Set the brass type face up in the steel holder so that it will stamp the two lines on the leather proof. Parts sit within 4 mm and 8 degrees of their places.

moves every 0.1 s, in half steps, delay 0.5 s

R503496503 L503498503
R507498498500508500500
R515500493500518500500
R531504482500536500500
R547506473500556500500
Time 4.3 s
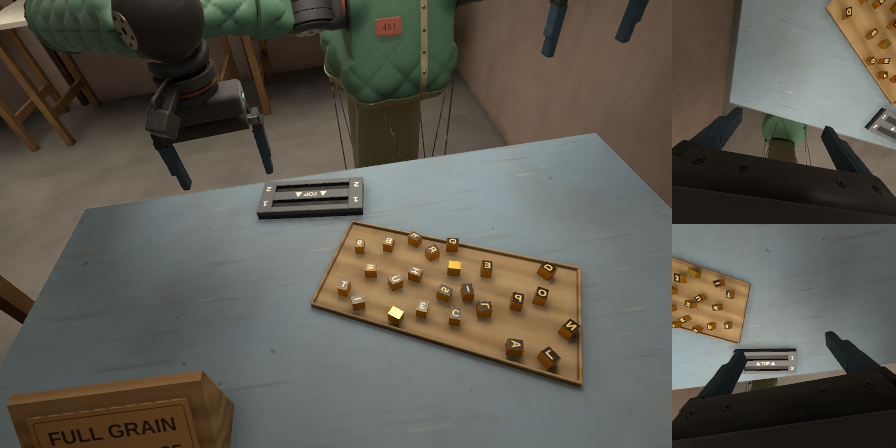C546 R449583358500600500401500483110e360547447 L587572405500600500401500483110e693537471

R563508463499574501500e557474443
R570512456499586501500e563472439
R575512453500594500500e570476434
R578514453500598500500e575476436
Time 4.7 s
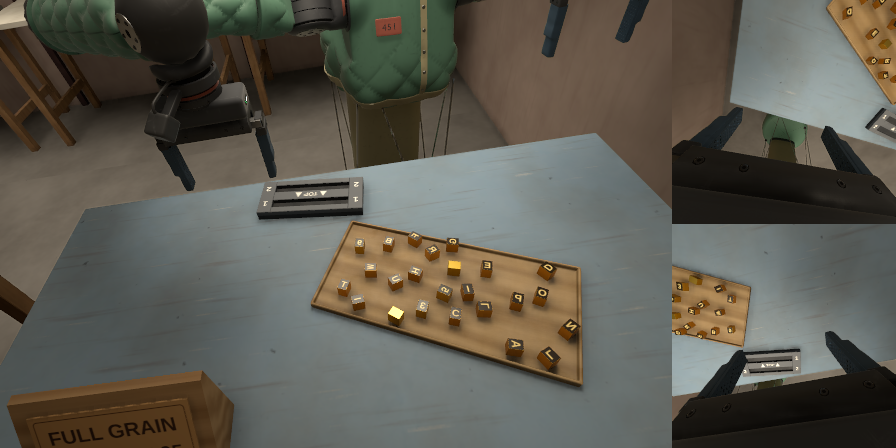C546 R451584356500600500400500497110e363546445 L587572405500600500401500483110e693538472

R575512453499594499500e578478439
R577510451497596500500e580480438
R577512451497598500500e583484438
R578512453500596500500e586486441
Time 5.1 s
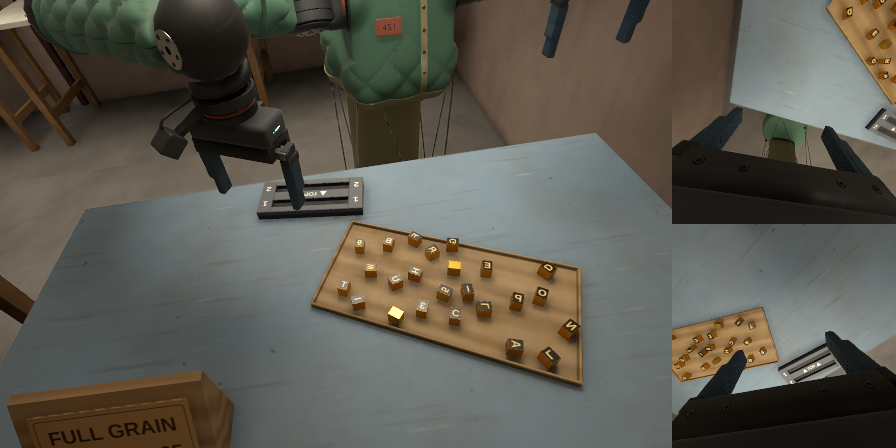C546 R465587347500600501416499554110e374541434 L587572405500600500401500483110e693537471

R575514453500596500500e590490442 L500498503
R577512451499596499500e593490445
R570512456497590500500e588494451
R561510462497578500500e582496457
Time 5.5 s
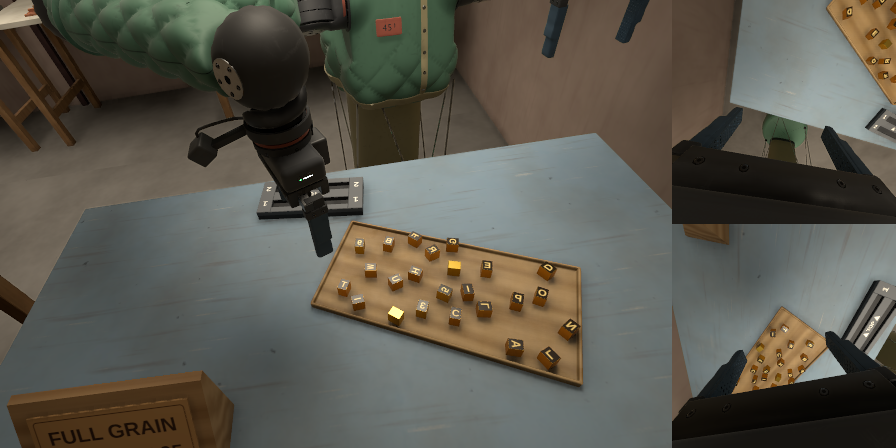C546 R481590336500600500469500595110e388535423 L587572405500600500401500483110e692537471

R546506472500560500500e568500466
R532502481500542500500
R517500491499522499500
hold
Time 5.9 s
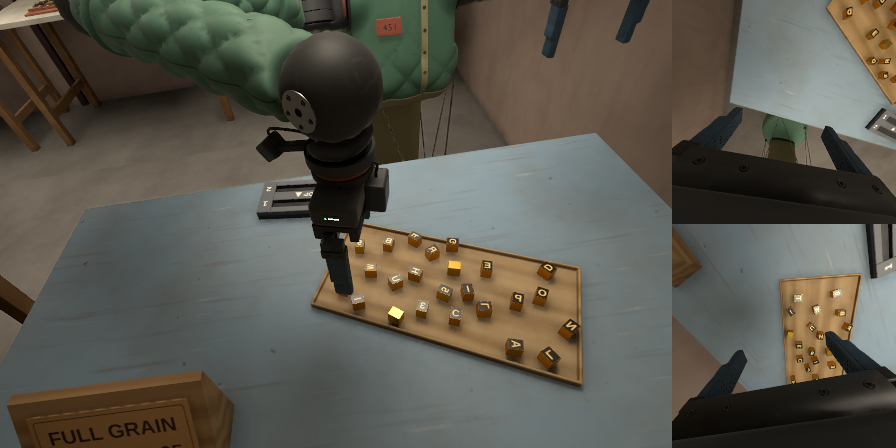C546 R495593327500600501529499596110e401533416 L587572405500600500401500483110e692537471

R499496501499502499500
hold
R500496503500500500460
R509502503500500500460
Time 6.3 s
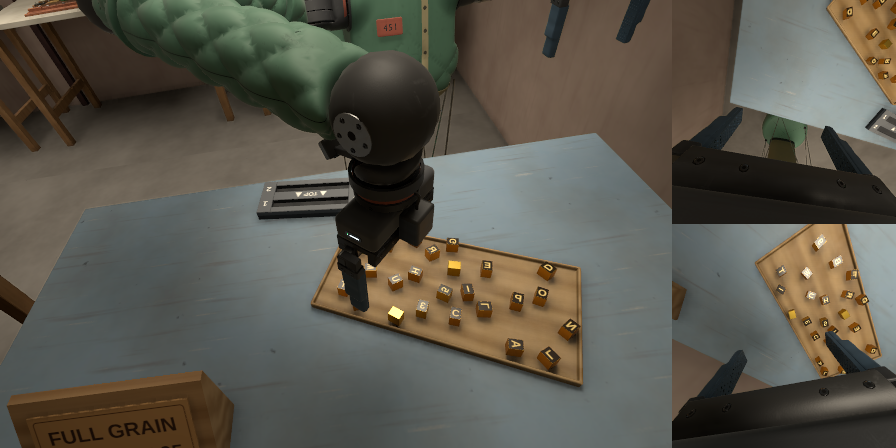C546 R504595321500600501564500577110e413531410 L587572405500600500401500483110e692537471

R523508502500502500460
R545520502499506501460
R568530501499508501463
R591540500500510500500
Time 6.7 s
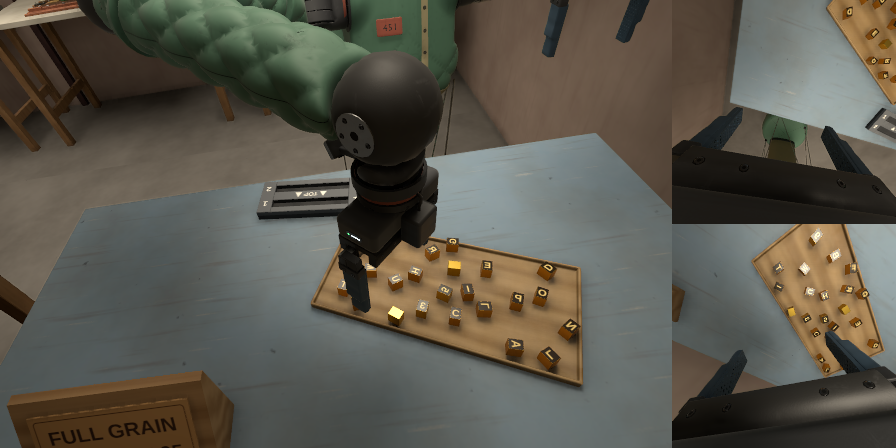C546 R504595320501600500565500576106e413531410 L587572405500600500401500483110e692537472

R608546500500512500500e601522458
R615550498500514500500
R617552501500514500500
R613554500500514500500
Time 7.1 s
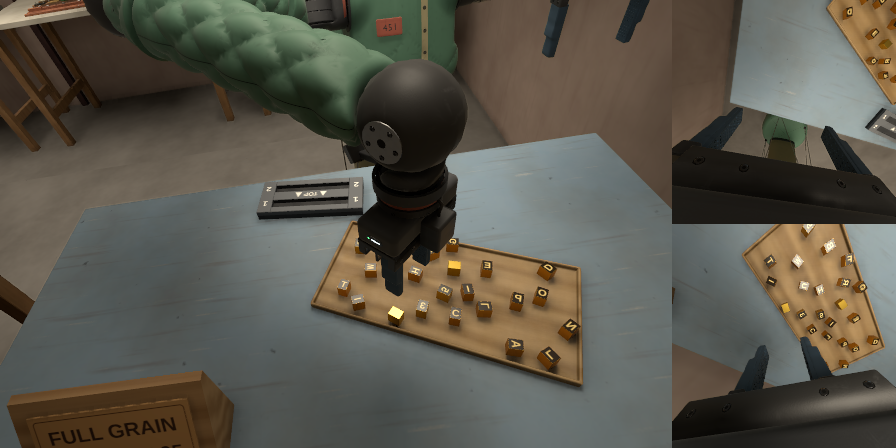C546 R513600320500600500568500574029e420532407 L587572405500600500401500483110e692537471

R613556500499514499500
R608558500499514499500e615546472
R591554500499512499500
R571544501499508499500
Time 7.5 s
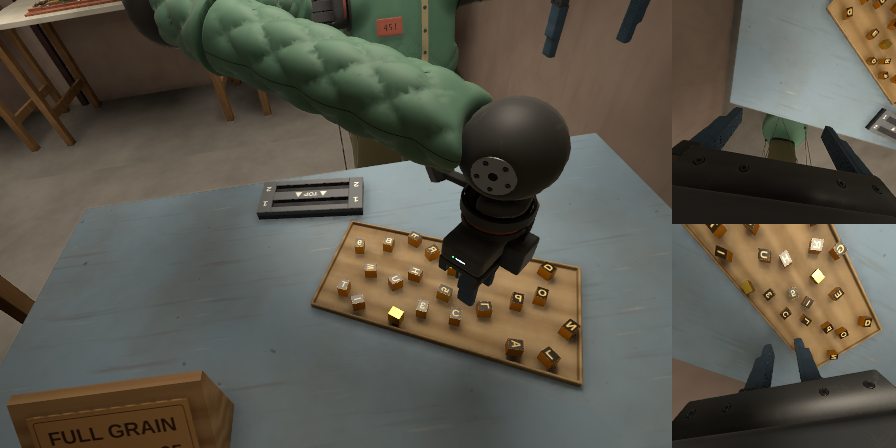C546 R536610320500600501574500567029e439535400 L588572405500600500401500483110e692537471

R545536502500506500500
R521520501
R509508503
hold
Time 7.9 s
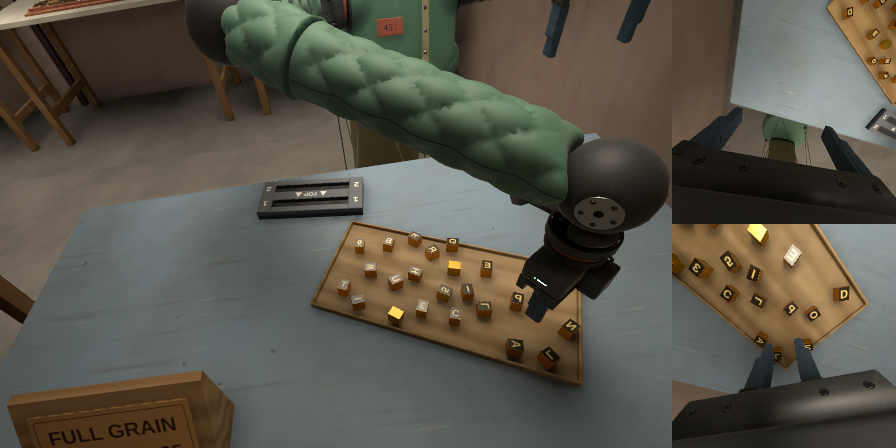C546 R559623319500600500580500560029e459542395 L588572405500600500401500483110e692537471

hold
hold
hold
hold
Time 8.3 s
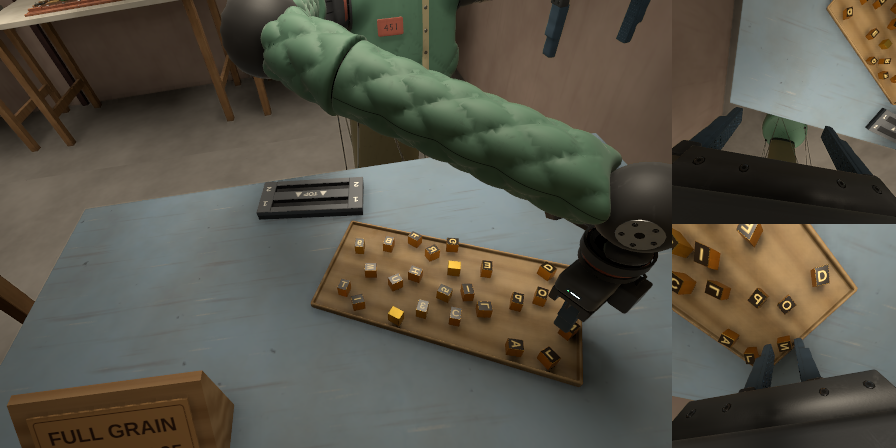C546 R565628319499600501582500557029e465545394 L587572405500600500401500483110e692537471

R494494503
hold
hold
hold
R499510501
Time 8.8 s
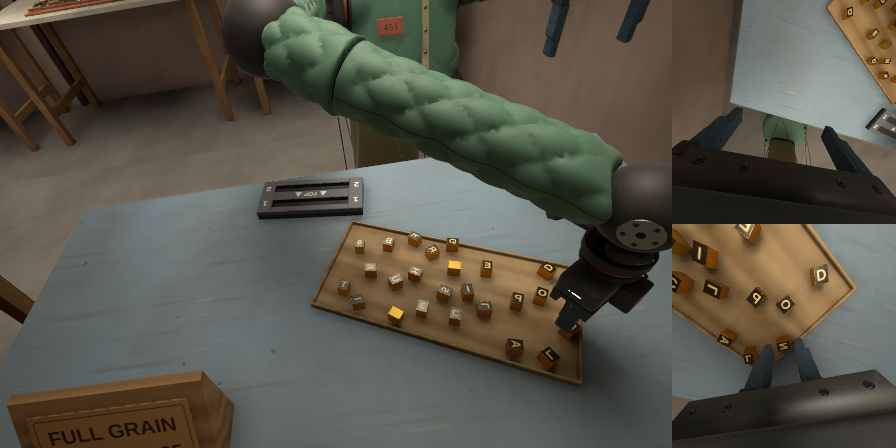C546 R566628319500600501582500557029e466545394 L588572405500600500401500483110e692537471

R497520500
R497526500
R497518500499500499471
R497510503
R497502503
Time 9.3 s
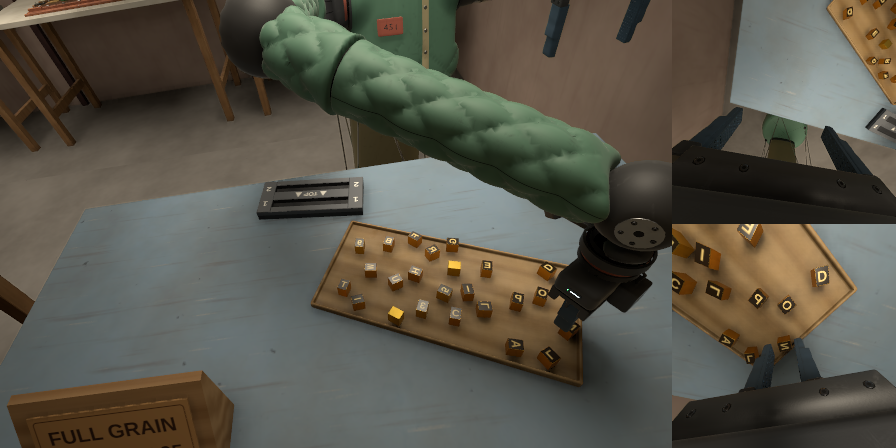C546 R565628319500600501582500557029e465545394 L588572405500600500401500483110e692537471

hold
hold
hold
hold
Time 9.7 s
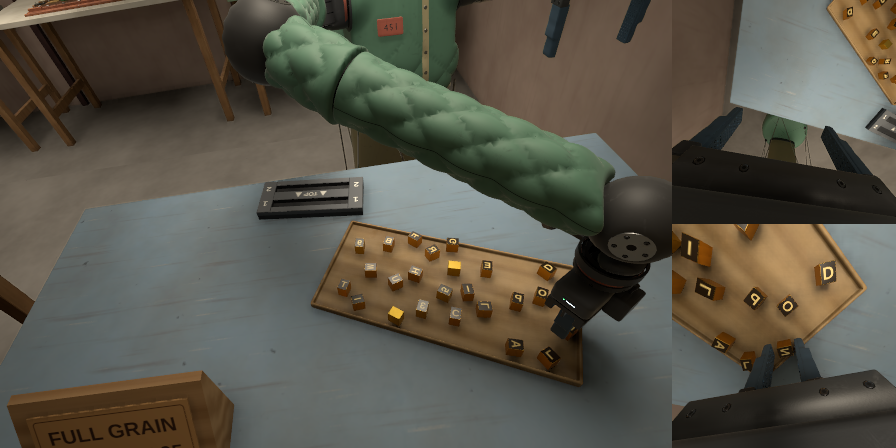C546 R565633319500600500582500557027e465548393 L588572405500600500401500483110e692537471

R497484503
R497468503
R499454501500496500500
R496452504500492500500
R486456512500486500500
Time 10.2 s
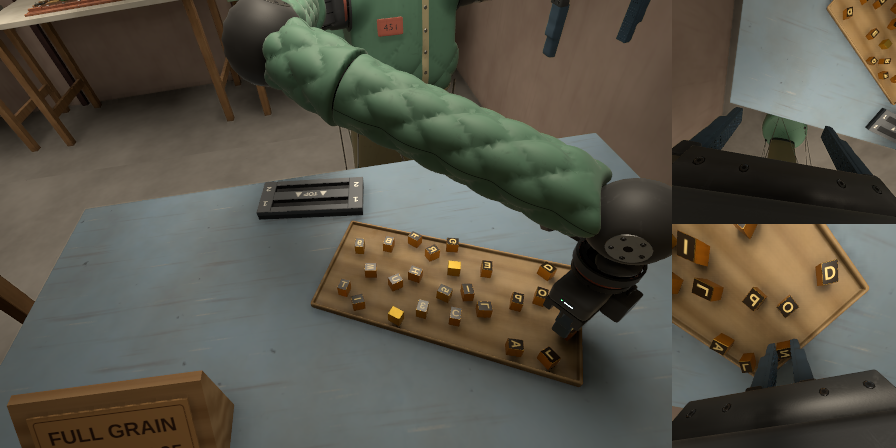C546 R565633319500600500582500557019e465548393 L588572405500600500401500483110e692537471

R471464525500482500500
R452478545500478500500e452486507
R434486561500474500500
R416490577500472500500
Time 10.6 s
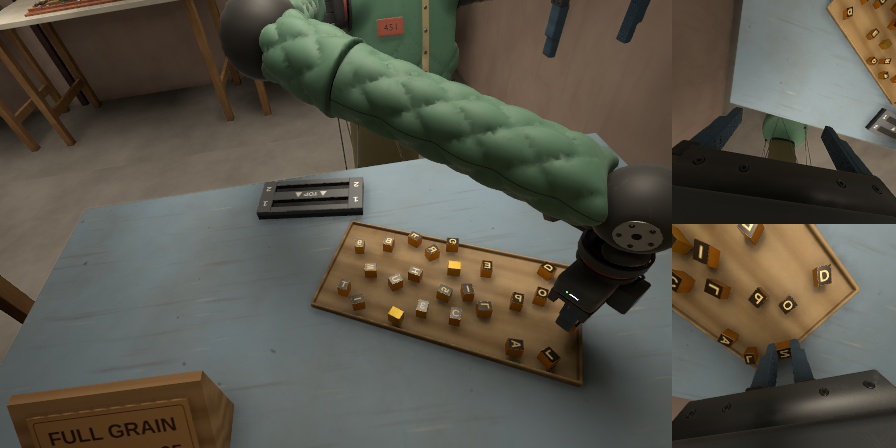C546 R565626319500600500580500560019e464545394 L588572405500600500401500483110e692537471

R406494587500472500500
R399496592500472500500
R398498593503472500500e390496531
R401498590503472500500e399498534
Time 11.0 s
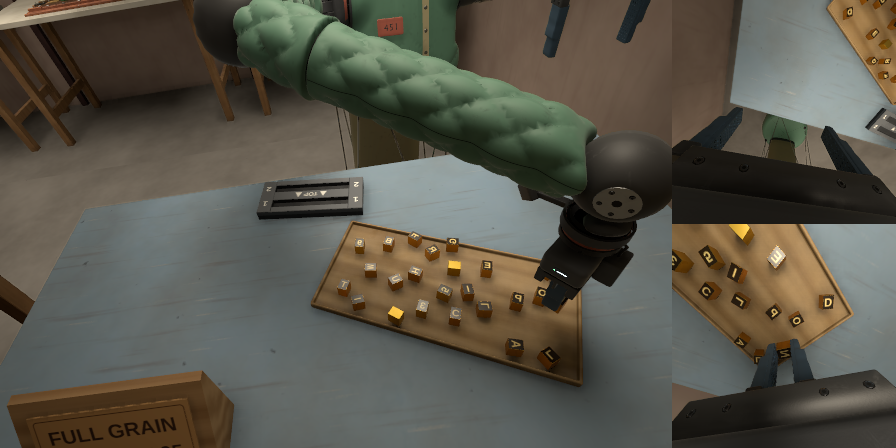C546 R556622327500600500570501571019e452539396 L587572405500600500401500483110e692537471

R401498593501472501500
R401498593501472501500
R402498592503472500500
R401498590503472500500e401514552
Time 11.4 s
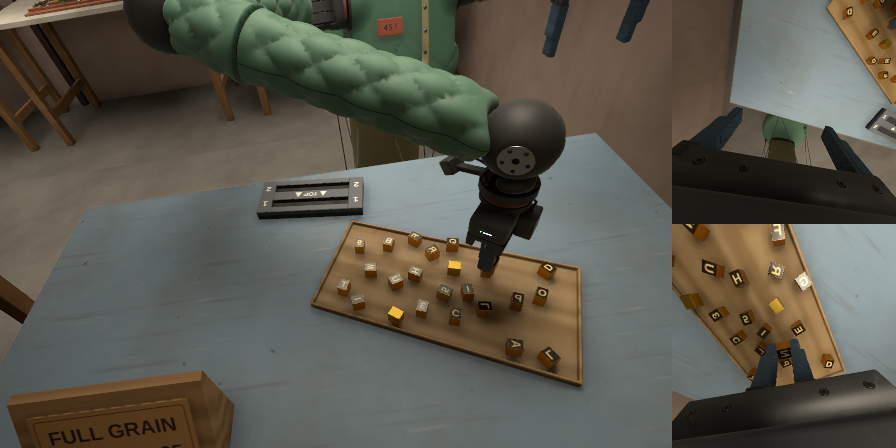C546 R537621345500600499554501584019e427535403 L587572405500600500401500483110e692537472

R401498590501472501500e401514558
R403500590501474501500e404520561
R402504592501474501500e405526565
R413508580501476501500e415532560
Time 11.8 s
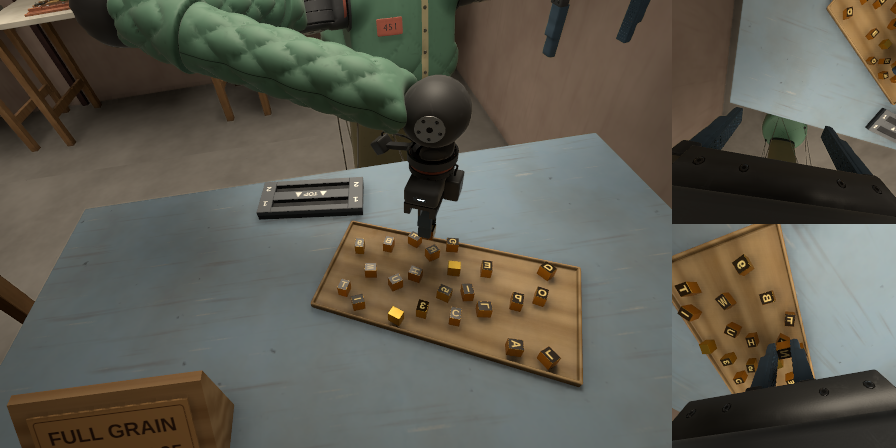C546 R517621364500600499536501593019e403535413 L587572405500600500401500483110e693537471

R427510568500478500500e432528554
R446512551501484501500e453526538
R466510533501490501500e475518520
R485504516
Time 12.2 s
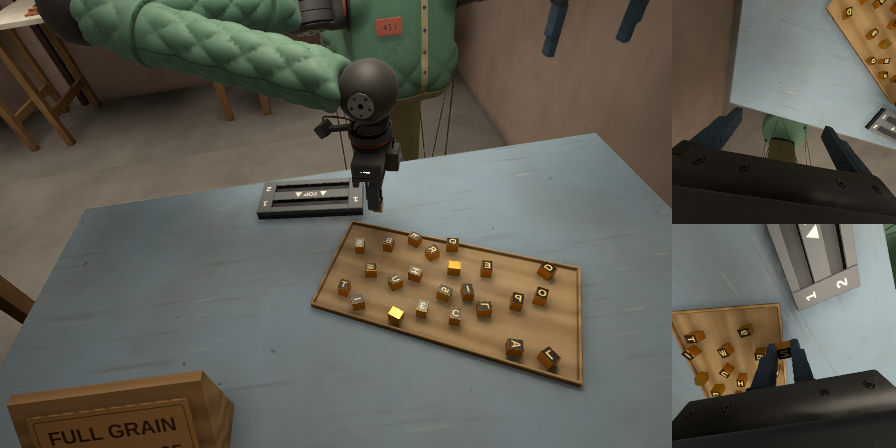C546 R496622383500600500517500598019e381538428 L587572405500600500401500483110e692537471

hold
hold
hold
hold
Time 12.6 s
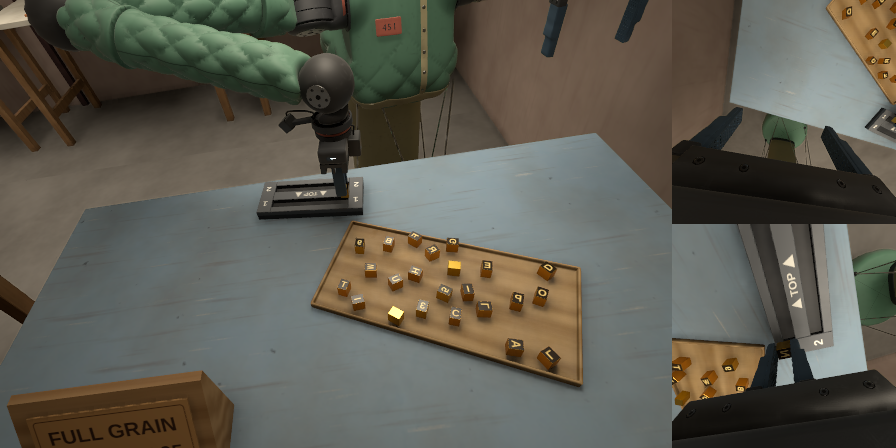C546 R484625394500600500505500600019e369543438 L587572405500600500401500483110e692538471

hold
R503496503
hold
R503498503
R503498503
hold
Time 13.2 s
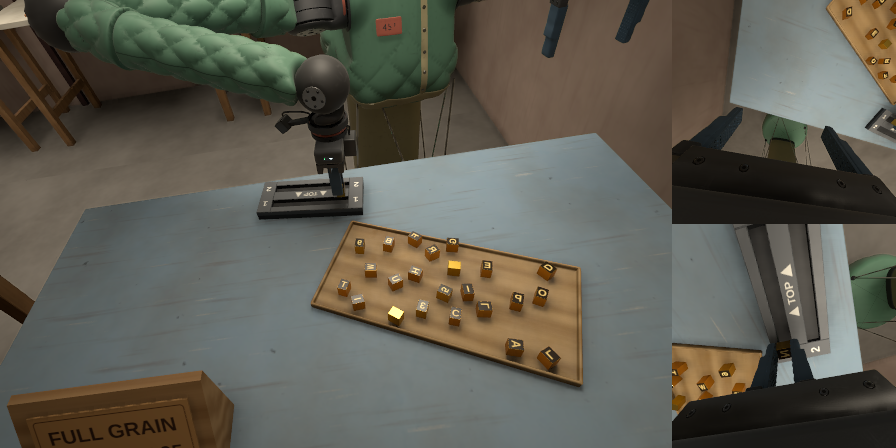C546 R483625394500600500505500600019e368544439 L587572405500600500401500483110e692537471

hold
R503508503
R503522503
R503526503
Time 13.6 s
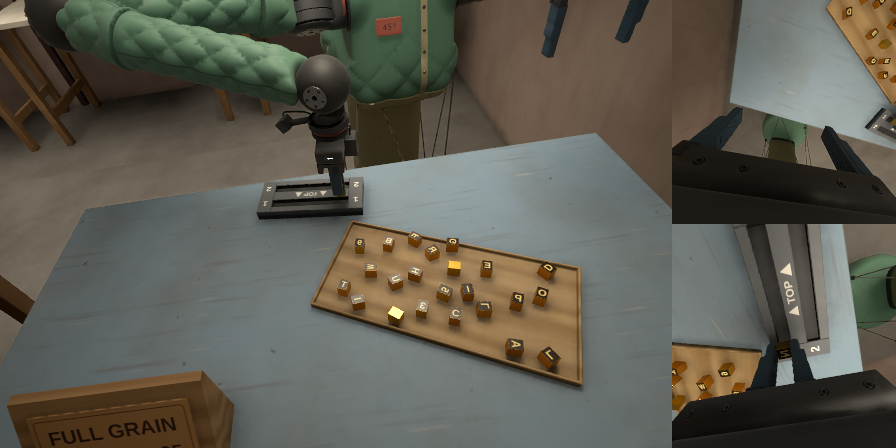C546 R484625394500600500505500600019e368544439 L587572405500600500401500483110e692537471

R501522501
R503516503
R504512504
hold
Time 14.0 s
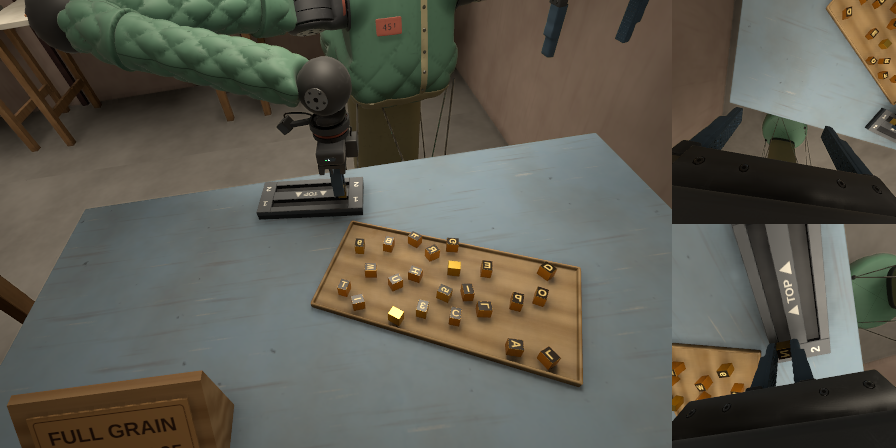C546 R484627394500600500505500600019e369544438 L587572405500600500401500483110e692537471

hold
R503502503
hold
hold
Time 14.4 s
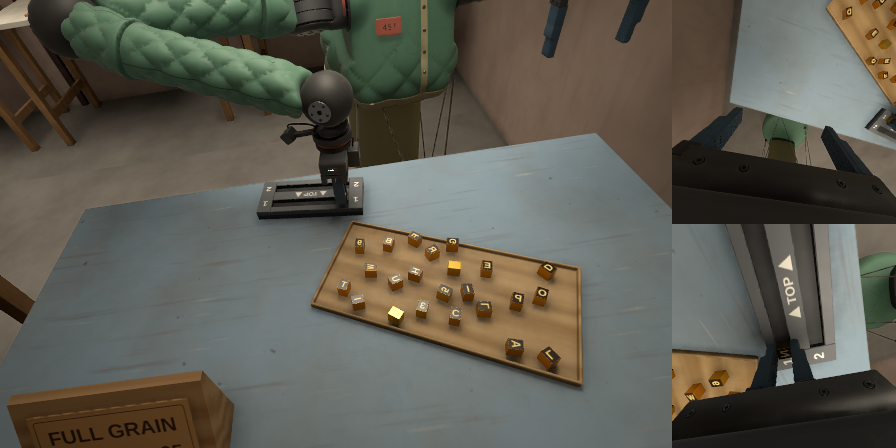C546 R484631394499600500505500600019e369546437 L587572405500600500401500483110e692537471

hold
R503504503
hold
hold
R503504503500500500510
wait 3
R500488503
R500472503
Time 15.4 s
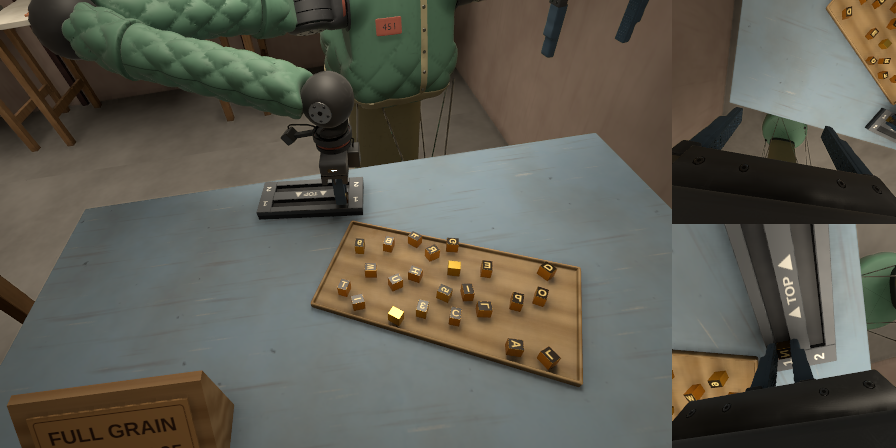C546 R484631394500600500505500600019e369546436 L587572405500600500401500483110e692537471

R503462494499506499500e507484498
R505462477499516499500
R507470449500532500500
R509480421500552500500
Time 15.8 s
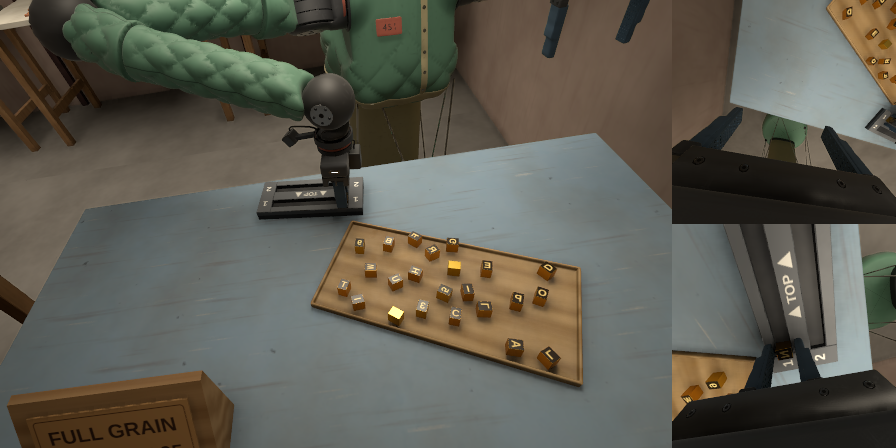C546 R485632394499600500505500600029e370546436 L587572405500600500401500483110e692537471

R513490396500568500500e551484455
R512494377500582500500e565482446
R516496367500588500500e573484440
R516500364499590501500e576494437
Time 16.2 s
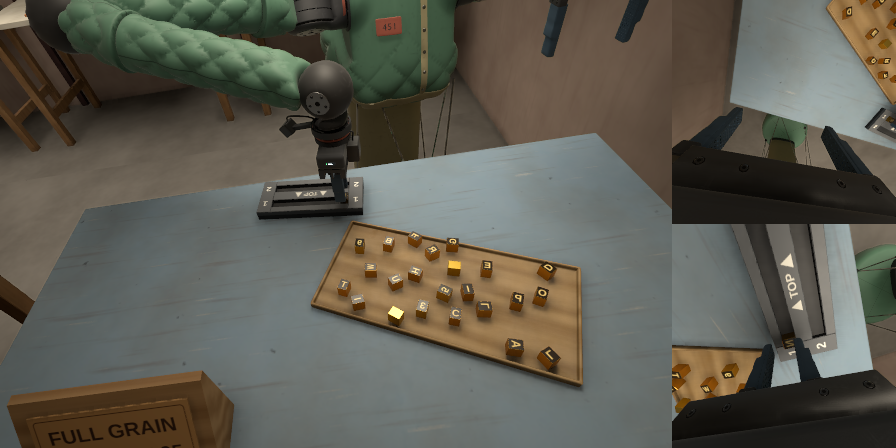C546 R485626391500600500513500599029e370544437 L587572405500600500401500483110e692537471

R514506372497584500500e576500440
R510510388497574500500e569506447
R508512414497558500500e562508455
R507510438497542500500
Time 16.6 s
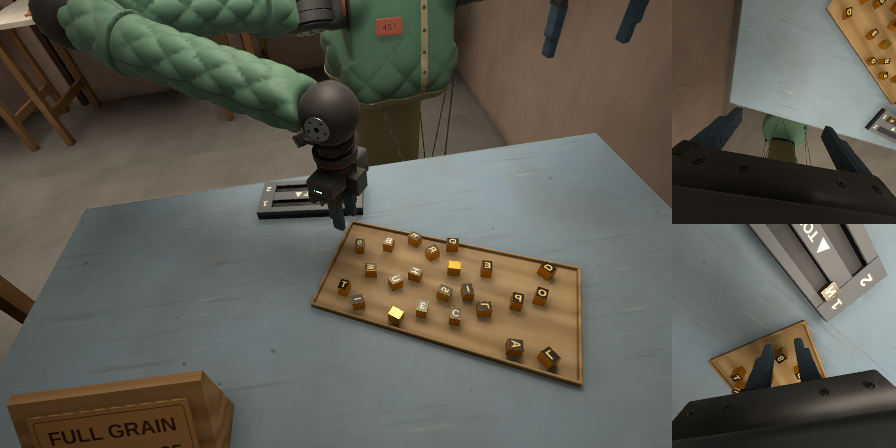C546 R488624364500600501567499574029e382540427 L587572405500600500401500483110e692537471

R505508466497526500500
hold
R500498500500502500500
hold
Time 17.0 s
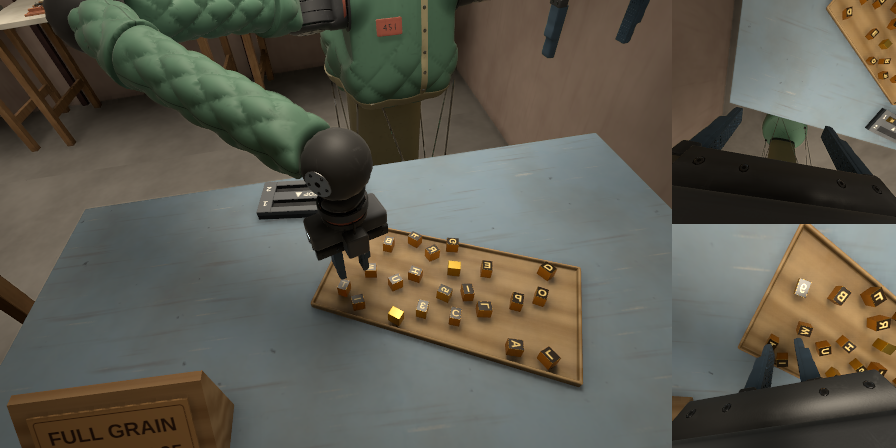C546 R490626342500600501594500534029e392539419 L587572405500600500401500483110e692537471

hold
R501508501
R501520501
R500524503
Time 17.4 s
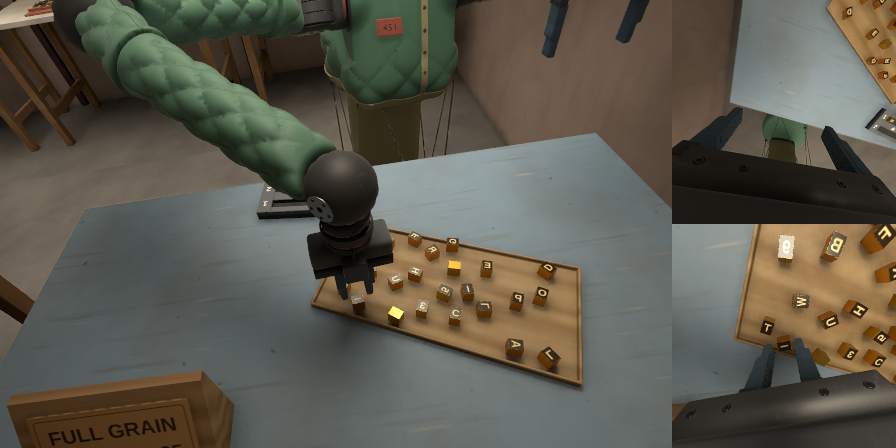C546 R491628335500600500598500519029e397539416 L587572405500600500401500483110e692537471

R499520501500500500471
R499510501
R500502503
hold
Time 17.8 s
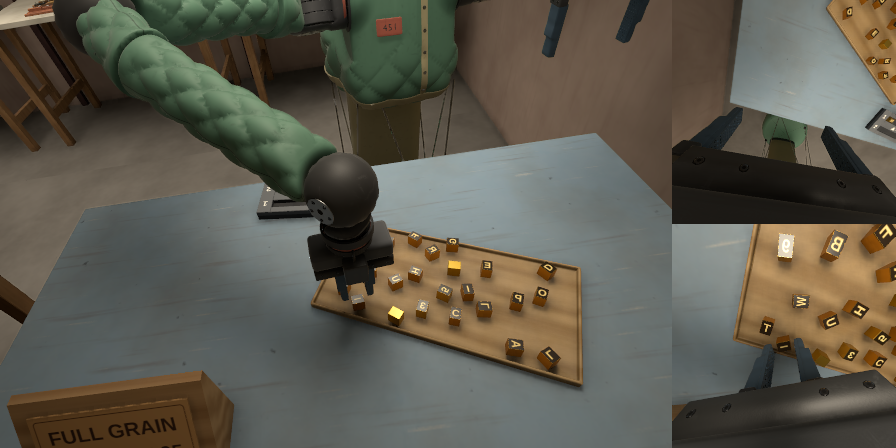C546 R491629335500600500598500519029e397540415 L587572405500600500401500483110e692537471

hold
hold
R500486503
R500472503500498500500
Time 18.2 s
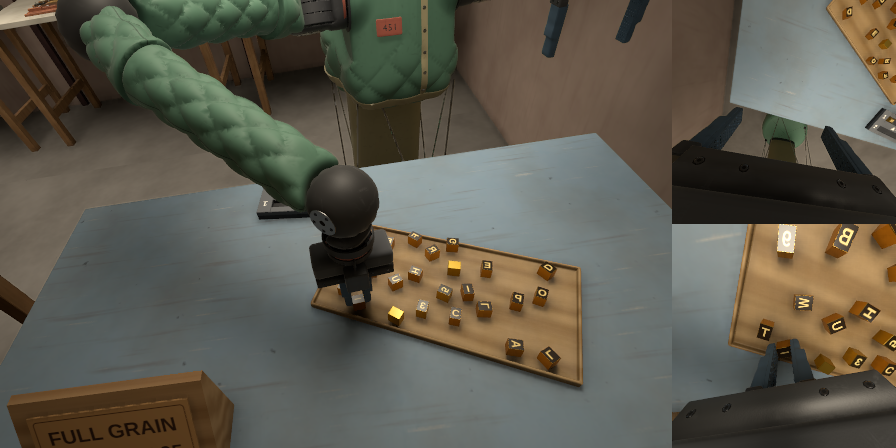C546 R491633335500600500598500519019e398542415 L587572405500600500401500483110e692537471

R500456503500490500500
R500450506500480500500
R498456520500466500500e499490504
R493466540500452500500
R488478568500440500500
R481488595500432500500
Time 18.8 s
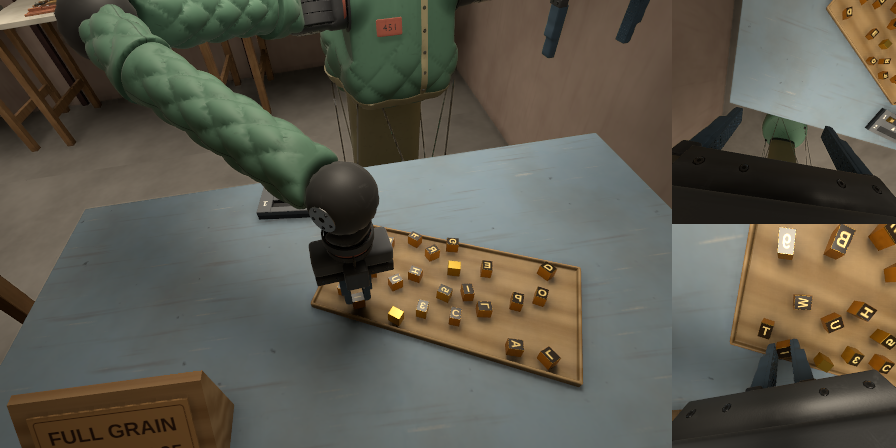C546 R491631335500600500598500519019e397541415 L587572405500600500401500483110e692537471

R476492621500428500500e439514541
R474494635500428500500e435512548
R474500641500428500500e435516551
R474504644503426500500e438522551
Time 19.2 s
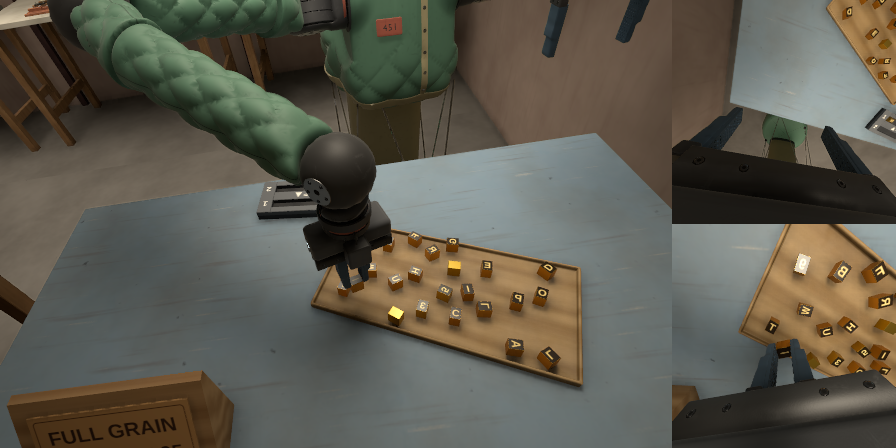C546 R490622341500600500589500546019e392539420 L587572405500600500401500483110e692537471

R478508628503434500500e452524542
R482510609501444501500e458524535
R486512578501460501500e474518522
R491510553501474501500e483512512
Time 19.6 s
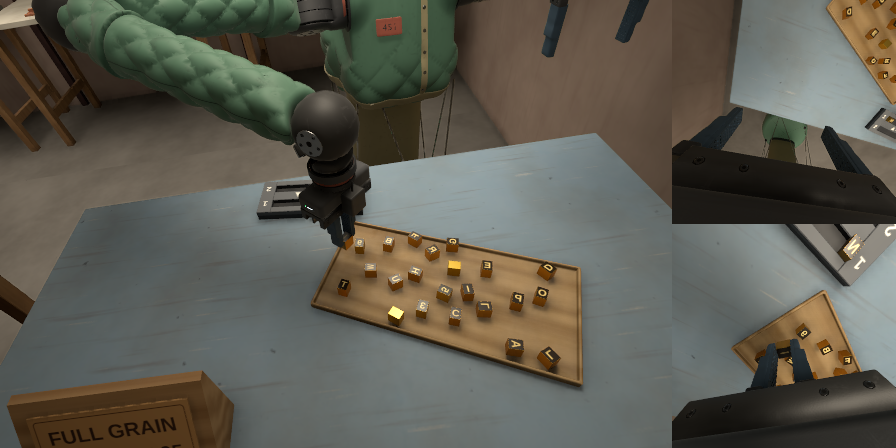C546 R485621365500600499554501584019e376541431 L587572405500600500401500483110e692537471

R496504527
R500498511500496500500
hold
hold
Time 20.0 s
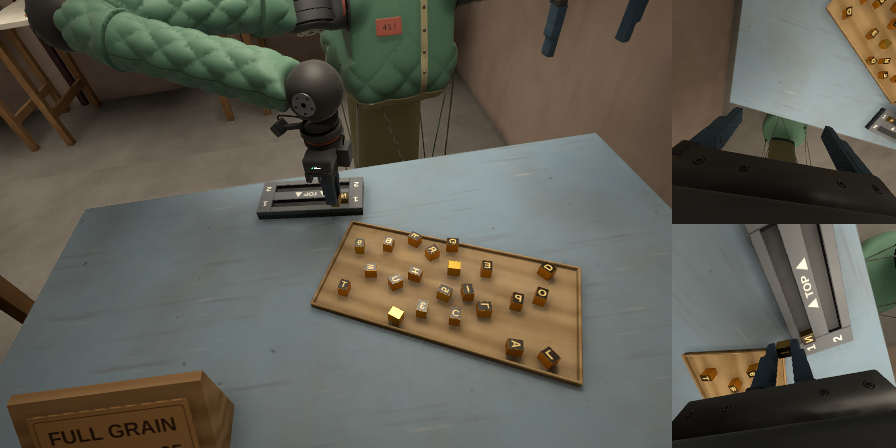C546 R481623390500600499513501599019e366545441 L587572405500600500401500483110e692537471

R503508500
R506520500
R506524500
R504522501
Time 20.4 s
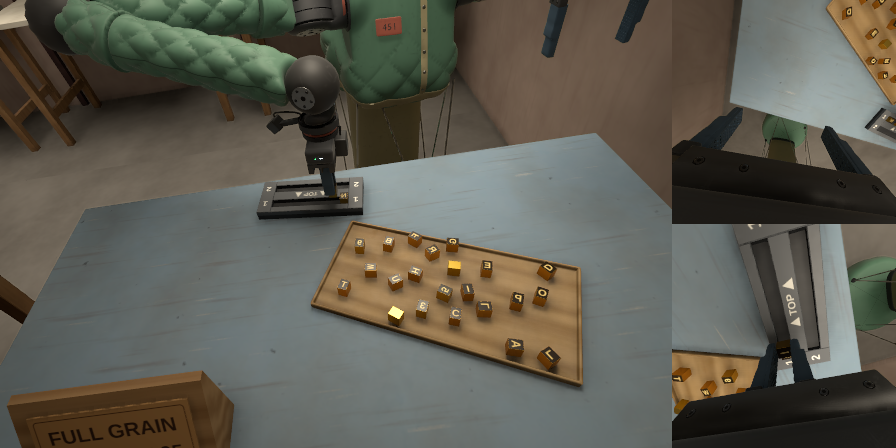C546 R479625395500600500504500600019e365546442 L587572405500600500401500483110e692537471

R504516501
R506512503
R504504501
R503500503
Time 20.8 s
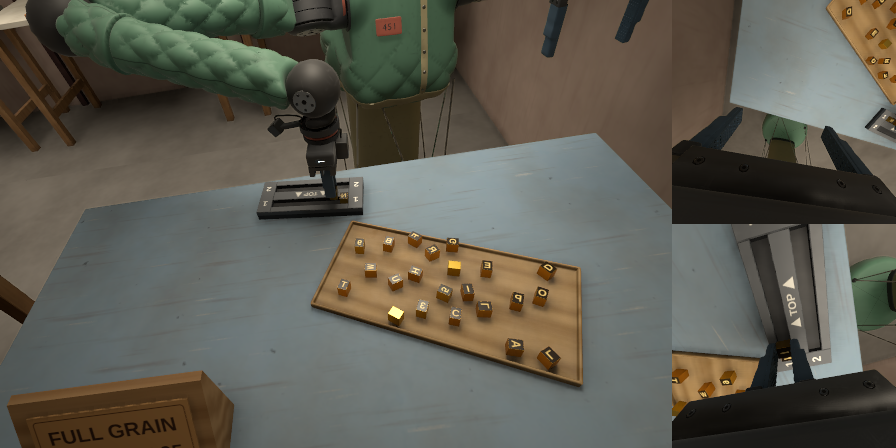C546 R480627395500600500504500600019e365547441 L587572405500600500401500483110e692537471

hold
hold
R503502503500500500510
hold
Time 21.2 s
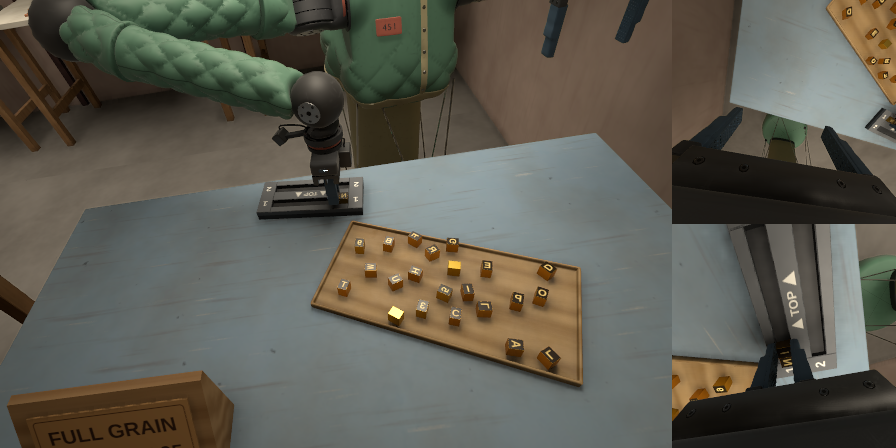C546 R481631394500600500504500600019e366548440 L587572405500600500401500483110e692537471

hold
hold
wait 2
R500486503
R500472503e504488498
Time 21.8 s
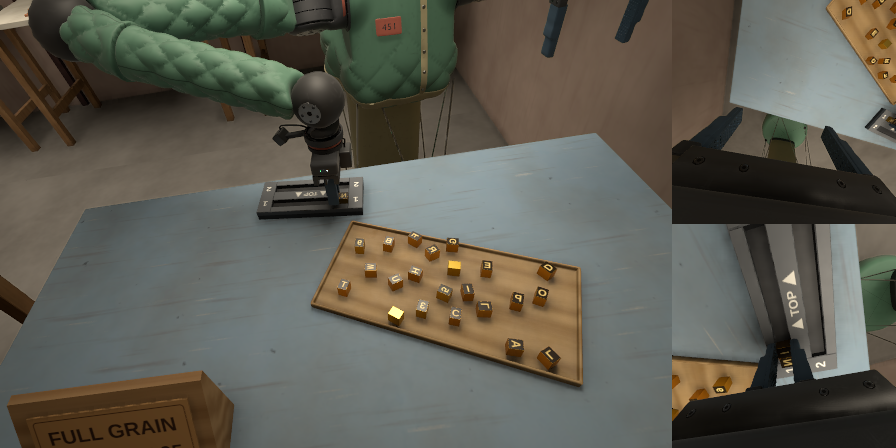C546 R481632394500600500504500600029e366548439 L587572405500600500401500483110e692538471

R507464496500496500500e514482491
R518464481500490500500e525480480
R536472459500480500500e541482459
R552482436500470500500e563484439
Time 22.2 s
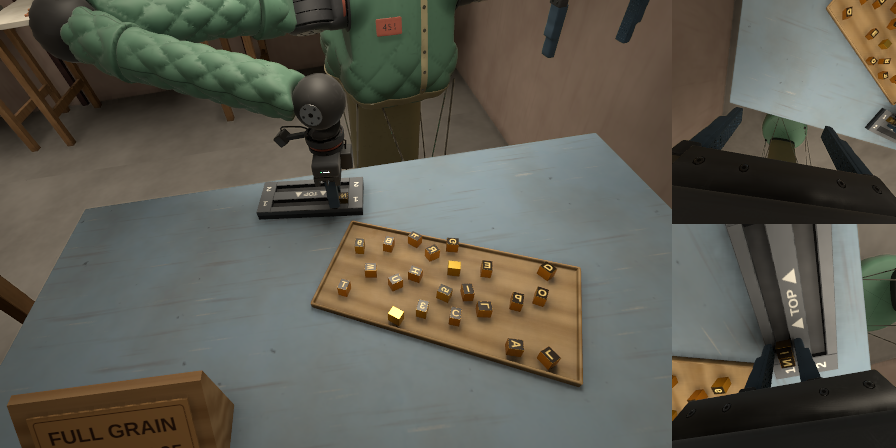C546 R481632394500600500504500600029e366548439 L587572405500600500401500483110e692537471

R570490415500458500500e581488423
R581494400500450500500e597490415
R586496392500446500500e607496414
R589496389499446499500e612504416
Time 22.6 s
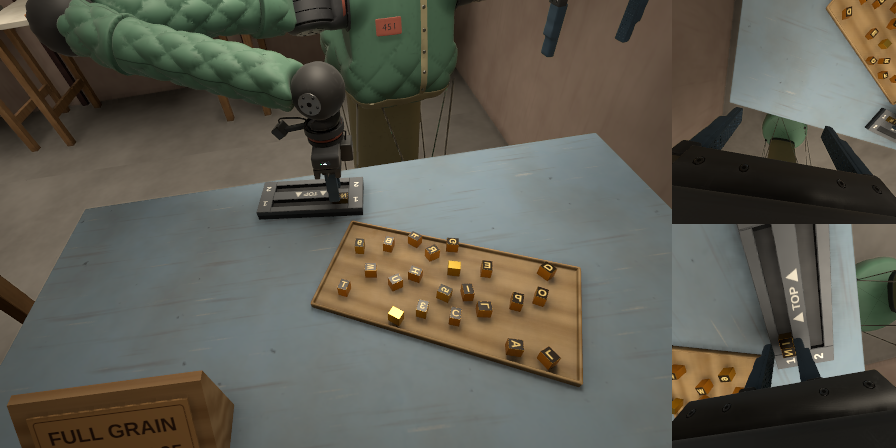C546 R483626392500600500500500600029e370544437 L587572405500600500401500483110e692538471

R588498390499446499500e613512422
R586496392497446500500e614518426
R589496386497444500500e620524429
R588498387497444500500e623530435
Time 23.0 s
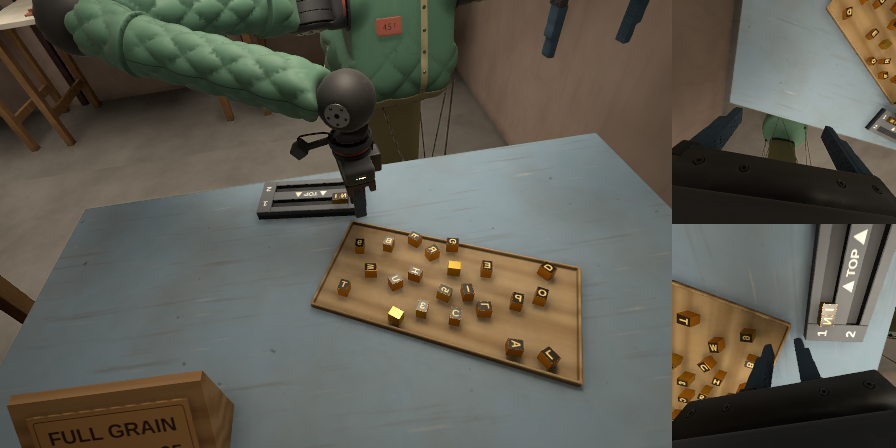C546 R495624376500600501474500596029e382542426 L587572405500600500401500483110e692537471

R586498389499446499500e626534440
R589502386499444499500e636540444
R581506395497448500500
R571512408497454500500
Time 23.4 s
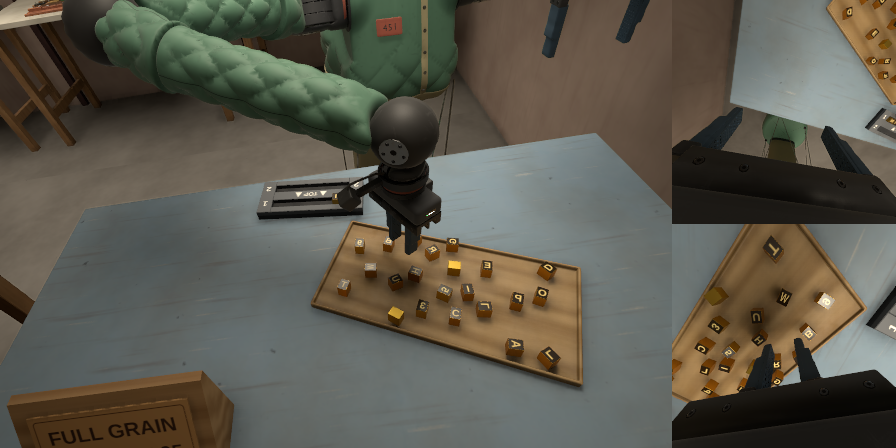C546 R516624349500600501435499576029e410543407 L587572405500600500401500483110e692537471

R556512426497464500500
R537512450499474499500
R519506471499484499500
hold
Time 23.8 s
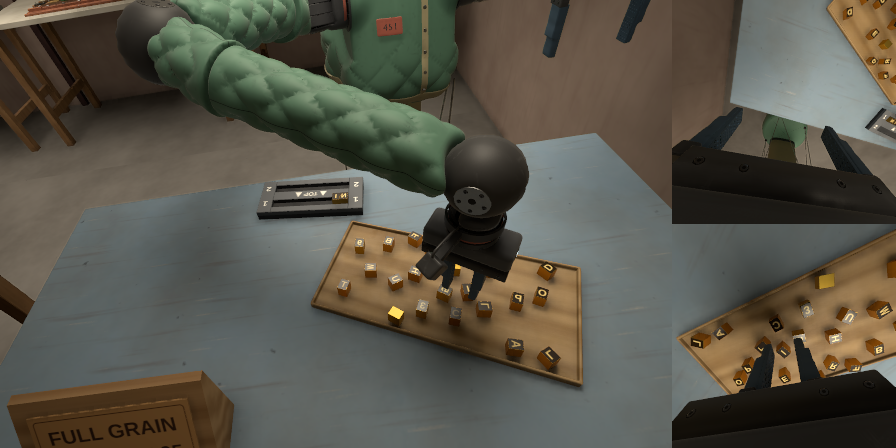C546 R534625326500600501411500545029e434549397 L587572405500600500401500483110e692537471

hold
R496498502
R497498500
R497500500
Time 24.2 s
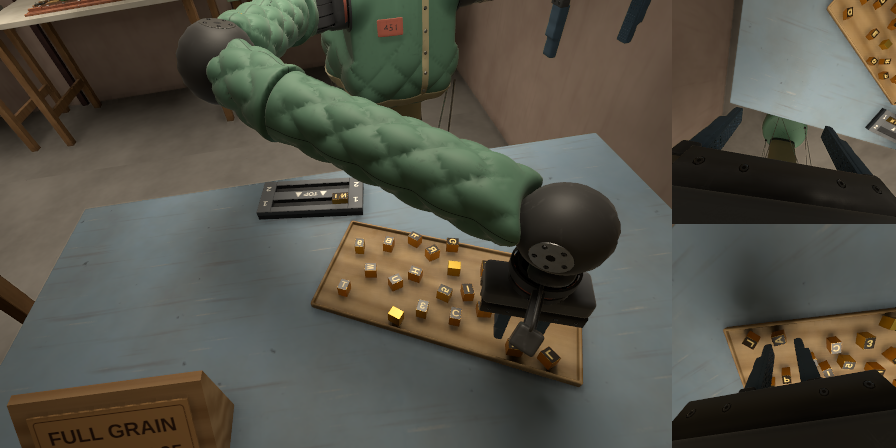C546 R545628313500600501403500524029e447554393 L588572405500600500401500483110e692537471

R493502502
R492508503
R494516503
R497520503
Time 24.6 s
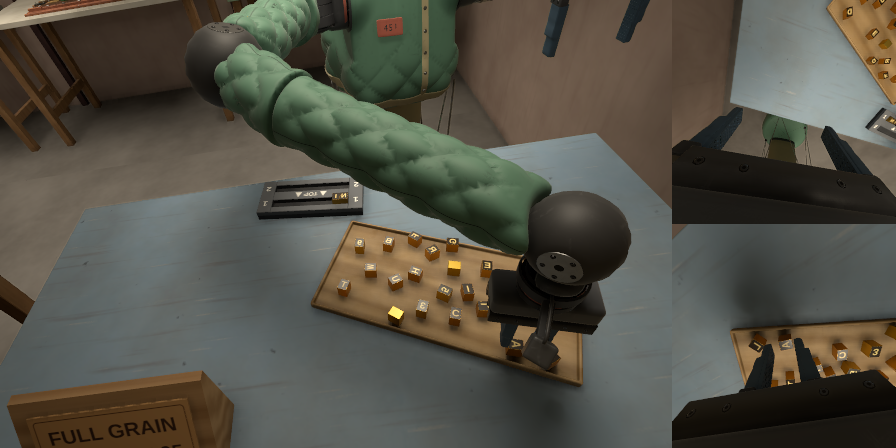C546 R546628311500600501402500521029e449555393 L587572405500600500401500483110e692537472

R499518501500502500500
R499512501500502500471
hold
hold
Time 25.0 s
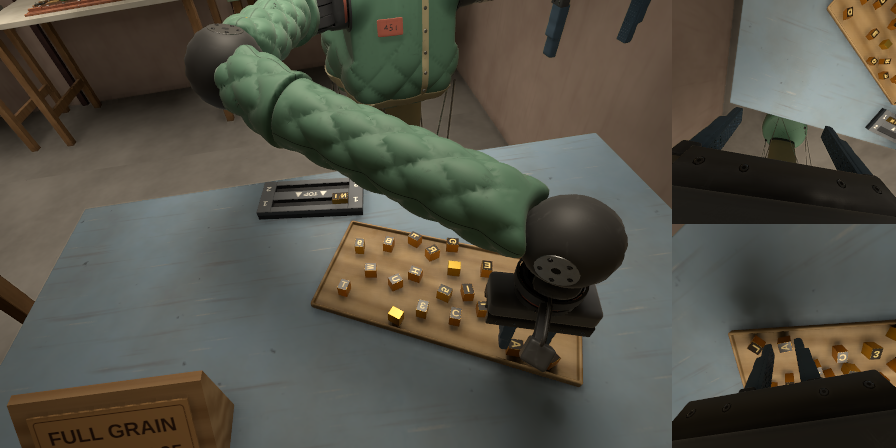C546 R545629311500600500402500521029e449555393 L588572405500600500401500483110e692537472

R497496503
hold
hold
hold
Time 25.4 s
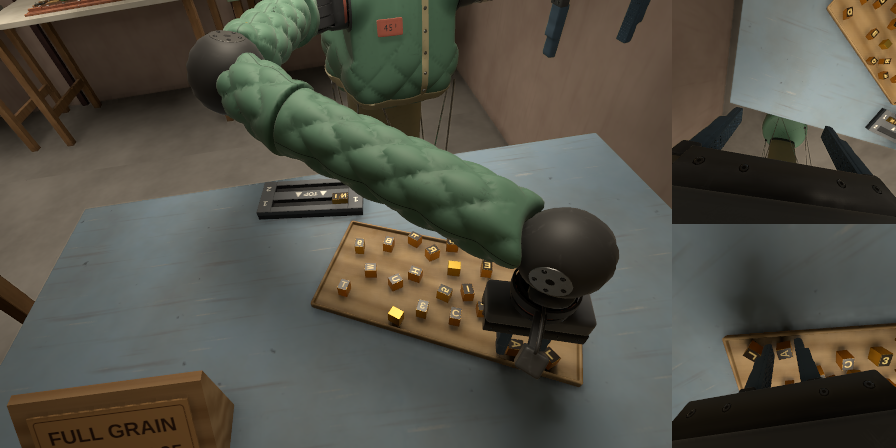C546 R545633311500600501402500522029e449558392 L588572405500600500401500483110e692537472

hold
R496496502
hold
hold
R497496503
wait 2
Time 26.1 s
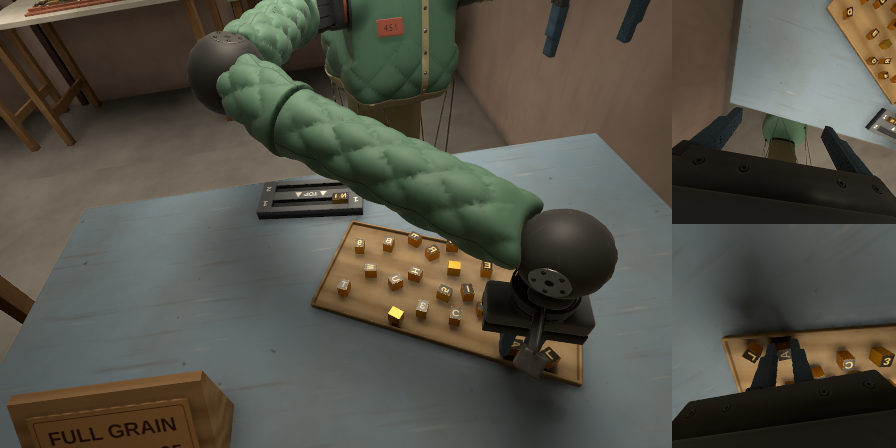C546 R545634311500600500402500522019e449558392 L588572405500600500401500483110e692537471

R499482501
R499468501
R497456503500504500500e520486499
R496454504499510501500
R488456513497520500500
R475468529500528500500
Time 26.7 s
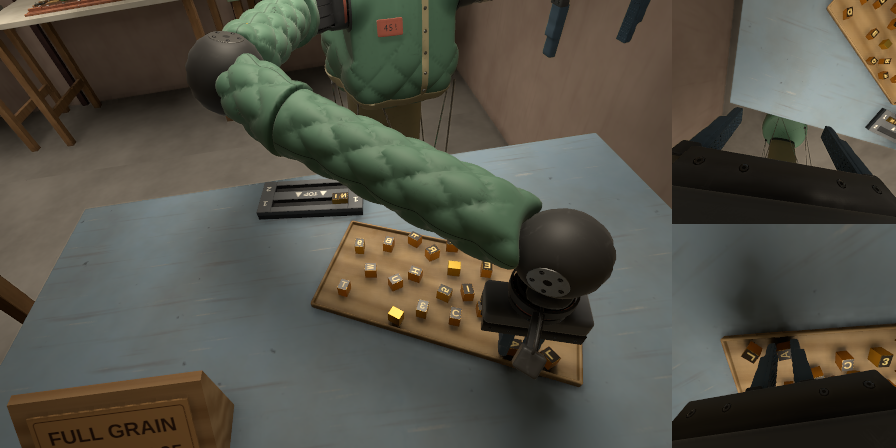C546 R545633311500600501402500522019e448557393 L588572405500600500401500483110e692537472

R456480549501536499500
R441486568500540500500
R427490585500542500500
R419494597500544500500e403484532
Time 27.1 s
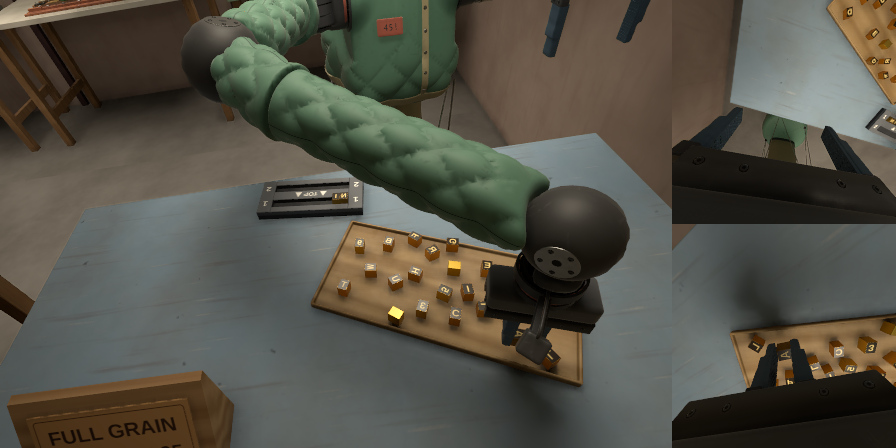C546 R545625311500600500404500527019e448553393 L588572405500600500401500483110e692537472

R414496603501544499500e401484538
R414498603501542499500e403488541
R414498603503542500500e406494543
R415498601503542500500e412496546
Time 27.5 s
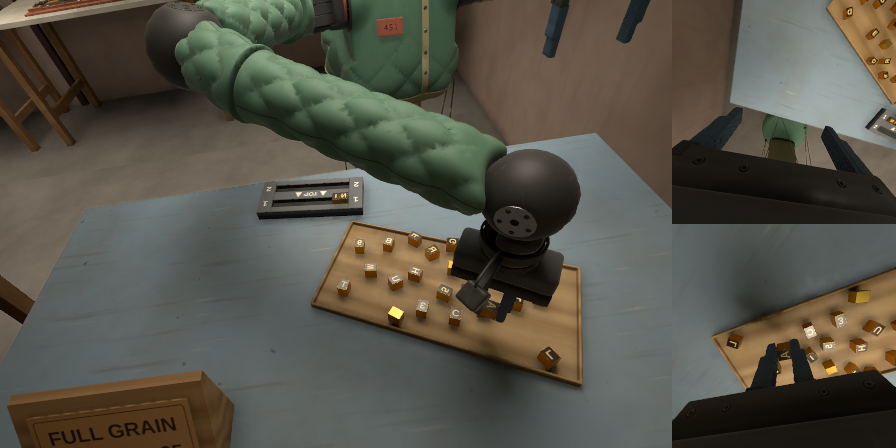C546 R533622324500600499416500554019e431546399 L587572405500600500401500483110e692537471

R415498601501544501500e409498552
R416498603501542501500e412502555
R416496603501542501500e414504559
R416498603503542500500e414508565
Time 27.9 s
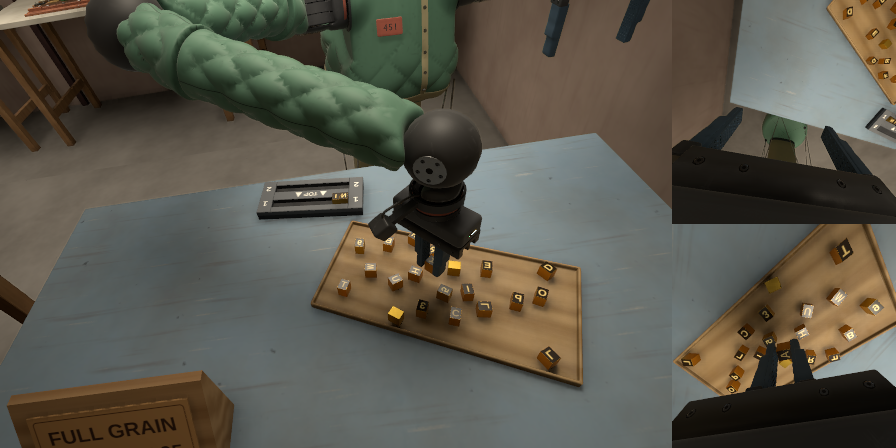C546 R518622343500600499433501575019e413542406 L587572405500600500401500483110e693537472

R416500600501542499500e416514569
R415504601500542500500e414522573
R425508591501538501500e428526564
R436510579501534501500e441526557
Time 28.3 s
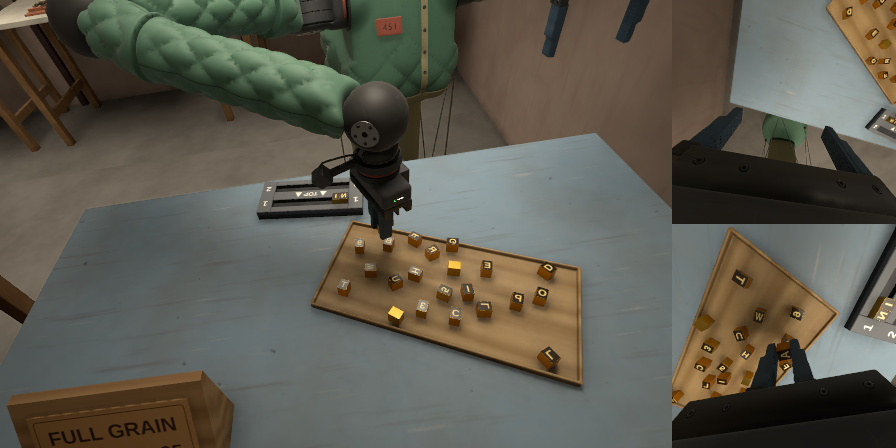C546 R498622367500600499463501593019e387541422 L587572405500600500401500483110e692537471

R455510556501524501500
R473508537501514501500
R488504519
R496500507500502500500
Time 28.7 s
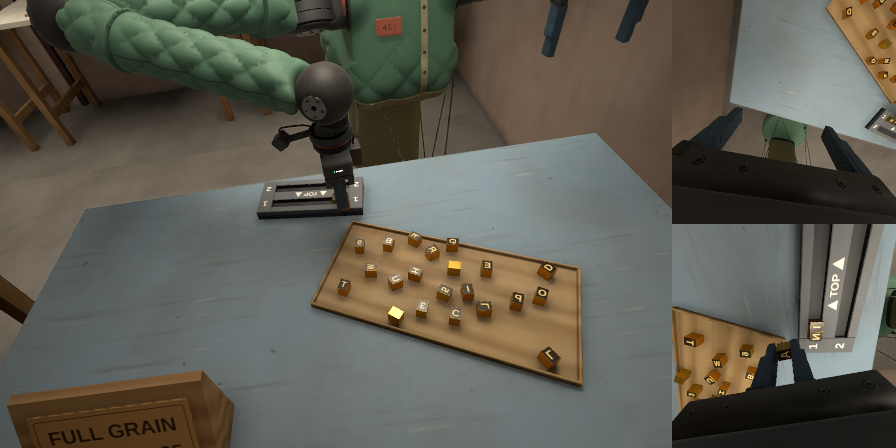C546 R482623386500600499491501600019e368544438 L587572405500600500401500483110e692537471

hold
hold
hold
hold
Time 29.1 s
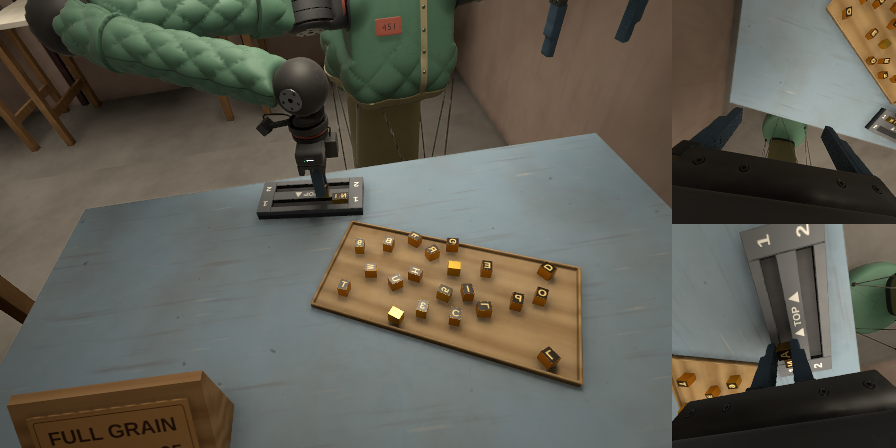C546 R475625395500600500503500600019e362547445 L587572405500600500401500483110e692537471

R503496503
R506498503
hold
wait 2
R504496501500502500500
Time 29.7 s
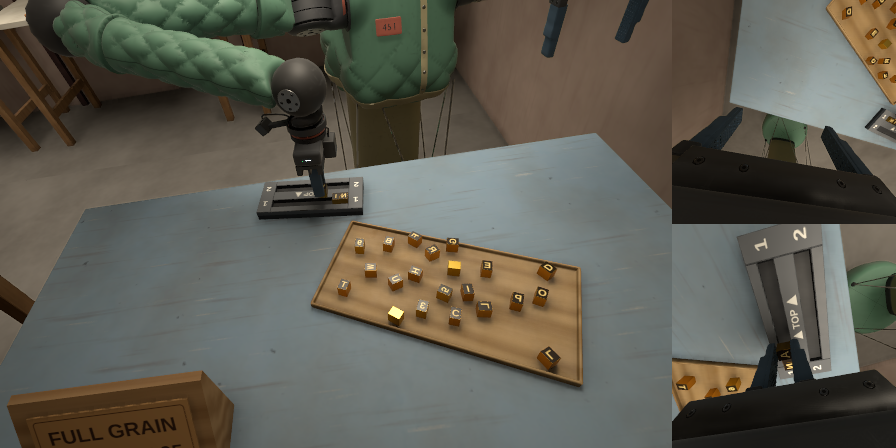C546 R474625395500600500504500600019e361548446 L587572405500600500401500483110e692537471

R508498500
R508508500
R504518501
R501524501
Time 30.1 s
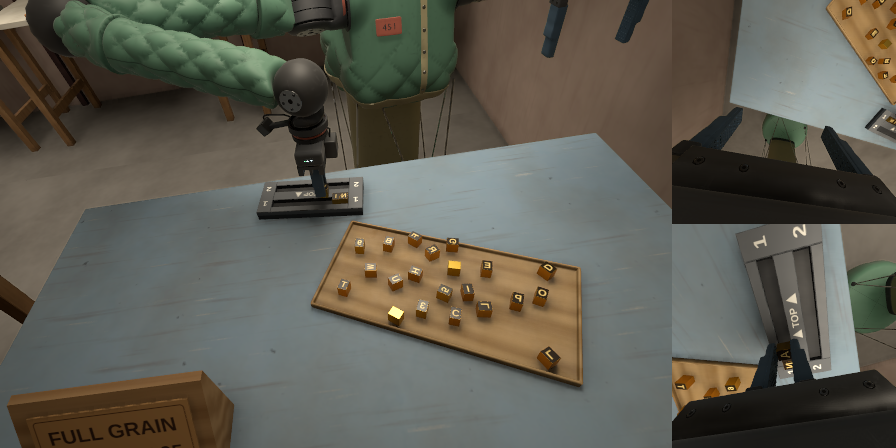C546 R475625395500600500504500600019e361548446 L587572405500600500401500483110e692537471

R503522503
R504516504
R504514501e515498484
hold
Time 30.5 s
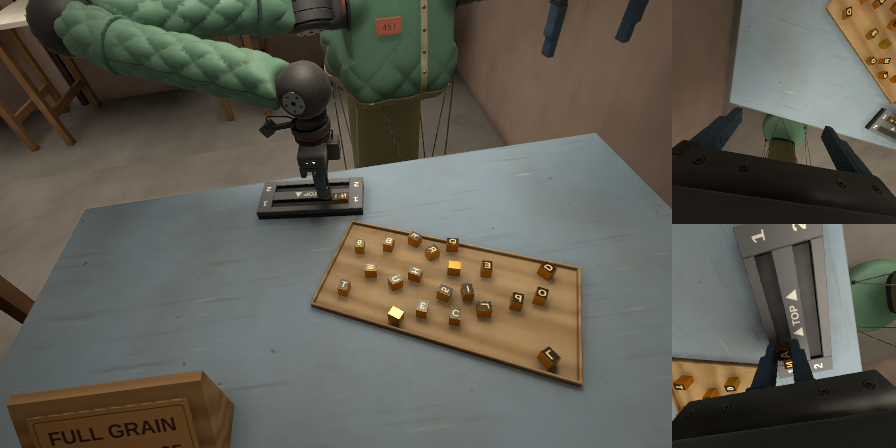C546 R476628394500600500505500600019e362548444 L587572405500600500401500483110e692537471

hold
hold
R504500501500500500510
R504500501500502500509
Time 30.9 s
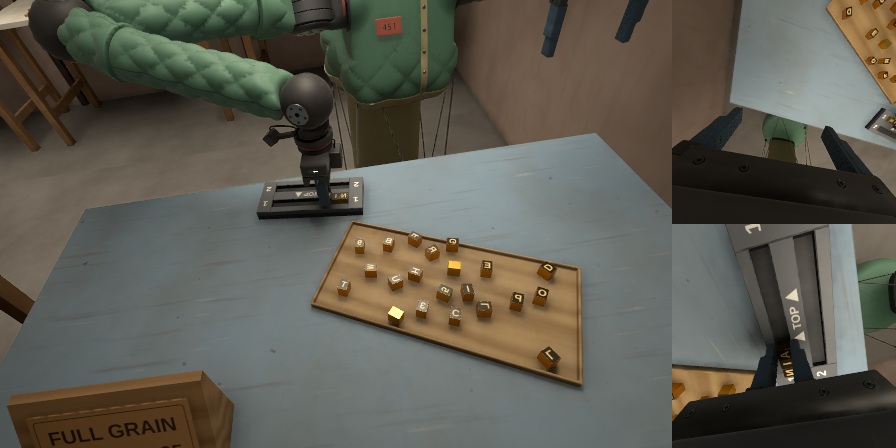C546 R476632395500600500505500600019e363549443 L587572405500600500401500483110e692537471

hold
R500496503
R500488503
R500472503
R507462498497492500500
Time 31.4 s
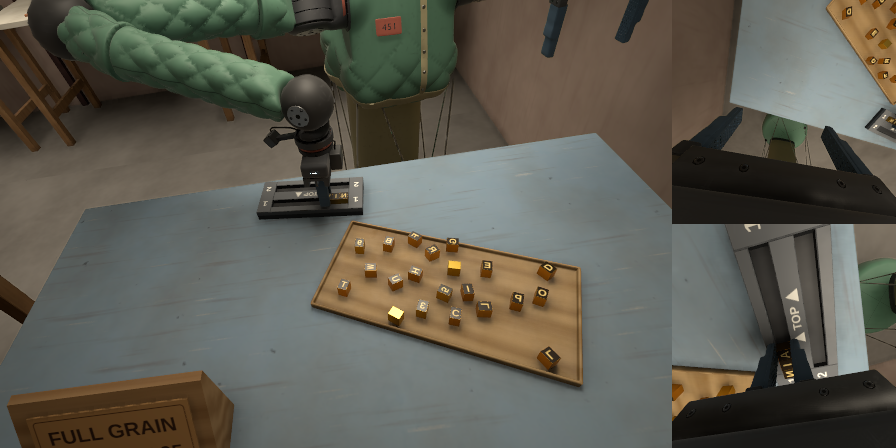C546 R476632395500600500505500600025e363549443 L587572405500600500401500483110e692538471

R515464493497482500500
R531470479500466500500
R546480466500448500500e550480451
R560488455500428500500e566480436
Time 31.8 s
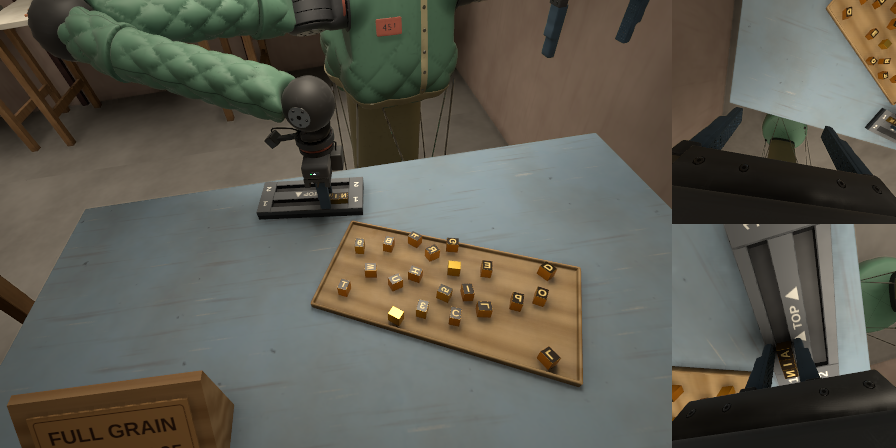C546 R477632394500600500506500600028e363549443 L587572405500600500401500483110e692537471

R569494447500416500500e572486430
R576496443500410500500e579494426
R578496441500406500500e584498426
R578498441500404500500e583504430
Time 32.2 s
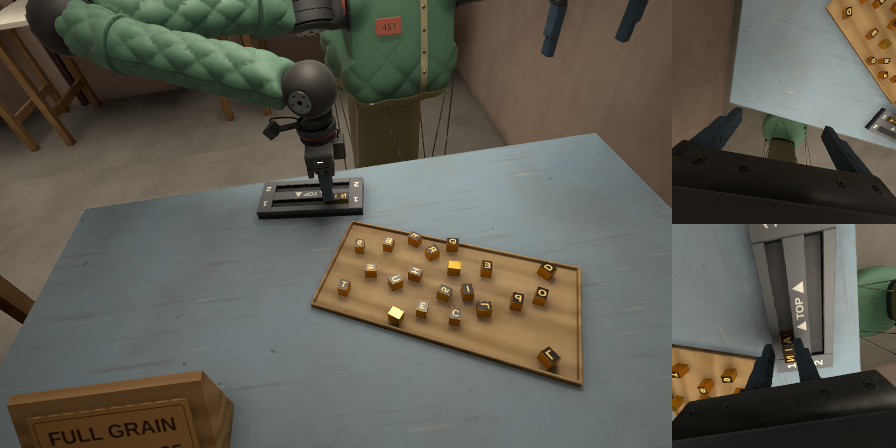C546 R481625391500600500488501599028e368545439 L587572405500600500401500483110e692538471

R576496443499406499500e585508434
R575498441499406499500e580514438
R575500441499406499500e585518440
R572506444499410499500e579522446
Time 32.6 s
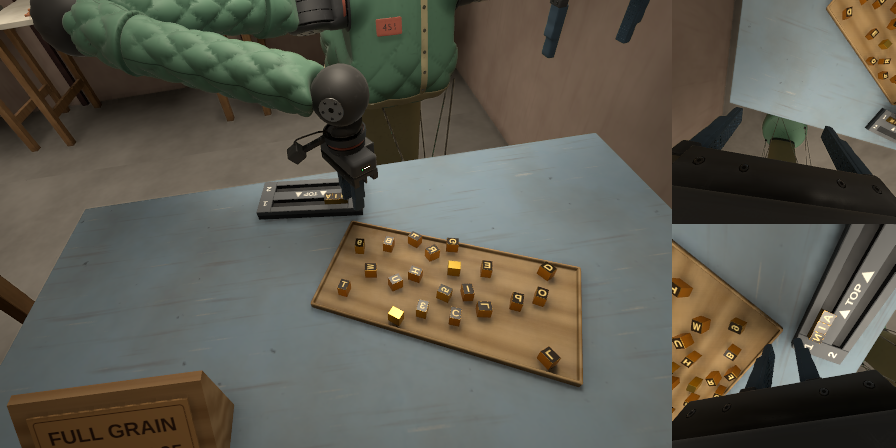C546 R495624380500600500434500575028e382542425 L587572405500600500401500483110e692537471

R564512450499422499500e577524451
R550514462499438499500
R532512475497458500500
R517508488497476500500
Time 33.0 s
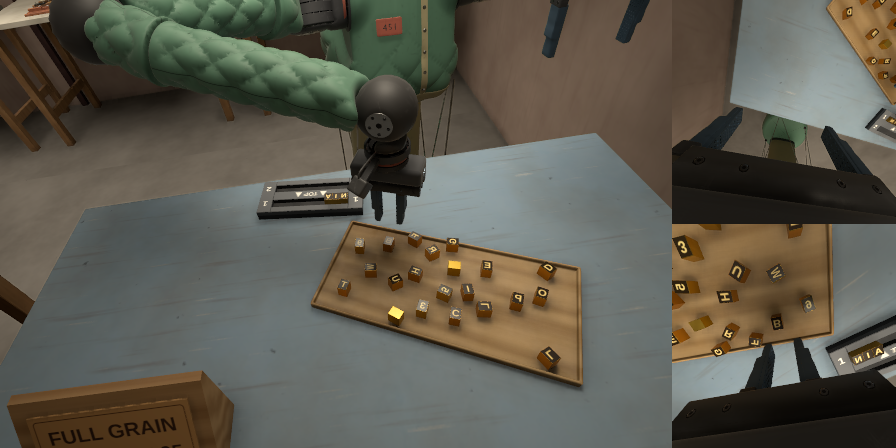C546 R511624367500600501401500517028e398544414 L587572405500600500401500483110e692537471

R506502497500490500500
hold
R499496501
hold
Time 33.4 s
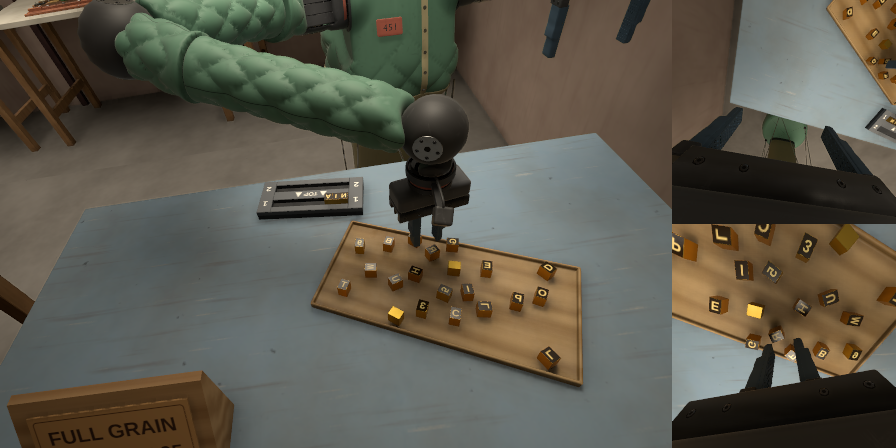C546 R523627357501600501406501466028e409547406 L587572405500600500401500483110e692537471

hold
hold
R496498502
hold
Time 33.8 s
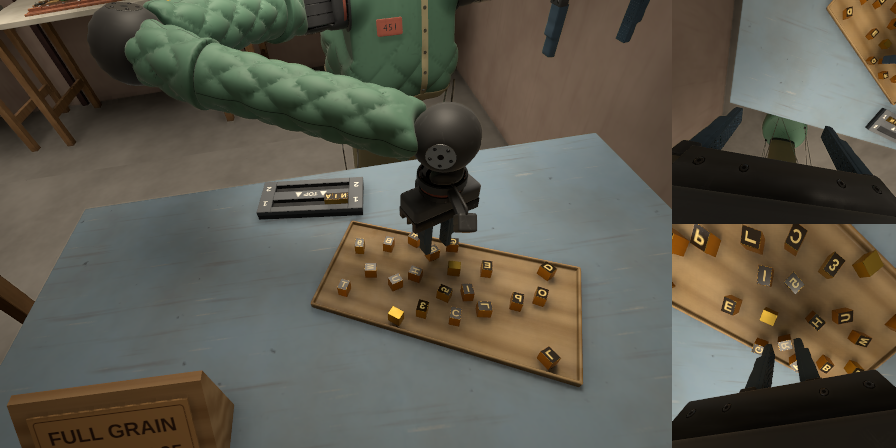C546 R525628356500600501409500459028e411548406 L587572405500600500401500483110e692537471

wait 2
R500508503499498499500
R500518503
R497524503
R499520501500500500472
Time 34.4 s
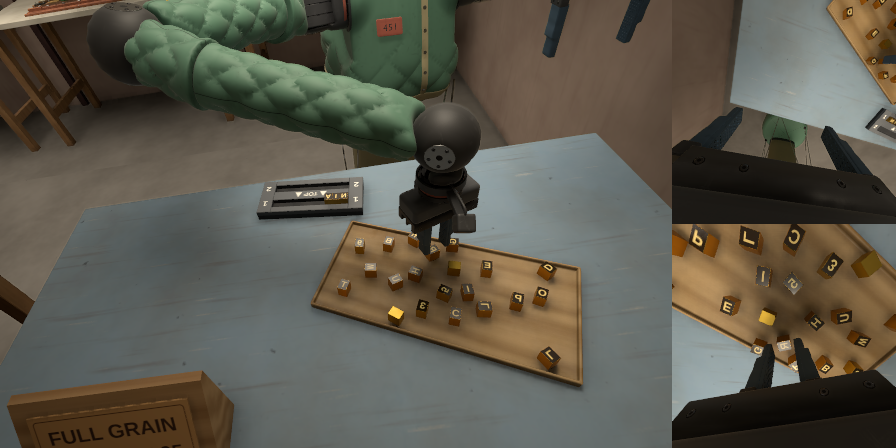C546 R524628356500600501409500459028e410548406 L587572405500600500401500483110e692537471

R499512501
R499502501
hold
hold
hold
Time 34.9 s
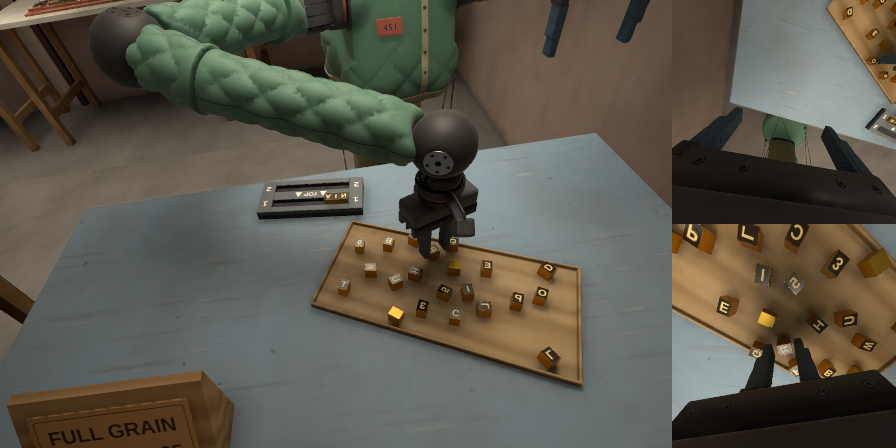C546 R524632356501600500409501458028e410550406 L587572405500600500401500483110e692537471

R499486501
R499472501500502500500
R499456501499510501500e511480500
R496450504500524503500
R488454513501544501500
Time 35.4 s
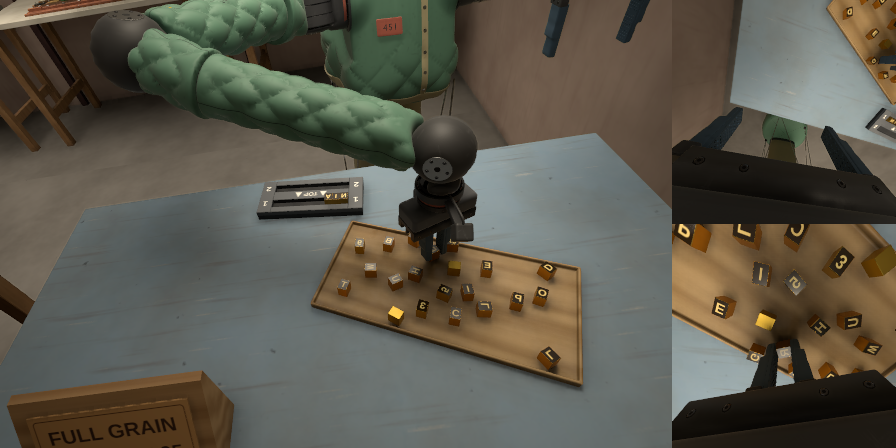C546 R524633356501600500409501458019e410550405 L587572405500600500401500483110e692537471

R474466522500562500500
R451480537500578500500e461484524
R429486551500590500500e440484537
R411492565500594500500e423490549
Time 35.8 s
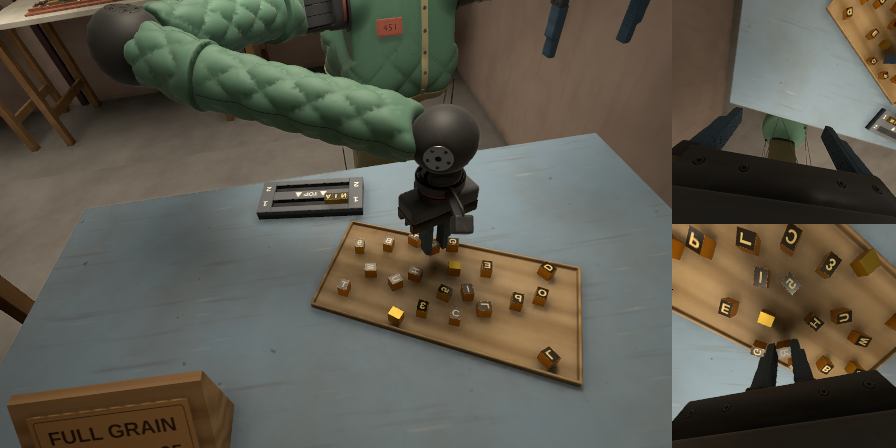C546 R524626356500600500406500466019e410546406 L587572405500600500401500483110e692537471

R403496573500594500500e412498557
R400496576501596499500e408502565
R400498576501594499500e410508569
R400500573501594501500e413514572
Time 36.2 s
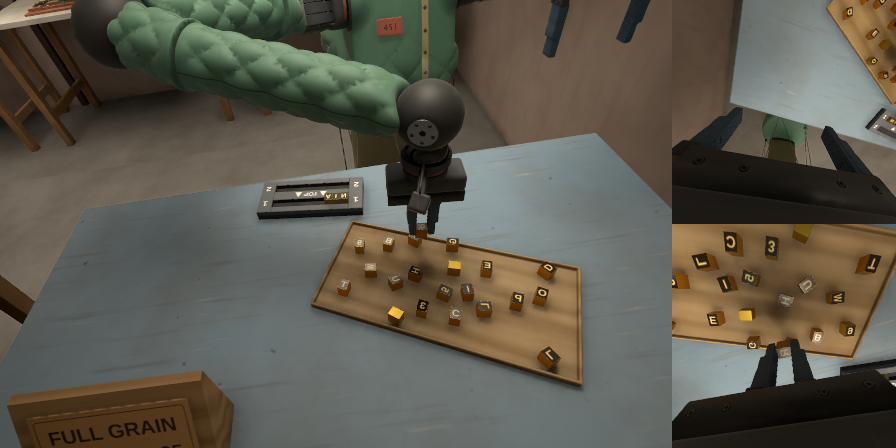C546 R515622363500600500402500518019e401541413 L587572405500600500401500483110e692537471

R404502572501590501500e417520573
R411508567501584501500e424524571
R425510559501572501500e435526563
R444512541501554501500e456524544
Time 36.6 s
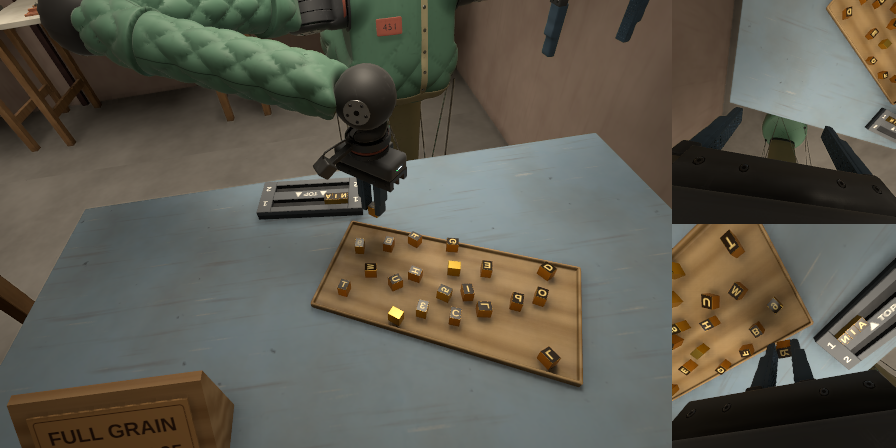C546 R495621378501600500435501576019e380541428 L587572405500600500401500483110e692537471

R465508528500534500500e475518526
R485504516500518500500
hold
R501496501
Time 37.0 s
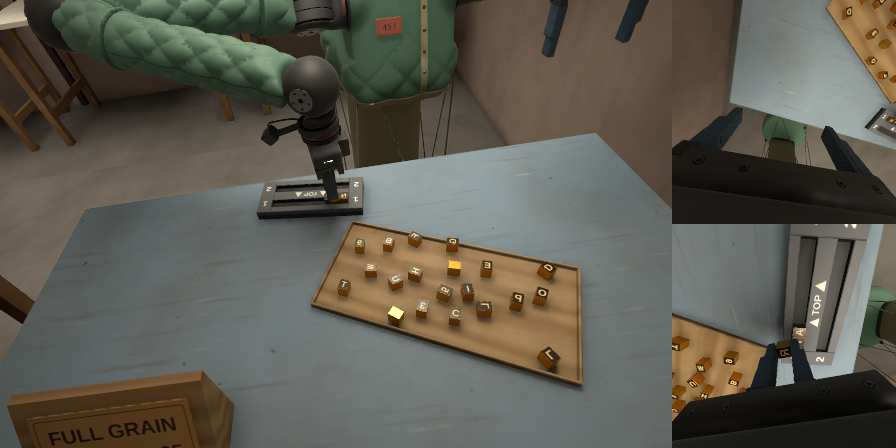C546 R476623391500600500488500599019e363546444 L587572405500600500401500483110e692538471

hold
hold
hold
R503496503
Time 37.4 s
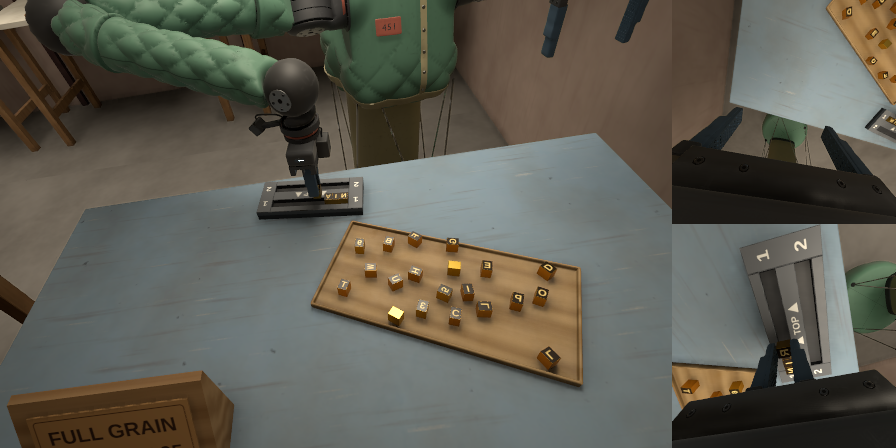C546 R471625395501600500505500600019e359548449 L587572405500600500401500483110e692538471

R504496501
hold
hold
hold
R503508503
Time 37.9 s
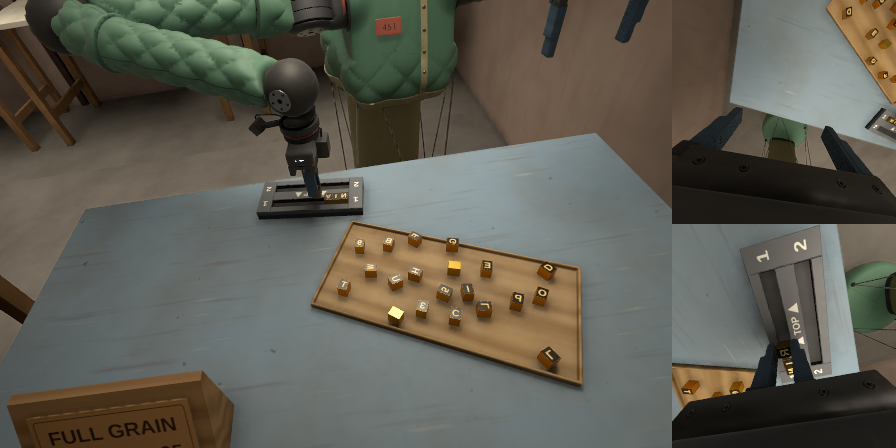C546 R471625395501600500505500600019e359548449 L587572405500600500401500483110e692537471

R506520503
R506524503
R504520501
R504516501
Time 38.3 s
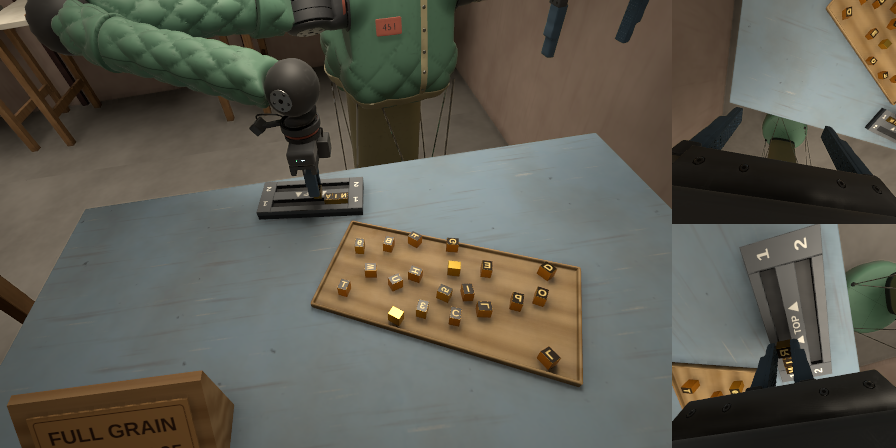C546 R472625395501600500505500600019e359548449 L587572405500600500401500483110e692537471

R506512503
hold
hold
hold
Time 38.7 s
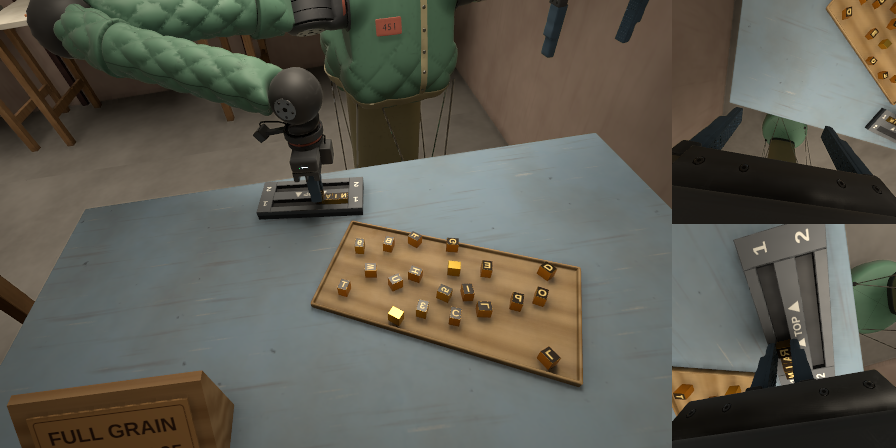C546 R472630395501600500505500600019e360550447 L587572405500600500401500483110e692537471

R503500503500500500510
hold
hold
hold
hold
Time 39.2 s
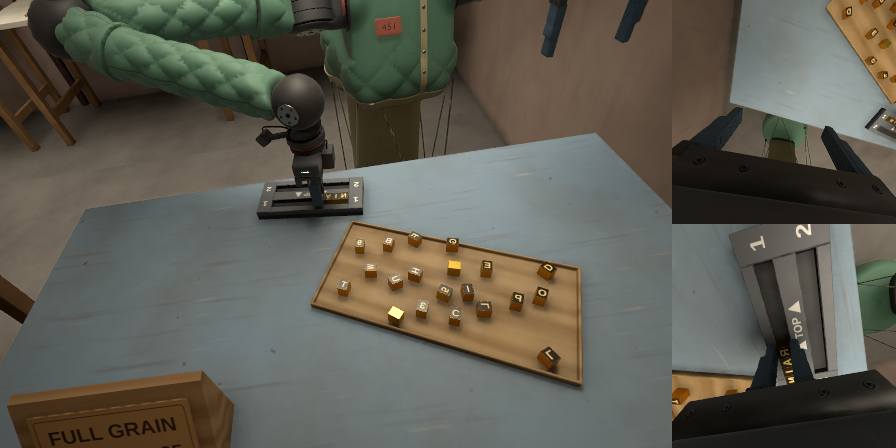C546 R473631395500600500505500600019e360550446 L587572405500600500401500483110e692537471

hold
R502488504
R503474503
R510466498500506500500e514480488
R521468490500516500500
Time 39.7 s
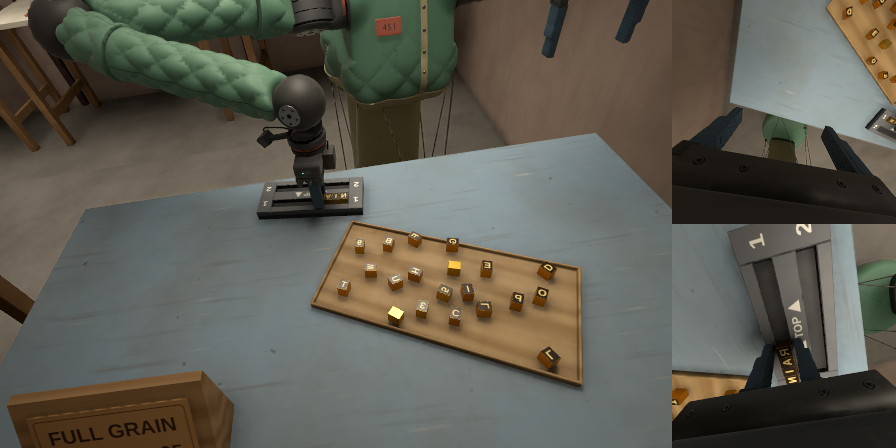C546 R473632395500600500505500600029e360550446 L587572405500600500401500483110e692538471

R543474478500534500500
R568482466500554500500
R591488454500572500500e594458415
R606494446500584500500e611454409
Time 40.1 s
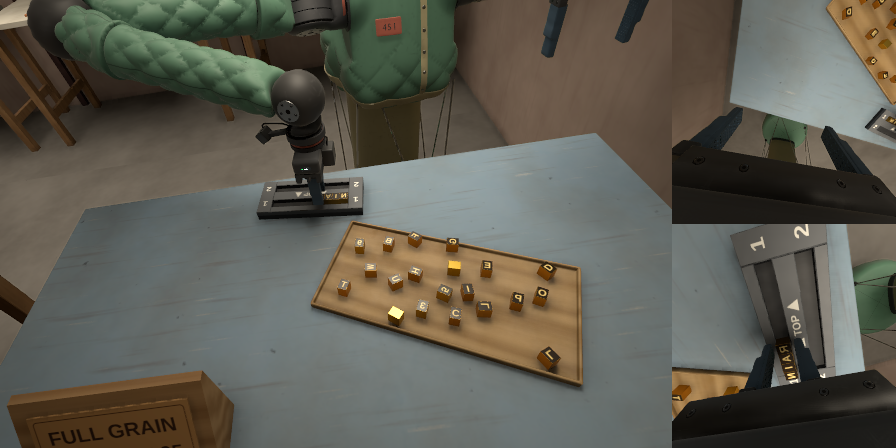C546 R473629395500600500505500600029e360550446 L587572405500600500401500483110e692537471

R613494442500592500500e619460409
R614496440500594500500e624468413
R617498440499596499500e629470419
R613502442497594500500e630478427
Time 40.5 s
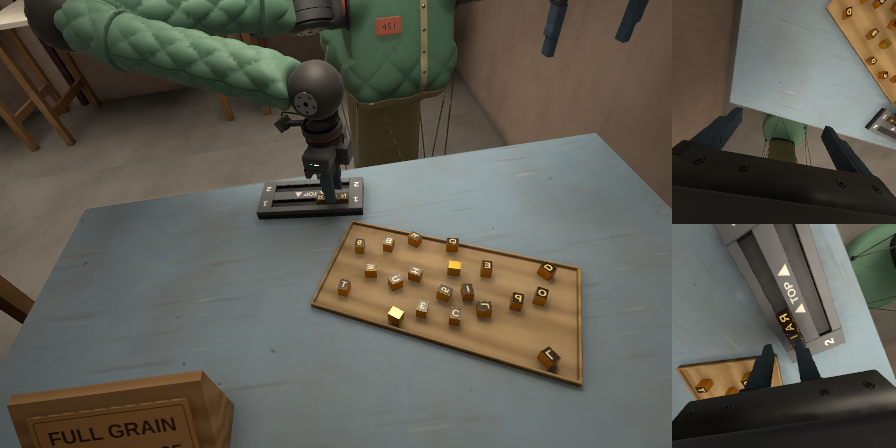C546 R484625389500600500534500594029e368544439 L587572405500600500401500483110e692537471

R607506445497590500500e627486436
R598510449500580500500e616496445
R577512460499564499500e592502458
R550512473499544499500e567508470
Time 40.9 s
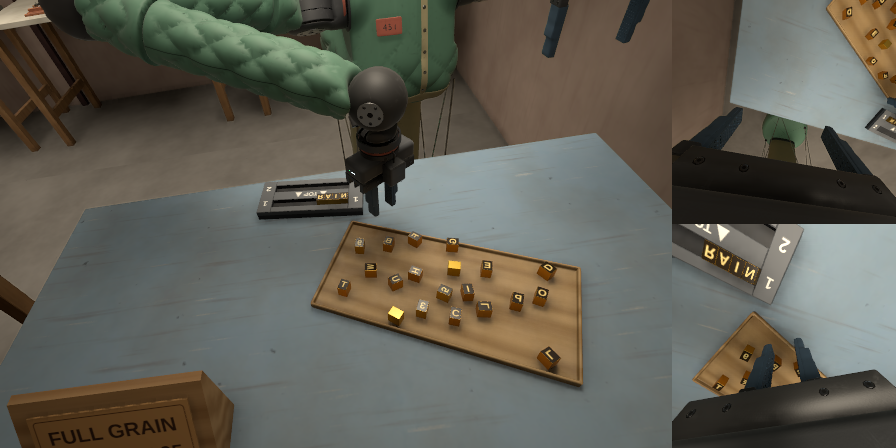C546 R510624375500600501589500546029e397532418 L587572405500600500401500483110e692537471

R527508487499526499500
hold
hold
R496498502
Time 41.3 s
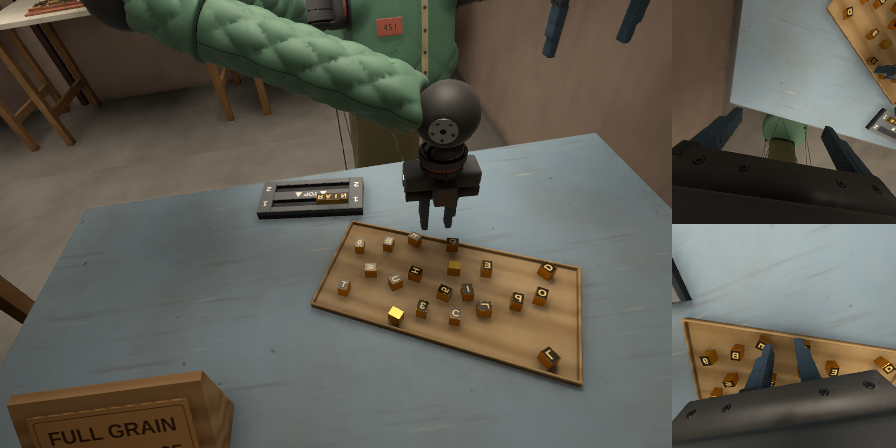C546 R530627364500600500600500491029e419529408 L588572405500600500401500483110e692537471

hold
hold
hold
R496498502
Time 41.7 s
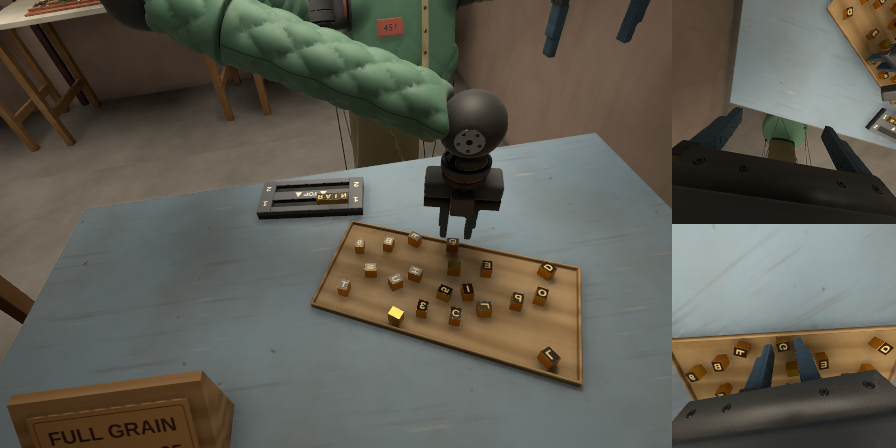C546 R534628362500600500598500479029e423529407 L587572405500600500401500483110e692537471

hold
hold
hold
R496508502
R496518502
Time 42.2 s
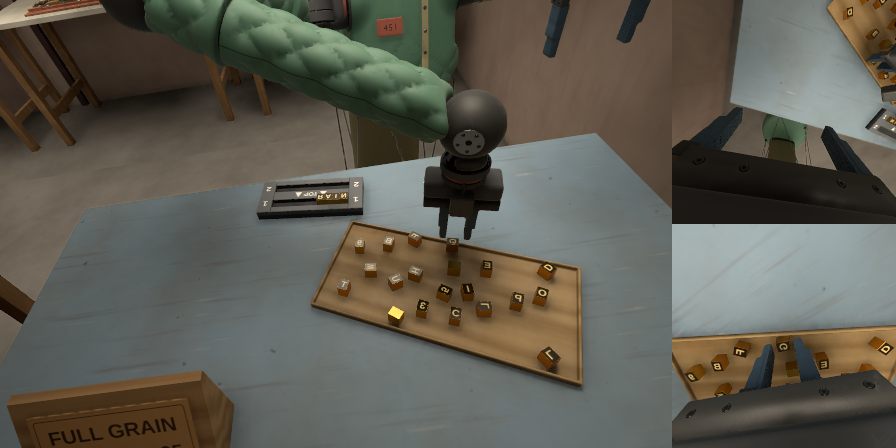C546 R534628362500600500598500480029e423529407 L588572405500600500401500483110e692537471

R496522502
R497520503500500500471
R497512503
hold
hold
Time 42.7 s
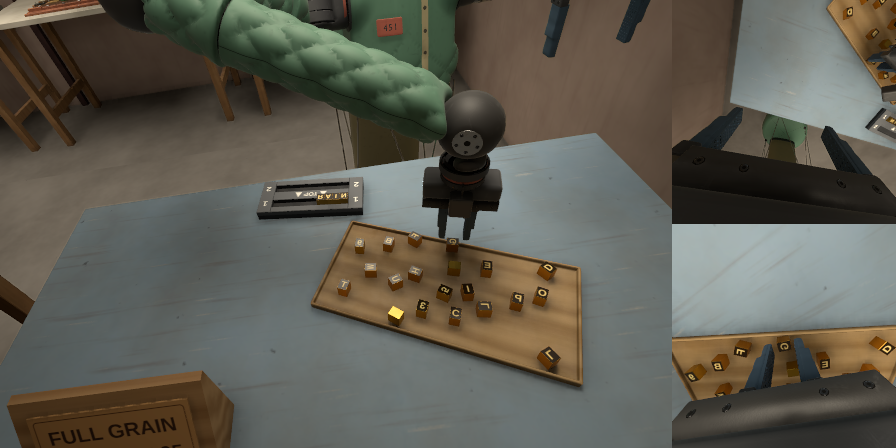C546 R533630362500600500598500480029e423530406 L588572405500600500401500483110e692537471

hold
hold
R499484501
R499468501500498500500
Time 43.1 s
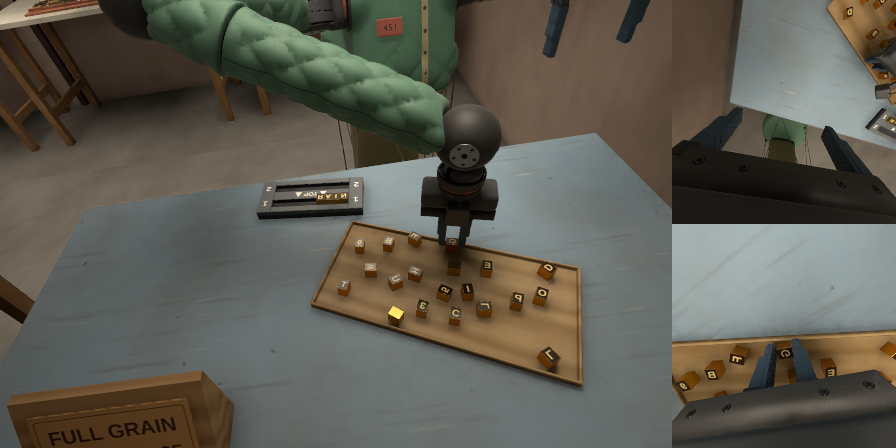C546 R533634362500600500598500480019e423532406 L587572405500600500401500483110e692537471

R499456501500490500500
R496452504500480500500
R483458509500464500500
R465468516500448500500e469506509
R439478530500434500500e443512520
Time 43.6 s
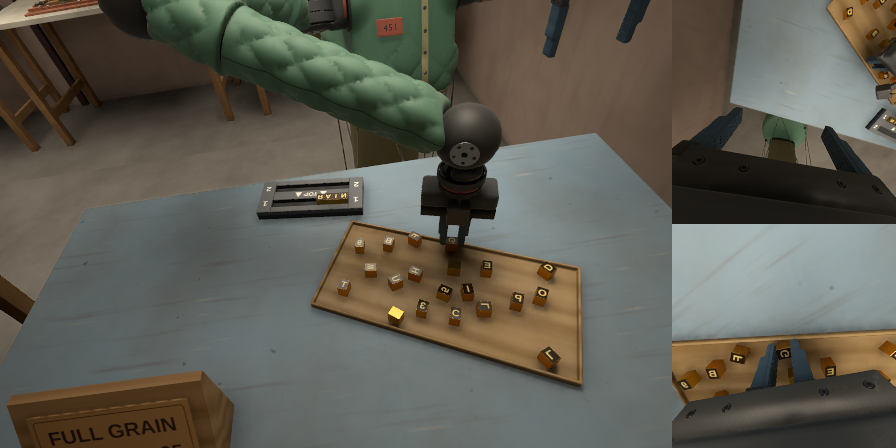C546 R533631362500600500598500480019e423531406 L587572405500600500401500483110e692537471

R415486543500426500500e416520530
R391494557500422500500e392530544
R379496561500422500500e385534554
R372498566501420501500e381540564
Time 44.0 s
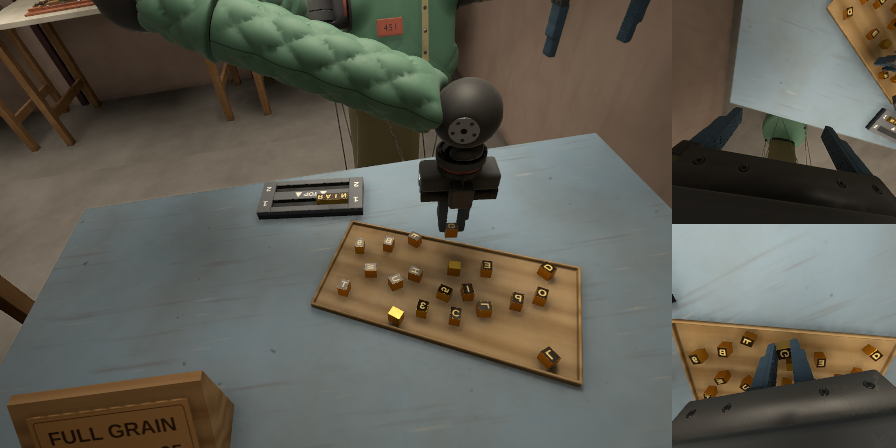C546 R530623363500600500600500505019e418529409 L588572405500600500401500483110e692537471

R374498566501422501500e384542572
R374500566501420501500e385546581
R379504564501422501500e392550585
R388508557501430501500e406550582
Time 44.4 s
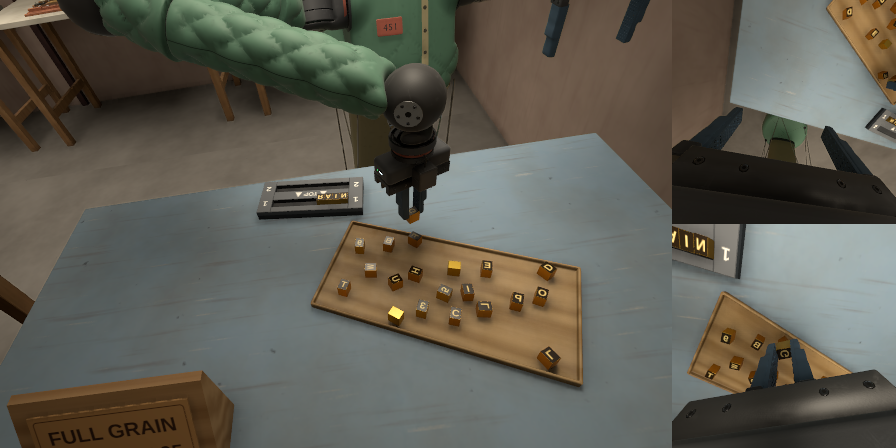C546 R509622374500600499583500556019e395533419 L587572405500600500401500483110e692537471

R405512551501440501500e421548574
R433510536501456501500e448536552
R458508524500472500500e474524530
R481504512500486500500
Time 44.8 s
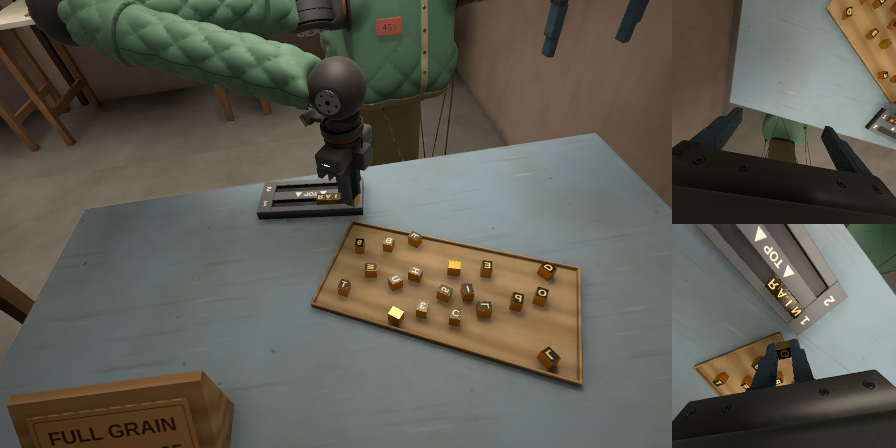C546 R484622387500600500539500592019e370542437 L587572405500600500401500483110e692537471

hold
hold
hold
hold
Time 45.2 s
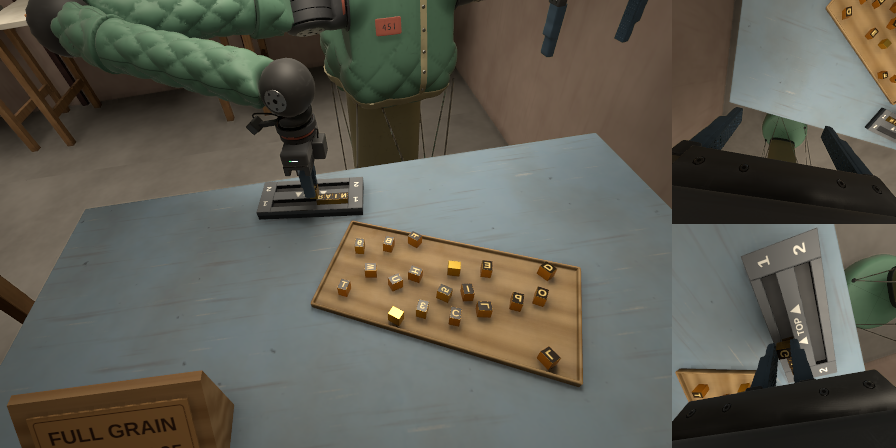C546 R468625395501600500507500600019e357550451 L587572405500600500401500483110e692538471

hold
R503496503
hold
hold
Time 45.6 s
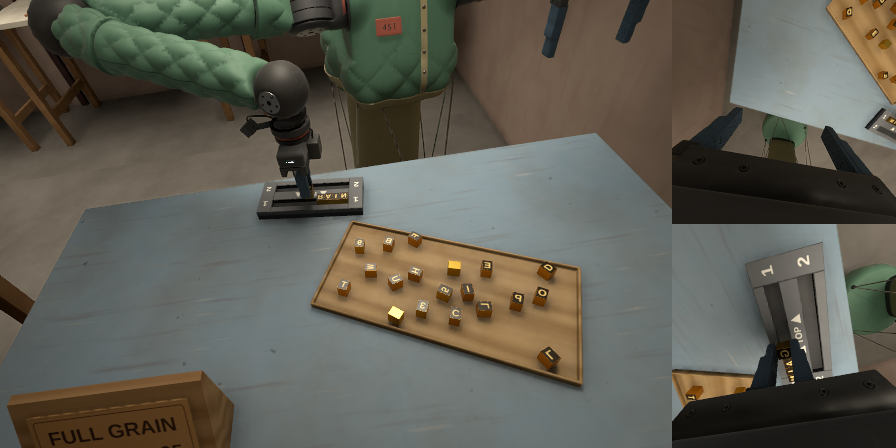C546 R467625395501600500505500600019e356551452 L587572405500600500401500483110e692538471

R503496503
hold
R503498503
R503508503
R506520503
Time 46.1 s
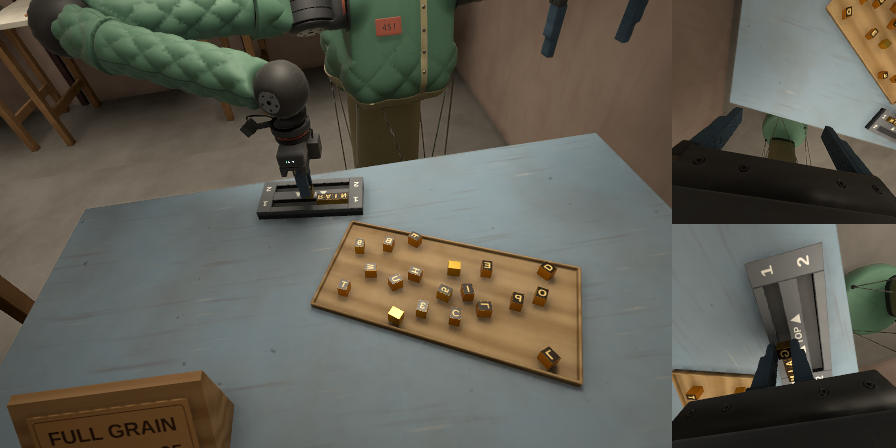C546 R467625395501600500505500600019e356551452 L587572405500600500401500483110e692537471

R506524503
R506522503
R504516501
R504510501
R506504503
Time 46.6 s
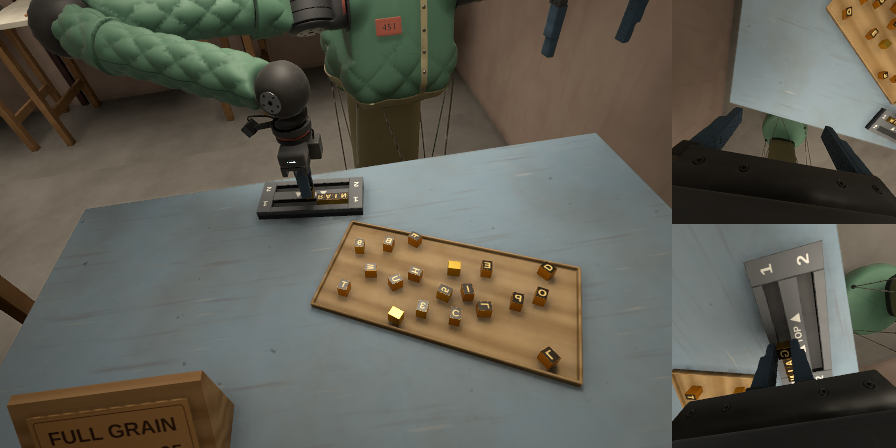C546 R468627395501600500505500600019e356551451 L587572405500600500401500483110e692538471

hold
hold
R503500503500498500510
hold
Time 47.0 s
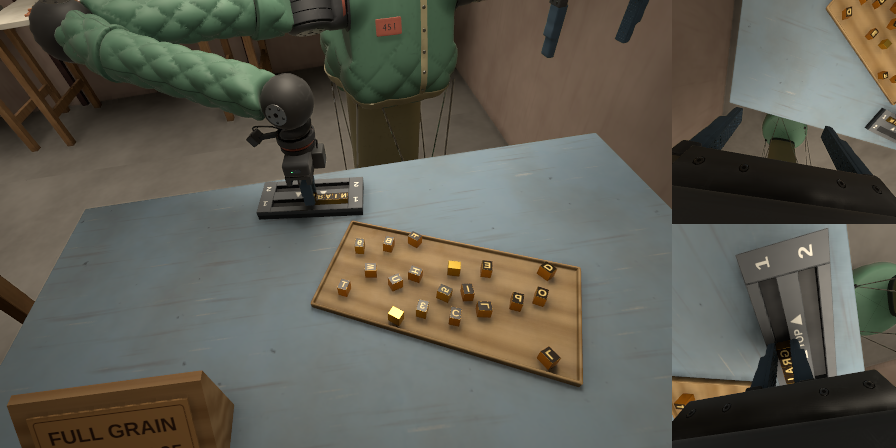C546 R469631395501600500505500600019e357552450 L587572405500600500401500483110e692538471

hold
R503498503
R500486503
R500472503
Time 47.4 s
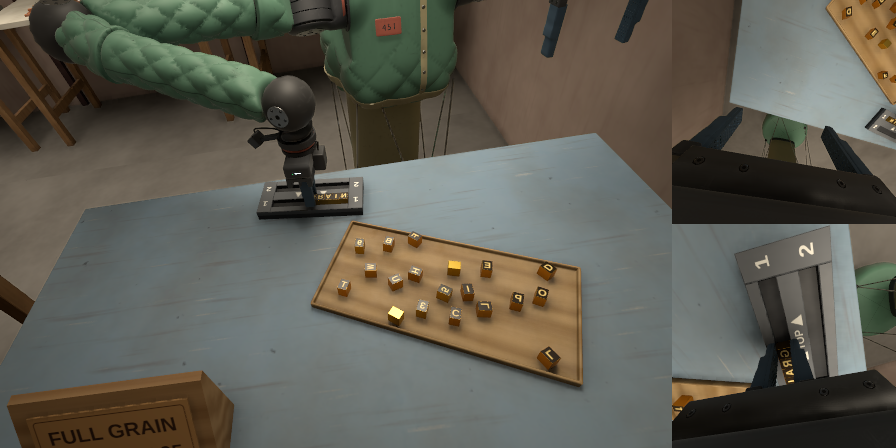C546 R469632395500600500505500600019e357552449 L587572405500600500401500483110e692538471

R504462496500498500500
R514464483500492500500e521478478
R523472461500484500500e533476462
R535482440500474500500e549474445
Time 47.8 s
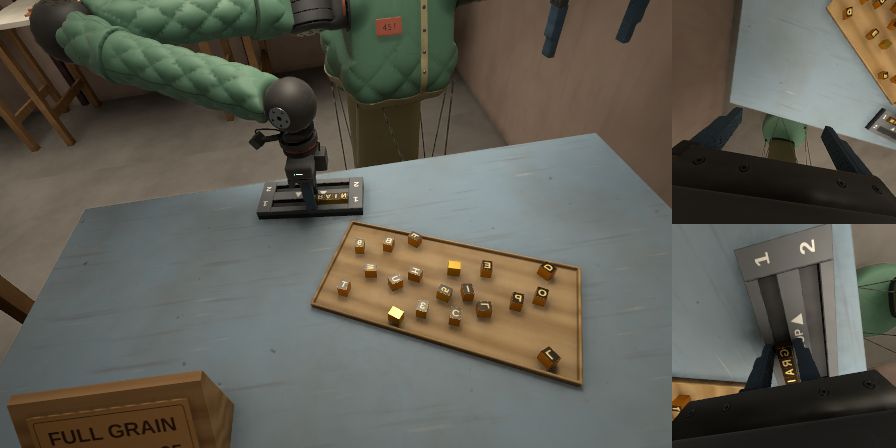C546 R469632395500600500504500600029e357552449 L587572405500600500401500483110e692538471

R546490420500464500500e565478429
R553492404500458500500e576480420
R555494395499454501500e581486417
R557496394497452500500e586492419
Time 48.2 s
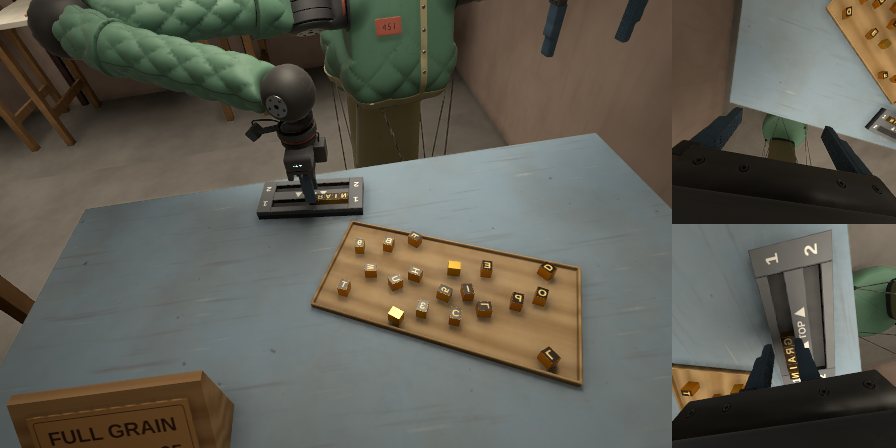C546 R471625391500600500498500600029e360549447 L587572405500600500401500483110e692537471

R558498395499452499500e587498423
R558496395499454499500e591502424
R559498394499454499500e593510425
R557500394497454500500e594516430
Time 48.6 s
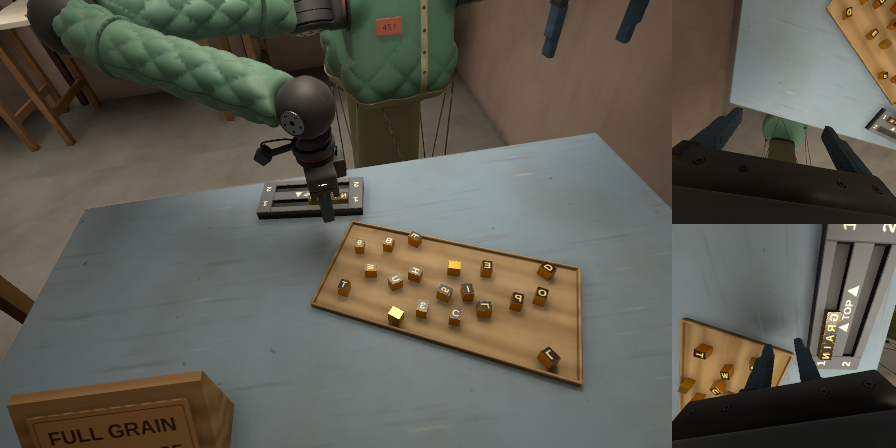C546 R481624371500600501470499595029e374544433 L587572405500600500401500483110e692537471

R553508398497454500500e594524432
R546512414499460501500e585528443
R536510433499470499500e572524453
R524512454499480499500
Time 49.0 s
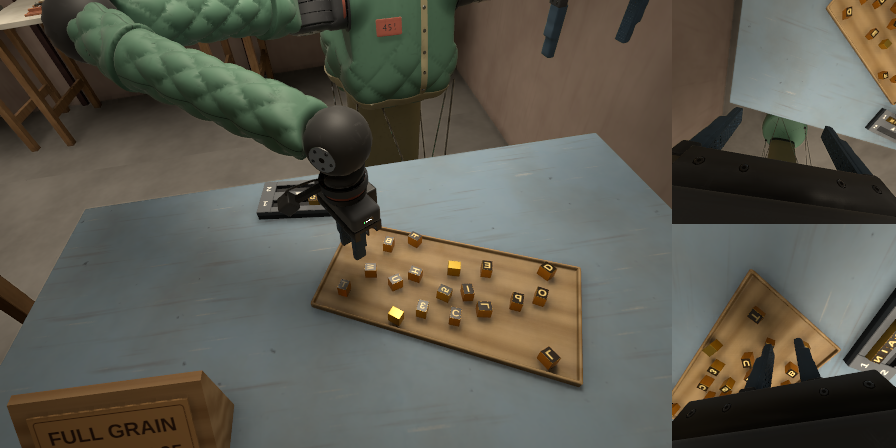C546 R492624352500600501444499583029e386543422 L587572405500600500401500483110e692537471

R512508473497488500500
hold
hold
hold
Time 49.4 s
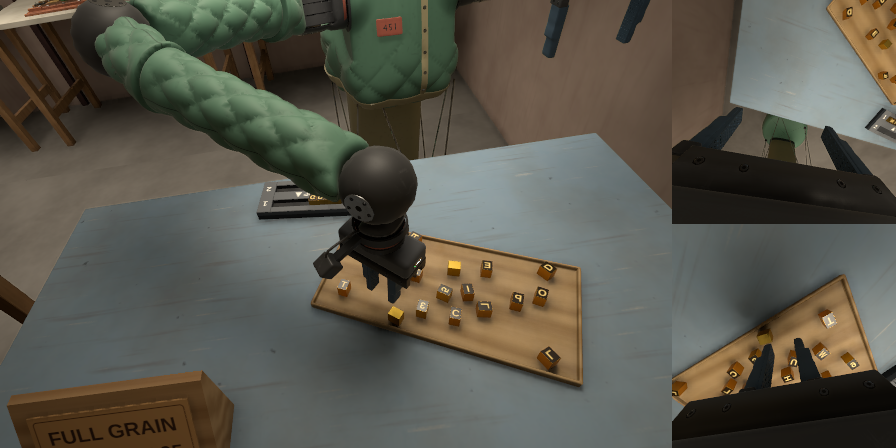C546 R503627330500600501420499560029e406547408 L587572405500600500401500483110e692537471

R500498503500500500500
hold
R499508501500504500500
R496518502500508500500
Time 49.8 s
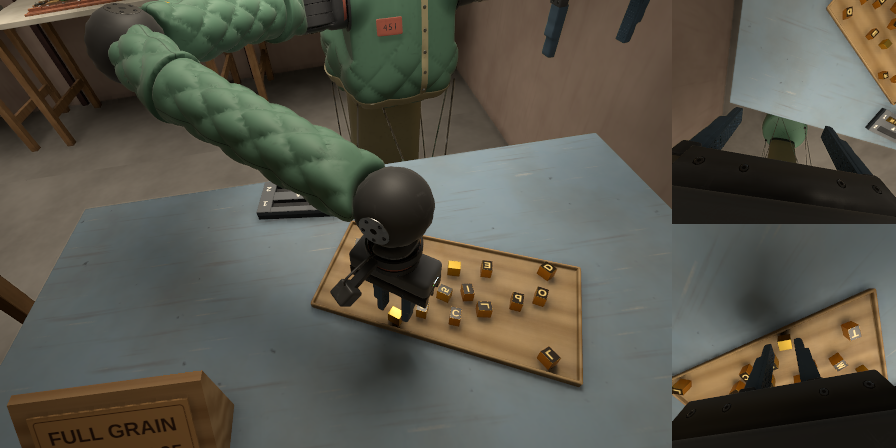C546 R505628326500600500417500555029e409548406 L587572405500600500401500483110e693537471

R496524502
R499520501500502500471
R499512501
hold
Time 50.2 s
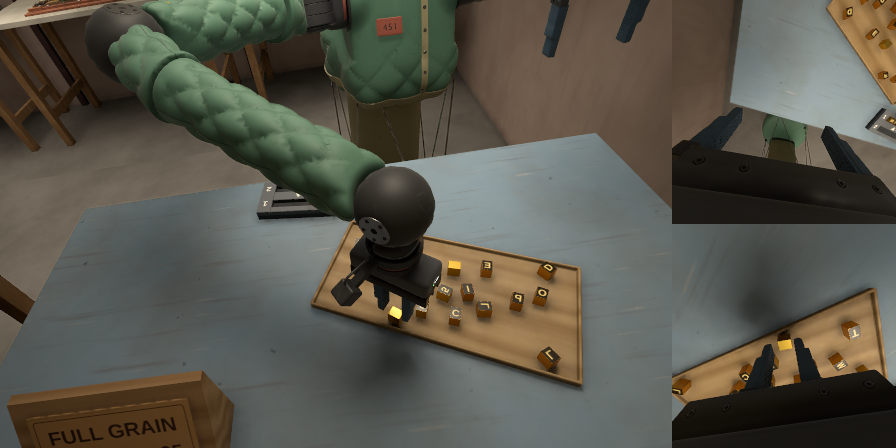C546 R505629326500600500417500556029e409548406 L587572405500600500401500483110e693537471

hold
R500496503
hold
hold
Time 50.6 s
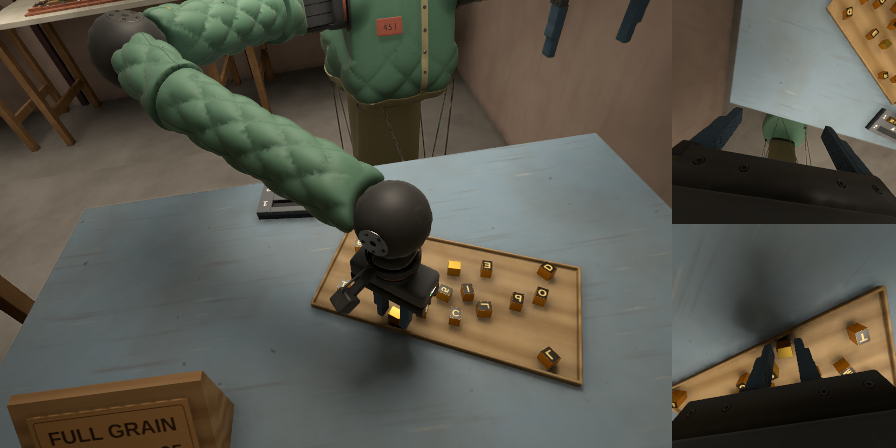C546 R505633326500600500419500558029e409550406 L587572405500600500401500483110e693537471

hold
hold
hold
R497496503
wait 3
R500484503
R500468503
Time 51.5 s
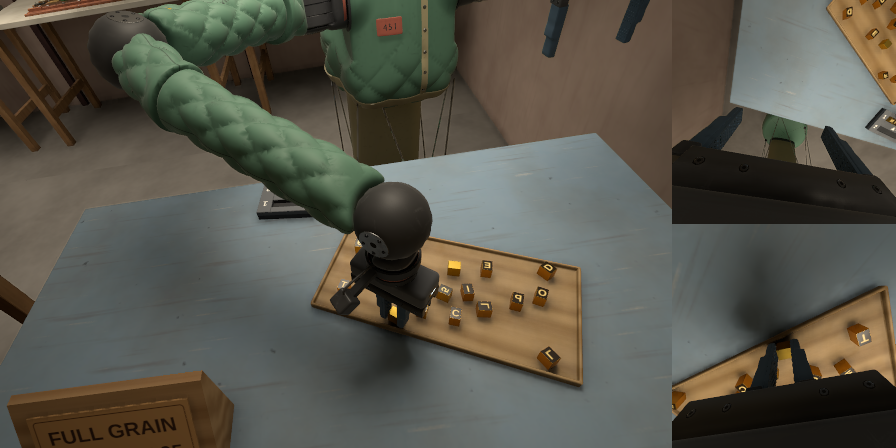C546 R505633326500600500419500558019e409551406 L587572405500600500401500483110e692537471

R499454501500504500500
R499452504500510500500
R492456514500520500500e502484504
R482466530500526500500e486486512
R469478553500532500500e465488522
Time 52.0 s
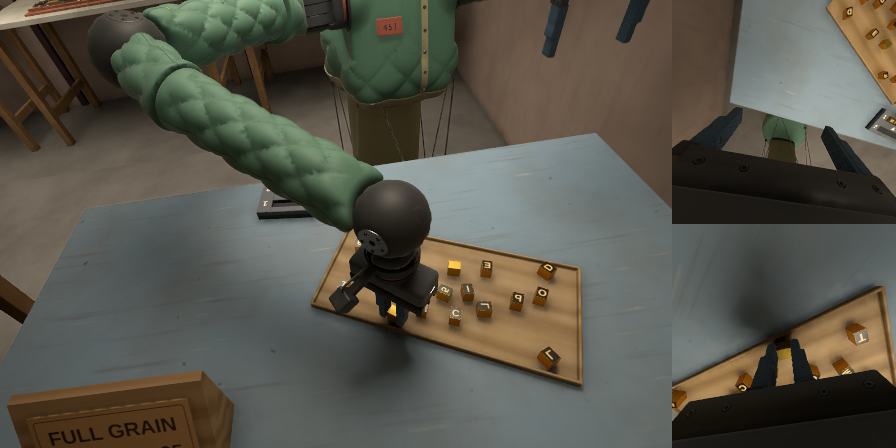C546 R505632326500600500419500558019e409550406 L587572405500600500401500483110e692537471

R457486575500536500500e448492531
R444492593500540500500e432494543
R436494608500540500500e422496553
R434498611501538499500e421502557
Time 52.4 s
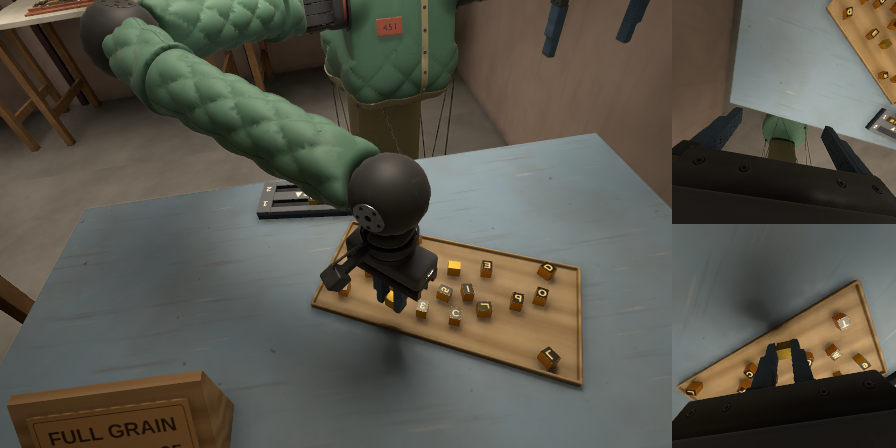C546 R503623329500600500427500568019e406545409 L587572405500600500401500483110e692537471

R435498612501538499500e421508560
R435498612503540500500e424512563
R434498613501540501500e425516567
R435500612501540501500e425522570
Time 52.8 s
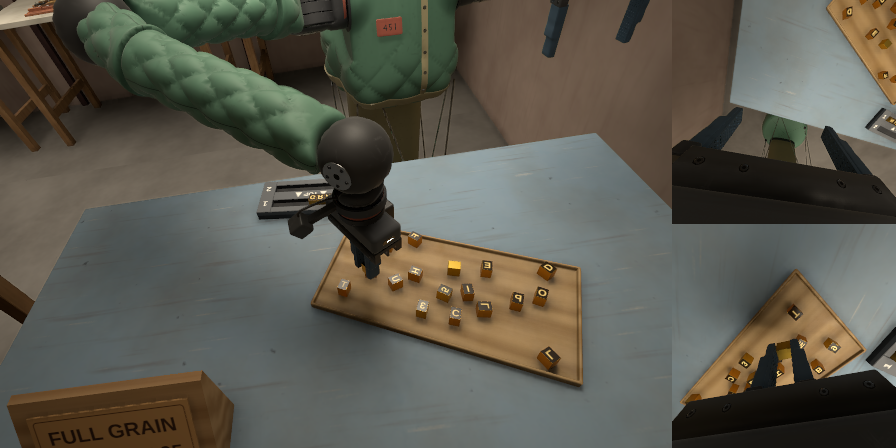C546 R492621347500600499448500585019e390542419 L587572405500600500401500483110e692537471

R436502611501538501500e430524571
R443508601503534500500e437528567
R451510586500530500500e449530559
R466510562501522501500
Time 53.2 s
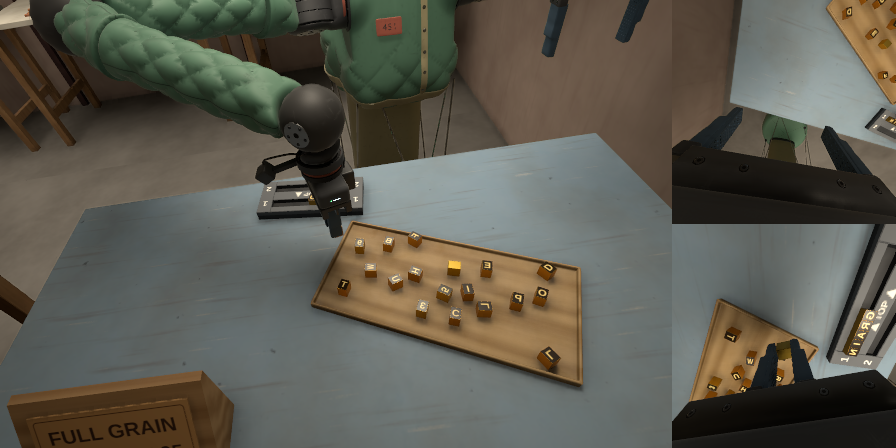C546 R480621367500600500470500595019e376543431 L587572405500600500401500483110e692537471

R478510540501514501500
R491504519
R497500509500502500500
hold
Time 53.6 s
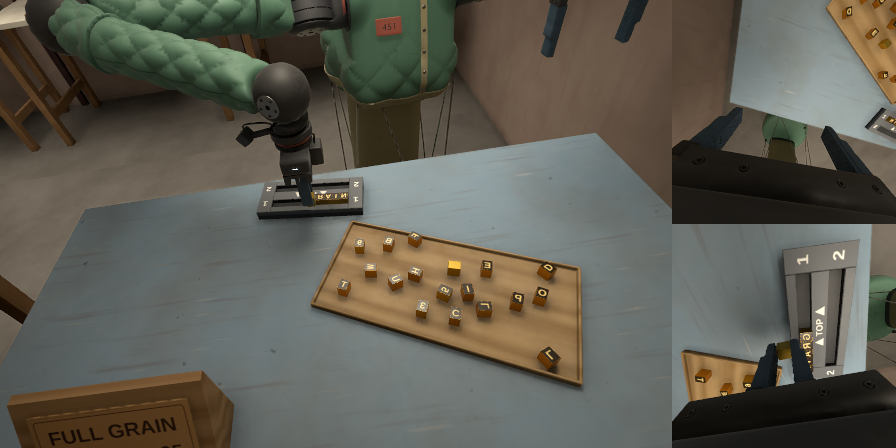C546 R468623388501600500496500600019e360548448 L587572405500600500401500483110e692537471

hold
hold
hold
hold
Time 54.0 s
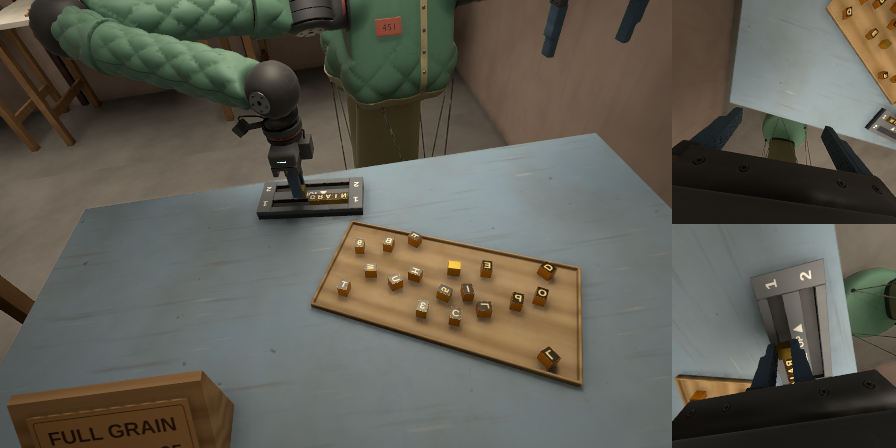C546 R463625395500600500505500600019e354552455 L587572405500600500401500483110e692538471

R504496501
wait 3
R501510501
R504522501
R504524501
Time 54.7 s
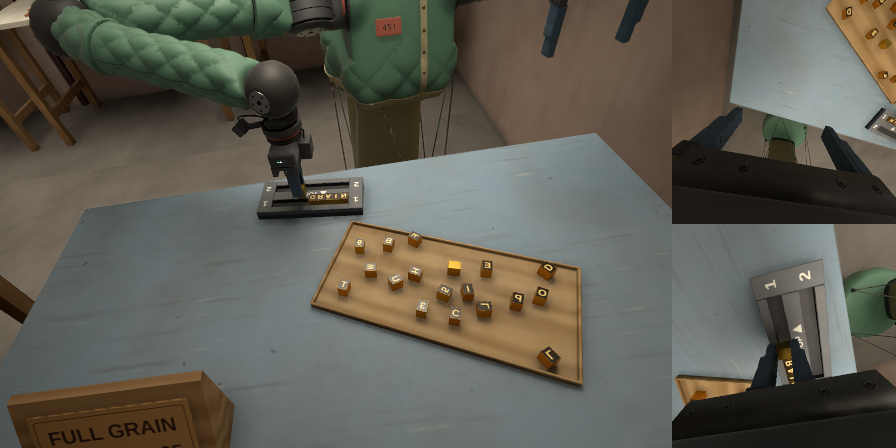C546 R464625395500600500505500600019e354552455 L587572405500600500401500483110e692538471

R503520503
R504516504
R506512503
R504506501
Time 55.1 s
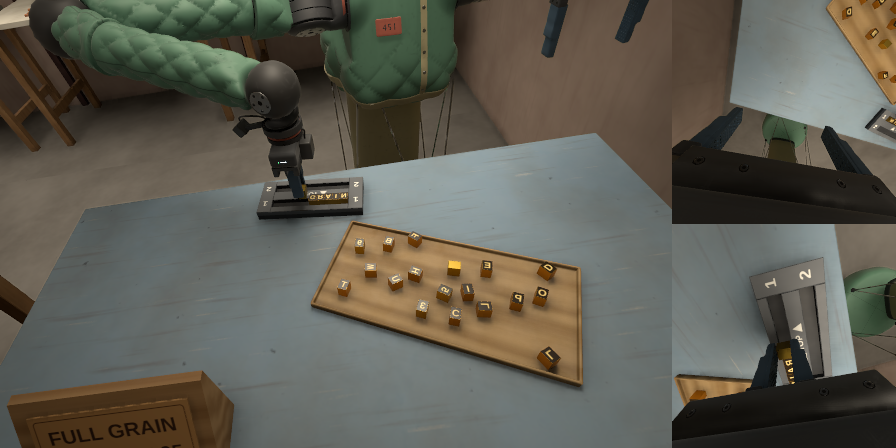C546 R464627395500600500505500600019e354553454 L587572405500600500401500483110e692538471

hold
hold
R504498501500500500510
hold
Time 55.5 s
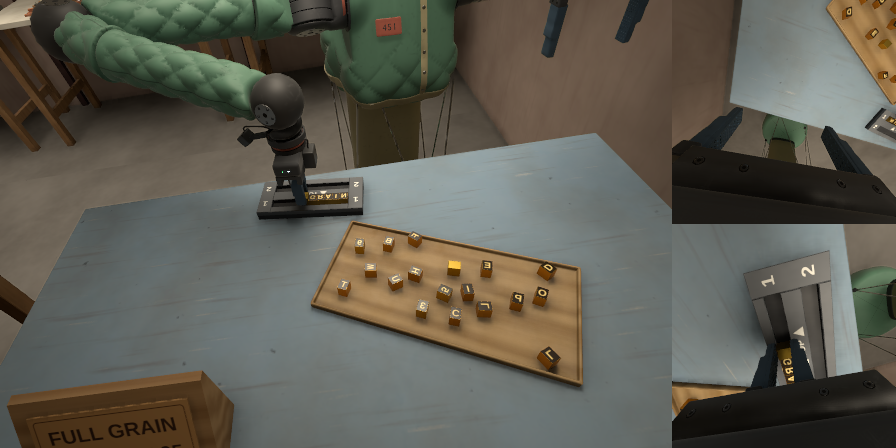C546 R464631395500600500505500600019e355554453 L587572405500600500401500483110e692538471

hold
hold
R500488503
R500474503e503488497
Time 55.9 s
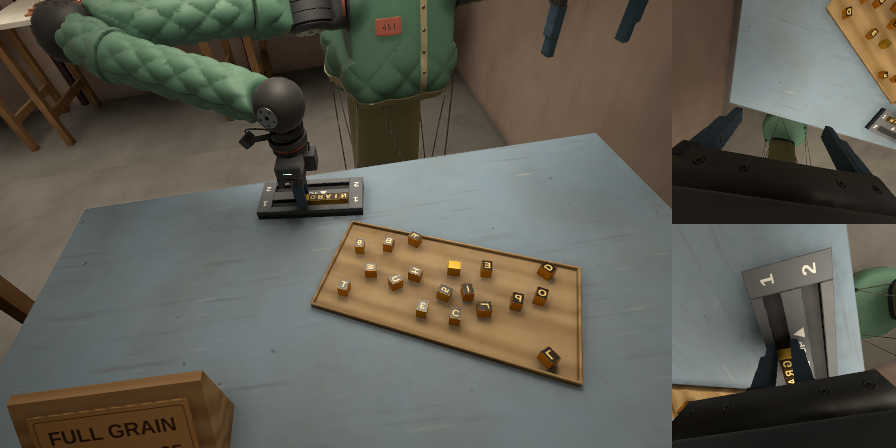C546 R464632395500600500505500600019e355554453 L587572405500600500401500483110e692538471

R507464498500504500500e510482490
R521464487500512500500e522474474
R540474469500524500500e541468451
R559480449500536500500e562462429
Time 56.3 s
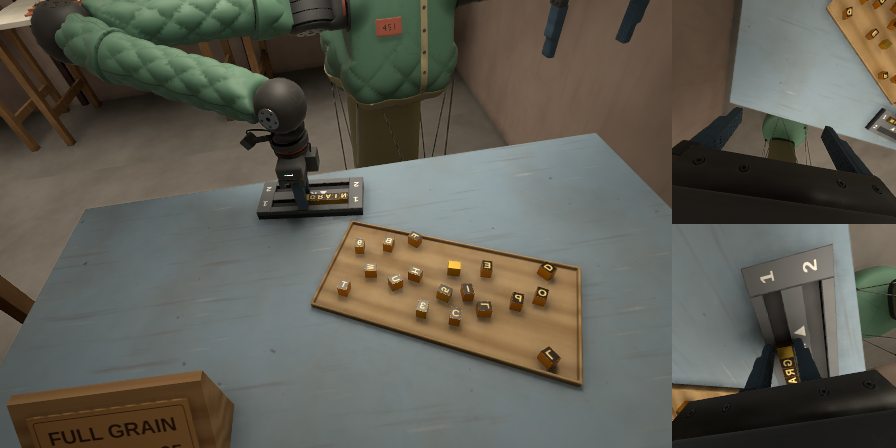C546 R465632395500600500505500600029e355554453 L587572405500600500401500483110e692538471

R579488431499548501500e583460410
R593494423499556501500e599462401
R601496417500562500500e613464398
R601496414499562499500e614470406
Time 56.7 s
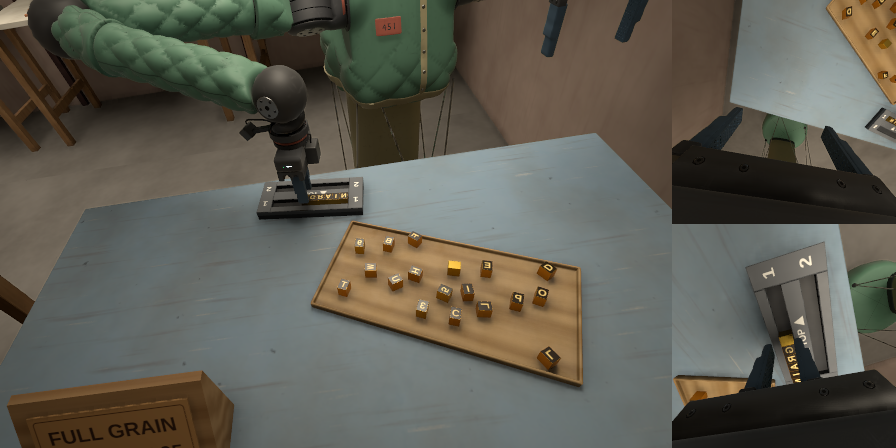C546 R467626393500600500510499599029e356551452 L587572405500600500401500483110e692537471

R602496412499562499500e618478411
R601496414499562499500e621484416
R601496414497562500500
R604496411497564500500
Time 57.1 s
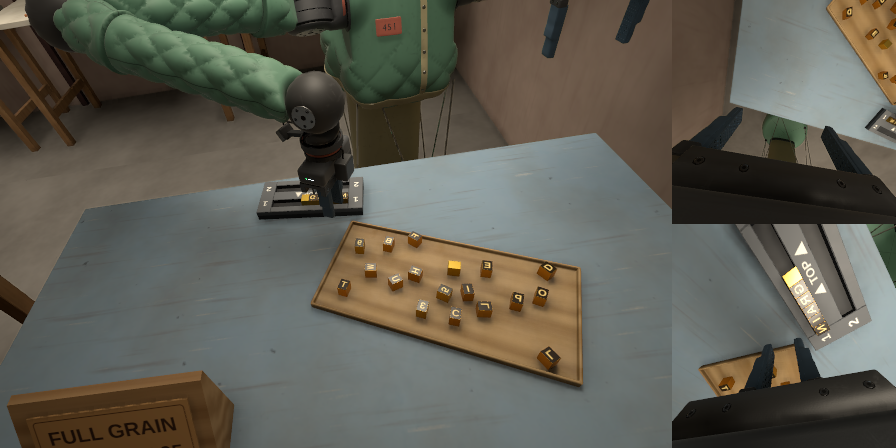C546 R487624376500600501550499587029e377541431 L587573405500600500401500483110e692538471

R601498411497564500500
R601502411500564500500e633506439
R593506417499560499500e632510446
R583510427499552499500
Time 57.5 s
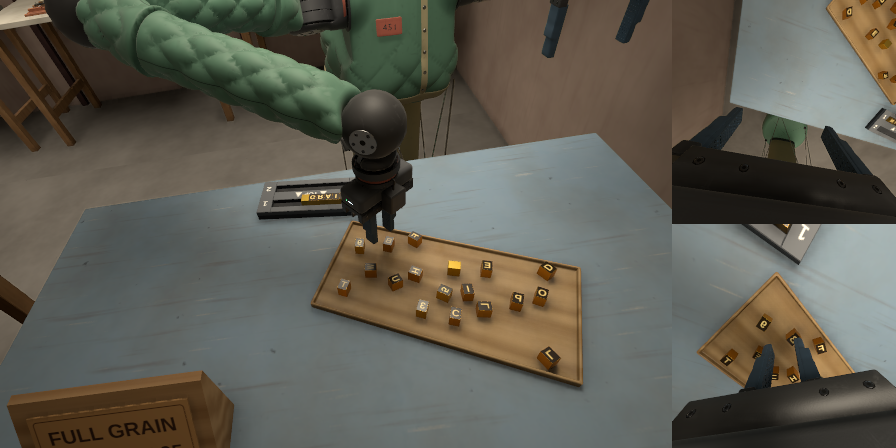C546 R508624357500600501582500557029e400535415 L587572405500600500401500483110e692537471

R564512442497542500500
R541510459497528500500
R521508478499516499500
hold
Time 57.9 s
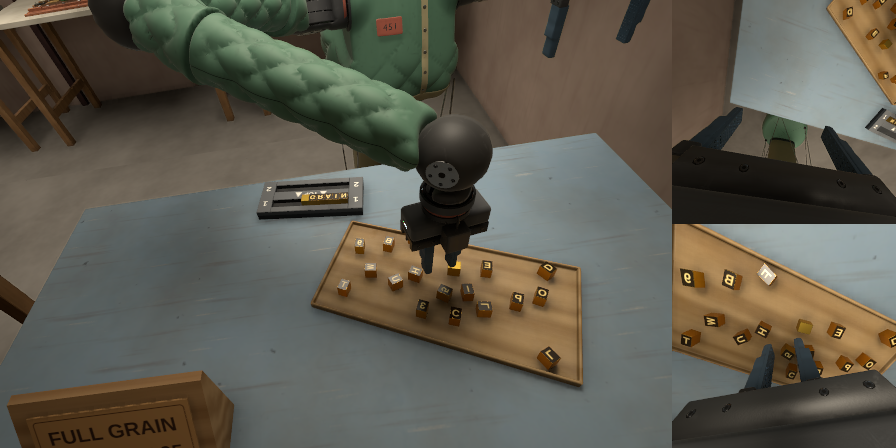C546 R526625341500600501598500520029e419535406 L587572405500600500401500483110e692537471

hold
hold
hold
hold
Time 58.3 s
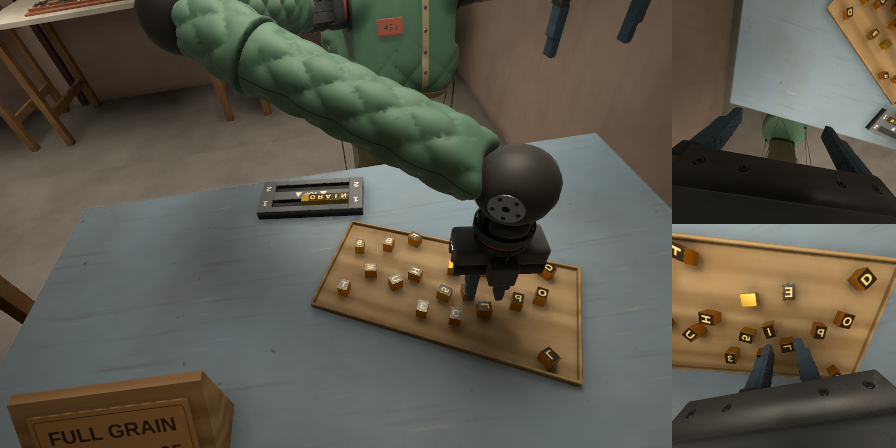C546 R539628329500600500600500493029e438537399 L588572405500600500401500483110e692537471

hold
R494498500
hold
hold
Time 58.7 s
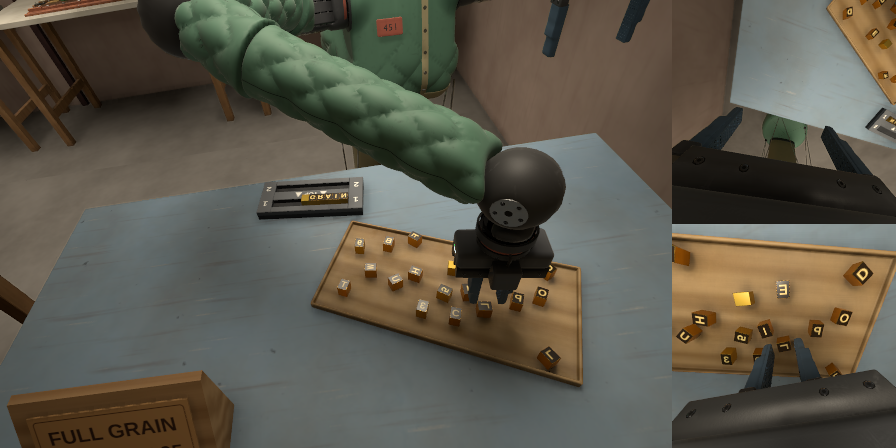C546 R539628329500600500600500492029e438537399 L588572405500600500401500483110e692537472

hold
hold
R499508501500502500500
R499518501
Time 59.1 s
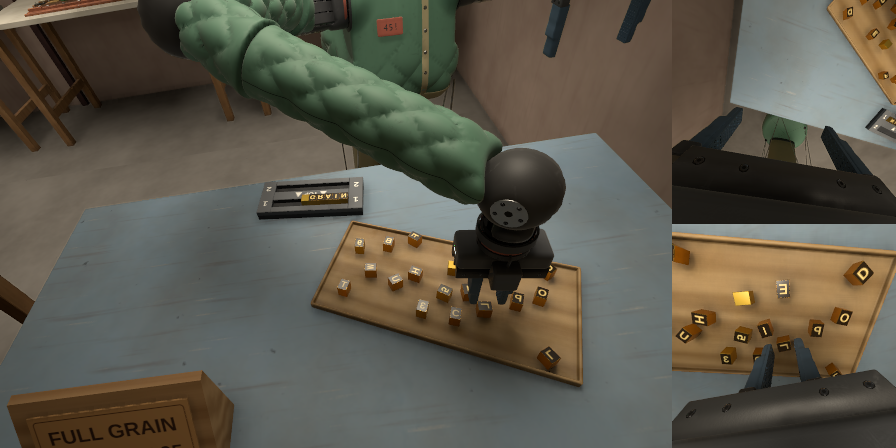C546 R539628329500600500600500492029e438537399 L588572405500600500401500483110e692537472

R497522503
R497520503500500500471
hold
R499502501
hold
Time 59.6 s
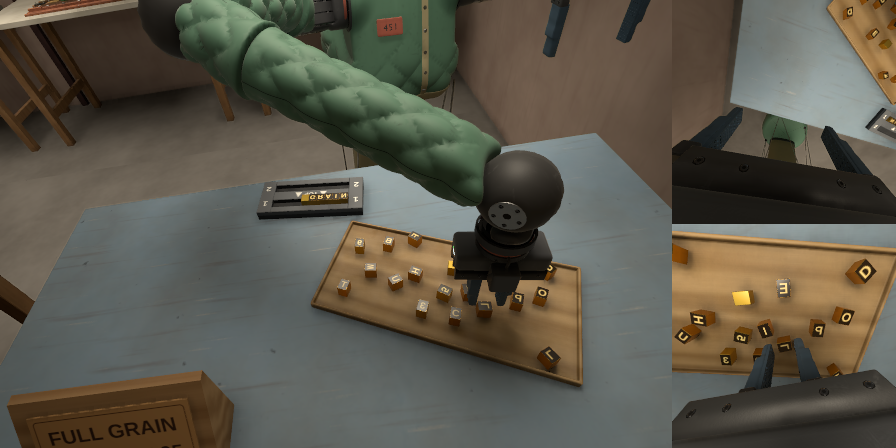C546 R539631329500600500600500491029e438538399 L588572405500600500401500483110e692537471

hold
hold
R499484501
R499468501
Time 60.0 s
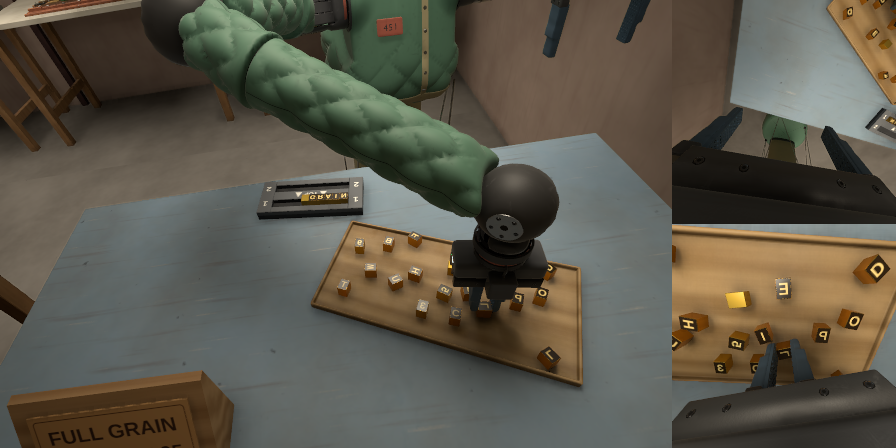C546 R539633329500600500600500491019e438540398 L587572405500600500401500483110e692537471

R497454503500494500500
R494452506500486500500
R485456513500474500500
R468468525500464500500e476496508
R447480544500454500500
R425486561500448500500
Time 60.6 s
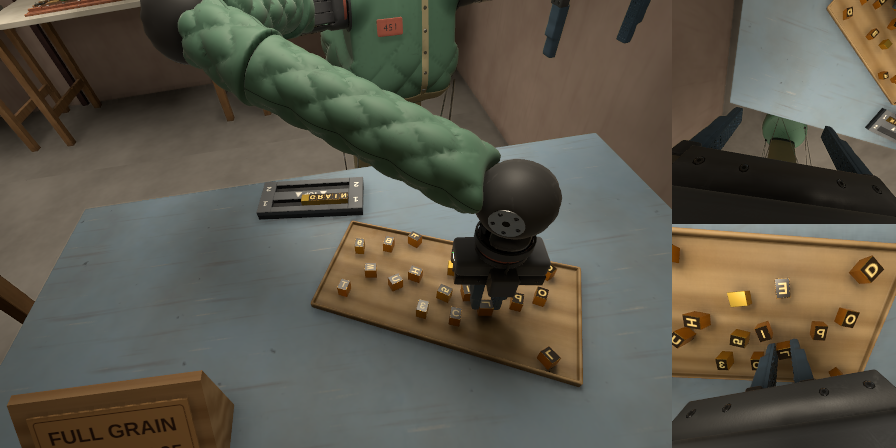C546 R539631329500600500600500491019e438539399 L588572405500600500401500483110e692537471

R407492577500446500500
R393494589501444499500
R389498593501444499500e384514550
R392496591500446500500e391514554
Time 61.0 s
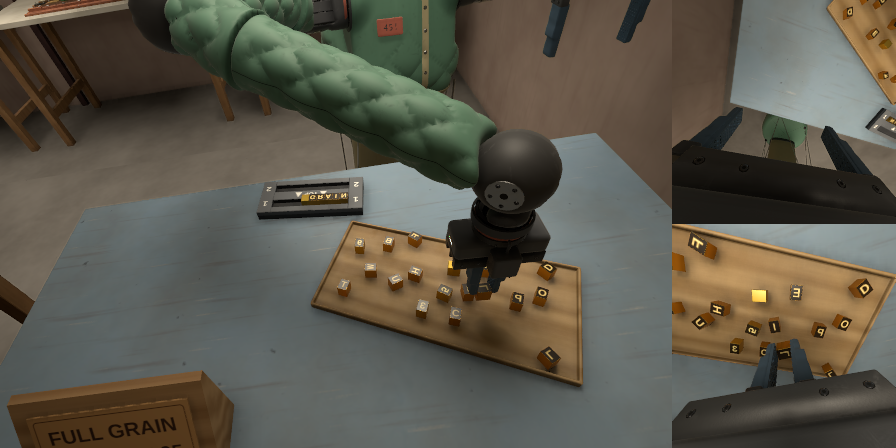C546 R535622332500600500599500513019e430534402 L588572405500600500401500483110e692537471

R391498592501444501500e390520561
R388498595501444501500e389528568
R389498593501444501500e392532574
R389498593501444501500e395536579
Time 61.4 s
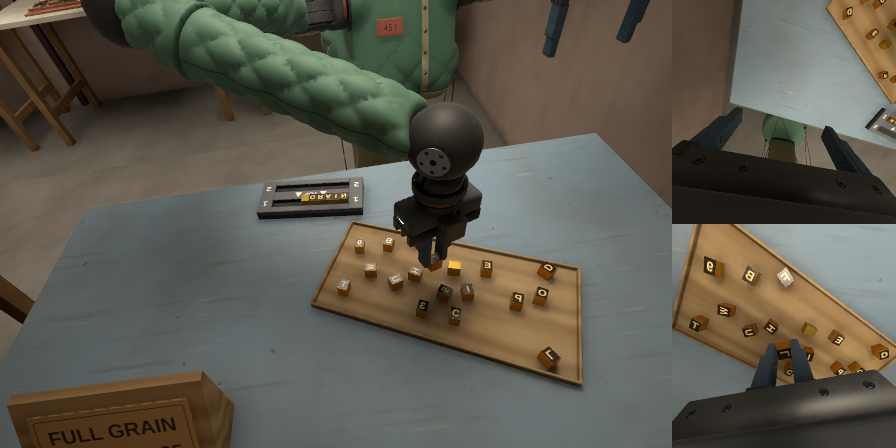C546 R516621349501600500587500550019e405535412 L587572405500600500401500483110e692537472

R391500592501446501500e400542585
R393504589501446501500e402548592
R403508582501450501500e413550589
R420512570501458501500e434546575
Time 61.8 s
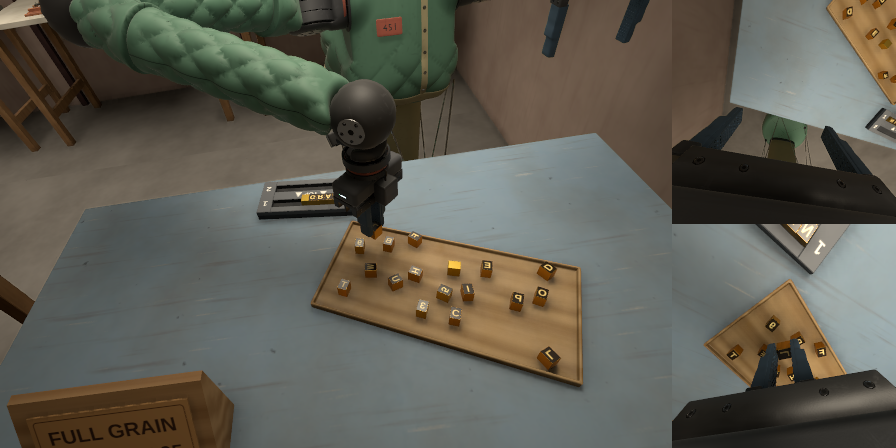C546 R493621368501600499560500580019e380539428 L587572405500600500401500483110e692537471

R439512553501470501500e455536556
R464508532501482501500
R483504517501490501500
hold
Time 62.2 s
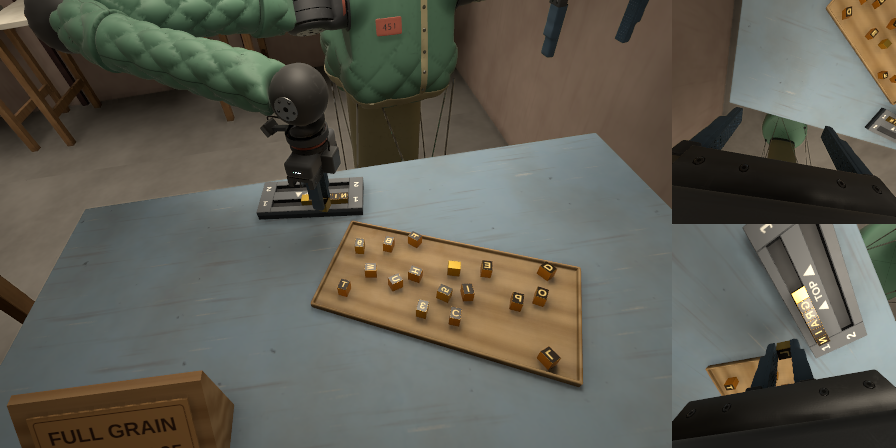C546 R471622386501600499525500597019e359549449 L587572405500600500401500483110e692537471

R500498503
hold
R500496503
hold
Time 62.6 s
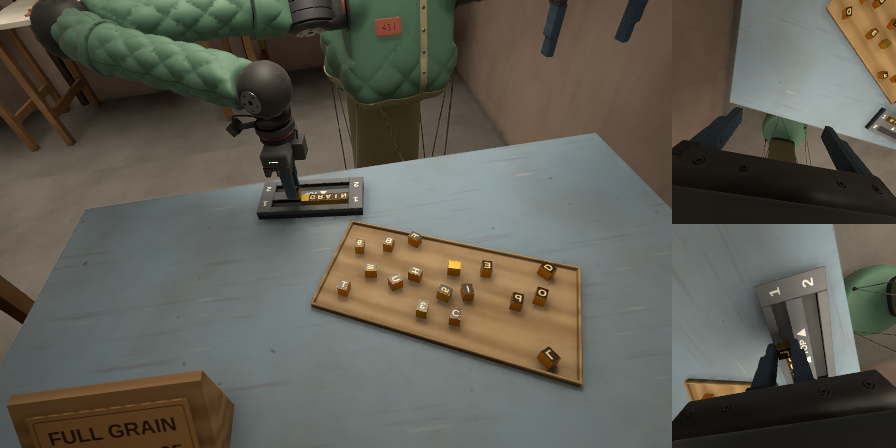C546 R460625395500600500505500600019e351555459 L587572405500600500401500483110e693538471

R503494503
R506494503
hold
hold
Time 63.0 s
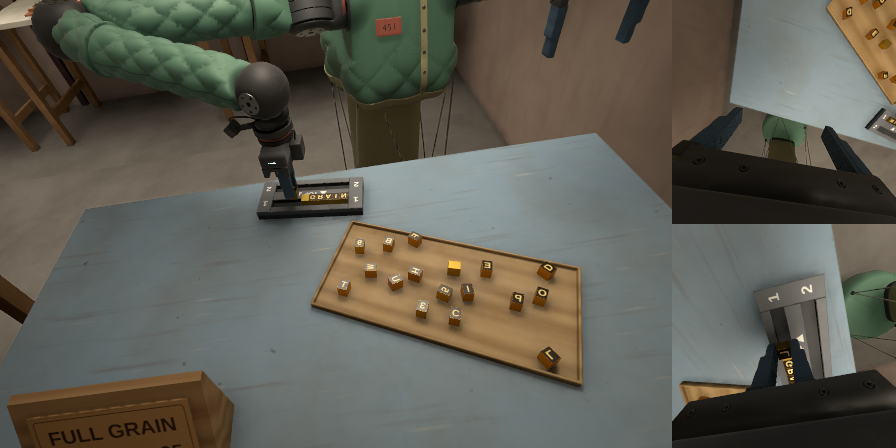C546 R459625396500600500505500600019e351555459 L587572405500600500401500483110e692538471

hold
R501510501
R504522501
R504526501
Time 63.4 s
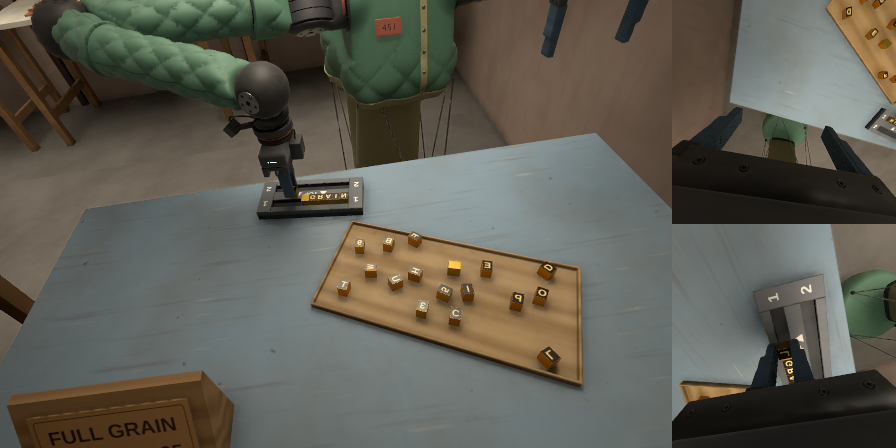C546 R460625396500600500505500600019e351555459 L587572405500600500401500483110e692538471

R504520501
R504516504
R506510503
R504504501
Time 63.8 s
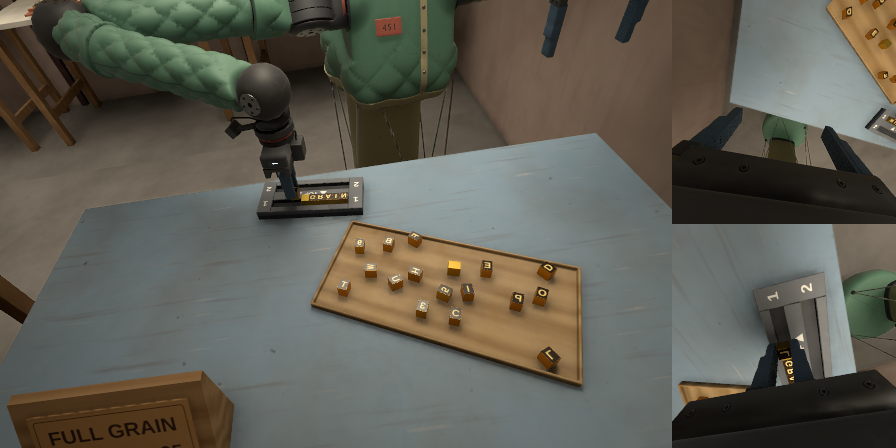C546 R460627396500600501505499600019e351555458 L587572405500600500401500483110e692538471

hold
hold
R503500503500500500510
hold
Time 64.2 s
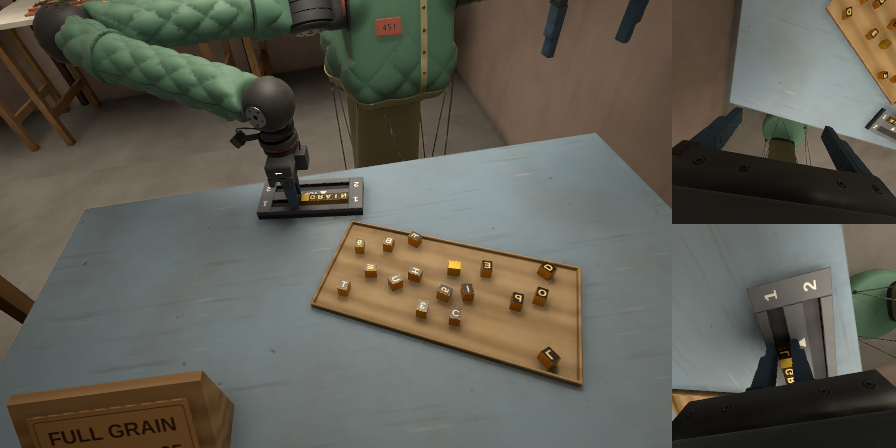C546 R460632395500600500505500600019e352556457 L587572405500600500401500483110e692538471

hold
hold
R500492503
R500480503
R503466500e507484493
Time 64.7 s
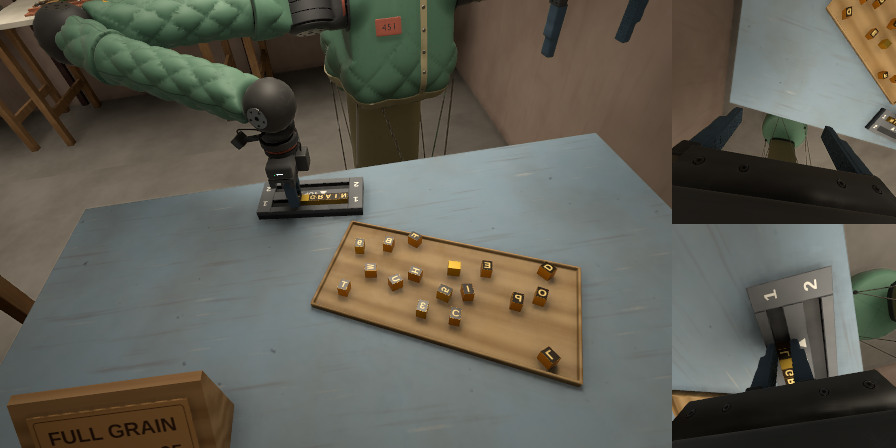C546 R461632395500600500505500600020e352556457 L587572405500600500401500483110e692538471

R514464491499498499500e518474481
R529468478499496499500e529472464
R550478456500492500500
R569484439500488500500
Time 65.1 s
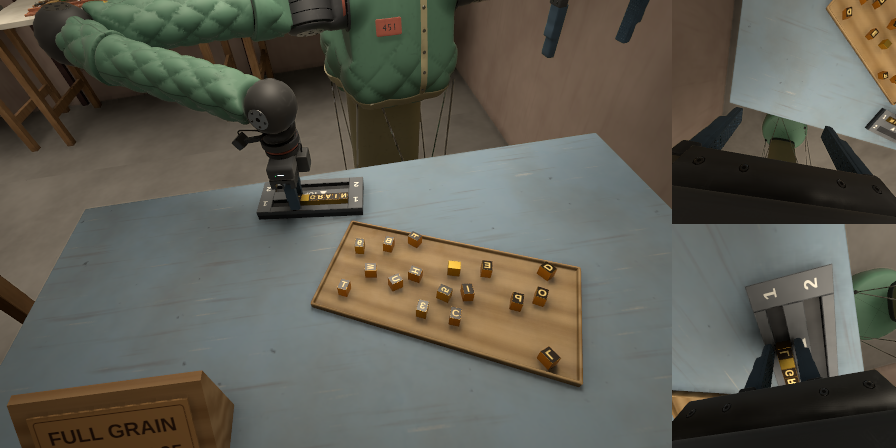C546 R461632395500600500505500600029e352556457 L587572405500600500401500483110e692538471

R584492423500486500500
R595494414500486500500e603462394
R600496413500484500500e609468397
R600494413497484500500e611478404
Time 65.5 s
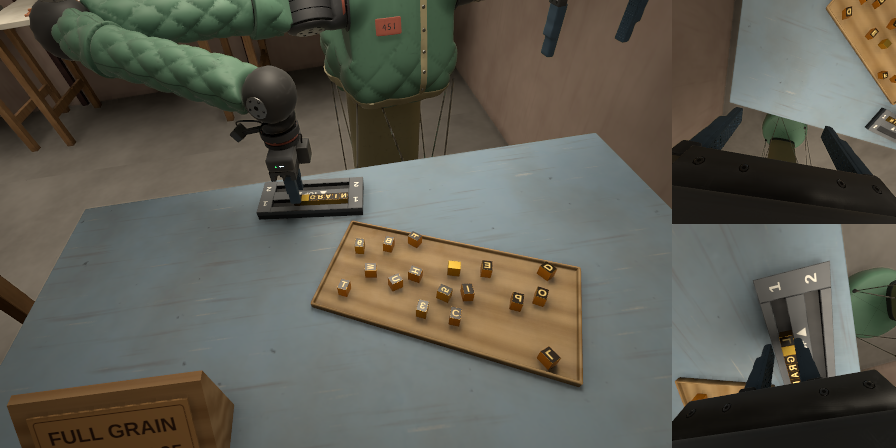C546 R464625392501600500503500600029e357551451 L587572405500600500401500483110e693538471

R598496411497484500500e611490409
R601496408497484500500e615496414
R601498408499484499500e618502419
R599498410499484499500e621508425
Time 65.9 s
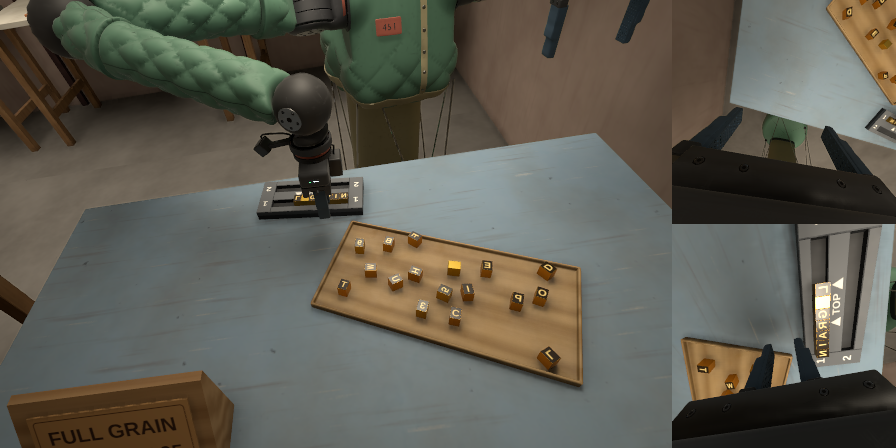C546 R482624375500600501493499600029e376543431 L587573405500600500401500483110e692538471

R599496407499484499500e627516427
R598496408499484499500e626522434
R597496410497484500500e629526440
R598498408497482500500e634530446
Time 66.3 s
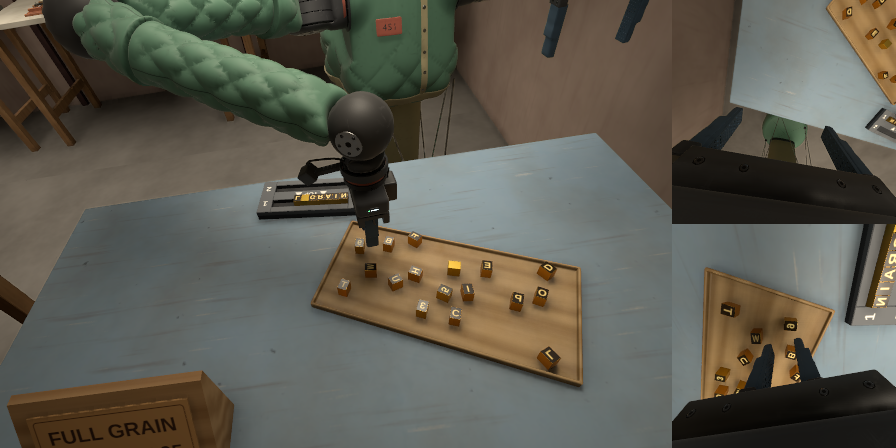C546 R503624356500600500481500598029e398541415 L587572405500600500401500483110e692537471

R597500410499484499500e637536451
R594504410499484499500
R586508419497486500500
R572514430497488500500
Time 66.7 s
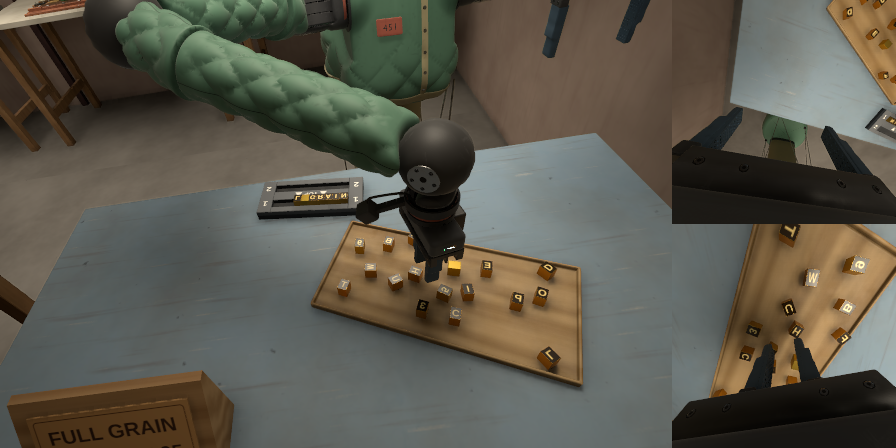C546 R521624339500600501472499596029e416542405 L587572405500600500401500483110e692537471

R550512451499492499500
R529508470499494499500
R509504484
hold
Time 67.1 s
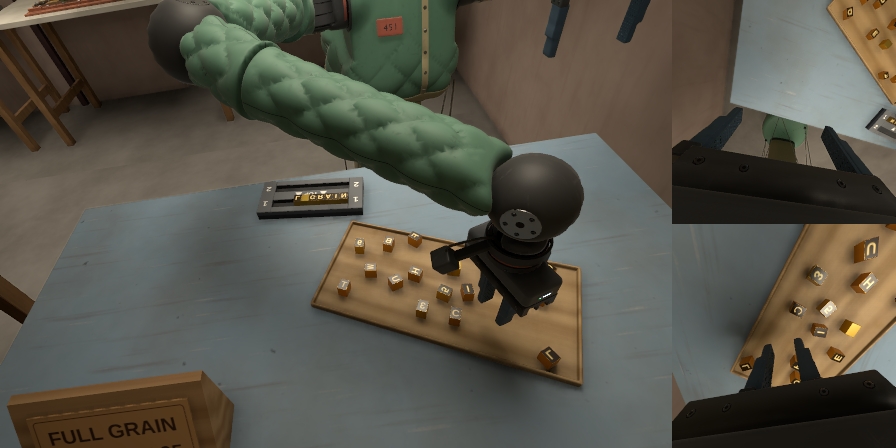C546 R544625317500600501459499591029e448549394 L588572405500600500401500483110e692537471

R496496502
hold
hold
hold
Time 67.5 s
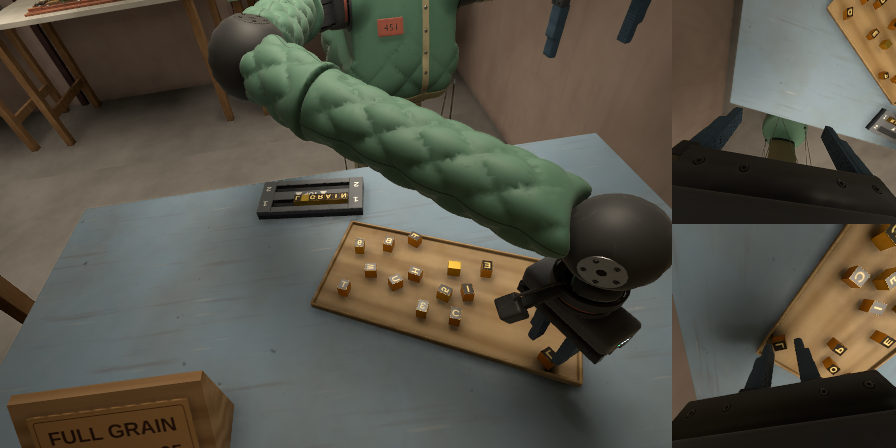C546 R554628308500600501454499589029e459553392 L588572405500600500401500483110e692537471

R496498502
R494498500
hold
hold
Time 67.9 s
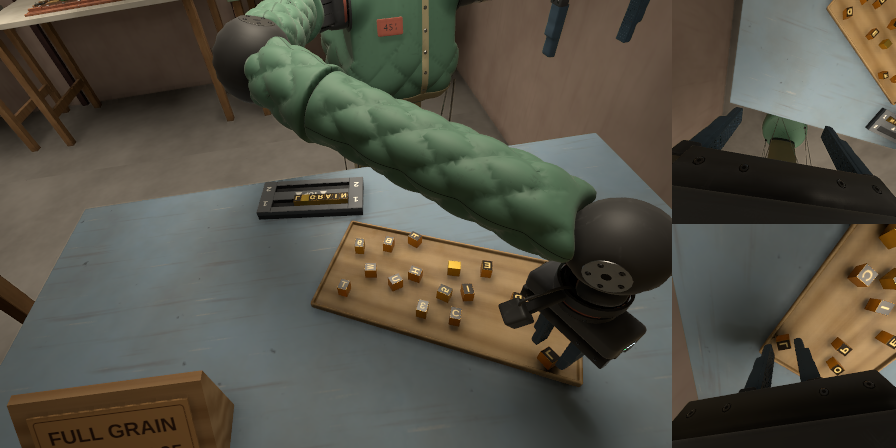C546 R555628308501600500454500589029e460554392 L588572405500600500401500483110e692537471

hold
R497508503
R497518500500502500500
R497524500
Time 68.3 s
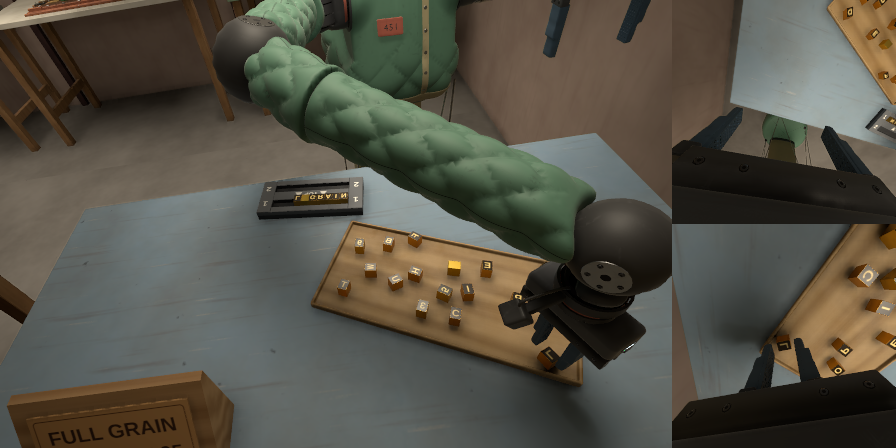C546 R554628308500600500454500589029e460554392 L588572405500600500401500483110e692537471

R499518501500500500471
R497512503
hold
hold
hold
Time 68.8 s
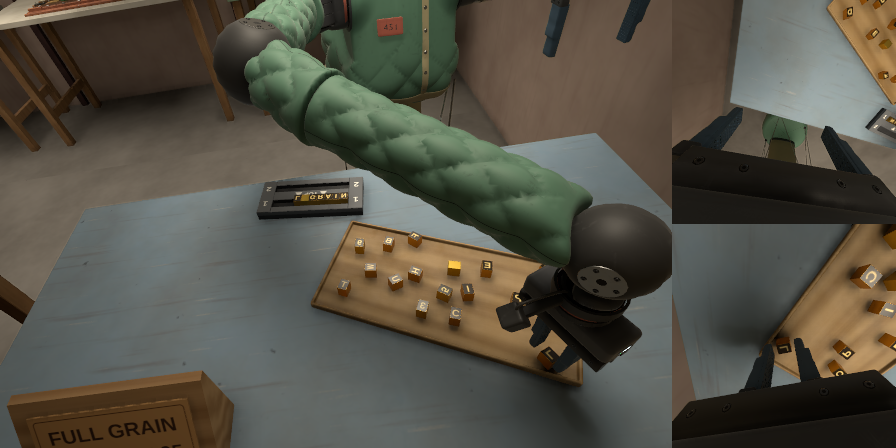C546 R554631307500600500454500589029e460555392 L588572405500600500401500483110e692537471

hold
R497486503
R497472503
R497454503500502500500
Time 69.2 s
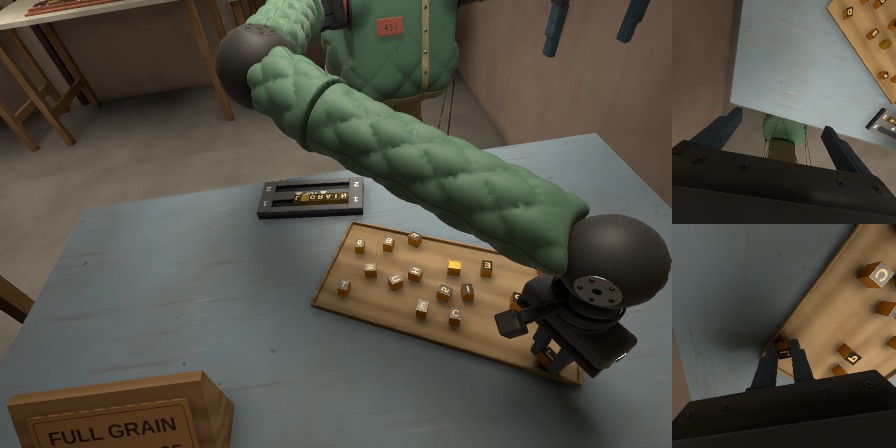C546 R554633307500600500454500589019e460556392 L588572405500600500401500483110e692537471

R496448504499504501500
R485452513499508501500e506482503
R470466526500510500500
R447478547501512499500
R427486563501514499500
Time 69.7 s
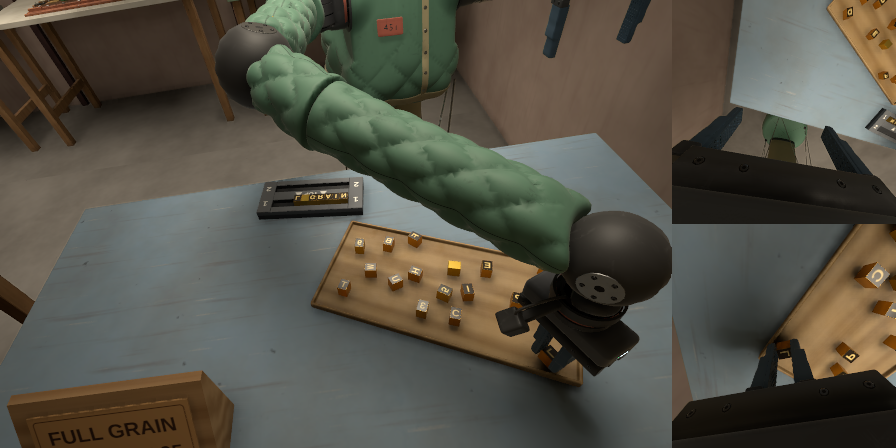C546 R554630307500600500454500589019e460554392 L588573405500600500401500483110e692537471

R407492580500514500500
R398494590500514500500e386482530
R394496598501514499500e384484536
R395496596503514500500
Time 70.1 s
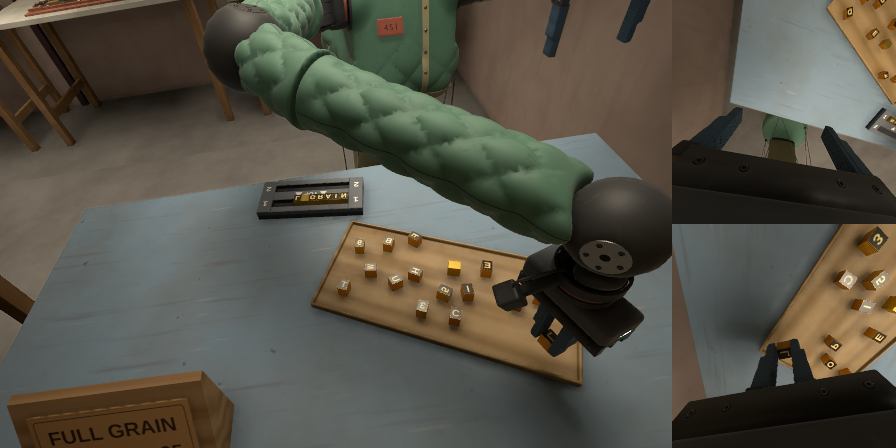C546 R550622311500600500459500591019e452548394 L588572405500600500401500483110e692537471

R394498595501514501500
R392498596501516501500
R392498596503516500500e393500558
R392498596503514500500e397502562
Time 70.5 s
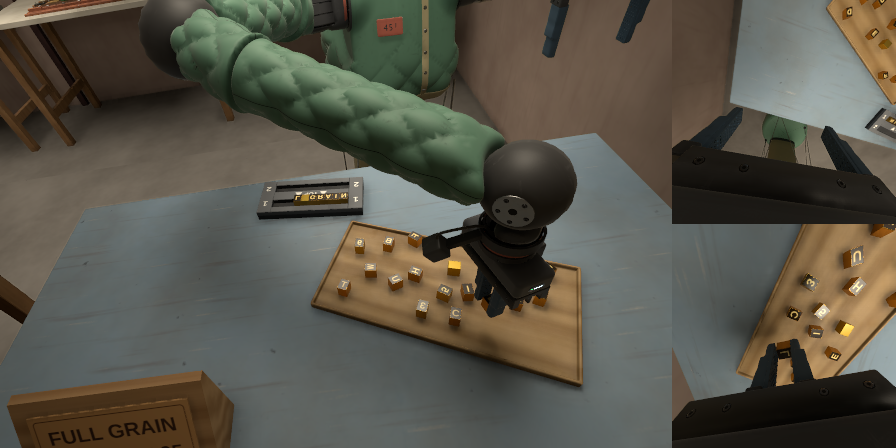C546 R532621327500600499469501595019e425542401 L587572405500600500401500483110e692537472

R392496596501514501500e398508566
R392496596500514500500e399516572
R395498596500514500500e397524579 L500498503
R395498596501516501500e402528583
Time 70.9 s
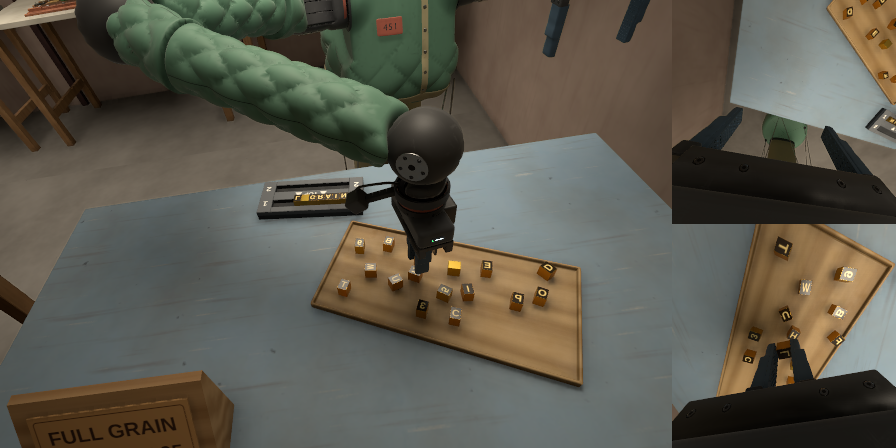C546 R513621345500600499478501598019e406540410 L587572405500600500401500483110e693537472

R394500595501516501500e403536590
R395502596501514501500e405544597
R405508586501512501500e419546591
R421510574501510501500e437544578
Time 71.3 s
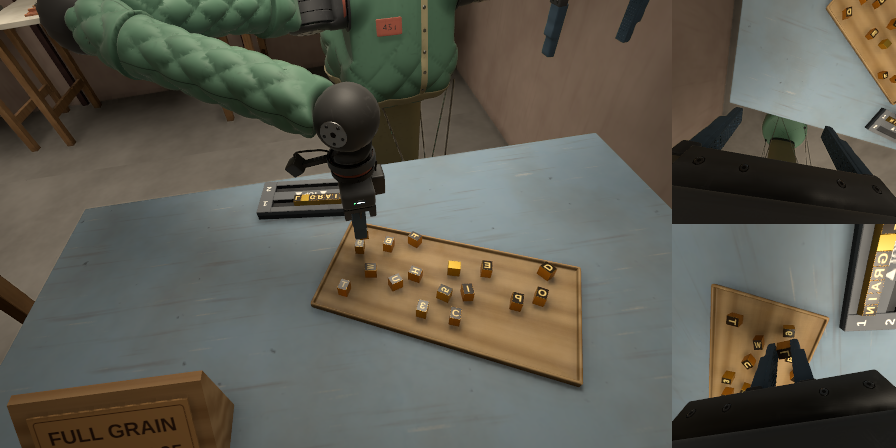C546 R488621366500600499489501599019e376542431 L587572405500600500401500483110e692537471

R443512554501508501500e458534556
R464510535501506501500
R483504517
hold
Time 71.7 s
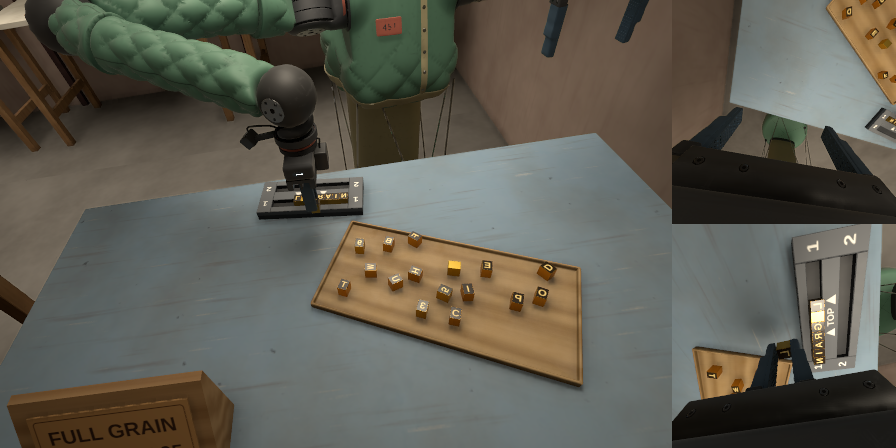C546 R466622386500600499500501600019e356550452 L587572405500600500401500483110e692538471

R500496503
hold
hold
hold
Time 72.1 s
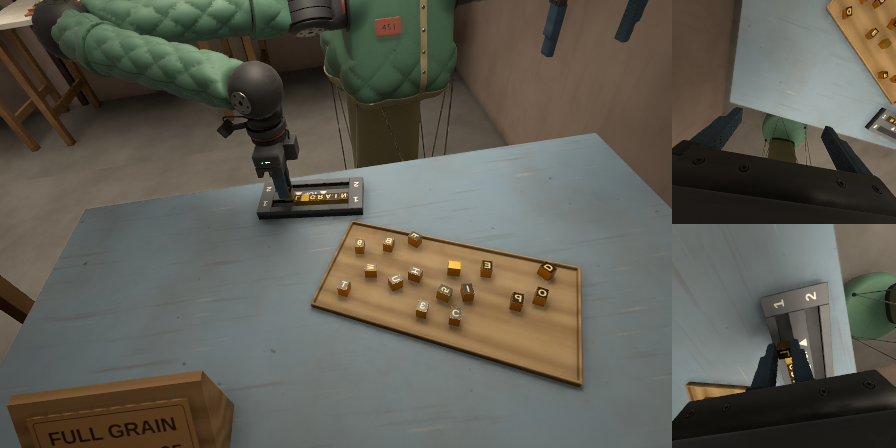C546 R456625396500600500505500600019e349556462 L587572405500600500401500483110e693538471

R503496503
R506496503
hold
hold
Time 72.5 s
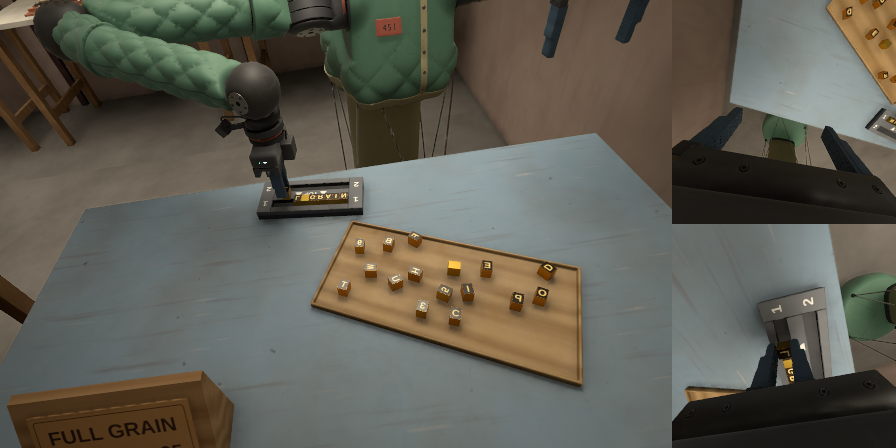C546 R455625396500600500505500600019e349556462 L587572405500600500401500483110e692538471

hold
R501508501
R504520501
R504524501
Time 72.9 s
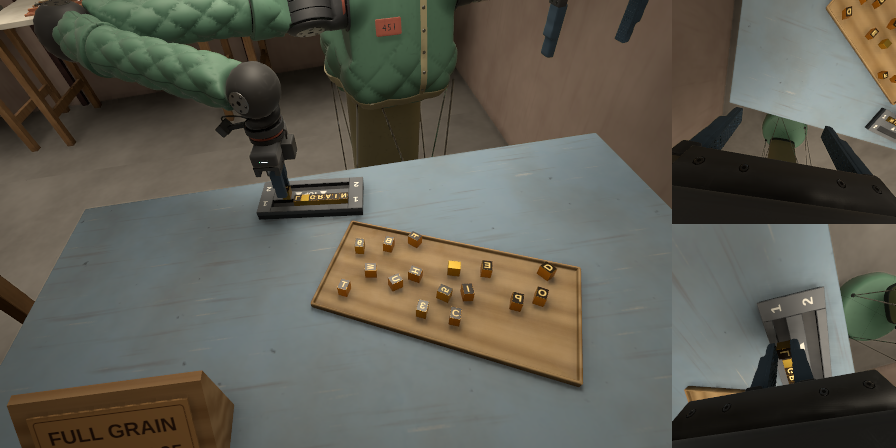C546 R456625396500600500505500600019e349556462 L587572405500600500401500483110e692538471

R504520501
R503516503
R504512504
hold
R503500503
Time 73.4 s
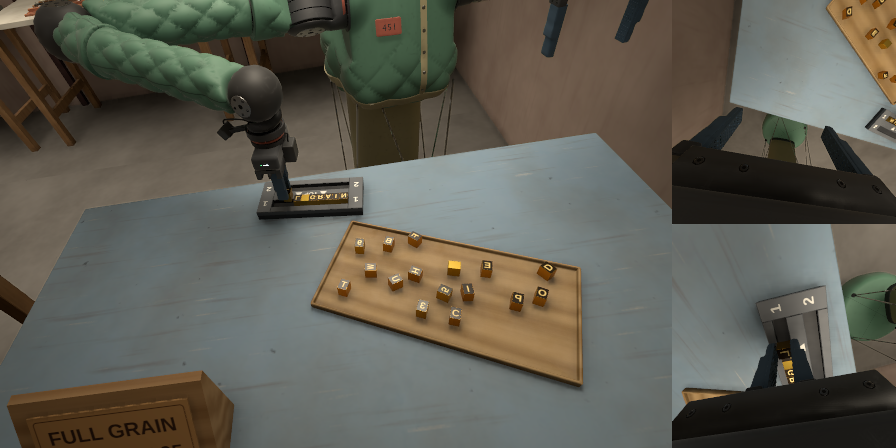C546 R456627396500600500505500600019e349557461 L587572405500600500401500483110e692538471

hold
hold
R503500503500500500510
R503500503500500500508
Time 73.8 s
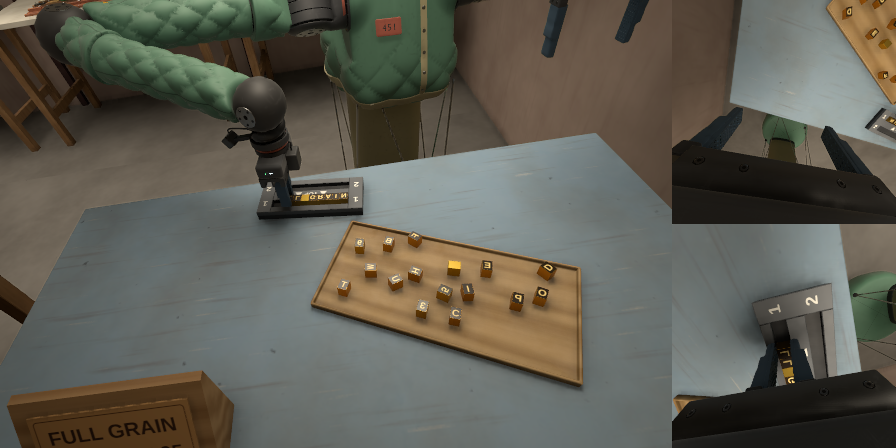C546 R456631396500600500505500600019e350558460 L587572405500600500401500483110e692538471

hold
R501496501
R501488501
R501474501
R507466496500492500500
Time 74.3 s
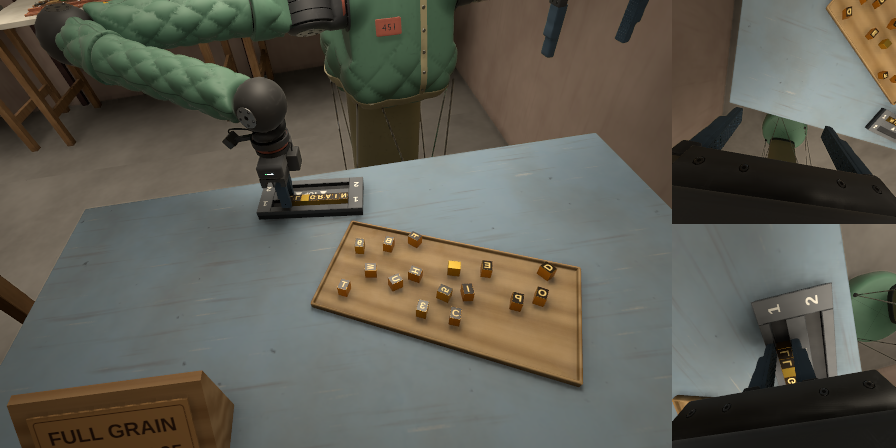C546 R456632396500600500505500600029e350558460 L587572405500600500401500483110e692538471

R518466484500480500500e522472471
R537474464500460500500
R558480442500438500500
R574490424500416500500e575464403
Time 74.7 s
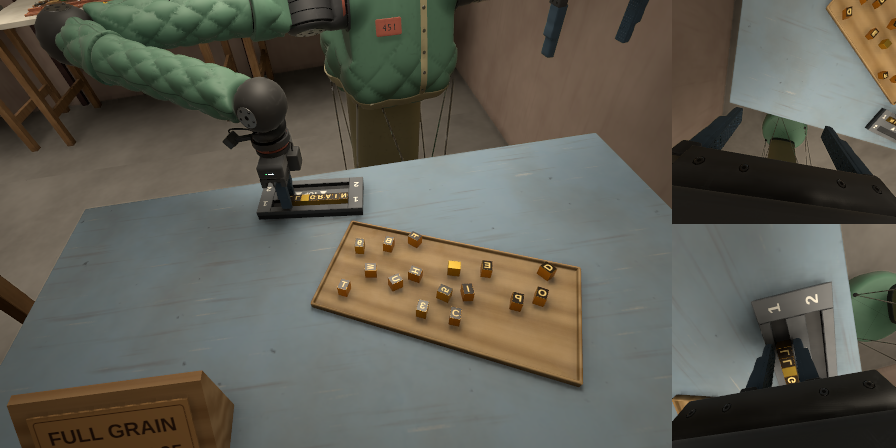C546 R457630396500600500505500600027e350558460 L587572405500600500401500483110e692538471

R590494409500400500500e593464390
R596496401499390499500e603472388
R596496401499390499500e605484395
R595496403499392499500e608494401
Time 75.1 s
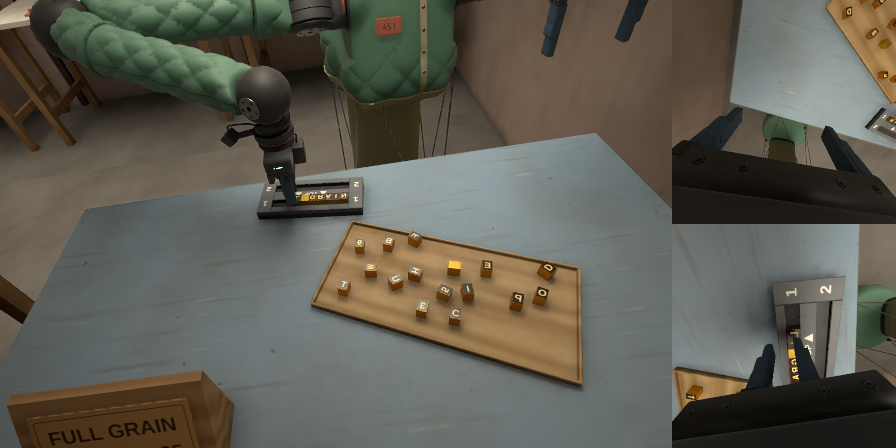C546 R463625388500600500478500598027e356552452 L587572405500600500401500483110e693538471

R594500404499392499500e608504407
R590506409497396500500e607514414
R578510417497408500500e597520427
R563512433499426499500e581524441
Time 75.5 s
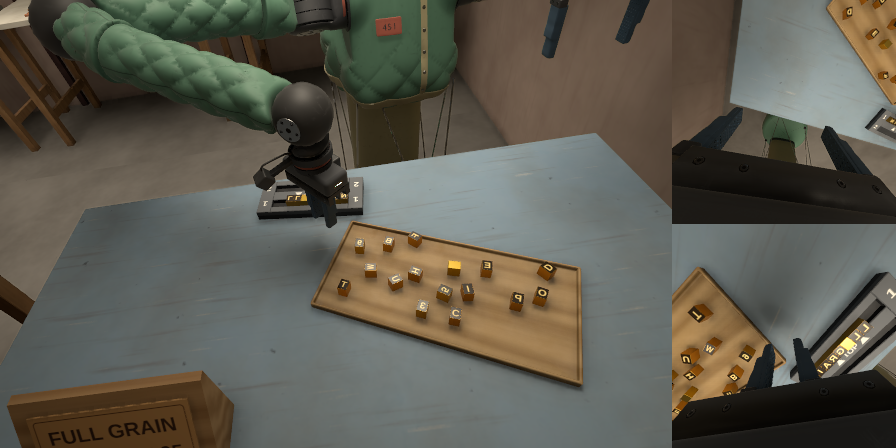C546 R480625371500600501423500564027e370546436 L587573405500600500401500483110e692538471

R543512455499448499500e560522457
R523508475499468499500
R508502491
hold
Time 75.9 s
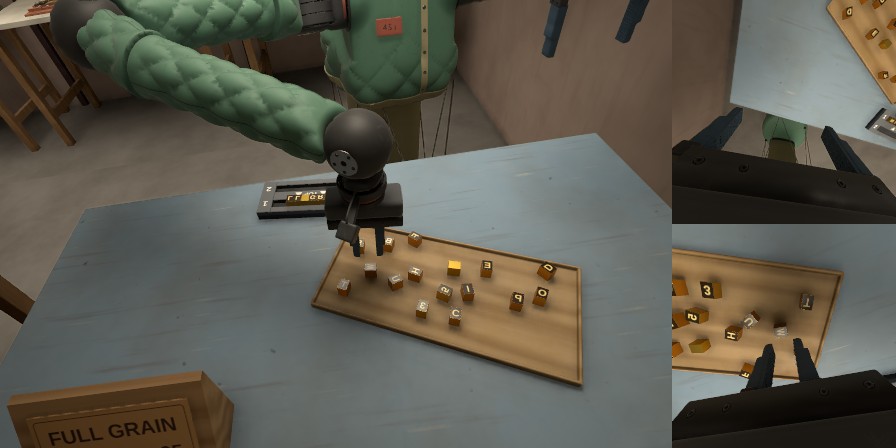C546 R499626351500600500400500494027e390545418 L587572405500600500401500483110e692537471

R499496501499500501500
hold
hold
hold
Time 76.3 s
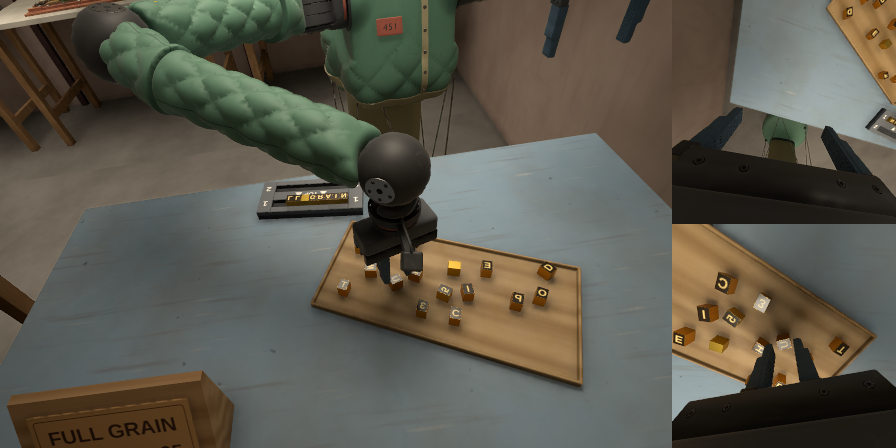C546 R507628342500600501408501461027e402548410 L587572405500600500401500483110e693537471

hold
R497498503
hold
hold
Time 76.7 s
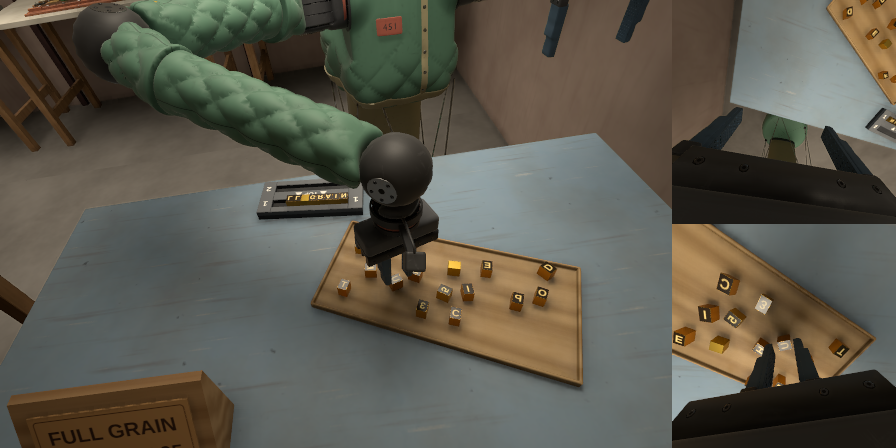C546 R507628342500600500408500461027e402548410 L587572405500600500401500483110e693537472

R499498501
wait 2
R501506501
R501518501500498500500
R500524503
R499520501500500500473
R499510501
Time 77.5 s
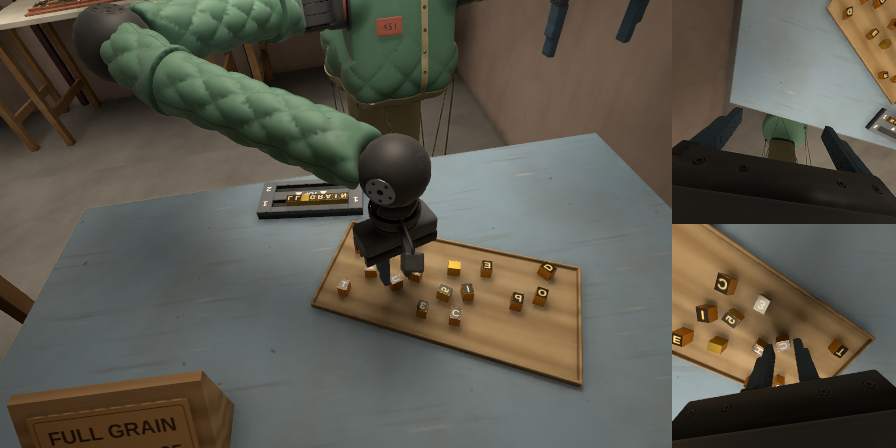C546 R507629342500600500408500461027e402548410 L587572405500600500401500483110e693537471

hold
hold
hold
hold
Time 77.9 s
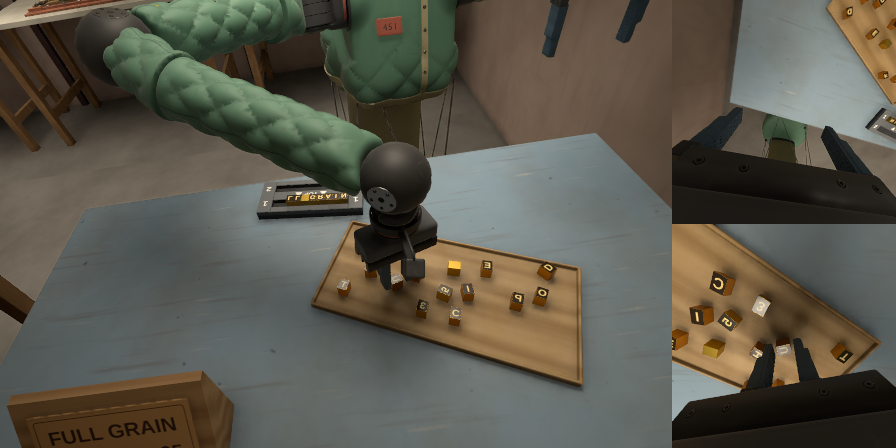C546 R507632342500600500408500460027e402551409 L587572405500600500401500483110e693537471

R500484503
R500468503
R500456503499508499500
R499452504499520499500e508482500
R489456512500538500500e500480506
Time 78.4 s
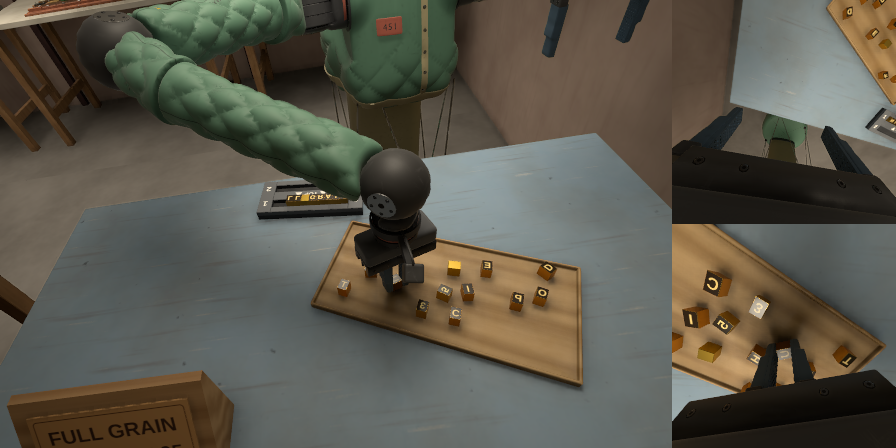C546 R507634342500600500408500461019e402551409 L587572405500600500401500483110e693537471

R478464523500554500500e489482512
R457480542500566500500e467490524
R439486558500576500500e446492537
R424492574500576500500e433498547
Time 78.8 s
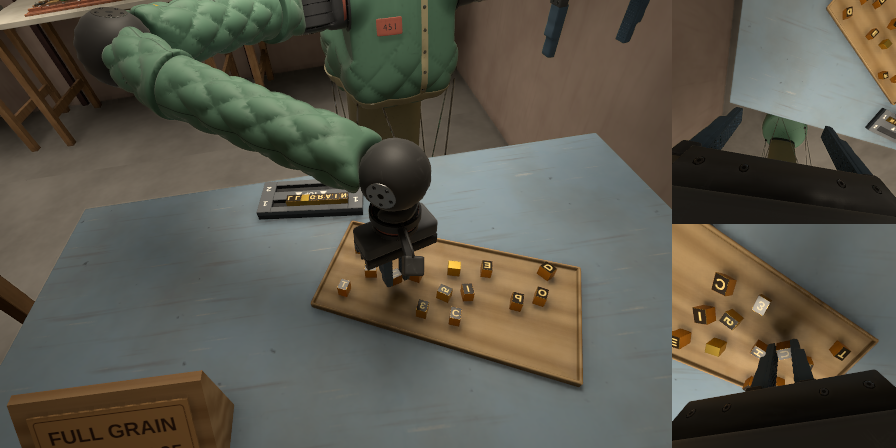C546 R507629342500600500407500463019e402549410 L587572405500600500401500483110e693537471

R416496583501578499500e424502557
R412496587501580499500e420506564
R412496587501580501500e418512569
R413496589501580501500e420518573
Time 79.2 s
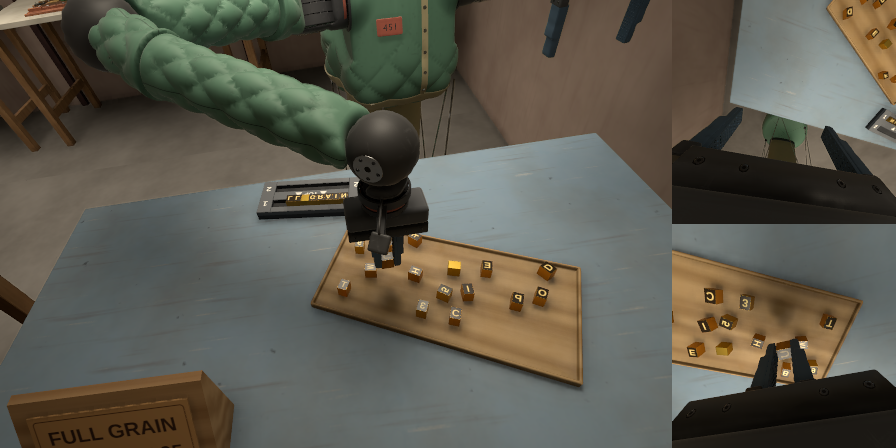C546 R501622348500600499400500505019e393543417 L587572405500600500401500483110e692537471

R412498590501580501500e419524580
R412500590500580500500e422528586
R416504586500576500500e429536584
R426506576501570501500e440536575
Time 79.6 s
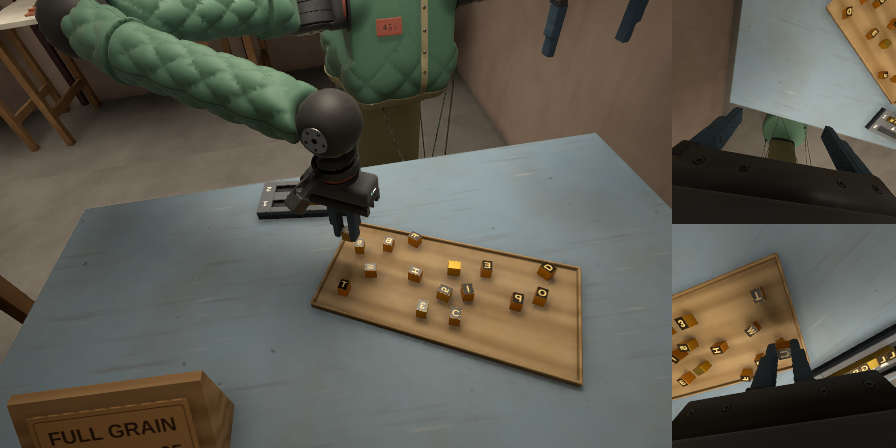C546 R486622362501600499414501552019e379543428 L587572405500600500401500483110e692537471

R435510565501562501500
R455510548501544501500
R470510532500528500500
R486504517500514500500
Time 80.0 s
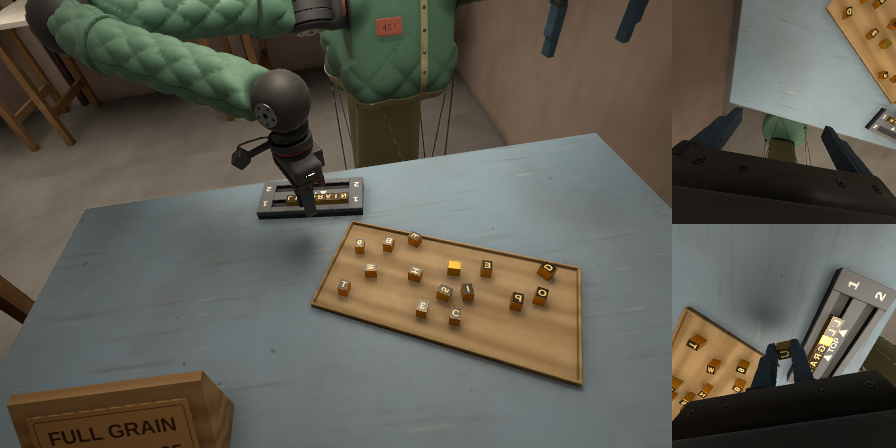C546 R465622383500600499462501593019e356550452 L587572405500600500401500483110e692537471

hold
hold
hold
hold
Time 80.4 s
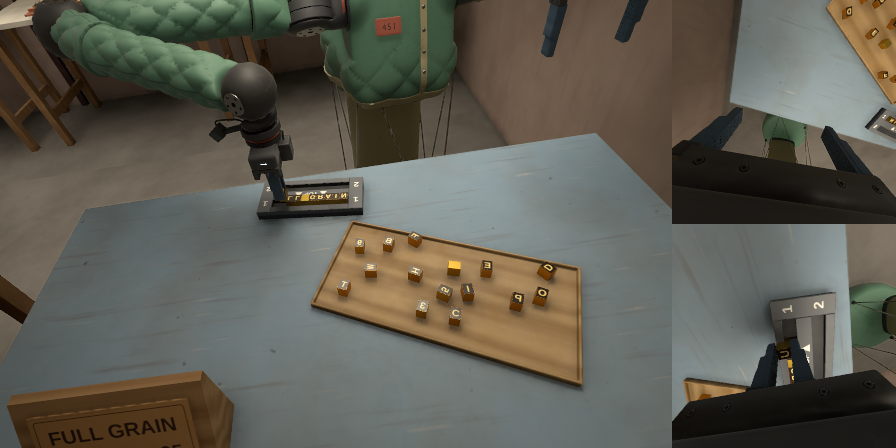C546 R453624395500600500500500600019e347557465 L587572405500600500401500483110e693538471

hold
R504496501
hold
hold
hold
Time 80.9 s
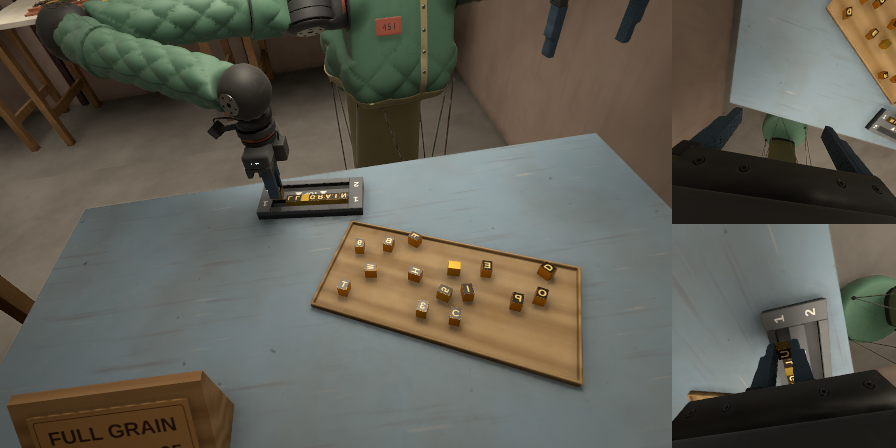C546 R451625396500600500504500600019e347558466 L587572405500600500401500483110e692538471

R503508503
R503520503500502500500
R503524503
R503520503
R506516503
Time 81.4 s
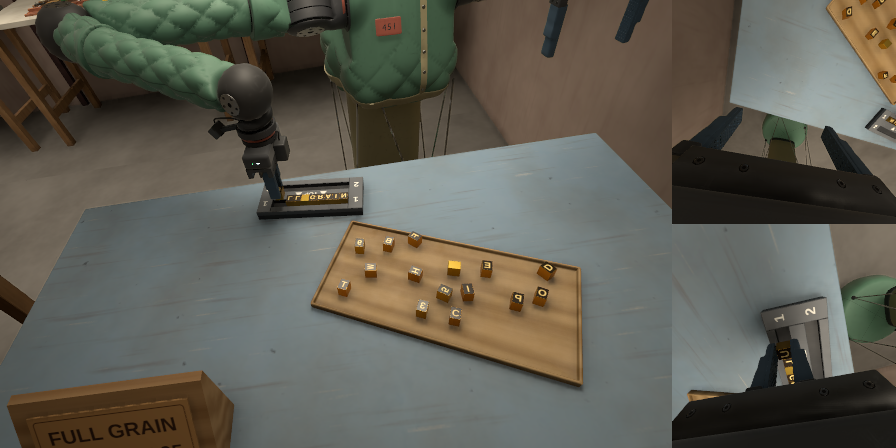C546 R452625396500600500504500600019e347558465 L587572405500600500401500483110e692538471

R506512503
R506504503
hold
hold
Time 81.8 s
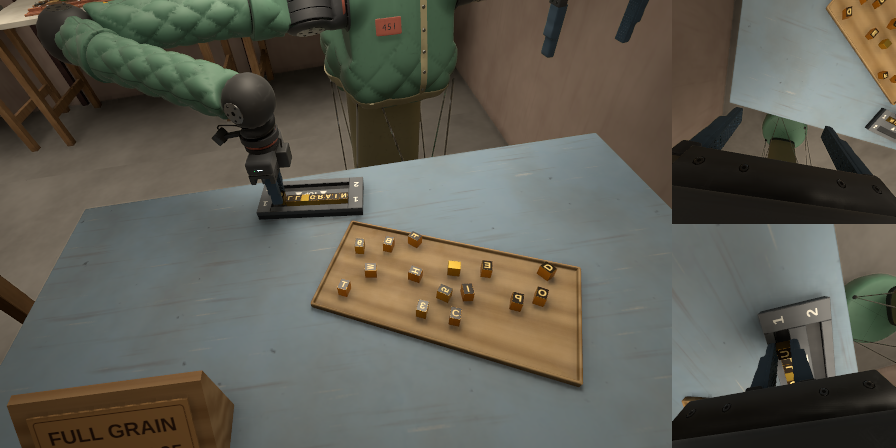C546 R452629396500600500505500600019e347559465 L587572405500600500401500483110e692538471

R503498503500500500510
hold
hold
R503498503
R501488501
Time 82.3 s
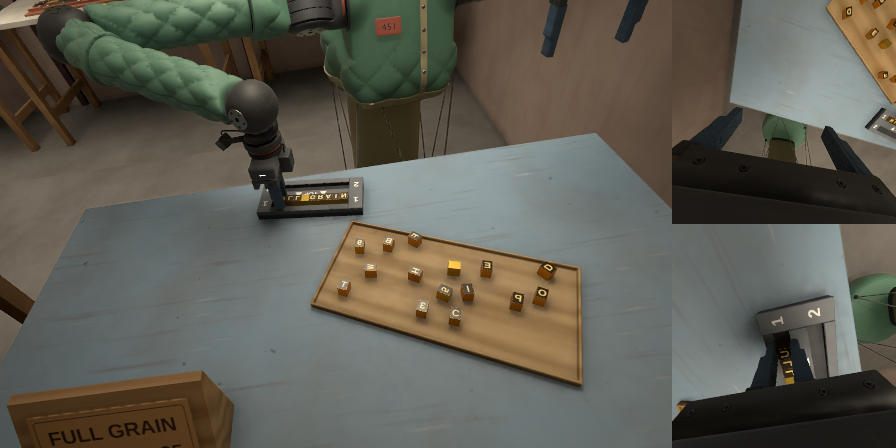C546 R453632396500600500505500600019e348559464 L587572405500600500401500483110e692538471

R500474503e506486494
R508464500500506500500
R521462495500518500500
R541470483500538500500
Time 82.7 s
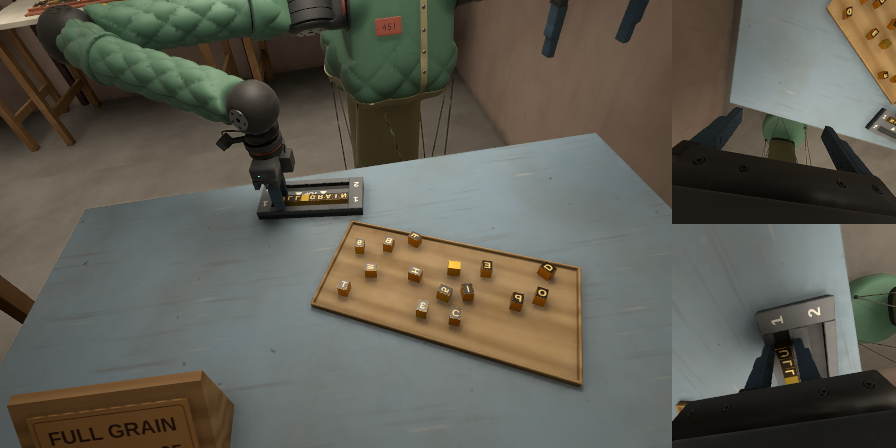C546 R453632396500600500505500600029e348559463 L587572405500600500401500483110e693538471

R562480473500558500500e548456432
R580490465500576500500e568448413
R594494462500590500500e584446403
R604496458500602500500e594448399
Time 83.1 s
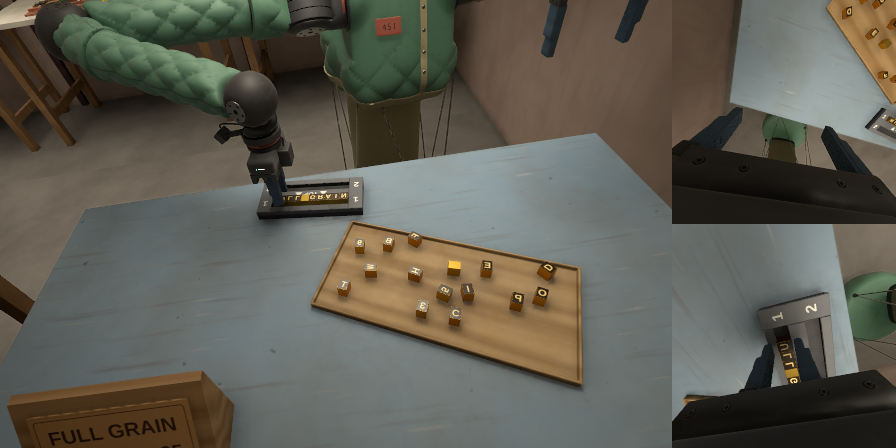C546 R454627395500600500508500600029e348558464 L587572405500600500401500483110e692538471

R605496456500604500500e598452403
R605496456499604501500e602458407
R605496456497602500500e607462414
R605498456499602499500e608466421
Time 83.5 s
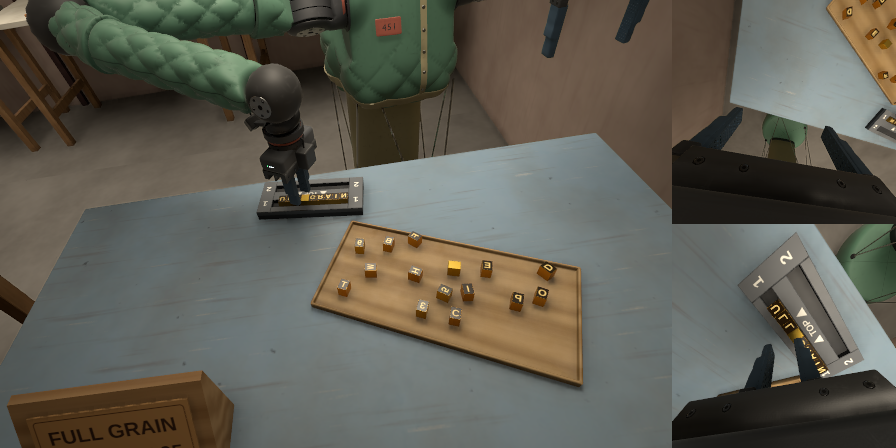C546 R470624388500600500558500581029e361546447 L587572405500600500401500483110e692538471

R605500456499604499500e613470425
R598504458500598500500e609476432
R585510465500584500500e599486442
R566512471499568499500e581494455
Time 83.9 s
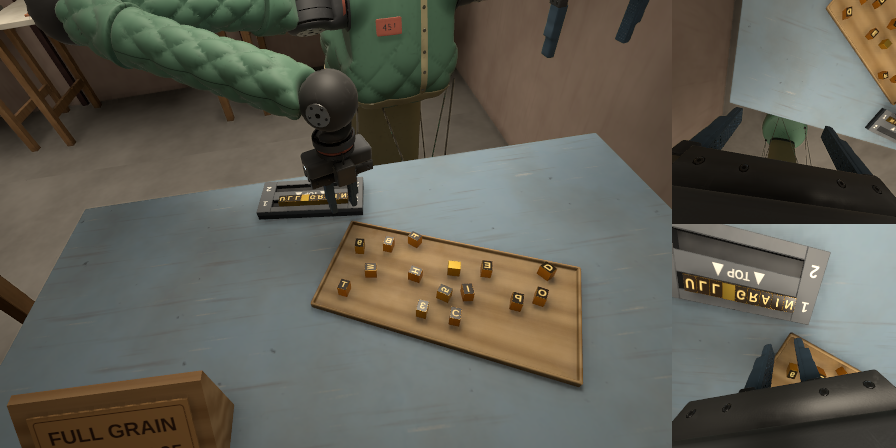C546 R489624380499600501596501529029e375539433 L587572405500600500401500483110e692537471

R545512482499546499500
R524508489499528499500
R508502497
hold
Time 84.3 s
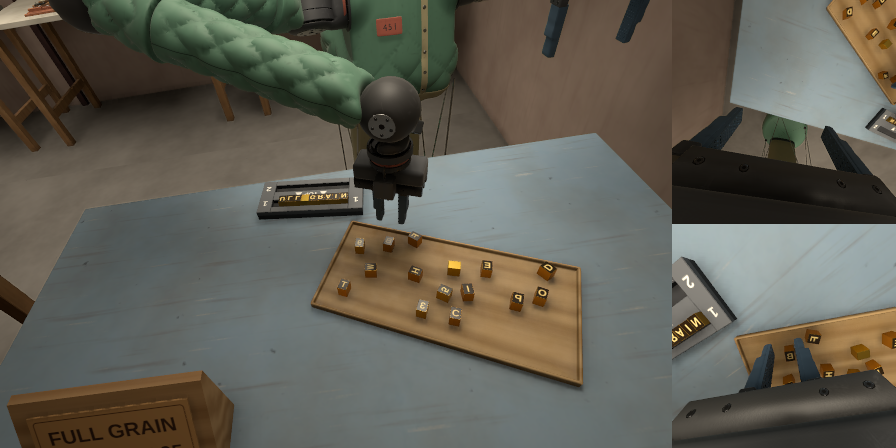C546 R510625370500600501591501460029e397531419 L587572405500600500401500483110e692537471

hold
hold
hold
hold
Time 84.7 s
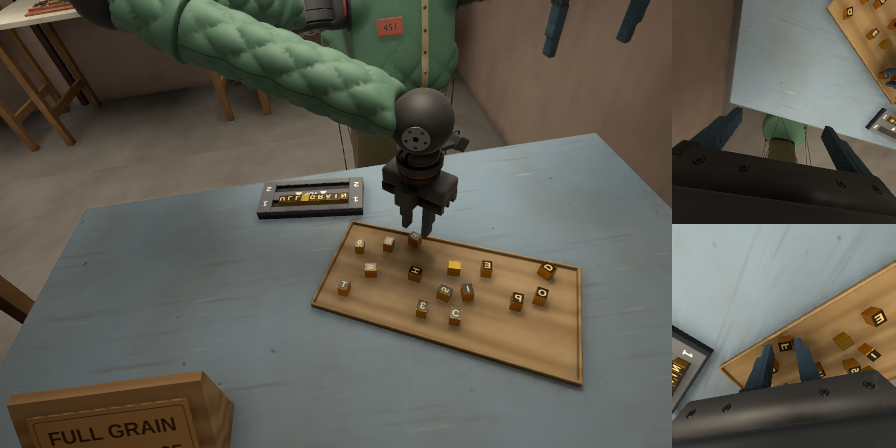C546 R519628366500600501575500434029e408529413 L587572405500600500401500483110e692537471

R497498503
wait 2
R499498501
hold
R499500501
R499508501500502500500
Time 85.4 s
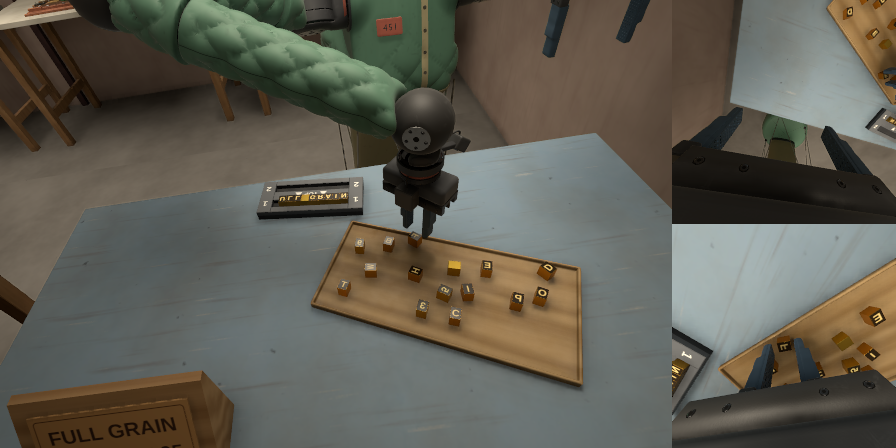C546 R519628366500600500575500434029e408529413 L587572405500600500401500483110e692537471

R499518501
R499522501
R499520501500502500471
hold
R500502503
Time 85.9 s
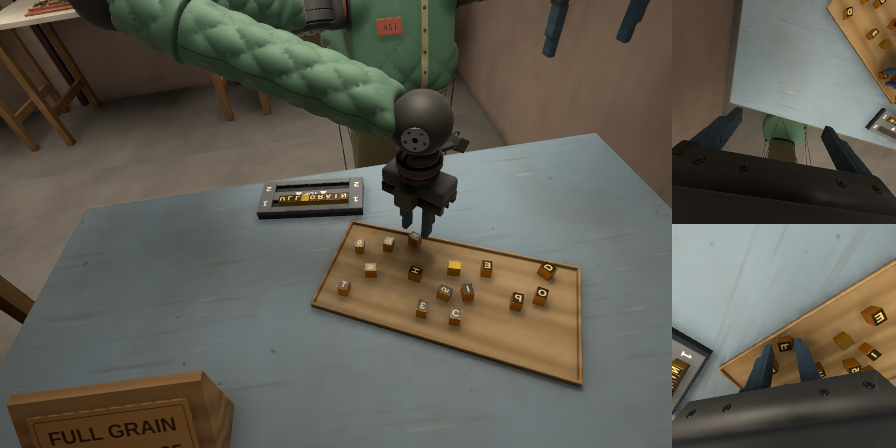C546 R518629366500600500575500434029e408530413 L587572405500600500401500483110e692537471

hold
hold
R499498501
hold
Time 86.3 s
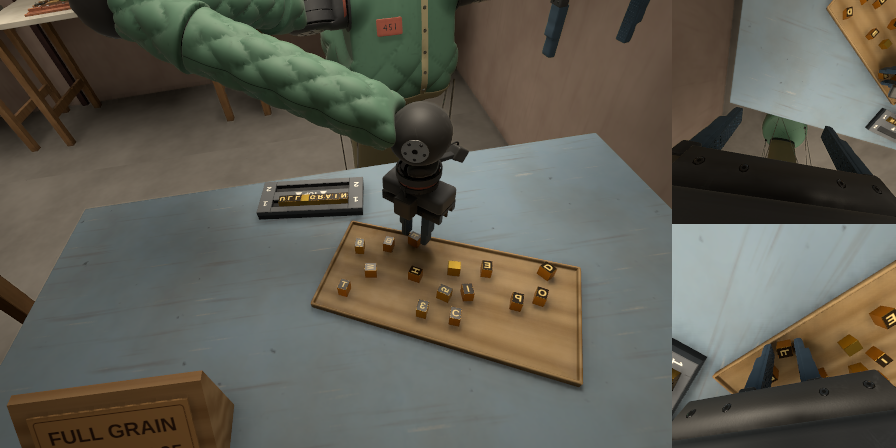C546 R518633366500600501574500433029e409532412 L587572405500600500401500483110e692537471

hold
R499484501
R499468501499498501500
R499456501499488501500
R497450503500476500500
R486458509500458500500e487498507
R469466515500442500500e472506512
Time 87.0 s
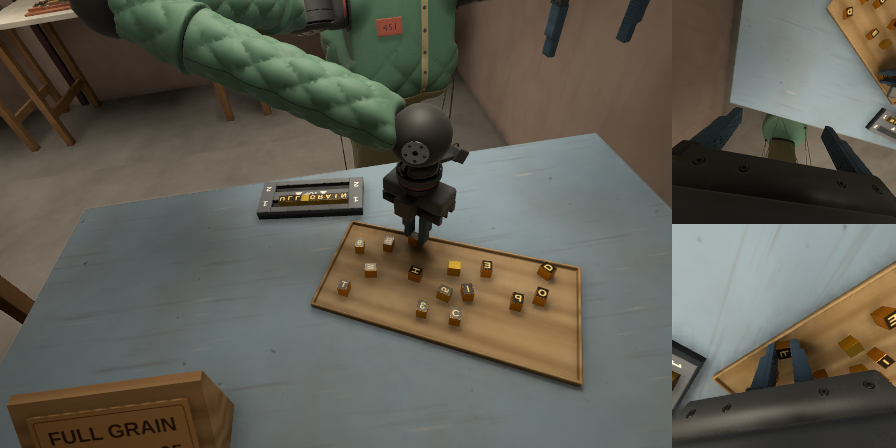C546 R518634366500600501574500433019e409532412 L587572405500600500401500483110e692537471

R445478523500426500500e447520521
R423486532500418500500e426530532
R402494542500412500500e409536546
R392496547500412500500e402540556
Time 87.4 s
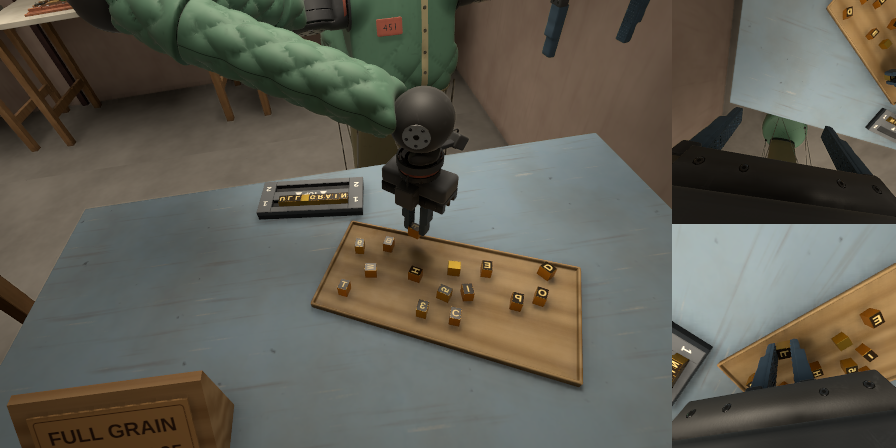C546 R518626366500600500580500439019e408530413 L587572405500600500401500483110e692537471

R388498548500412500500e401544563
R388498548500412500500e403544570
R390498550501412501500e410544575
R390498550501412501500e413550580
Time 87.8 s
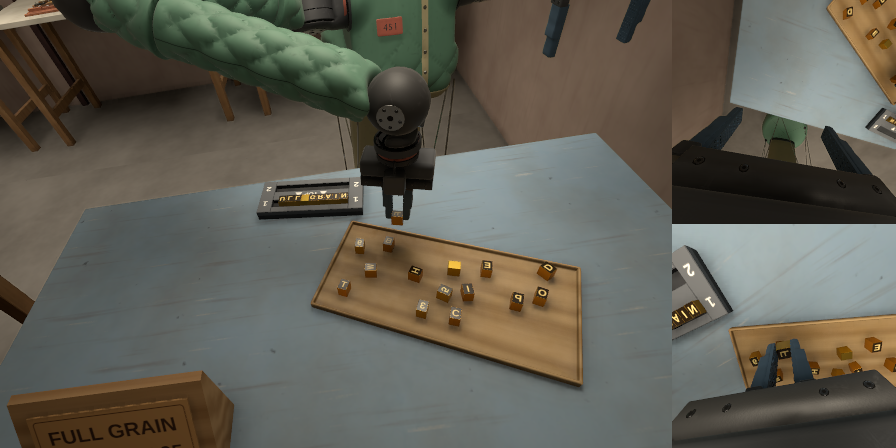C546 R506621372500600500600500493019e391533423 L587572405500600500401500483110e692537471

R390500550501410501500e416554586
R392502547500412500500e420560590
R401508544499420501500e434556584
R418510538499434501500
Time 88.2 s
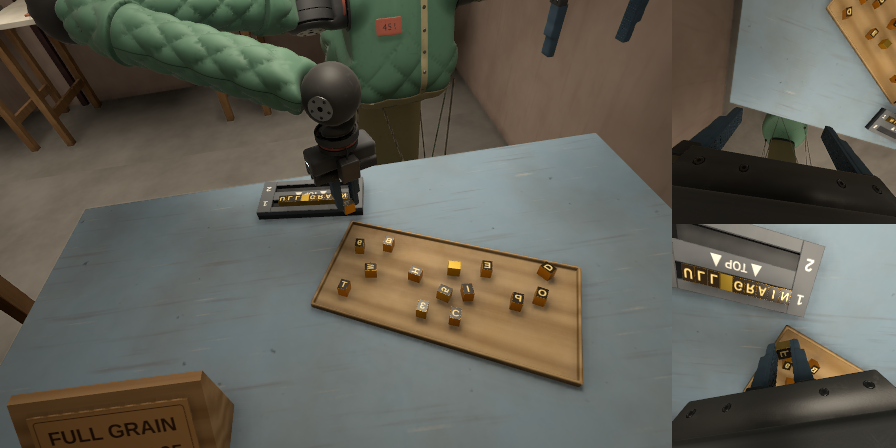C546 R485621380501600499588500547019e373540435 L587572405500600500401500483110e693537471

R440510528501450501500
R462508519501466501500
R485502507
R497498503500494500500
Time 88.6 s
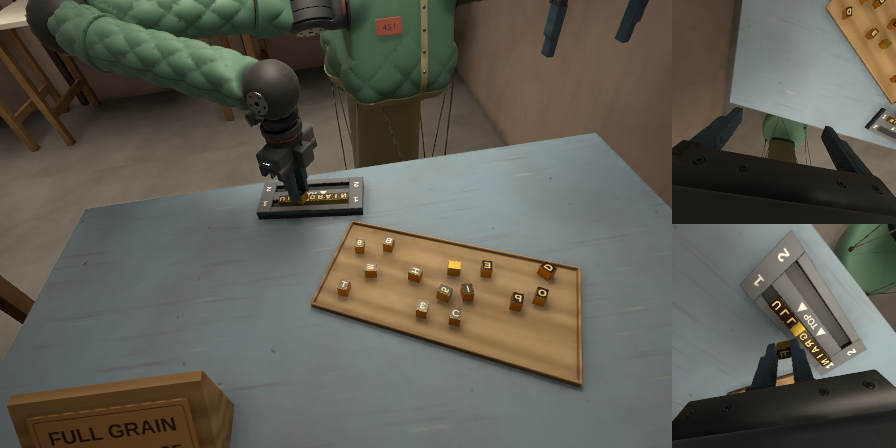C546 R462622390501600500543500590019e354551455 L587572405500600500401500483110e692537471

R501496501
hold
hold
hold
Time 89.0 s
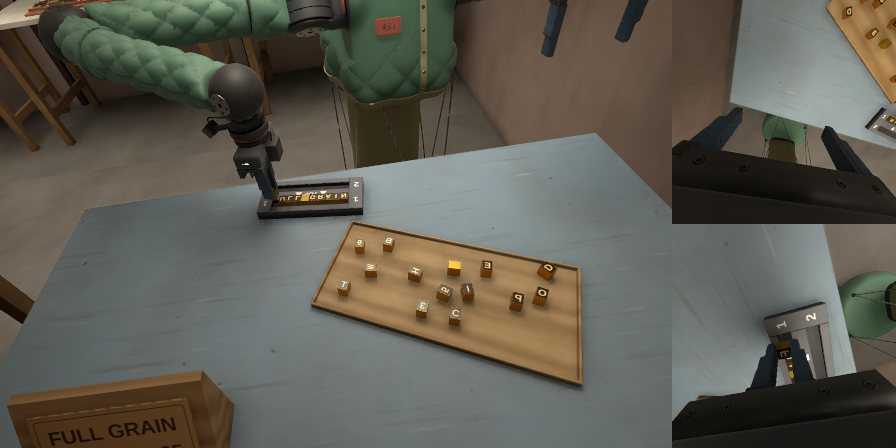C546 R448625396500600500507500600019e345560468 L587572405500600500401500483110e693538471

R503496503
hold
R503496503
hold
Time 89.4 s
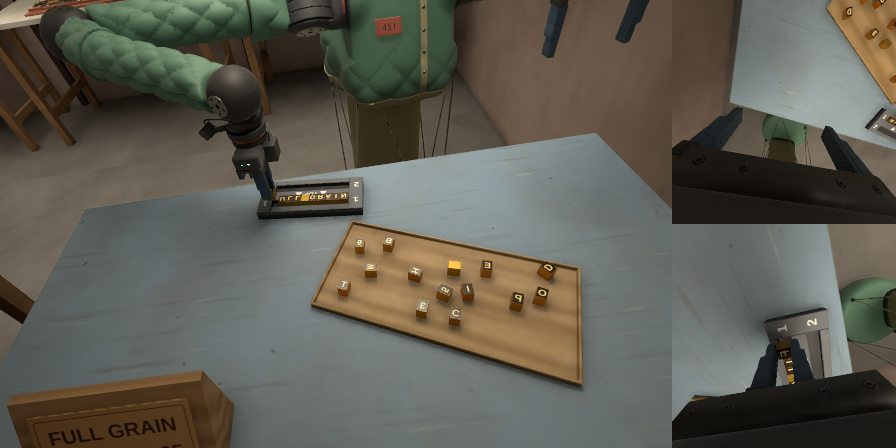C546 R448625396501600500504500600019e345561469 L587572405500600500401500483110e692538471

hold
R504508501499502501500
R507520501
R506524503
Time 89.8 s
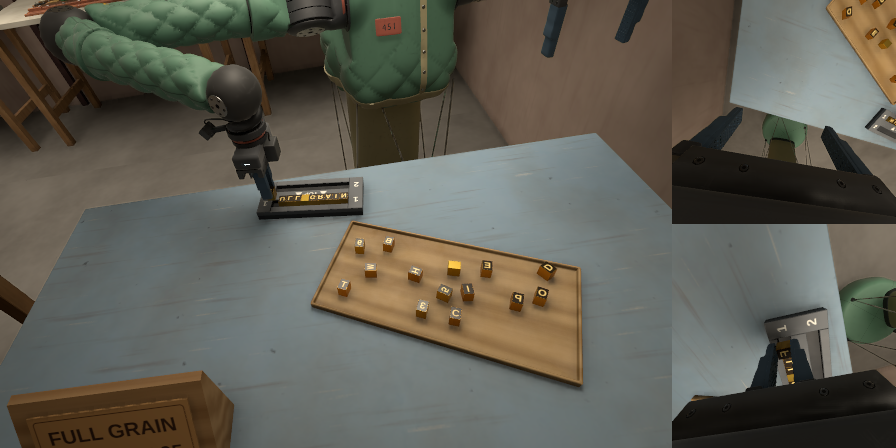C546 R448625396501600500504500600019e345561469 L587572405500600500401500483110e692538471

R503520503
R503516503
R503512503
R503506503
hold
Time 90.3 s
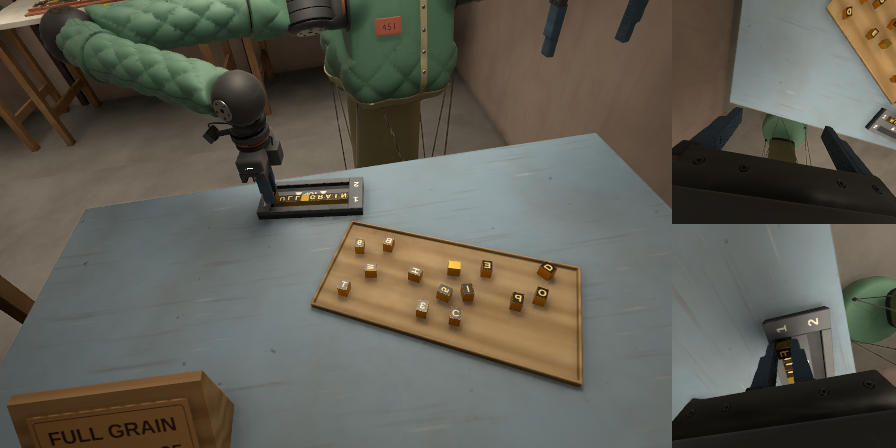C546 R449628396500600500505500600019e345561468 L587572405500600500401500483110e692538471

hold
R501498501501500499510
hold
hold
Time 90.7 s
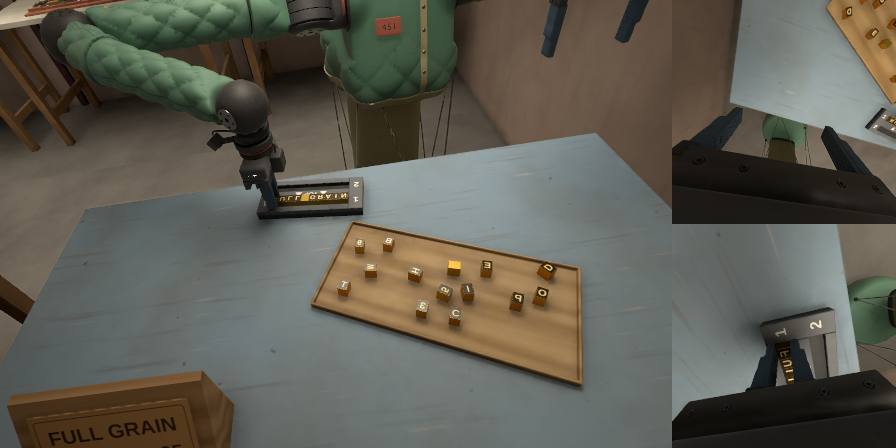C546 R449632396500600500505500600019e345562467 L587572405500600500401500483110e692538471

hold
R503488503
R502472504
R508464497499498501500e509480484
R519464488499492501500e522468468
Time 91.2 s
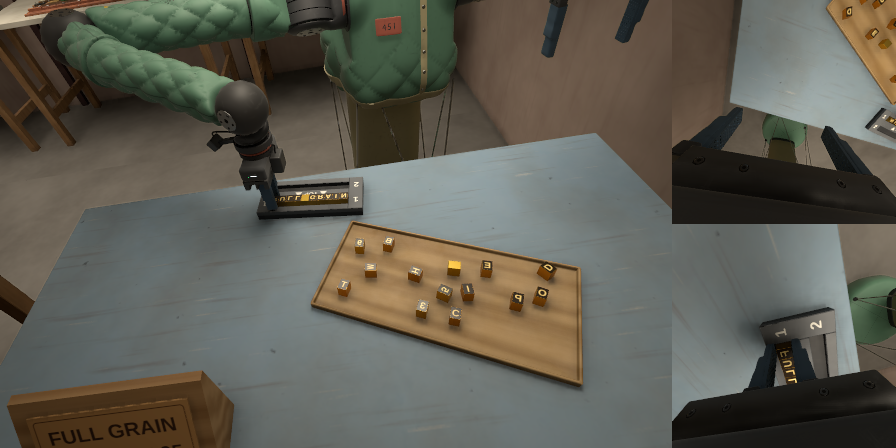C546 R449632396500600500505500600029e345562467 L587572405500600500401500483110e692538471

R540472472500484500500
R561480453500478500500
R580488438500470500500
R596494428500464500500e588450387
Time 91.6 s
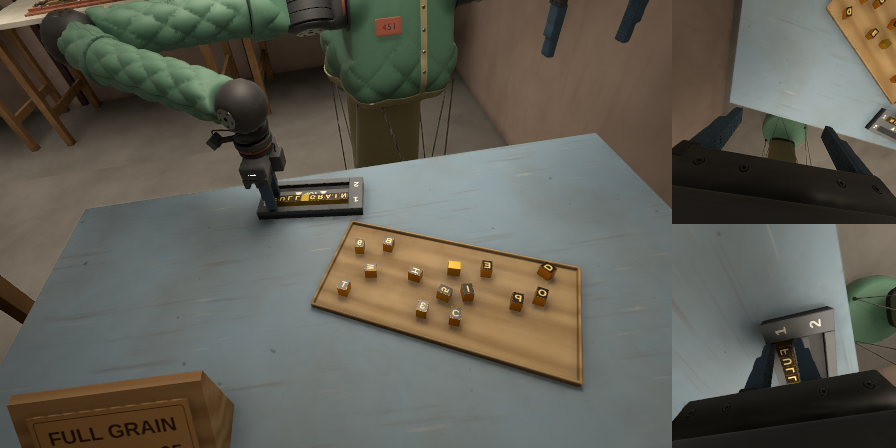C546 R449629396501600500505500600029e346561467 L587572405500600500401500483110e693537471

R601496422500462500500e597454386
R605496421499460499500e602466390
R605496421499460499500e603476397
R605496421499460499500e611484401
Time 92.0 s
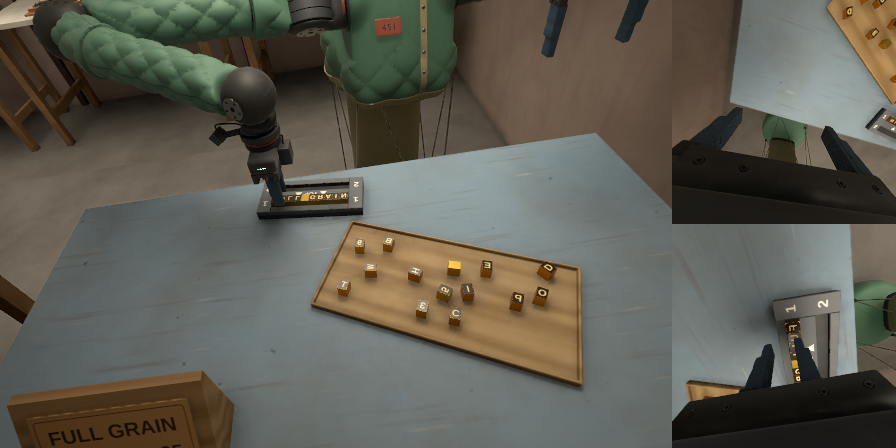C546 R456625390500600500495500600029e351555459 L587572405500600500401500483110e693538471

R603496421497460500500e612490408
R605496418497458500500e614500412
R604498419499460499500e617506418
R603500421499460499500e620512423
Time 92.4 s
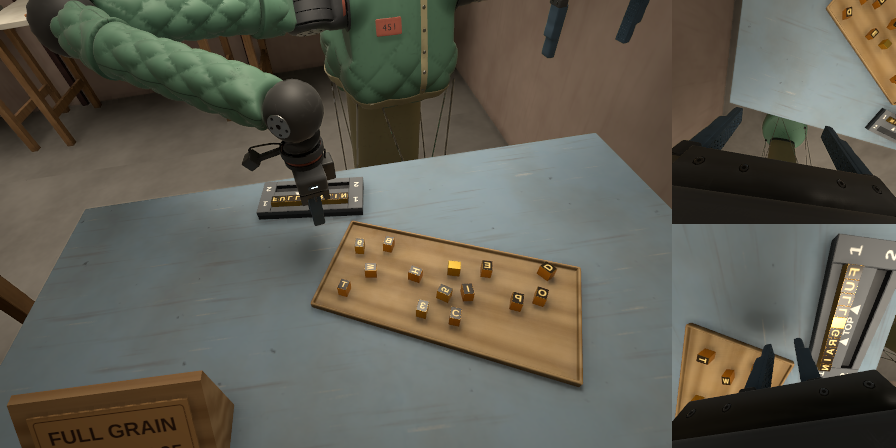C546 R479624371500600501465499594029e375544432 L587572405500600500401500483110e692537471

R596506425499462499500e616518430
R586510435500466500500
R567512447499474499500
R543512464497482500500
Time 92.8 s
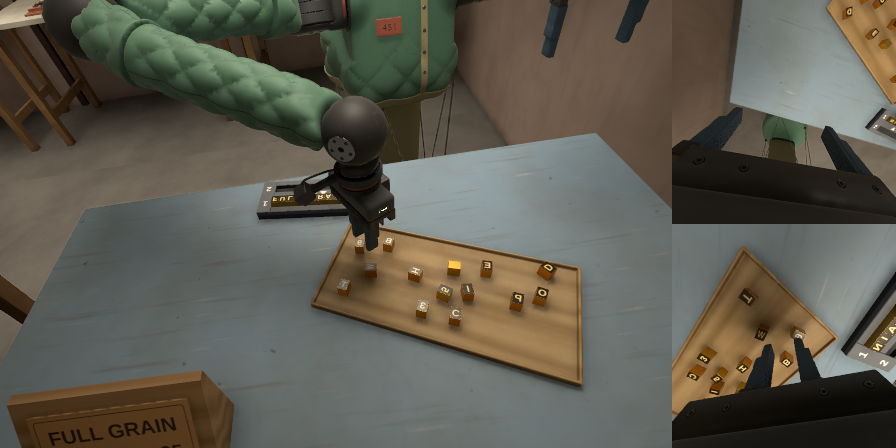C546 R501624354500600500439500580029e397542415 L587572405500600500401500483110e692537471

R522506480497490500500
R508502494
hold
hold
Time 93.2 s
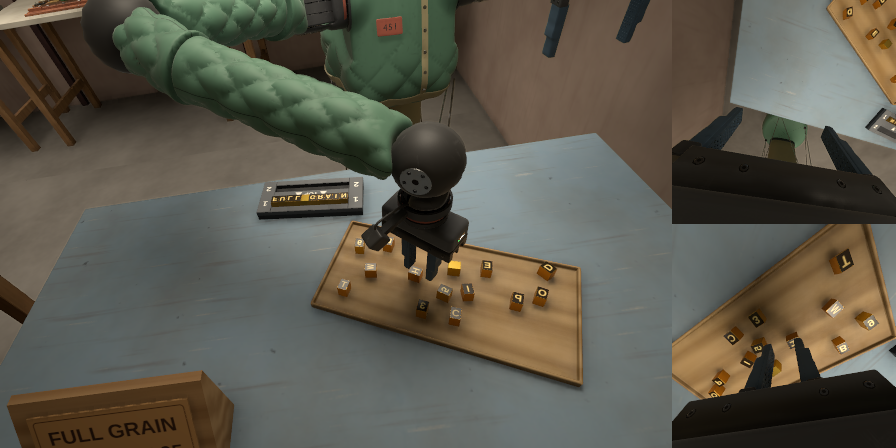C546 R521626339500600501421499561029e416545404 L587572405500600500401500483110e692537471

hold
hold
hold
R496498502
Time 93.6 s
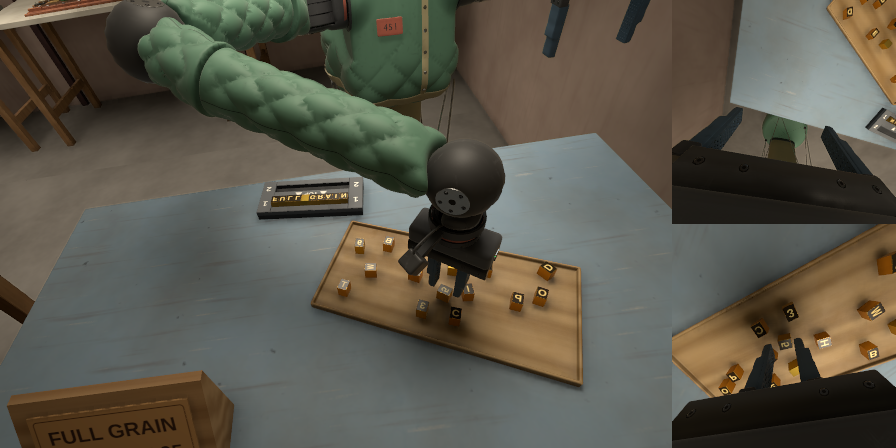C546 R526628335500600500417500556029e420546402 L587572405500600500401500483110e692537472

R493498502
hold
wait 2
R499506501
R499518501500498500500
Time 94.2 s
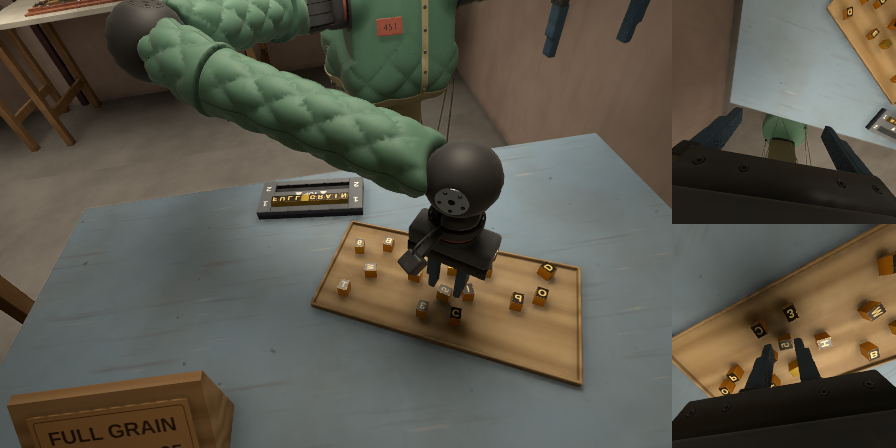C546 R525628335500600500417500556029e420546402 L587572405500600500401500483110e693537472

R499524501
R499520501500498500471
R499510501
hold
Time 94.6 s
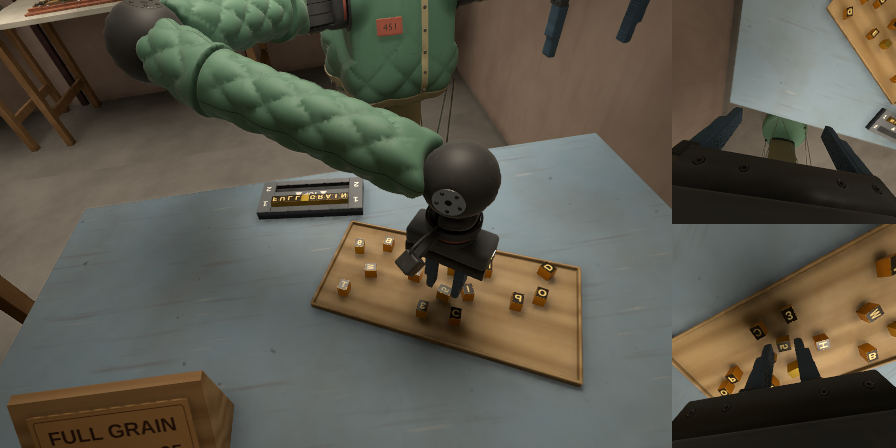C546 R525629335500600500417500556029e420547402 L587572405500600500401500483110e693537471

hold
hold
hold
hold
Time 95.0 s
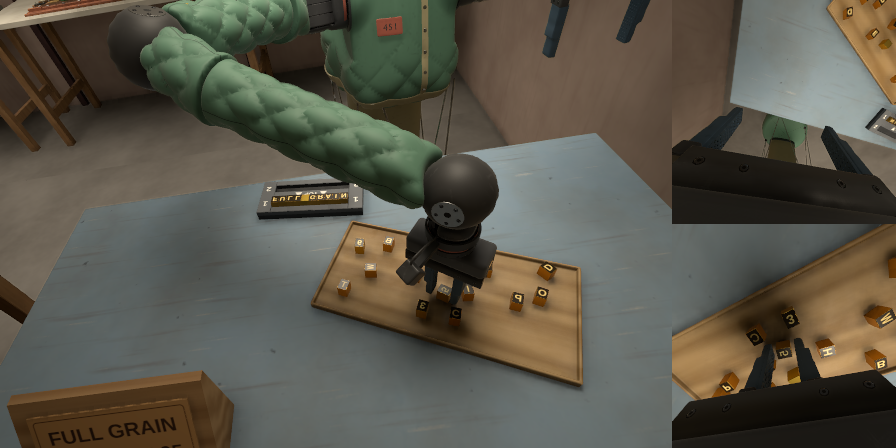C546 R525633335500600500417500555019e420549401 L587572405500600500401500483110e693537471

R499482501
R499468501500502500500
R500454503499506499500e511486500
R497454506499510499500e511484500
R491456516500518500500
R481466532500528500500
R467478555500536500500
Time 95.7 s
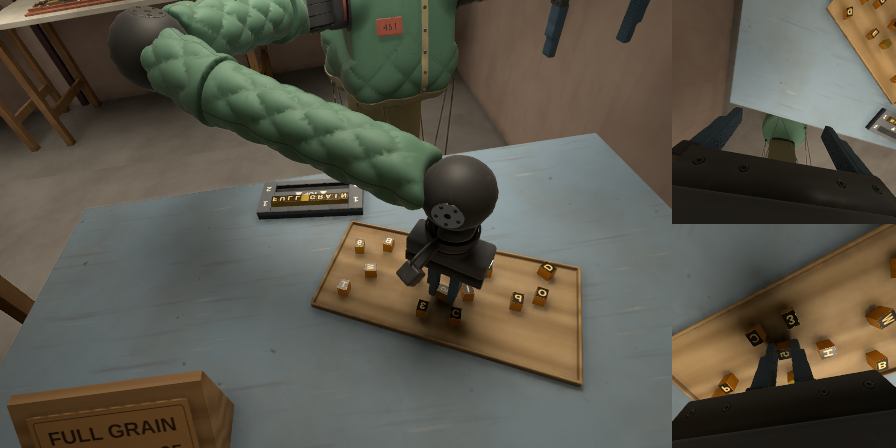C546 R525632335500600500417500555019e420548402 L587572405500600500401500483110e692537472

R455486576501538499500
R443492595501538499500e437488534
R436496608500540500500e426486543
R435498615501540501500e426492546
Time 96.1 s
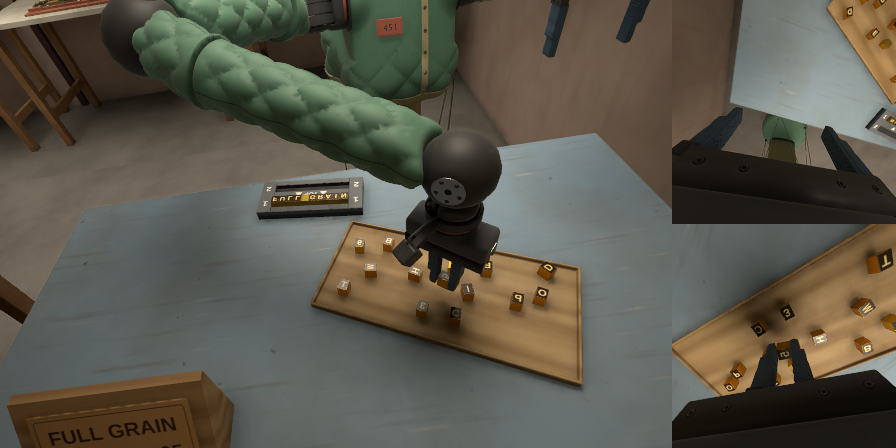C546 R524624336500600500421500561019e419544403 L587572405500600500401500483110e692537472

R435498615503542500500e423500549
R435498612503540500500e426502551
R435498615501540501500e426504554
R434500616501542501500e427508557
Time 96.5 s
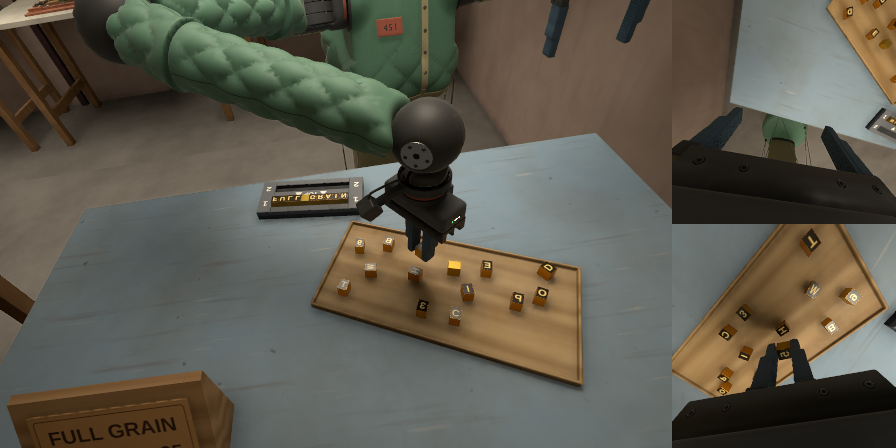C546 R514621353501600499443501582019e402538413 L587572405500600500401500483110e693537472

R436502613500540500500e428514558
R442508602500536500500e438518554
R451512589501532501500e450520544
R466512562503522500500e467518529
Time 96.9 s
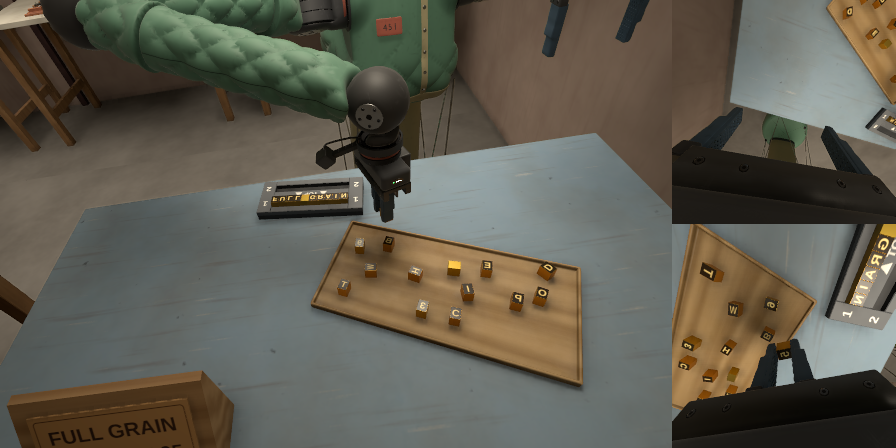C546 R503621373501600500465501594019e389537422 L587572405500600500401500483110e693537471

R478510540501514501500
R489504523
R497498511500502500500
hold
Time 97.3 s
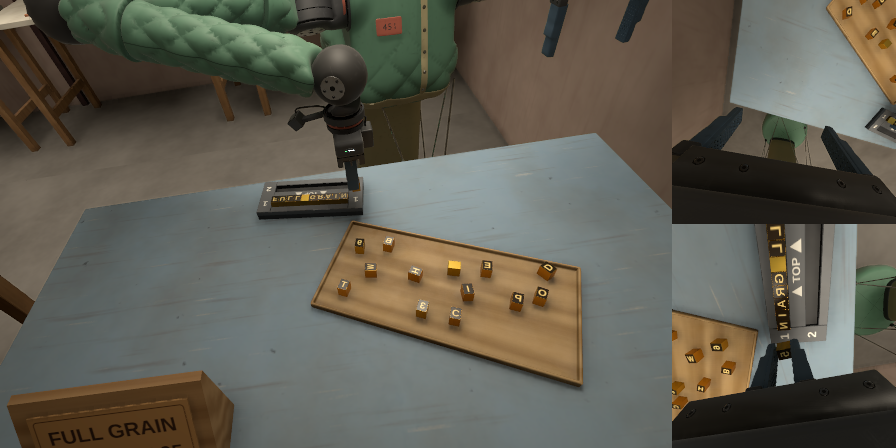C546 R488623398500600499496501600019e370541438 L587572405500600500401500483110e692538471

hold
R501498501
hold
R504498501
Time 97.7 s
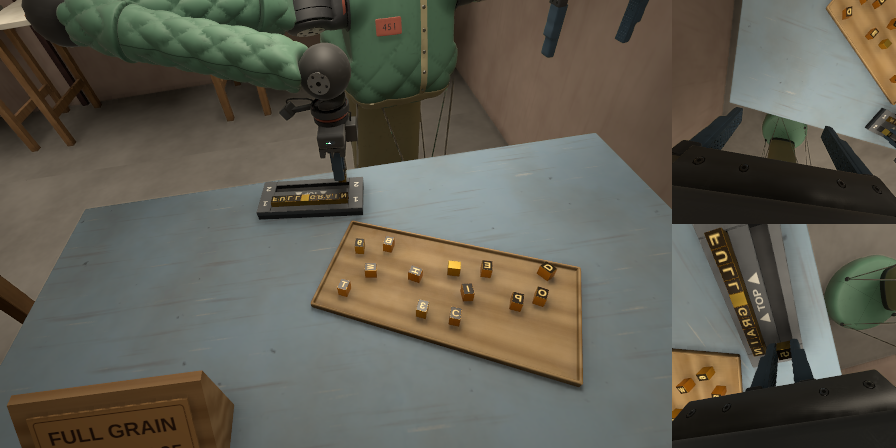C546 R484625406500600500505500600019e366542442 L587572405500600500401500483110e692538471

hold
hold
hold
R503510503
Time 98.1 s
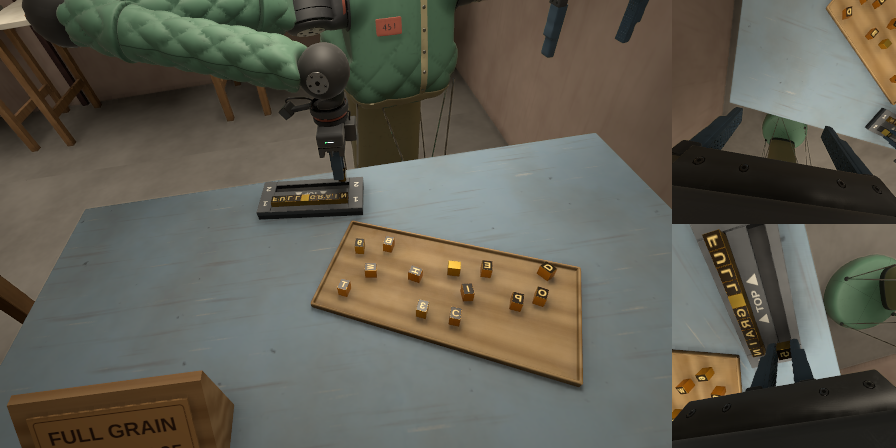C546 R484625406500600500505500600019e366543442 L587572405500600500401500483110e692537471

R506522503
R504524501
R503520503
R503516503
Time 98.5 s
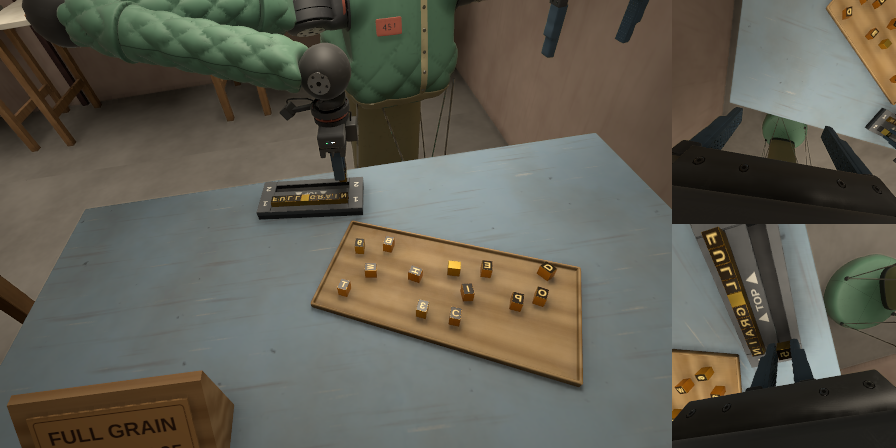C546 R484625406500600500505500600019e366542442 L587572405500600500401500483110e692537471

R506514503
hold
R506500503
hold
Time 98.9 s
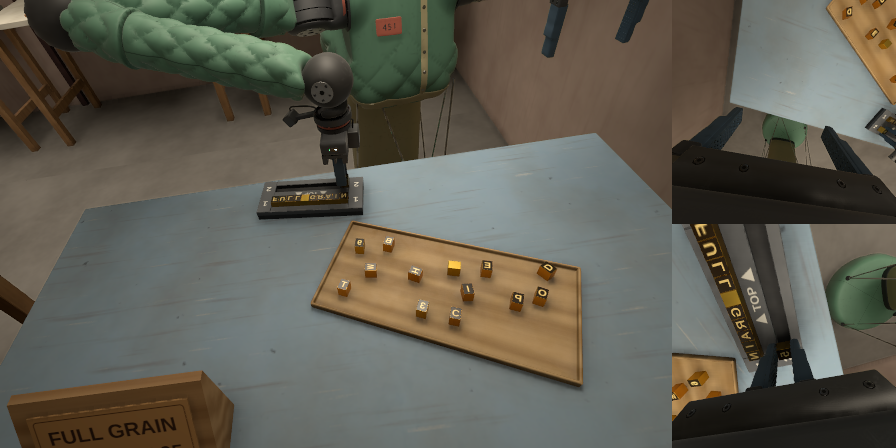C546 R485630406500600500505500600019e367544440 L587572405500600500401500483110e692537471

hold
R504500501500500500510
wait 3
R500488503
R500472503e503490500
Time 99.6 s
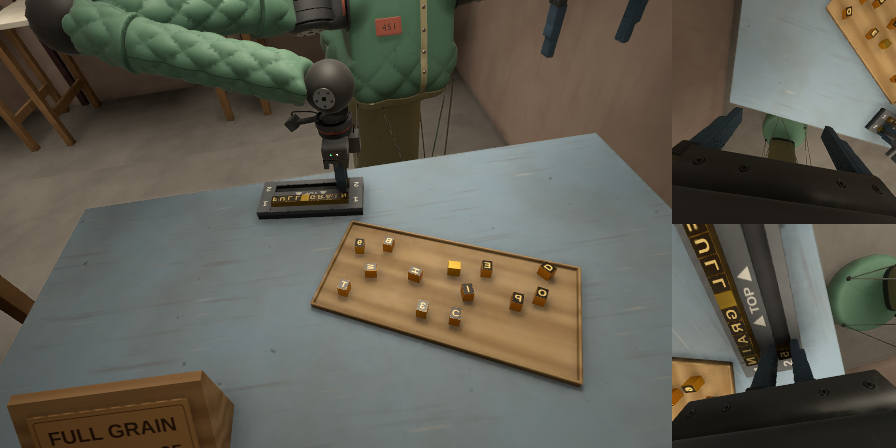C546 R485632406500600500505500600019e368545439 L587572405500600500401500483110e692538471

R501464501499506499500e503482503
R503464494499518499500
R505474486500536500500
R508480474500556500500
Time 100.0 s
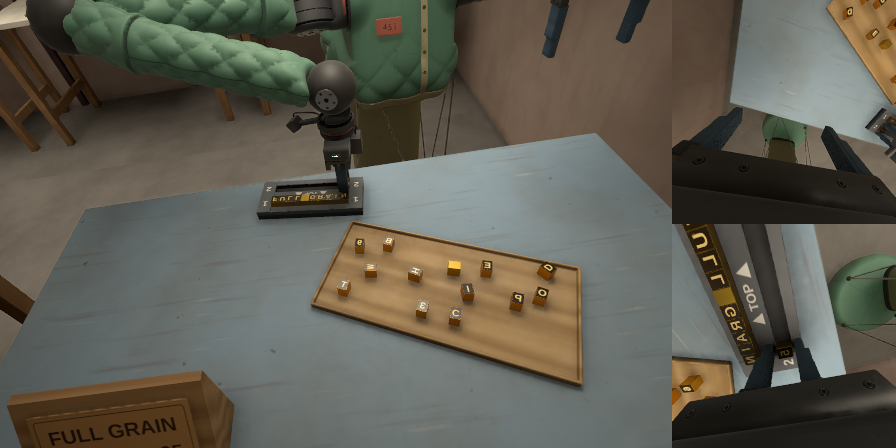C546 R486632405500600500505500600029e368545438 L587572405500600500401500483110e692538471

R509490467500574500500e524484481
R509494462500590500500e526482478
R509496459500598500500e528482477
R509496459500598500500e529486475
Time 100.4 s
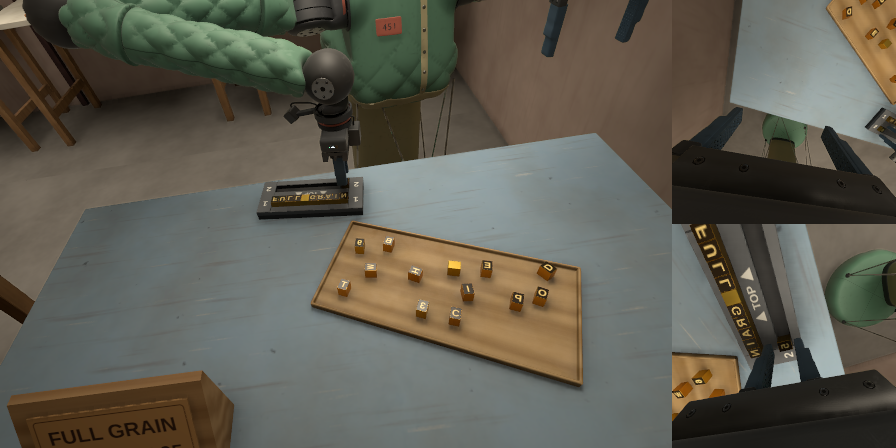C546 R485627405500600499510501599029e368542440 L587572405500600500401500483110e692537471

R509498459500600500500e532484475
R510496457500600500500
R510496457499598501500
R510498457499600501500e535486472
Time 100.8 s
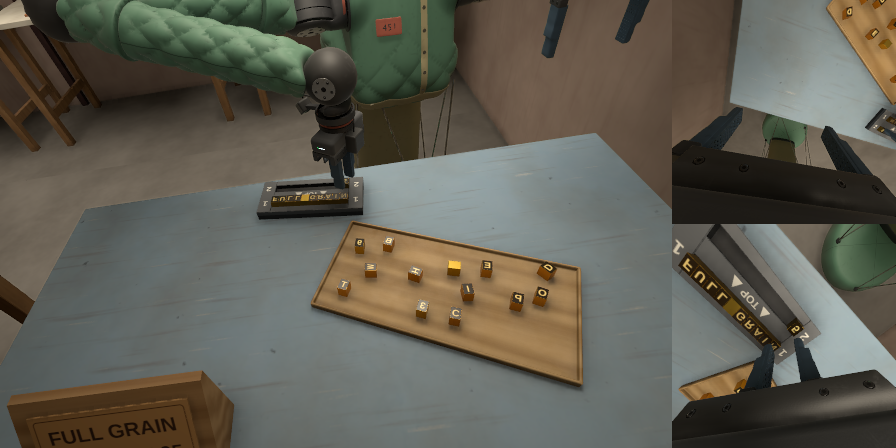C546 R487624397500600500564500577029e372538437 L587572405500600500401500483110e692537471

R510498457500600500500
R509496459500598500500e525516471
R509496459500598500500
R509498459500598500500
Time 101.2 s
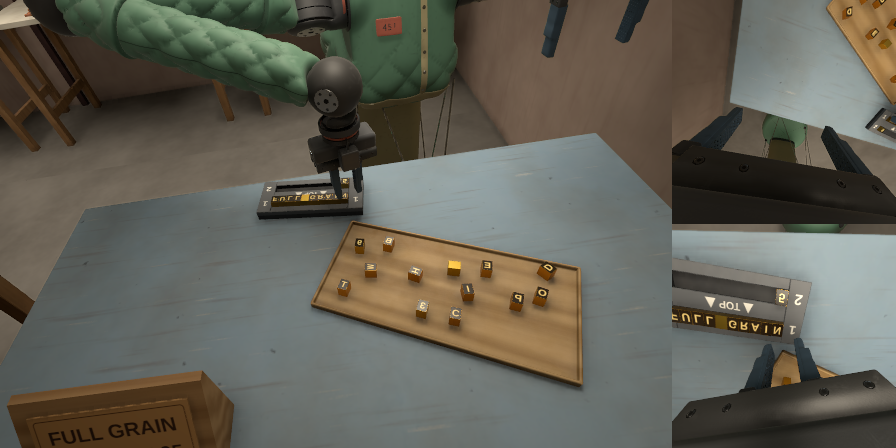C546 R489624388500600500599500516029e377535434 L587572405500600500401500483110e692537471

R510498457497598500500
R510502457499600501500e539488474
R509506462500594500500e539488474
R508510466500584500500e535492475
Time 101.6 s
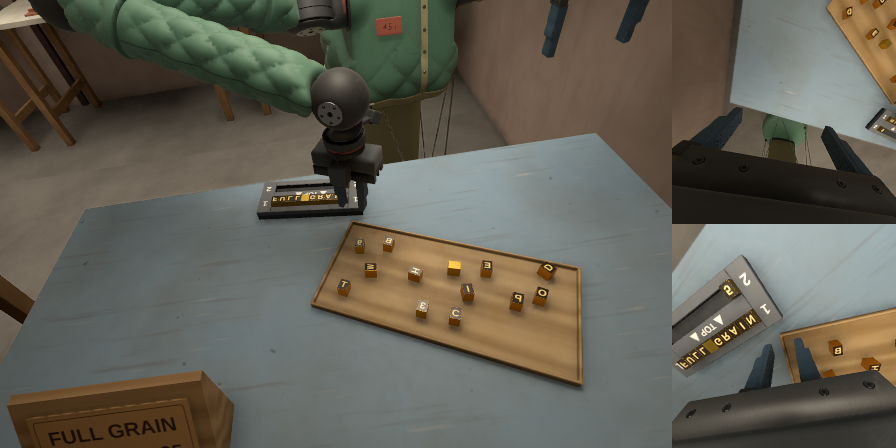C546 R491624379500600501585501447029e381535429 L587572405500600500401500483110e692537471

R506512473500566500500
R504512482500544500500
R501508490497526500500
R501502499497512500500
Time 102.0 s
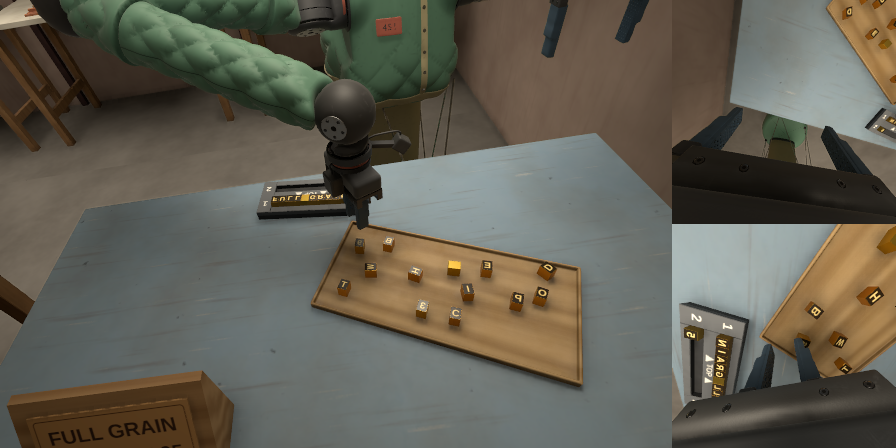C546 R493625369500600501531501405029e386533426 L587572405500600500401500483110e692537471

hold
hold
hold
hold
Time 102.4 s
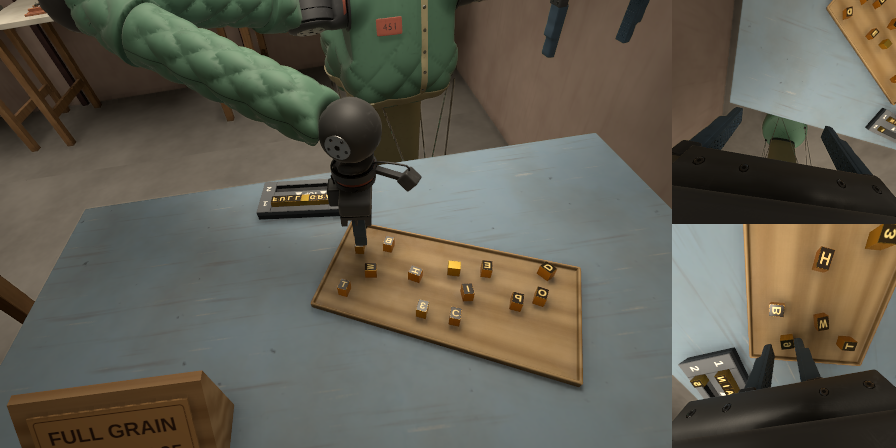C546 R494628364500600501488501401029e390532424 L587572405500600500401500483110e692537471

hold
R499496501
hold
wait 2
R497508503
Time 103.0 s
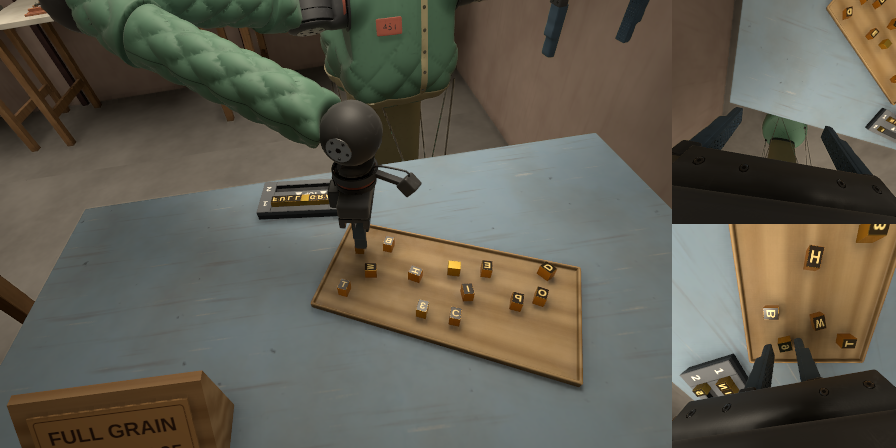C546 R494628364500600500485500401029e390532424 L587572405500600500401500483110e692537471

R497518503
R497524503
R500520503500498500471
hold
R501500501500500500500
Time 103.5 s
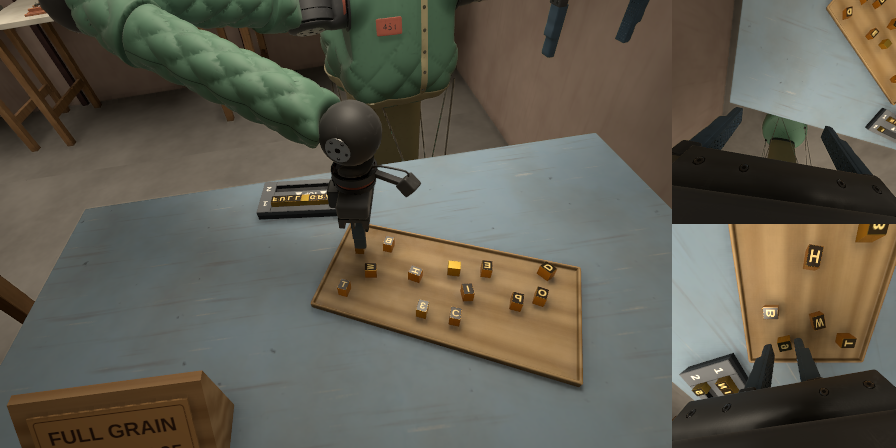C546 R494629364500600500486500401029e390532424 L587572405500600500401500483110e692537471

hold
hold
hold
R499484501
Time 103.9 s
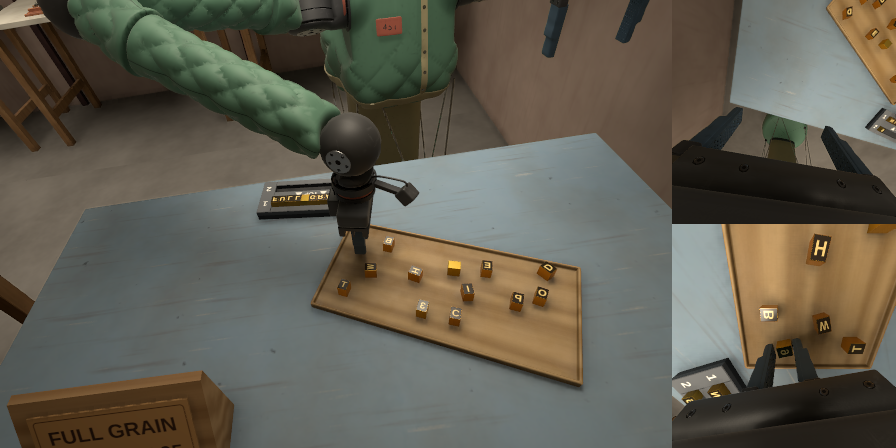C546 R493633364500600500486500401020e390534423 L587572405500600500401500483110e692537471

R500470503500498500500
R500454503500488500500e507486501
R500450503500474500500
R499456507500454500500
R496466516500434500500
R492480526500418500500e489514503
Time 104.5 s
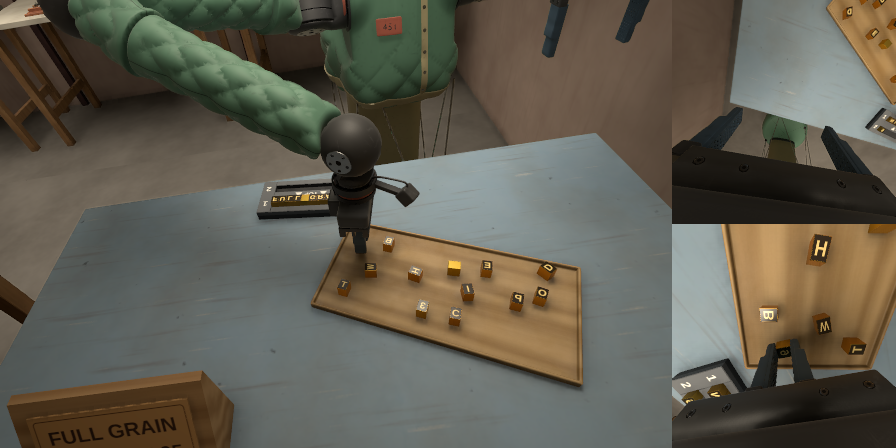C546 R493632364500600500486500401019e389534423 L587572405500600500401500483110e692537471

R490488534500408500500e483516506
R486492544500402500500e478520509
R486494550500402500500e476522511
R484496551500402500500e475522512
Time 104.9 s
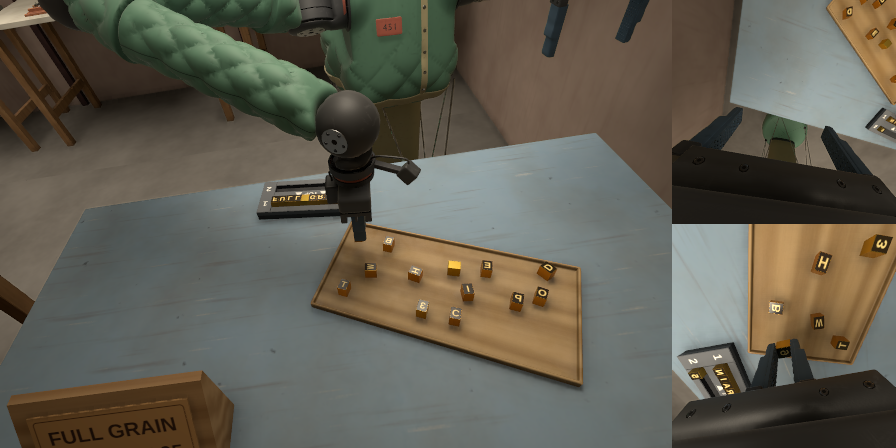C546 R493623364500600500511500401019e387532426 L587572405500600500401500483110e692537471

R484498554500400500500e473524513
R484498551500402500500e476522513
R486498553500402500500e475522515
R486498553500402500500e478520515
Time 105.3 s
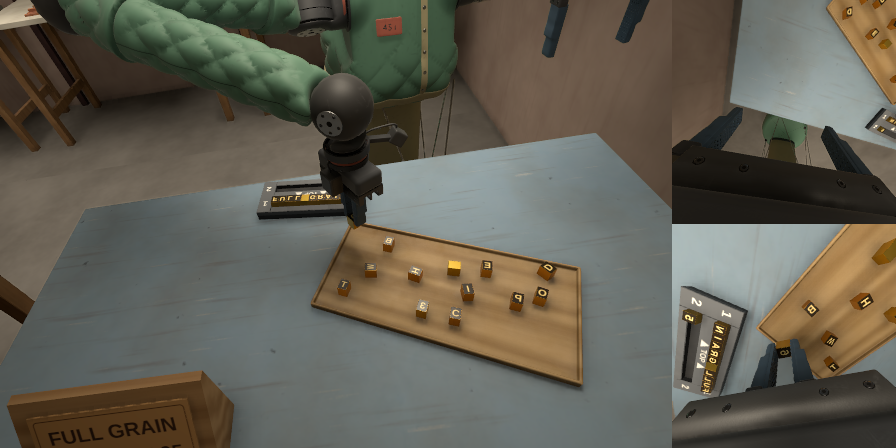C546 R491621372500600500570500428019e381535429 L587572405500600500401500483110e692537471

R484498551500402500500e478520515
R484496551500400500500e476520516
R484496551500402500500e479518516
R484500554501400501500e476522516
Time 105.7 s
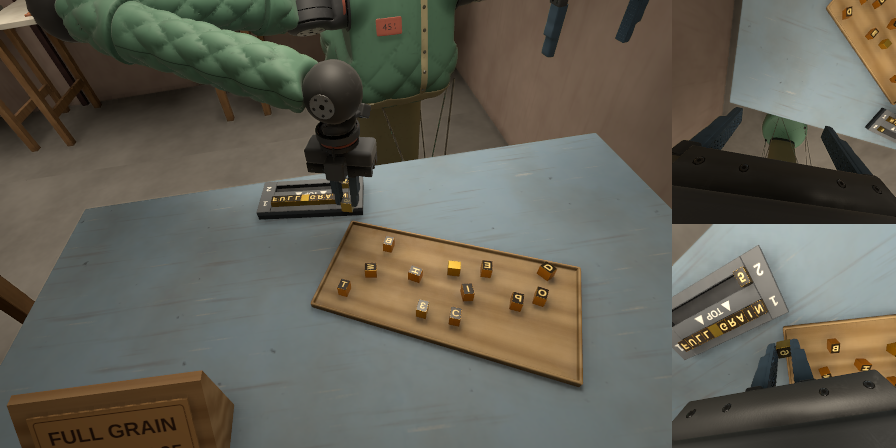C546 R487621382500600500600500492019e374539434 L587572405500600500401500483110e692537471

R486504553501402501500e482520513
R487508546500412500500e482520513
R490508537500426500500e486518509
R492510531500444500500e493514504
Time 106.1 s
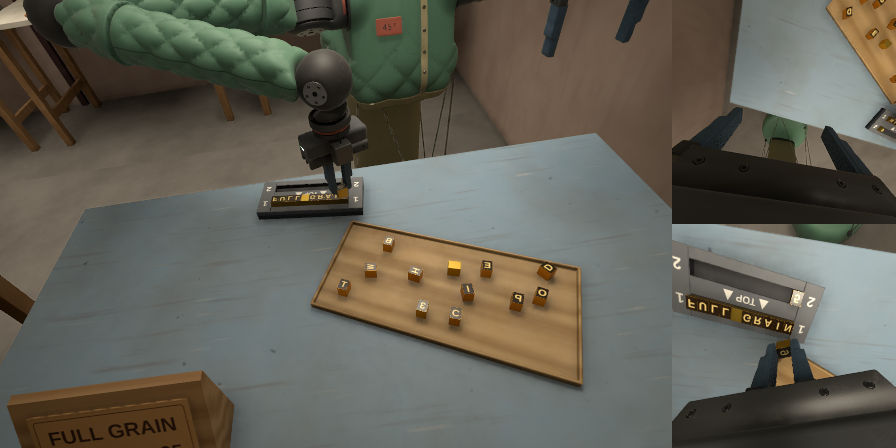C546 R484621393500600500581500559019e368543440 L587572405500600500401500483110e692537471

R496508521500466500500e499510499
R500504511500482500500
hold
hold
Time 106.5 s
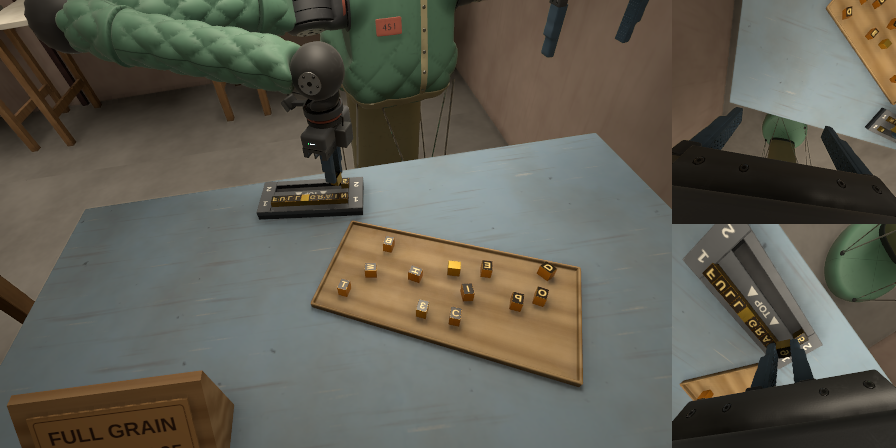C546 R481623403500600500527500596019e363547444 L587572405500600500401500483110e692537471

hold
R503508503
R506522503
R506526503
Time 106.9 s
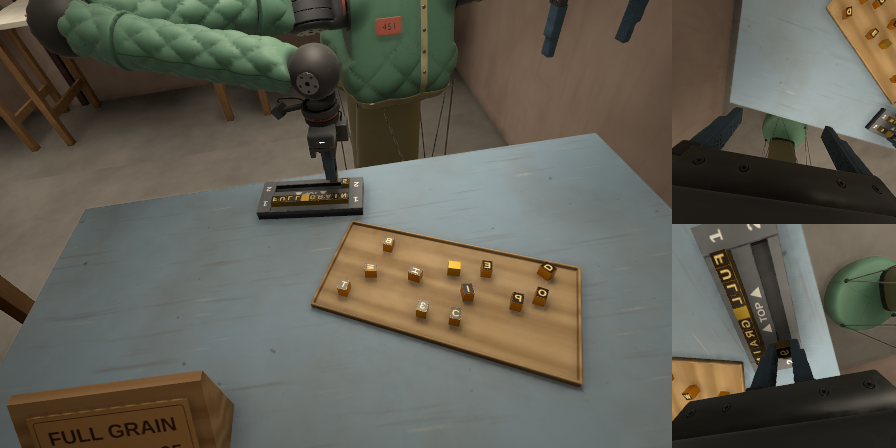C546 R480625406500600500505500600019e362548445 L587572405500600500401500483110e692537471

R504520501
R504514501
R506512503
hold
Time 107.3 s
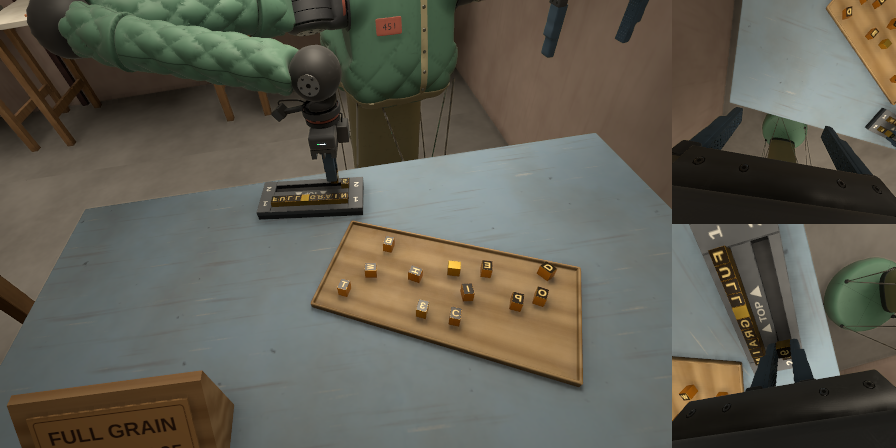C546 R481627406500600500505500600019e362549444 L587572405500600500401500483110e692537471

hold
R501500501500500500510
hold
hold
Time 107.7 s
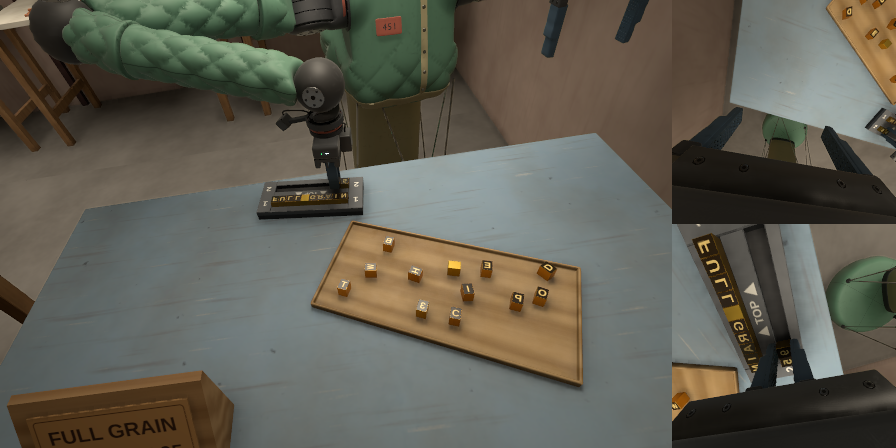C546 R481631406500600500505500600019e363550443 L587572405500600500401500483110e692537471

hold
R501494501
R501480501
R503468500500498500500
R511464491500492500500e514482488
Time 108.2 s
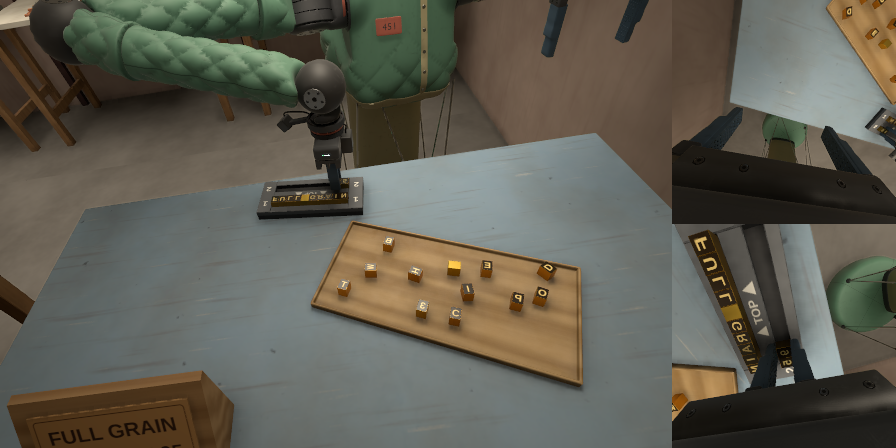C546 R481632406500600500505500600029e363551442 L587572405500600500401500483110e692537471

R522470480500484500500e526478475
R539478459500470500500e548476455
R555486439500458500500
R567492423500448500500
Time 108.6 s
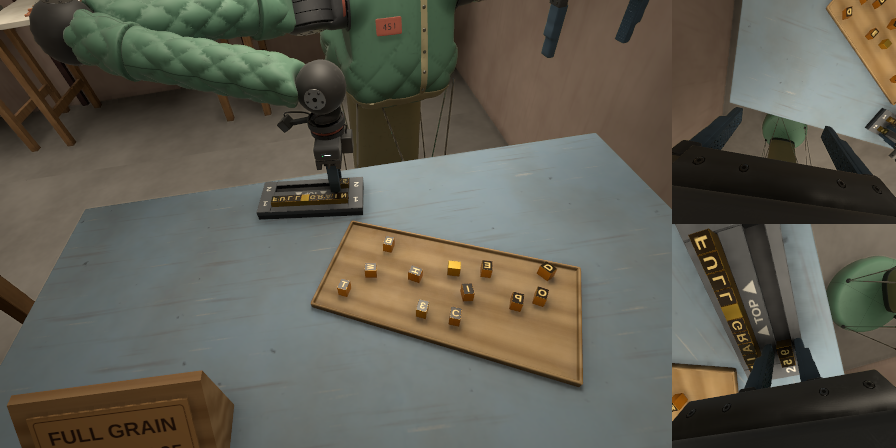C546 R481631406500600500505500600029e363550442 L587572405500600500401500483110e692537471

R576496415500440500500
R580496410497436500500e594492421
R581496409497436500500e596494425
R581496409499436499500e599502428
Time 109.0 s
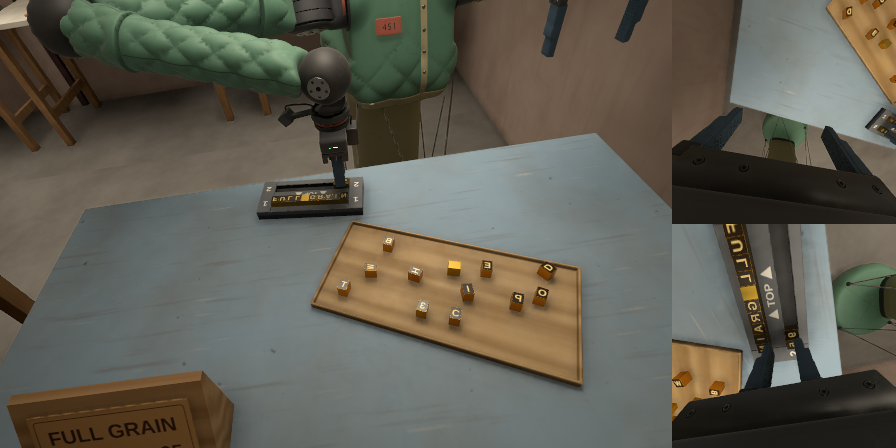C546 R486625401500600500493500600029e368546438 L587572405500600500401500483110e692537471

R580498410500438500500e594514432
R580500407499436499500e602518434
R578504409499436499500e599522439
R567508420499444499500e589524450
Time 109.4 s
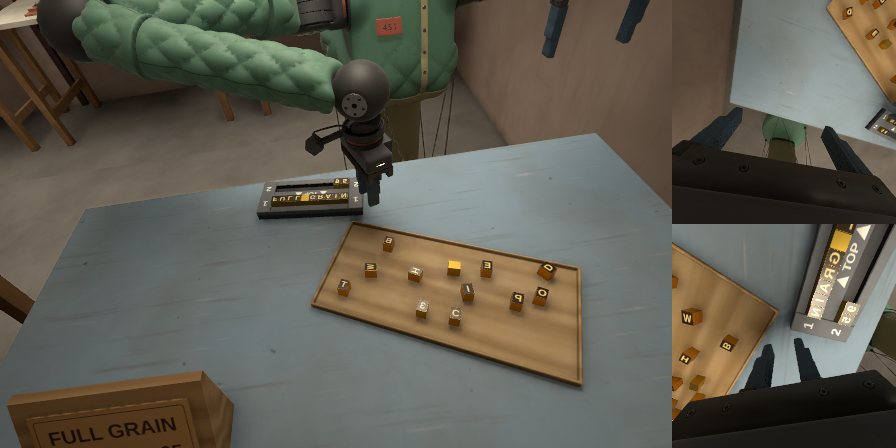C546 R503624381500600500448500586029e388543420 L587572405500600500401500483110e692537471

R558512433499454499500
R541512451497466500500
R525510468497478500500
R511504486499488499500
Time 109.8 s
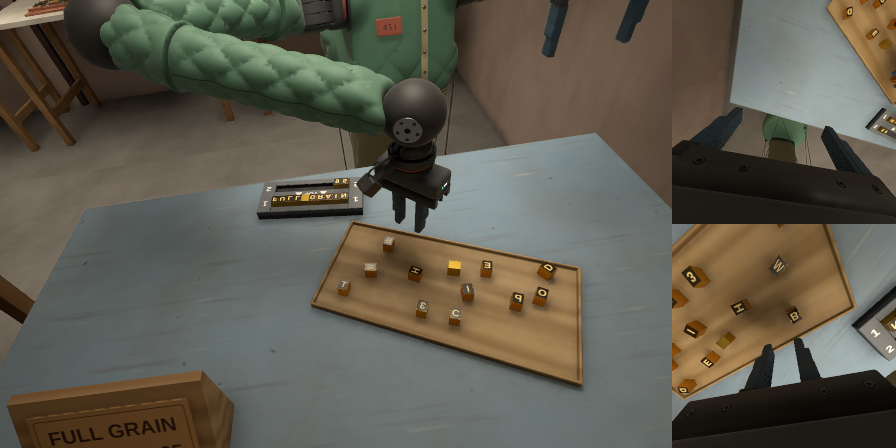C546 R519625361500600501416499554029e407545408 L587572405500600500401500483110e692537471

hold
hold
hold
hold
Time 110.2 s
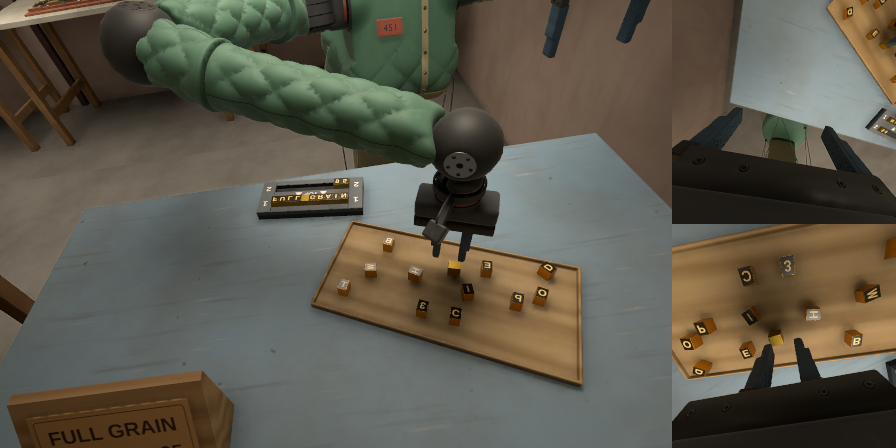C546 R530627349500600501404500528029e417548403 L588572405500600500401500483110e692537471

hold
R497498500
hold
R496496502
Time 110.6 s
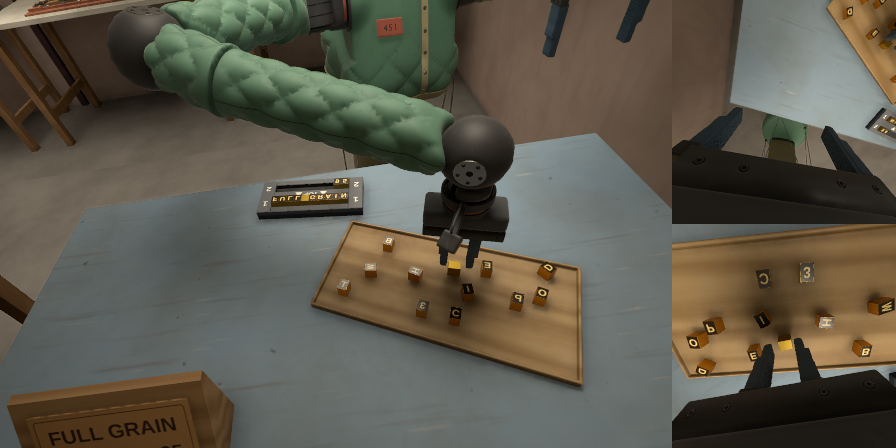C546 R532628347500600500403500523029e419549402 L587572405500600500401500483110e692537472

R497496503
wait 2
R499508501
R497520503
R496524502
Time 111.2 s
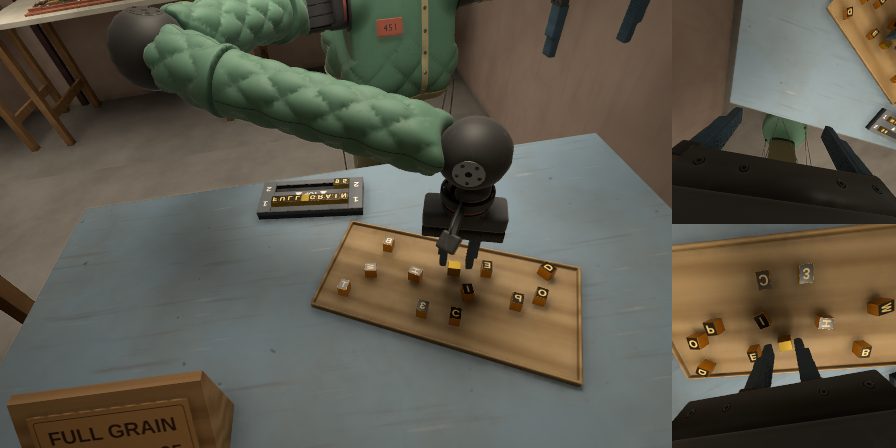C546 R531628347500600500403500523029e419549402 L587572405500600500401500483110e692537472

R497518500500500500471
R499510501
hold
hold
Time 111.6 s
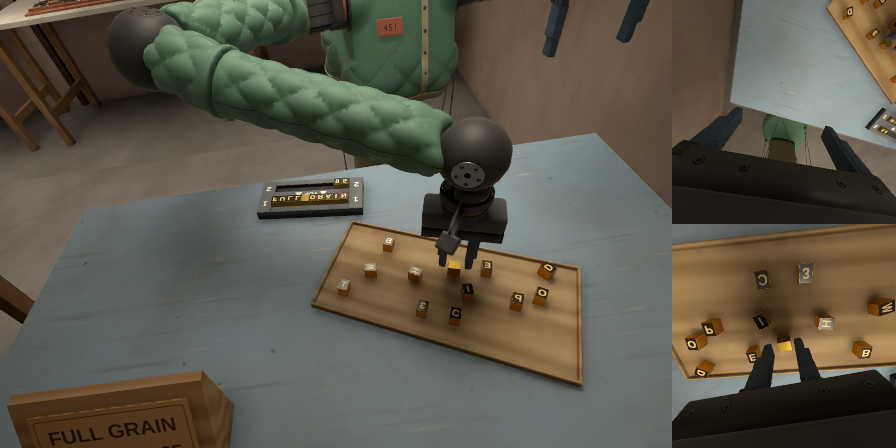C546 R531631347500600500403500523029e419550402 L587572405500600500401500483110e692537471

hold
hold
R499484501
R499468501
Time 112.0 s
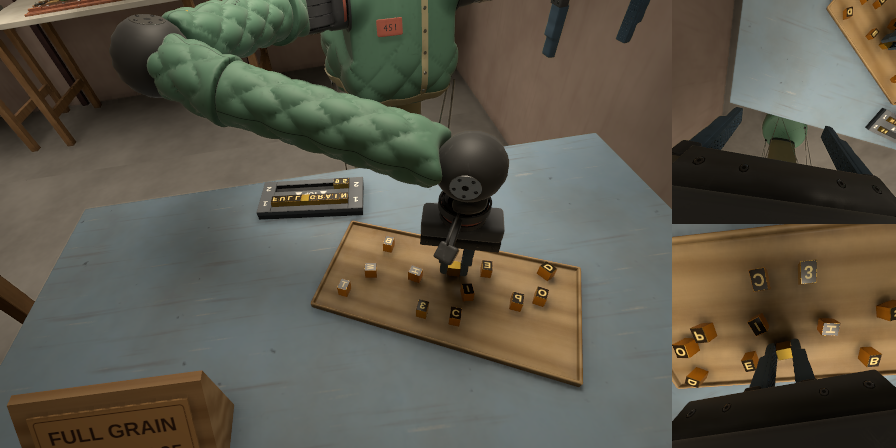C546 R531633347500600500403500523019e419551401 L587572405500600500401500483110e692537471

R499454501500506500500e513484498
R496452504500514500500e511480500
R489456514500526500500
R477468527500536500500
R457478545500544500500
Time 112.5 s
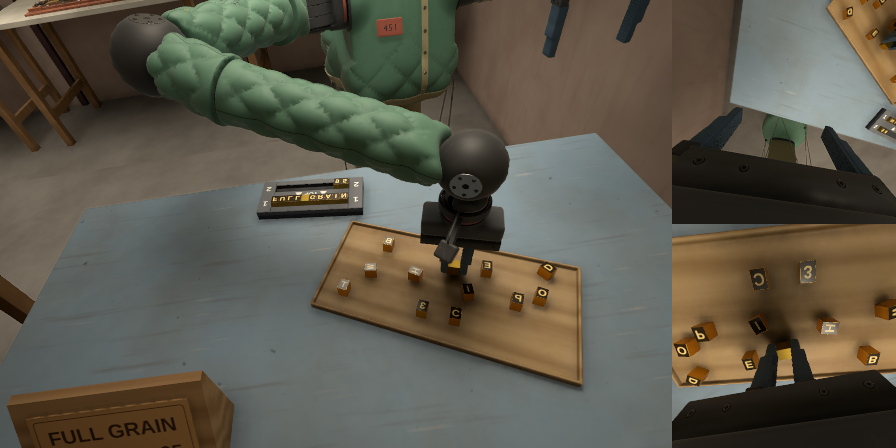C546 R531631347500600500403500523019e419550401 L587572405500600500401500483110e692537472

R439486564500552500500
R423492581500554500500e426490540
R413494591500554500500e415490549
R412498596500554500500e414498553
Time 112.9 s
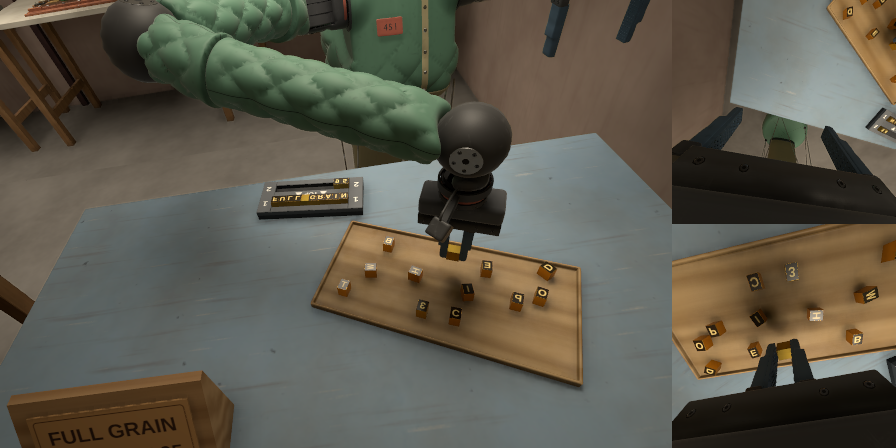C546 R530624348500600500407500536019e418546403 L588572405500600500401500483110e692537471

R413498597501554501500e414504556
R413498594503554500500e415508560
R413498594503554500500e413510566
R412502596500554500500e417516570
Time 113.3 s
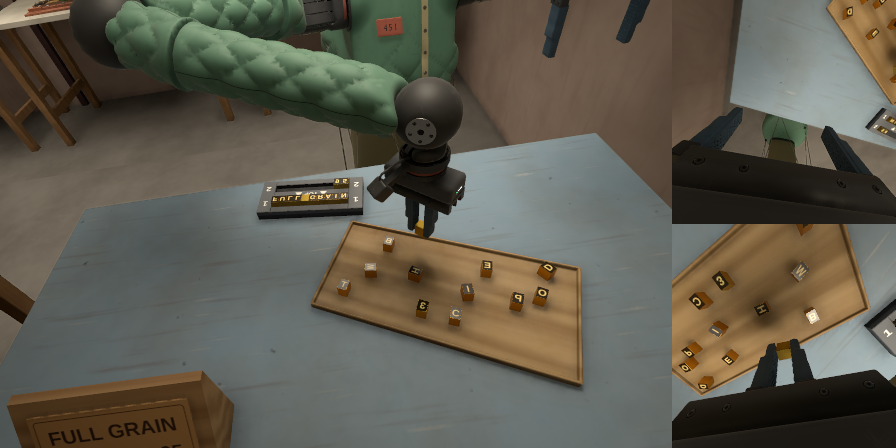C546 R514621365500600499429501571019e399542413 L587572405500600500401500483110e693537471

R413504597500554500500e414524576
R423508587501548501500e427528568
R434510572501540501500e442528558
R453512552501530501500
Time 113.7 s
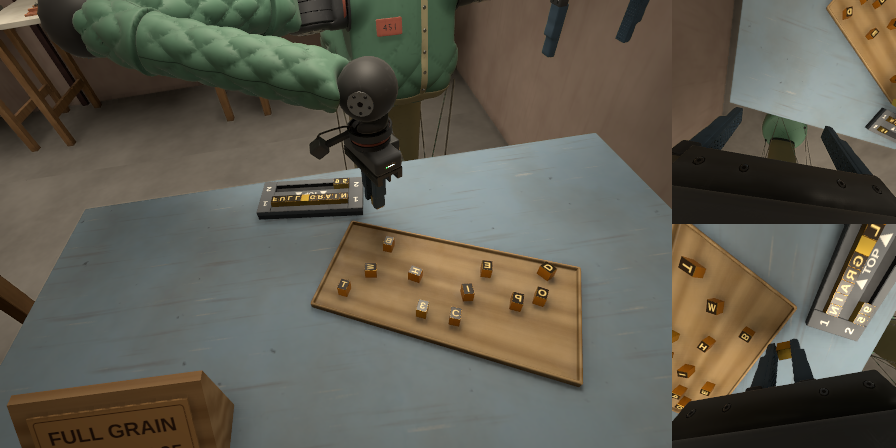C546 R497621384500600500461500592019e380542428 L587572405500600500401500483110e692537471

R471508533501518501500
R488504519501510501500
hold
R501496501500500500500
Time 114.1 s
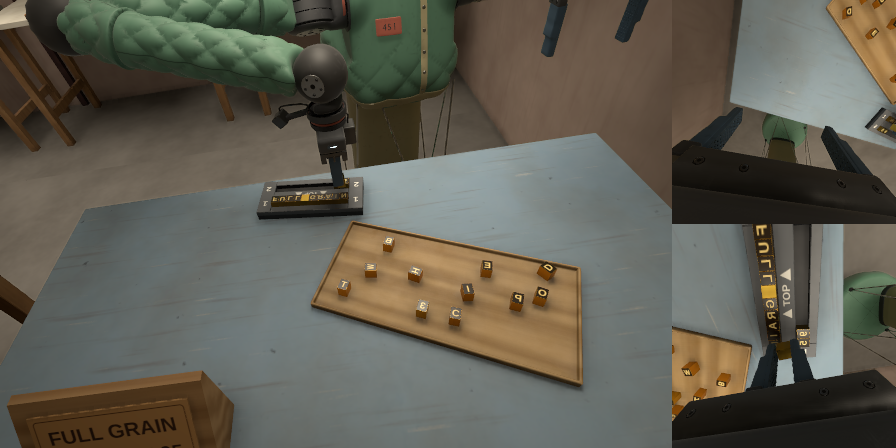C546 R482623400500600499492501600019e366546441 L587572405500600500401500483110e692537471

hold
R500498503
R503508503
R504520501
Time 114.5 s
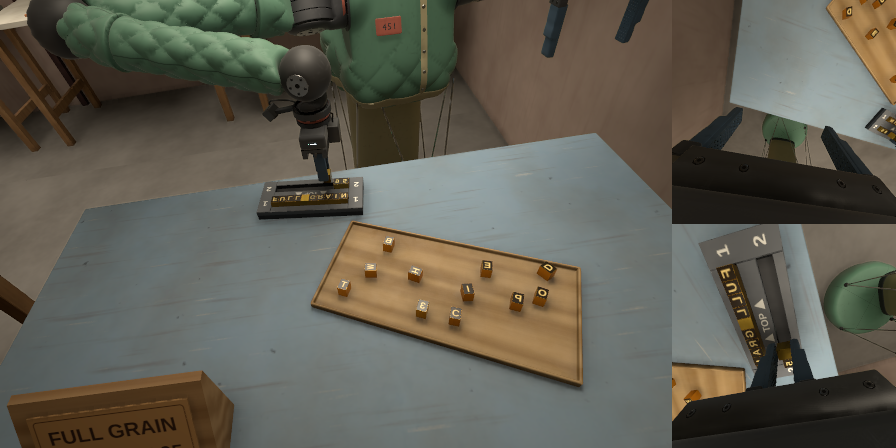C546 R476625406500600500505500600019e359550448 L587572405500600500401500483110e692537471

R504524501
R503522503
R504516501
R506512503
hold
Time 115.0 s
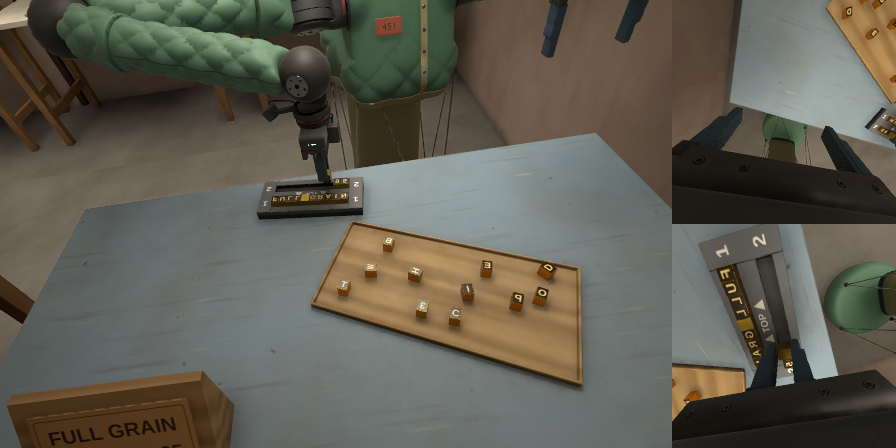C546 R476626406500600500505500600019e359550448 L587572405500600500401500483110e692537471

R503500503
hold
hold
R501500501500500500512
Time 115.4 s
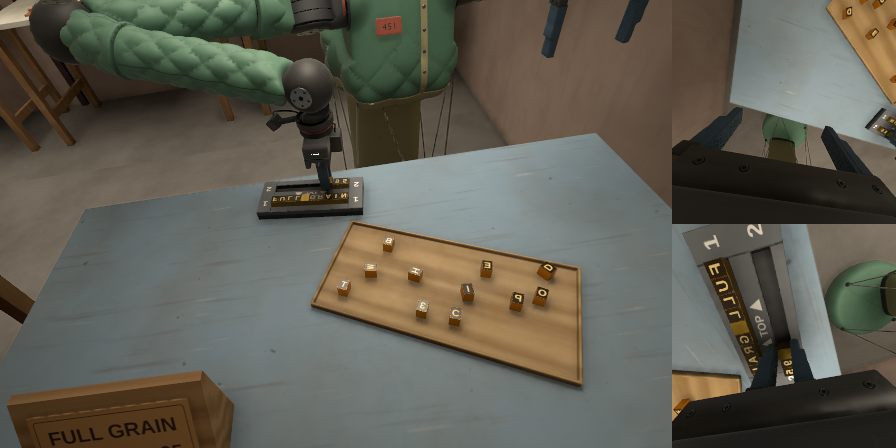C546 R477631406500600500505500600019e360552446 L587572405500600500401500483110e692537471

hold
hold
hold
R502488504
R502472504e504486498
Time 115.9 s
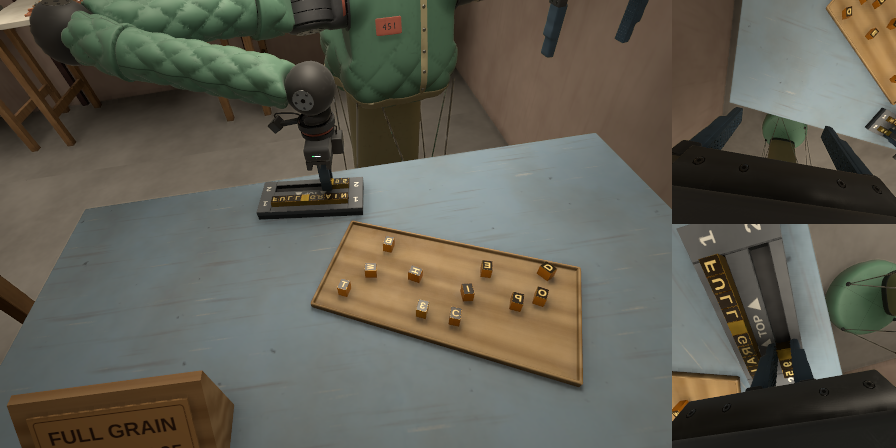C546 R477632406500600500505500600019e360552446 L587572405500600500401500483110e692537471

R507464498500506500500e508480494
R515464490500518500500e519478483
R529472478500536500500e532476467
R543482466500556500500e545472452
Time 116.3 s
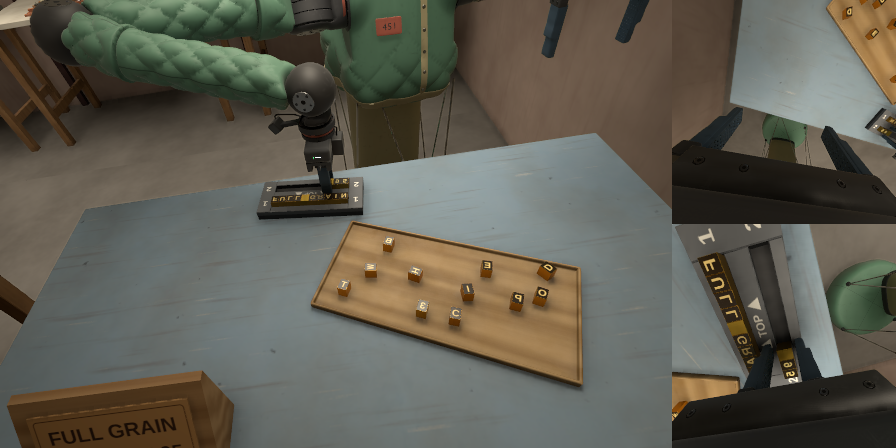C546 R477632406500600500505500600031e360552446 L587572405500600500401500483110e692537471

R558488453499576501500e565470435
R566494445499588501500e573472429
R573496440500596500500e583468427
R572496442500598500500e583470433
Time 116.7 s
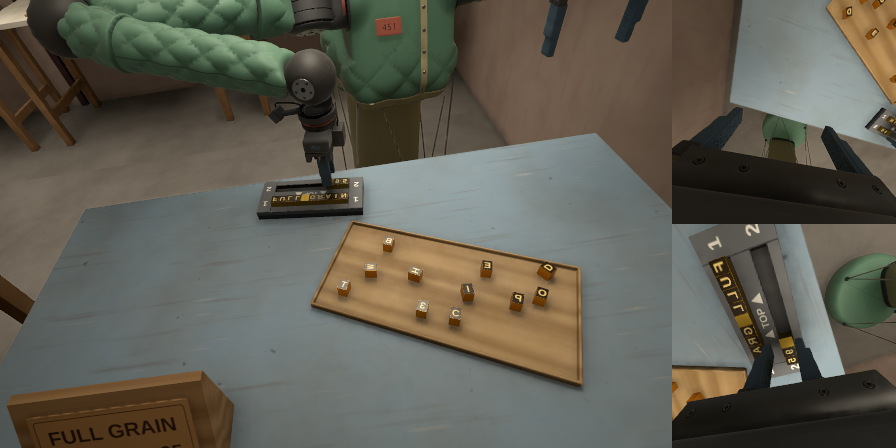C546 R480625404500600500517500598031e362548444 L587572405500600500401500483110e692537471

R573496440499600499500e586474435
R573496440497600500500e589476438
R573496437499600501500e592476441
R575496439500602500500e593478445
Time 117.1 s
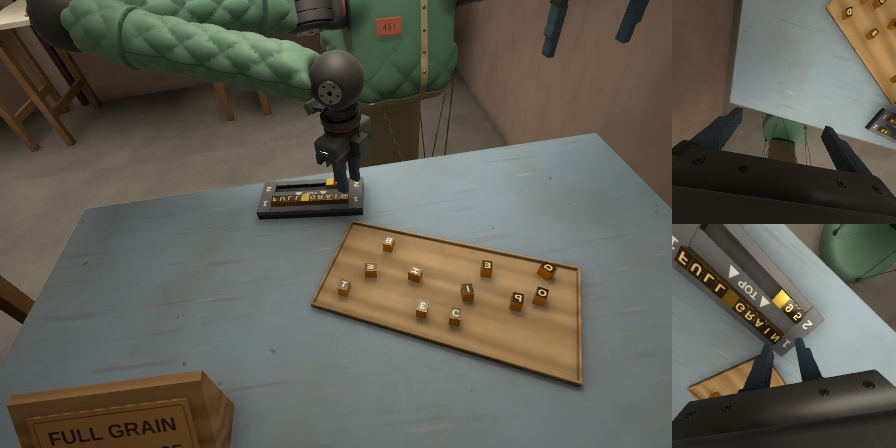C546 R491624394500600500564500577031e372543435 L587572405500600500401500483110e692537471

R572498439499600499500e592482449
R572498439499600499500e594482454
R572496439497600500500
R571496440499600501500
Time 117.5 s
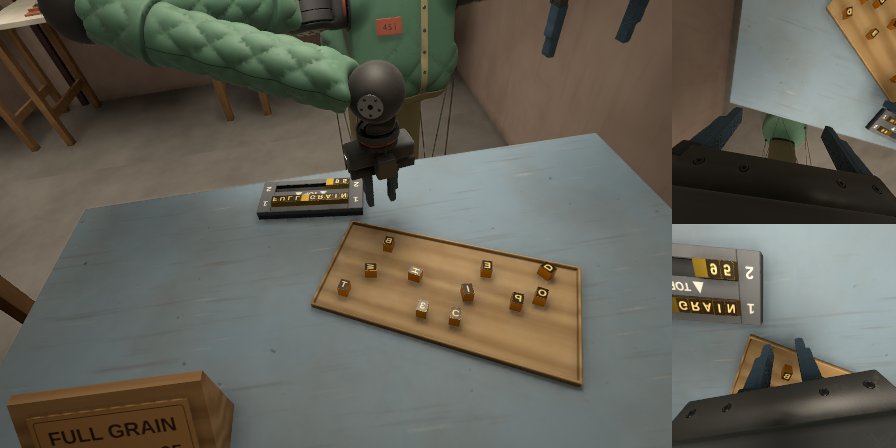C546 R508624379499600500600501507031e393535420 L587572405500600500401500483110e692537471

R571498440500600500500
R571502440499600499500
R566506445499592499500e600498468
R559510449499584499500
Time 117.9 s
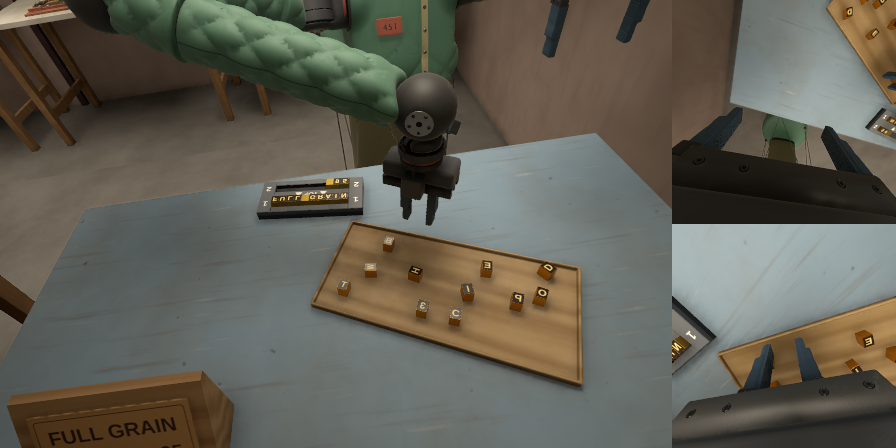C546 R523624366500600500580500439031e412529412 L587572405500600500401500483110e692537471

R546512461499566499500
R529512475500544500500
R517508485500528500500
hold
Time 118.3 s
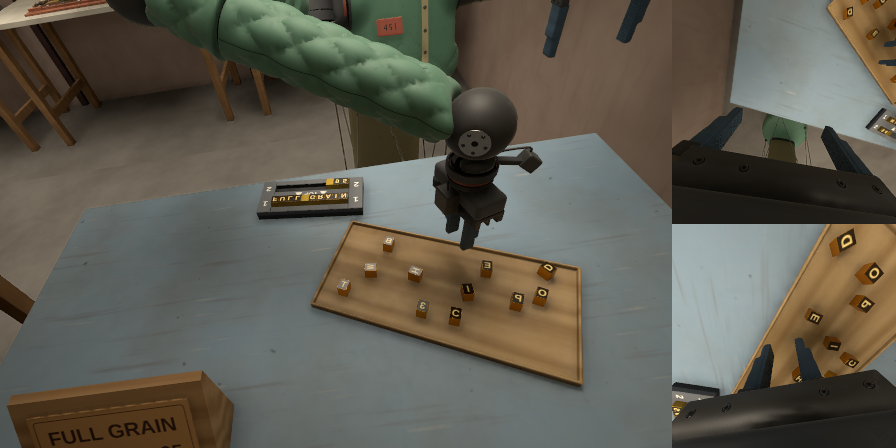C546 R538625353500600501522501402031e430527405 L588572405500600500401500483110e692537471

hold
hold
hold
R497500500499506499500
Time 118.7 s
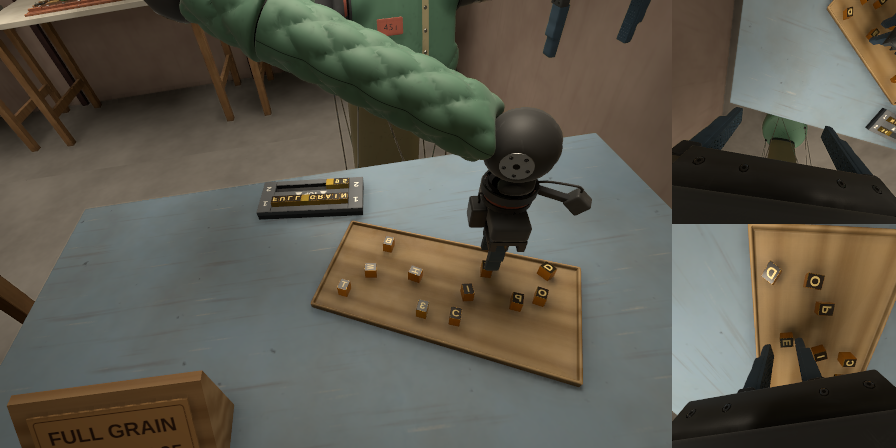C546 R545628347500600501487501401031e439526403 L588572405500600500401500483110e692537471

R499504499499510499500
R497512500500508500500
R497518503
R497520503
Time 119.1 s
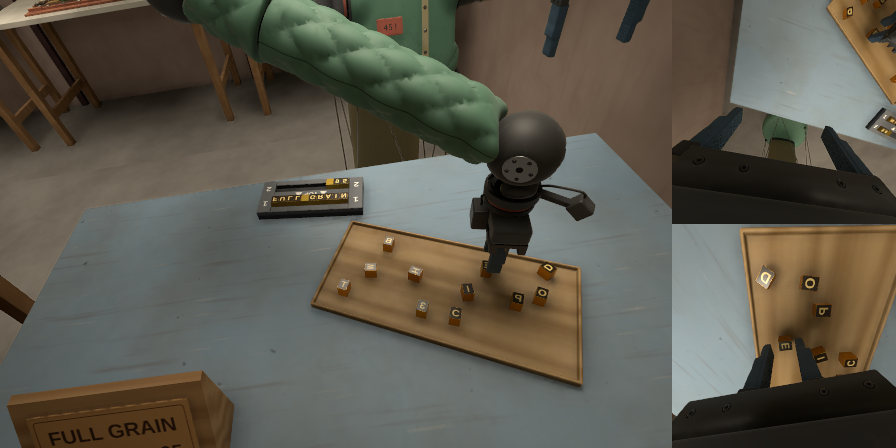C546 R546628347500600501484501401031e441527403 L587572405500600500401500483110e692537471

R499514501500500500469
R499508501
hold
hold
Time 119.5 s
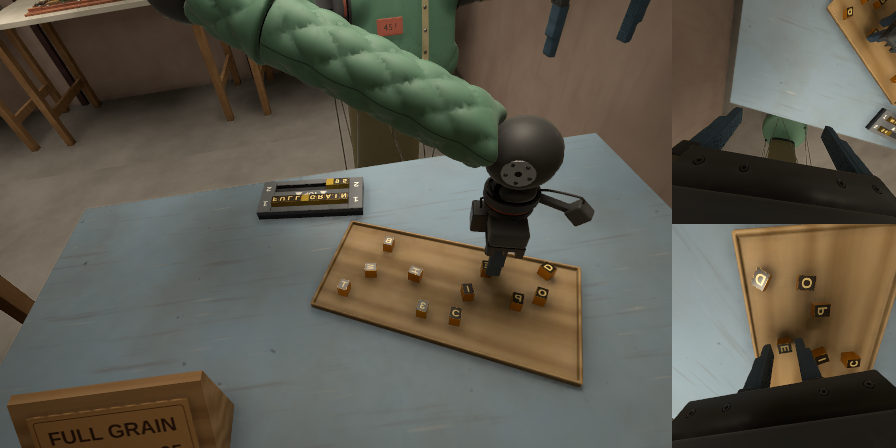C546 R546631346500600501480501402031e441527402 L588572405500600500401500483110e692537471

hold
hold
hold
hold
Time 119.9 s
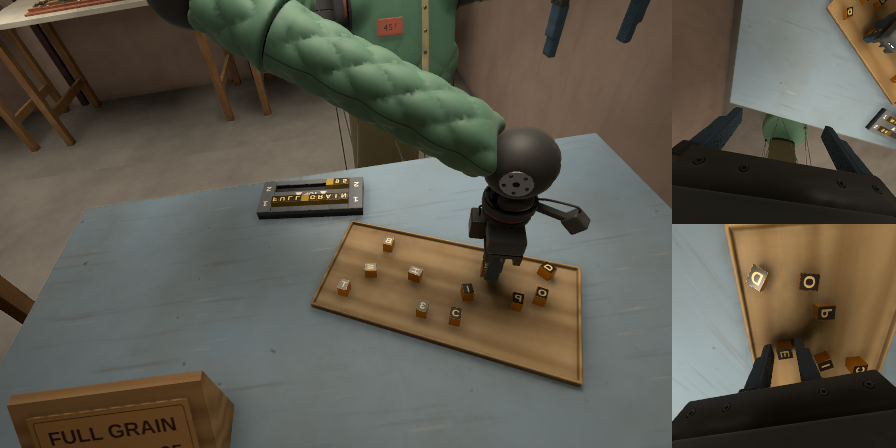C546 R546633346500600501479501402020e442529402 L588572405500600500401500483110e692537471

R497482503
R497468503
R499456501499488499500
R496452502497474500500
R486456509499452501500
R475466520500434500500
R456480535500416500500e449520504
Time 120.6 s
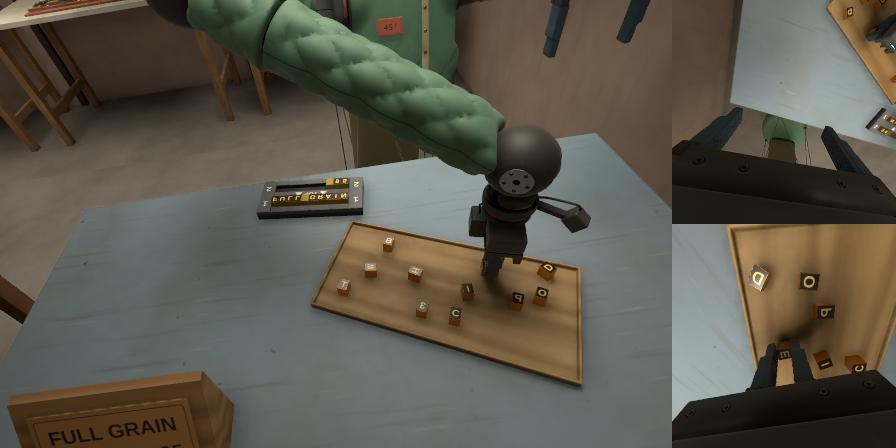C546 R546631346500600501480501402019e441527402 L588572405500600500401500483110e692537471

R439488550500404500500e432522510
R424492563500400500500e417524518
R414496570501400501500e406528524
R411496573501400501500e405530528
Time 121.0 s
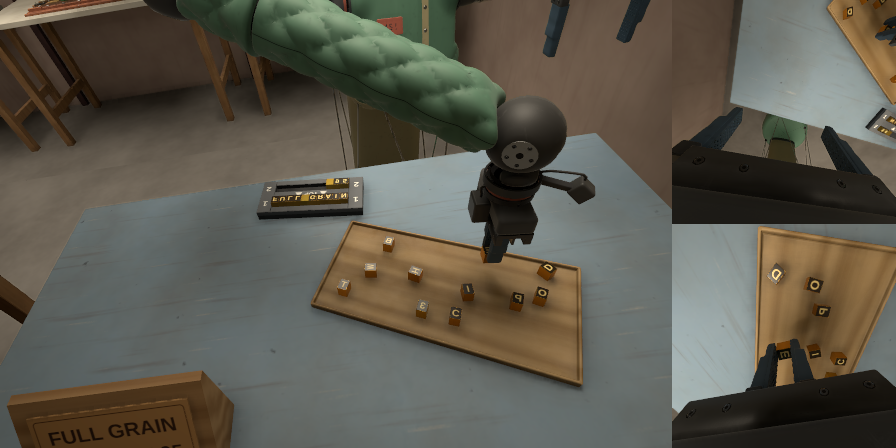C546 R544623348500600500511500401019e436526404 L588572405500600500401500483110e692537471

R411498573501400501500e406532532
R410500575501398501500e403534538
R411498573501400499500e408534542
R411496573501398499500e408534548
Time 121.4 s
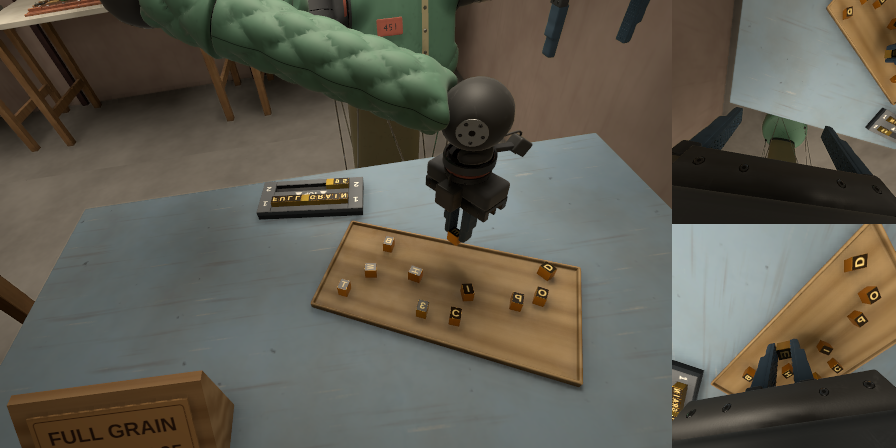C546 R529621360500600499573499432019e417529409 L587572405500600500401500483110e692537471

R411498573501400501500e411538550
R411498573501398501500e414538556
R410498575501398501500e413538563
R411500573500398500500e416540569
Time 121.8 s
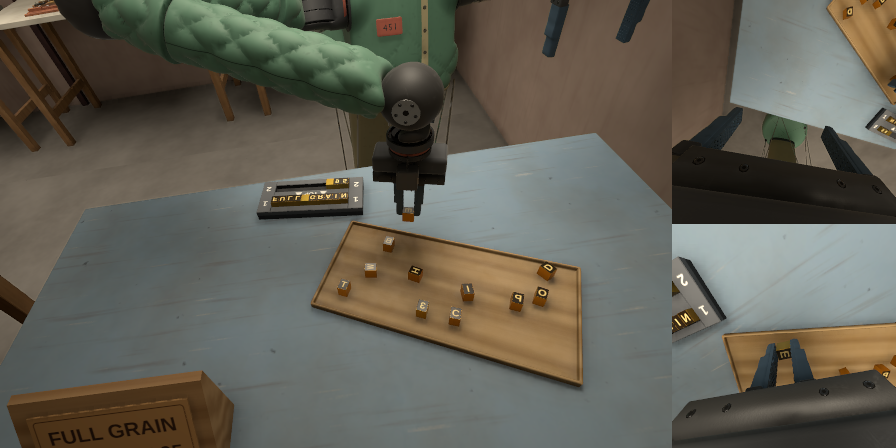C546 R513621373500600500599500488019e401533416 L587572405500600500401500483110e693537472

R414504573500400500500e420544570
R421508566501408501500e428544567
R434510555501422501500e442540558
R453512541501444501500e461532541
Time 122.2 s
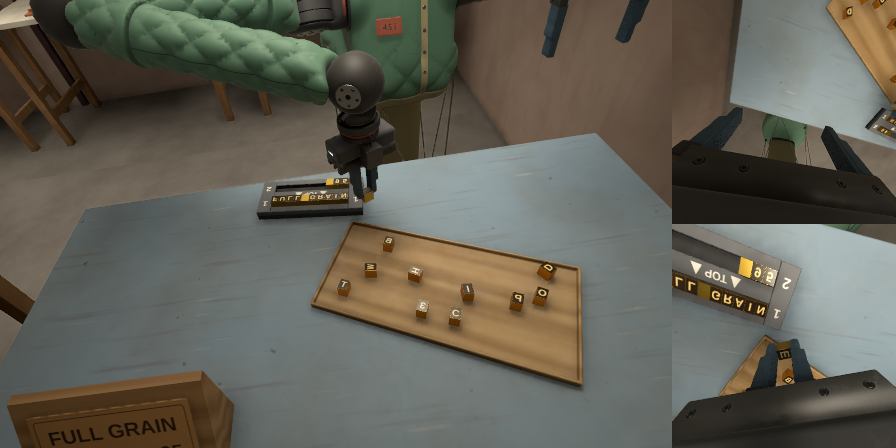C546 R495621388500600500582499557019e380539428 L587572405500600500401500483110e692537471

R471508528500462500500e479520525
R488504513500482500500
hold
hold
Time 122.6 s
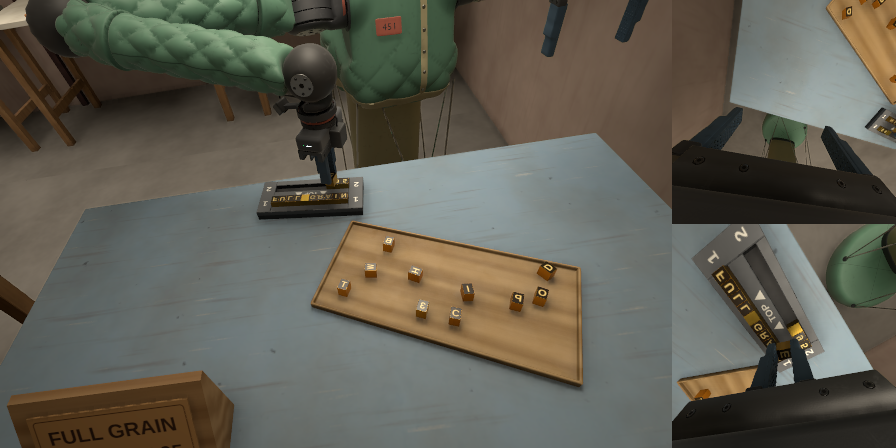C546 R477623402500600500528500596019e362548445 L587572405500600500401500483110e692537471

hold
hold
hold
R504494504
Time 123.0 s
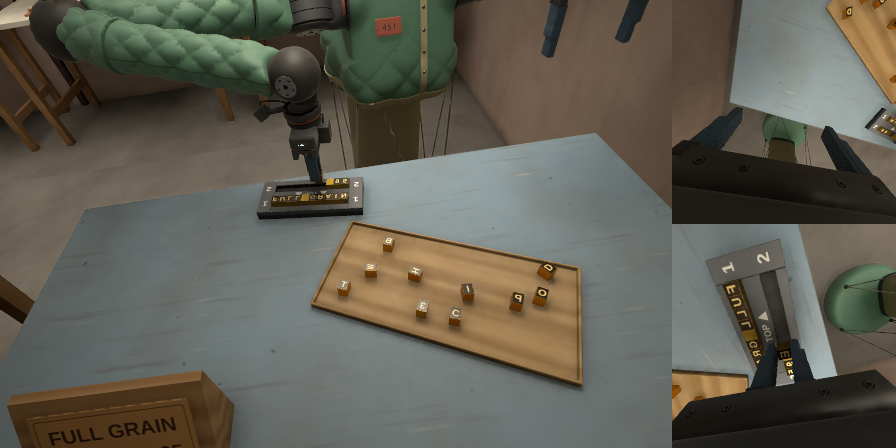C546 R472625406500600500505500600019e355553452 L587572405500600500401500483110e692538471

hold
hold
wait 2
R504510501500498500500
R506522500
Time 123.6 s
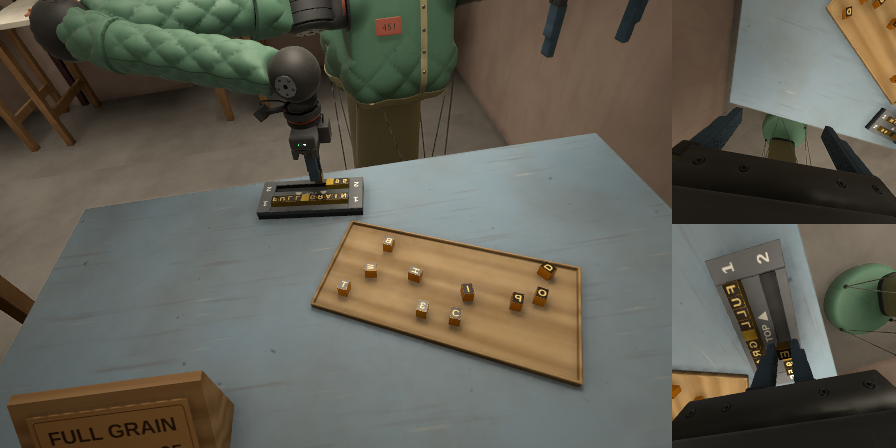C546 R472625406500600501505499600019e355553452 L587572405500600500401500483110e692537471

R504526501
R503522503
R504516504
R506510503
R506506503
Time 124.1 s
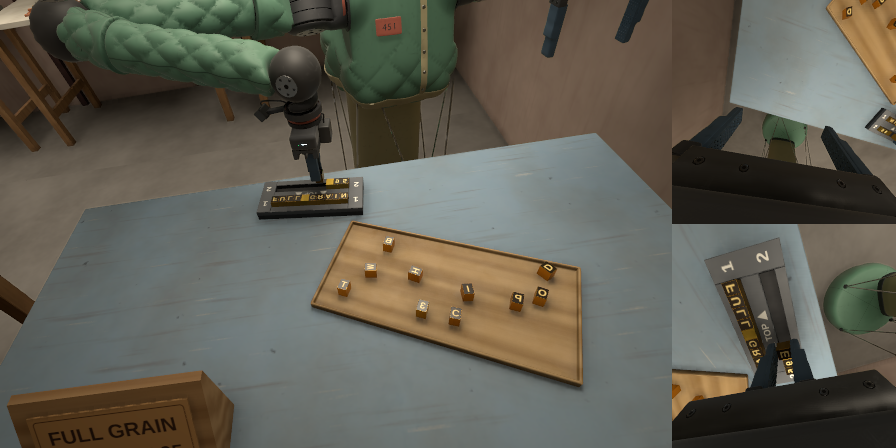C546 R472626406500600501505499600019e356553451 L587572405500600500401500483110e692537471

hold
hold
R503500503500500500510
hold
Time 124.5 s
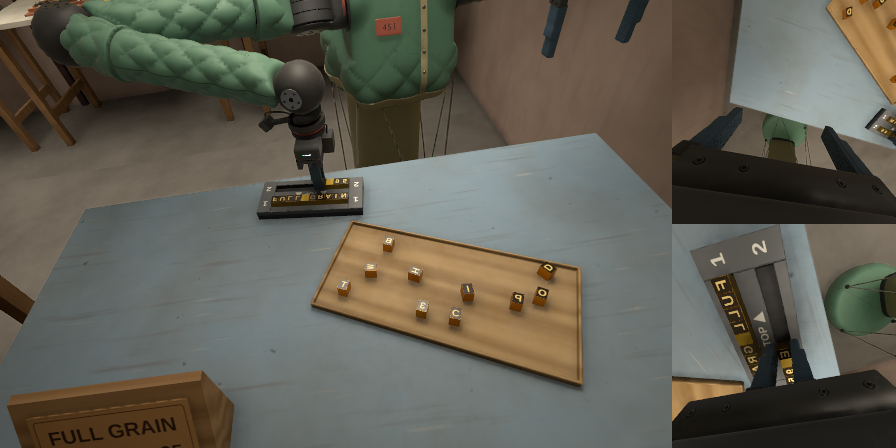C546 R473631406500600501505499600019e356555450 L587572405500600500401500483110e692537471

hold
hold
R501488501
R501472501
R508462497500498500500
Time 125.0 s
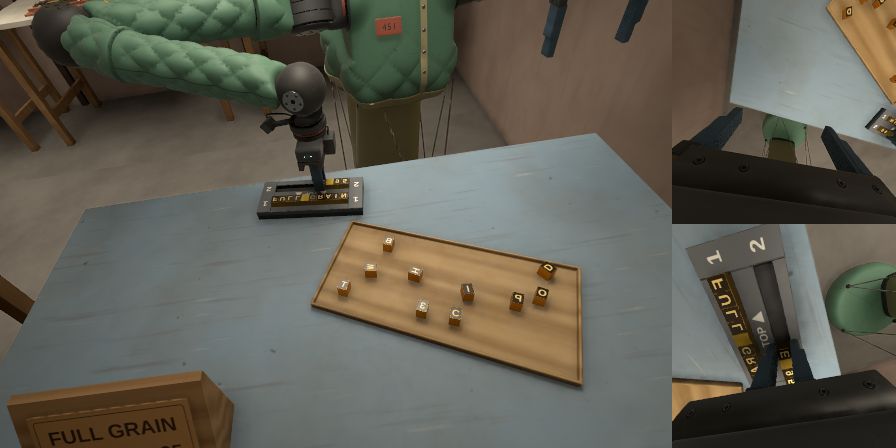C546 R473632406500600500505500600027e357555450 L587572405500600500401500483110e692538471

R521464490499496501500e525474474
R543474475499492501500e544466451
R565480457500486500500e565464429
R588488443500482500500e587466409
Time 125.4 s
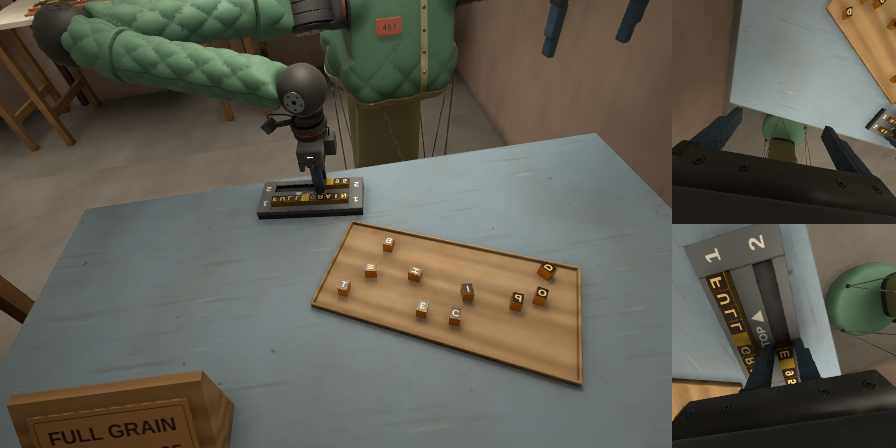C546 R473632406500600500505500600029e357555450 L587572405500600500401500483110e692538471

R602494434500480500500e603470400
R611496429500478500500e613478398
R611496429499478499500e615484408
R614496426499478499500e619488412
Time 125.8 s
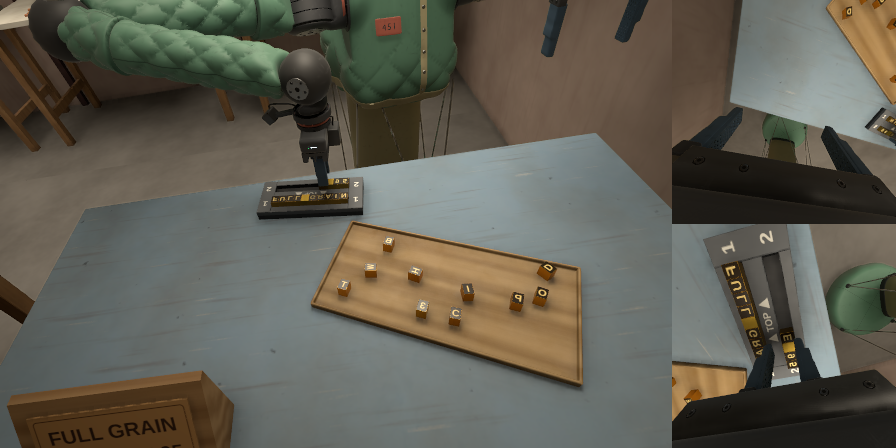C546 R477625403500600500502500600029e360550446 L587572405500600500401500483110e692538471

R613496428499478499500e618498419
R610496428499476499500e620502426
R610498428499476499500
R610498428497478500500
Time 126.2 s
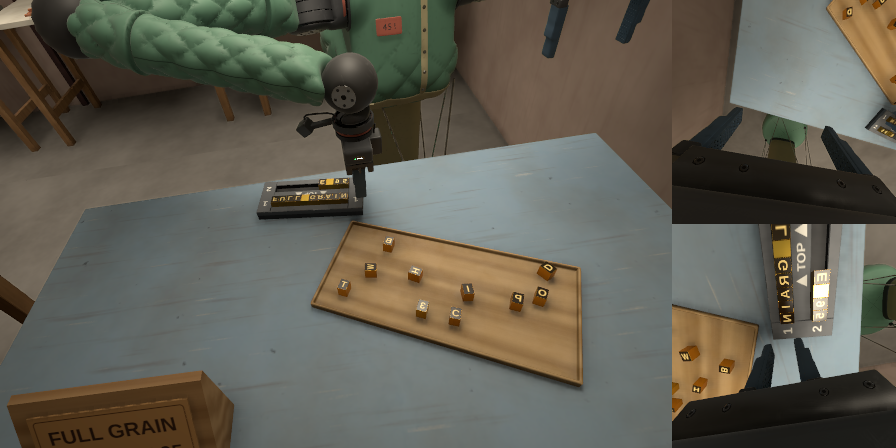C546 R500624388499600501486499599029e385542423 L587572405500600500401500483110e692537471

R611498426497478500500
R608498426499478499500e625518450
R610502425499478499500
R601504431499478499500
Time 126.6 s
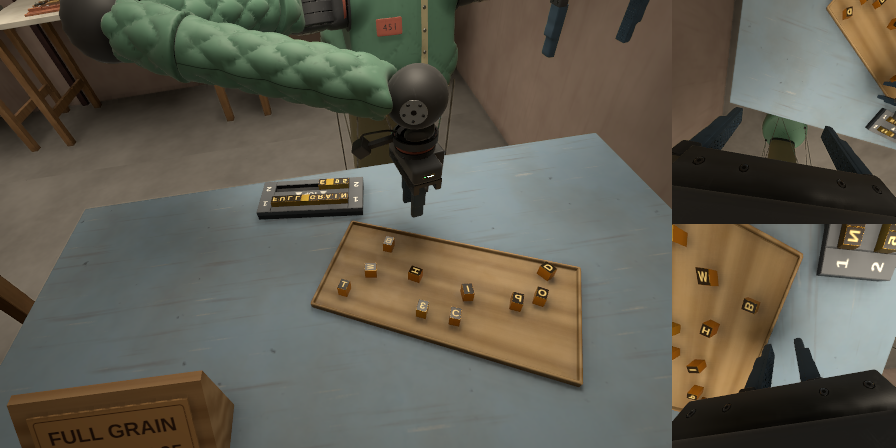C546 R523624372500600501470499595029e409541409 L587572405500600500401500483110e692537471

R588510440499482499500
R568512452499486499500
R546512466499490499500
R524506481499494499500
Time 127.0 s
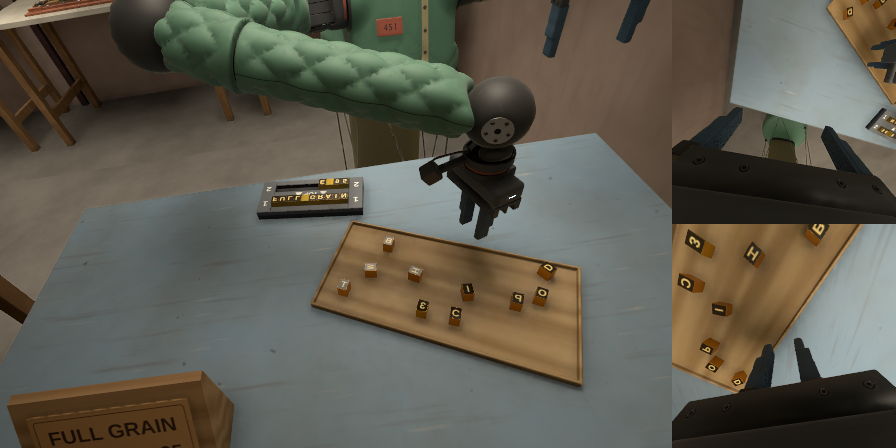C546 R547624357500600500455499589029e434543398 L588572405500600500401500483110e692537471

hold
hold
hold
R499498501
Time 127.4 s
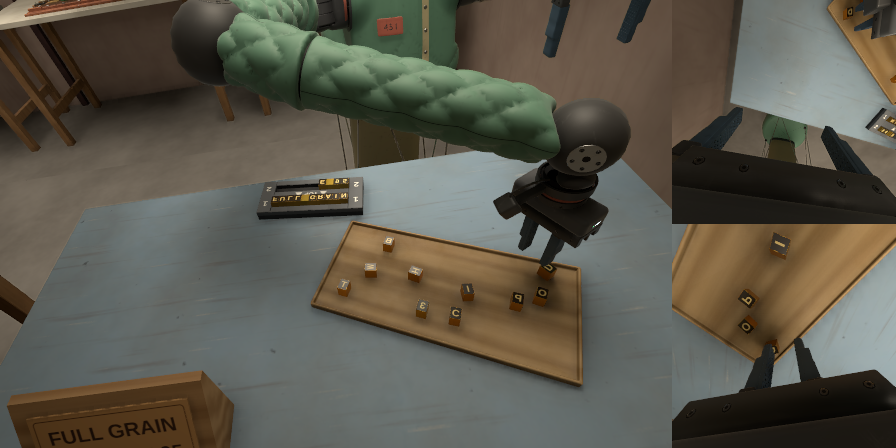C546 R563627346500600501445499584029e448547395 L588572405500600500401500483110e692537471

hold
R497500500
R494498500
hold
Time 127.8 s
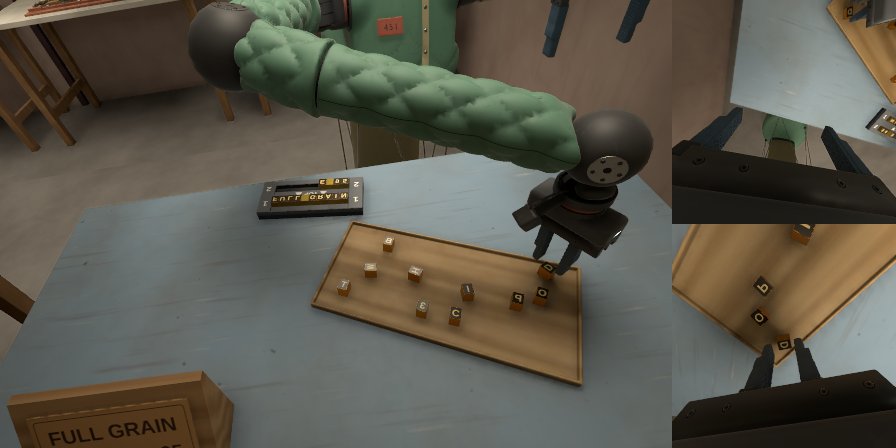C546 R567628343500600500443500582029e452549394 L587572405500600500401500483110e692537471

hold
hold
R499508501
R499518501
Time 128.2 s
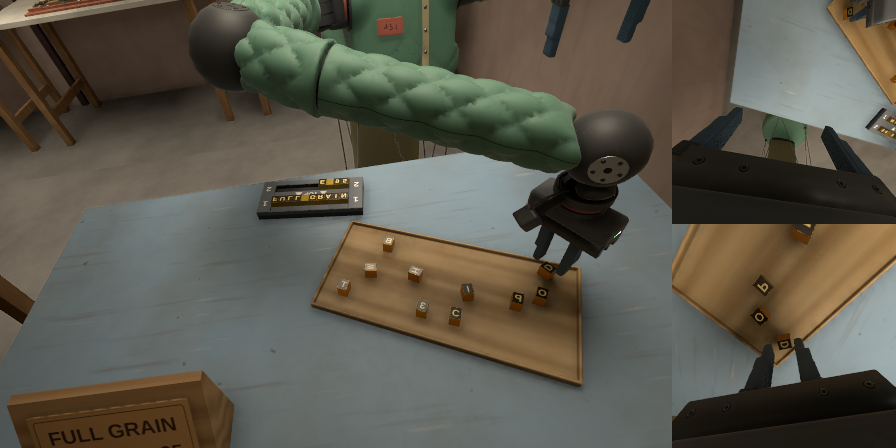C546 R567628343500600500443500582029e452549394 L588572405500600500401500483110e692537471

R497524503
R496520502500500500471
hold
R499502501
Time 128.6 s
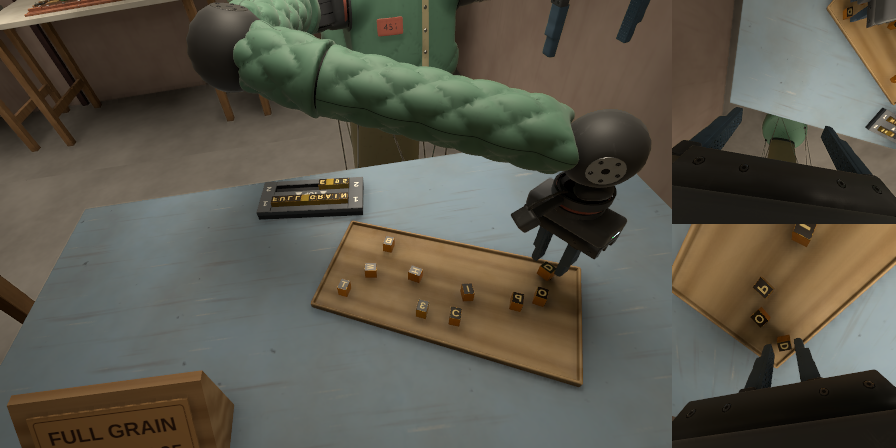C546 R567628343500600500443500582029e452549394 L588572405500600500401500483110e692537471

hold
hold
hold
R499484501e514498500
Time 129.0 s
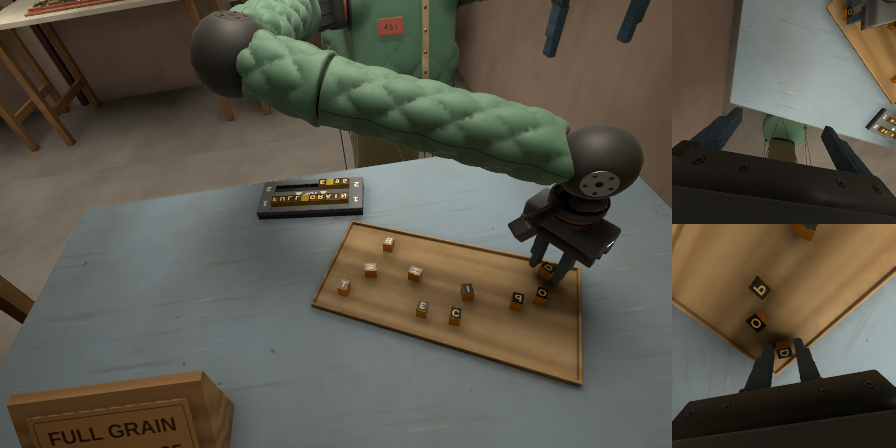C546 R566633343500600500443500582019e452552393 L588572405500600500401500483110e692537471

R499468501
R497454503499502501500
R493450504500506500500
R483458512500510500500
R467468521500514500500
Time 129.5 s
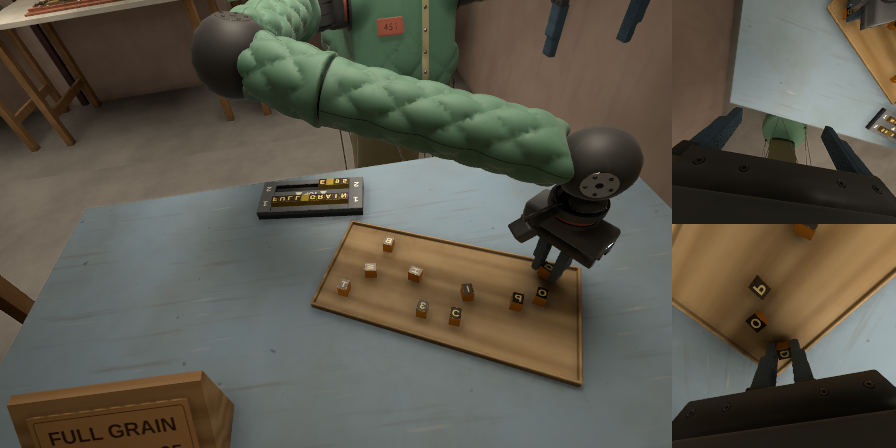C546 R567633343500600500443500582019e452552393 L588572405500600500401500483110e692537471

R443478537500516500500
R418484552500518500500
R397492565500520500500e403490524
R387494572500520500500e393490531
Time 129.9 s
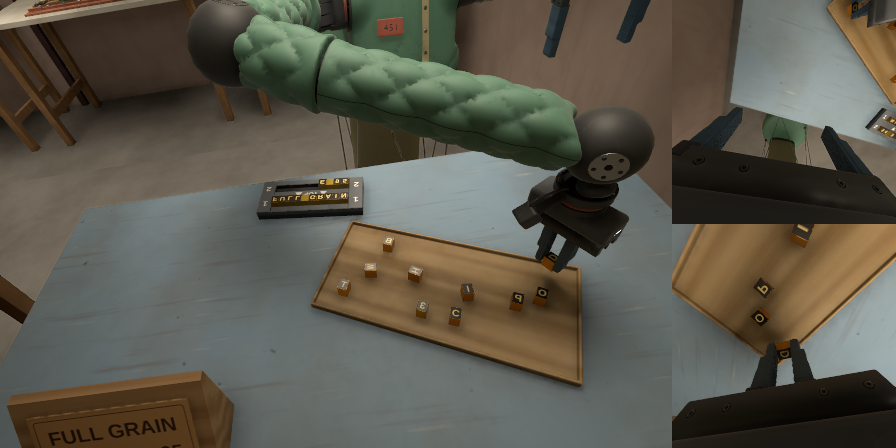C546 R566625343500600500445500584019e451546395 L588572405500600500401500483110e692537471

R383498577501520499500e388496537
R382498578503520500500e388500543
R379498578501520501500e388504548
R379496578501520501500e387506555
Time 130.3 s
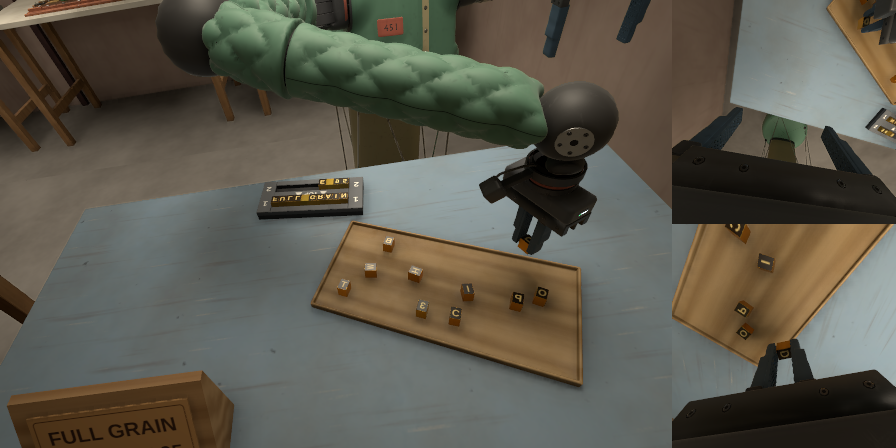C546 R556622350500600500454500589019e439543397 L588572405500600500401500483110e692537471

R382498578501520501500e391510559
R382498578501520501500e393512566
R380498577500520500500e390520575
R380498577500520500500e389528582
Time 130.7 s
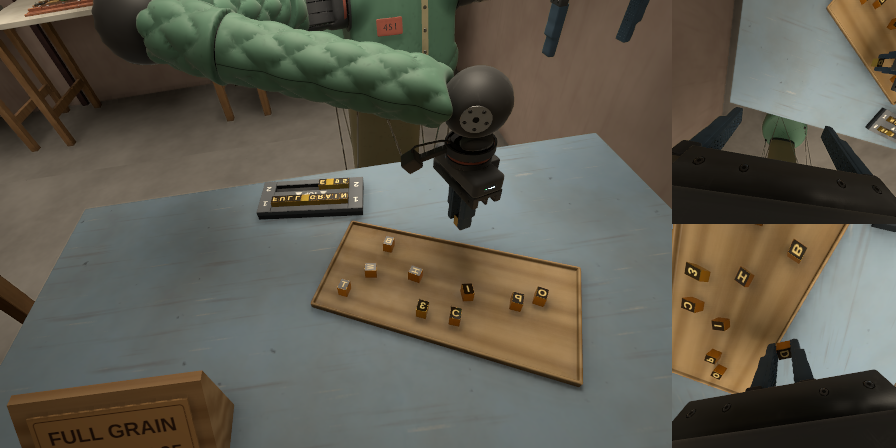C546 R532622365500600500467501594019e415540406 L587572405500600500401500483110e693537472

R382502578501520501500e392532588
R382502578501520501500e395538596
R396508569501518501500e413542589
R410510560501516501500e426544581
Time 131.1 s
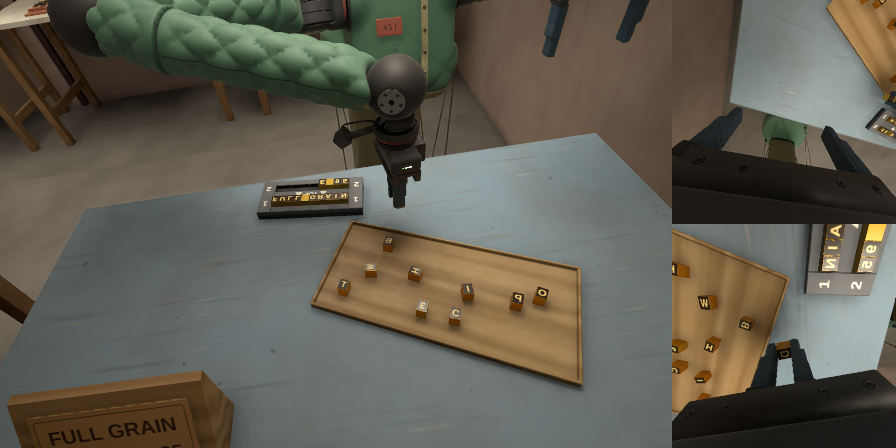C546 R508622381500600500481500598019e390540420 L587572405500600500401500483110e692537471

R437510543501512501500e453534555
R461508526501508501500e471524533
R482504513e489512512
R494500506e497506500
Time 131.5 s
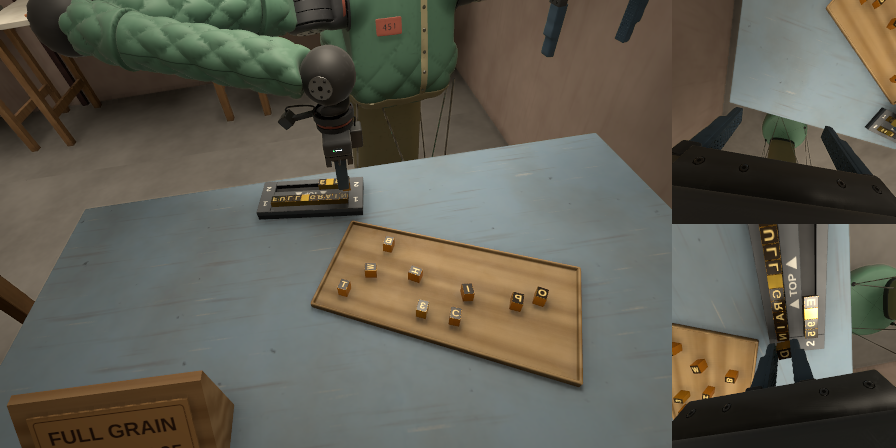C546 R483622397500600499495501600019e366546440 L587572405500600500401500483110e692537471

Re503498494
hold
hold
hold
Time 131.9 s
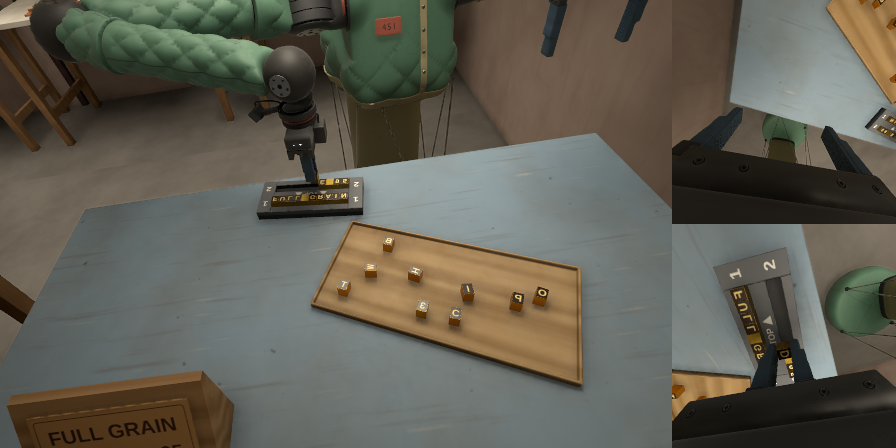C546 R469625406500600500504500600019e354554455 L587572405500600500401500483110e693538471

hold
R503496503
R506496503
hold
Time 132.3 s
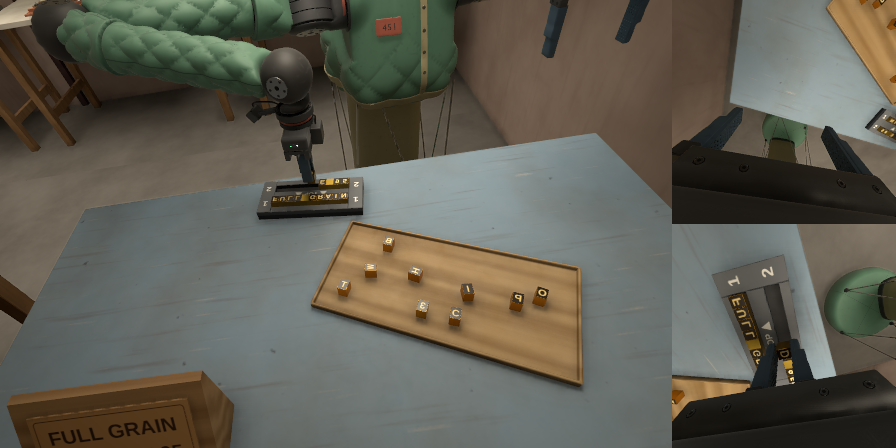C546 R468625406500600500505500600019e353555456 L587572405500600500401500483110e692538471

hold
R500496503
hold
R501502501
R504514501
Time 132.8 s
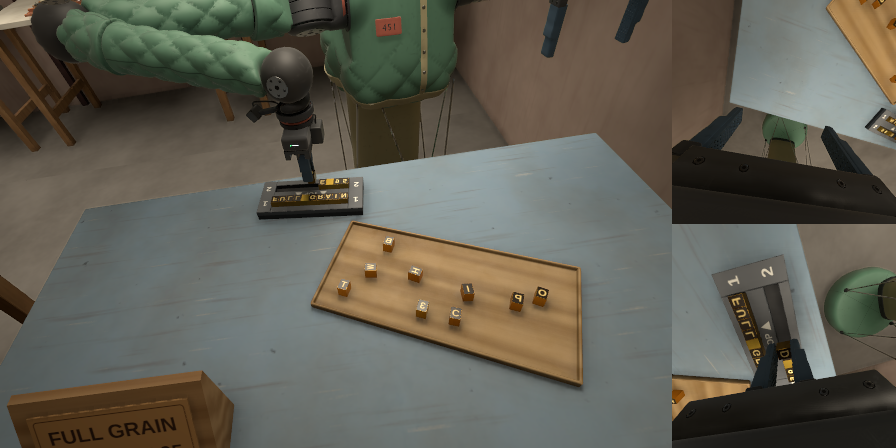C546 R468625407499600500505500600019e353554455 L587572405500600500401500483110e692538471

R504522501
R503522503
R503520503
R504516504499500499500
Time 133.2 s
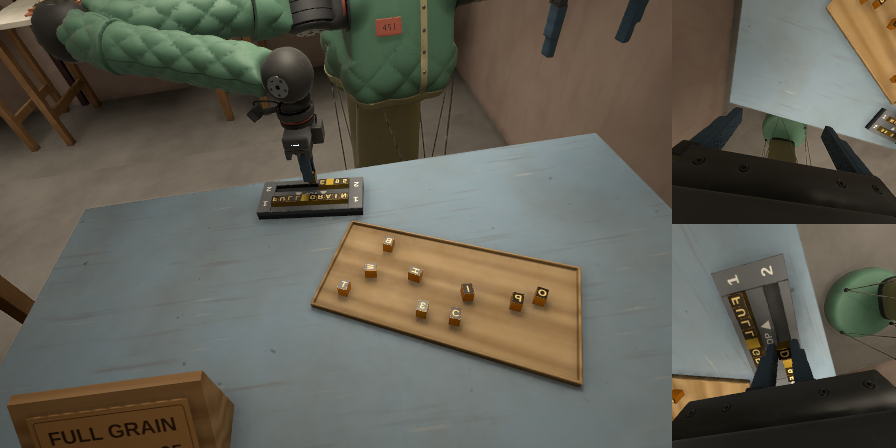C546 R468625407500600500505500600019e353554455 L587572405500600500401500483110e692538471

R504508501
hold
hold
hold
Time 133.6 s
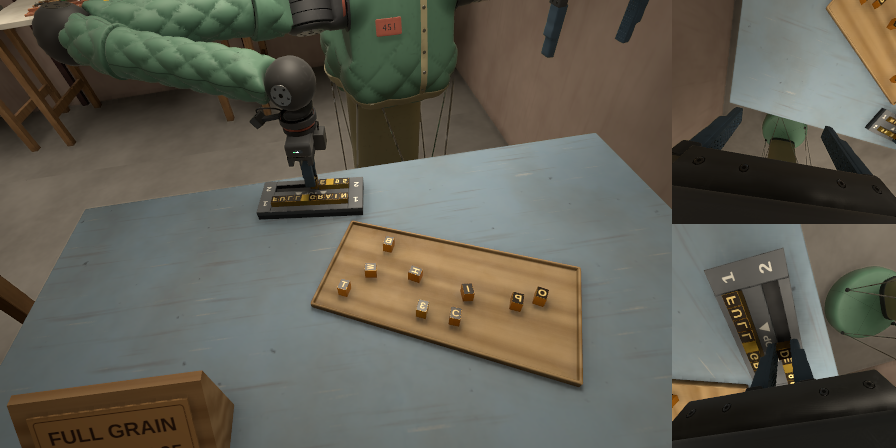C546 R469630406499600500505500600019e354556454 L587572405500600500401500483110e692538471

R503498503500500500510
hold
hold
R500498503
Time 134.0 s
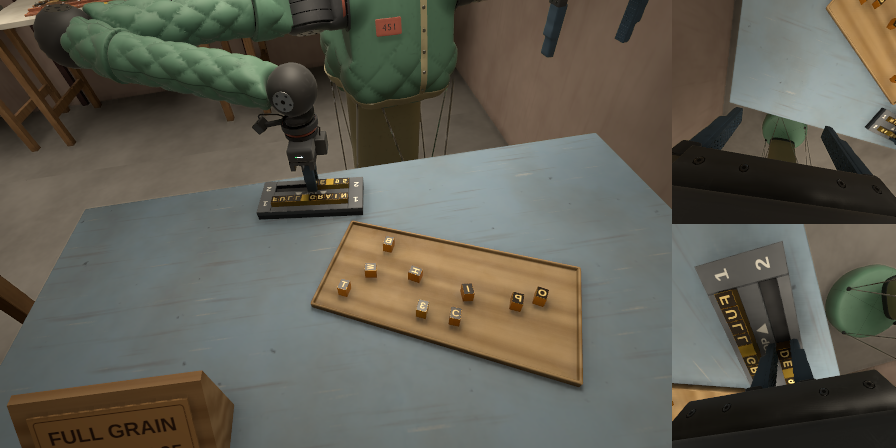C546 R469632406500600500505500600019e354557454 L587572405500600500401500483110e692538471

R500488503
R500474503
R507464496e511482488
R518464484e521474475
R534470467e538468454
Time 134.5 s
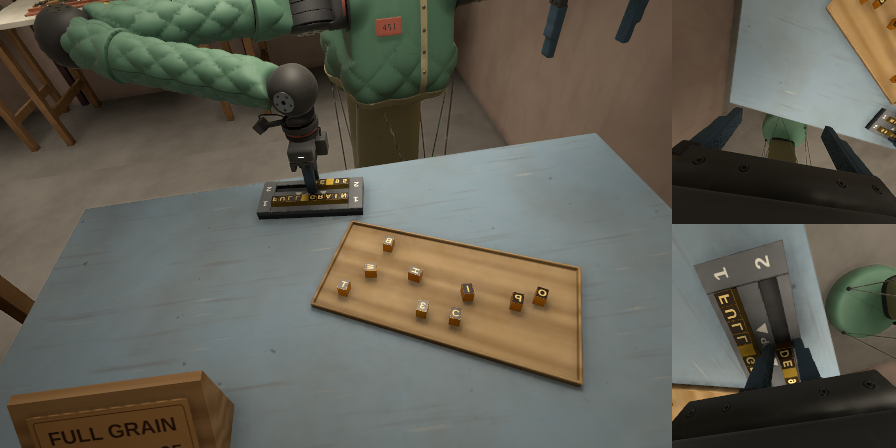C546 R469632406500600500505500600029e354557454 L587572405500600500401500483110e692538471

R554480446e558466431
R569488427500498500500e577464413
R580494416e591468404
R585496410500498500500e597474404
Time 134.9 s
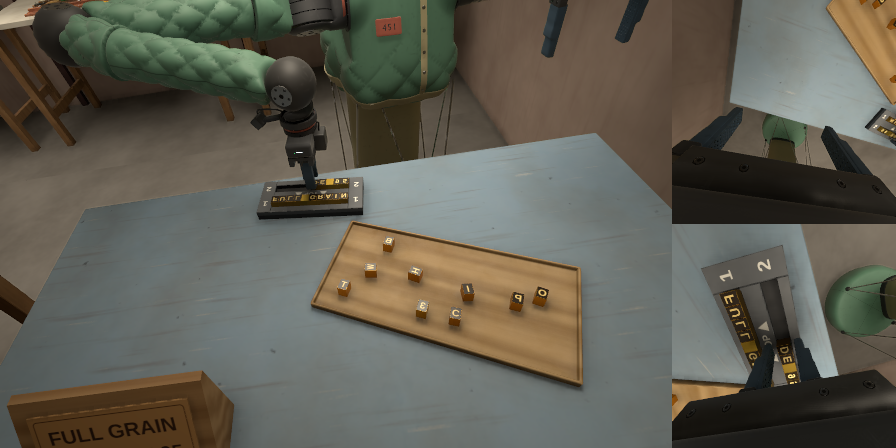C546 R469628406500600500505500600029e354555454 L587572405500600500401500483110e692538471

R589496406e604480405
R588496407497498500500e605486412
R589496406497498500500e607492417
R588498407e606498424
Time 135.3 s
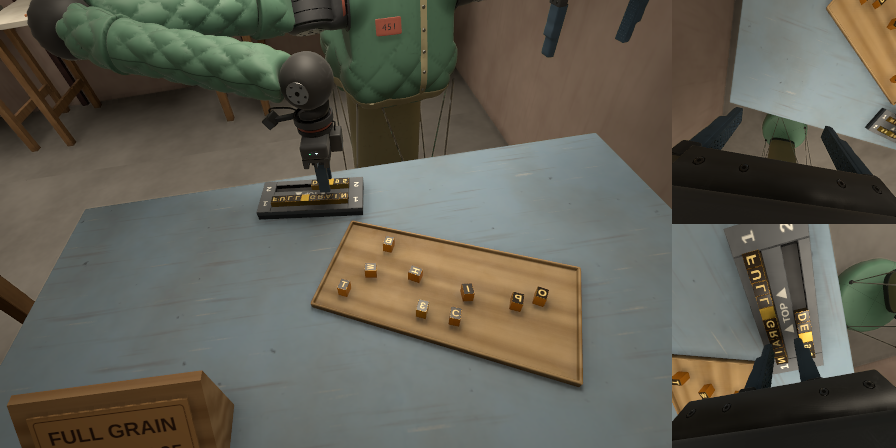C546 R481624393500600500504500600029e368546438 L587572405500600500401500483110e692538471

R587496406499498499500e610502428
R585498407e610508433
R587500406499498499500e613514436
R581508412e610522442
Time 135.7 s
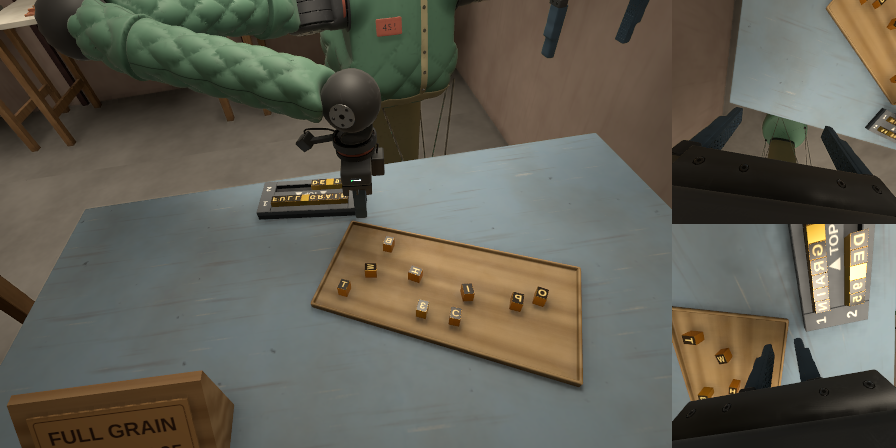C546 R497624376500600501503499600029e383543424 L587572405500600500401500483110e692537471

R570510423497498500500e599524451
R555512439e580526463
R536510457e562522473
R516508477
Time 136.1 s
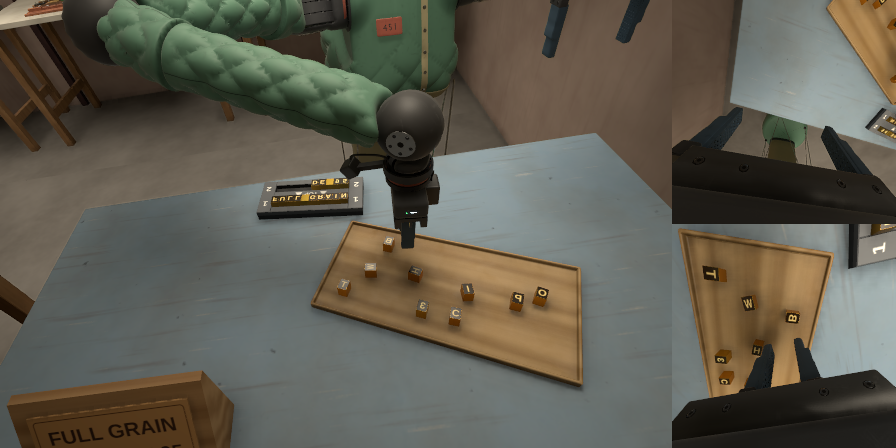C546 R518624353500600501502499600029e410542408 L587572405500600500401500483110e692537471

R505502491
hold
hold
hold
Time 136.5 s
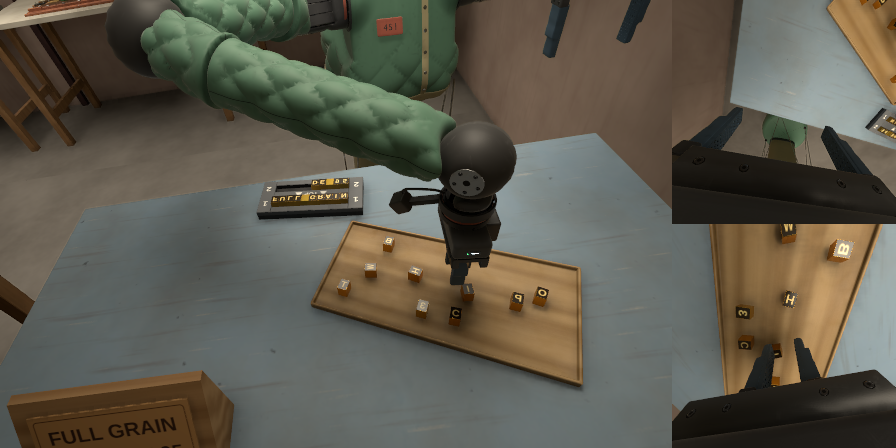C546 R531627339499600500501500600029e423544401 L588572405500600500401500483110e692537471

hold
R496496502
R493496502
hold
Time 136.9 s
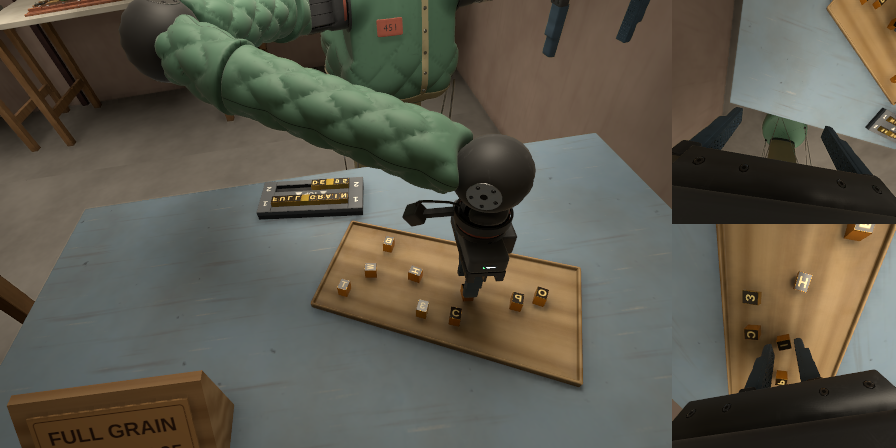C546 R534628336500600500501500600029e427545400 L588572405500600500401500483110e692537472

R496498502
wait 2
R500508503
R501518501
R501524501
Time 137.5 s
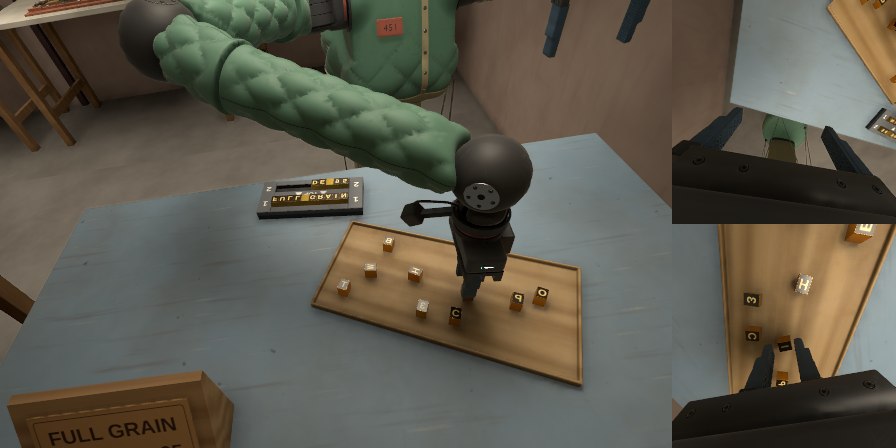C546 R533628336500600500501500600029e426545400 L587572405500600500401500483110e692537472

R499520501500500500471
R497512503
hold
hold
hold
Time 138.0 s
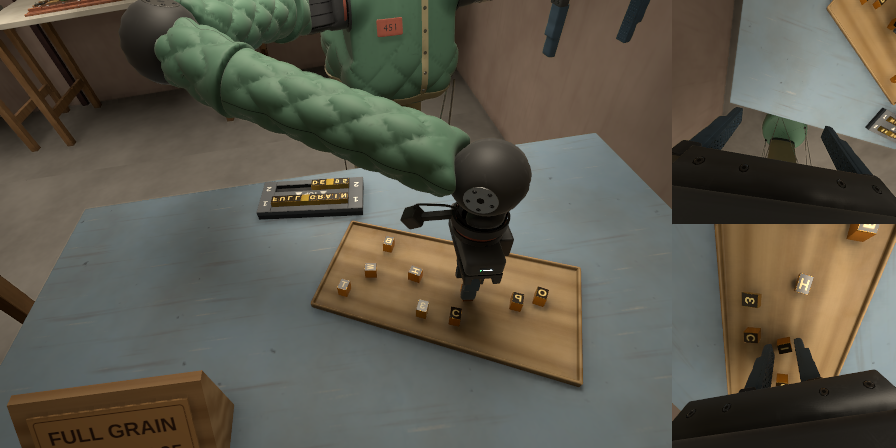C546 R533631336500600500501500600029e427547400 L587572405500600500401500483110e692537472

hold
R499484501
R499470501
R499456501
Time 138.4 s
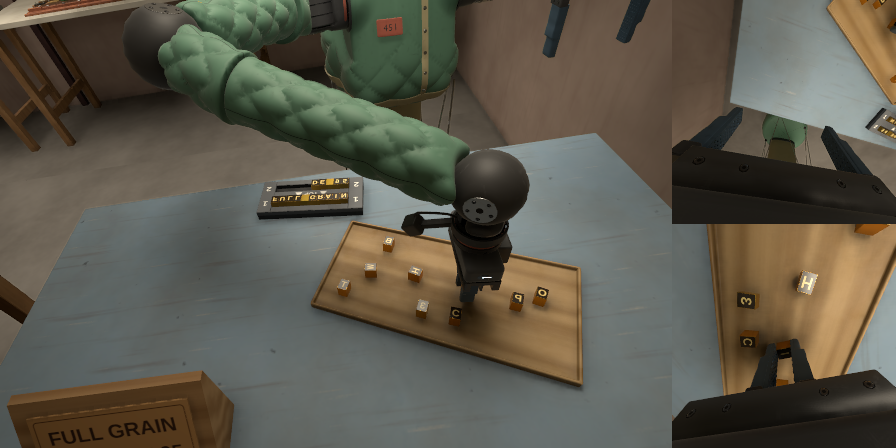C546 R533633336499600500501500600019e427548399 L587572405500600500401500483110e692537472

R496450504501500499500
R486456515
R474466528
R453478546500502500500e458488518
R434486564
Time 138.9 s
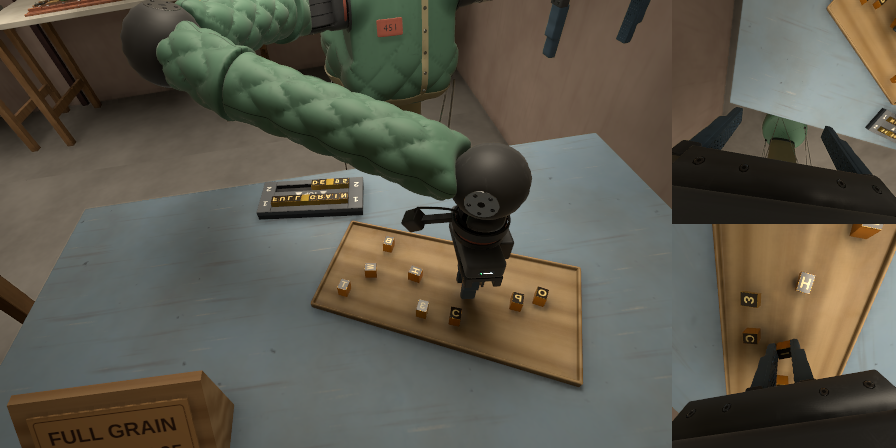C546 R533630336499600500501500600019e427547400 L587572405500600500401500483110e692537472

R419492583500502500500
R408496594
R402496600e400504554
R405498597501502499500e404506558
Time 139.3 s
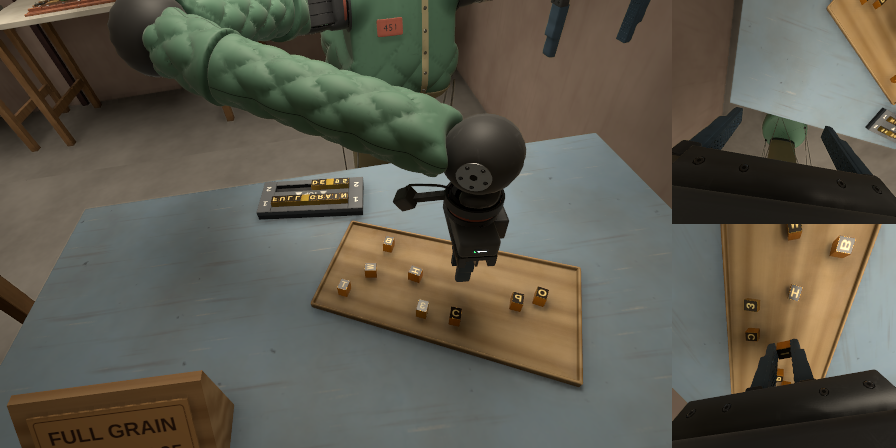C546 R528622341500600500501500600019e420542403 L588572405500600500401500483110e692537472

R406498599e405512562
R404500599501502501500e406518568
R404498599e406524573
R406498599e410528577
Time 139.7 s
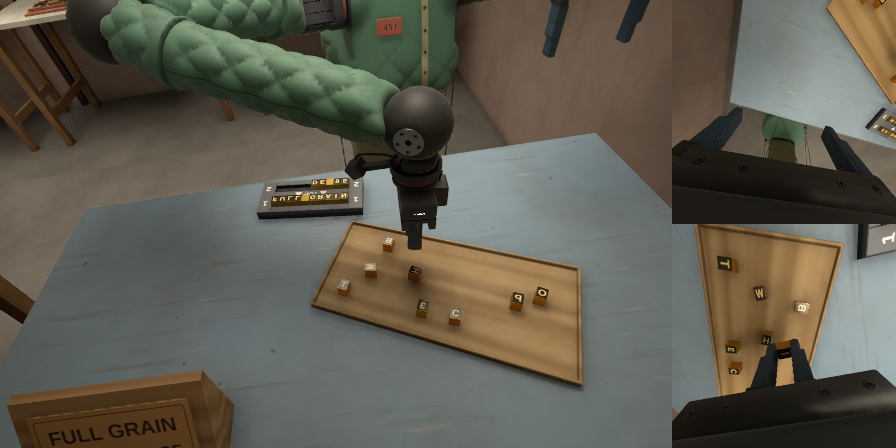C546 R510621359500600499502501600019e398541414 L587572405500600500401500483110e693537472

R406500599501502501500e409532584
R406502596e413538589
R416506586e427540583
R428510575e437544575
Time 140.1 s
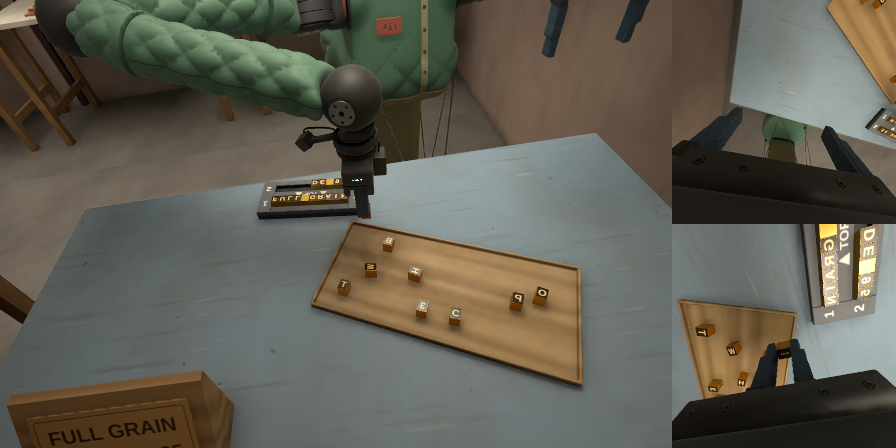C546 R491621379500600499503501600019e376544430 L587572405500600500401500483110e692537471

R449512554501502501500e458534553
R467510538e477520533
R485504519e492508512
R496500507
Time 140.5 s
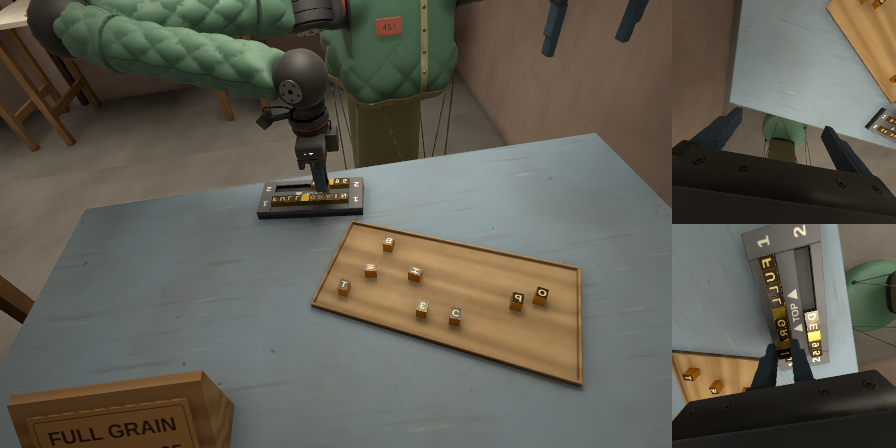C546 R472622399500600499504501600019e357551450 L587572405500600500401500483110e692537471

hold
hold
hold
hold
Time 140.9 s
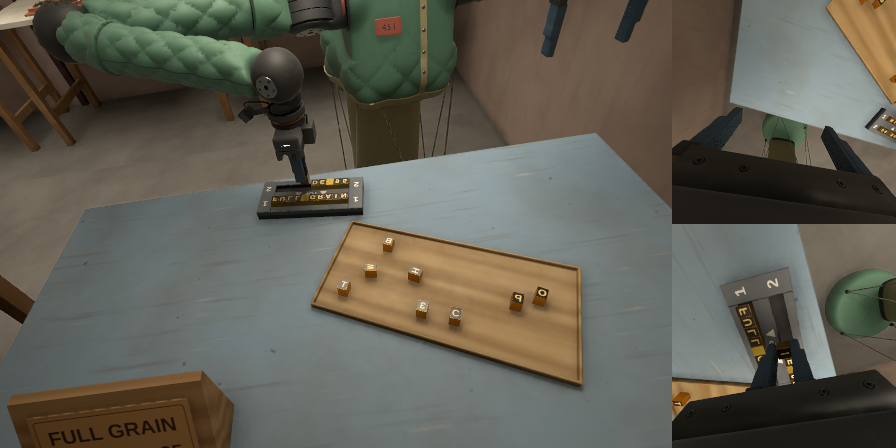C546 R464625407500600500505500600019e351556459 L587572405500600500401500483110e692538471

R503496503
R506496503
hold
R503496503
hold
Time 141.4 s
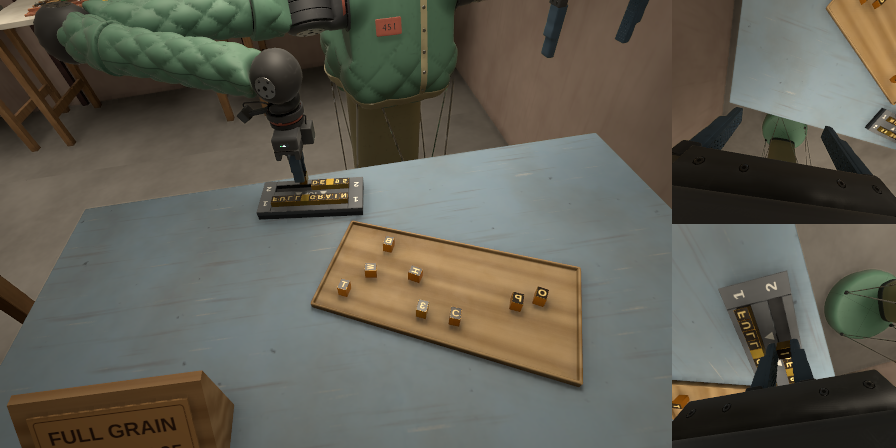C546 R463625407500600500505500600019e350557460 L587572405500600500401500483110e692538471

hold
R503508503
R506520503
R507524501
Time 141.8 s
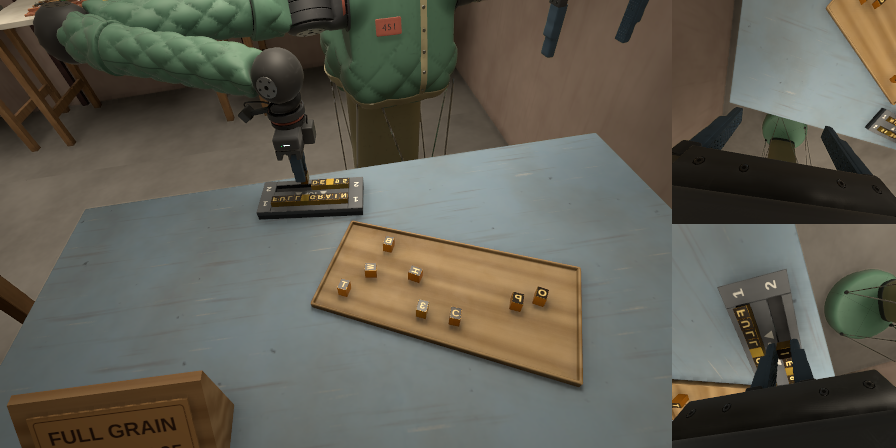C546 R464625407500600500505500600019e350556460 L587572405500600500401500483110e692538471

R504520501
R503516503
R503512503
R504504501
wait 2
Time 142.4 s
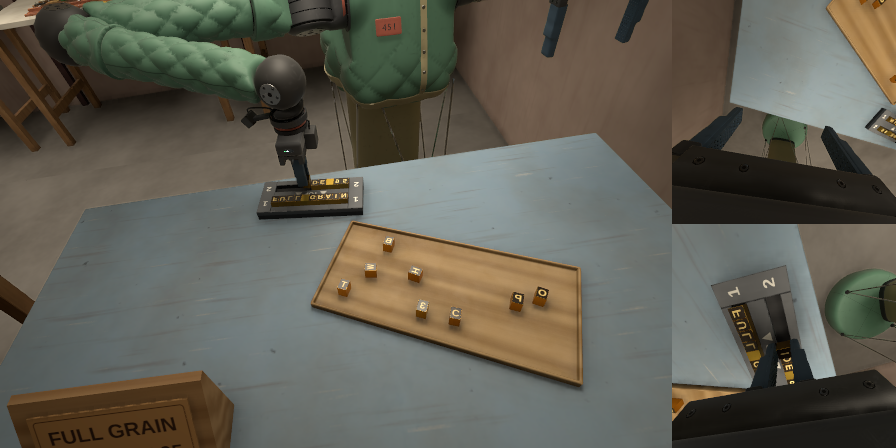C546 R465629407500600500505500600019e351558458 L587572405500600500401500483110e692538471

R503500503500500500510
hold
hold
hold
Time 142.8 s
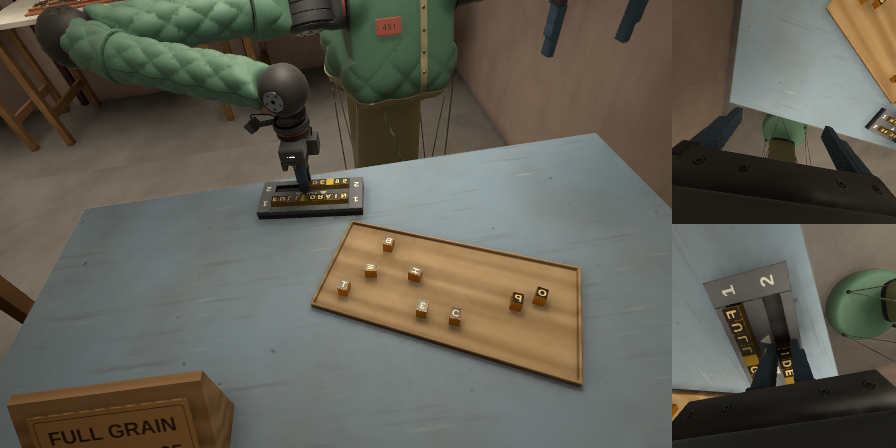C546 R465631407500600500505500600019e351558458 L587572405500600500401500483110e692538471

R501494501
R500480503
R501468501
R511464491500494500500
R523468475500486500500e525474465
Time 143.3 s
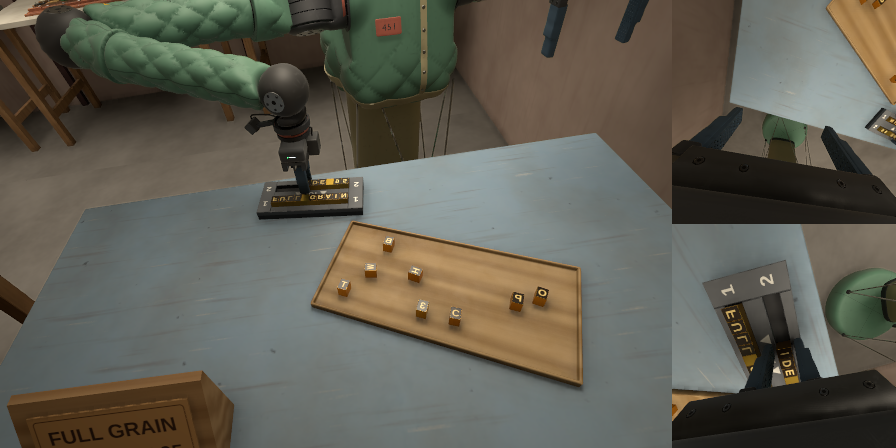C546 R465632407500600500505500600029e351558457 L587572405500600500401500483110e692538471

R540478455500476500500e544464442
R555486436500466500500e557464425
R567492420500458500500e574468410
R577494410500452500500e587470403
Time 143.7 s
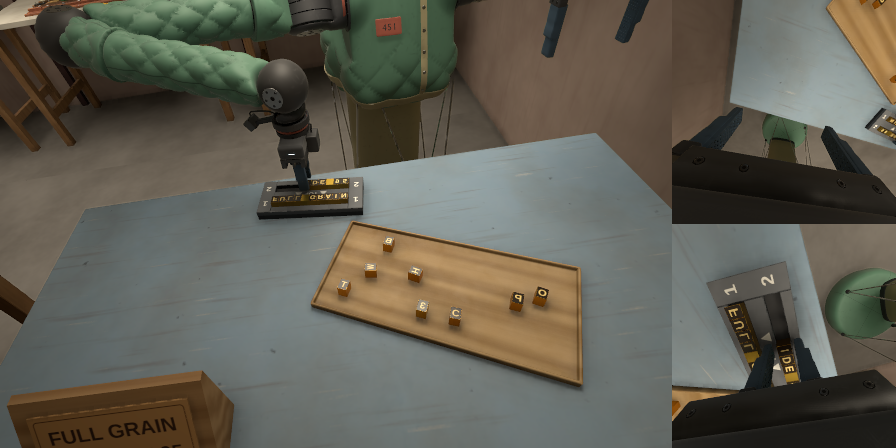C546 R465629407500600500505500600029e351558458 L587572405500600500401500483110e692538471

R580496405499450499500e594476404
R580496407499450499500e594486410
R580496405499450499500e595492414
R580498405497448500500e598498417
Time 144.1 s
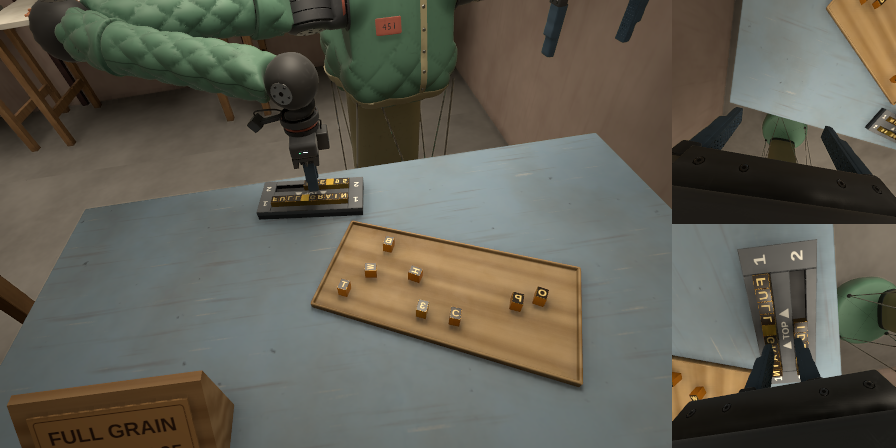C546 R474624396500600501485499599029e362550444 L587572405500600500401500483110e692538471

R578500406497450500500e598504422
R578502409499450499500e600510427
R570508418500456500500e595516435
R560512428499462499500e582522446
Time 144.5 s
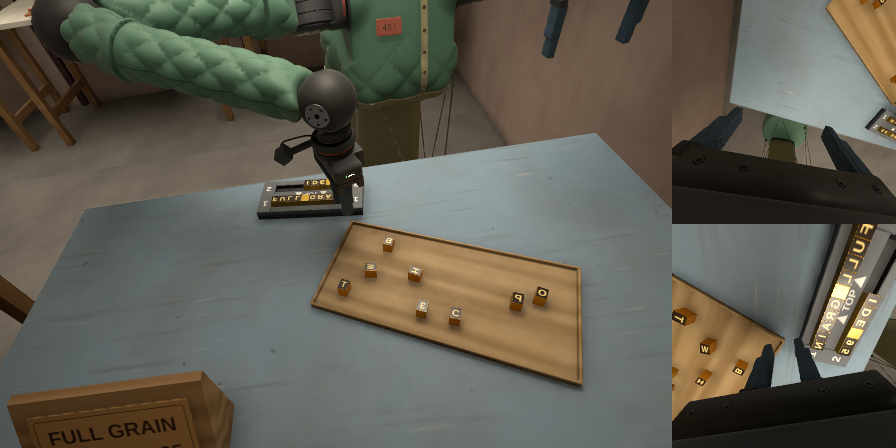C546 R490624375500600501451499587029e380545426 L587572405500600500401500483110e692537471

R541512448497472500500e563520460
R525508468497482500500
R511504486499490499500
hold
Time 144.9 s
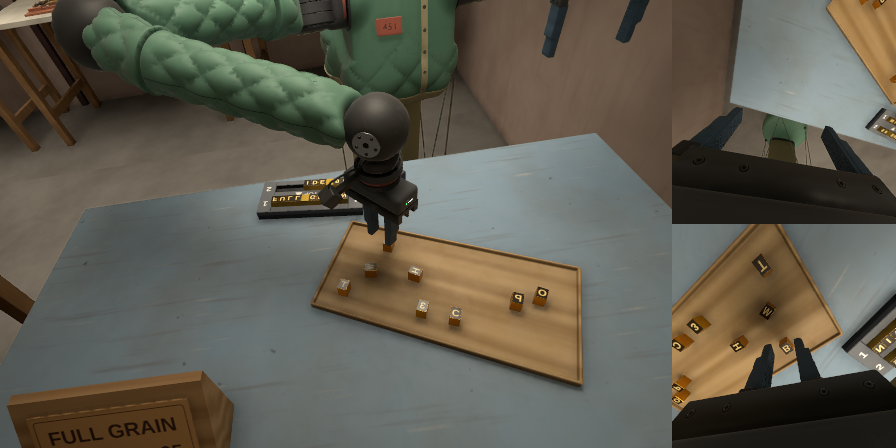C546 R507625356500600501423499564029e399546413 L587572405500600500401500483110e692537471

hold
hold
hold
hold
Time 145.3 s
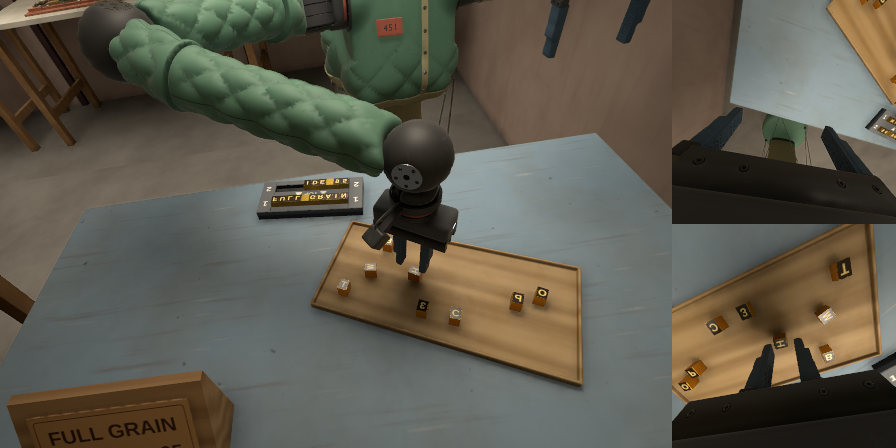C546 R515628346500600500413499549029e407548408 L587572405500600500401500483110e692537471

R499498501
R497498500
hold
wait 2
R500508503
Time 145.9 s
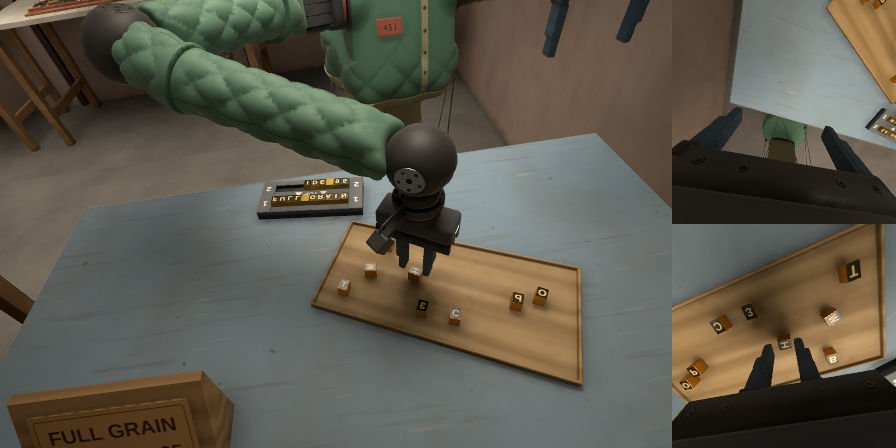C546 R515628345500600500412500548029e407548408 L587572405500600500401500483110e692537472

R499518501
R499524501
R499520501500500500471
hold
hold
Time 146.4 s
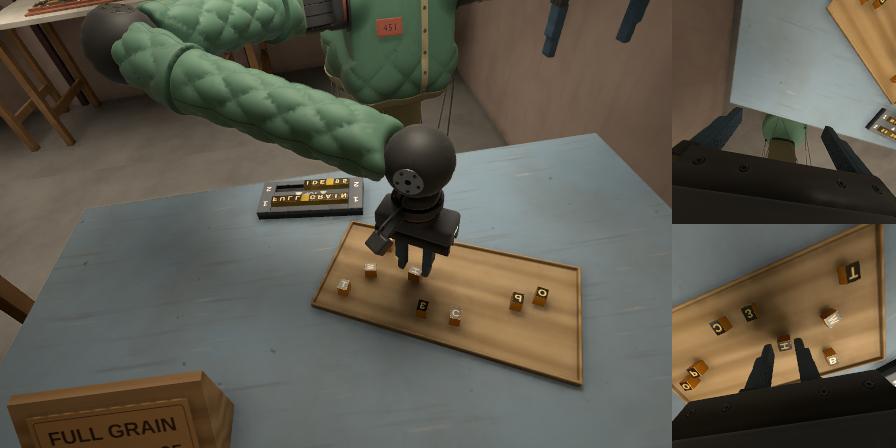C546 R515629345500600500412500548029e407549407 L587572405500600500401500483110e692537471

hold
hold
R499498501
hold
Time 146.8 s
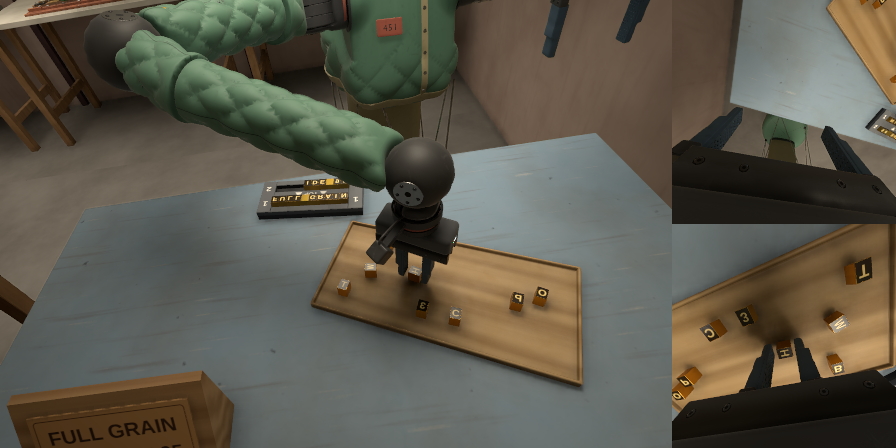C546 R515633345500600500412500548029e407550407 L587572405500600500401500483110e692537471

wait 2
R500484503
R500468503
R499454501499506501500
R497452503499512501500e513480498
R489456514500520500500
R478466529500528500500
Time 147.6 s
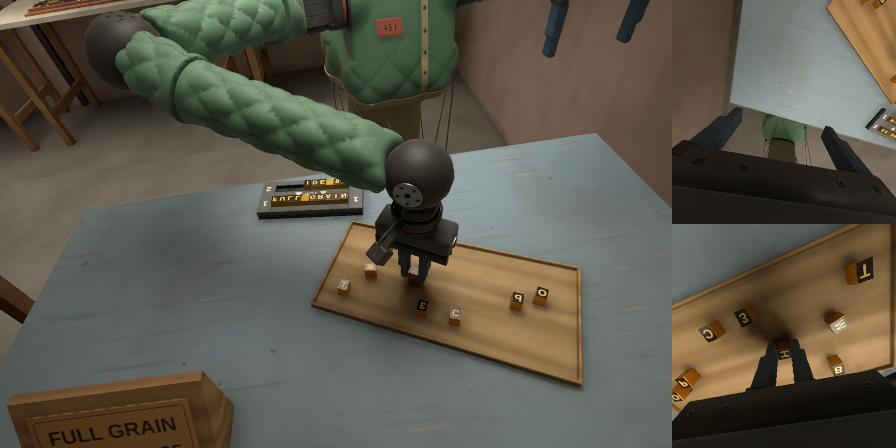C546 R515633345500600500412500548019e407551407 L587572405500600500401500483110e692537471

R456478549500536500500
R439486567500542500500
R424494585501544499500e428498547
R419496594500544500500e419500556
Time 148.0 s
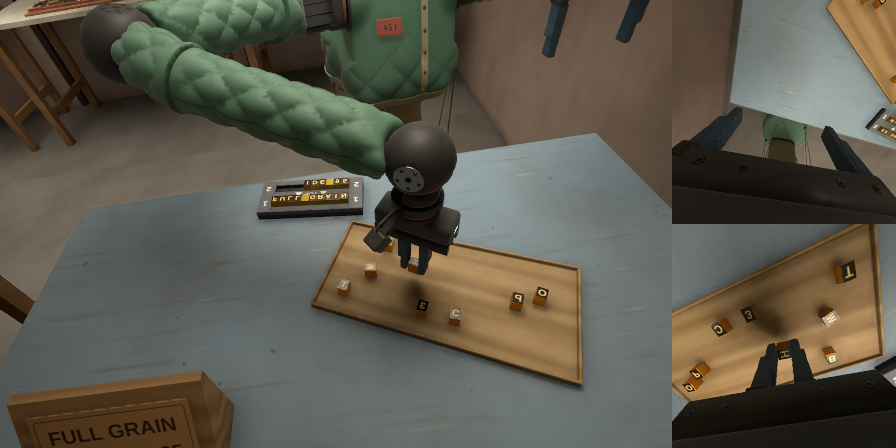C546 R514625345500600500415500553019e406546409 L587572405500600500401500483110e692537471

R413496600500544500500e414506565
R413498600501542501500e413514569
R413498600503544500500e417518573
R412498601503544500500e416524580
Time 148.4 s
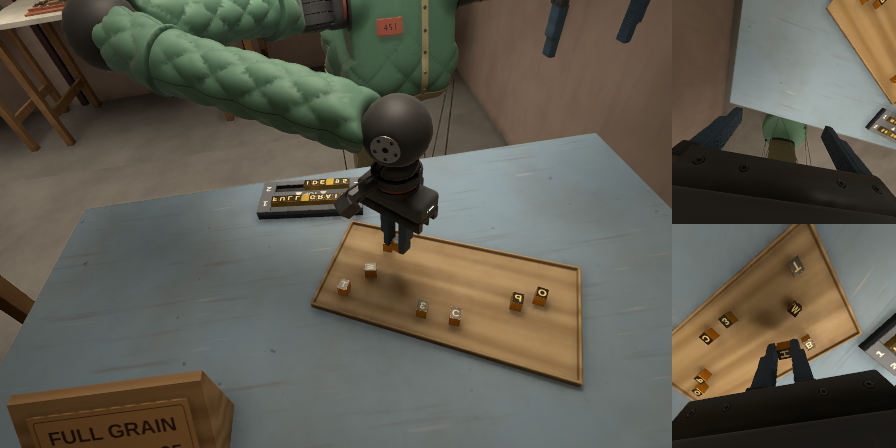C546 R505622356500600500432500574019e392544417 L587572405500600500401500483110e692537472

R413500600501544501500e417530584
R413504600501542501500e422536588
R422506591500538500500
R437510575500532500500
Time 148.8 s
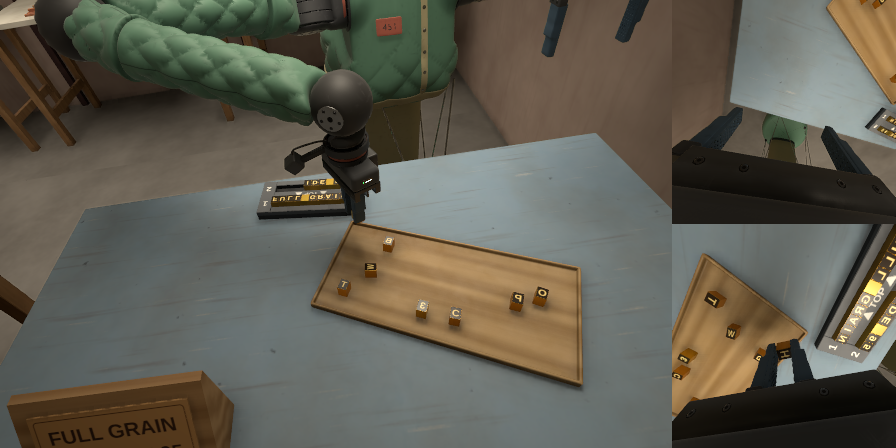C546 R487621377500600499459500591019e372545434 L587572405500600500401500483110e692537471

R453512555501524501500
R473510535501516501500
R486504517501508501500
R496500507
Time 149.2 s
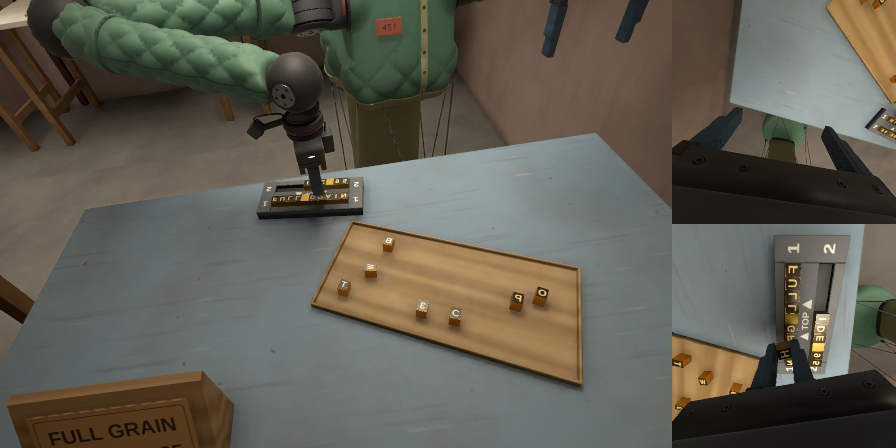C546 R469622397500600500488500599019e354553454 L587572405500600500401500483110e692537471

hold
hold
hold
hold
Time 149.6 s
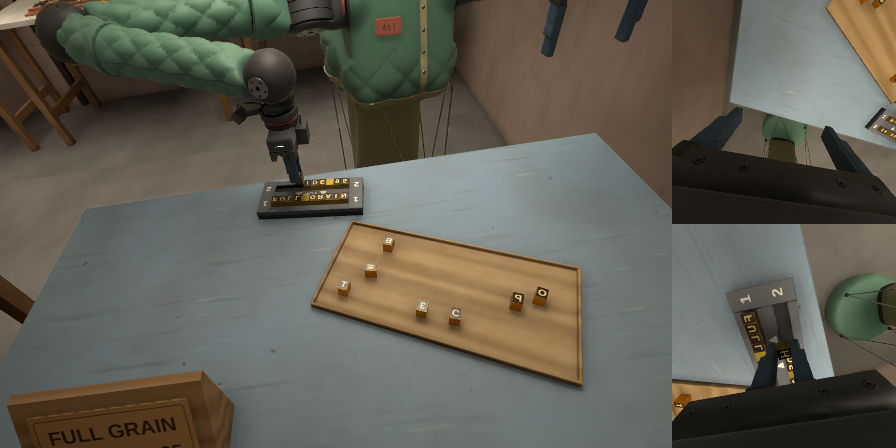C546 R461625406500600500503500600019e348558462 L587572405500600500401500483110e693538471

R503496503
hold
R503496503
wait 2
R504508501
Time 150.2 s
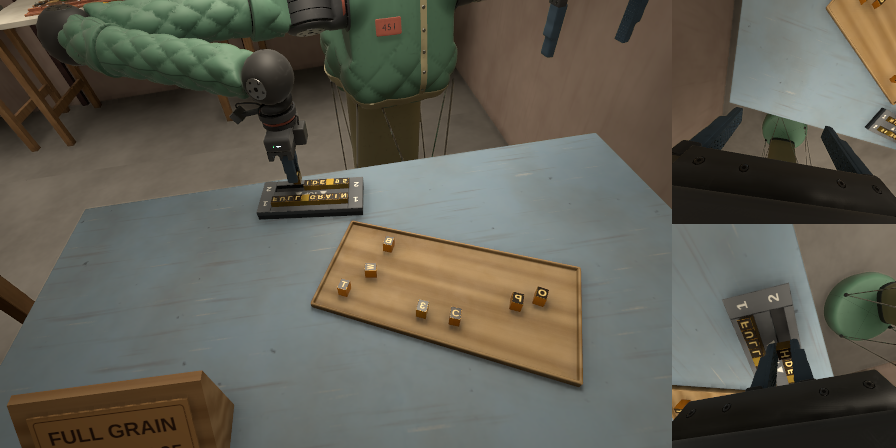C546 R460625407500600500504500600019e348559463 L587572405500600500401500483110e692538471

R504520501
R504524501
R503520503
R506516503e508494486
R506512503
hold
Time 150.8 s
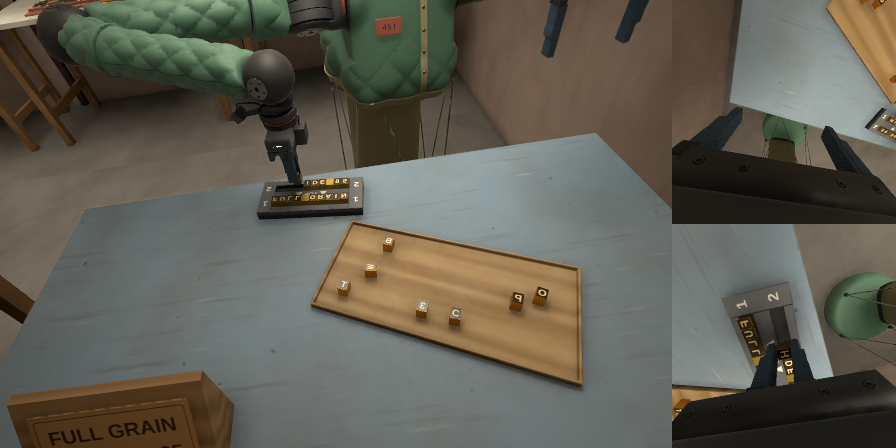C546 R461626407500600500504500600019e348559462 L587572405500600500401500483110e692538471

R503500503
hold
hold
R503500503500502500510
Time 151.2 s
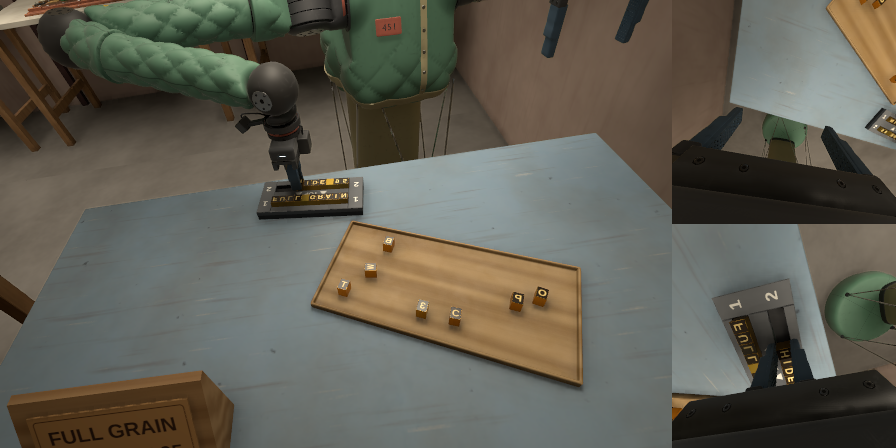C546 R461631407500600501504499600019e348560462 L587572405500600500401500483110e692538471

hold
R503498503500500500500
hold
R500488503
R500474503
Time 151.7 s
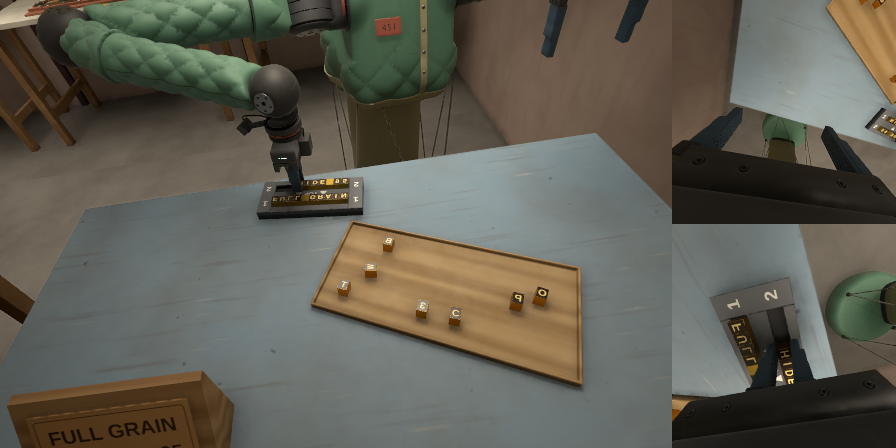C546 R461632407500600500505500600025e349559461 L587572405500600500401500483110e692538471

R506464494500506500500
R514464483500516500500
R527472463500532500500
R542482441500550500500e551458432
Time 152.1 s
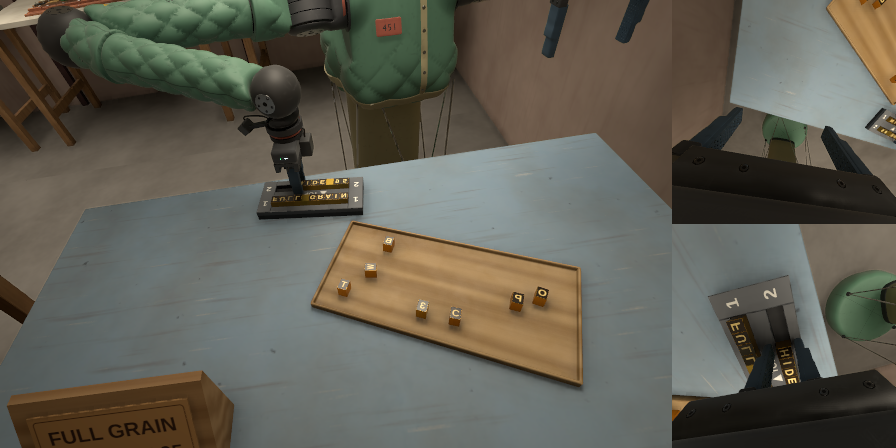C546 R461631407500600500505500600029e349559461 L587572405500600500401500483110e692538471

R554488419500566500500
R561492406499578501500
R568496399499586501500e587460403
R571496396499590499500e592464406
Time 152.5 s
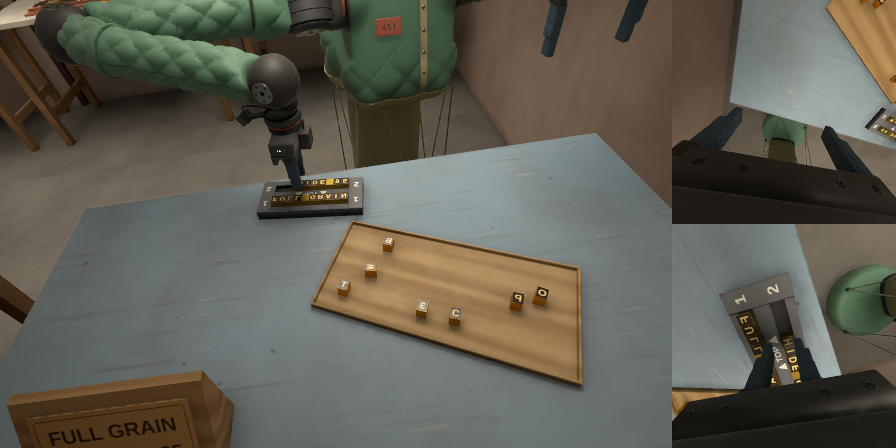C546 R464625403500600500517500599029e351556458 L587572405500600500401500483110e692538471

R569498395499590499500e591470413
R567502398497586500500e597480415
R567506401499584501500e596486420
R557510414499574501500e587492431
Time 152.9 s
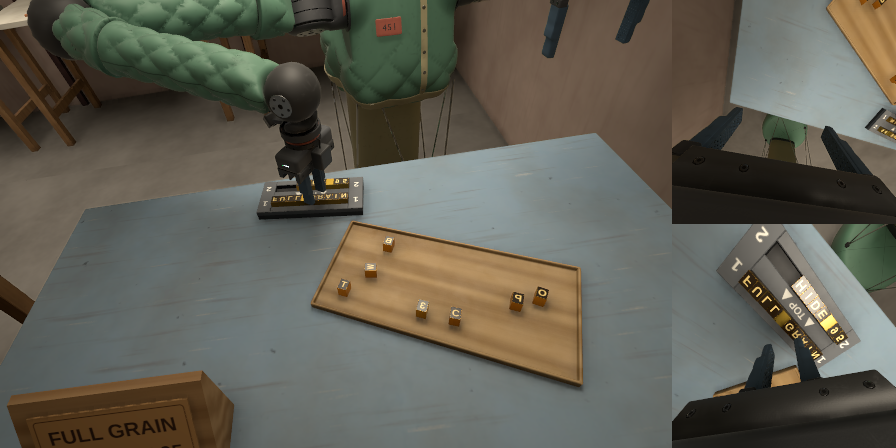C546 R474624387500600501558500581029e361549446 L587572405500600500401500483110e692538471

R545512432499558499500e569498447
R531512452499540499500
R515508476497522500500
R505502491497510500500
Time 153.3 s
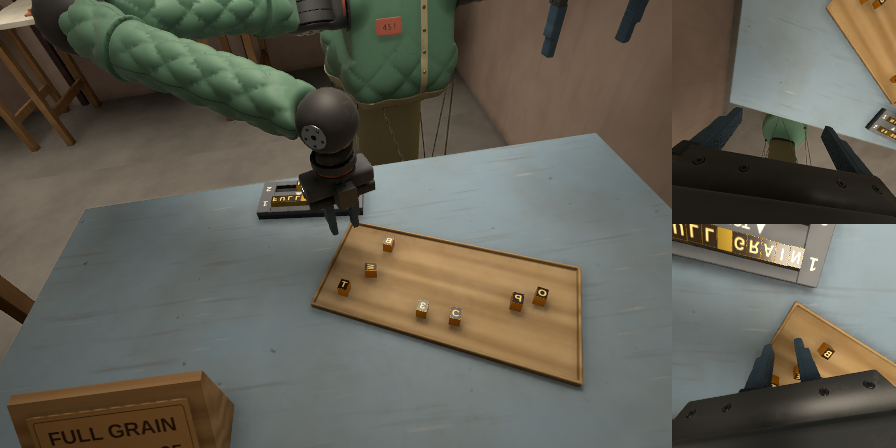C546 R490625362500600501597500524029e383541425 L587572405500600500401500483110e692537471

hold
R500496503500500500500
hold
hold
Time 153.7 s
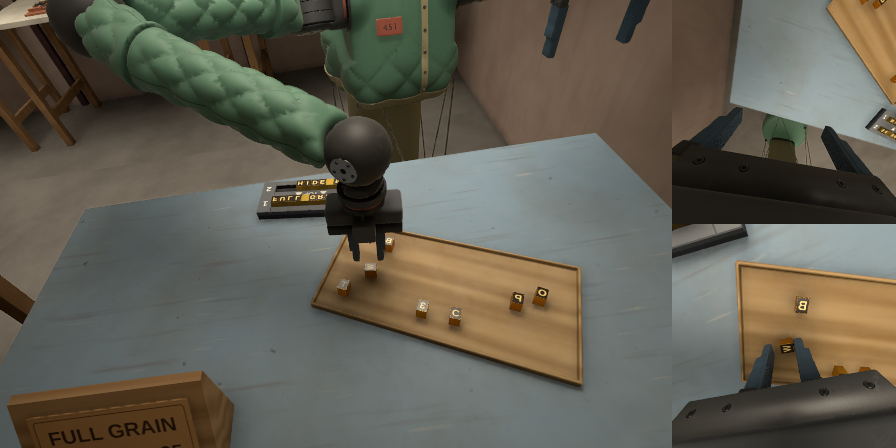C546 R497628351500600501600500493029e393540418 L587572405500600500401500483110e692537471

R499510501
R497520500
R497524500
R499520501500500500471
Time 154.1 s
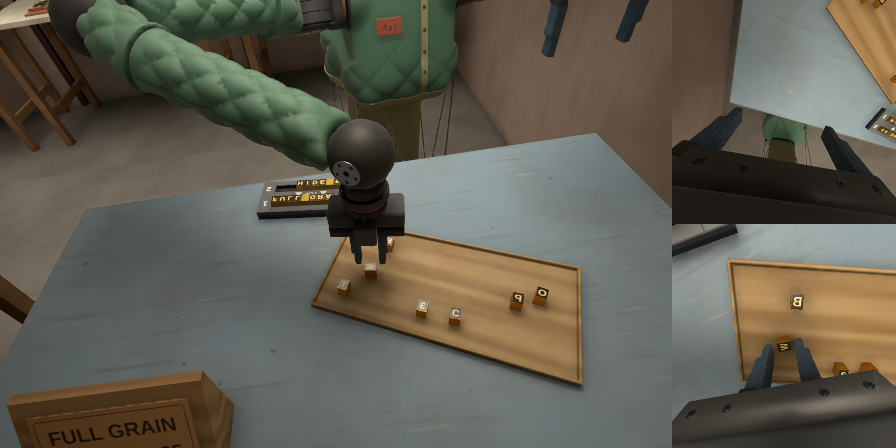C546 R497628351500600500600500491029e394540417 L587572405500600500401500483110e693537471

R500510503
hold
hold
hold
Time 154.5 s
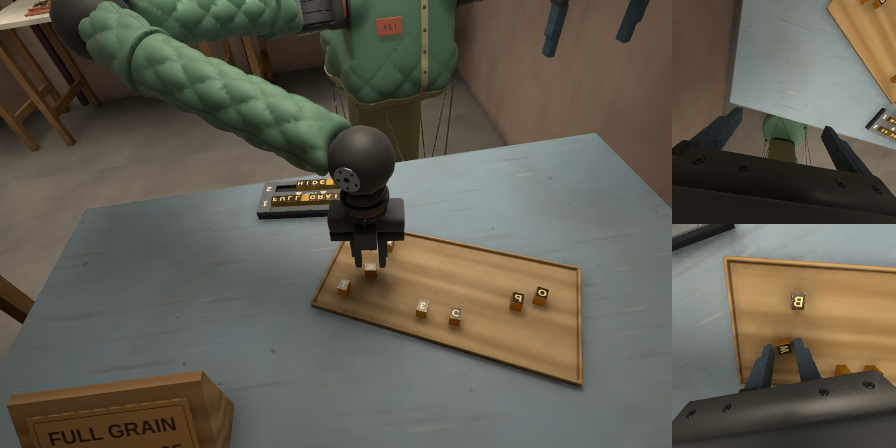C546 R497632351500600500600500492029e394542417 L587572405500600500401500483110e692537471

hold
hold
hold
R499496501
hold
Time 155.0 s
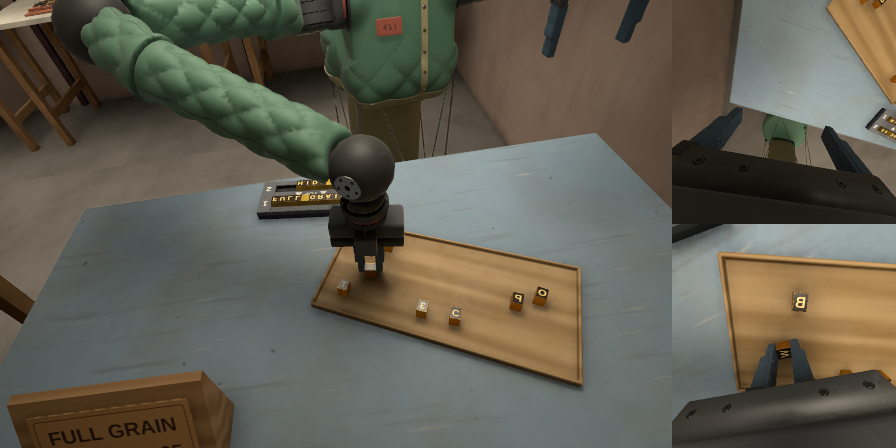C546 R497633351500600500600500492019e394543416 L587572405500600500401500483110e692537471

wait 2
R500482503
R500468503500498500500
R500456503500490500500
R499454504500480500500
R491458516500466500500e497490506
R480468530500452500500
R463478553500440500500
R447486574500430500500
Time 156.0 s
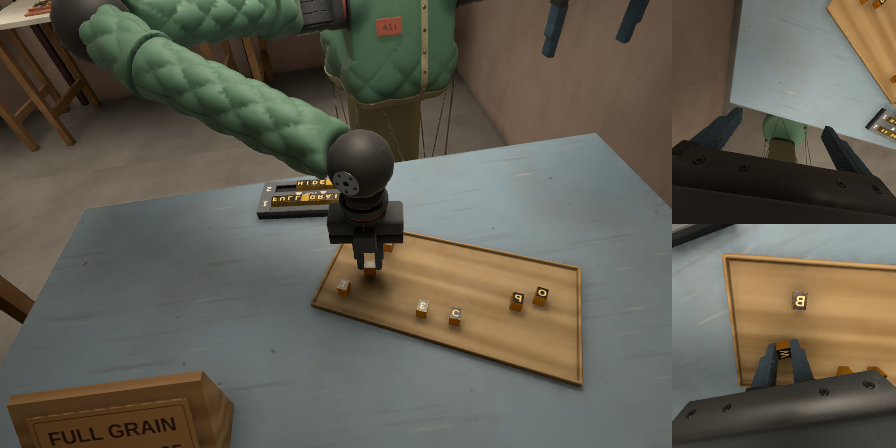C546 R497630351500600500600500493019e393541418 L587572405500600500401500483110e692537471

R433492591500428500500e426522554
R428496602500428500500e420526564
R424498610500426500500e416532574
R424498610503426500500e417538579
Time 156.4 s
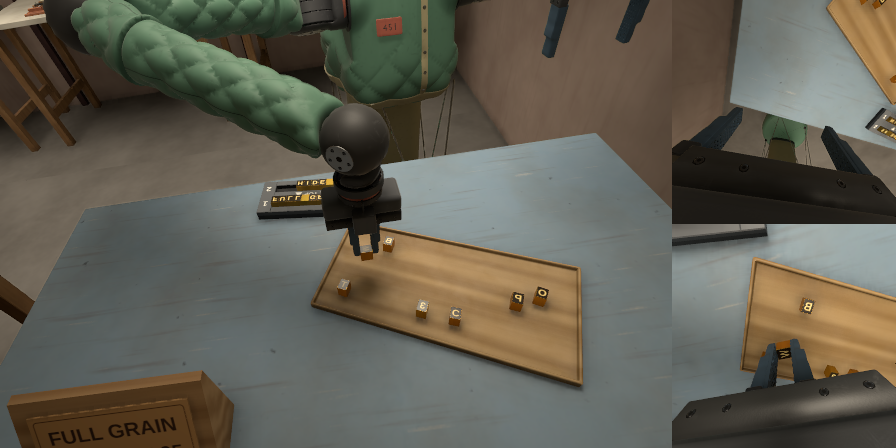C546 R495623353500600500599500515019e390539420 L587572405500600500401500483110e692537471

R424500610503426500500e420542584
R426504607501428501500e429546584
R432508598501434501500e437548581
R441510585501444501500e447546574
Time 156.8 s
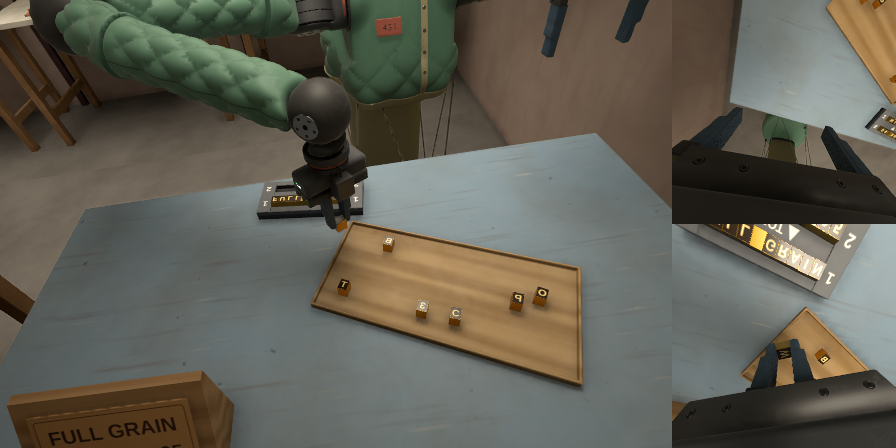C546 R480621374500600499575500567019e369545438 L587572405500600500401500483110e692537471

R458510562501460501500e463534553
R476510540500474500500
R489504520500486500500
hold
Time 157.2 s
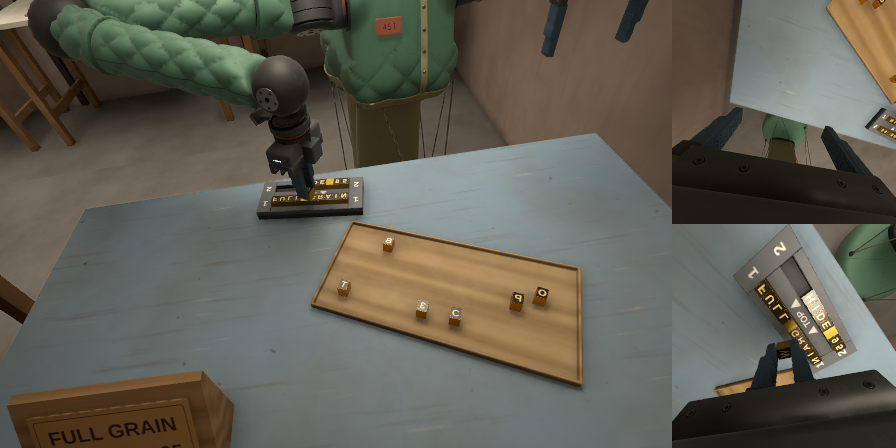C546 R466622393500600500537500593019e355552452 L587572405500600500401500483110e692537471

hold
hold
R503510503
R506522503500502500500
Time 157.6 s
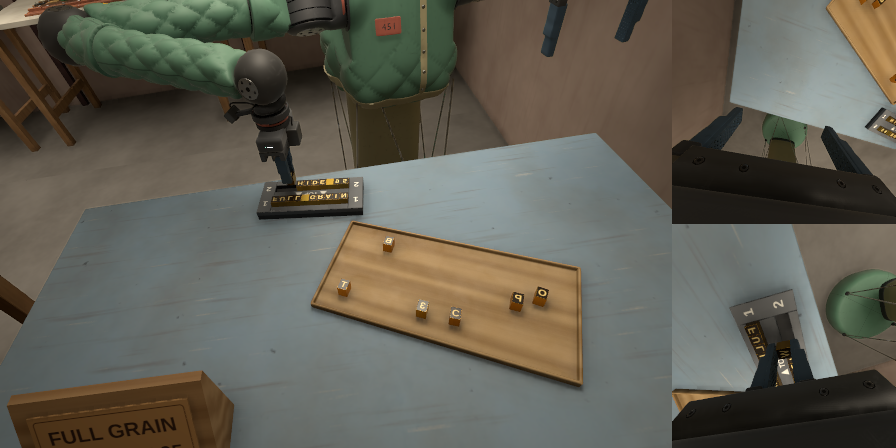C546 R457624406500600500507500600019e346560466 L587572405500600500401500483110e693538471

R506526503
R504520501
R504516501
R506512503
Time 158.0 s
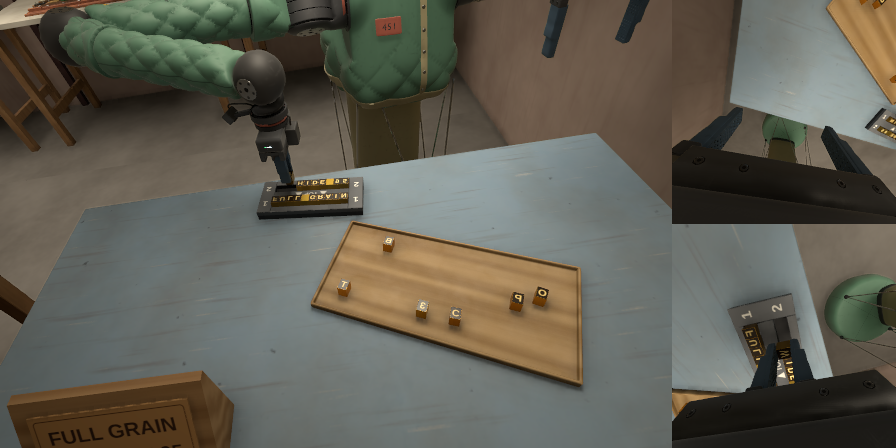C546 R456625407500600500504500600019e346561467 L587572405500600500401500483110e692538471

hold
hold
R501500501500500500512
hold
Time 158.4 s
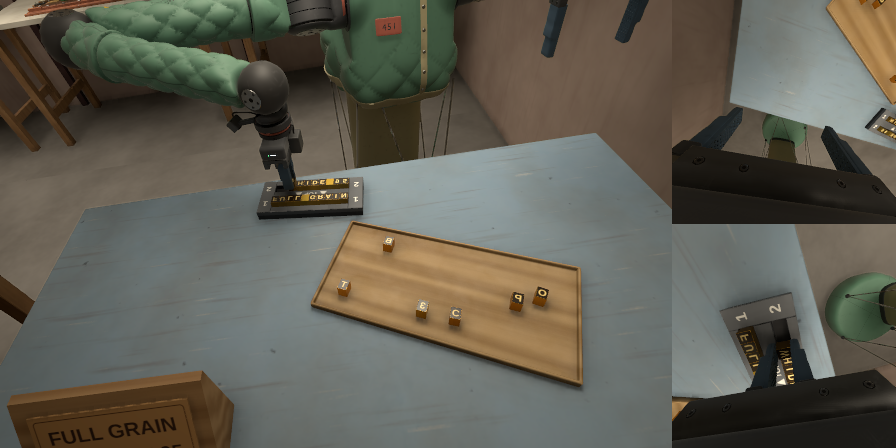C546 R457630407500600500505500600019e346562466 L587572405500600500401500483110e692538471

hold
hold
R502492504
R502480504
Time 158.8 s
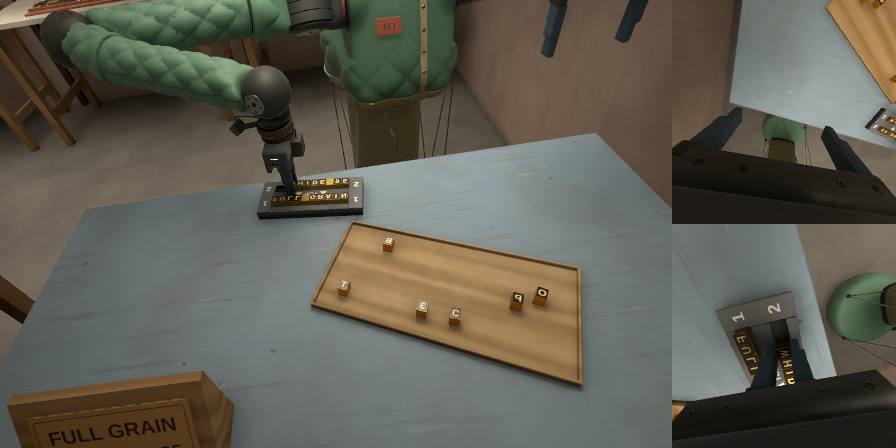C546 R457632407500600500505500600019e346562465 L587572405500600500401500483110e692538471

R504466501500498500500
R515462493500490500500e516474477
R531468479500480500500
R554478463500464500500
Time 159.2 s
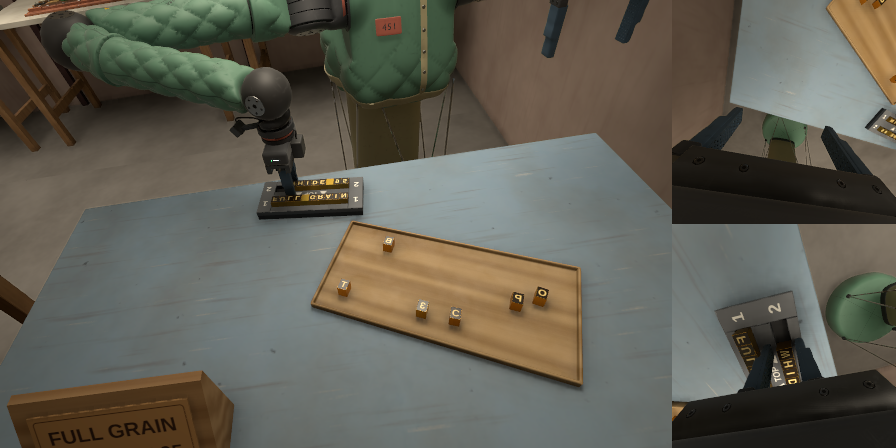C546 R457632407500600500505500600031e346562465 L587572405500600500401500483110e692538471

R575486447500448500500
R595490435500436500500
R607494428500426500500e599454381
R611496424497422500500e610460384
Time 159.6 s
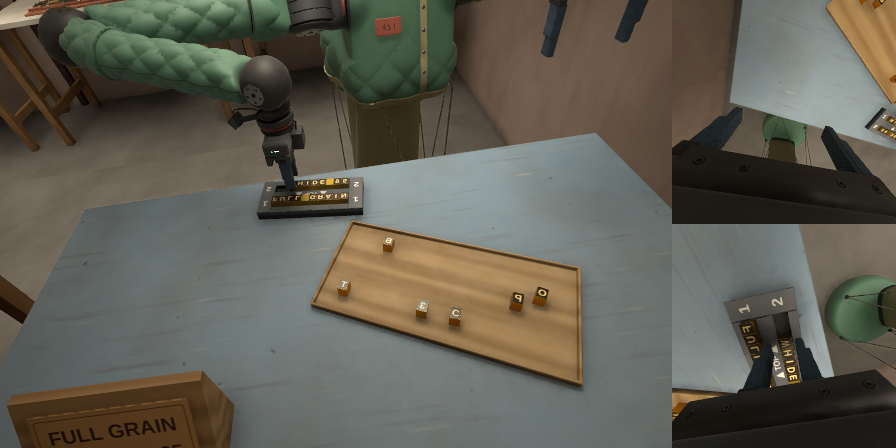C546 R460626405500600500498500600031e349558462 L587572405500600500401500483110e692538471

R614496423499422499500e613474390
R613496422499422499500e613486398
R608496424499424499500e612494408
R613496422499420499500e617500412
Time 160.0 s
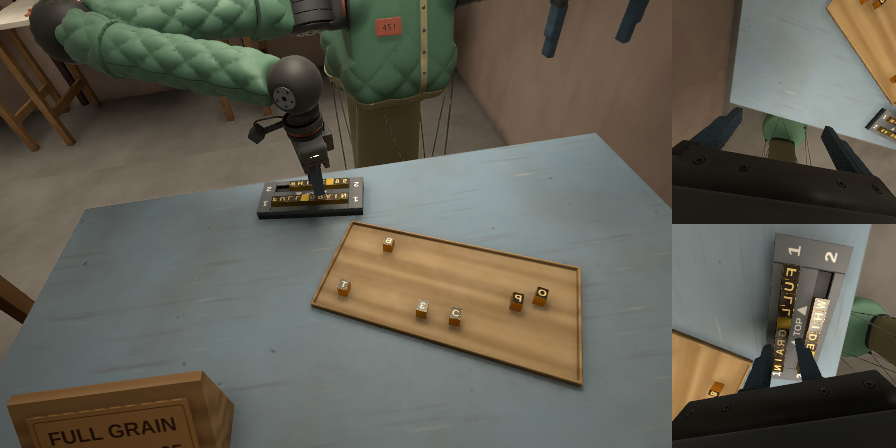C546 R478624392500600501456499590031e364549442 L587572405500600500401500483110e692538471

R611498424499422499500e618508419
R610498422499422499500e621514425
R608496421497424500500e620518432
R611496421497422500500e624524436
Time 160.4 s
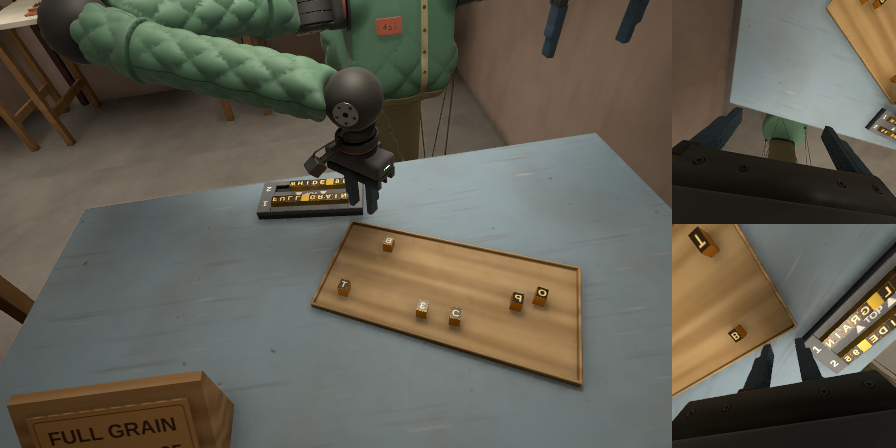C546 R501624375500600500415499552031e386544421 L587572405500600500401500483110e692537471

R610496422499422499500e626528443
R610500422499420499500e630534447
R604504425499424499500e629538454
R597508430499430499500e625540461
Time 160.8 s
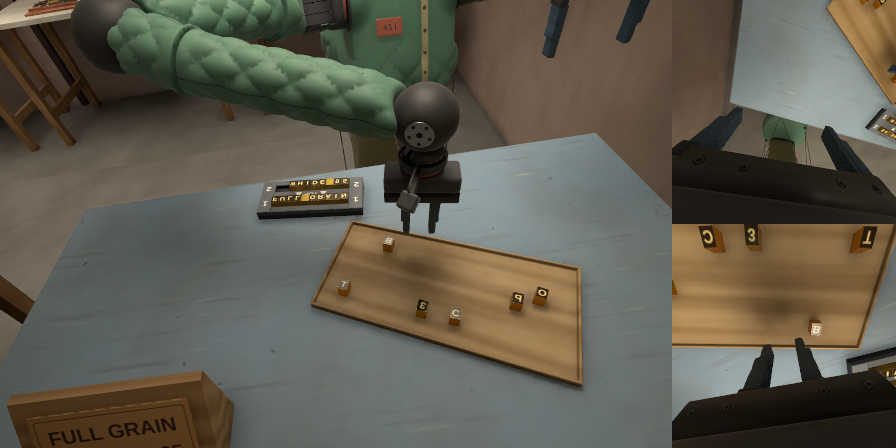C546 R525624358500600500400500499031e410545407 L587572405500600500401500483110e692537471

R578512441497442500500
R555512456497456500500
R532512472499472499500
R512504487499488499500
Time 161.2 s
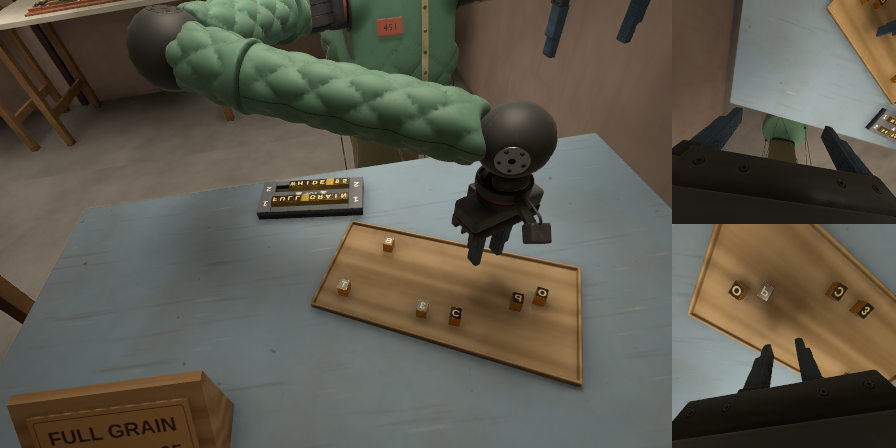C546 R548625342500600501416500445031e435550396 L588572405500600500401500483110e692537471

hold
R497496500
hold
hold
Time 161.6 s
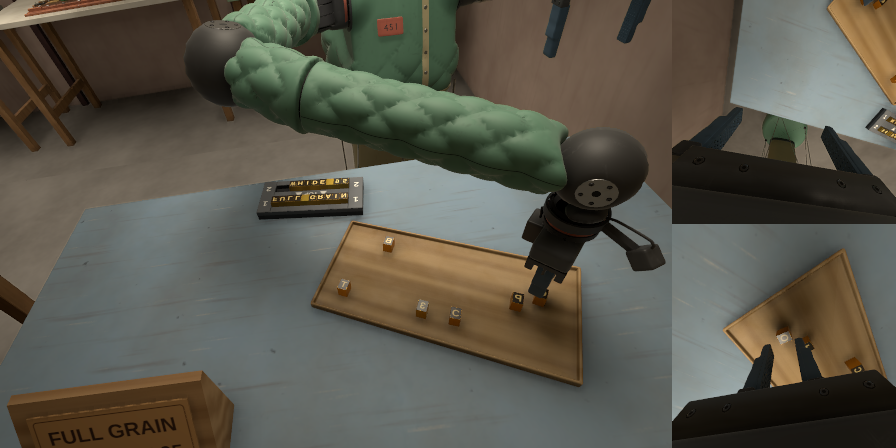C546 R562628332500600500439500421031e450555393 L588572405500600500401500483110e692537471

hold
R496498502
hold
hold
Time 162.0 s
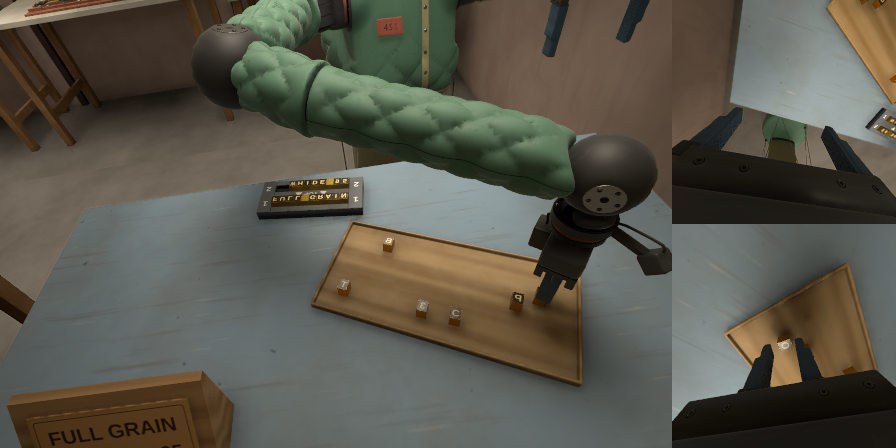C546 R562628332500600500440500420031e451555392 L587572405500600500401500483110e692537471

hold
hold
R497508500500494500500
R497518500500490500500
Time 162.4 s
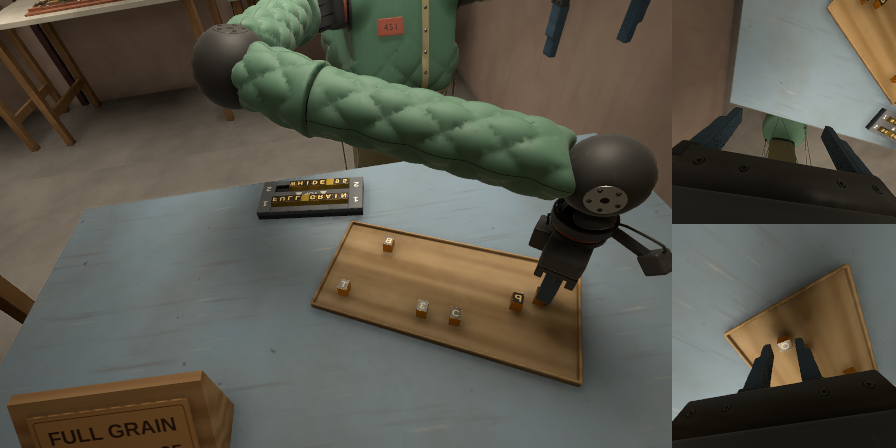C546 R562628332500600500440500420031e451556392 L588572405500600500401500483110e692537471

R499524501
R499518501500498500469
R497510503
hold
hold
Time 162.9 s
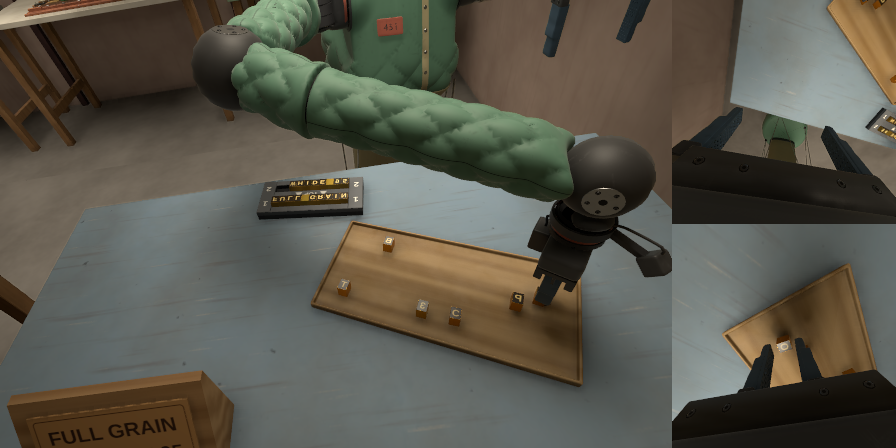C546 R562630331500600500443500418031e451557392 L588572405500600500401500483110e692537471

hold
hold
R499484501
R499470501
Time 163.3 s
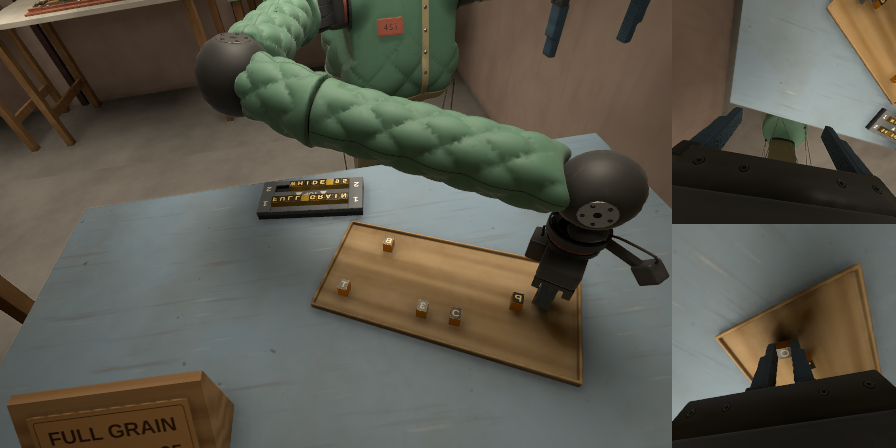C546 R562633331500600500443500418019e451558392 L588572405500600500401500483110e692537471

R499454501500508500500
R496450504500518500500
R483456512499534499500e496478504
R467466524500548500500
R440476540500560500500
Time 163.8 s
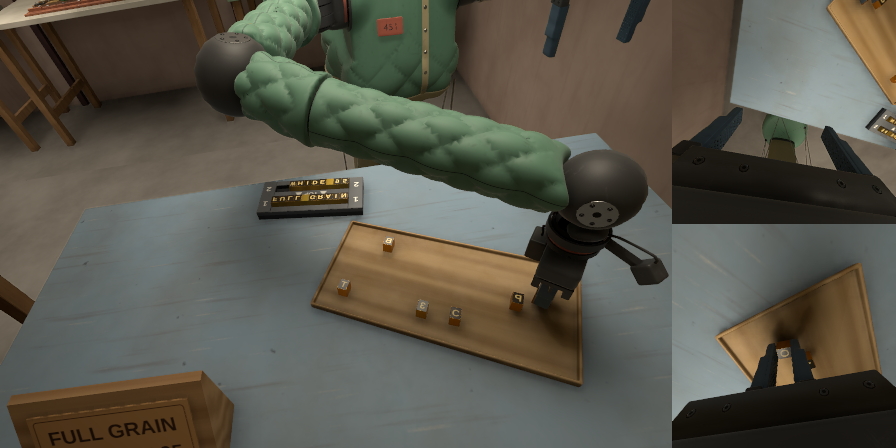C546 R562632331500600500443500418019e451557392 L588572405500600500401500483110e692537471

R418488554500566500500
R400492568500570500500
R387496578501572499500e391486534
R379496584501572499500e385482543
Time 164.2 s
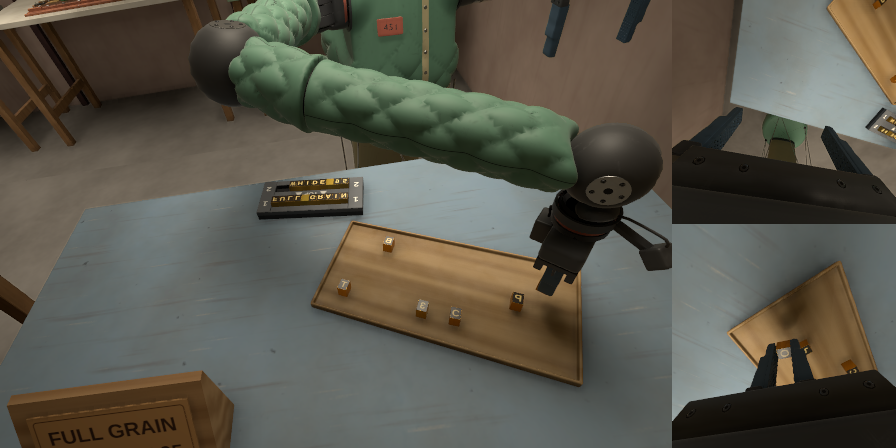C546 R560624333500600499430500429019e448551394 L588572405500600500401500483110e692537471

R378496585503572500500
R383496582503572500500
R380500582501572501500
R379498584501572501500e389500565
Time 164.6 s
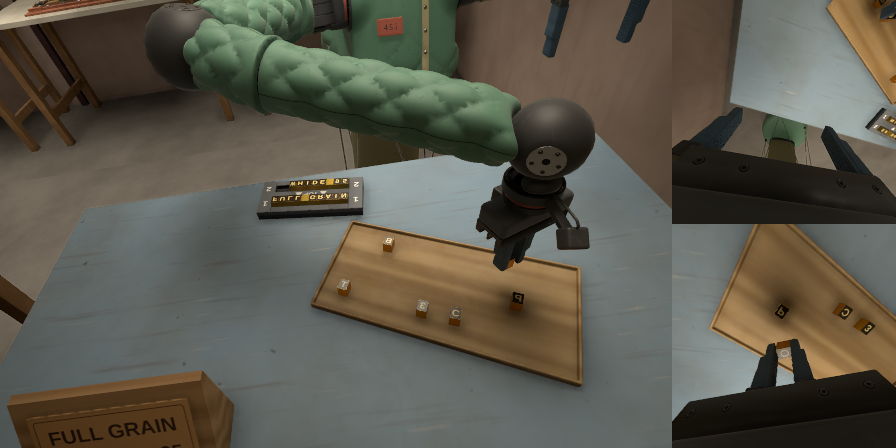C546 R543621344500600499405499469019e426546400 L587572405500600500401500483110e692537471

R379498584501572501500e392502571
R383496582500570500500e394510576
R383498582500570500500e396516583
R380498582503572500500e398524590
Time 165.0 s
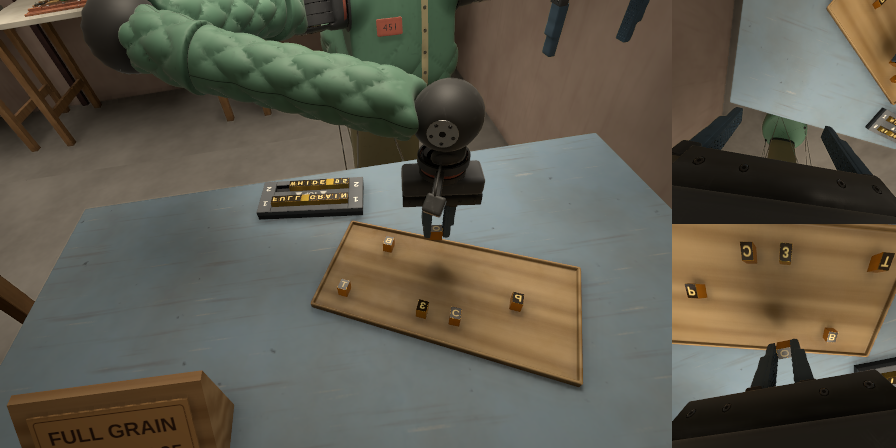C546 R522621359500600500401500513019e407543409 L587572405500600500401500483110e693537472

R385498581503570500500e401530596
R385500581501570501500
R386502579501570501500
R394508574501564501500
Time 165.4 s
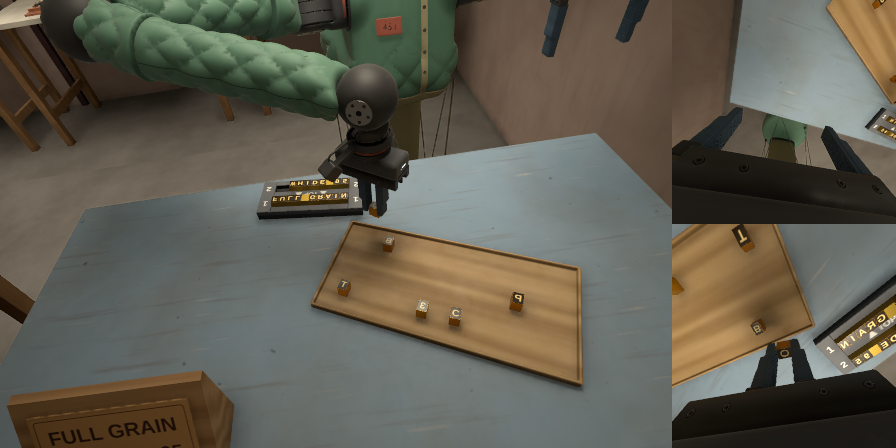C546 R494621378500600499425501566019e376544430 L587572405500600500401500483110e692537471

R410510563501556501500
R438510545501540501500
R461508529501526501500
R482504516500512503500
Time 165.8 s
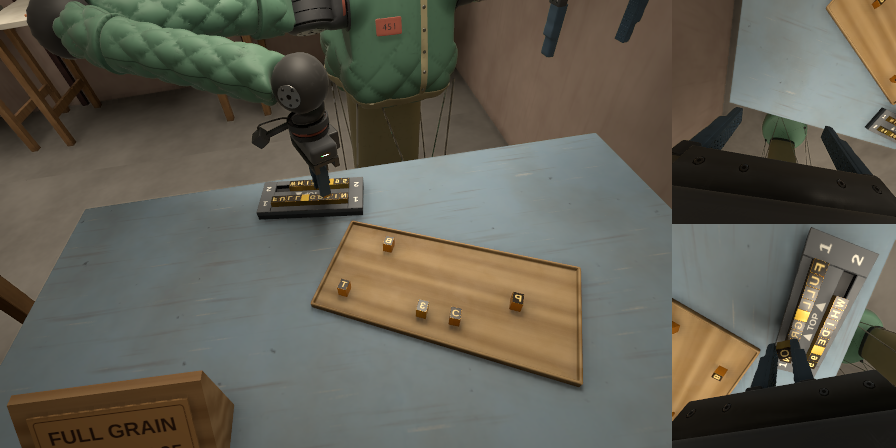C546 R470622395500600500466500594019e355553453 L587572405500600500401500483110e692537471

R494500506
hold
hold
hold
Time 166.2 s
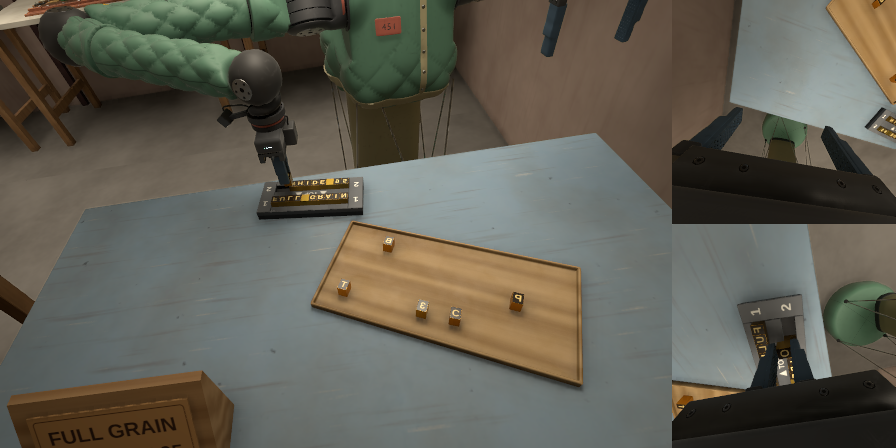C546 R454624406501600500499500600019e345561468 L587572405500600500401500483110e693538471

hold
R503496503
R506496503
hold
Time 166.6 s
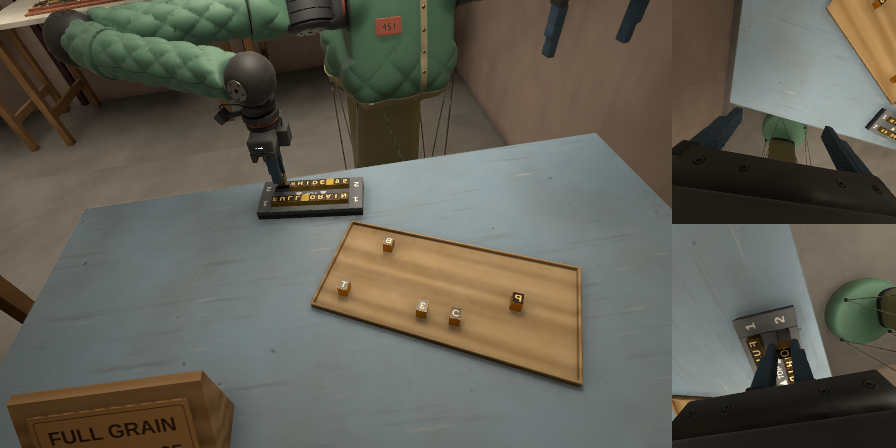C546 R452625407499600501505500600019e343563471 L587572405500600500401500483110e692538471

R503496503
hold
hold
R503508503
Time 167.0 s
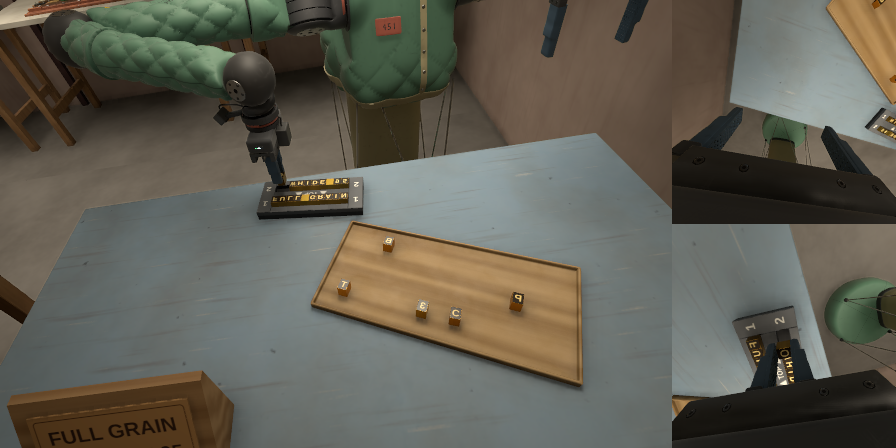C546 R452625407500600500504500600019e343563471 L587572405500600500401500483110e692538471

R506520503e508492486
R506524503500502500500
R504518501
R504514501
R506512503
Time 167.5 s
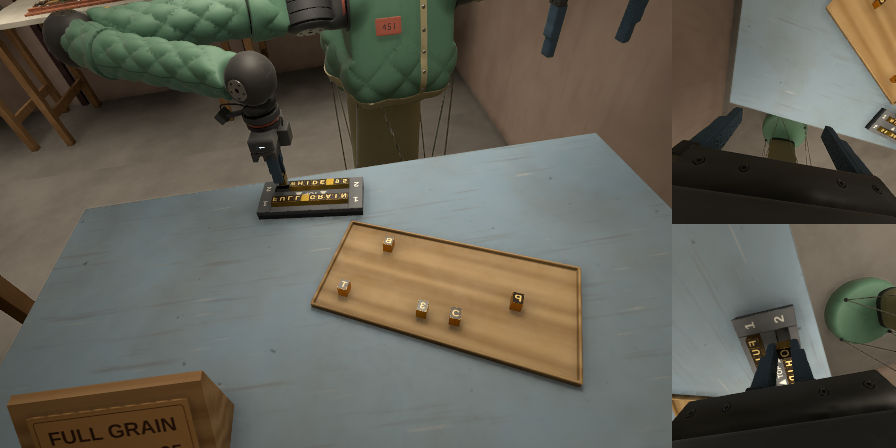C546 R452625407500600500504500600019e344563471 L587572405500600500401500483110e692538471

R504506504
R503500503
hold
hold
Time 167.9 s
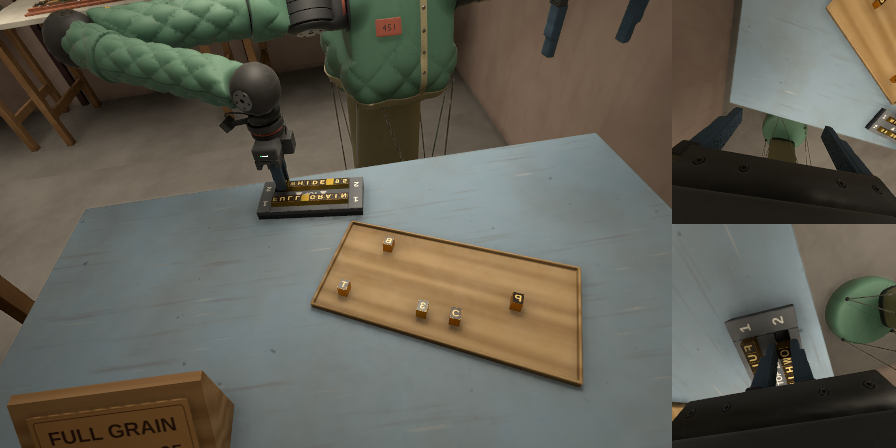C546 R453631407500600501505499600019e344563469 L587572405500600500401500483110e692538471

R503500503500500500510
hold
hold
hold
hold
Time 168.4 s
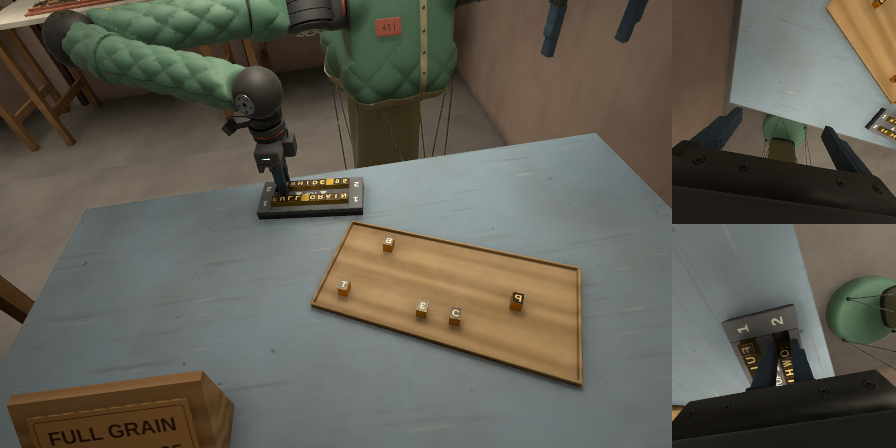C546 R453631407499600500505500600019e344563469 L587572405500600500401500483110e692538471

hold
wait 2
R500486503
R500472503
R507464496
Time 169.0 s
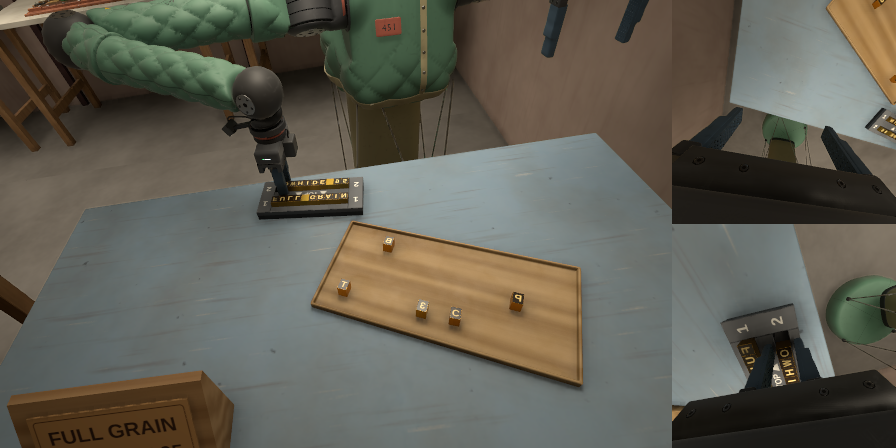C546 R454632407499600500505500600029e345563469 L587572405500600500401500483110e692538471

R518466484499500499500
R534472467499502499500
R551482446500506500500e550452421
R569490427500508500500e568444399
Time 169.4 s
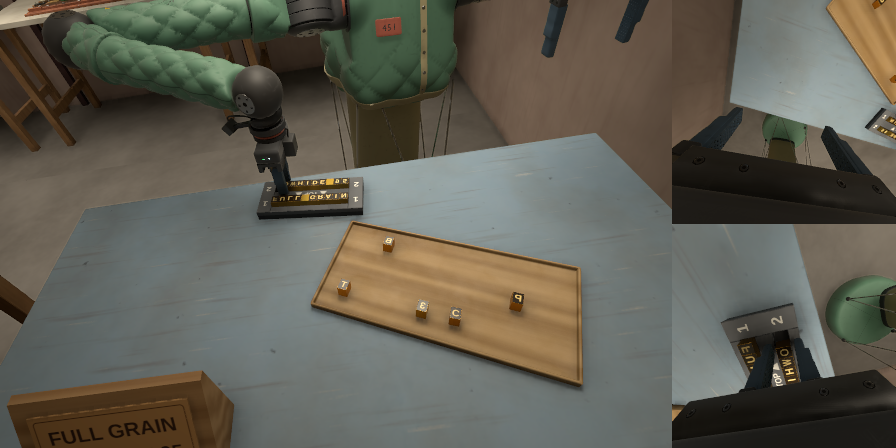C546 R453631407500600500505500600029e344563469 L587572405500600500401500483110e692538471

R580494416500508500500e582448390
R587496409500508500500e589456389
R589496406499510499500e598462391
R589496406499510499500e601470397
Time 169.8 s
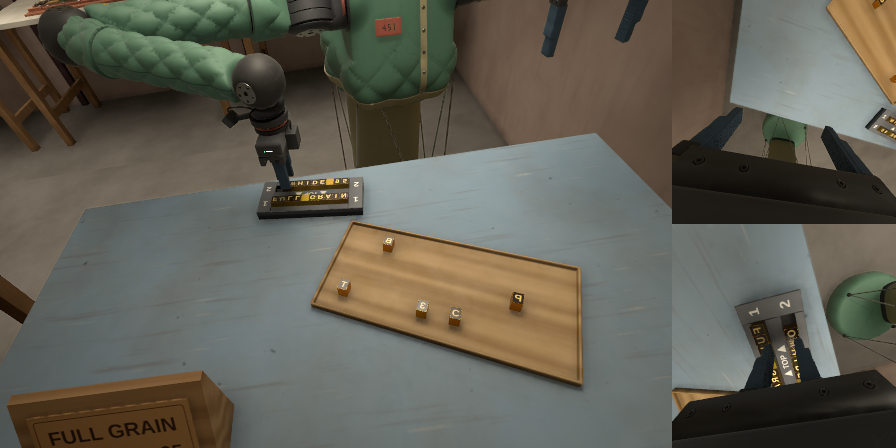C546 R460624400500600500507500600029e350557460 L587572405500600500401500483110e692538471

R588494404497510500500e604478403
R587496406497508500500e605484410
R588496404499508499500e605490415
R588496404499510499500e611496418
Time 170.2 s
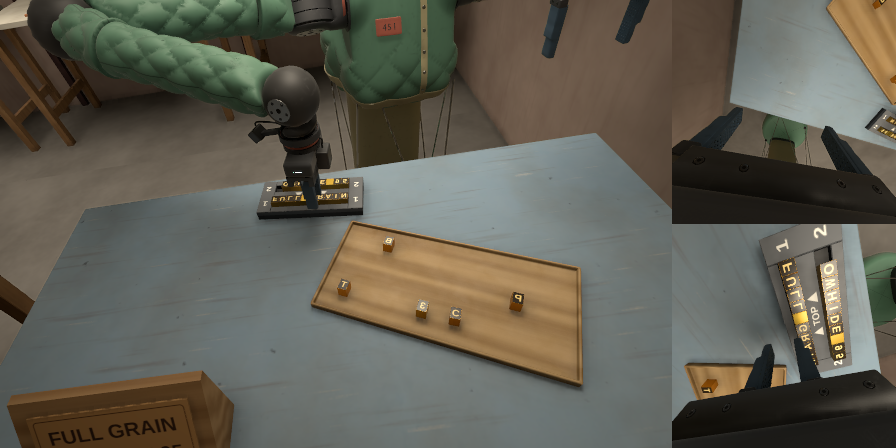C546 R476624382500600501513499599029e366547440 L587572405500600500401500483110e692537471

R588496404499510499500e614500423
R588498404497510500500
R585500407497508500500
R583504410499508499500
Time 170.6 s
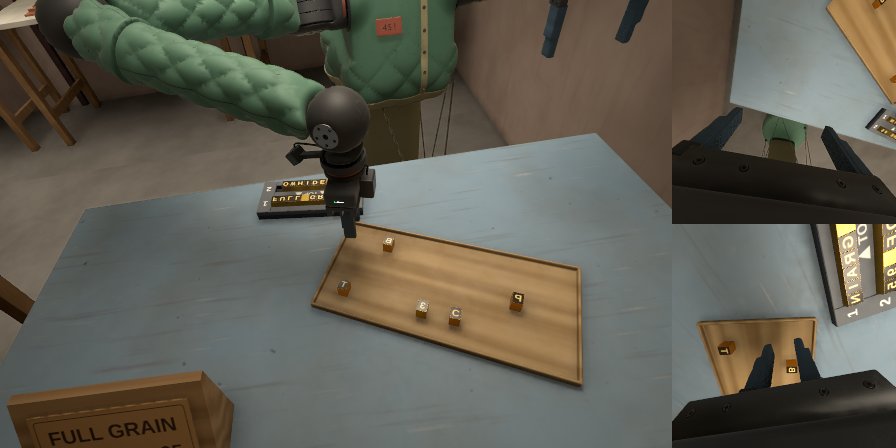C546 R492624364500600500519500598029e381543426 L587572405500600500401500483110e692537471

R570510420499508499500
R552512439499506501500e587520461
R536512459499504501500
R521508475
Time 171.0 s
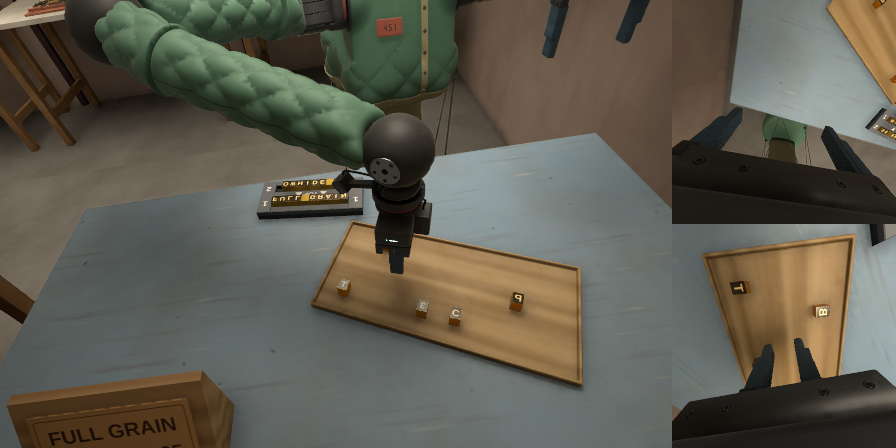C546 R513624341500600500526500596029e408542408 L587572405500600500401500483110e692537471

R504502490499502499500
R499496499
R496496502
hold
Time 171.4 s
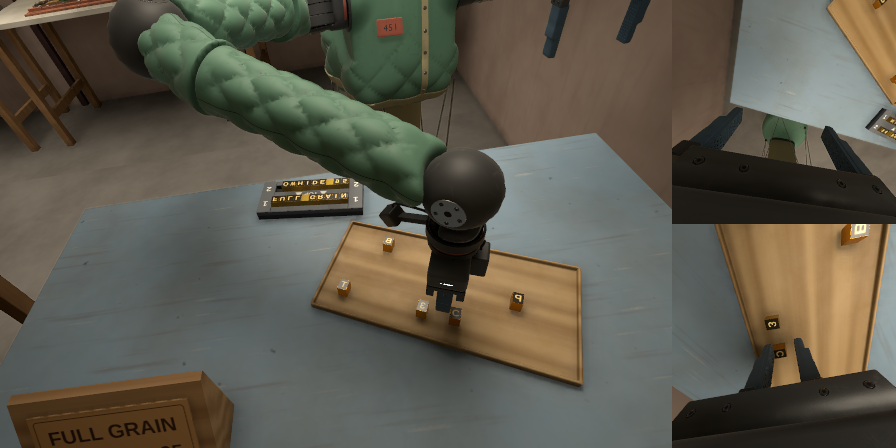C546 R526627328500600501530499595029e425545401 L587572405500600500401500483110e692537471

hold
hold
R496498502
hold
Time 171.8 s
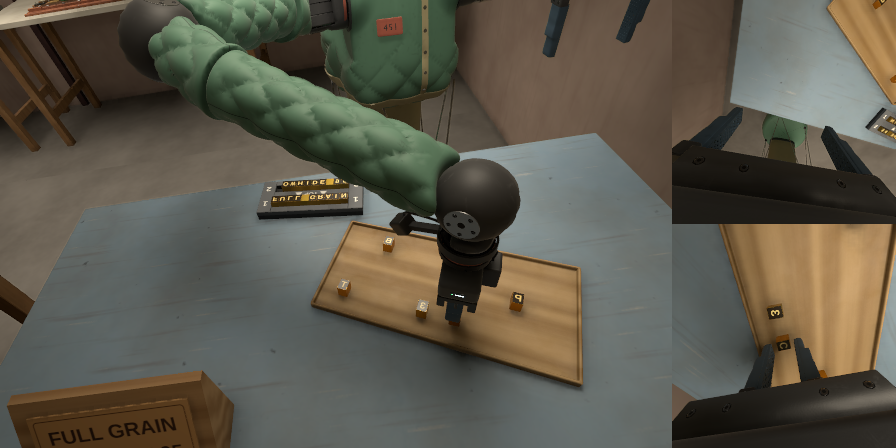C546 R527628326500600500531500595029e426545400 L587572405500600500401500483110e693537472

R496498502
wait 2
R499508501
R499518501
R499524501
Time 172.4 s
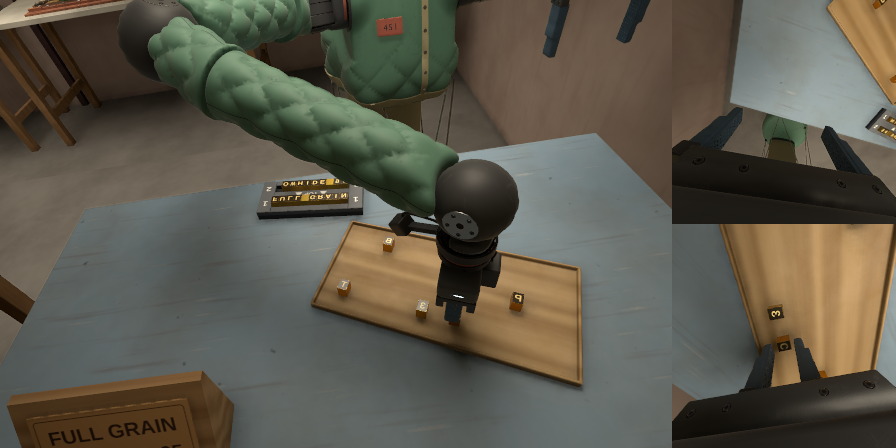C546 R527628326500600500531500595029e426546400 L588572405500600500401500483110e693537472

R499520501500498500471
R499512501
hold
hold
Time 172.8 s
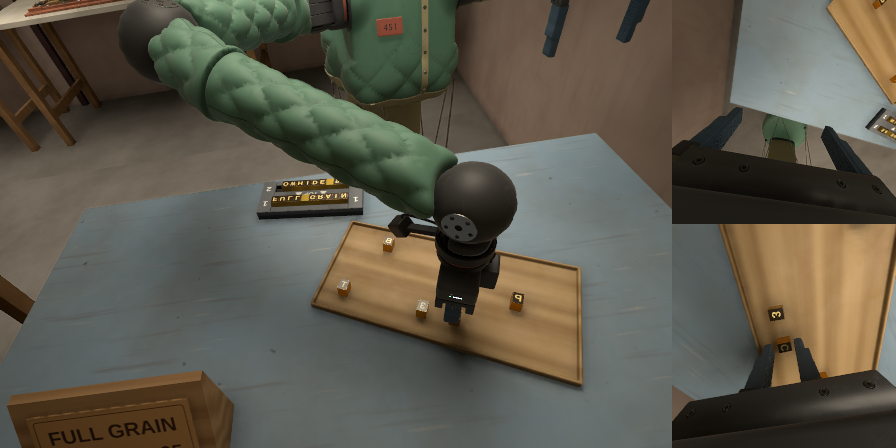C546 R526630326500600500531500595029e426547400 L587572405500600500401500483110e692537472

hold
hold
R499484501
R499470501
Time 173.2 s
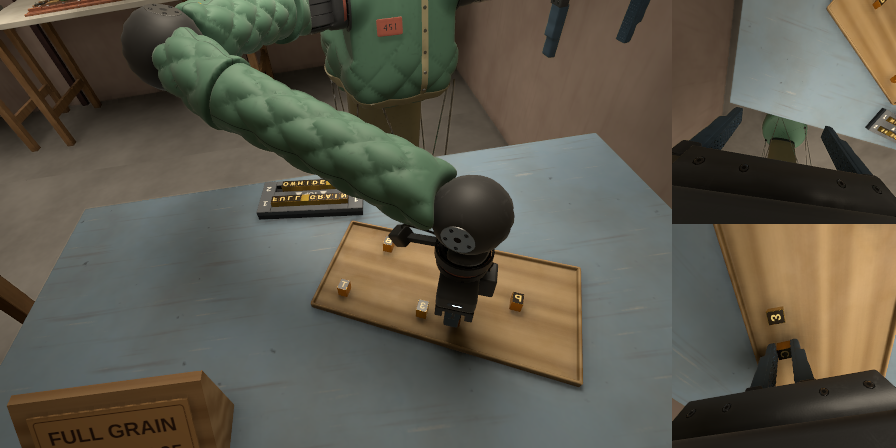C546 R526633326500600500530500595019e426548399 L587572405500600500401500483110e692537472

R499454501
R497452506499498499500
R486456515499496499500
R474466528500494500500e482486510
R455478548500494500500
R437484567500494500500
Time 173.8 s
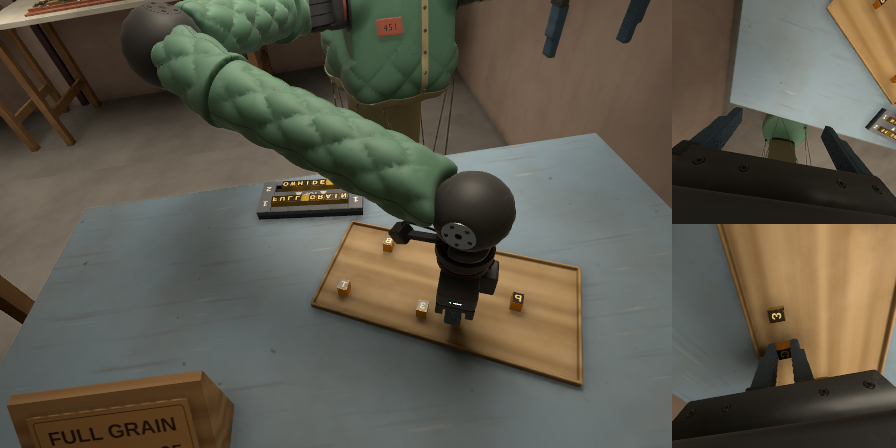C546 R526630326500600500530500595019e426546400 L587572405500600500401500483110e692537472

R419492583500492500500
R408496594501492501500
R404498599503492500500e402504553
R404498602503492500500
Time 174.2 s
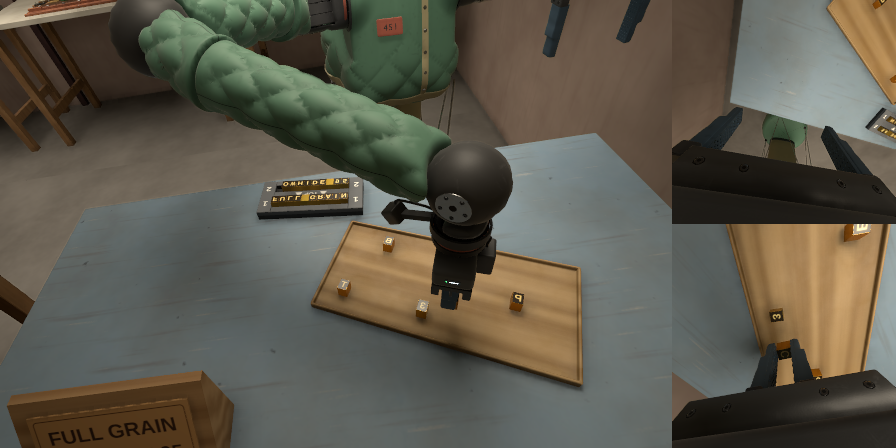C546 R524623328500600500528500596019e422543402 L587572405500600500401500483110e693537472

R406496599500492500500
R405498600501492501500
R406498599501492501500e409520573
R405498600501492501500e410522580
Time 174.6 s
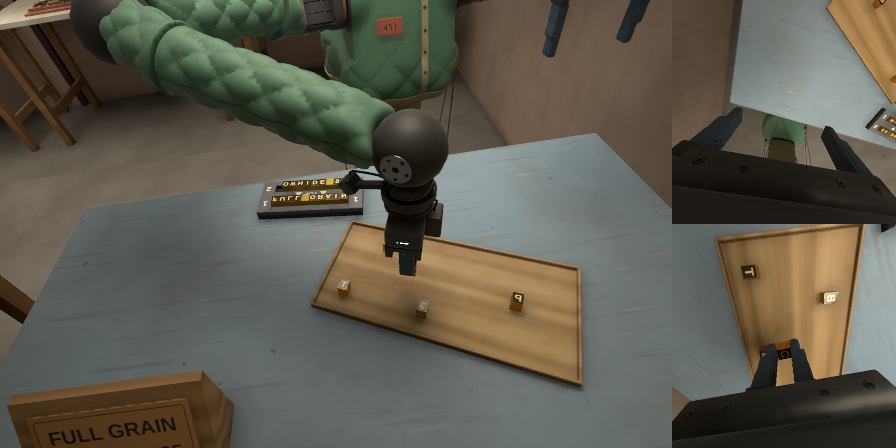C546 R506621347500600499522501597019e397541415 L587572405500600500401500483110e693537472

R405498600500492500500e410528589
R405498600503492500500
R405500600503492500500
R408502597501492501500
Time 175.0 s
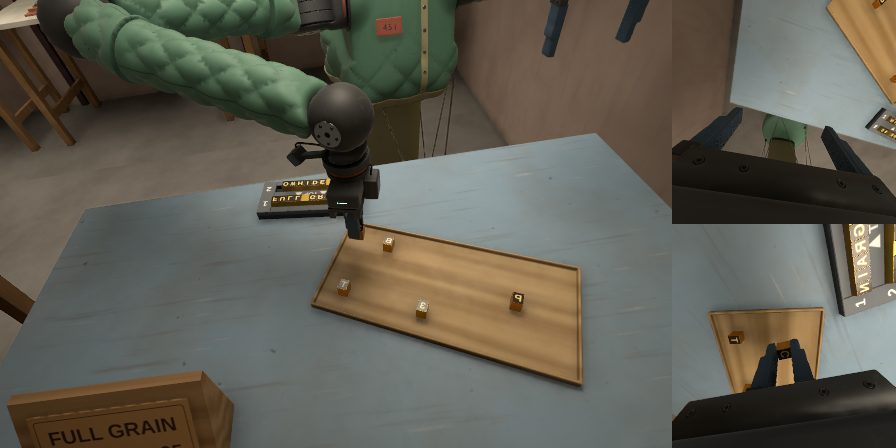C546 R487621367500600499517501599019e375544431 L587572405500600500401500483110e693537471

R417508590501494501500
R430510577501494501500
R451510555
R467508535
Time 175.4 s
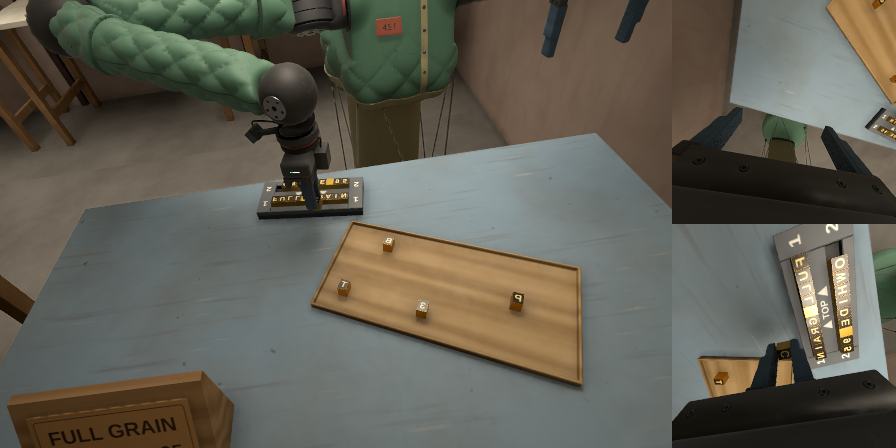C546 R470621385501600499511501599019e360549447 L587572405500600500401500483110e692537471

R485504519500498500500
R496500507
hold
hold
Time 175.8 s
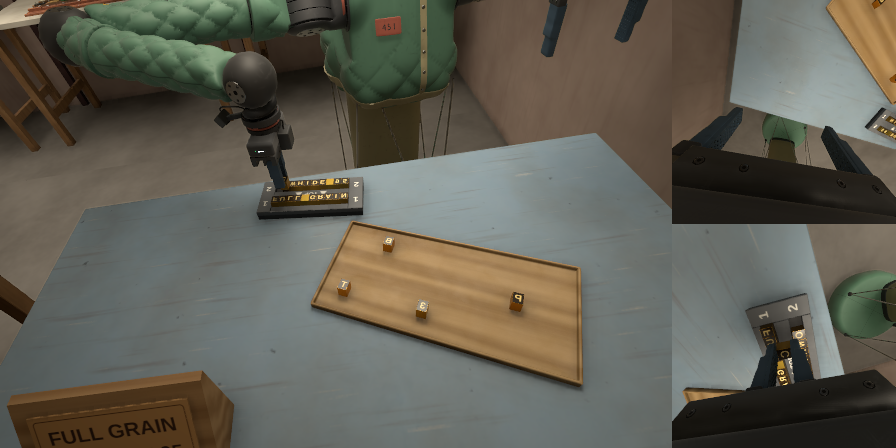C546 R451624404501600500506500600019e343564472 L587572405500600500401500483110e693538471

hold
hold
R503496503
R506496503
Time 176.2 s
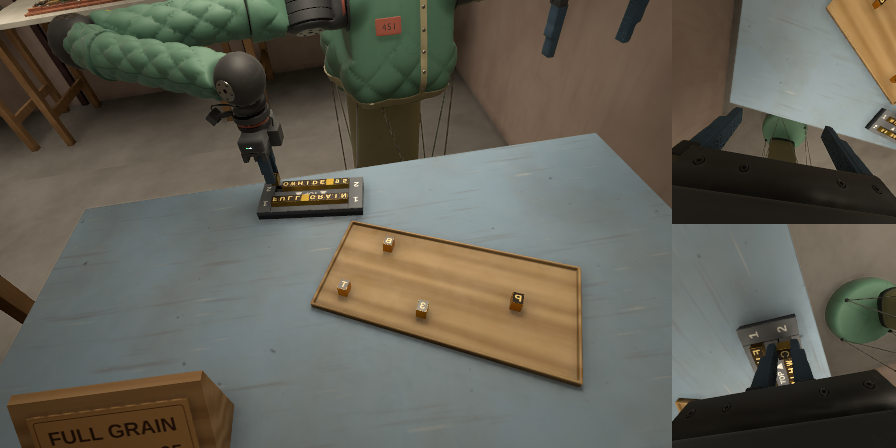C546 R448625407501600500505500600019e341566476 L587572405500600500401500483110e692538471

Re505488489
hold
hold
hold
R500508503
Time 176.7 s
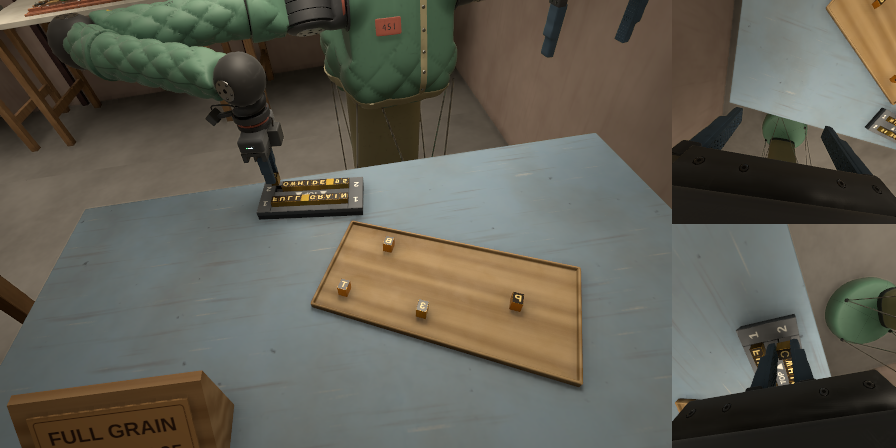C546 R448625408501600500505500600019e341566476 L587572405500600500401500483110e692538471

R503520503
R503524503
R504520501
R503516503
R503510503
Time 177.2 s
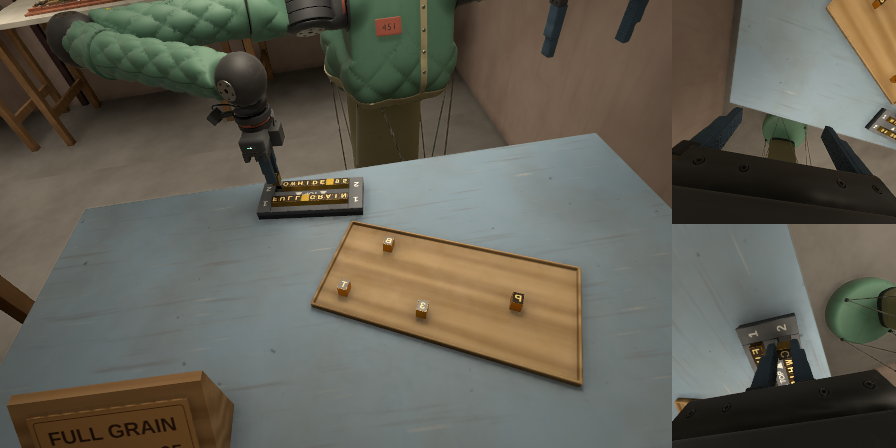C546 R448625407501600500505500600019e341565475 L587572405500600500401500483110e692538471

R501504501
hold
hold
hold
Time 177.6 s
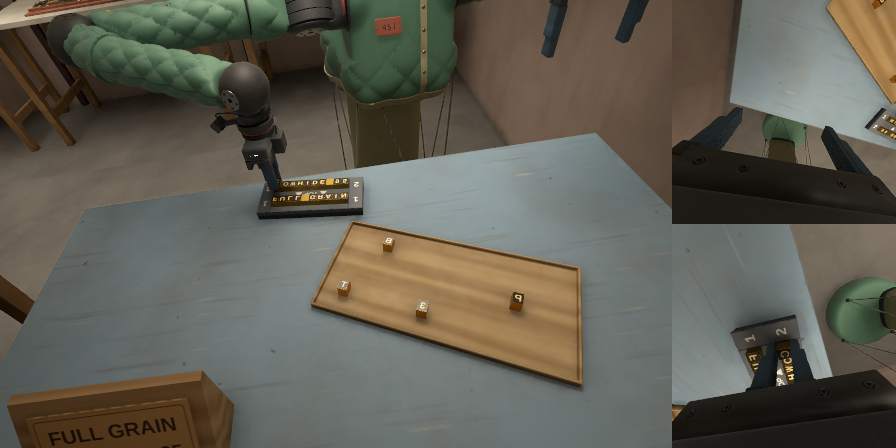C546 R449630407501600500505500600019e342566475 L587572405500600500401500483110e692538471

R501498501499500501510
R501498501499500501509
hold
hold
R500488503
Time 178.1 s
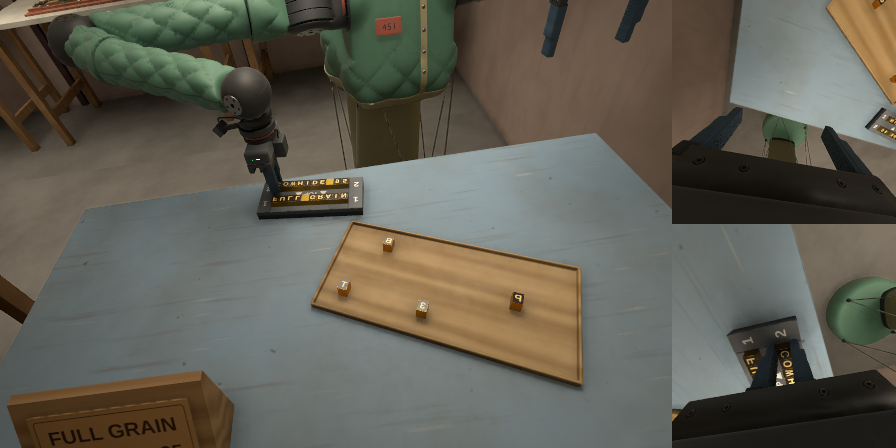C546 R449632408501600500505500600019e342567474 L587572405500600500401500483110e692538471

R500474503
R503452503
R503430503
R501414501500500500540e506472494
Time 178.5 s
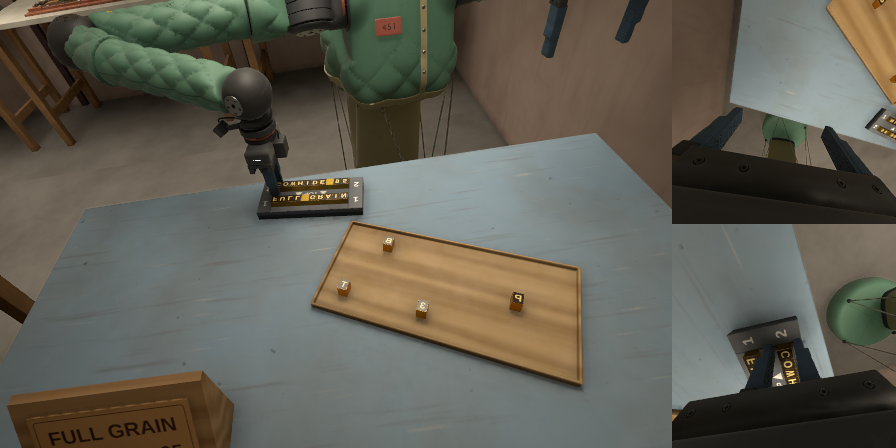C546 R449632407500600500505500600028e342566474 L587572405500600500401500483110e692538471

R500398503500500500540
R500396503500500500540
R503402503501500501540
R501422501501500501540
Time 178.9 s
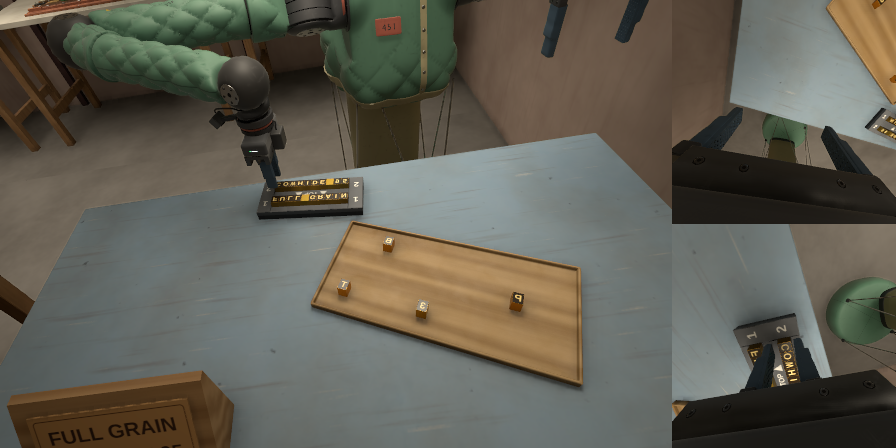C546 R449623408500600499505501600028e342565475 L587572405500600500401500483110e692538471

R501442501500500500525
R501466501
R503484503
hold
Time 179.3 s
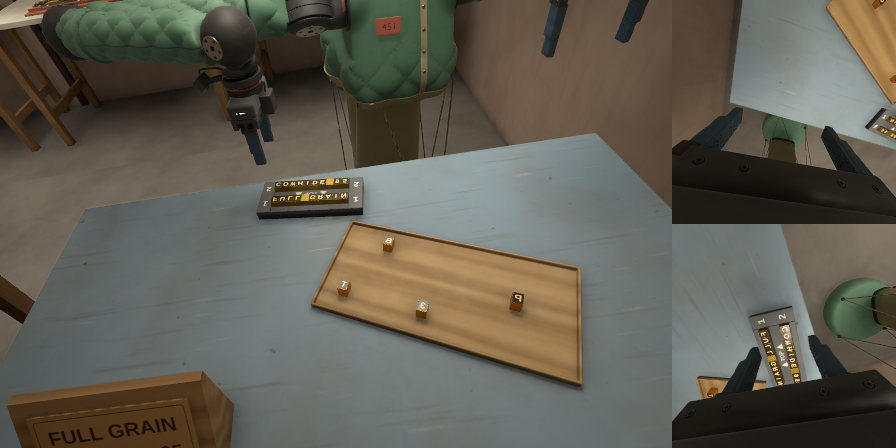C546 R449605408501600499505501600077e342561475 L587572405500600500401500483110e692538471

hold
hold
hold
hold
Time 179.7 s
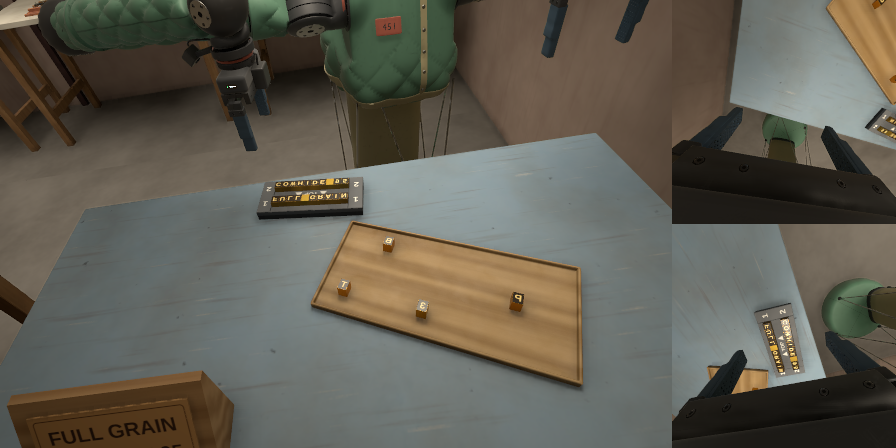C546 R449595407501600500505500600110e343558474 L587572405500600500401500483110e692538471

hold
hold
hold
hold
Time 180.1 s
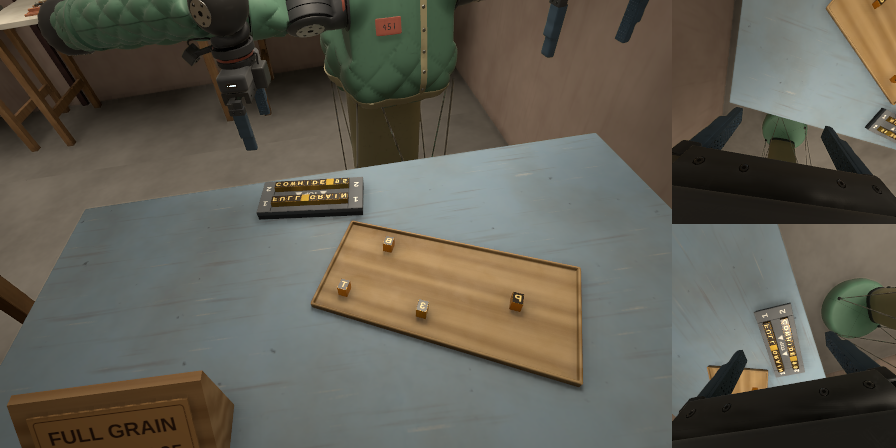C546 R449595407500600500505500600110e343558474 L587572405500600500401500483110e692538471

hold
hold
hold
hold
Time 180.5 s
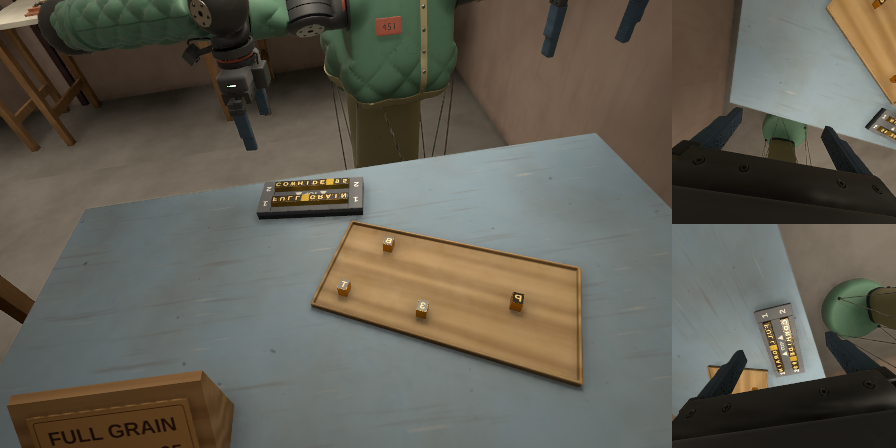C546 R449595407500600500505500600110e343558474 L587572405500600500401500483110e692538471

done
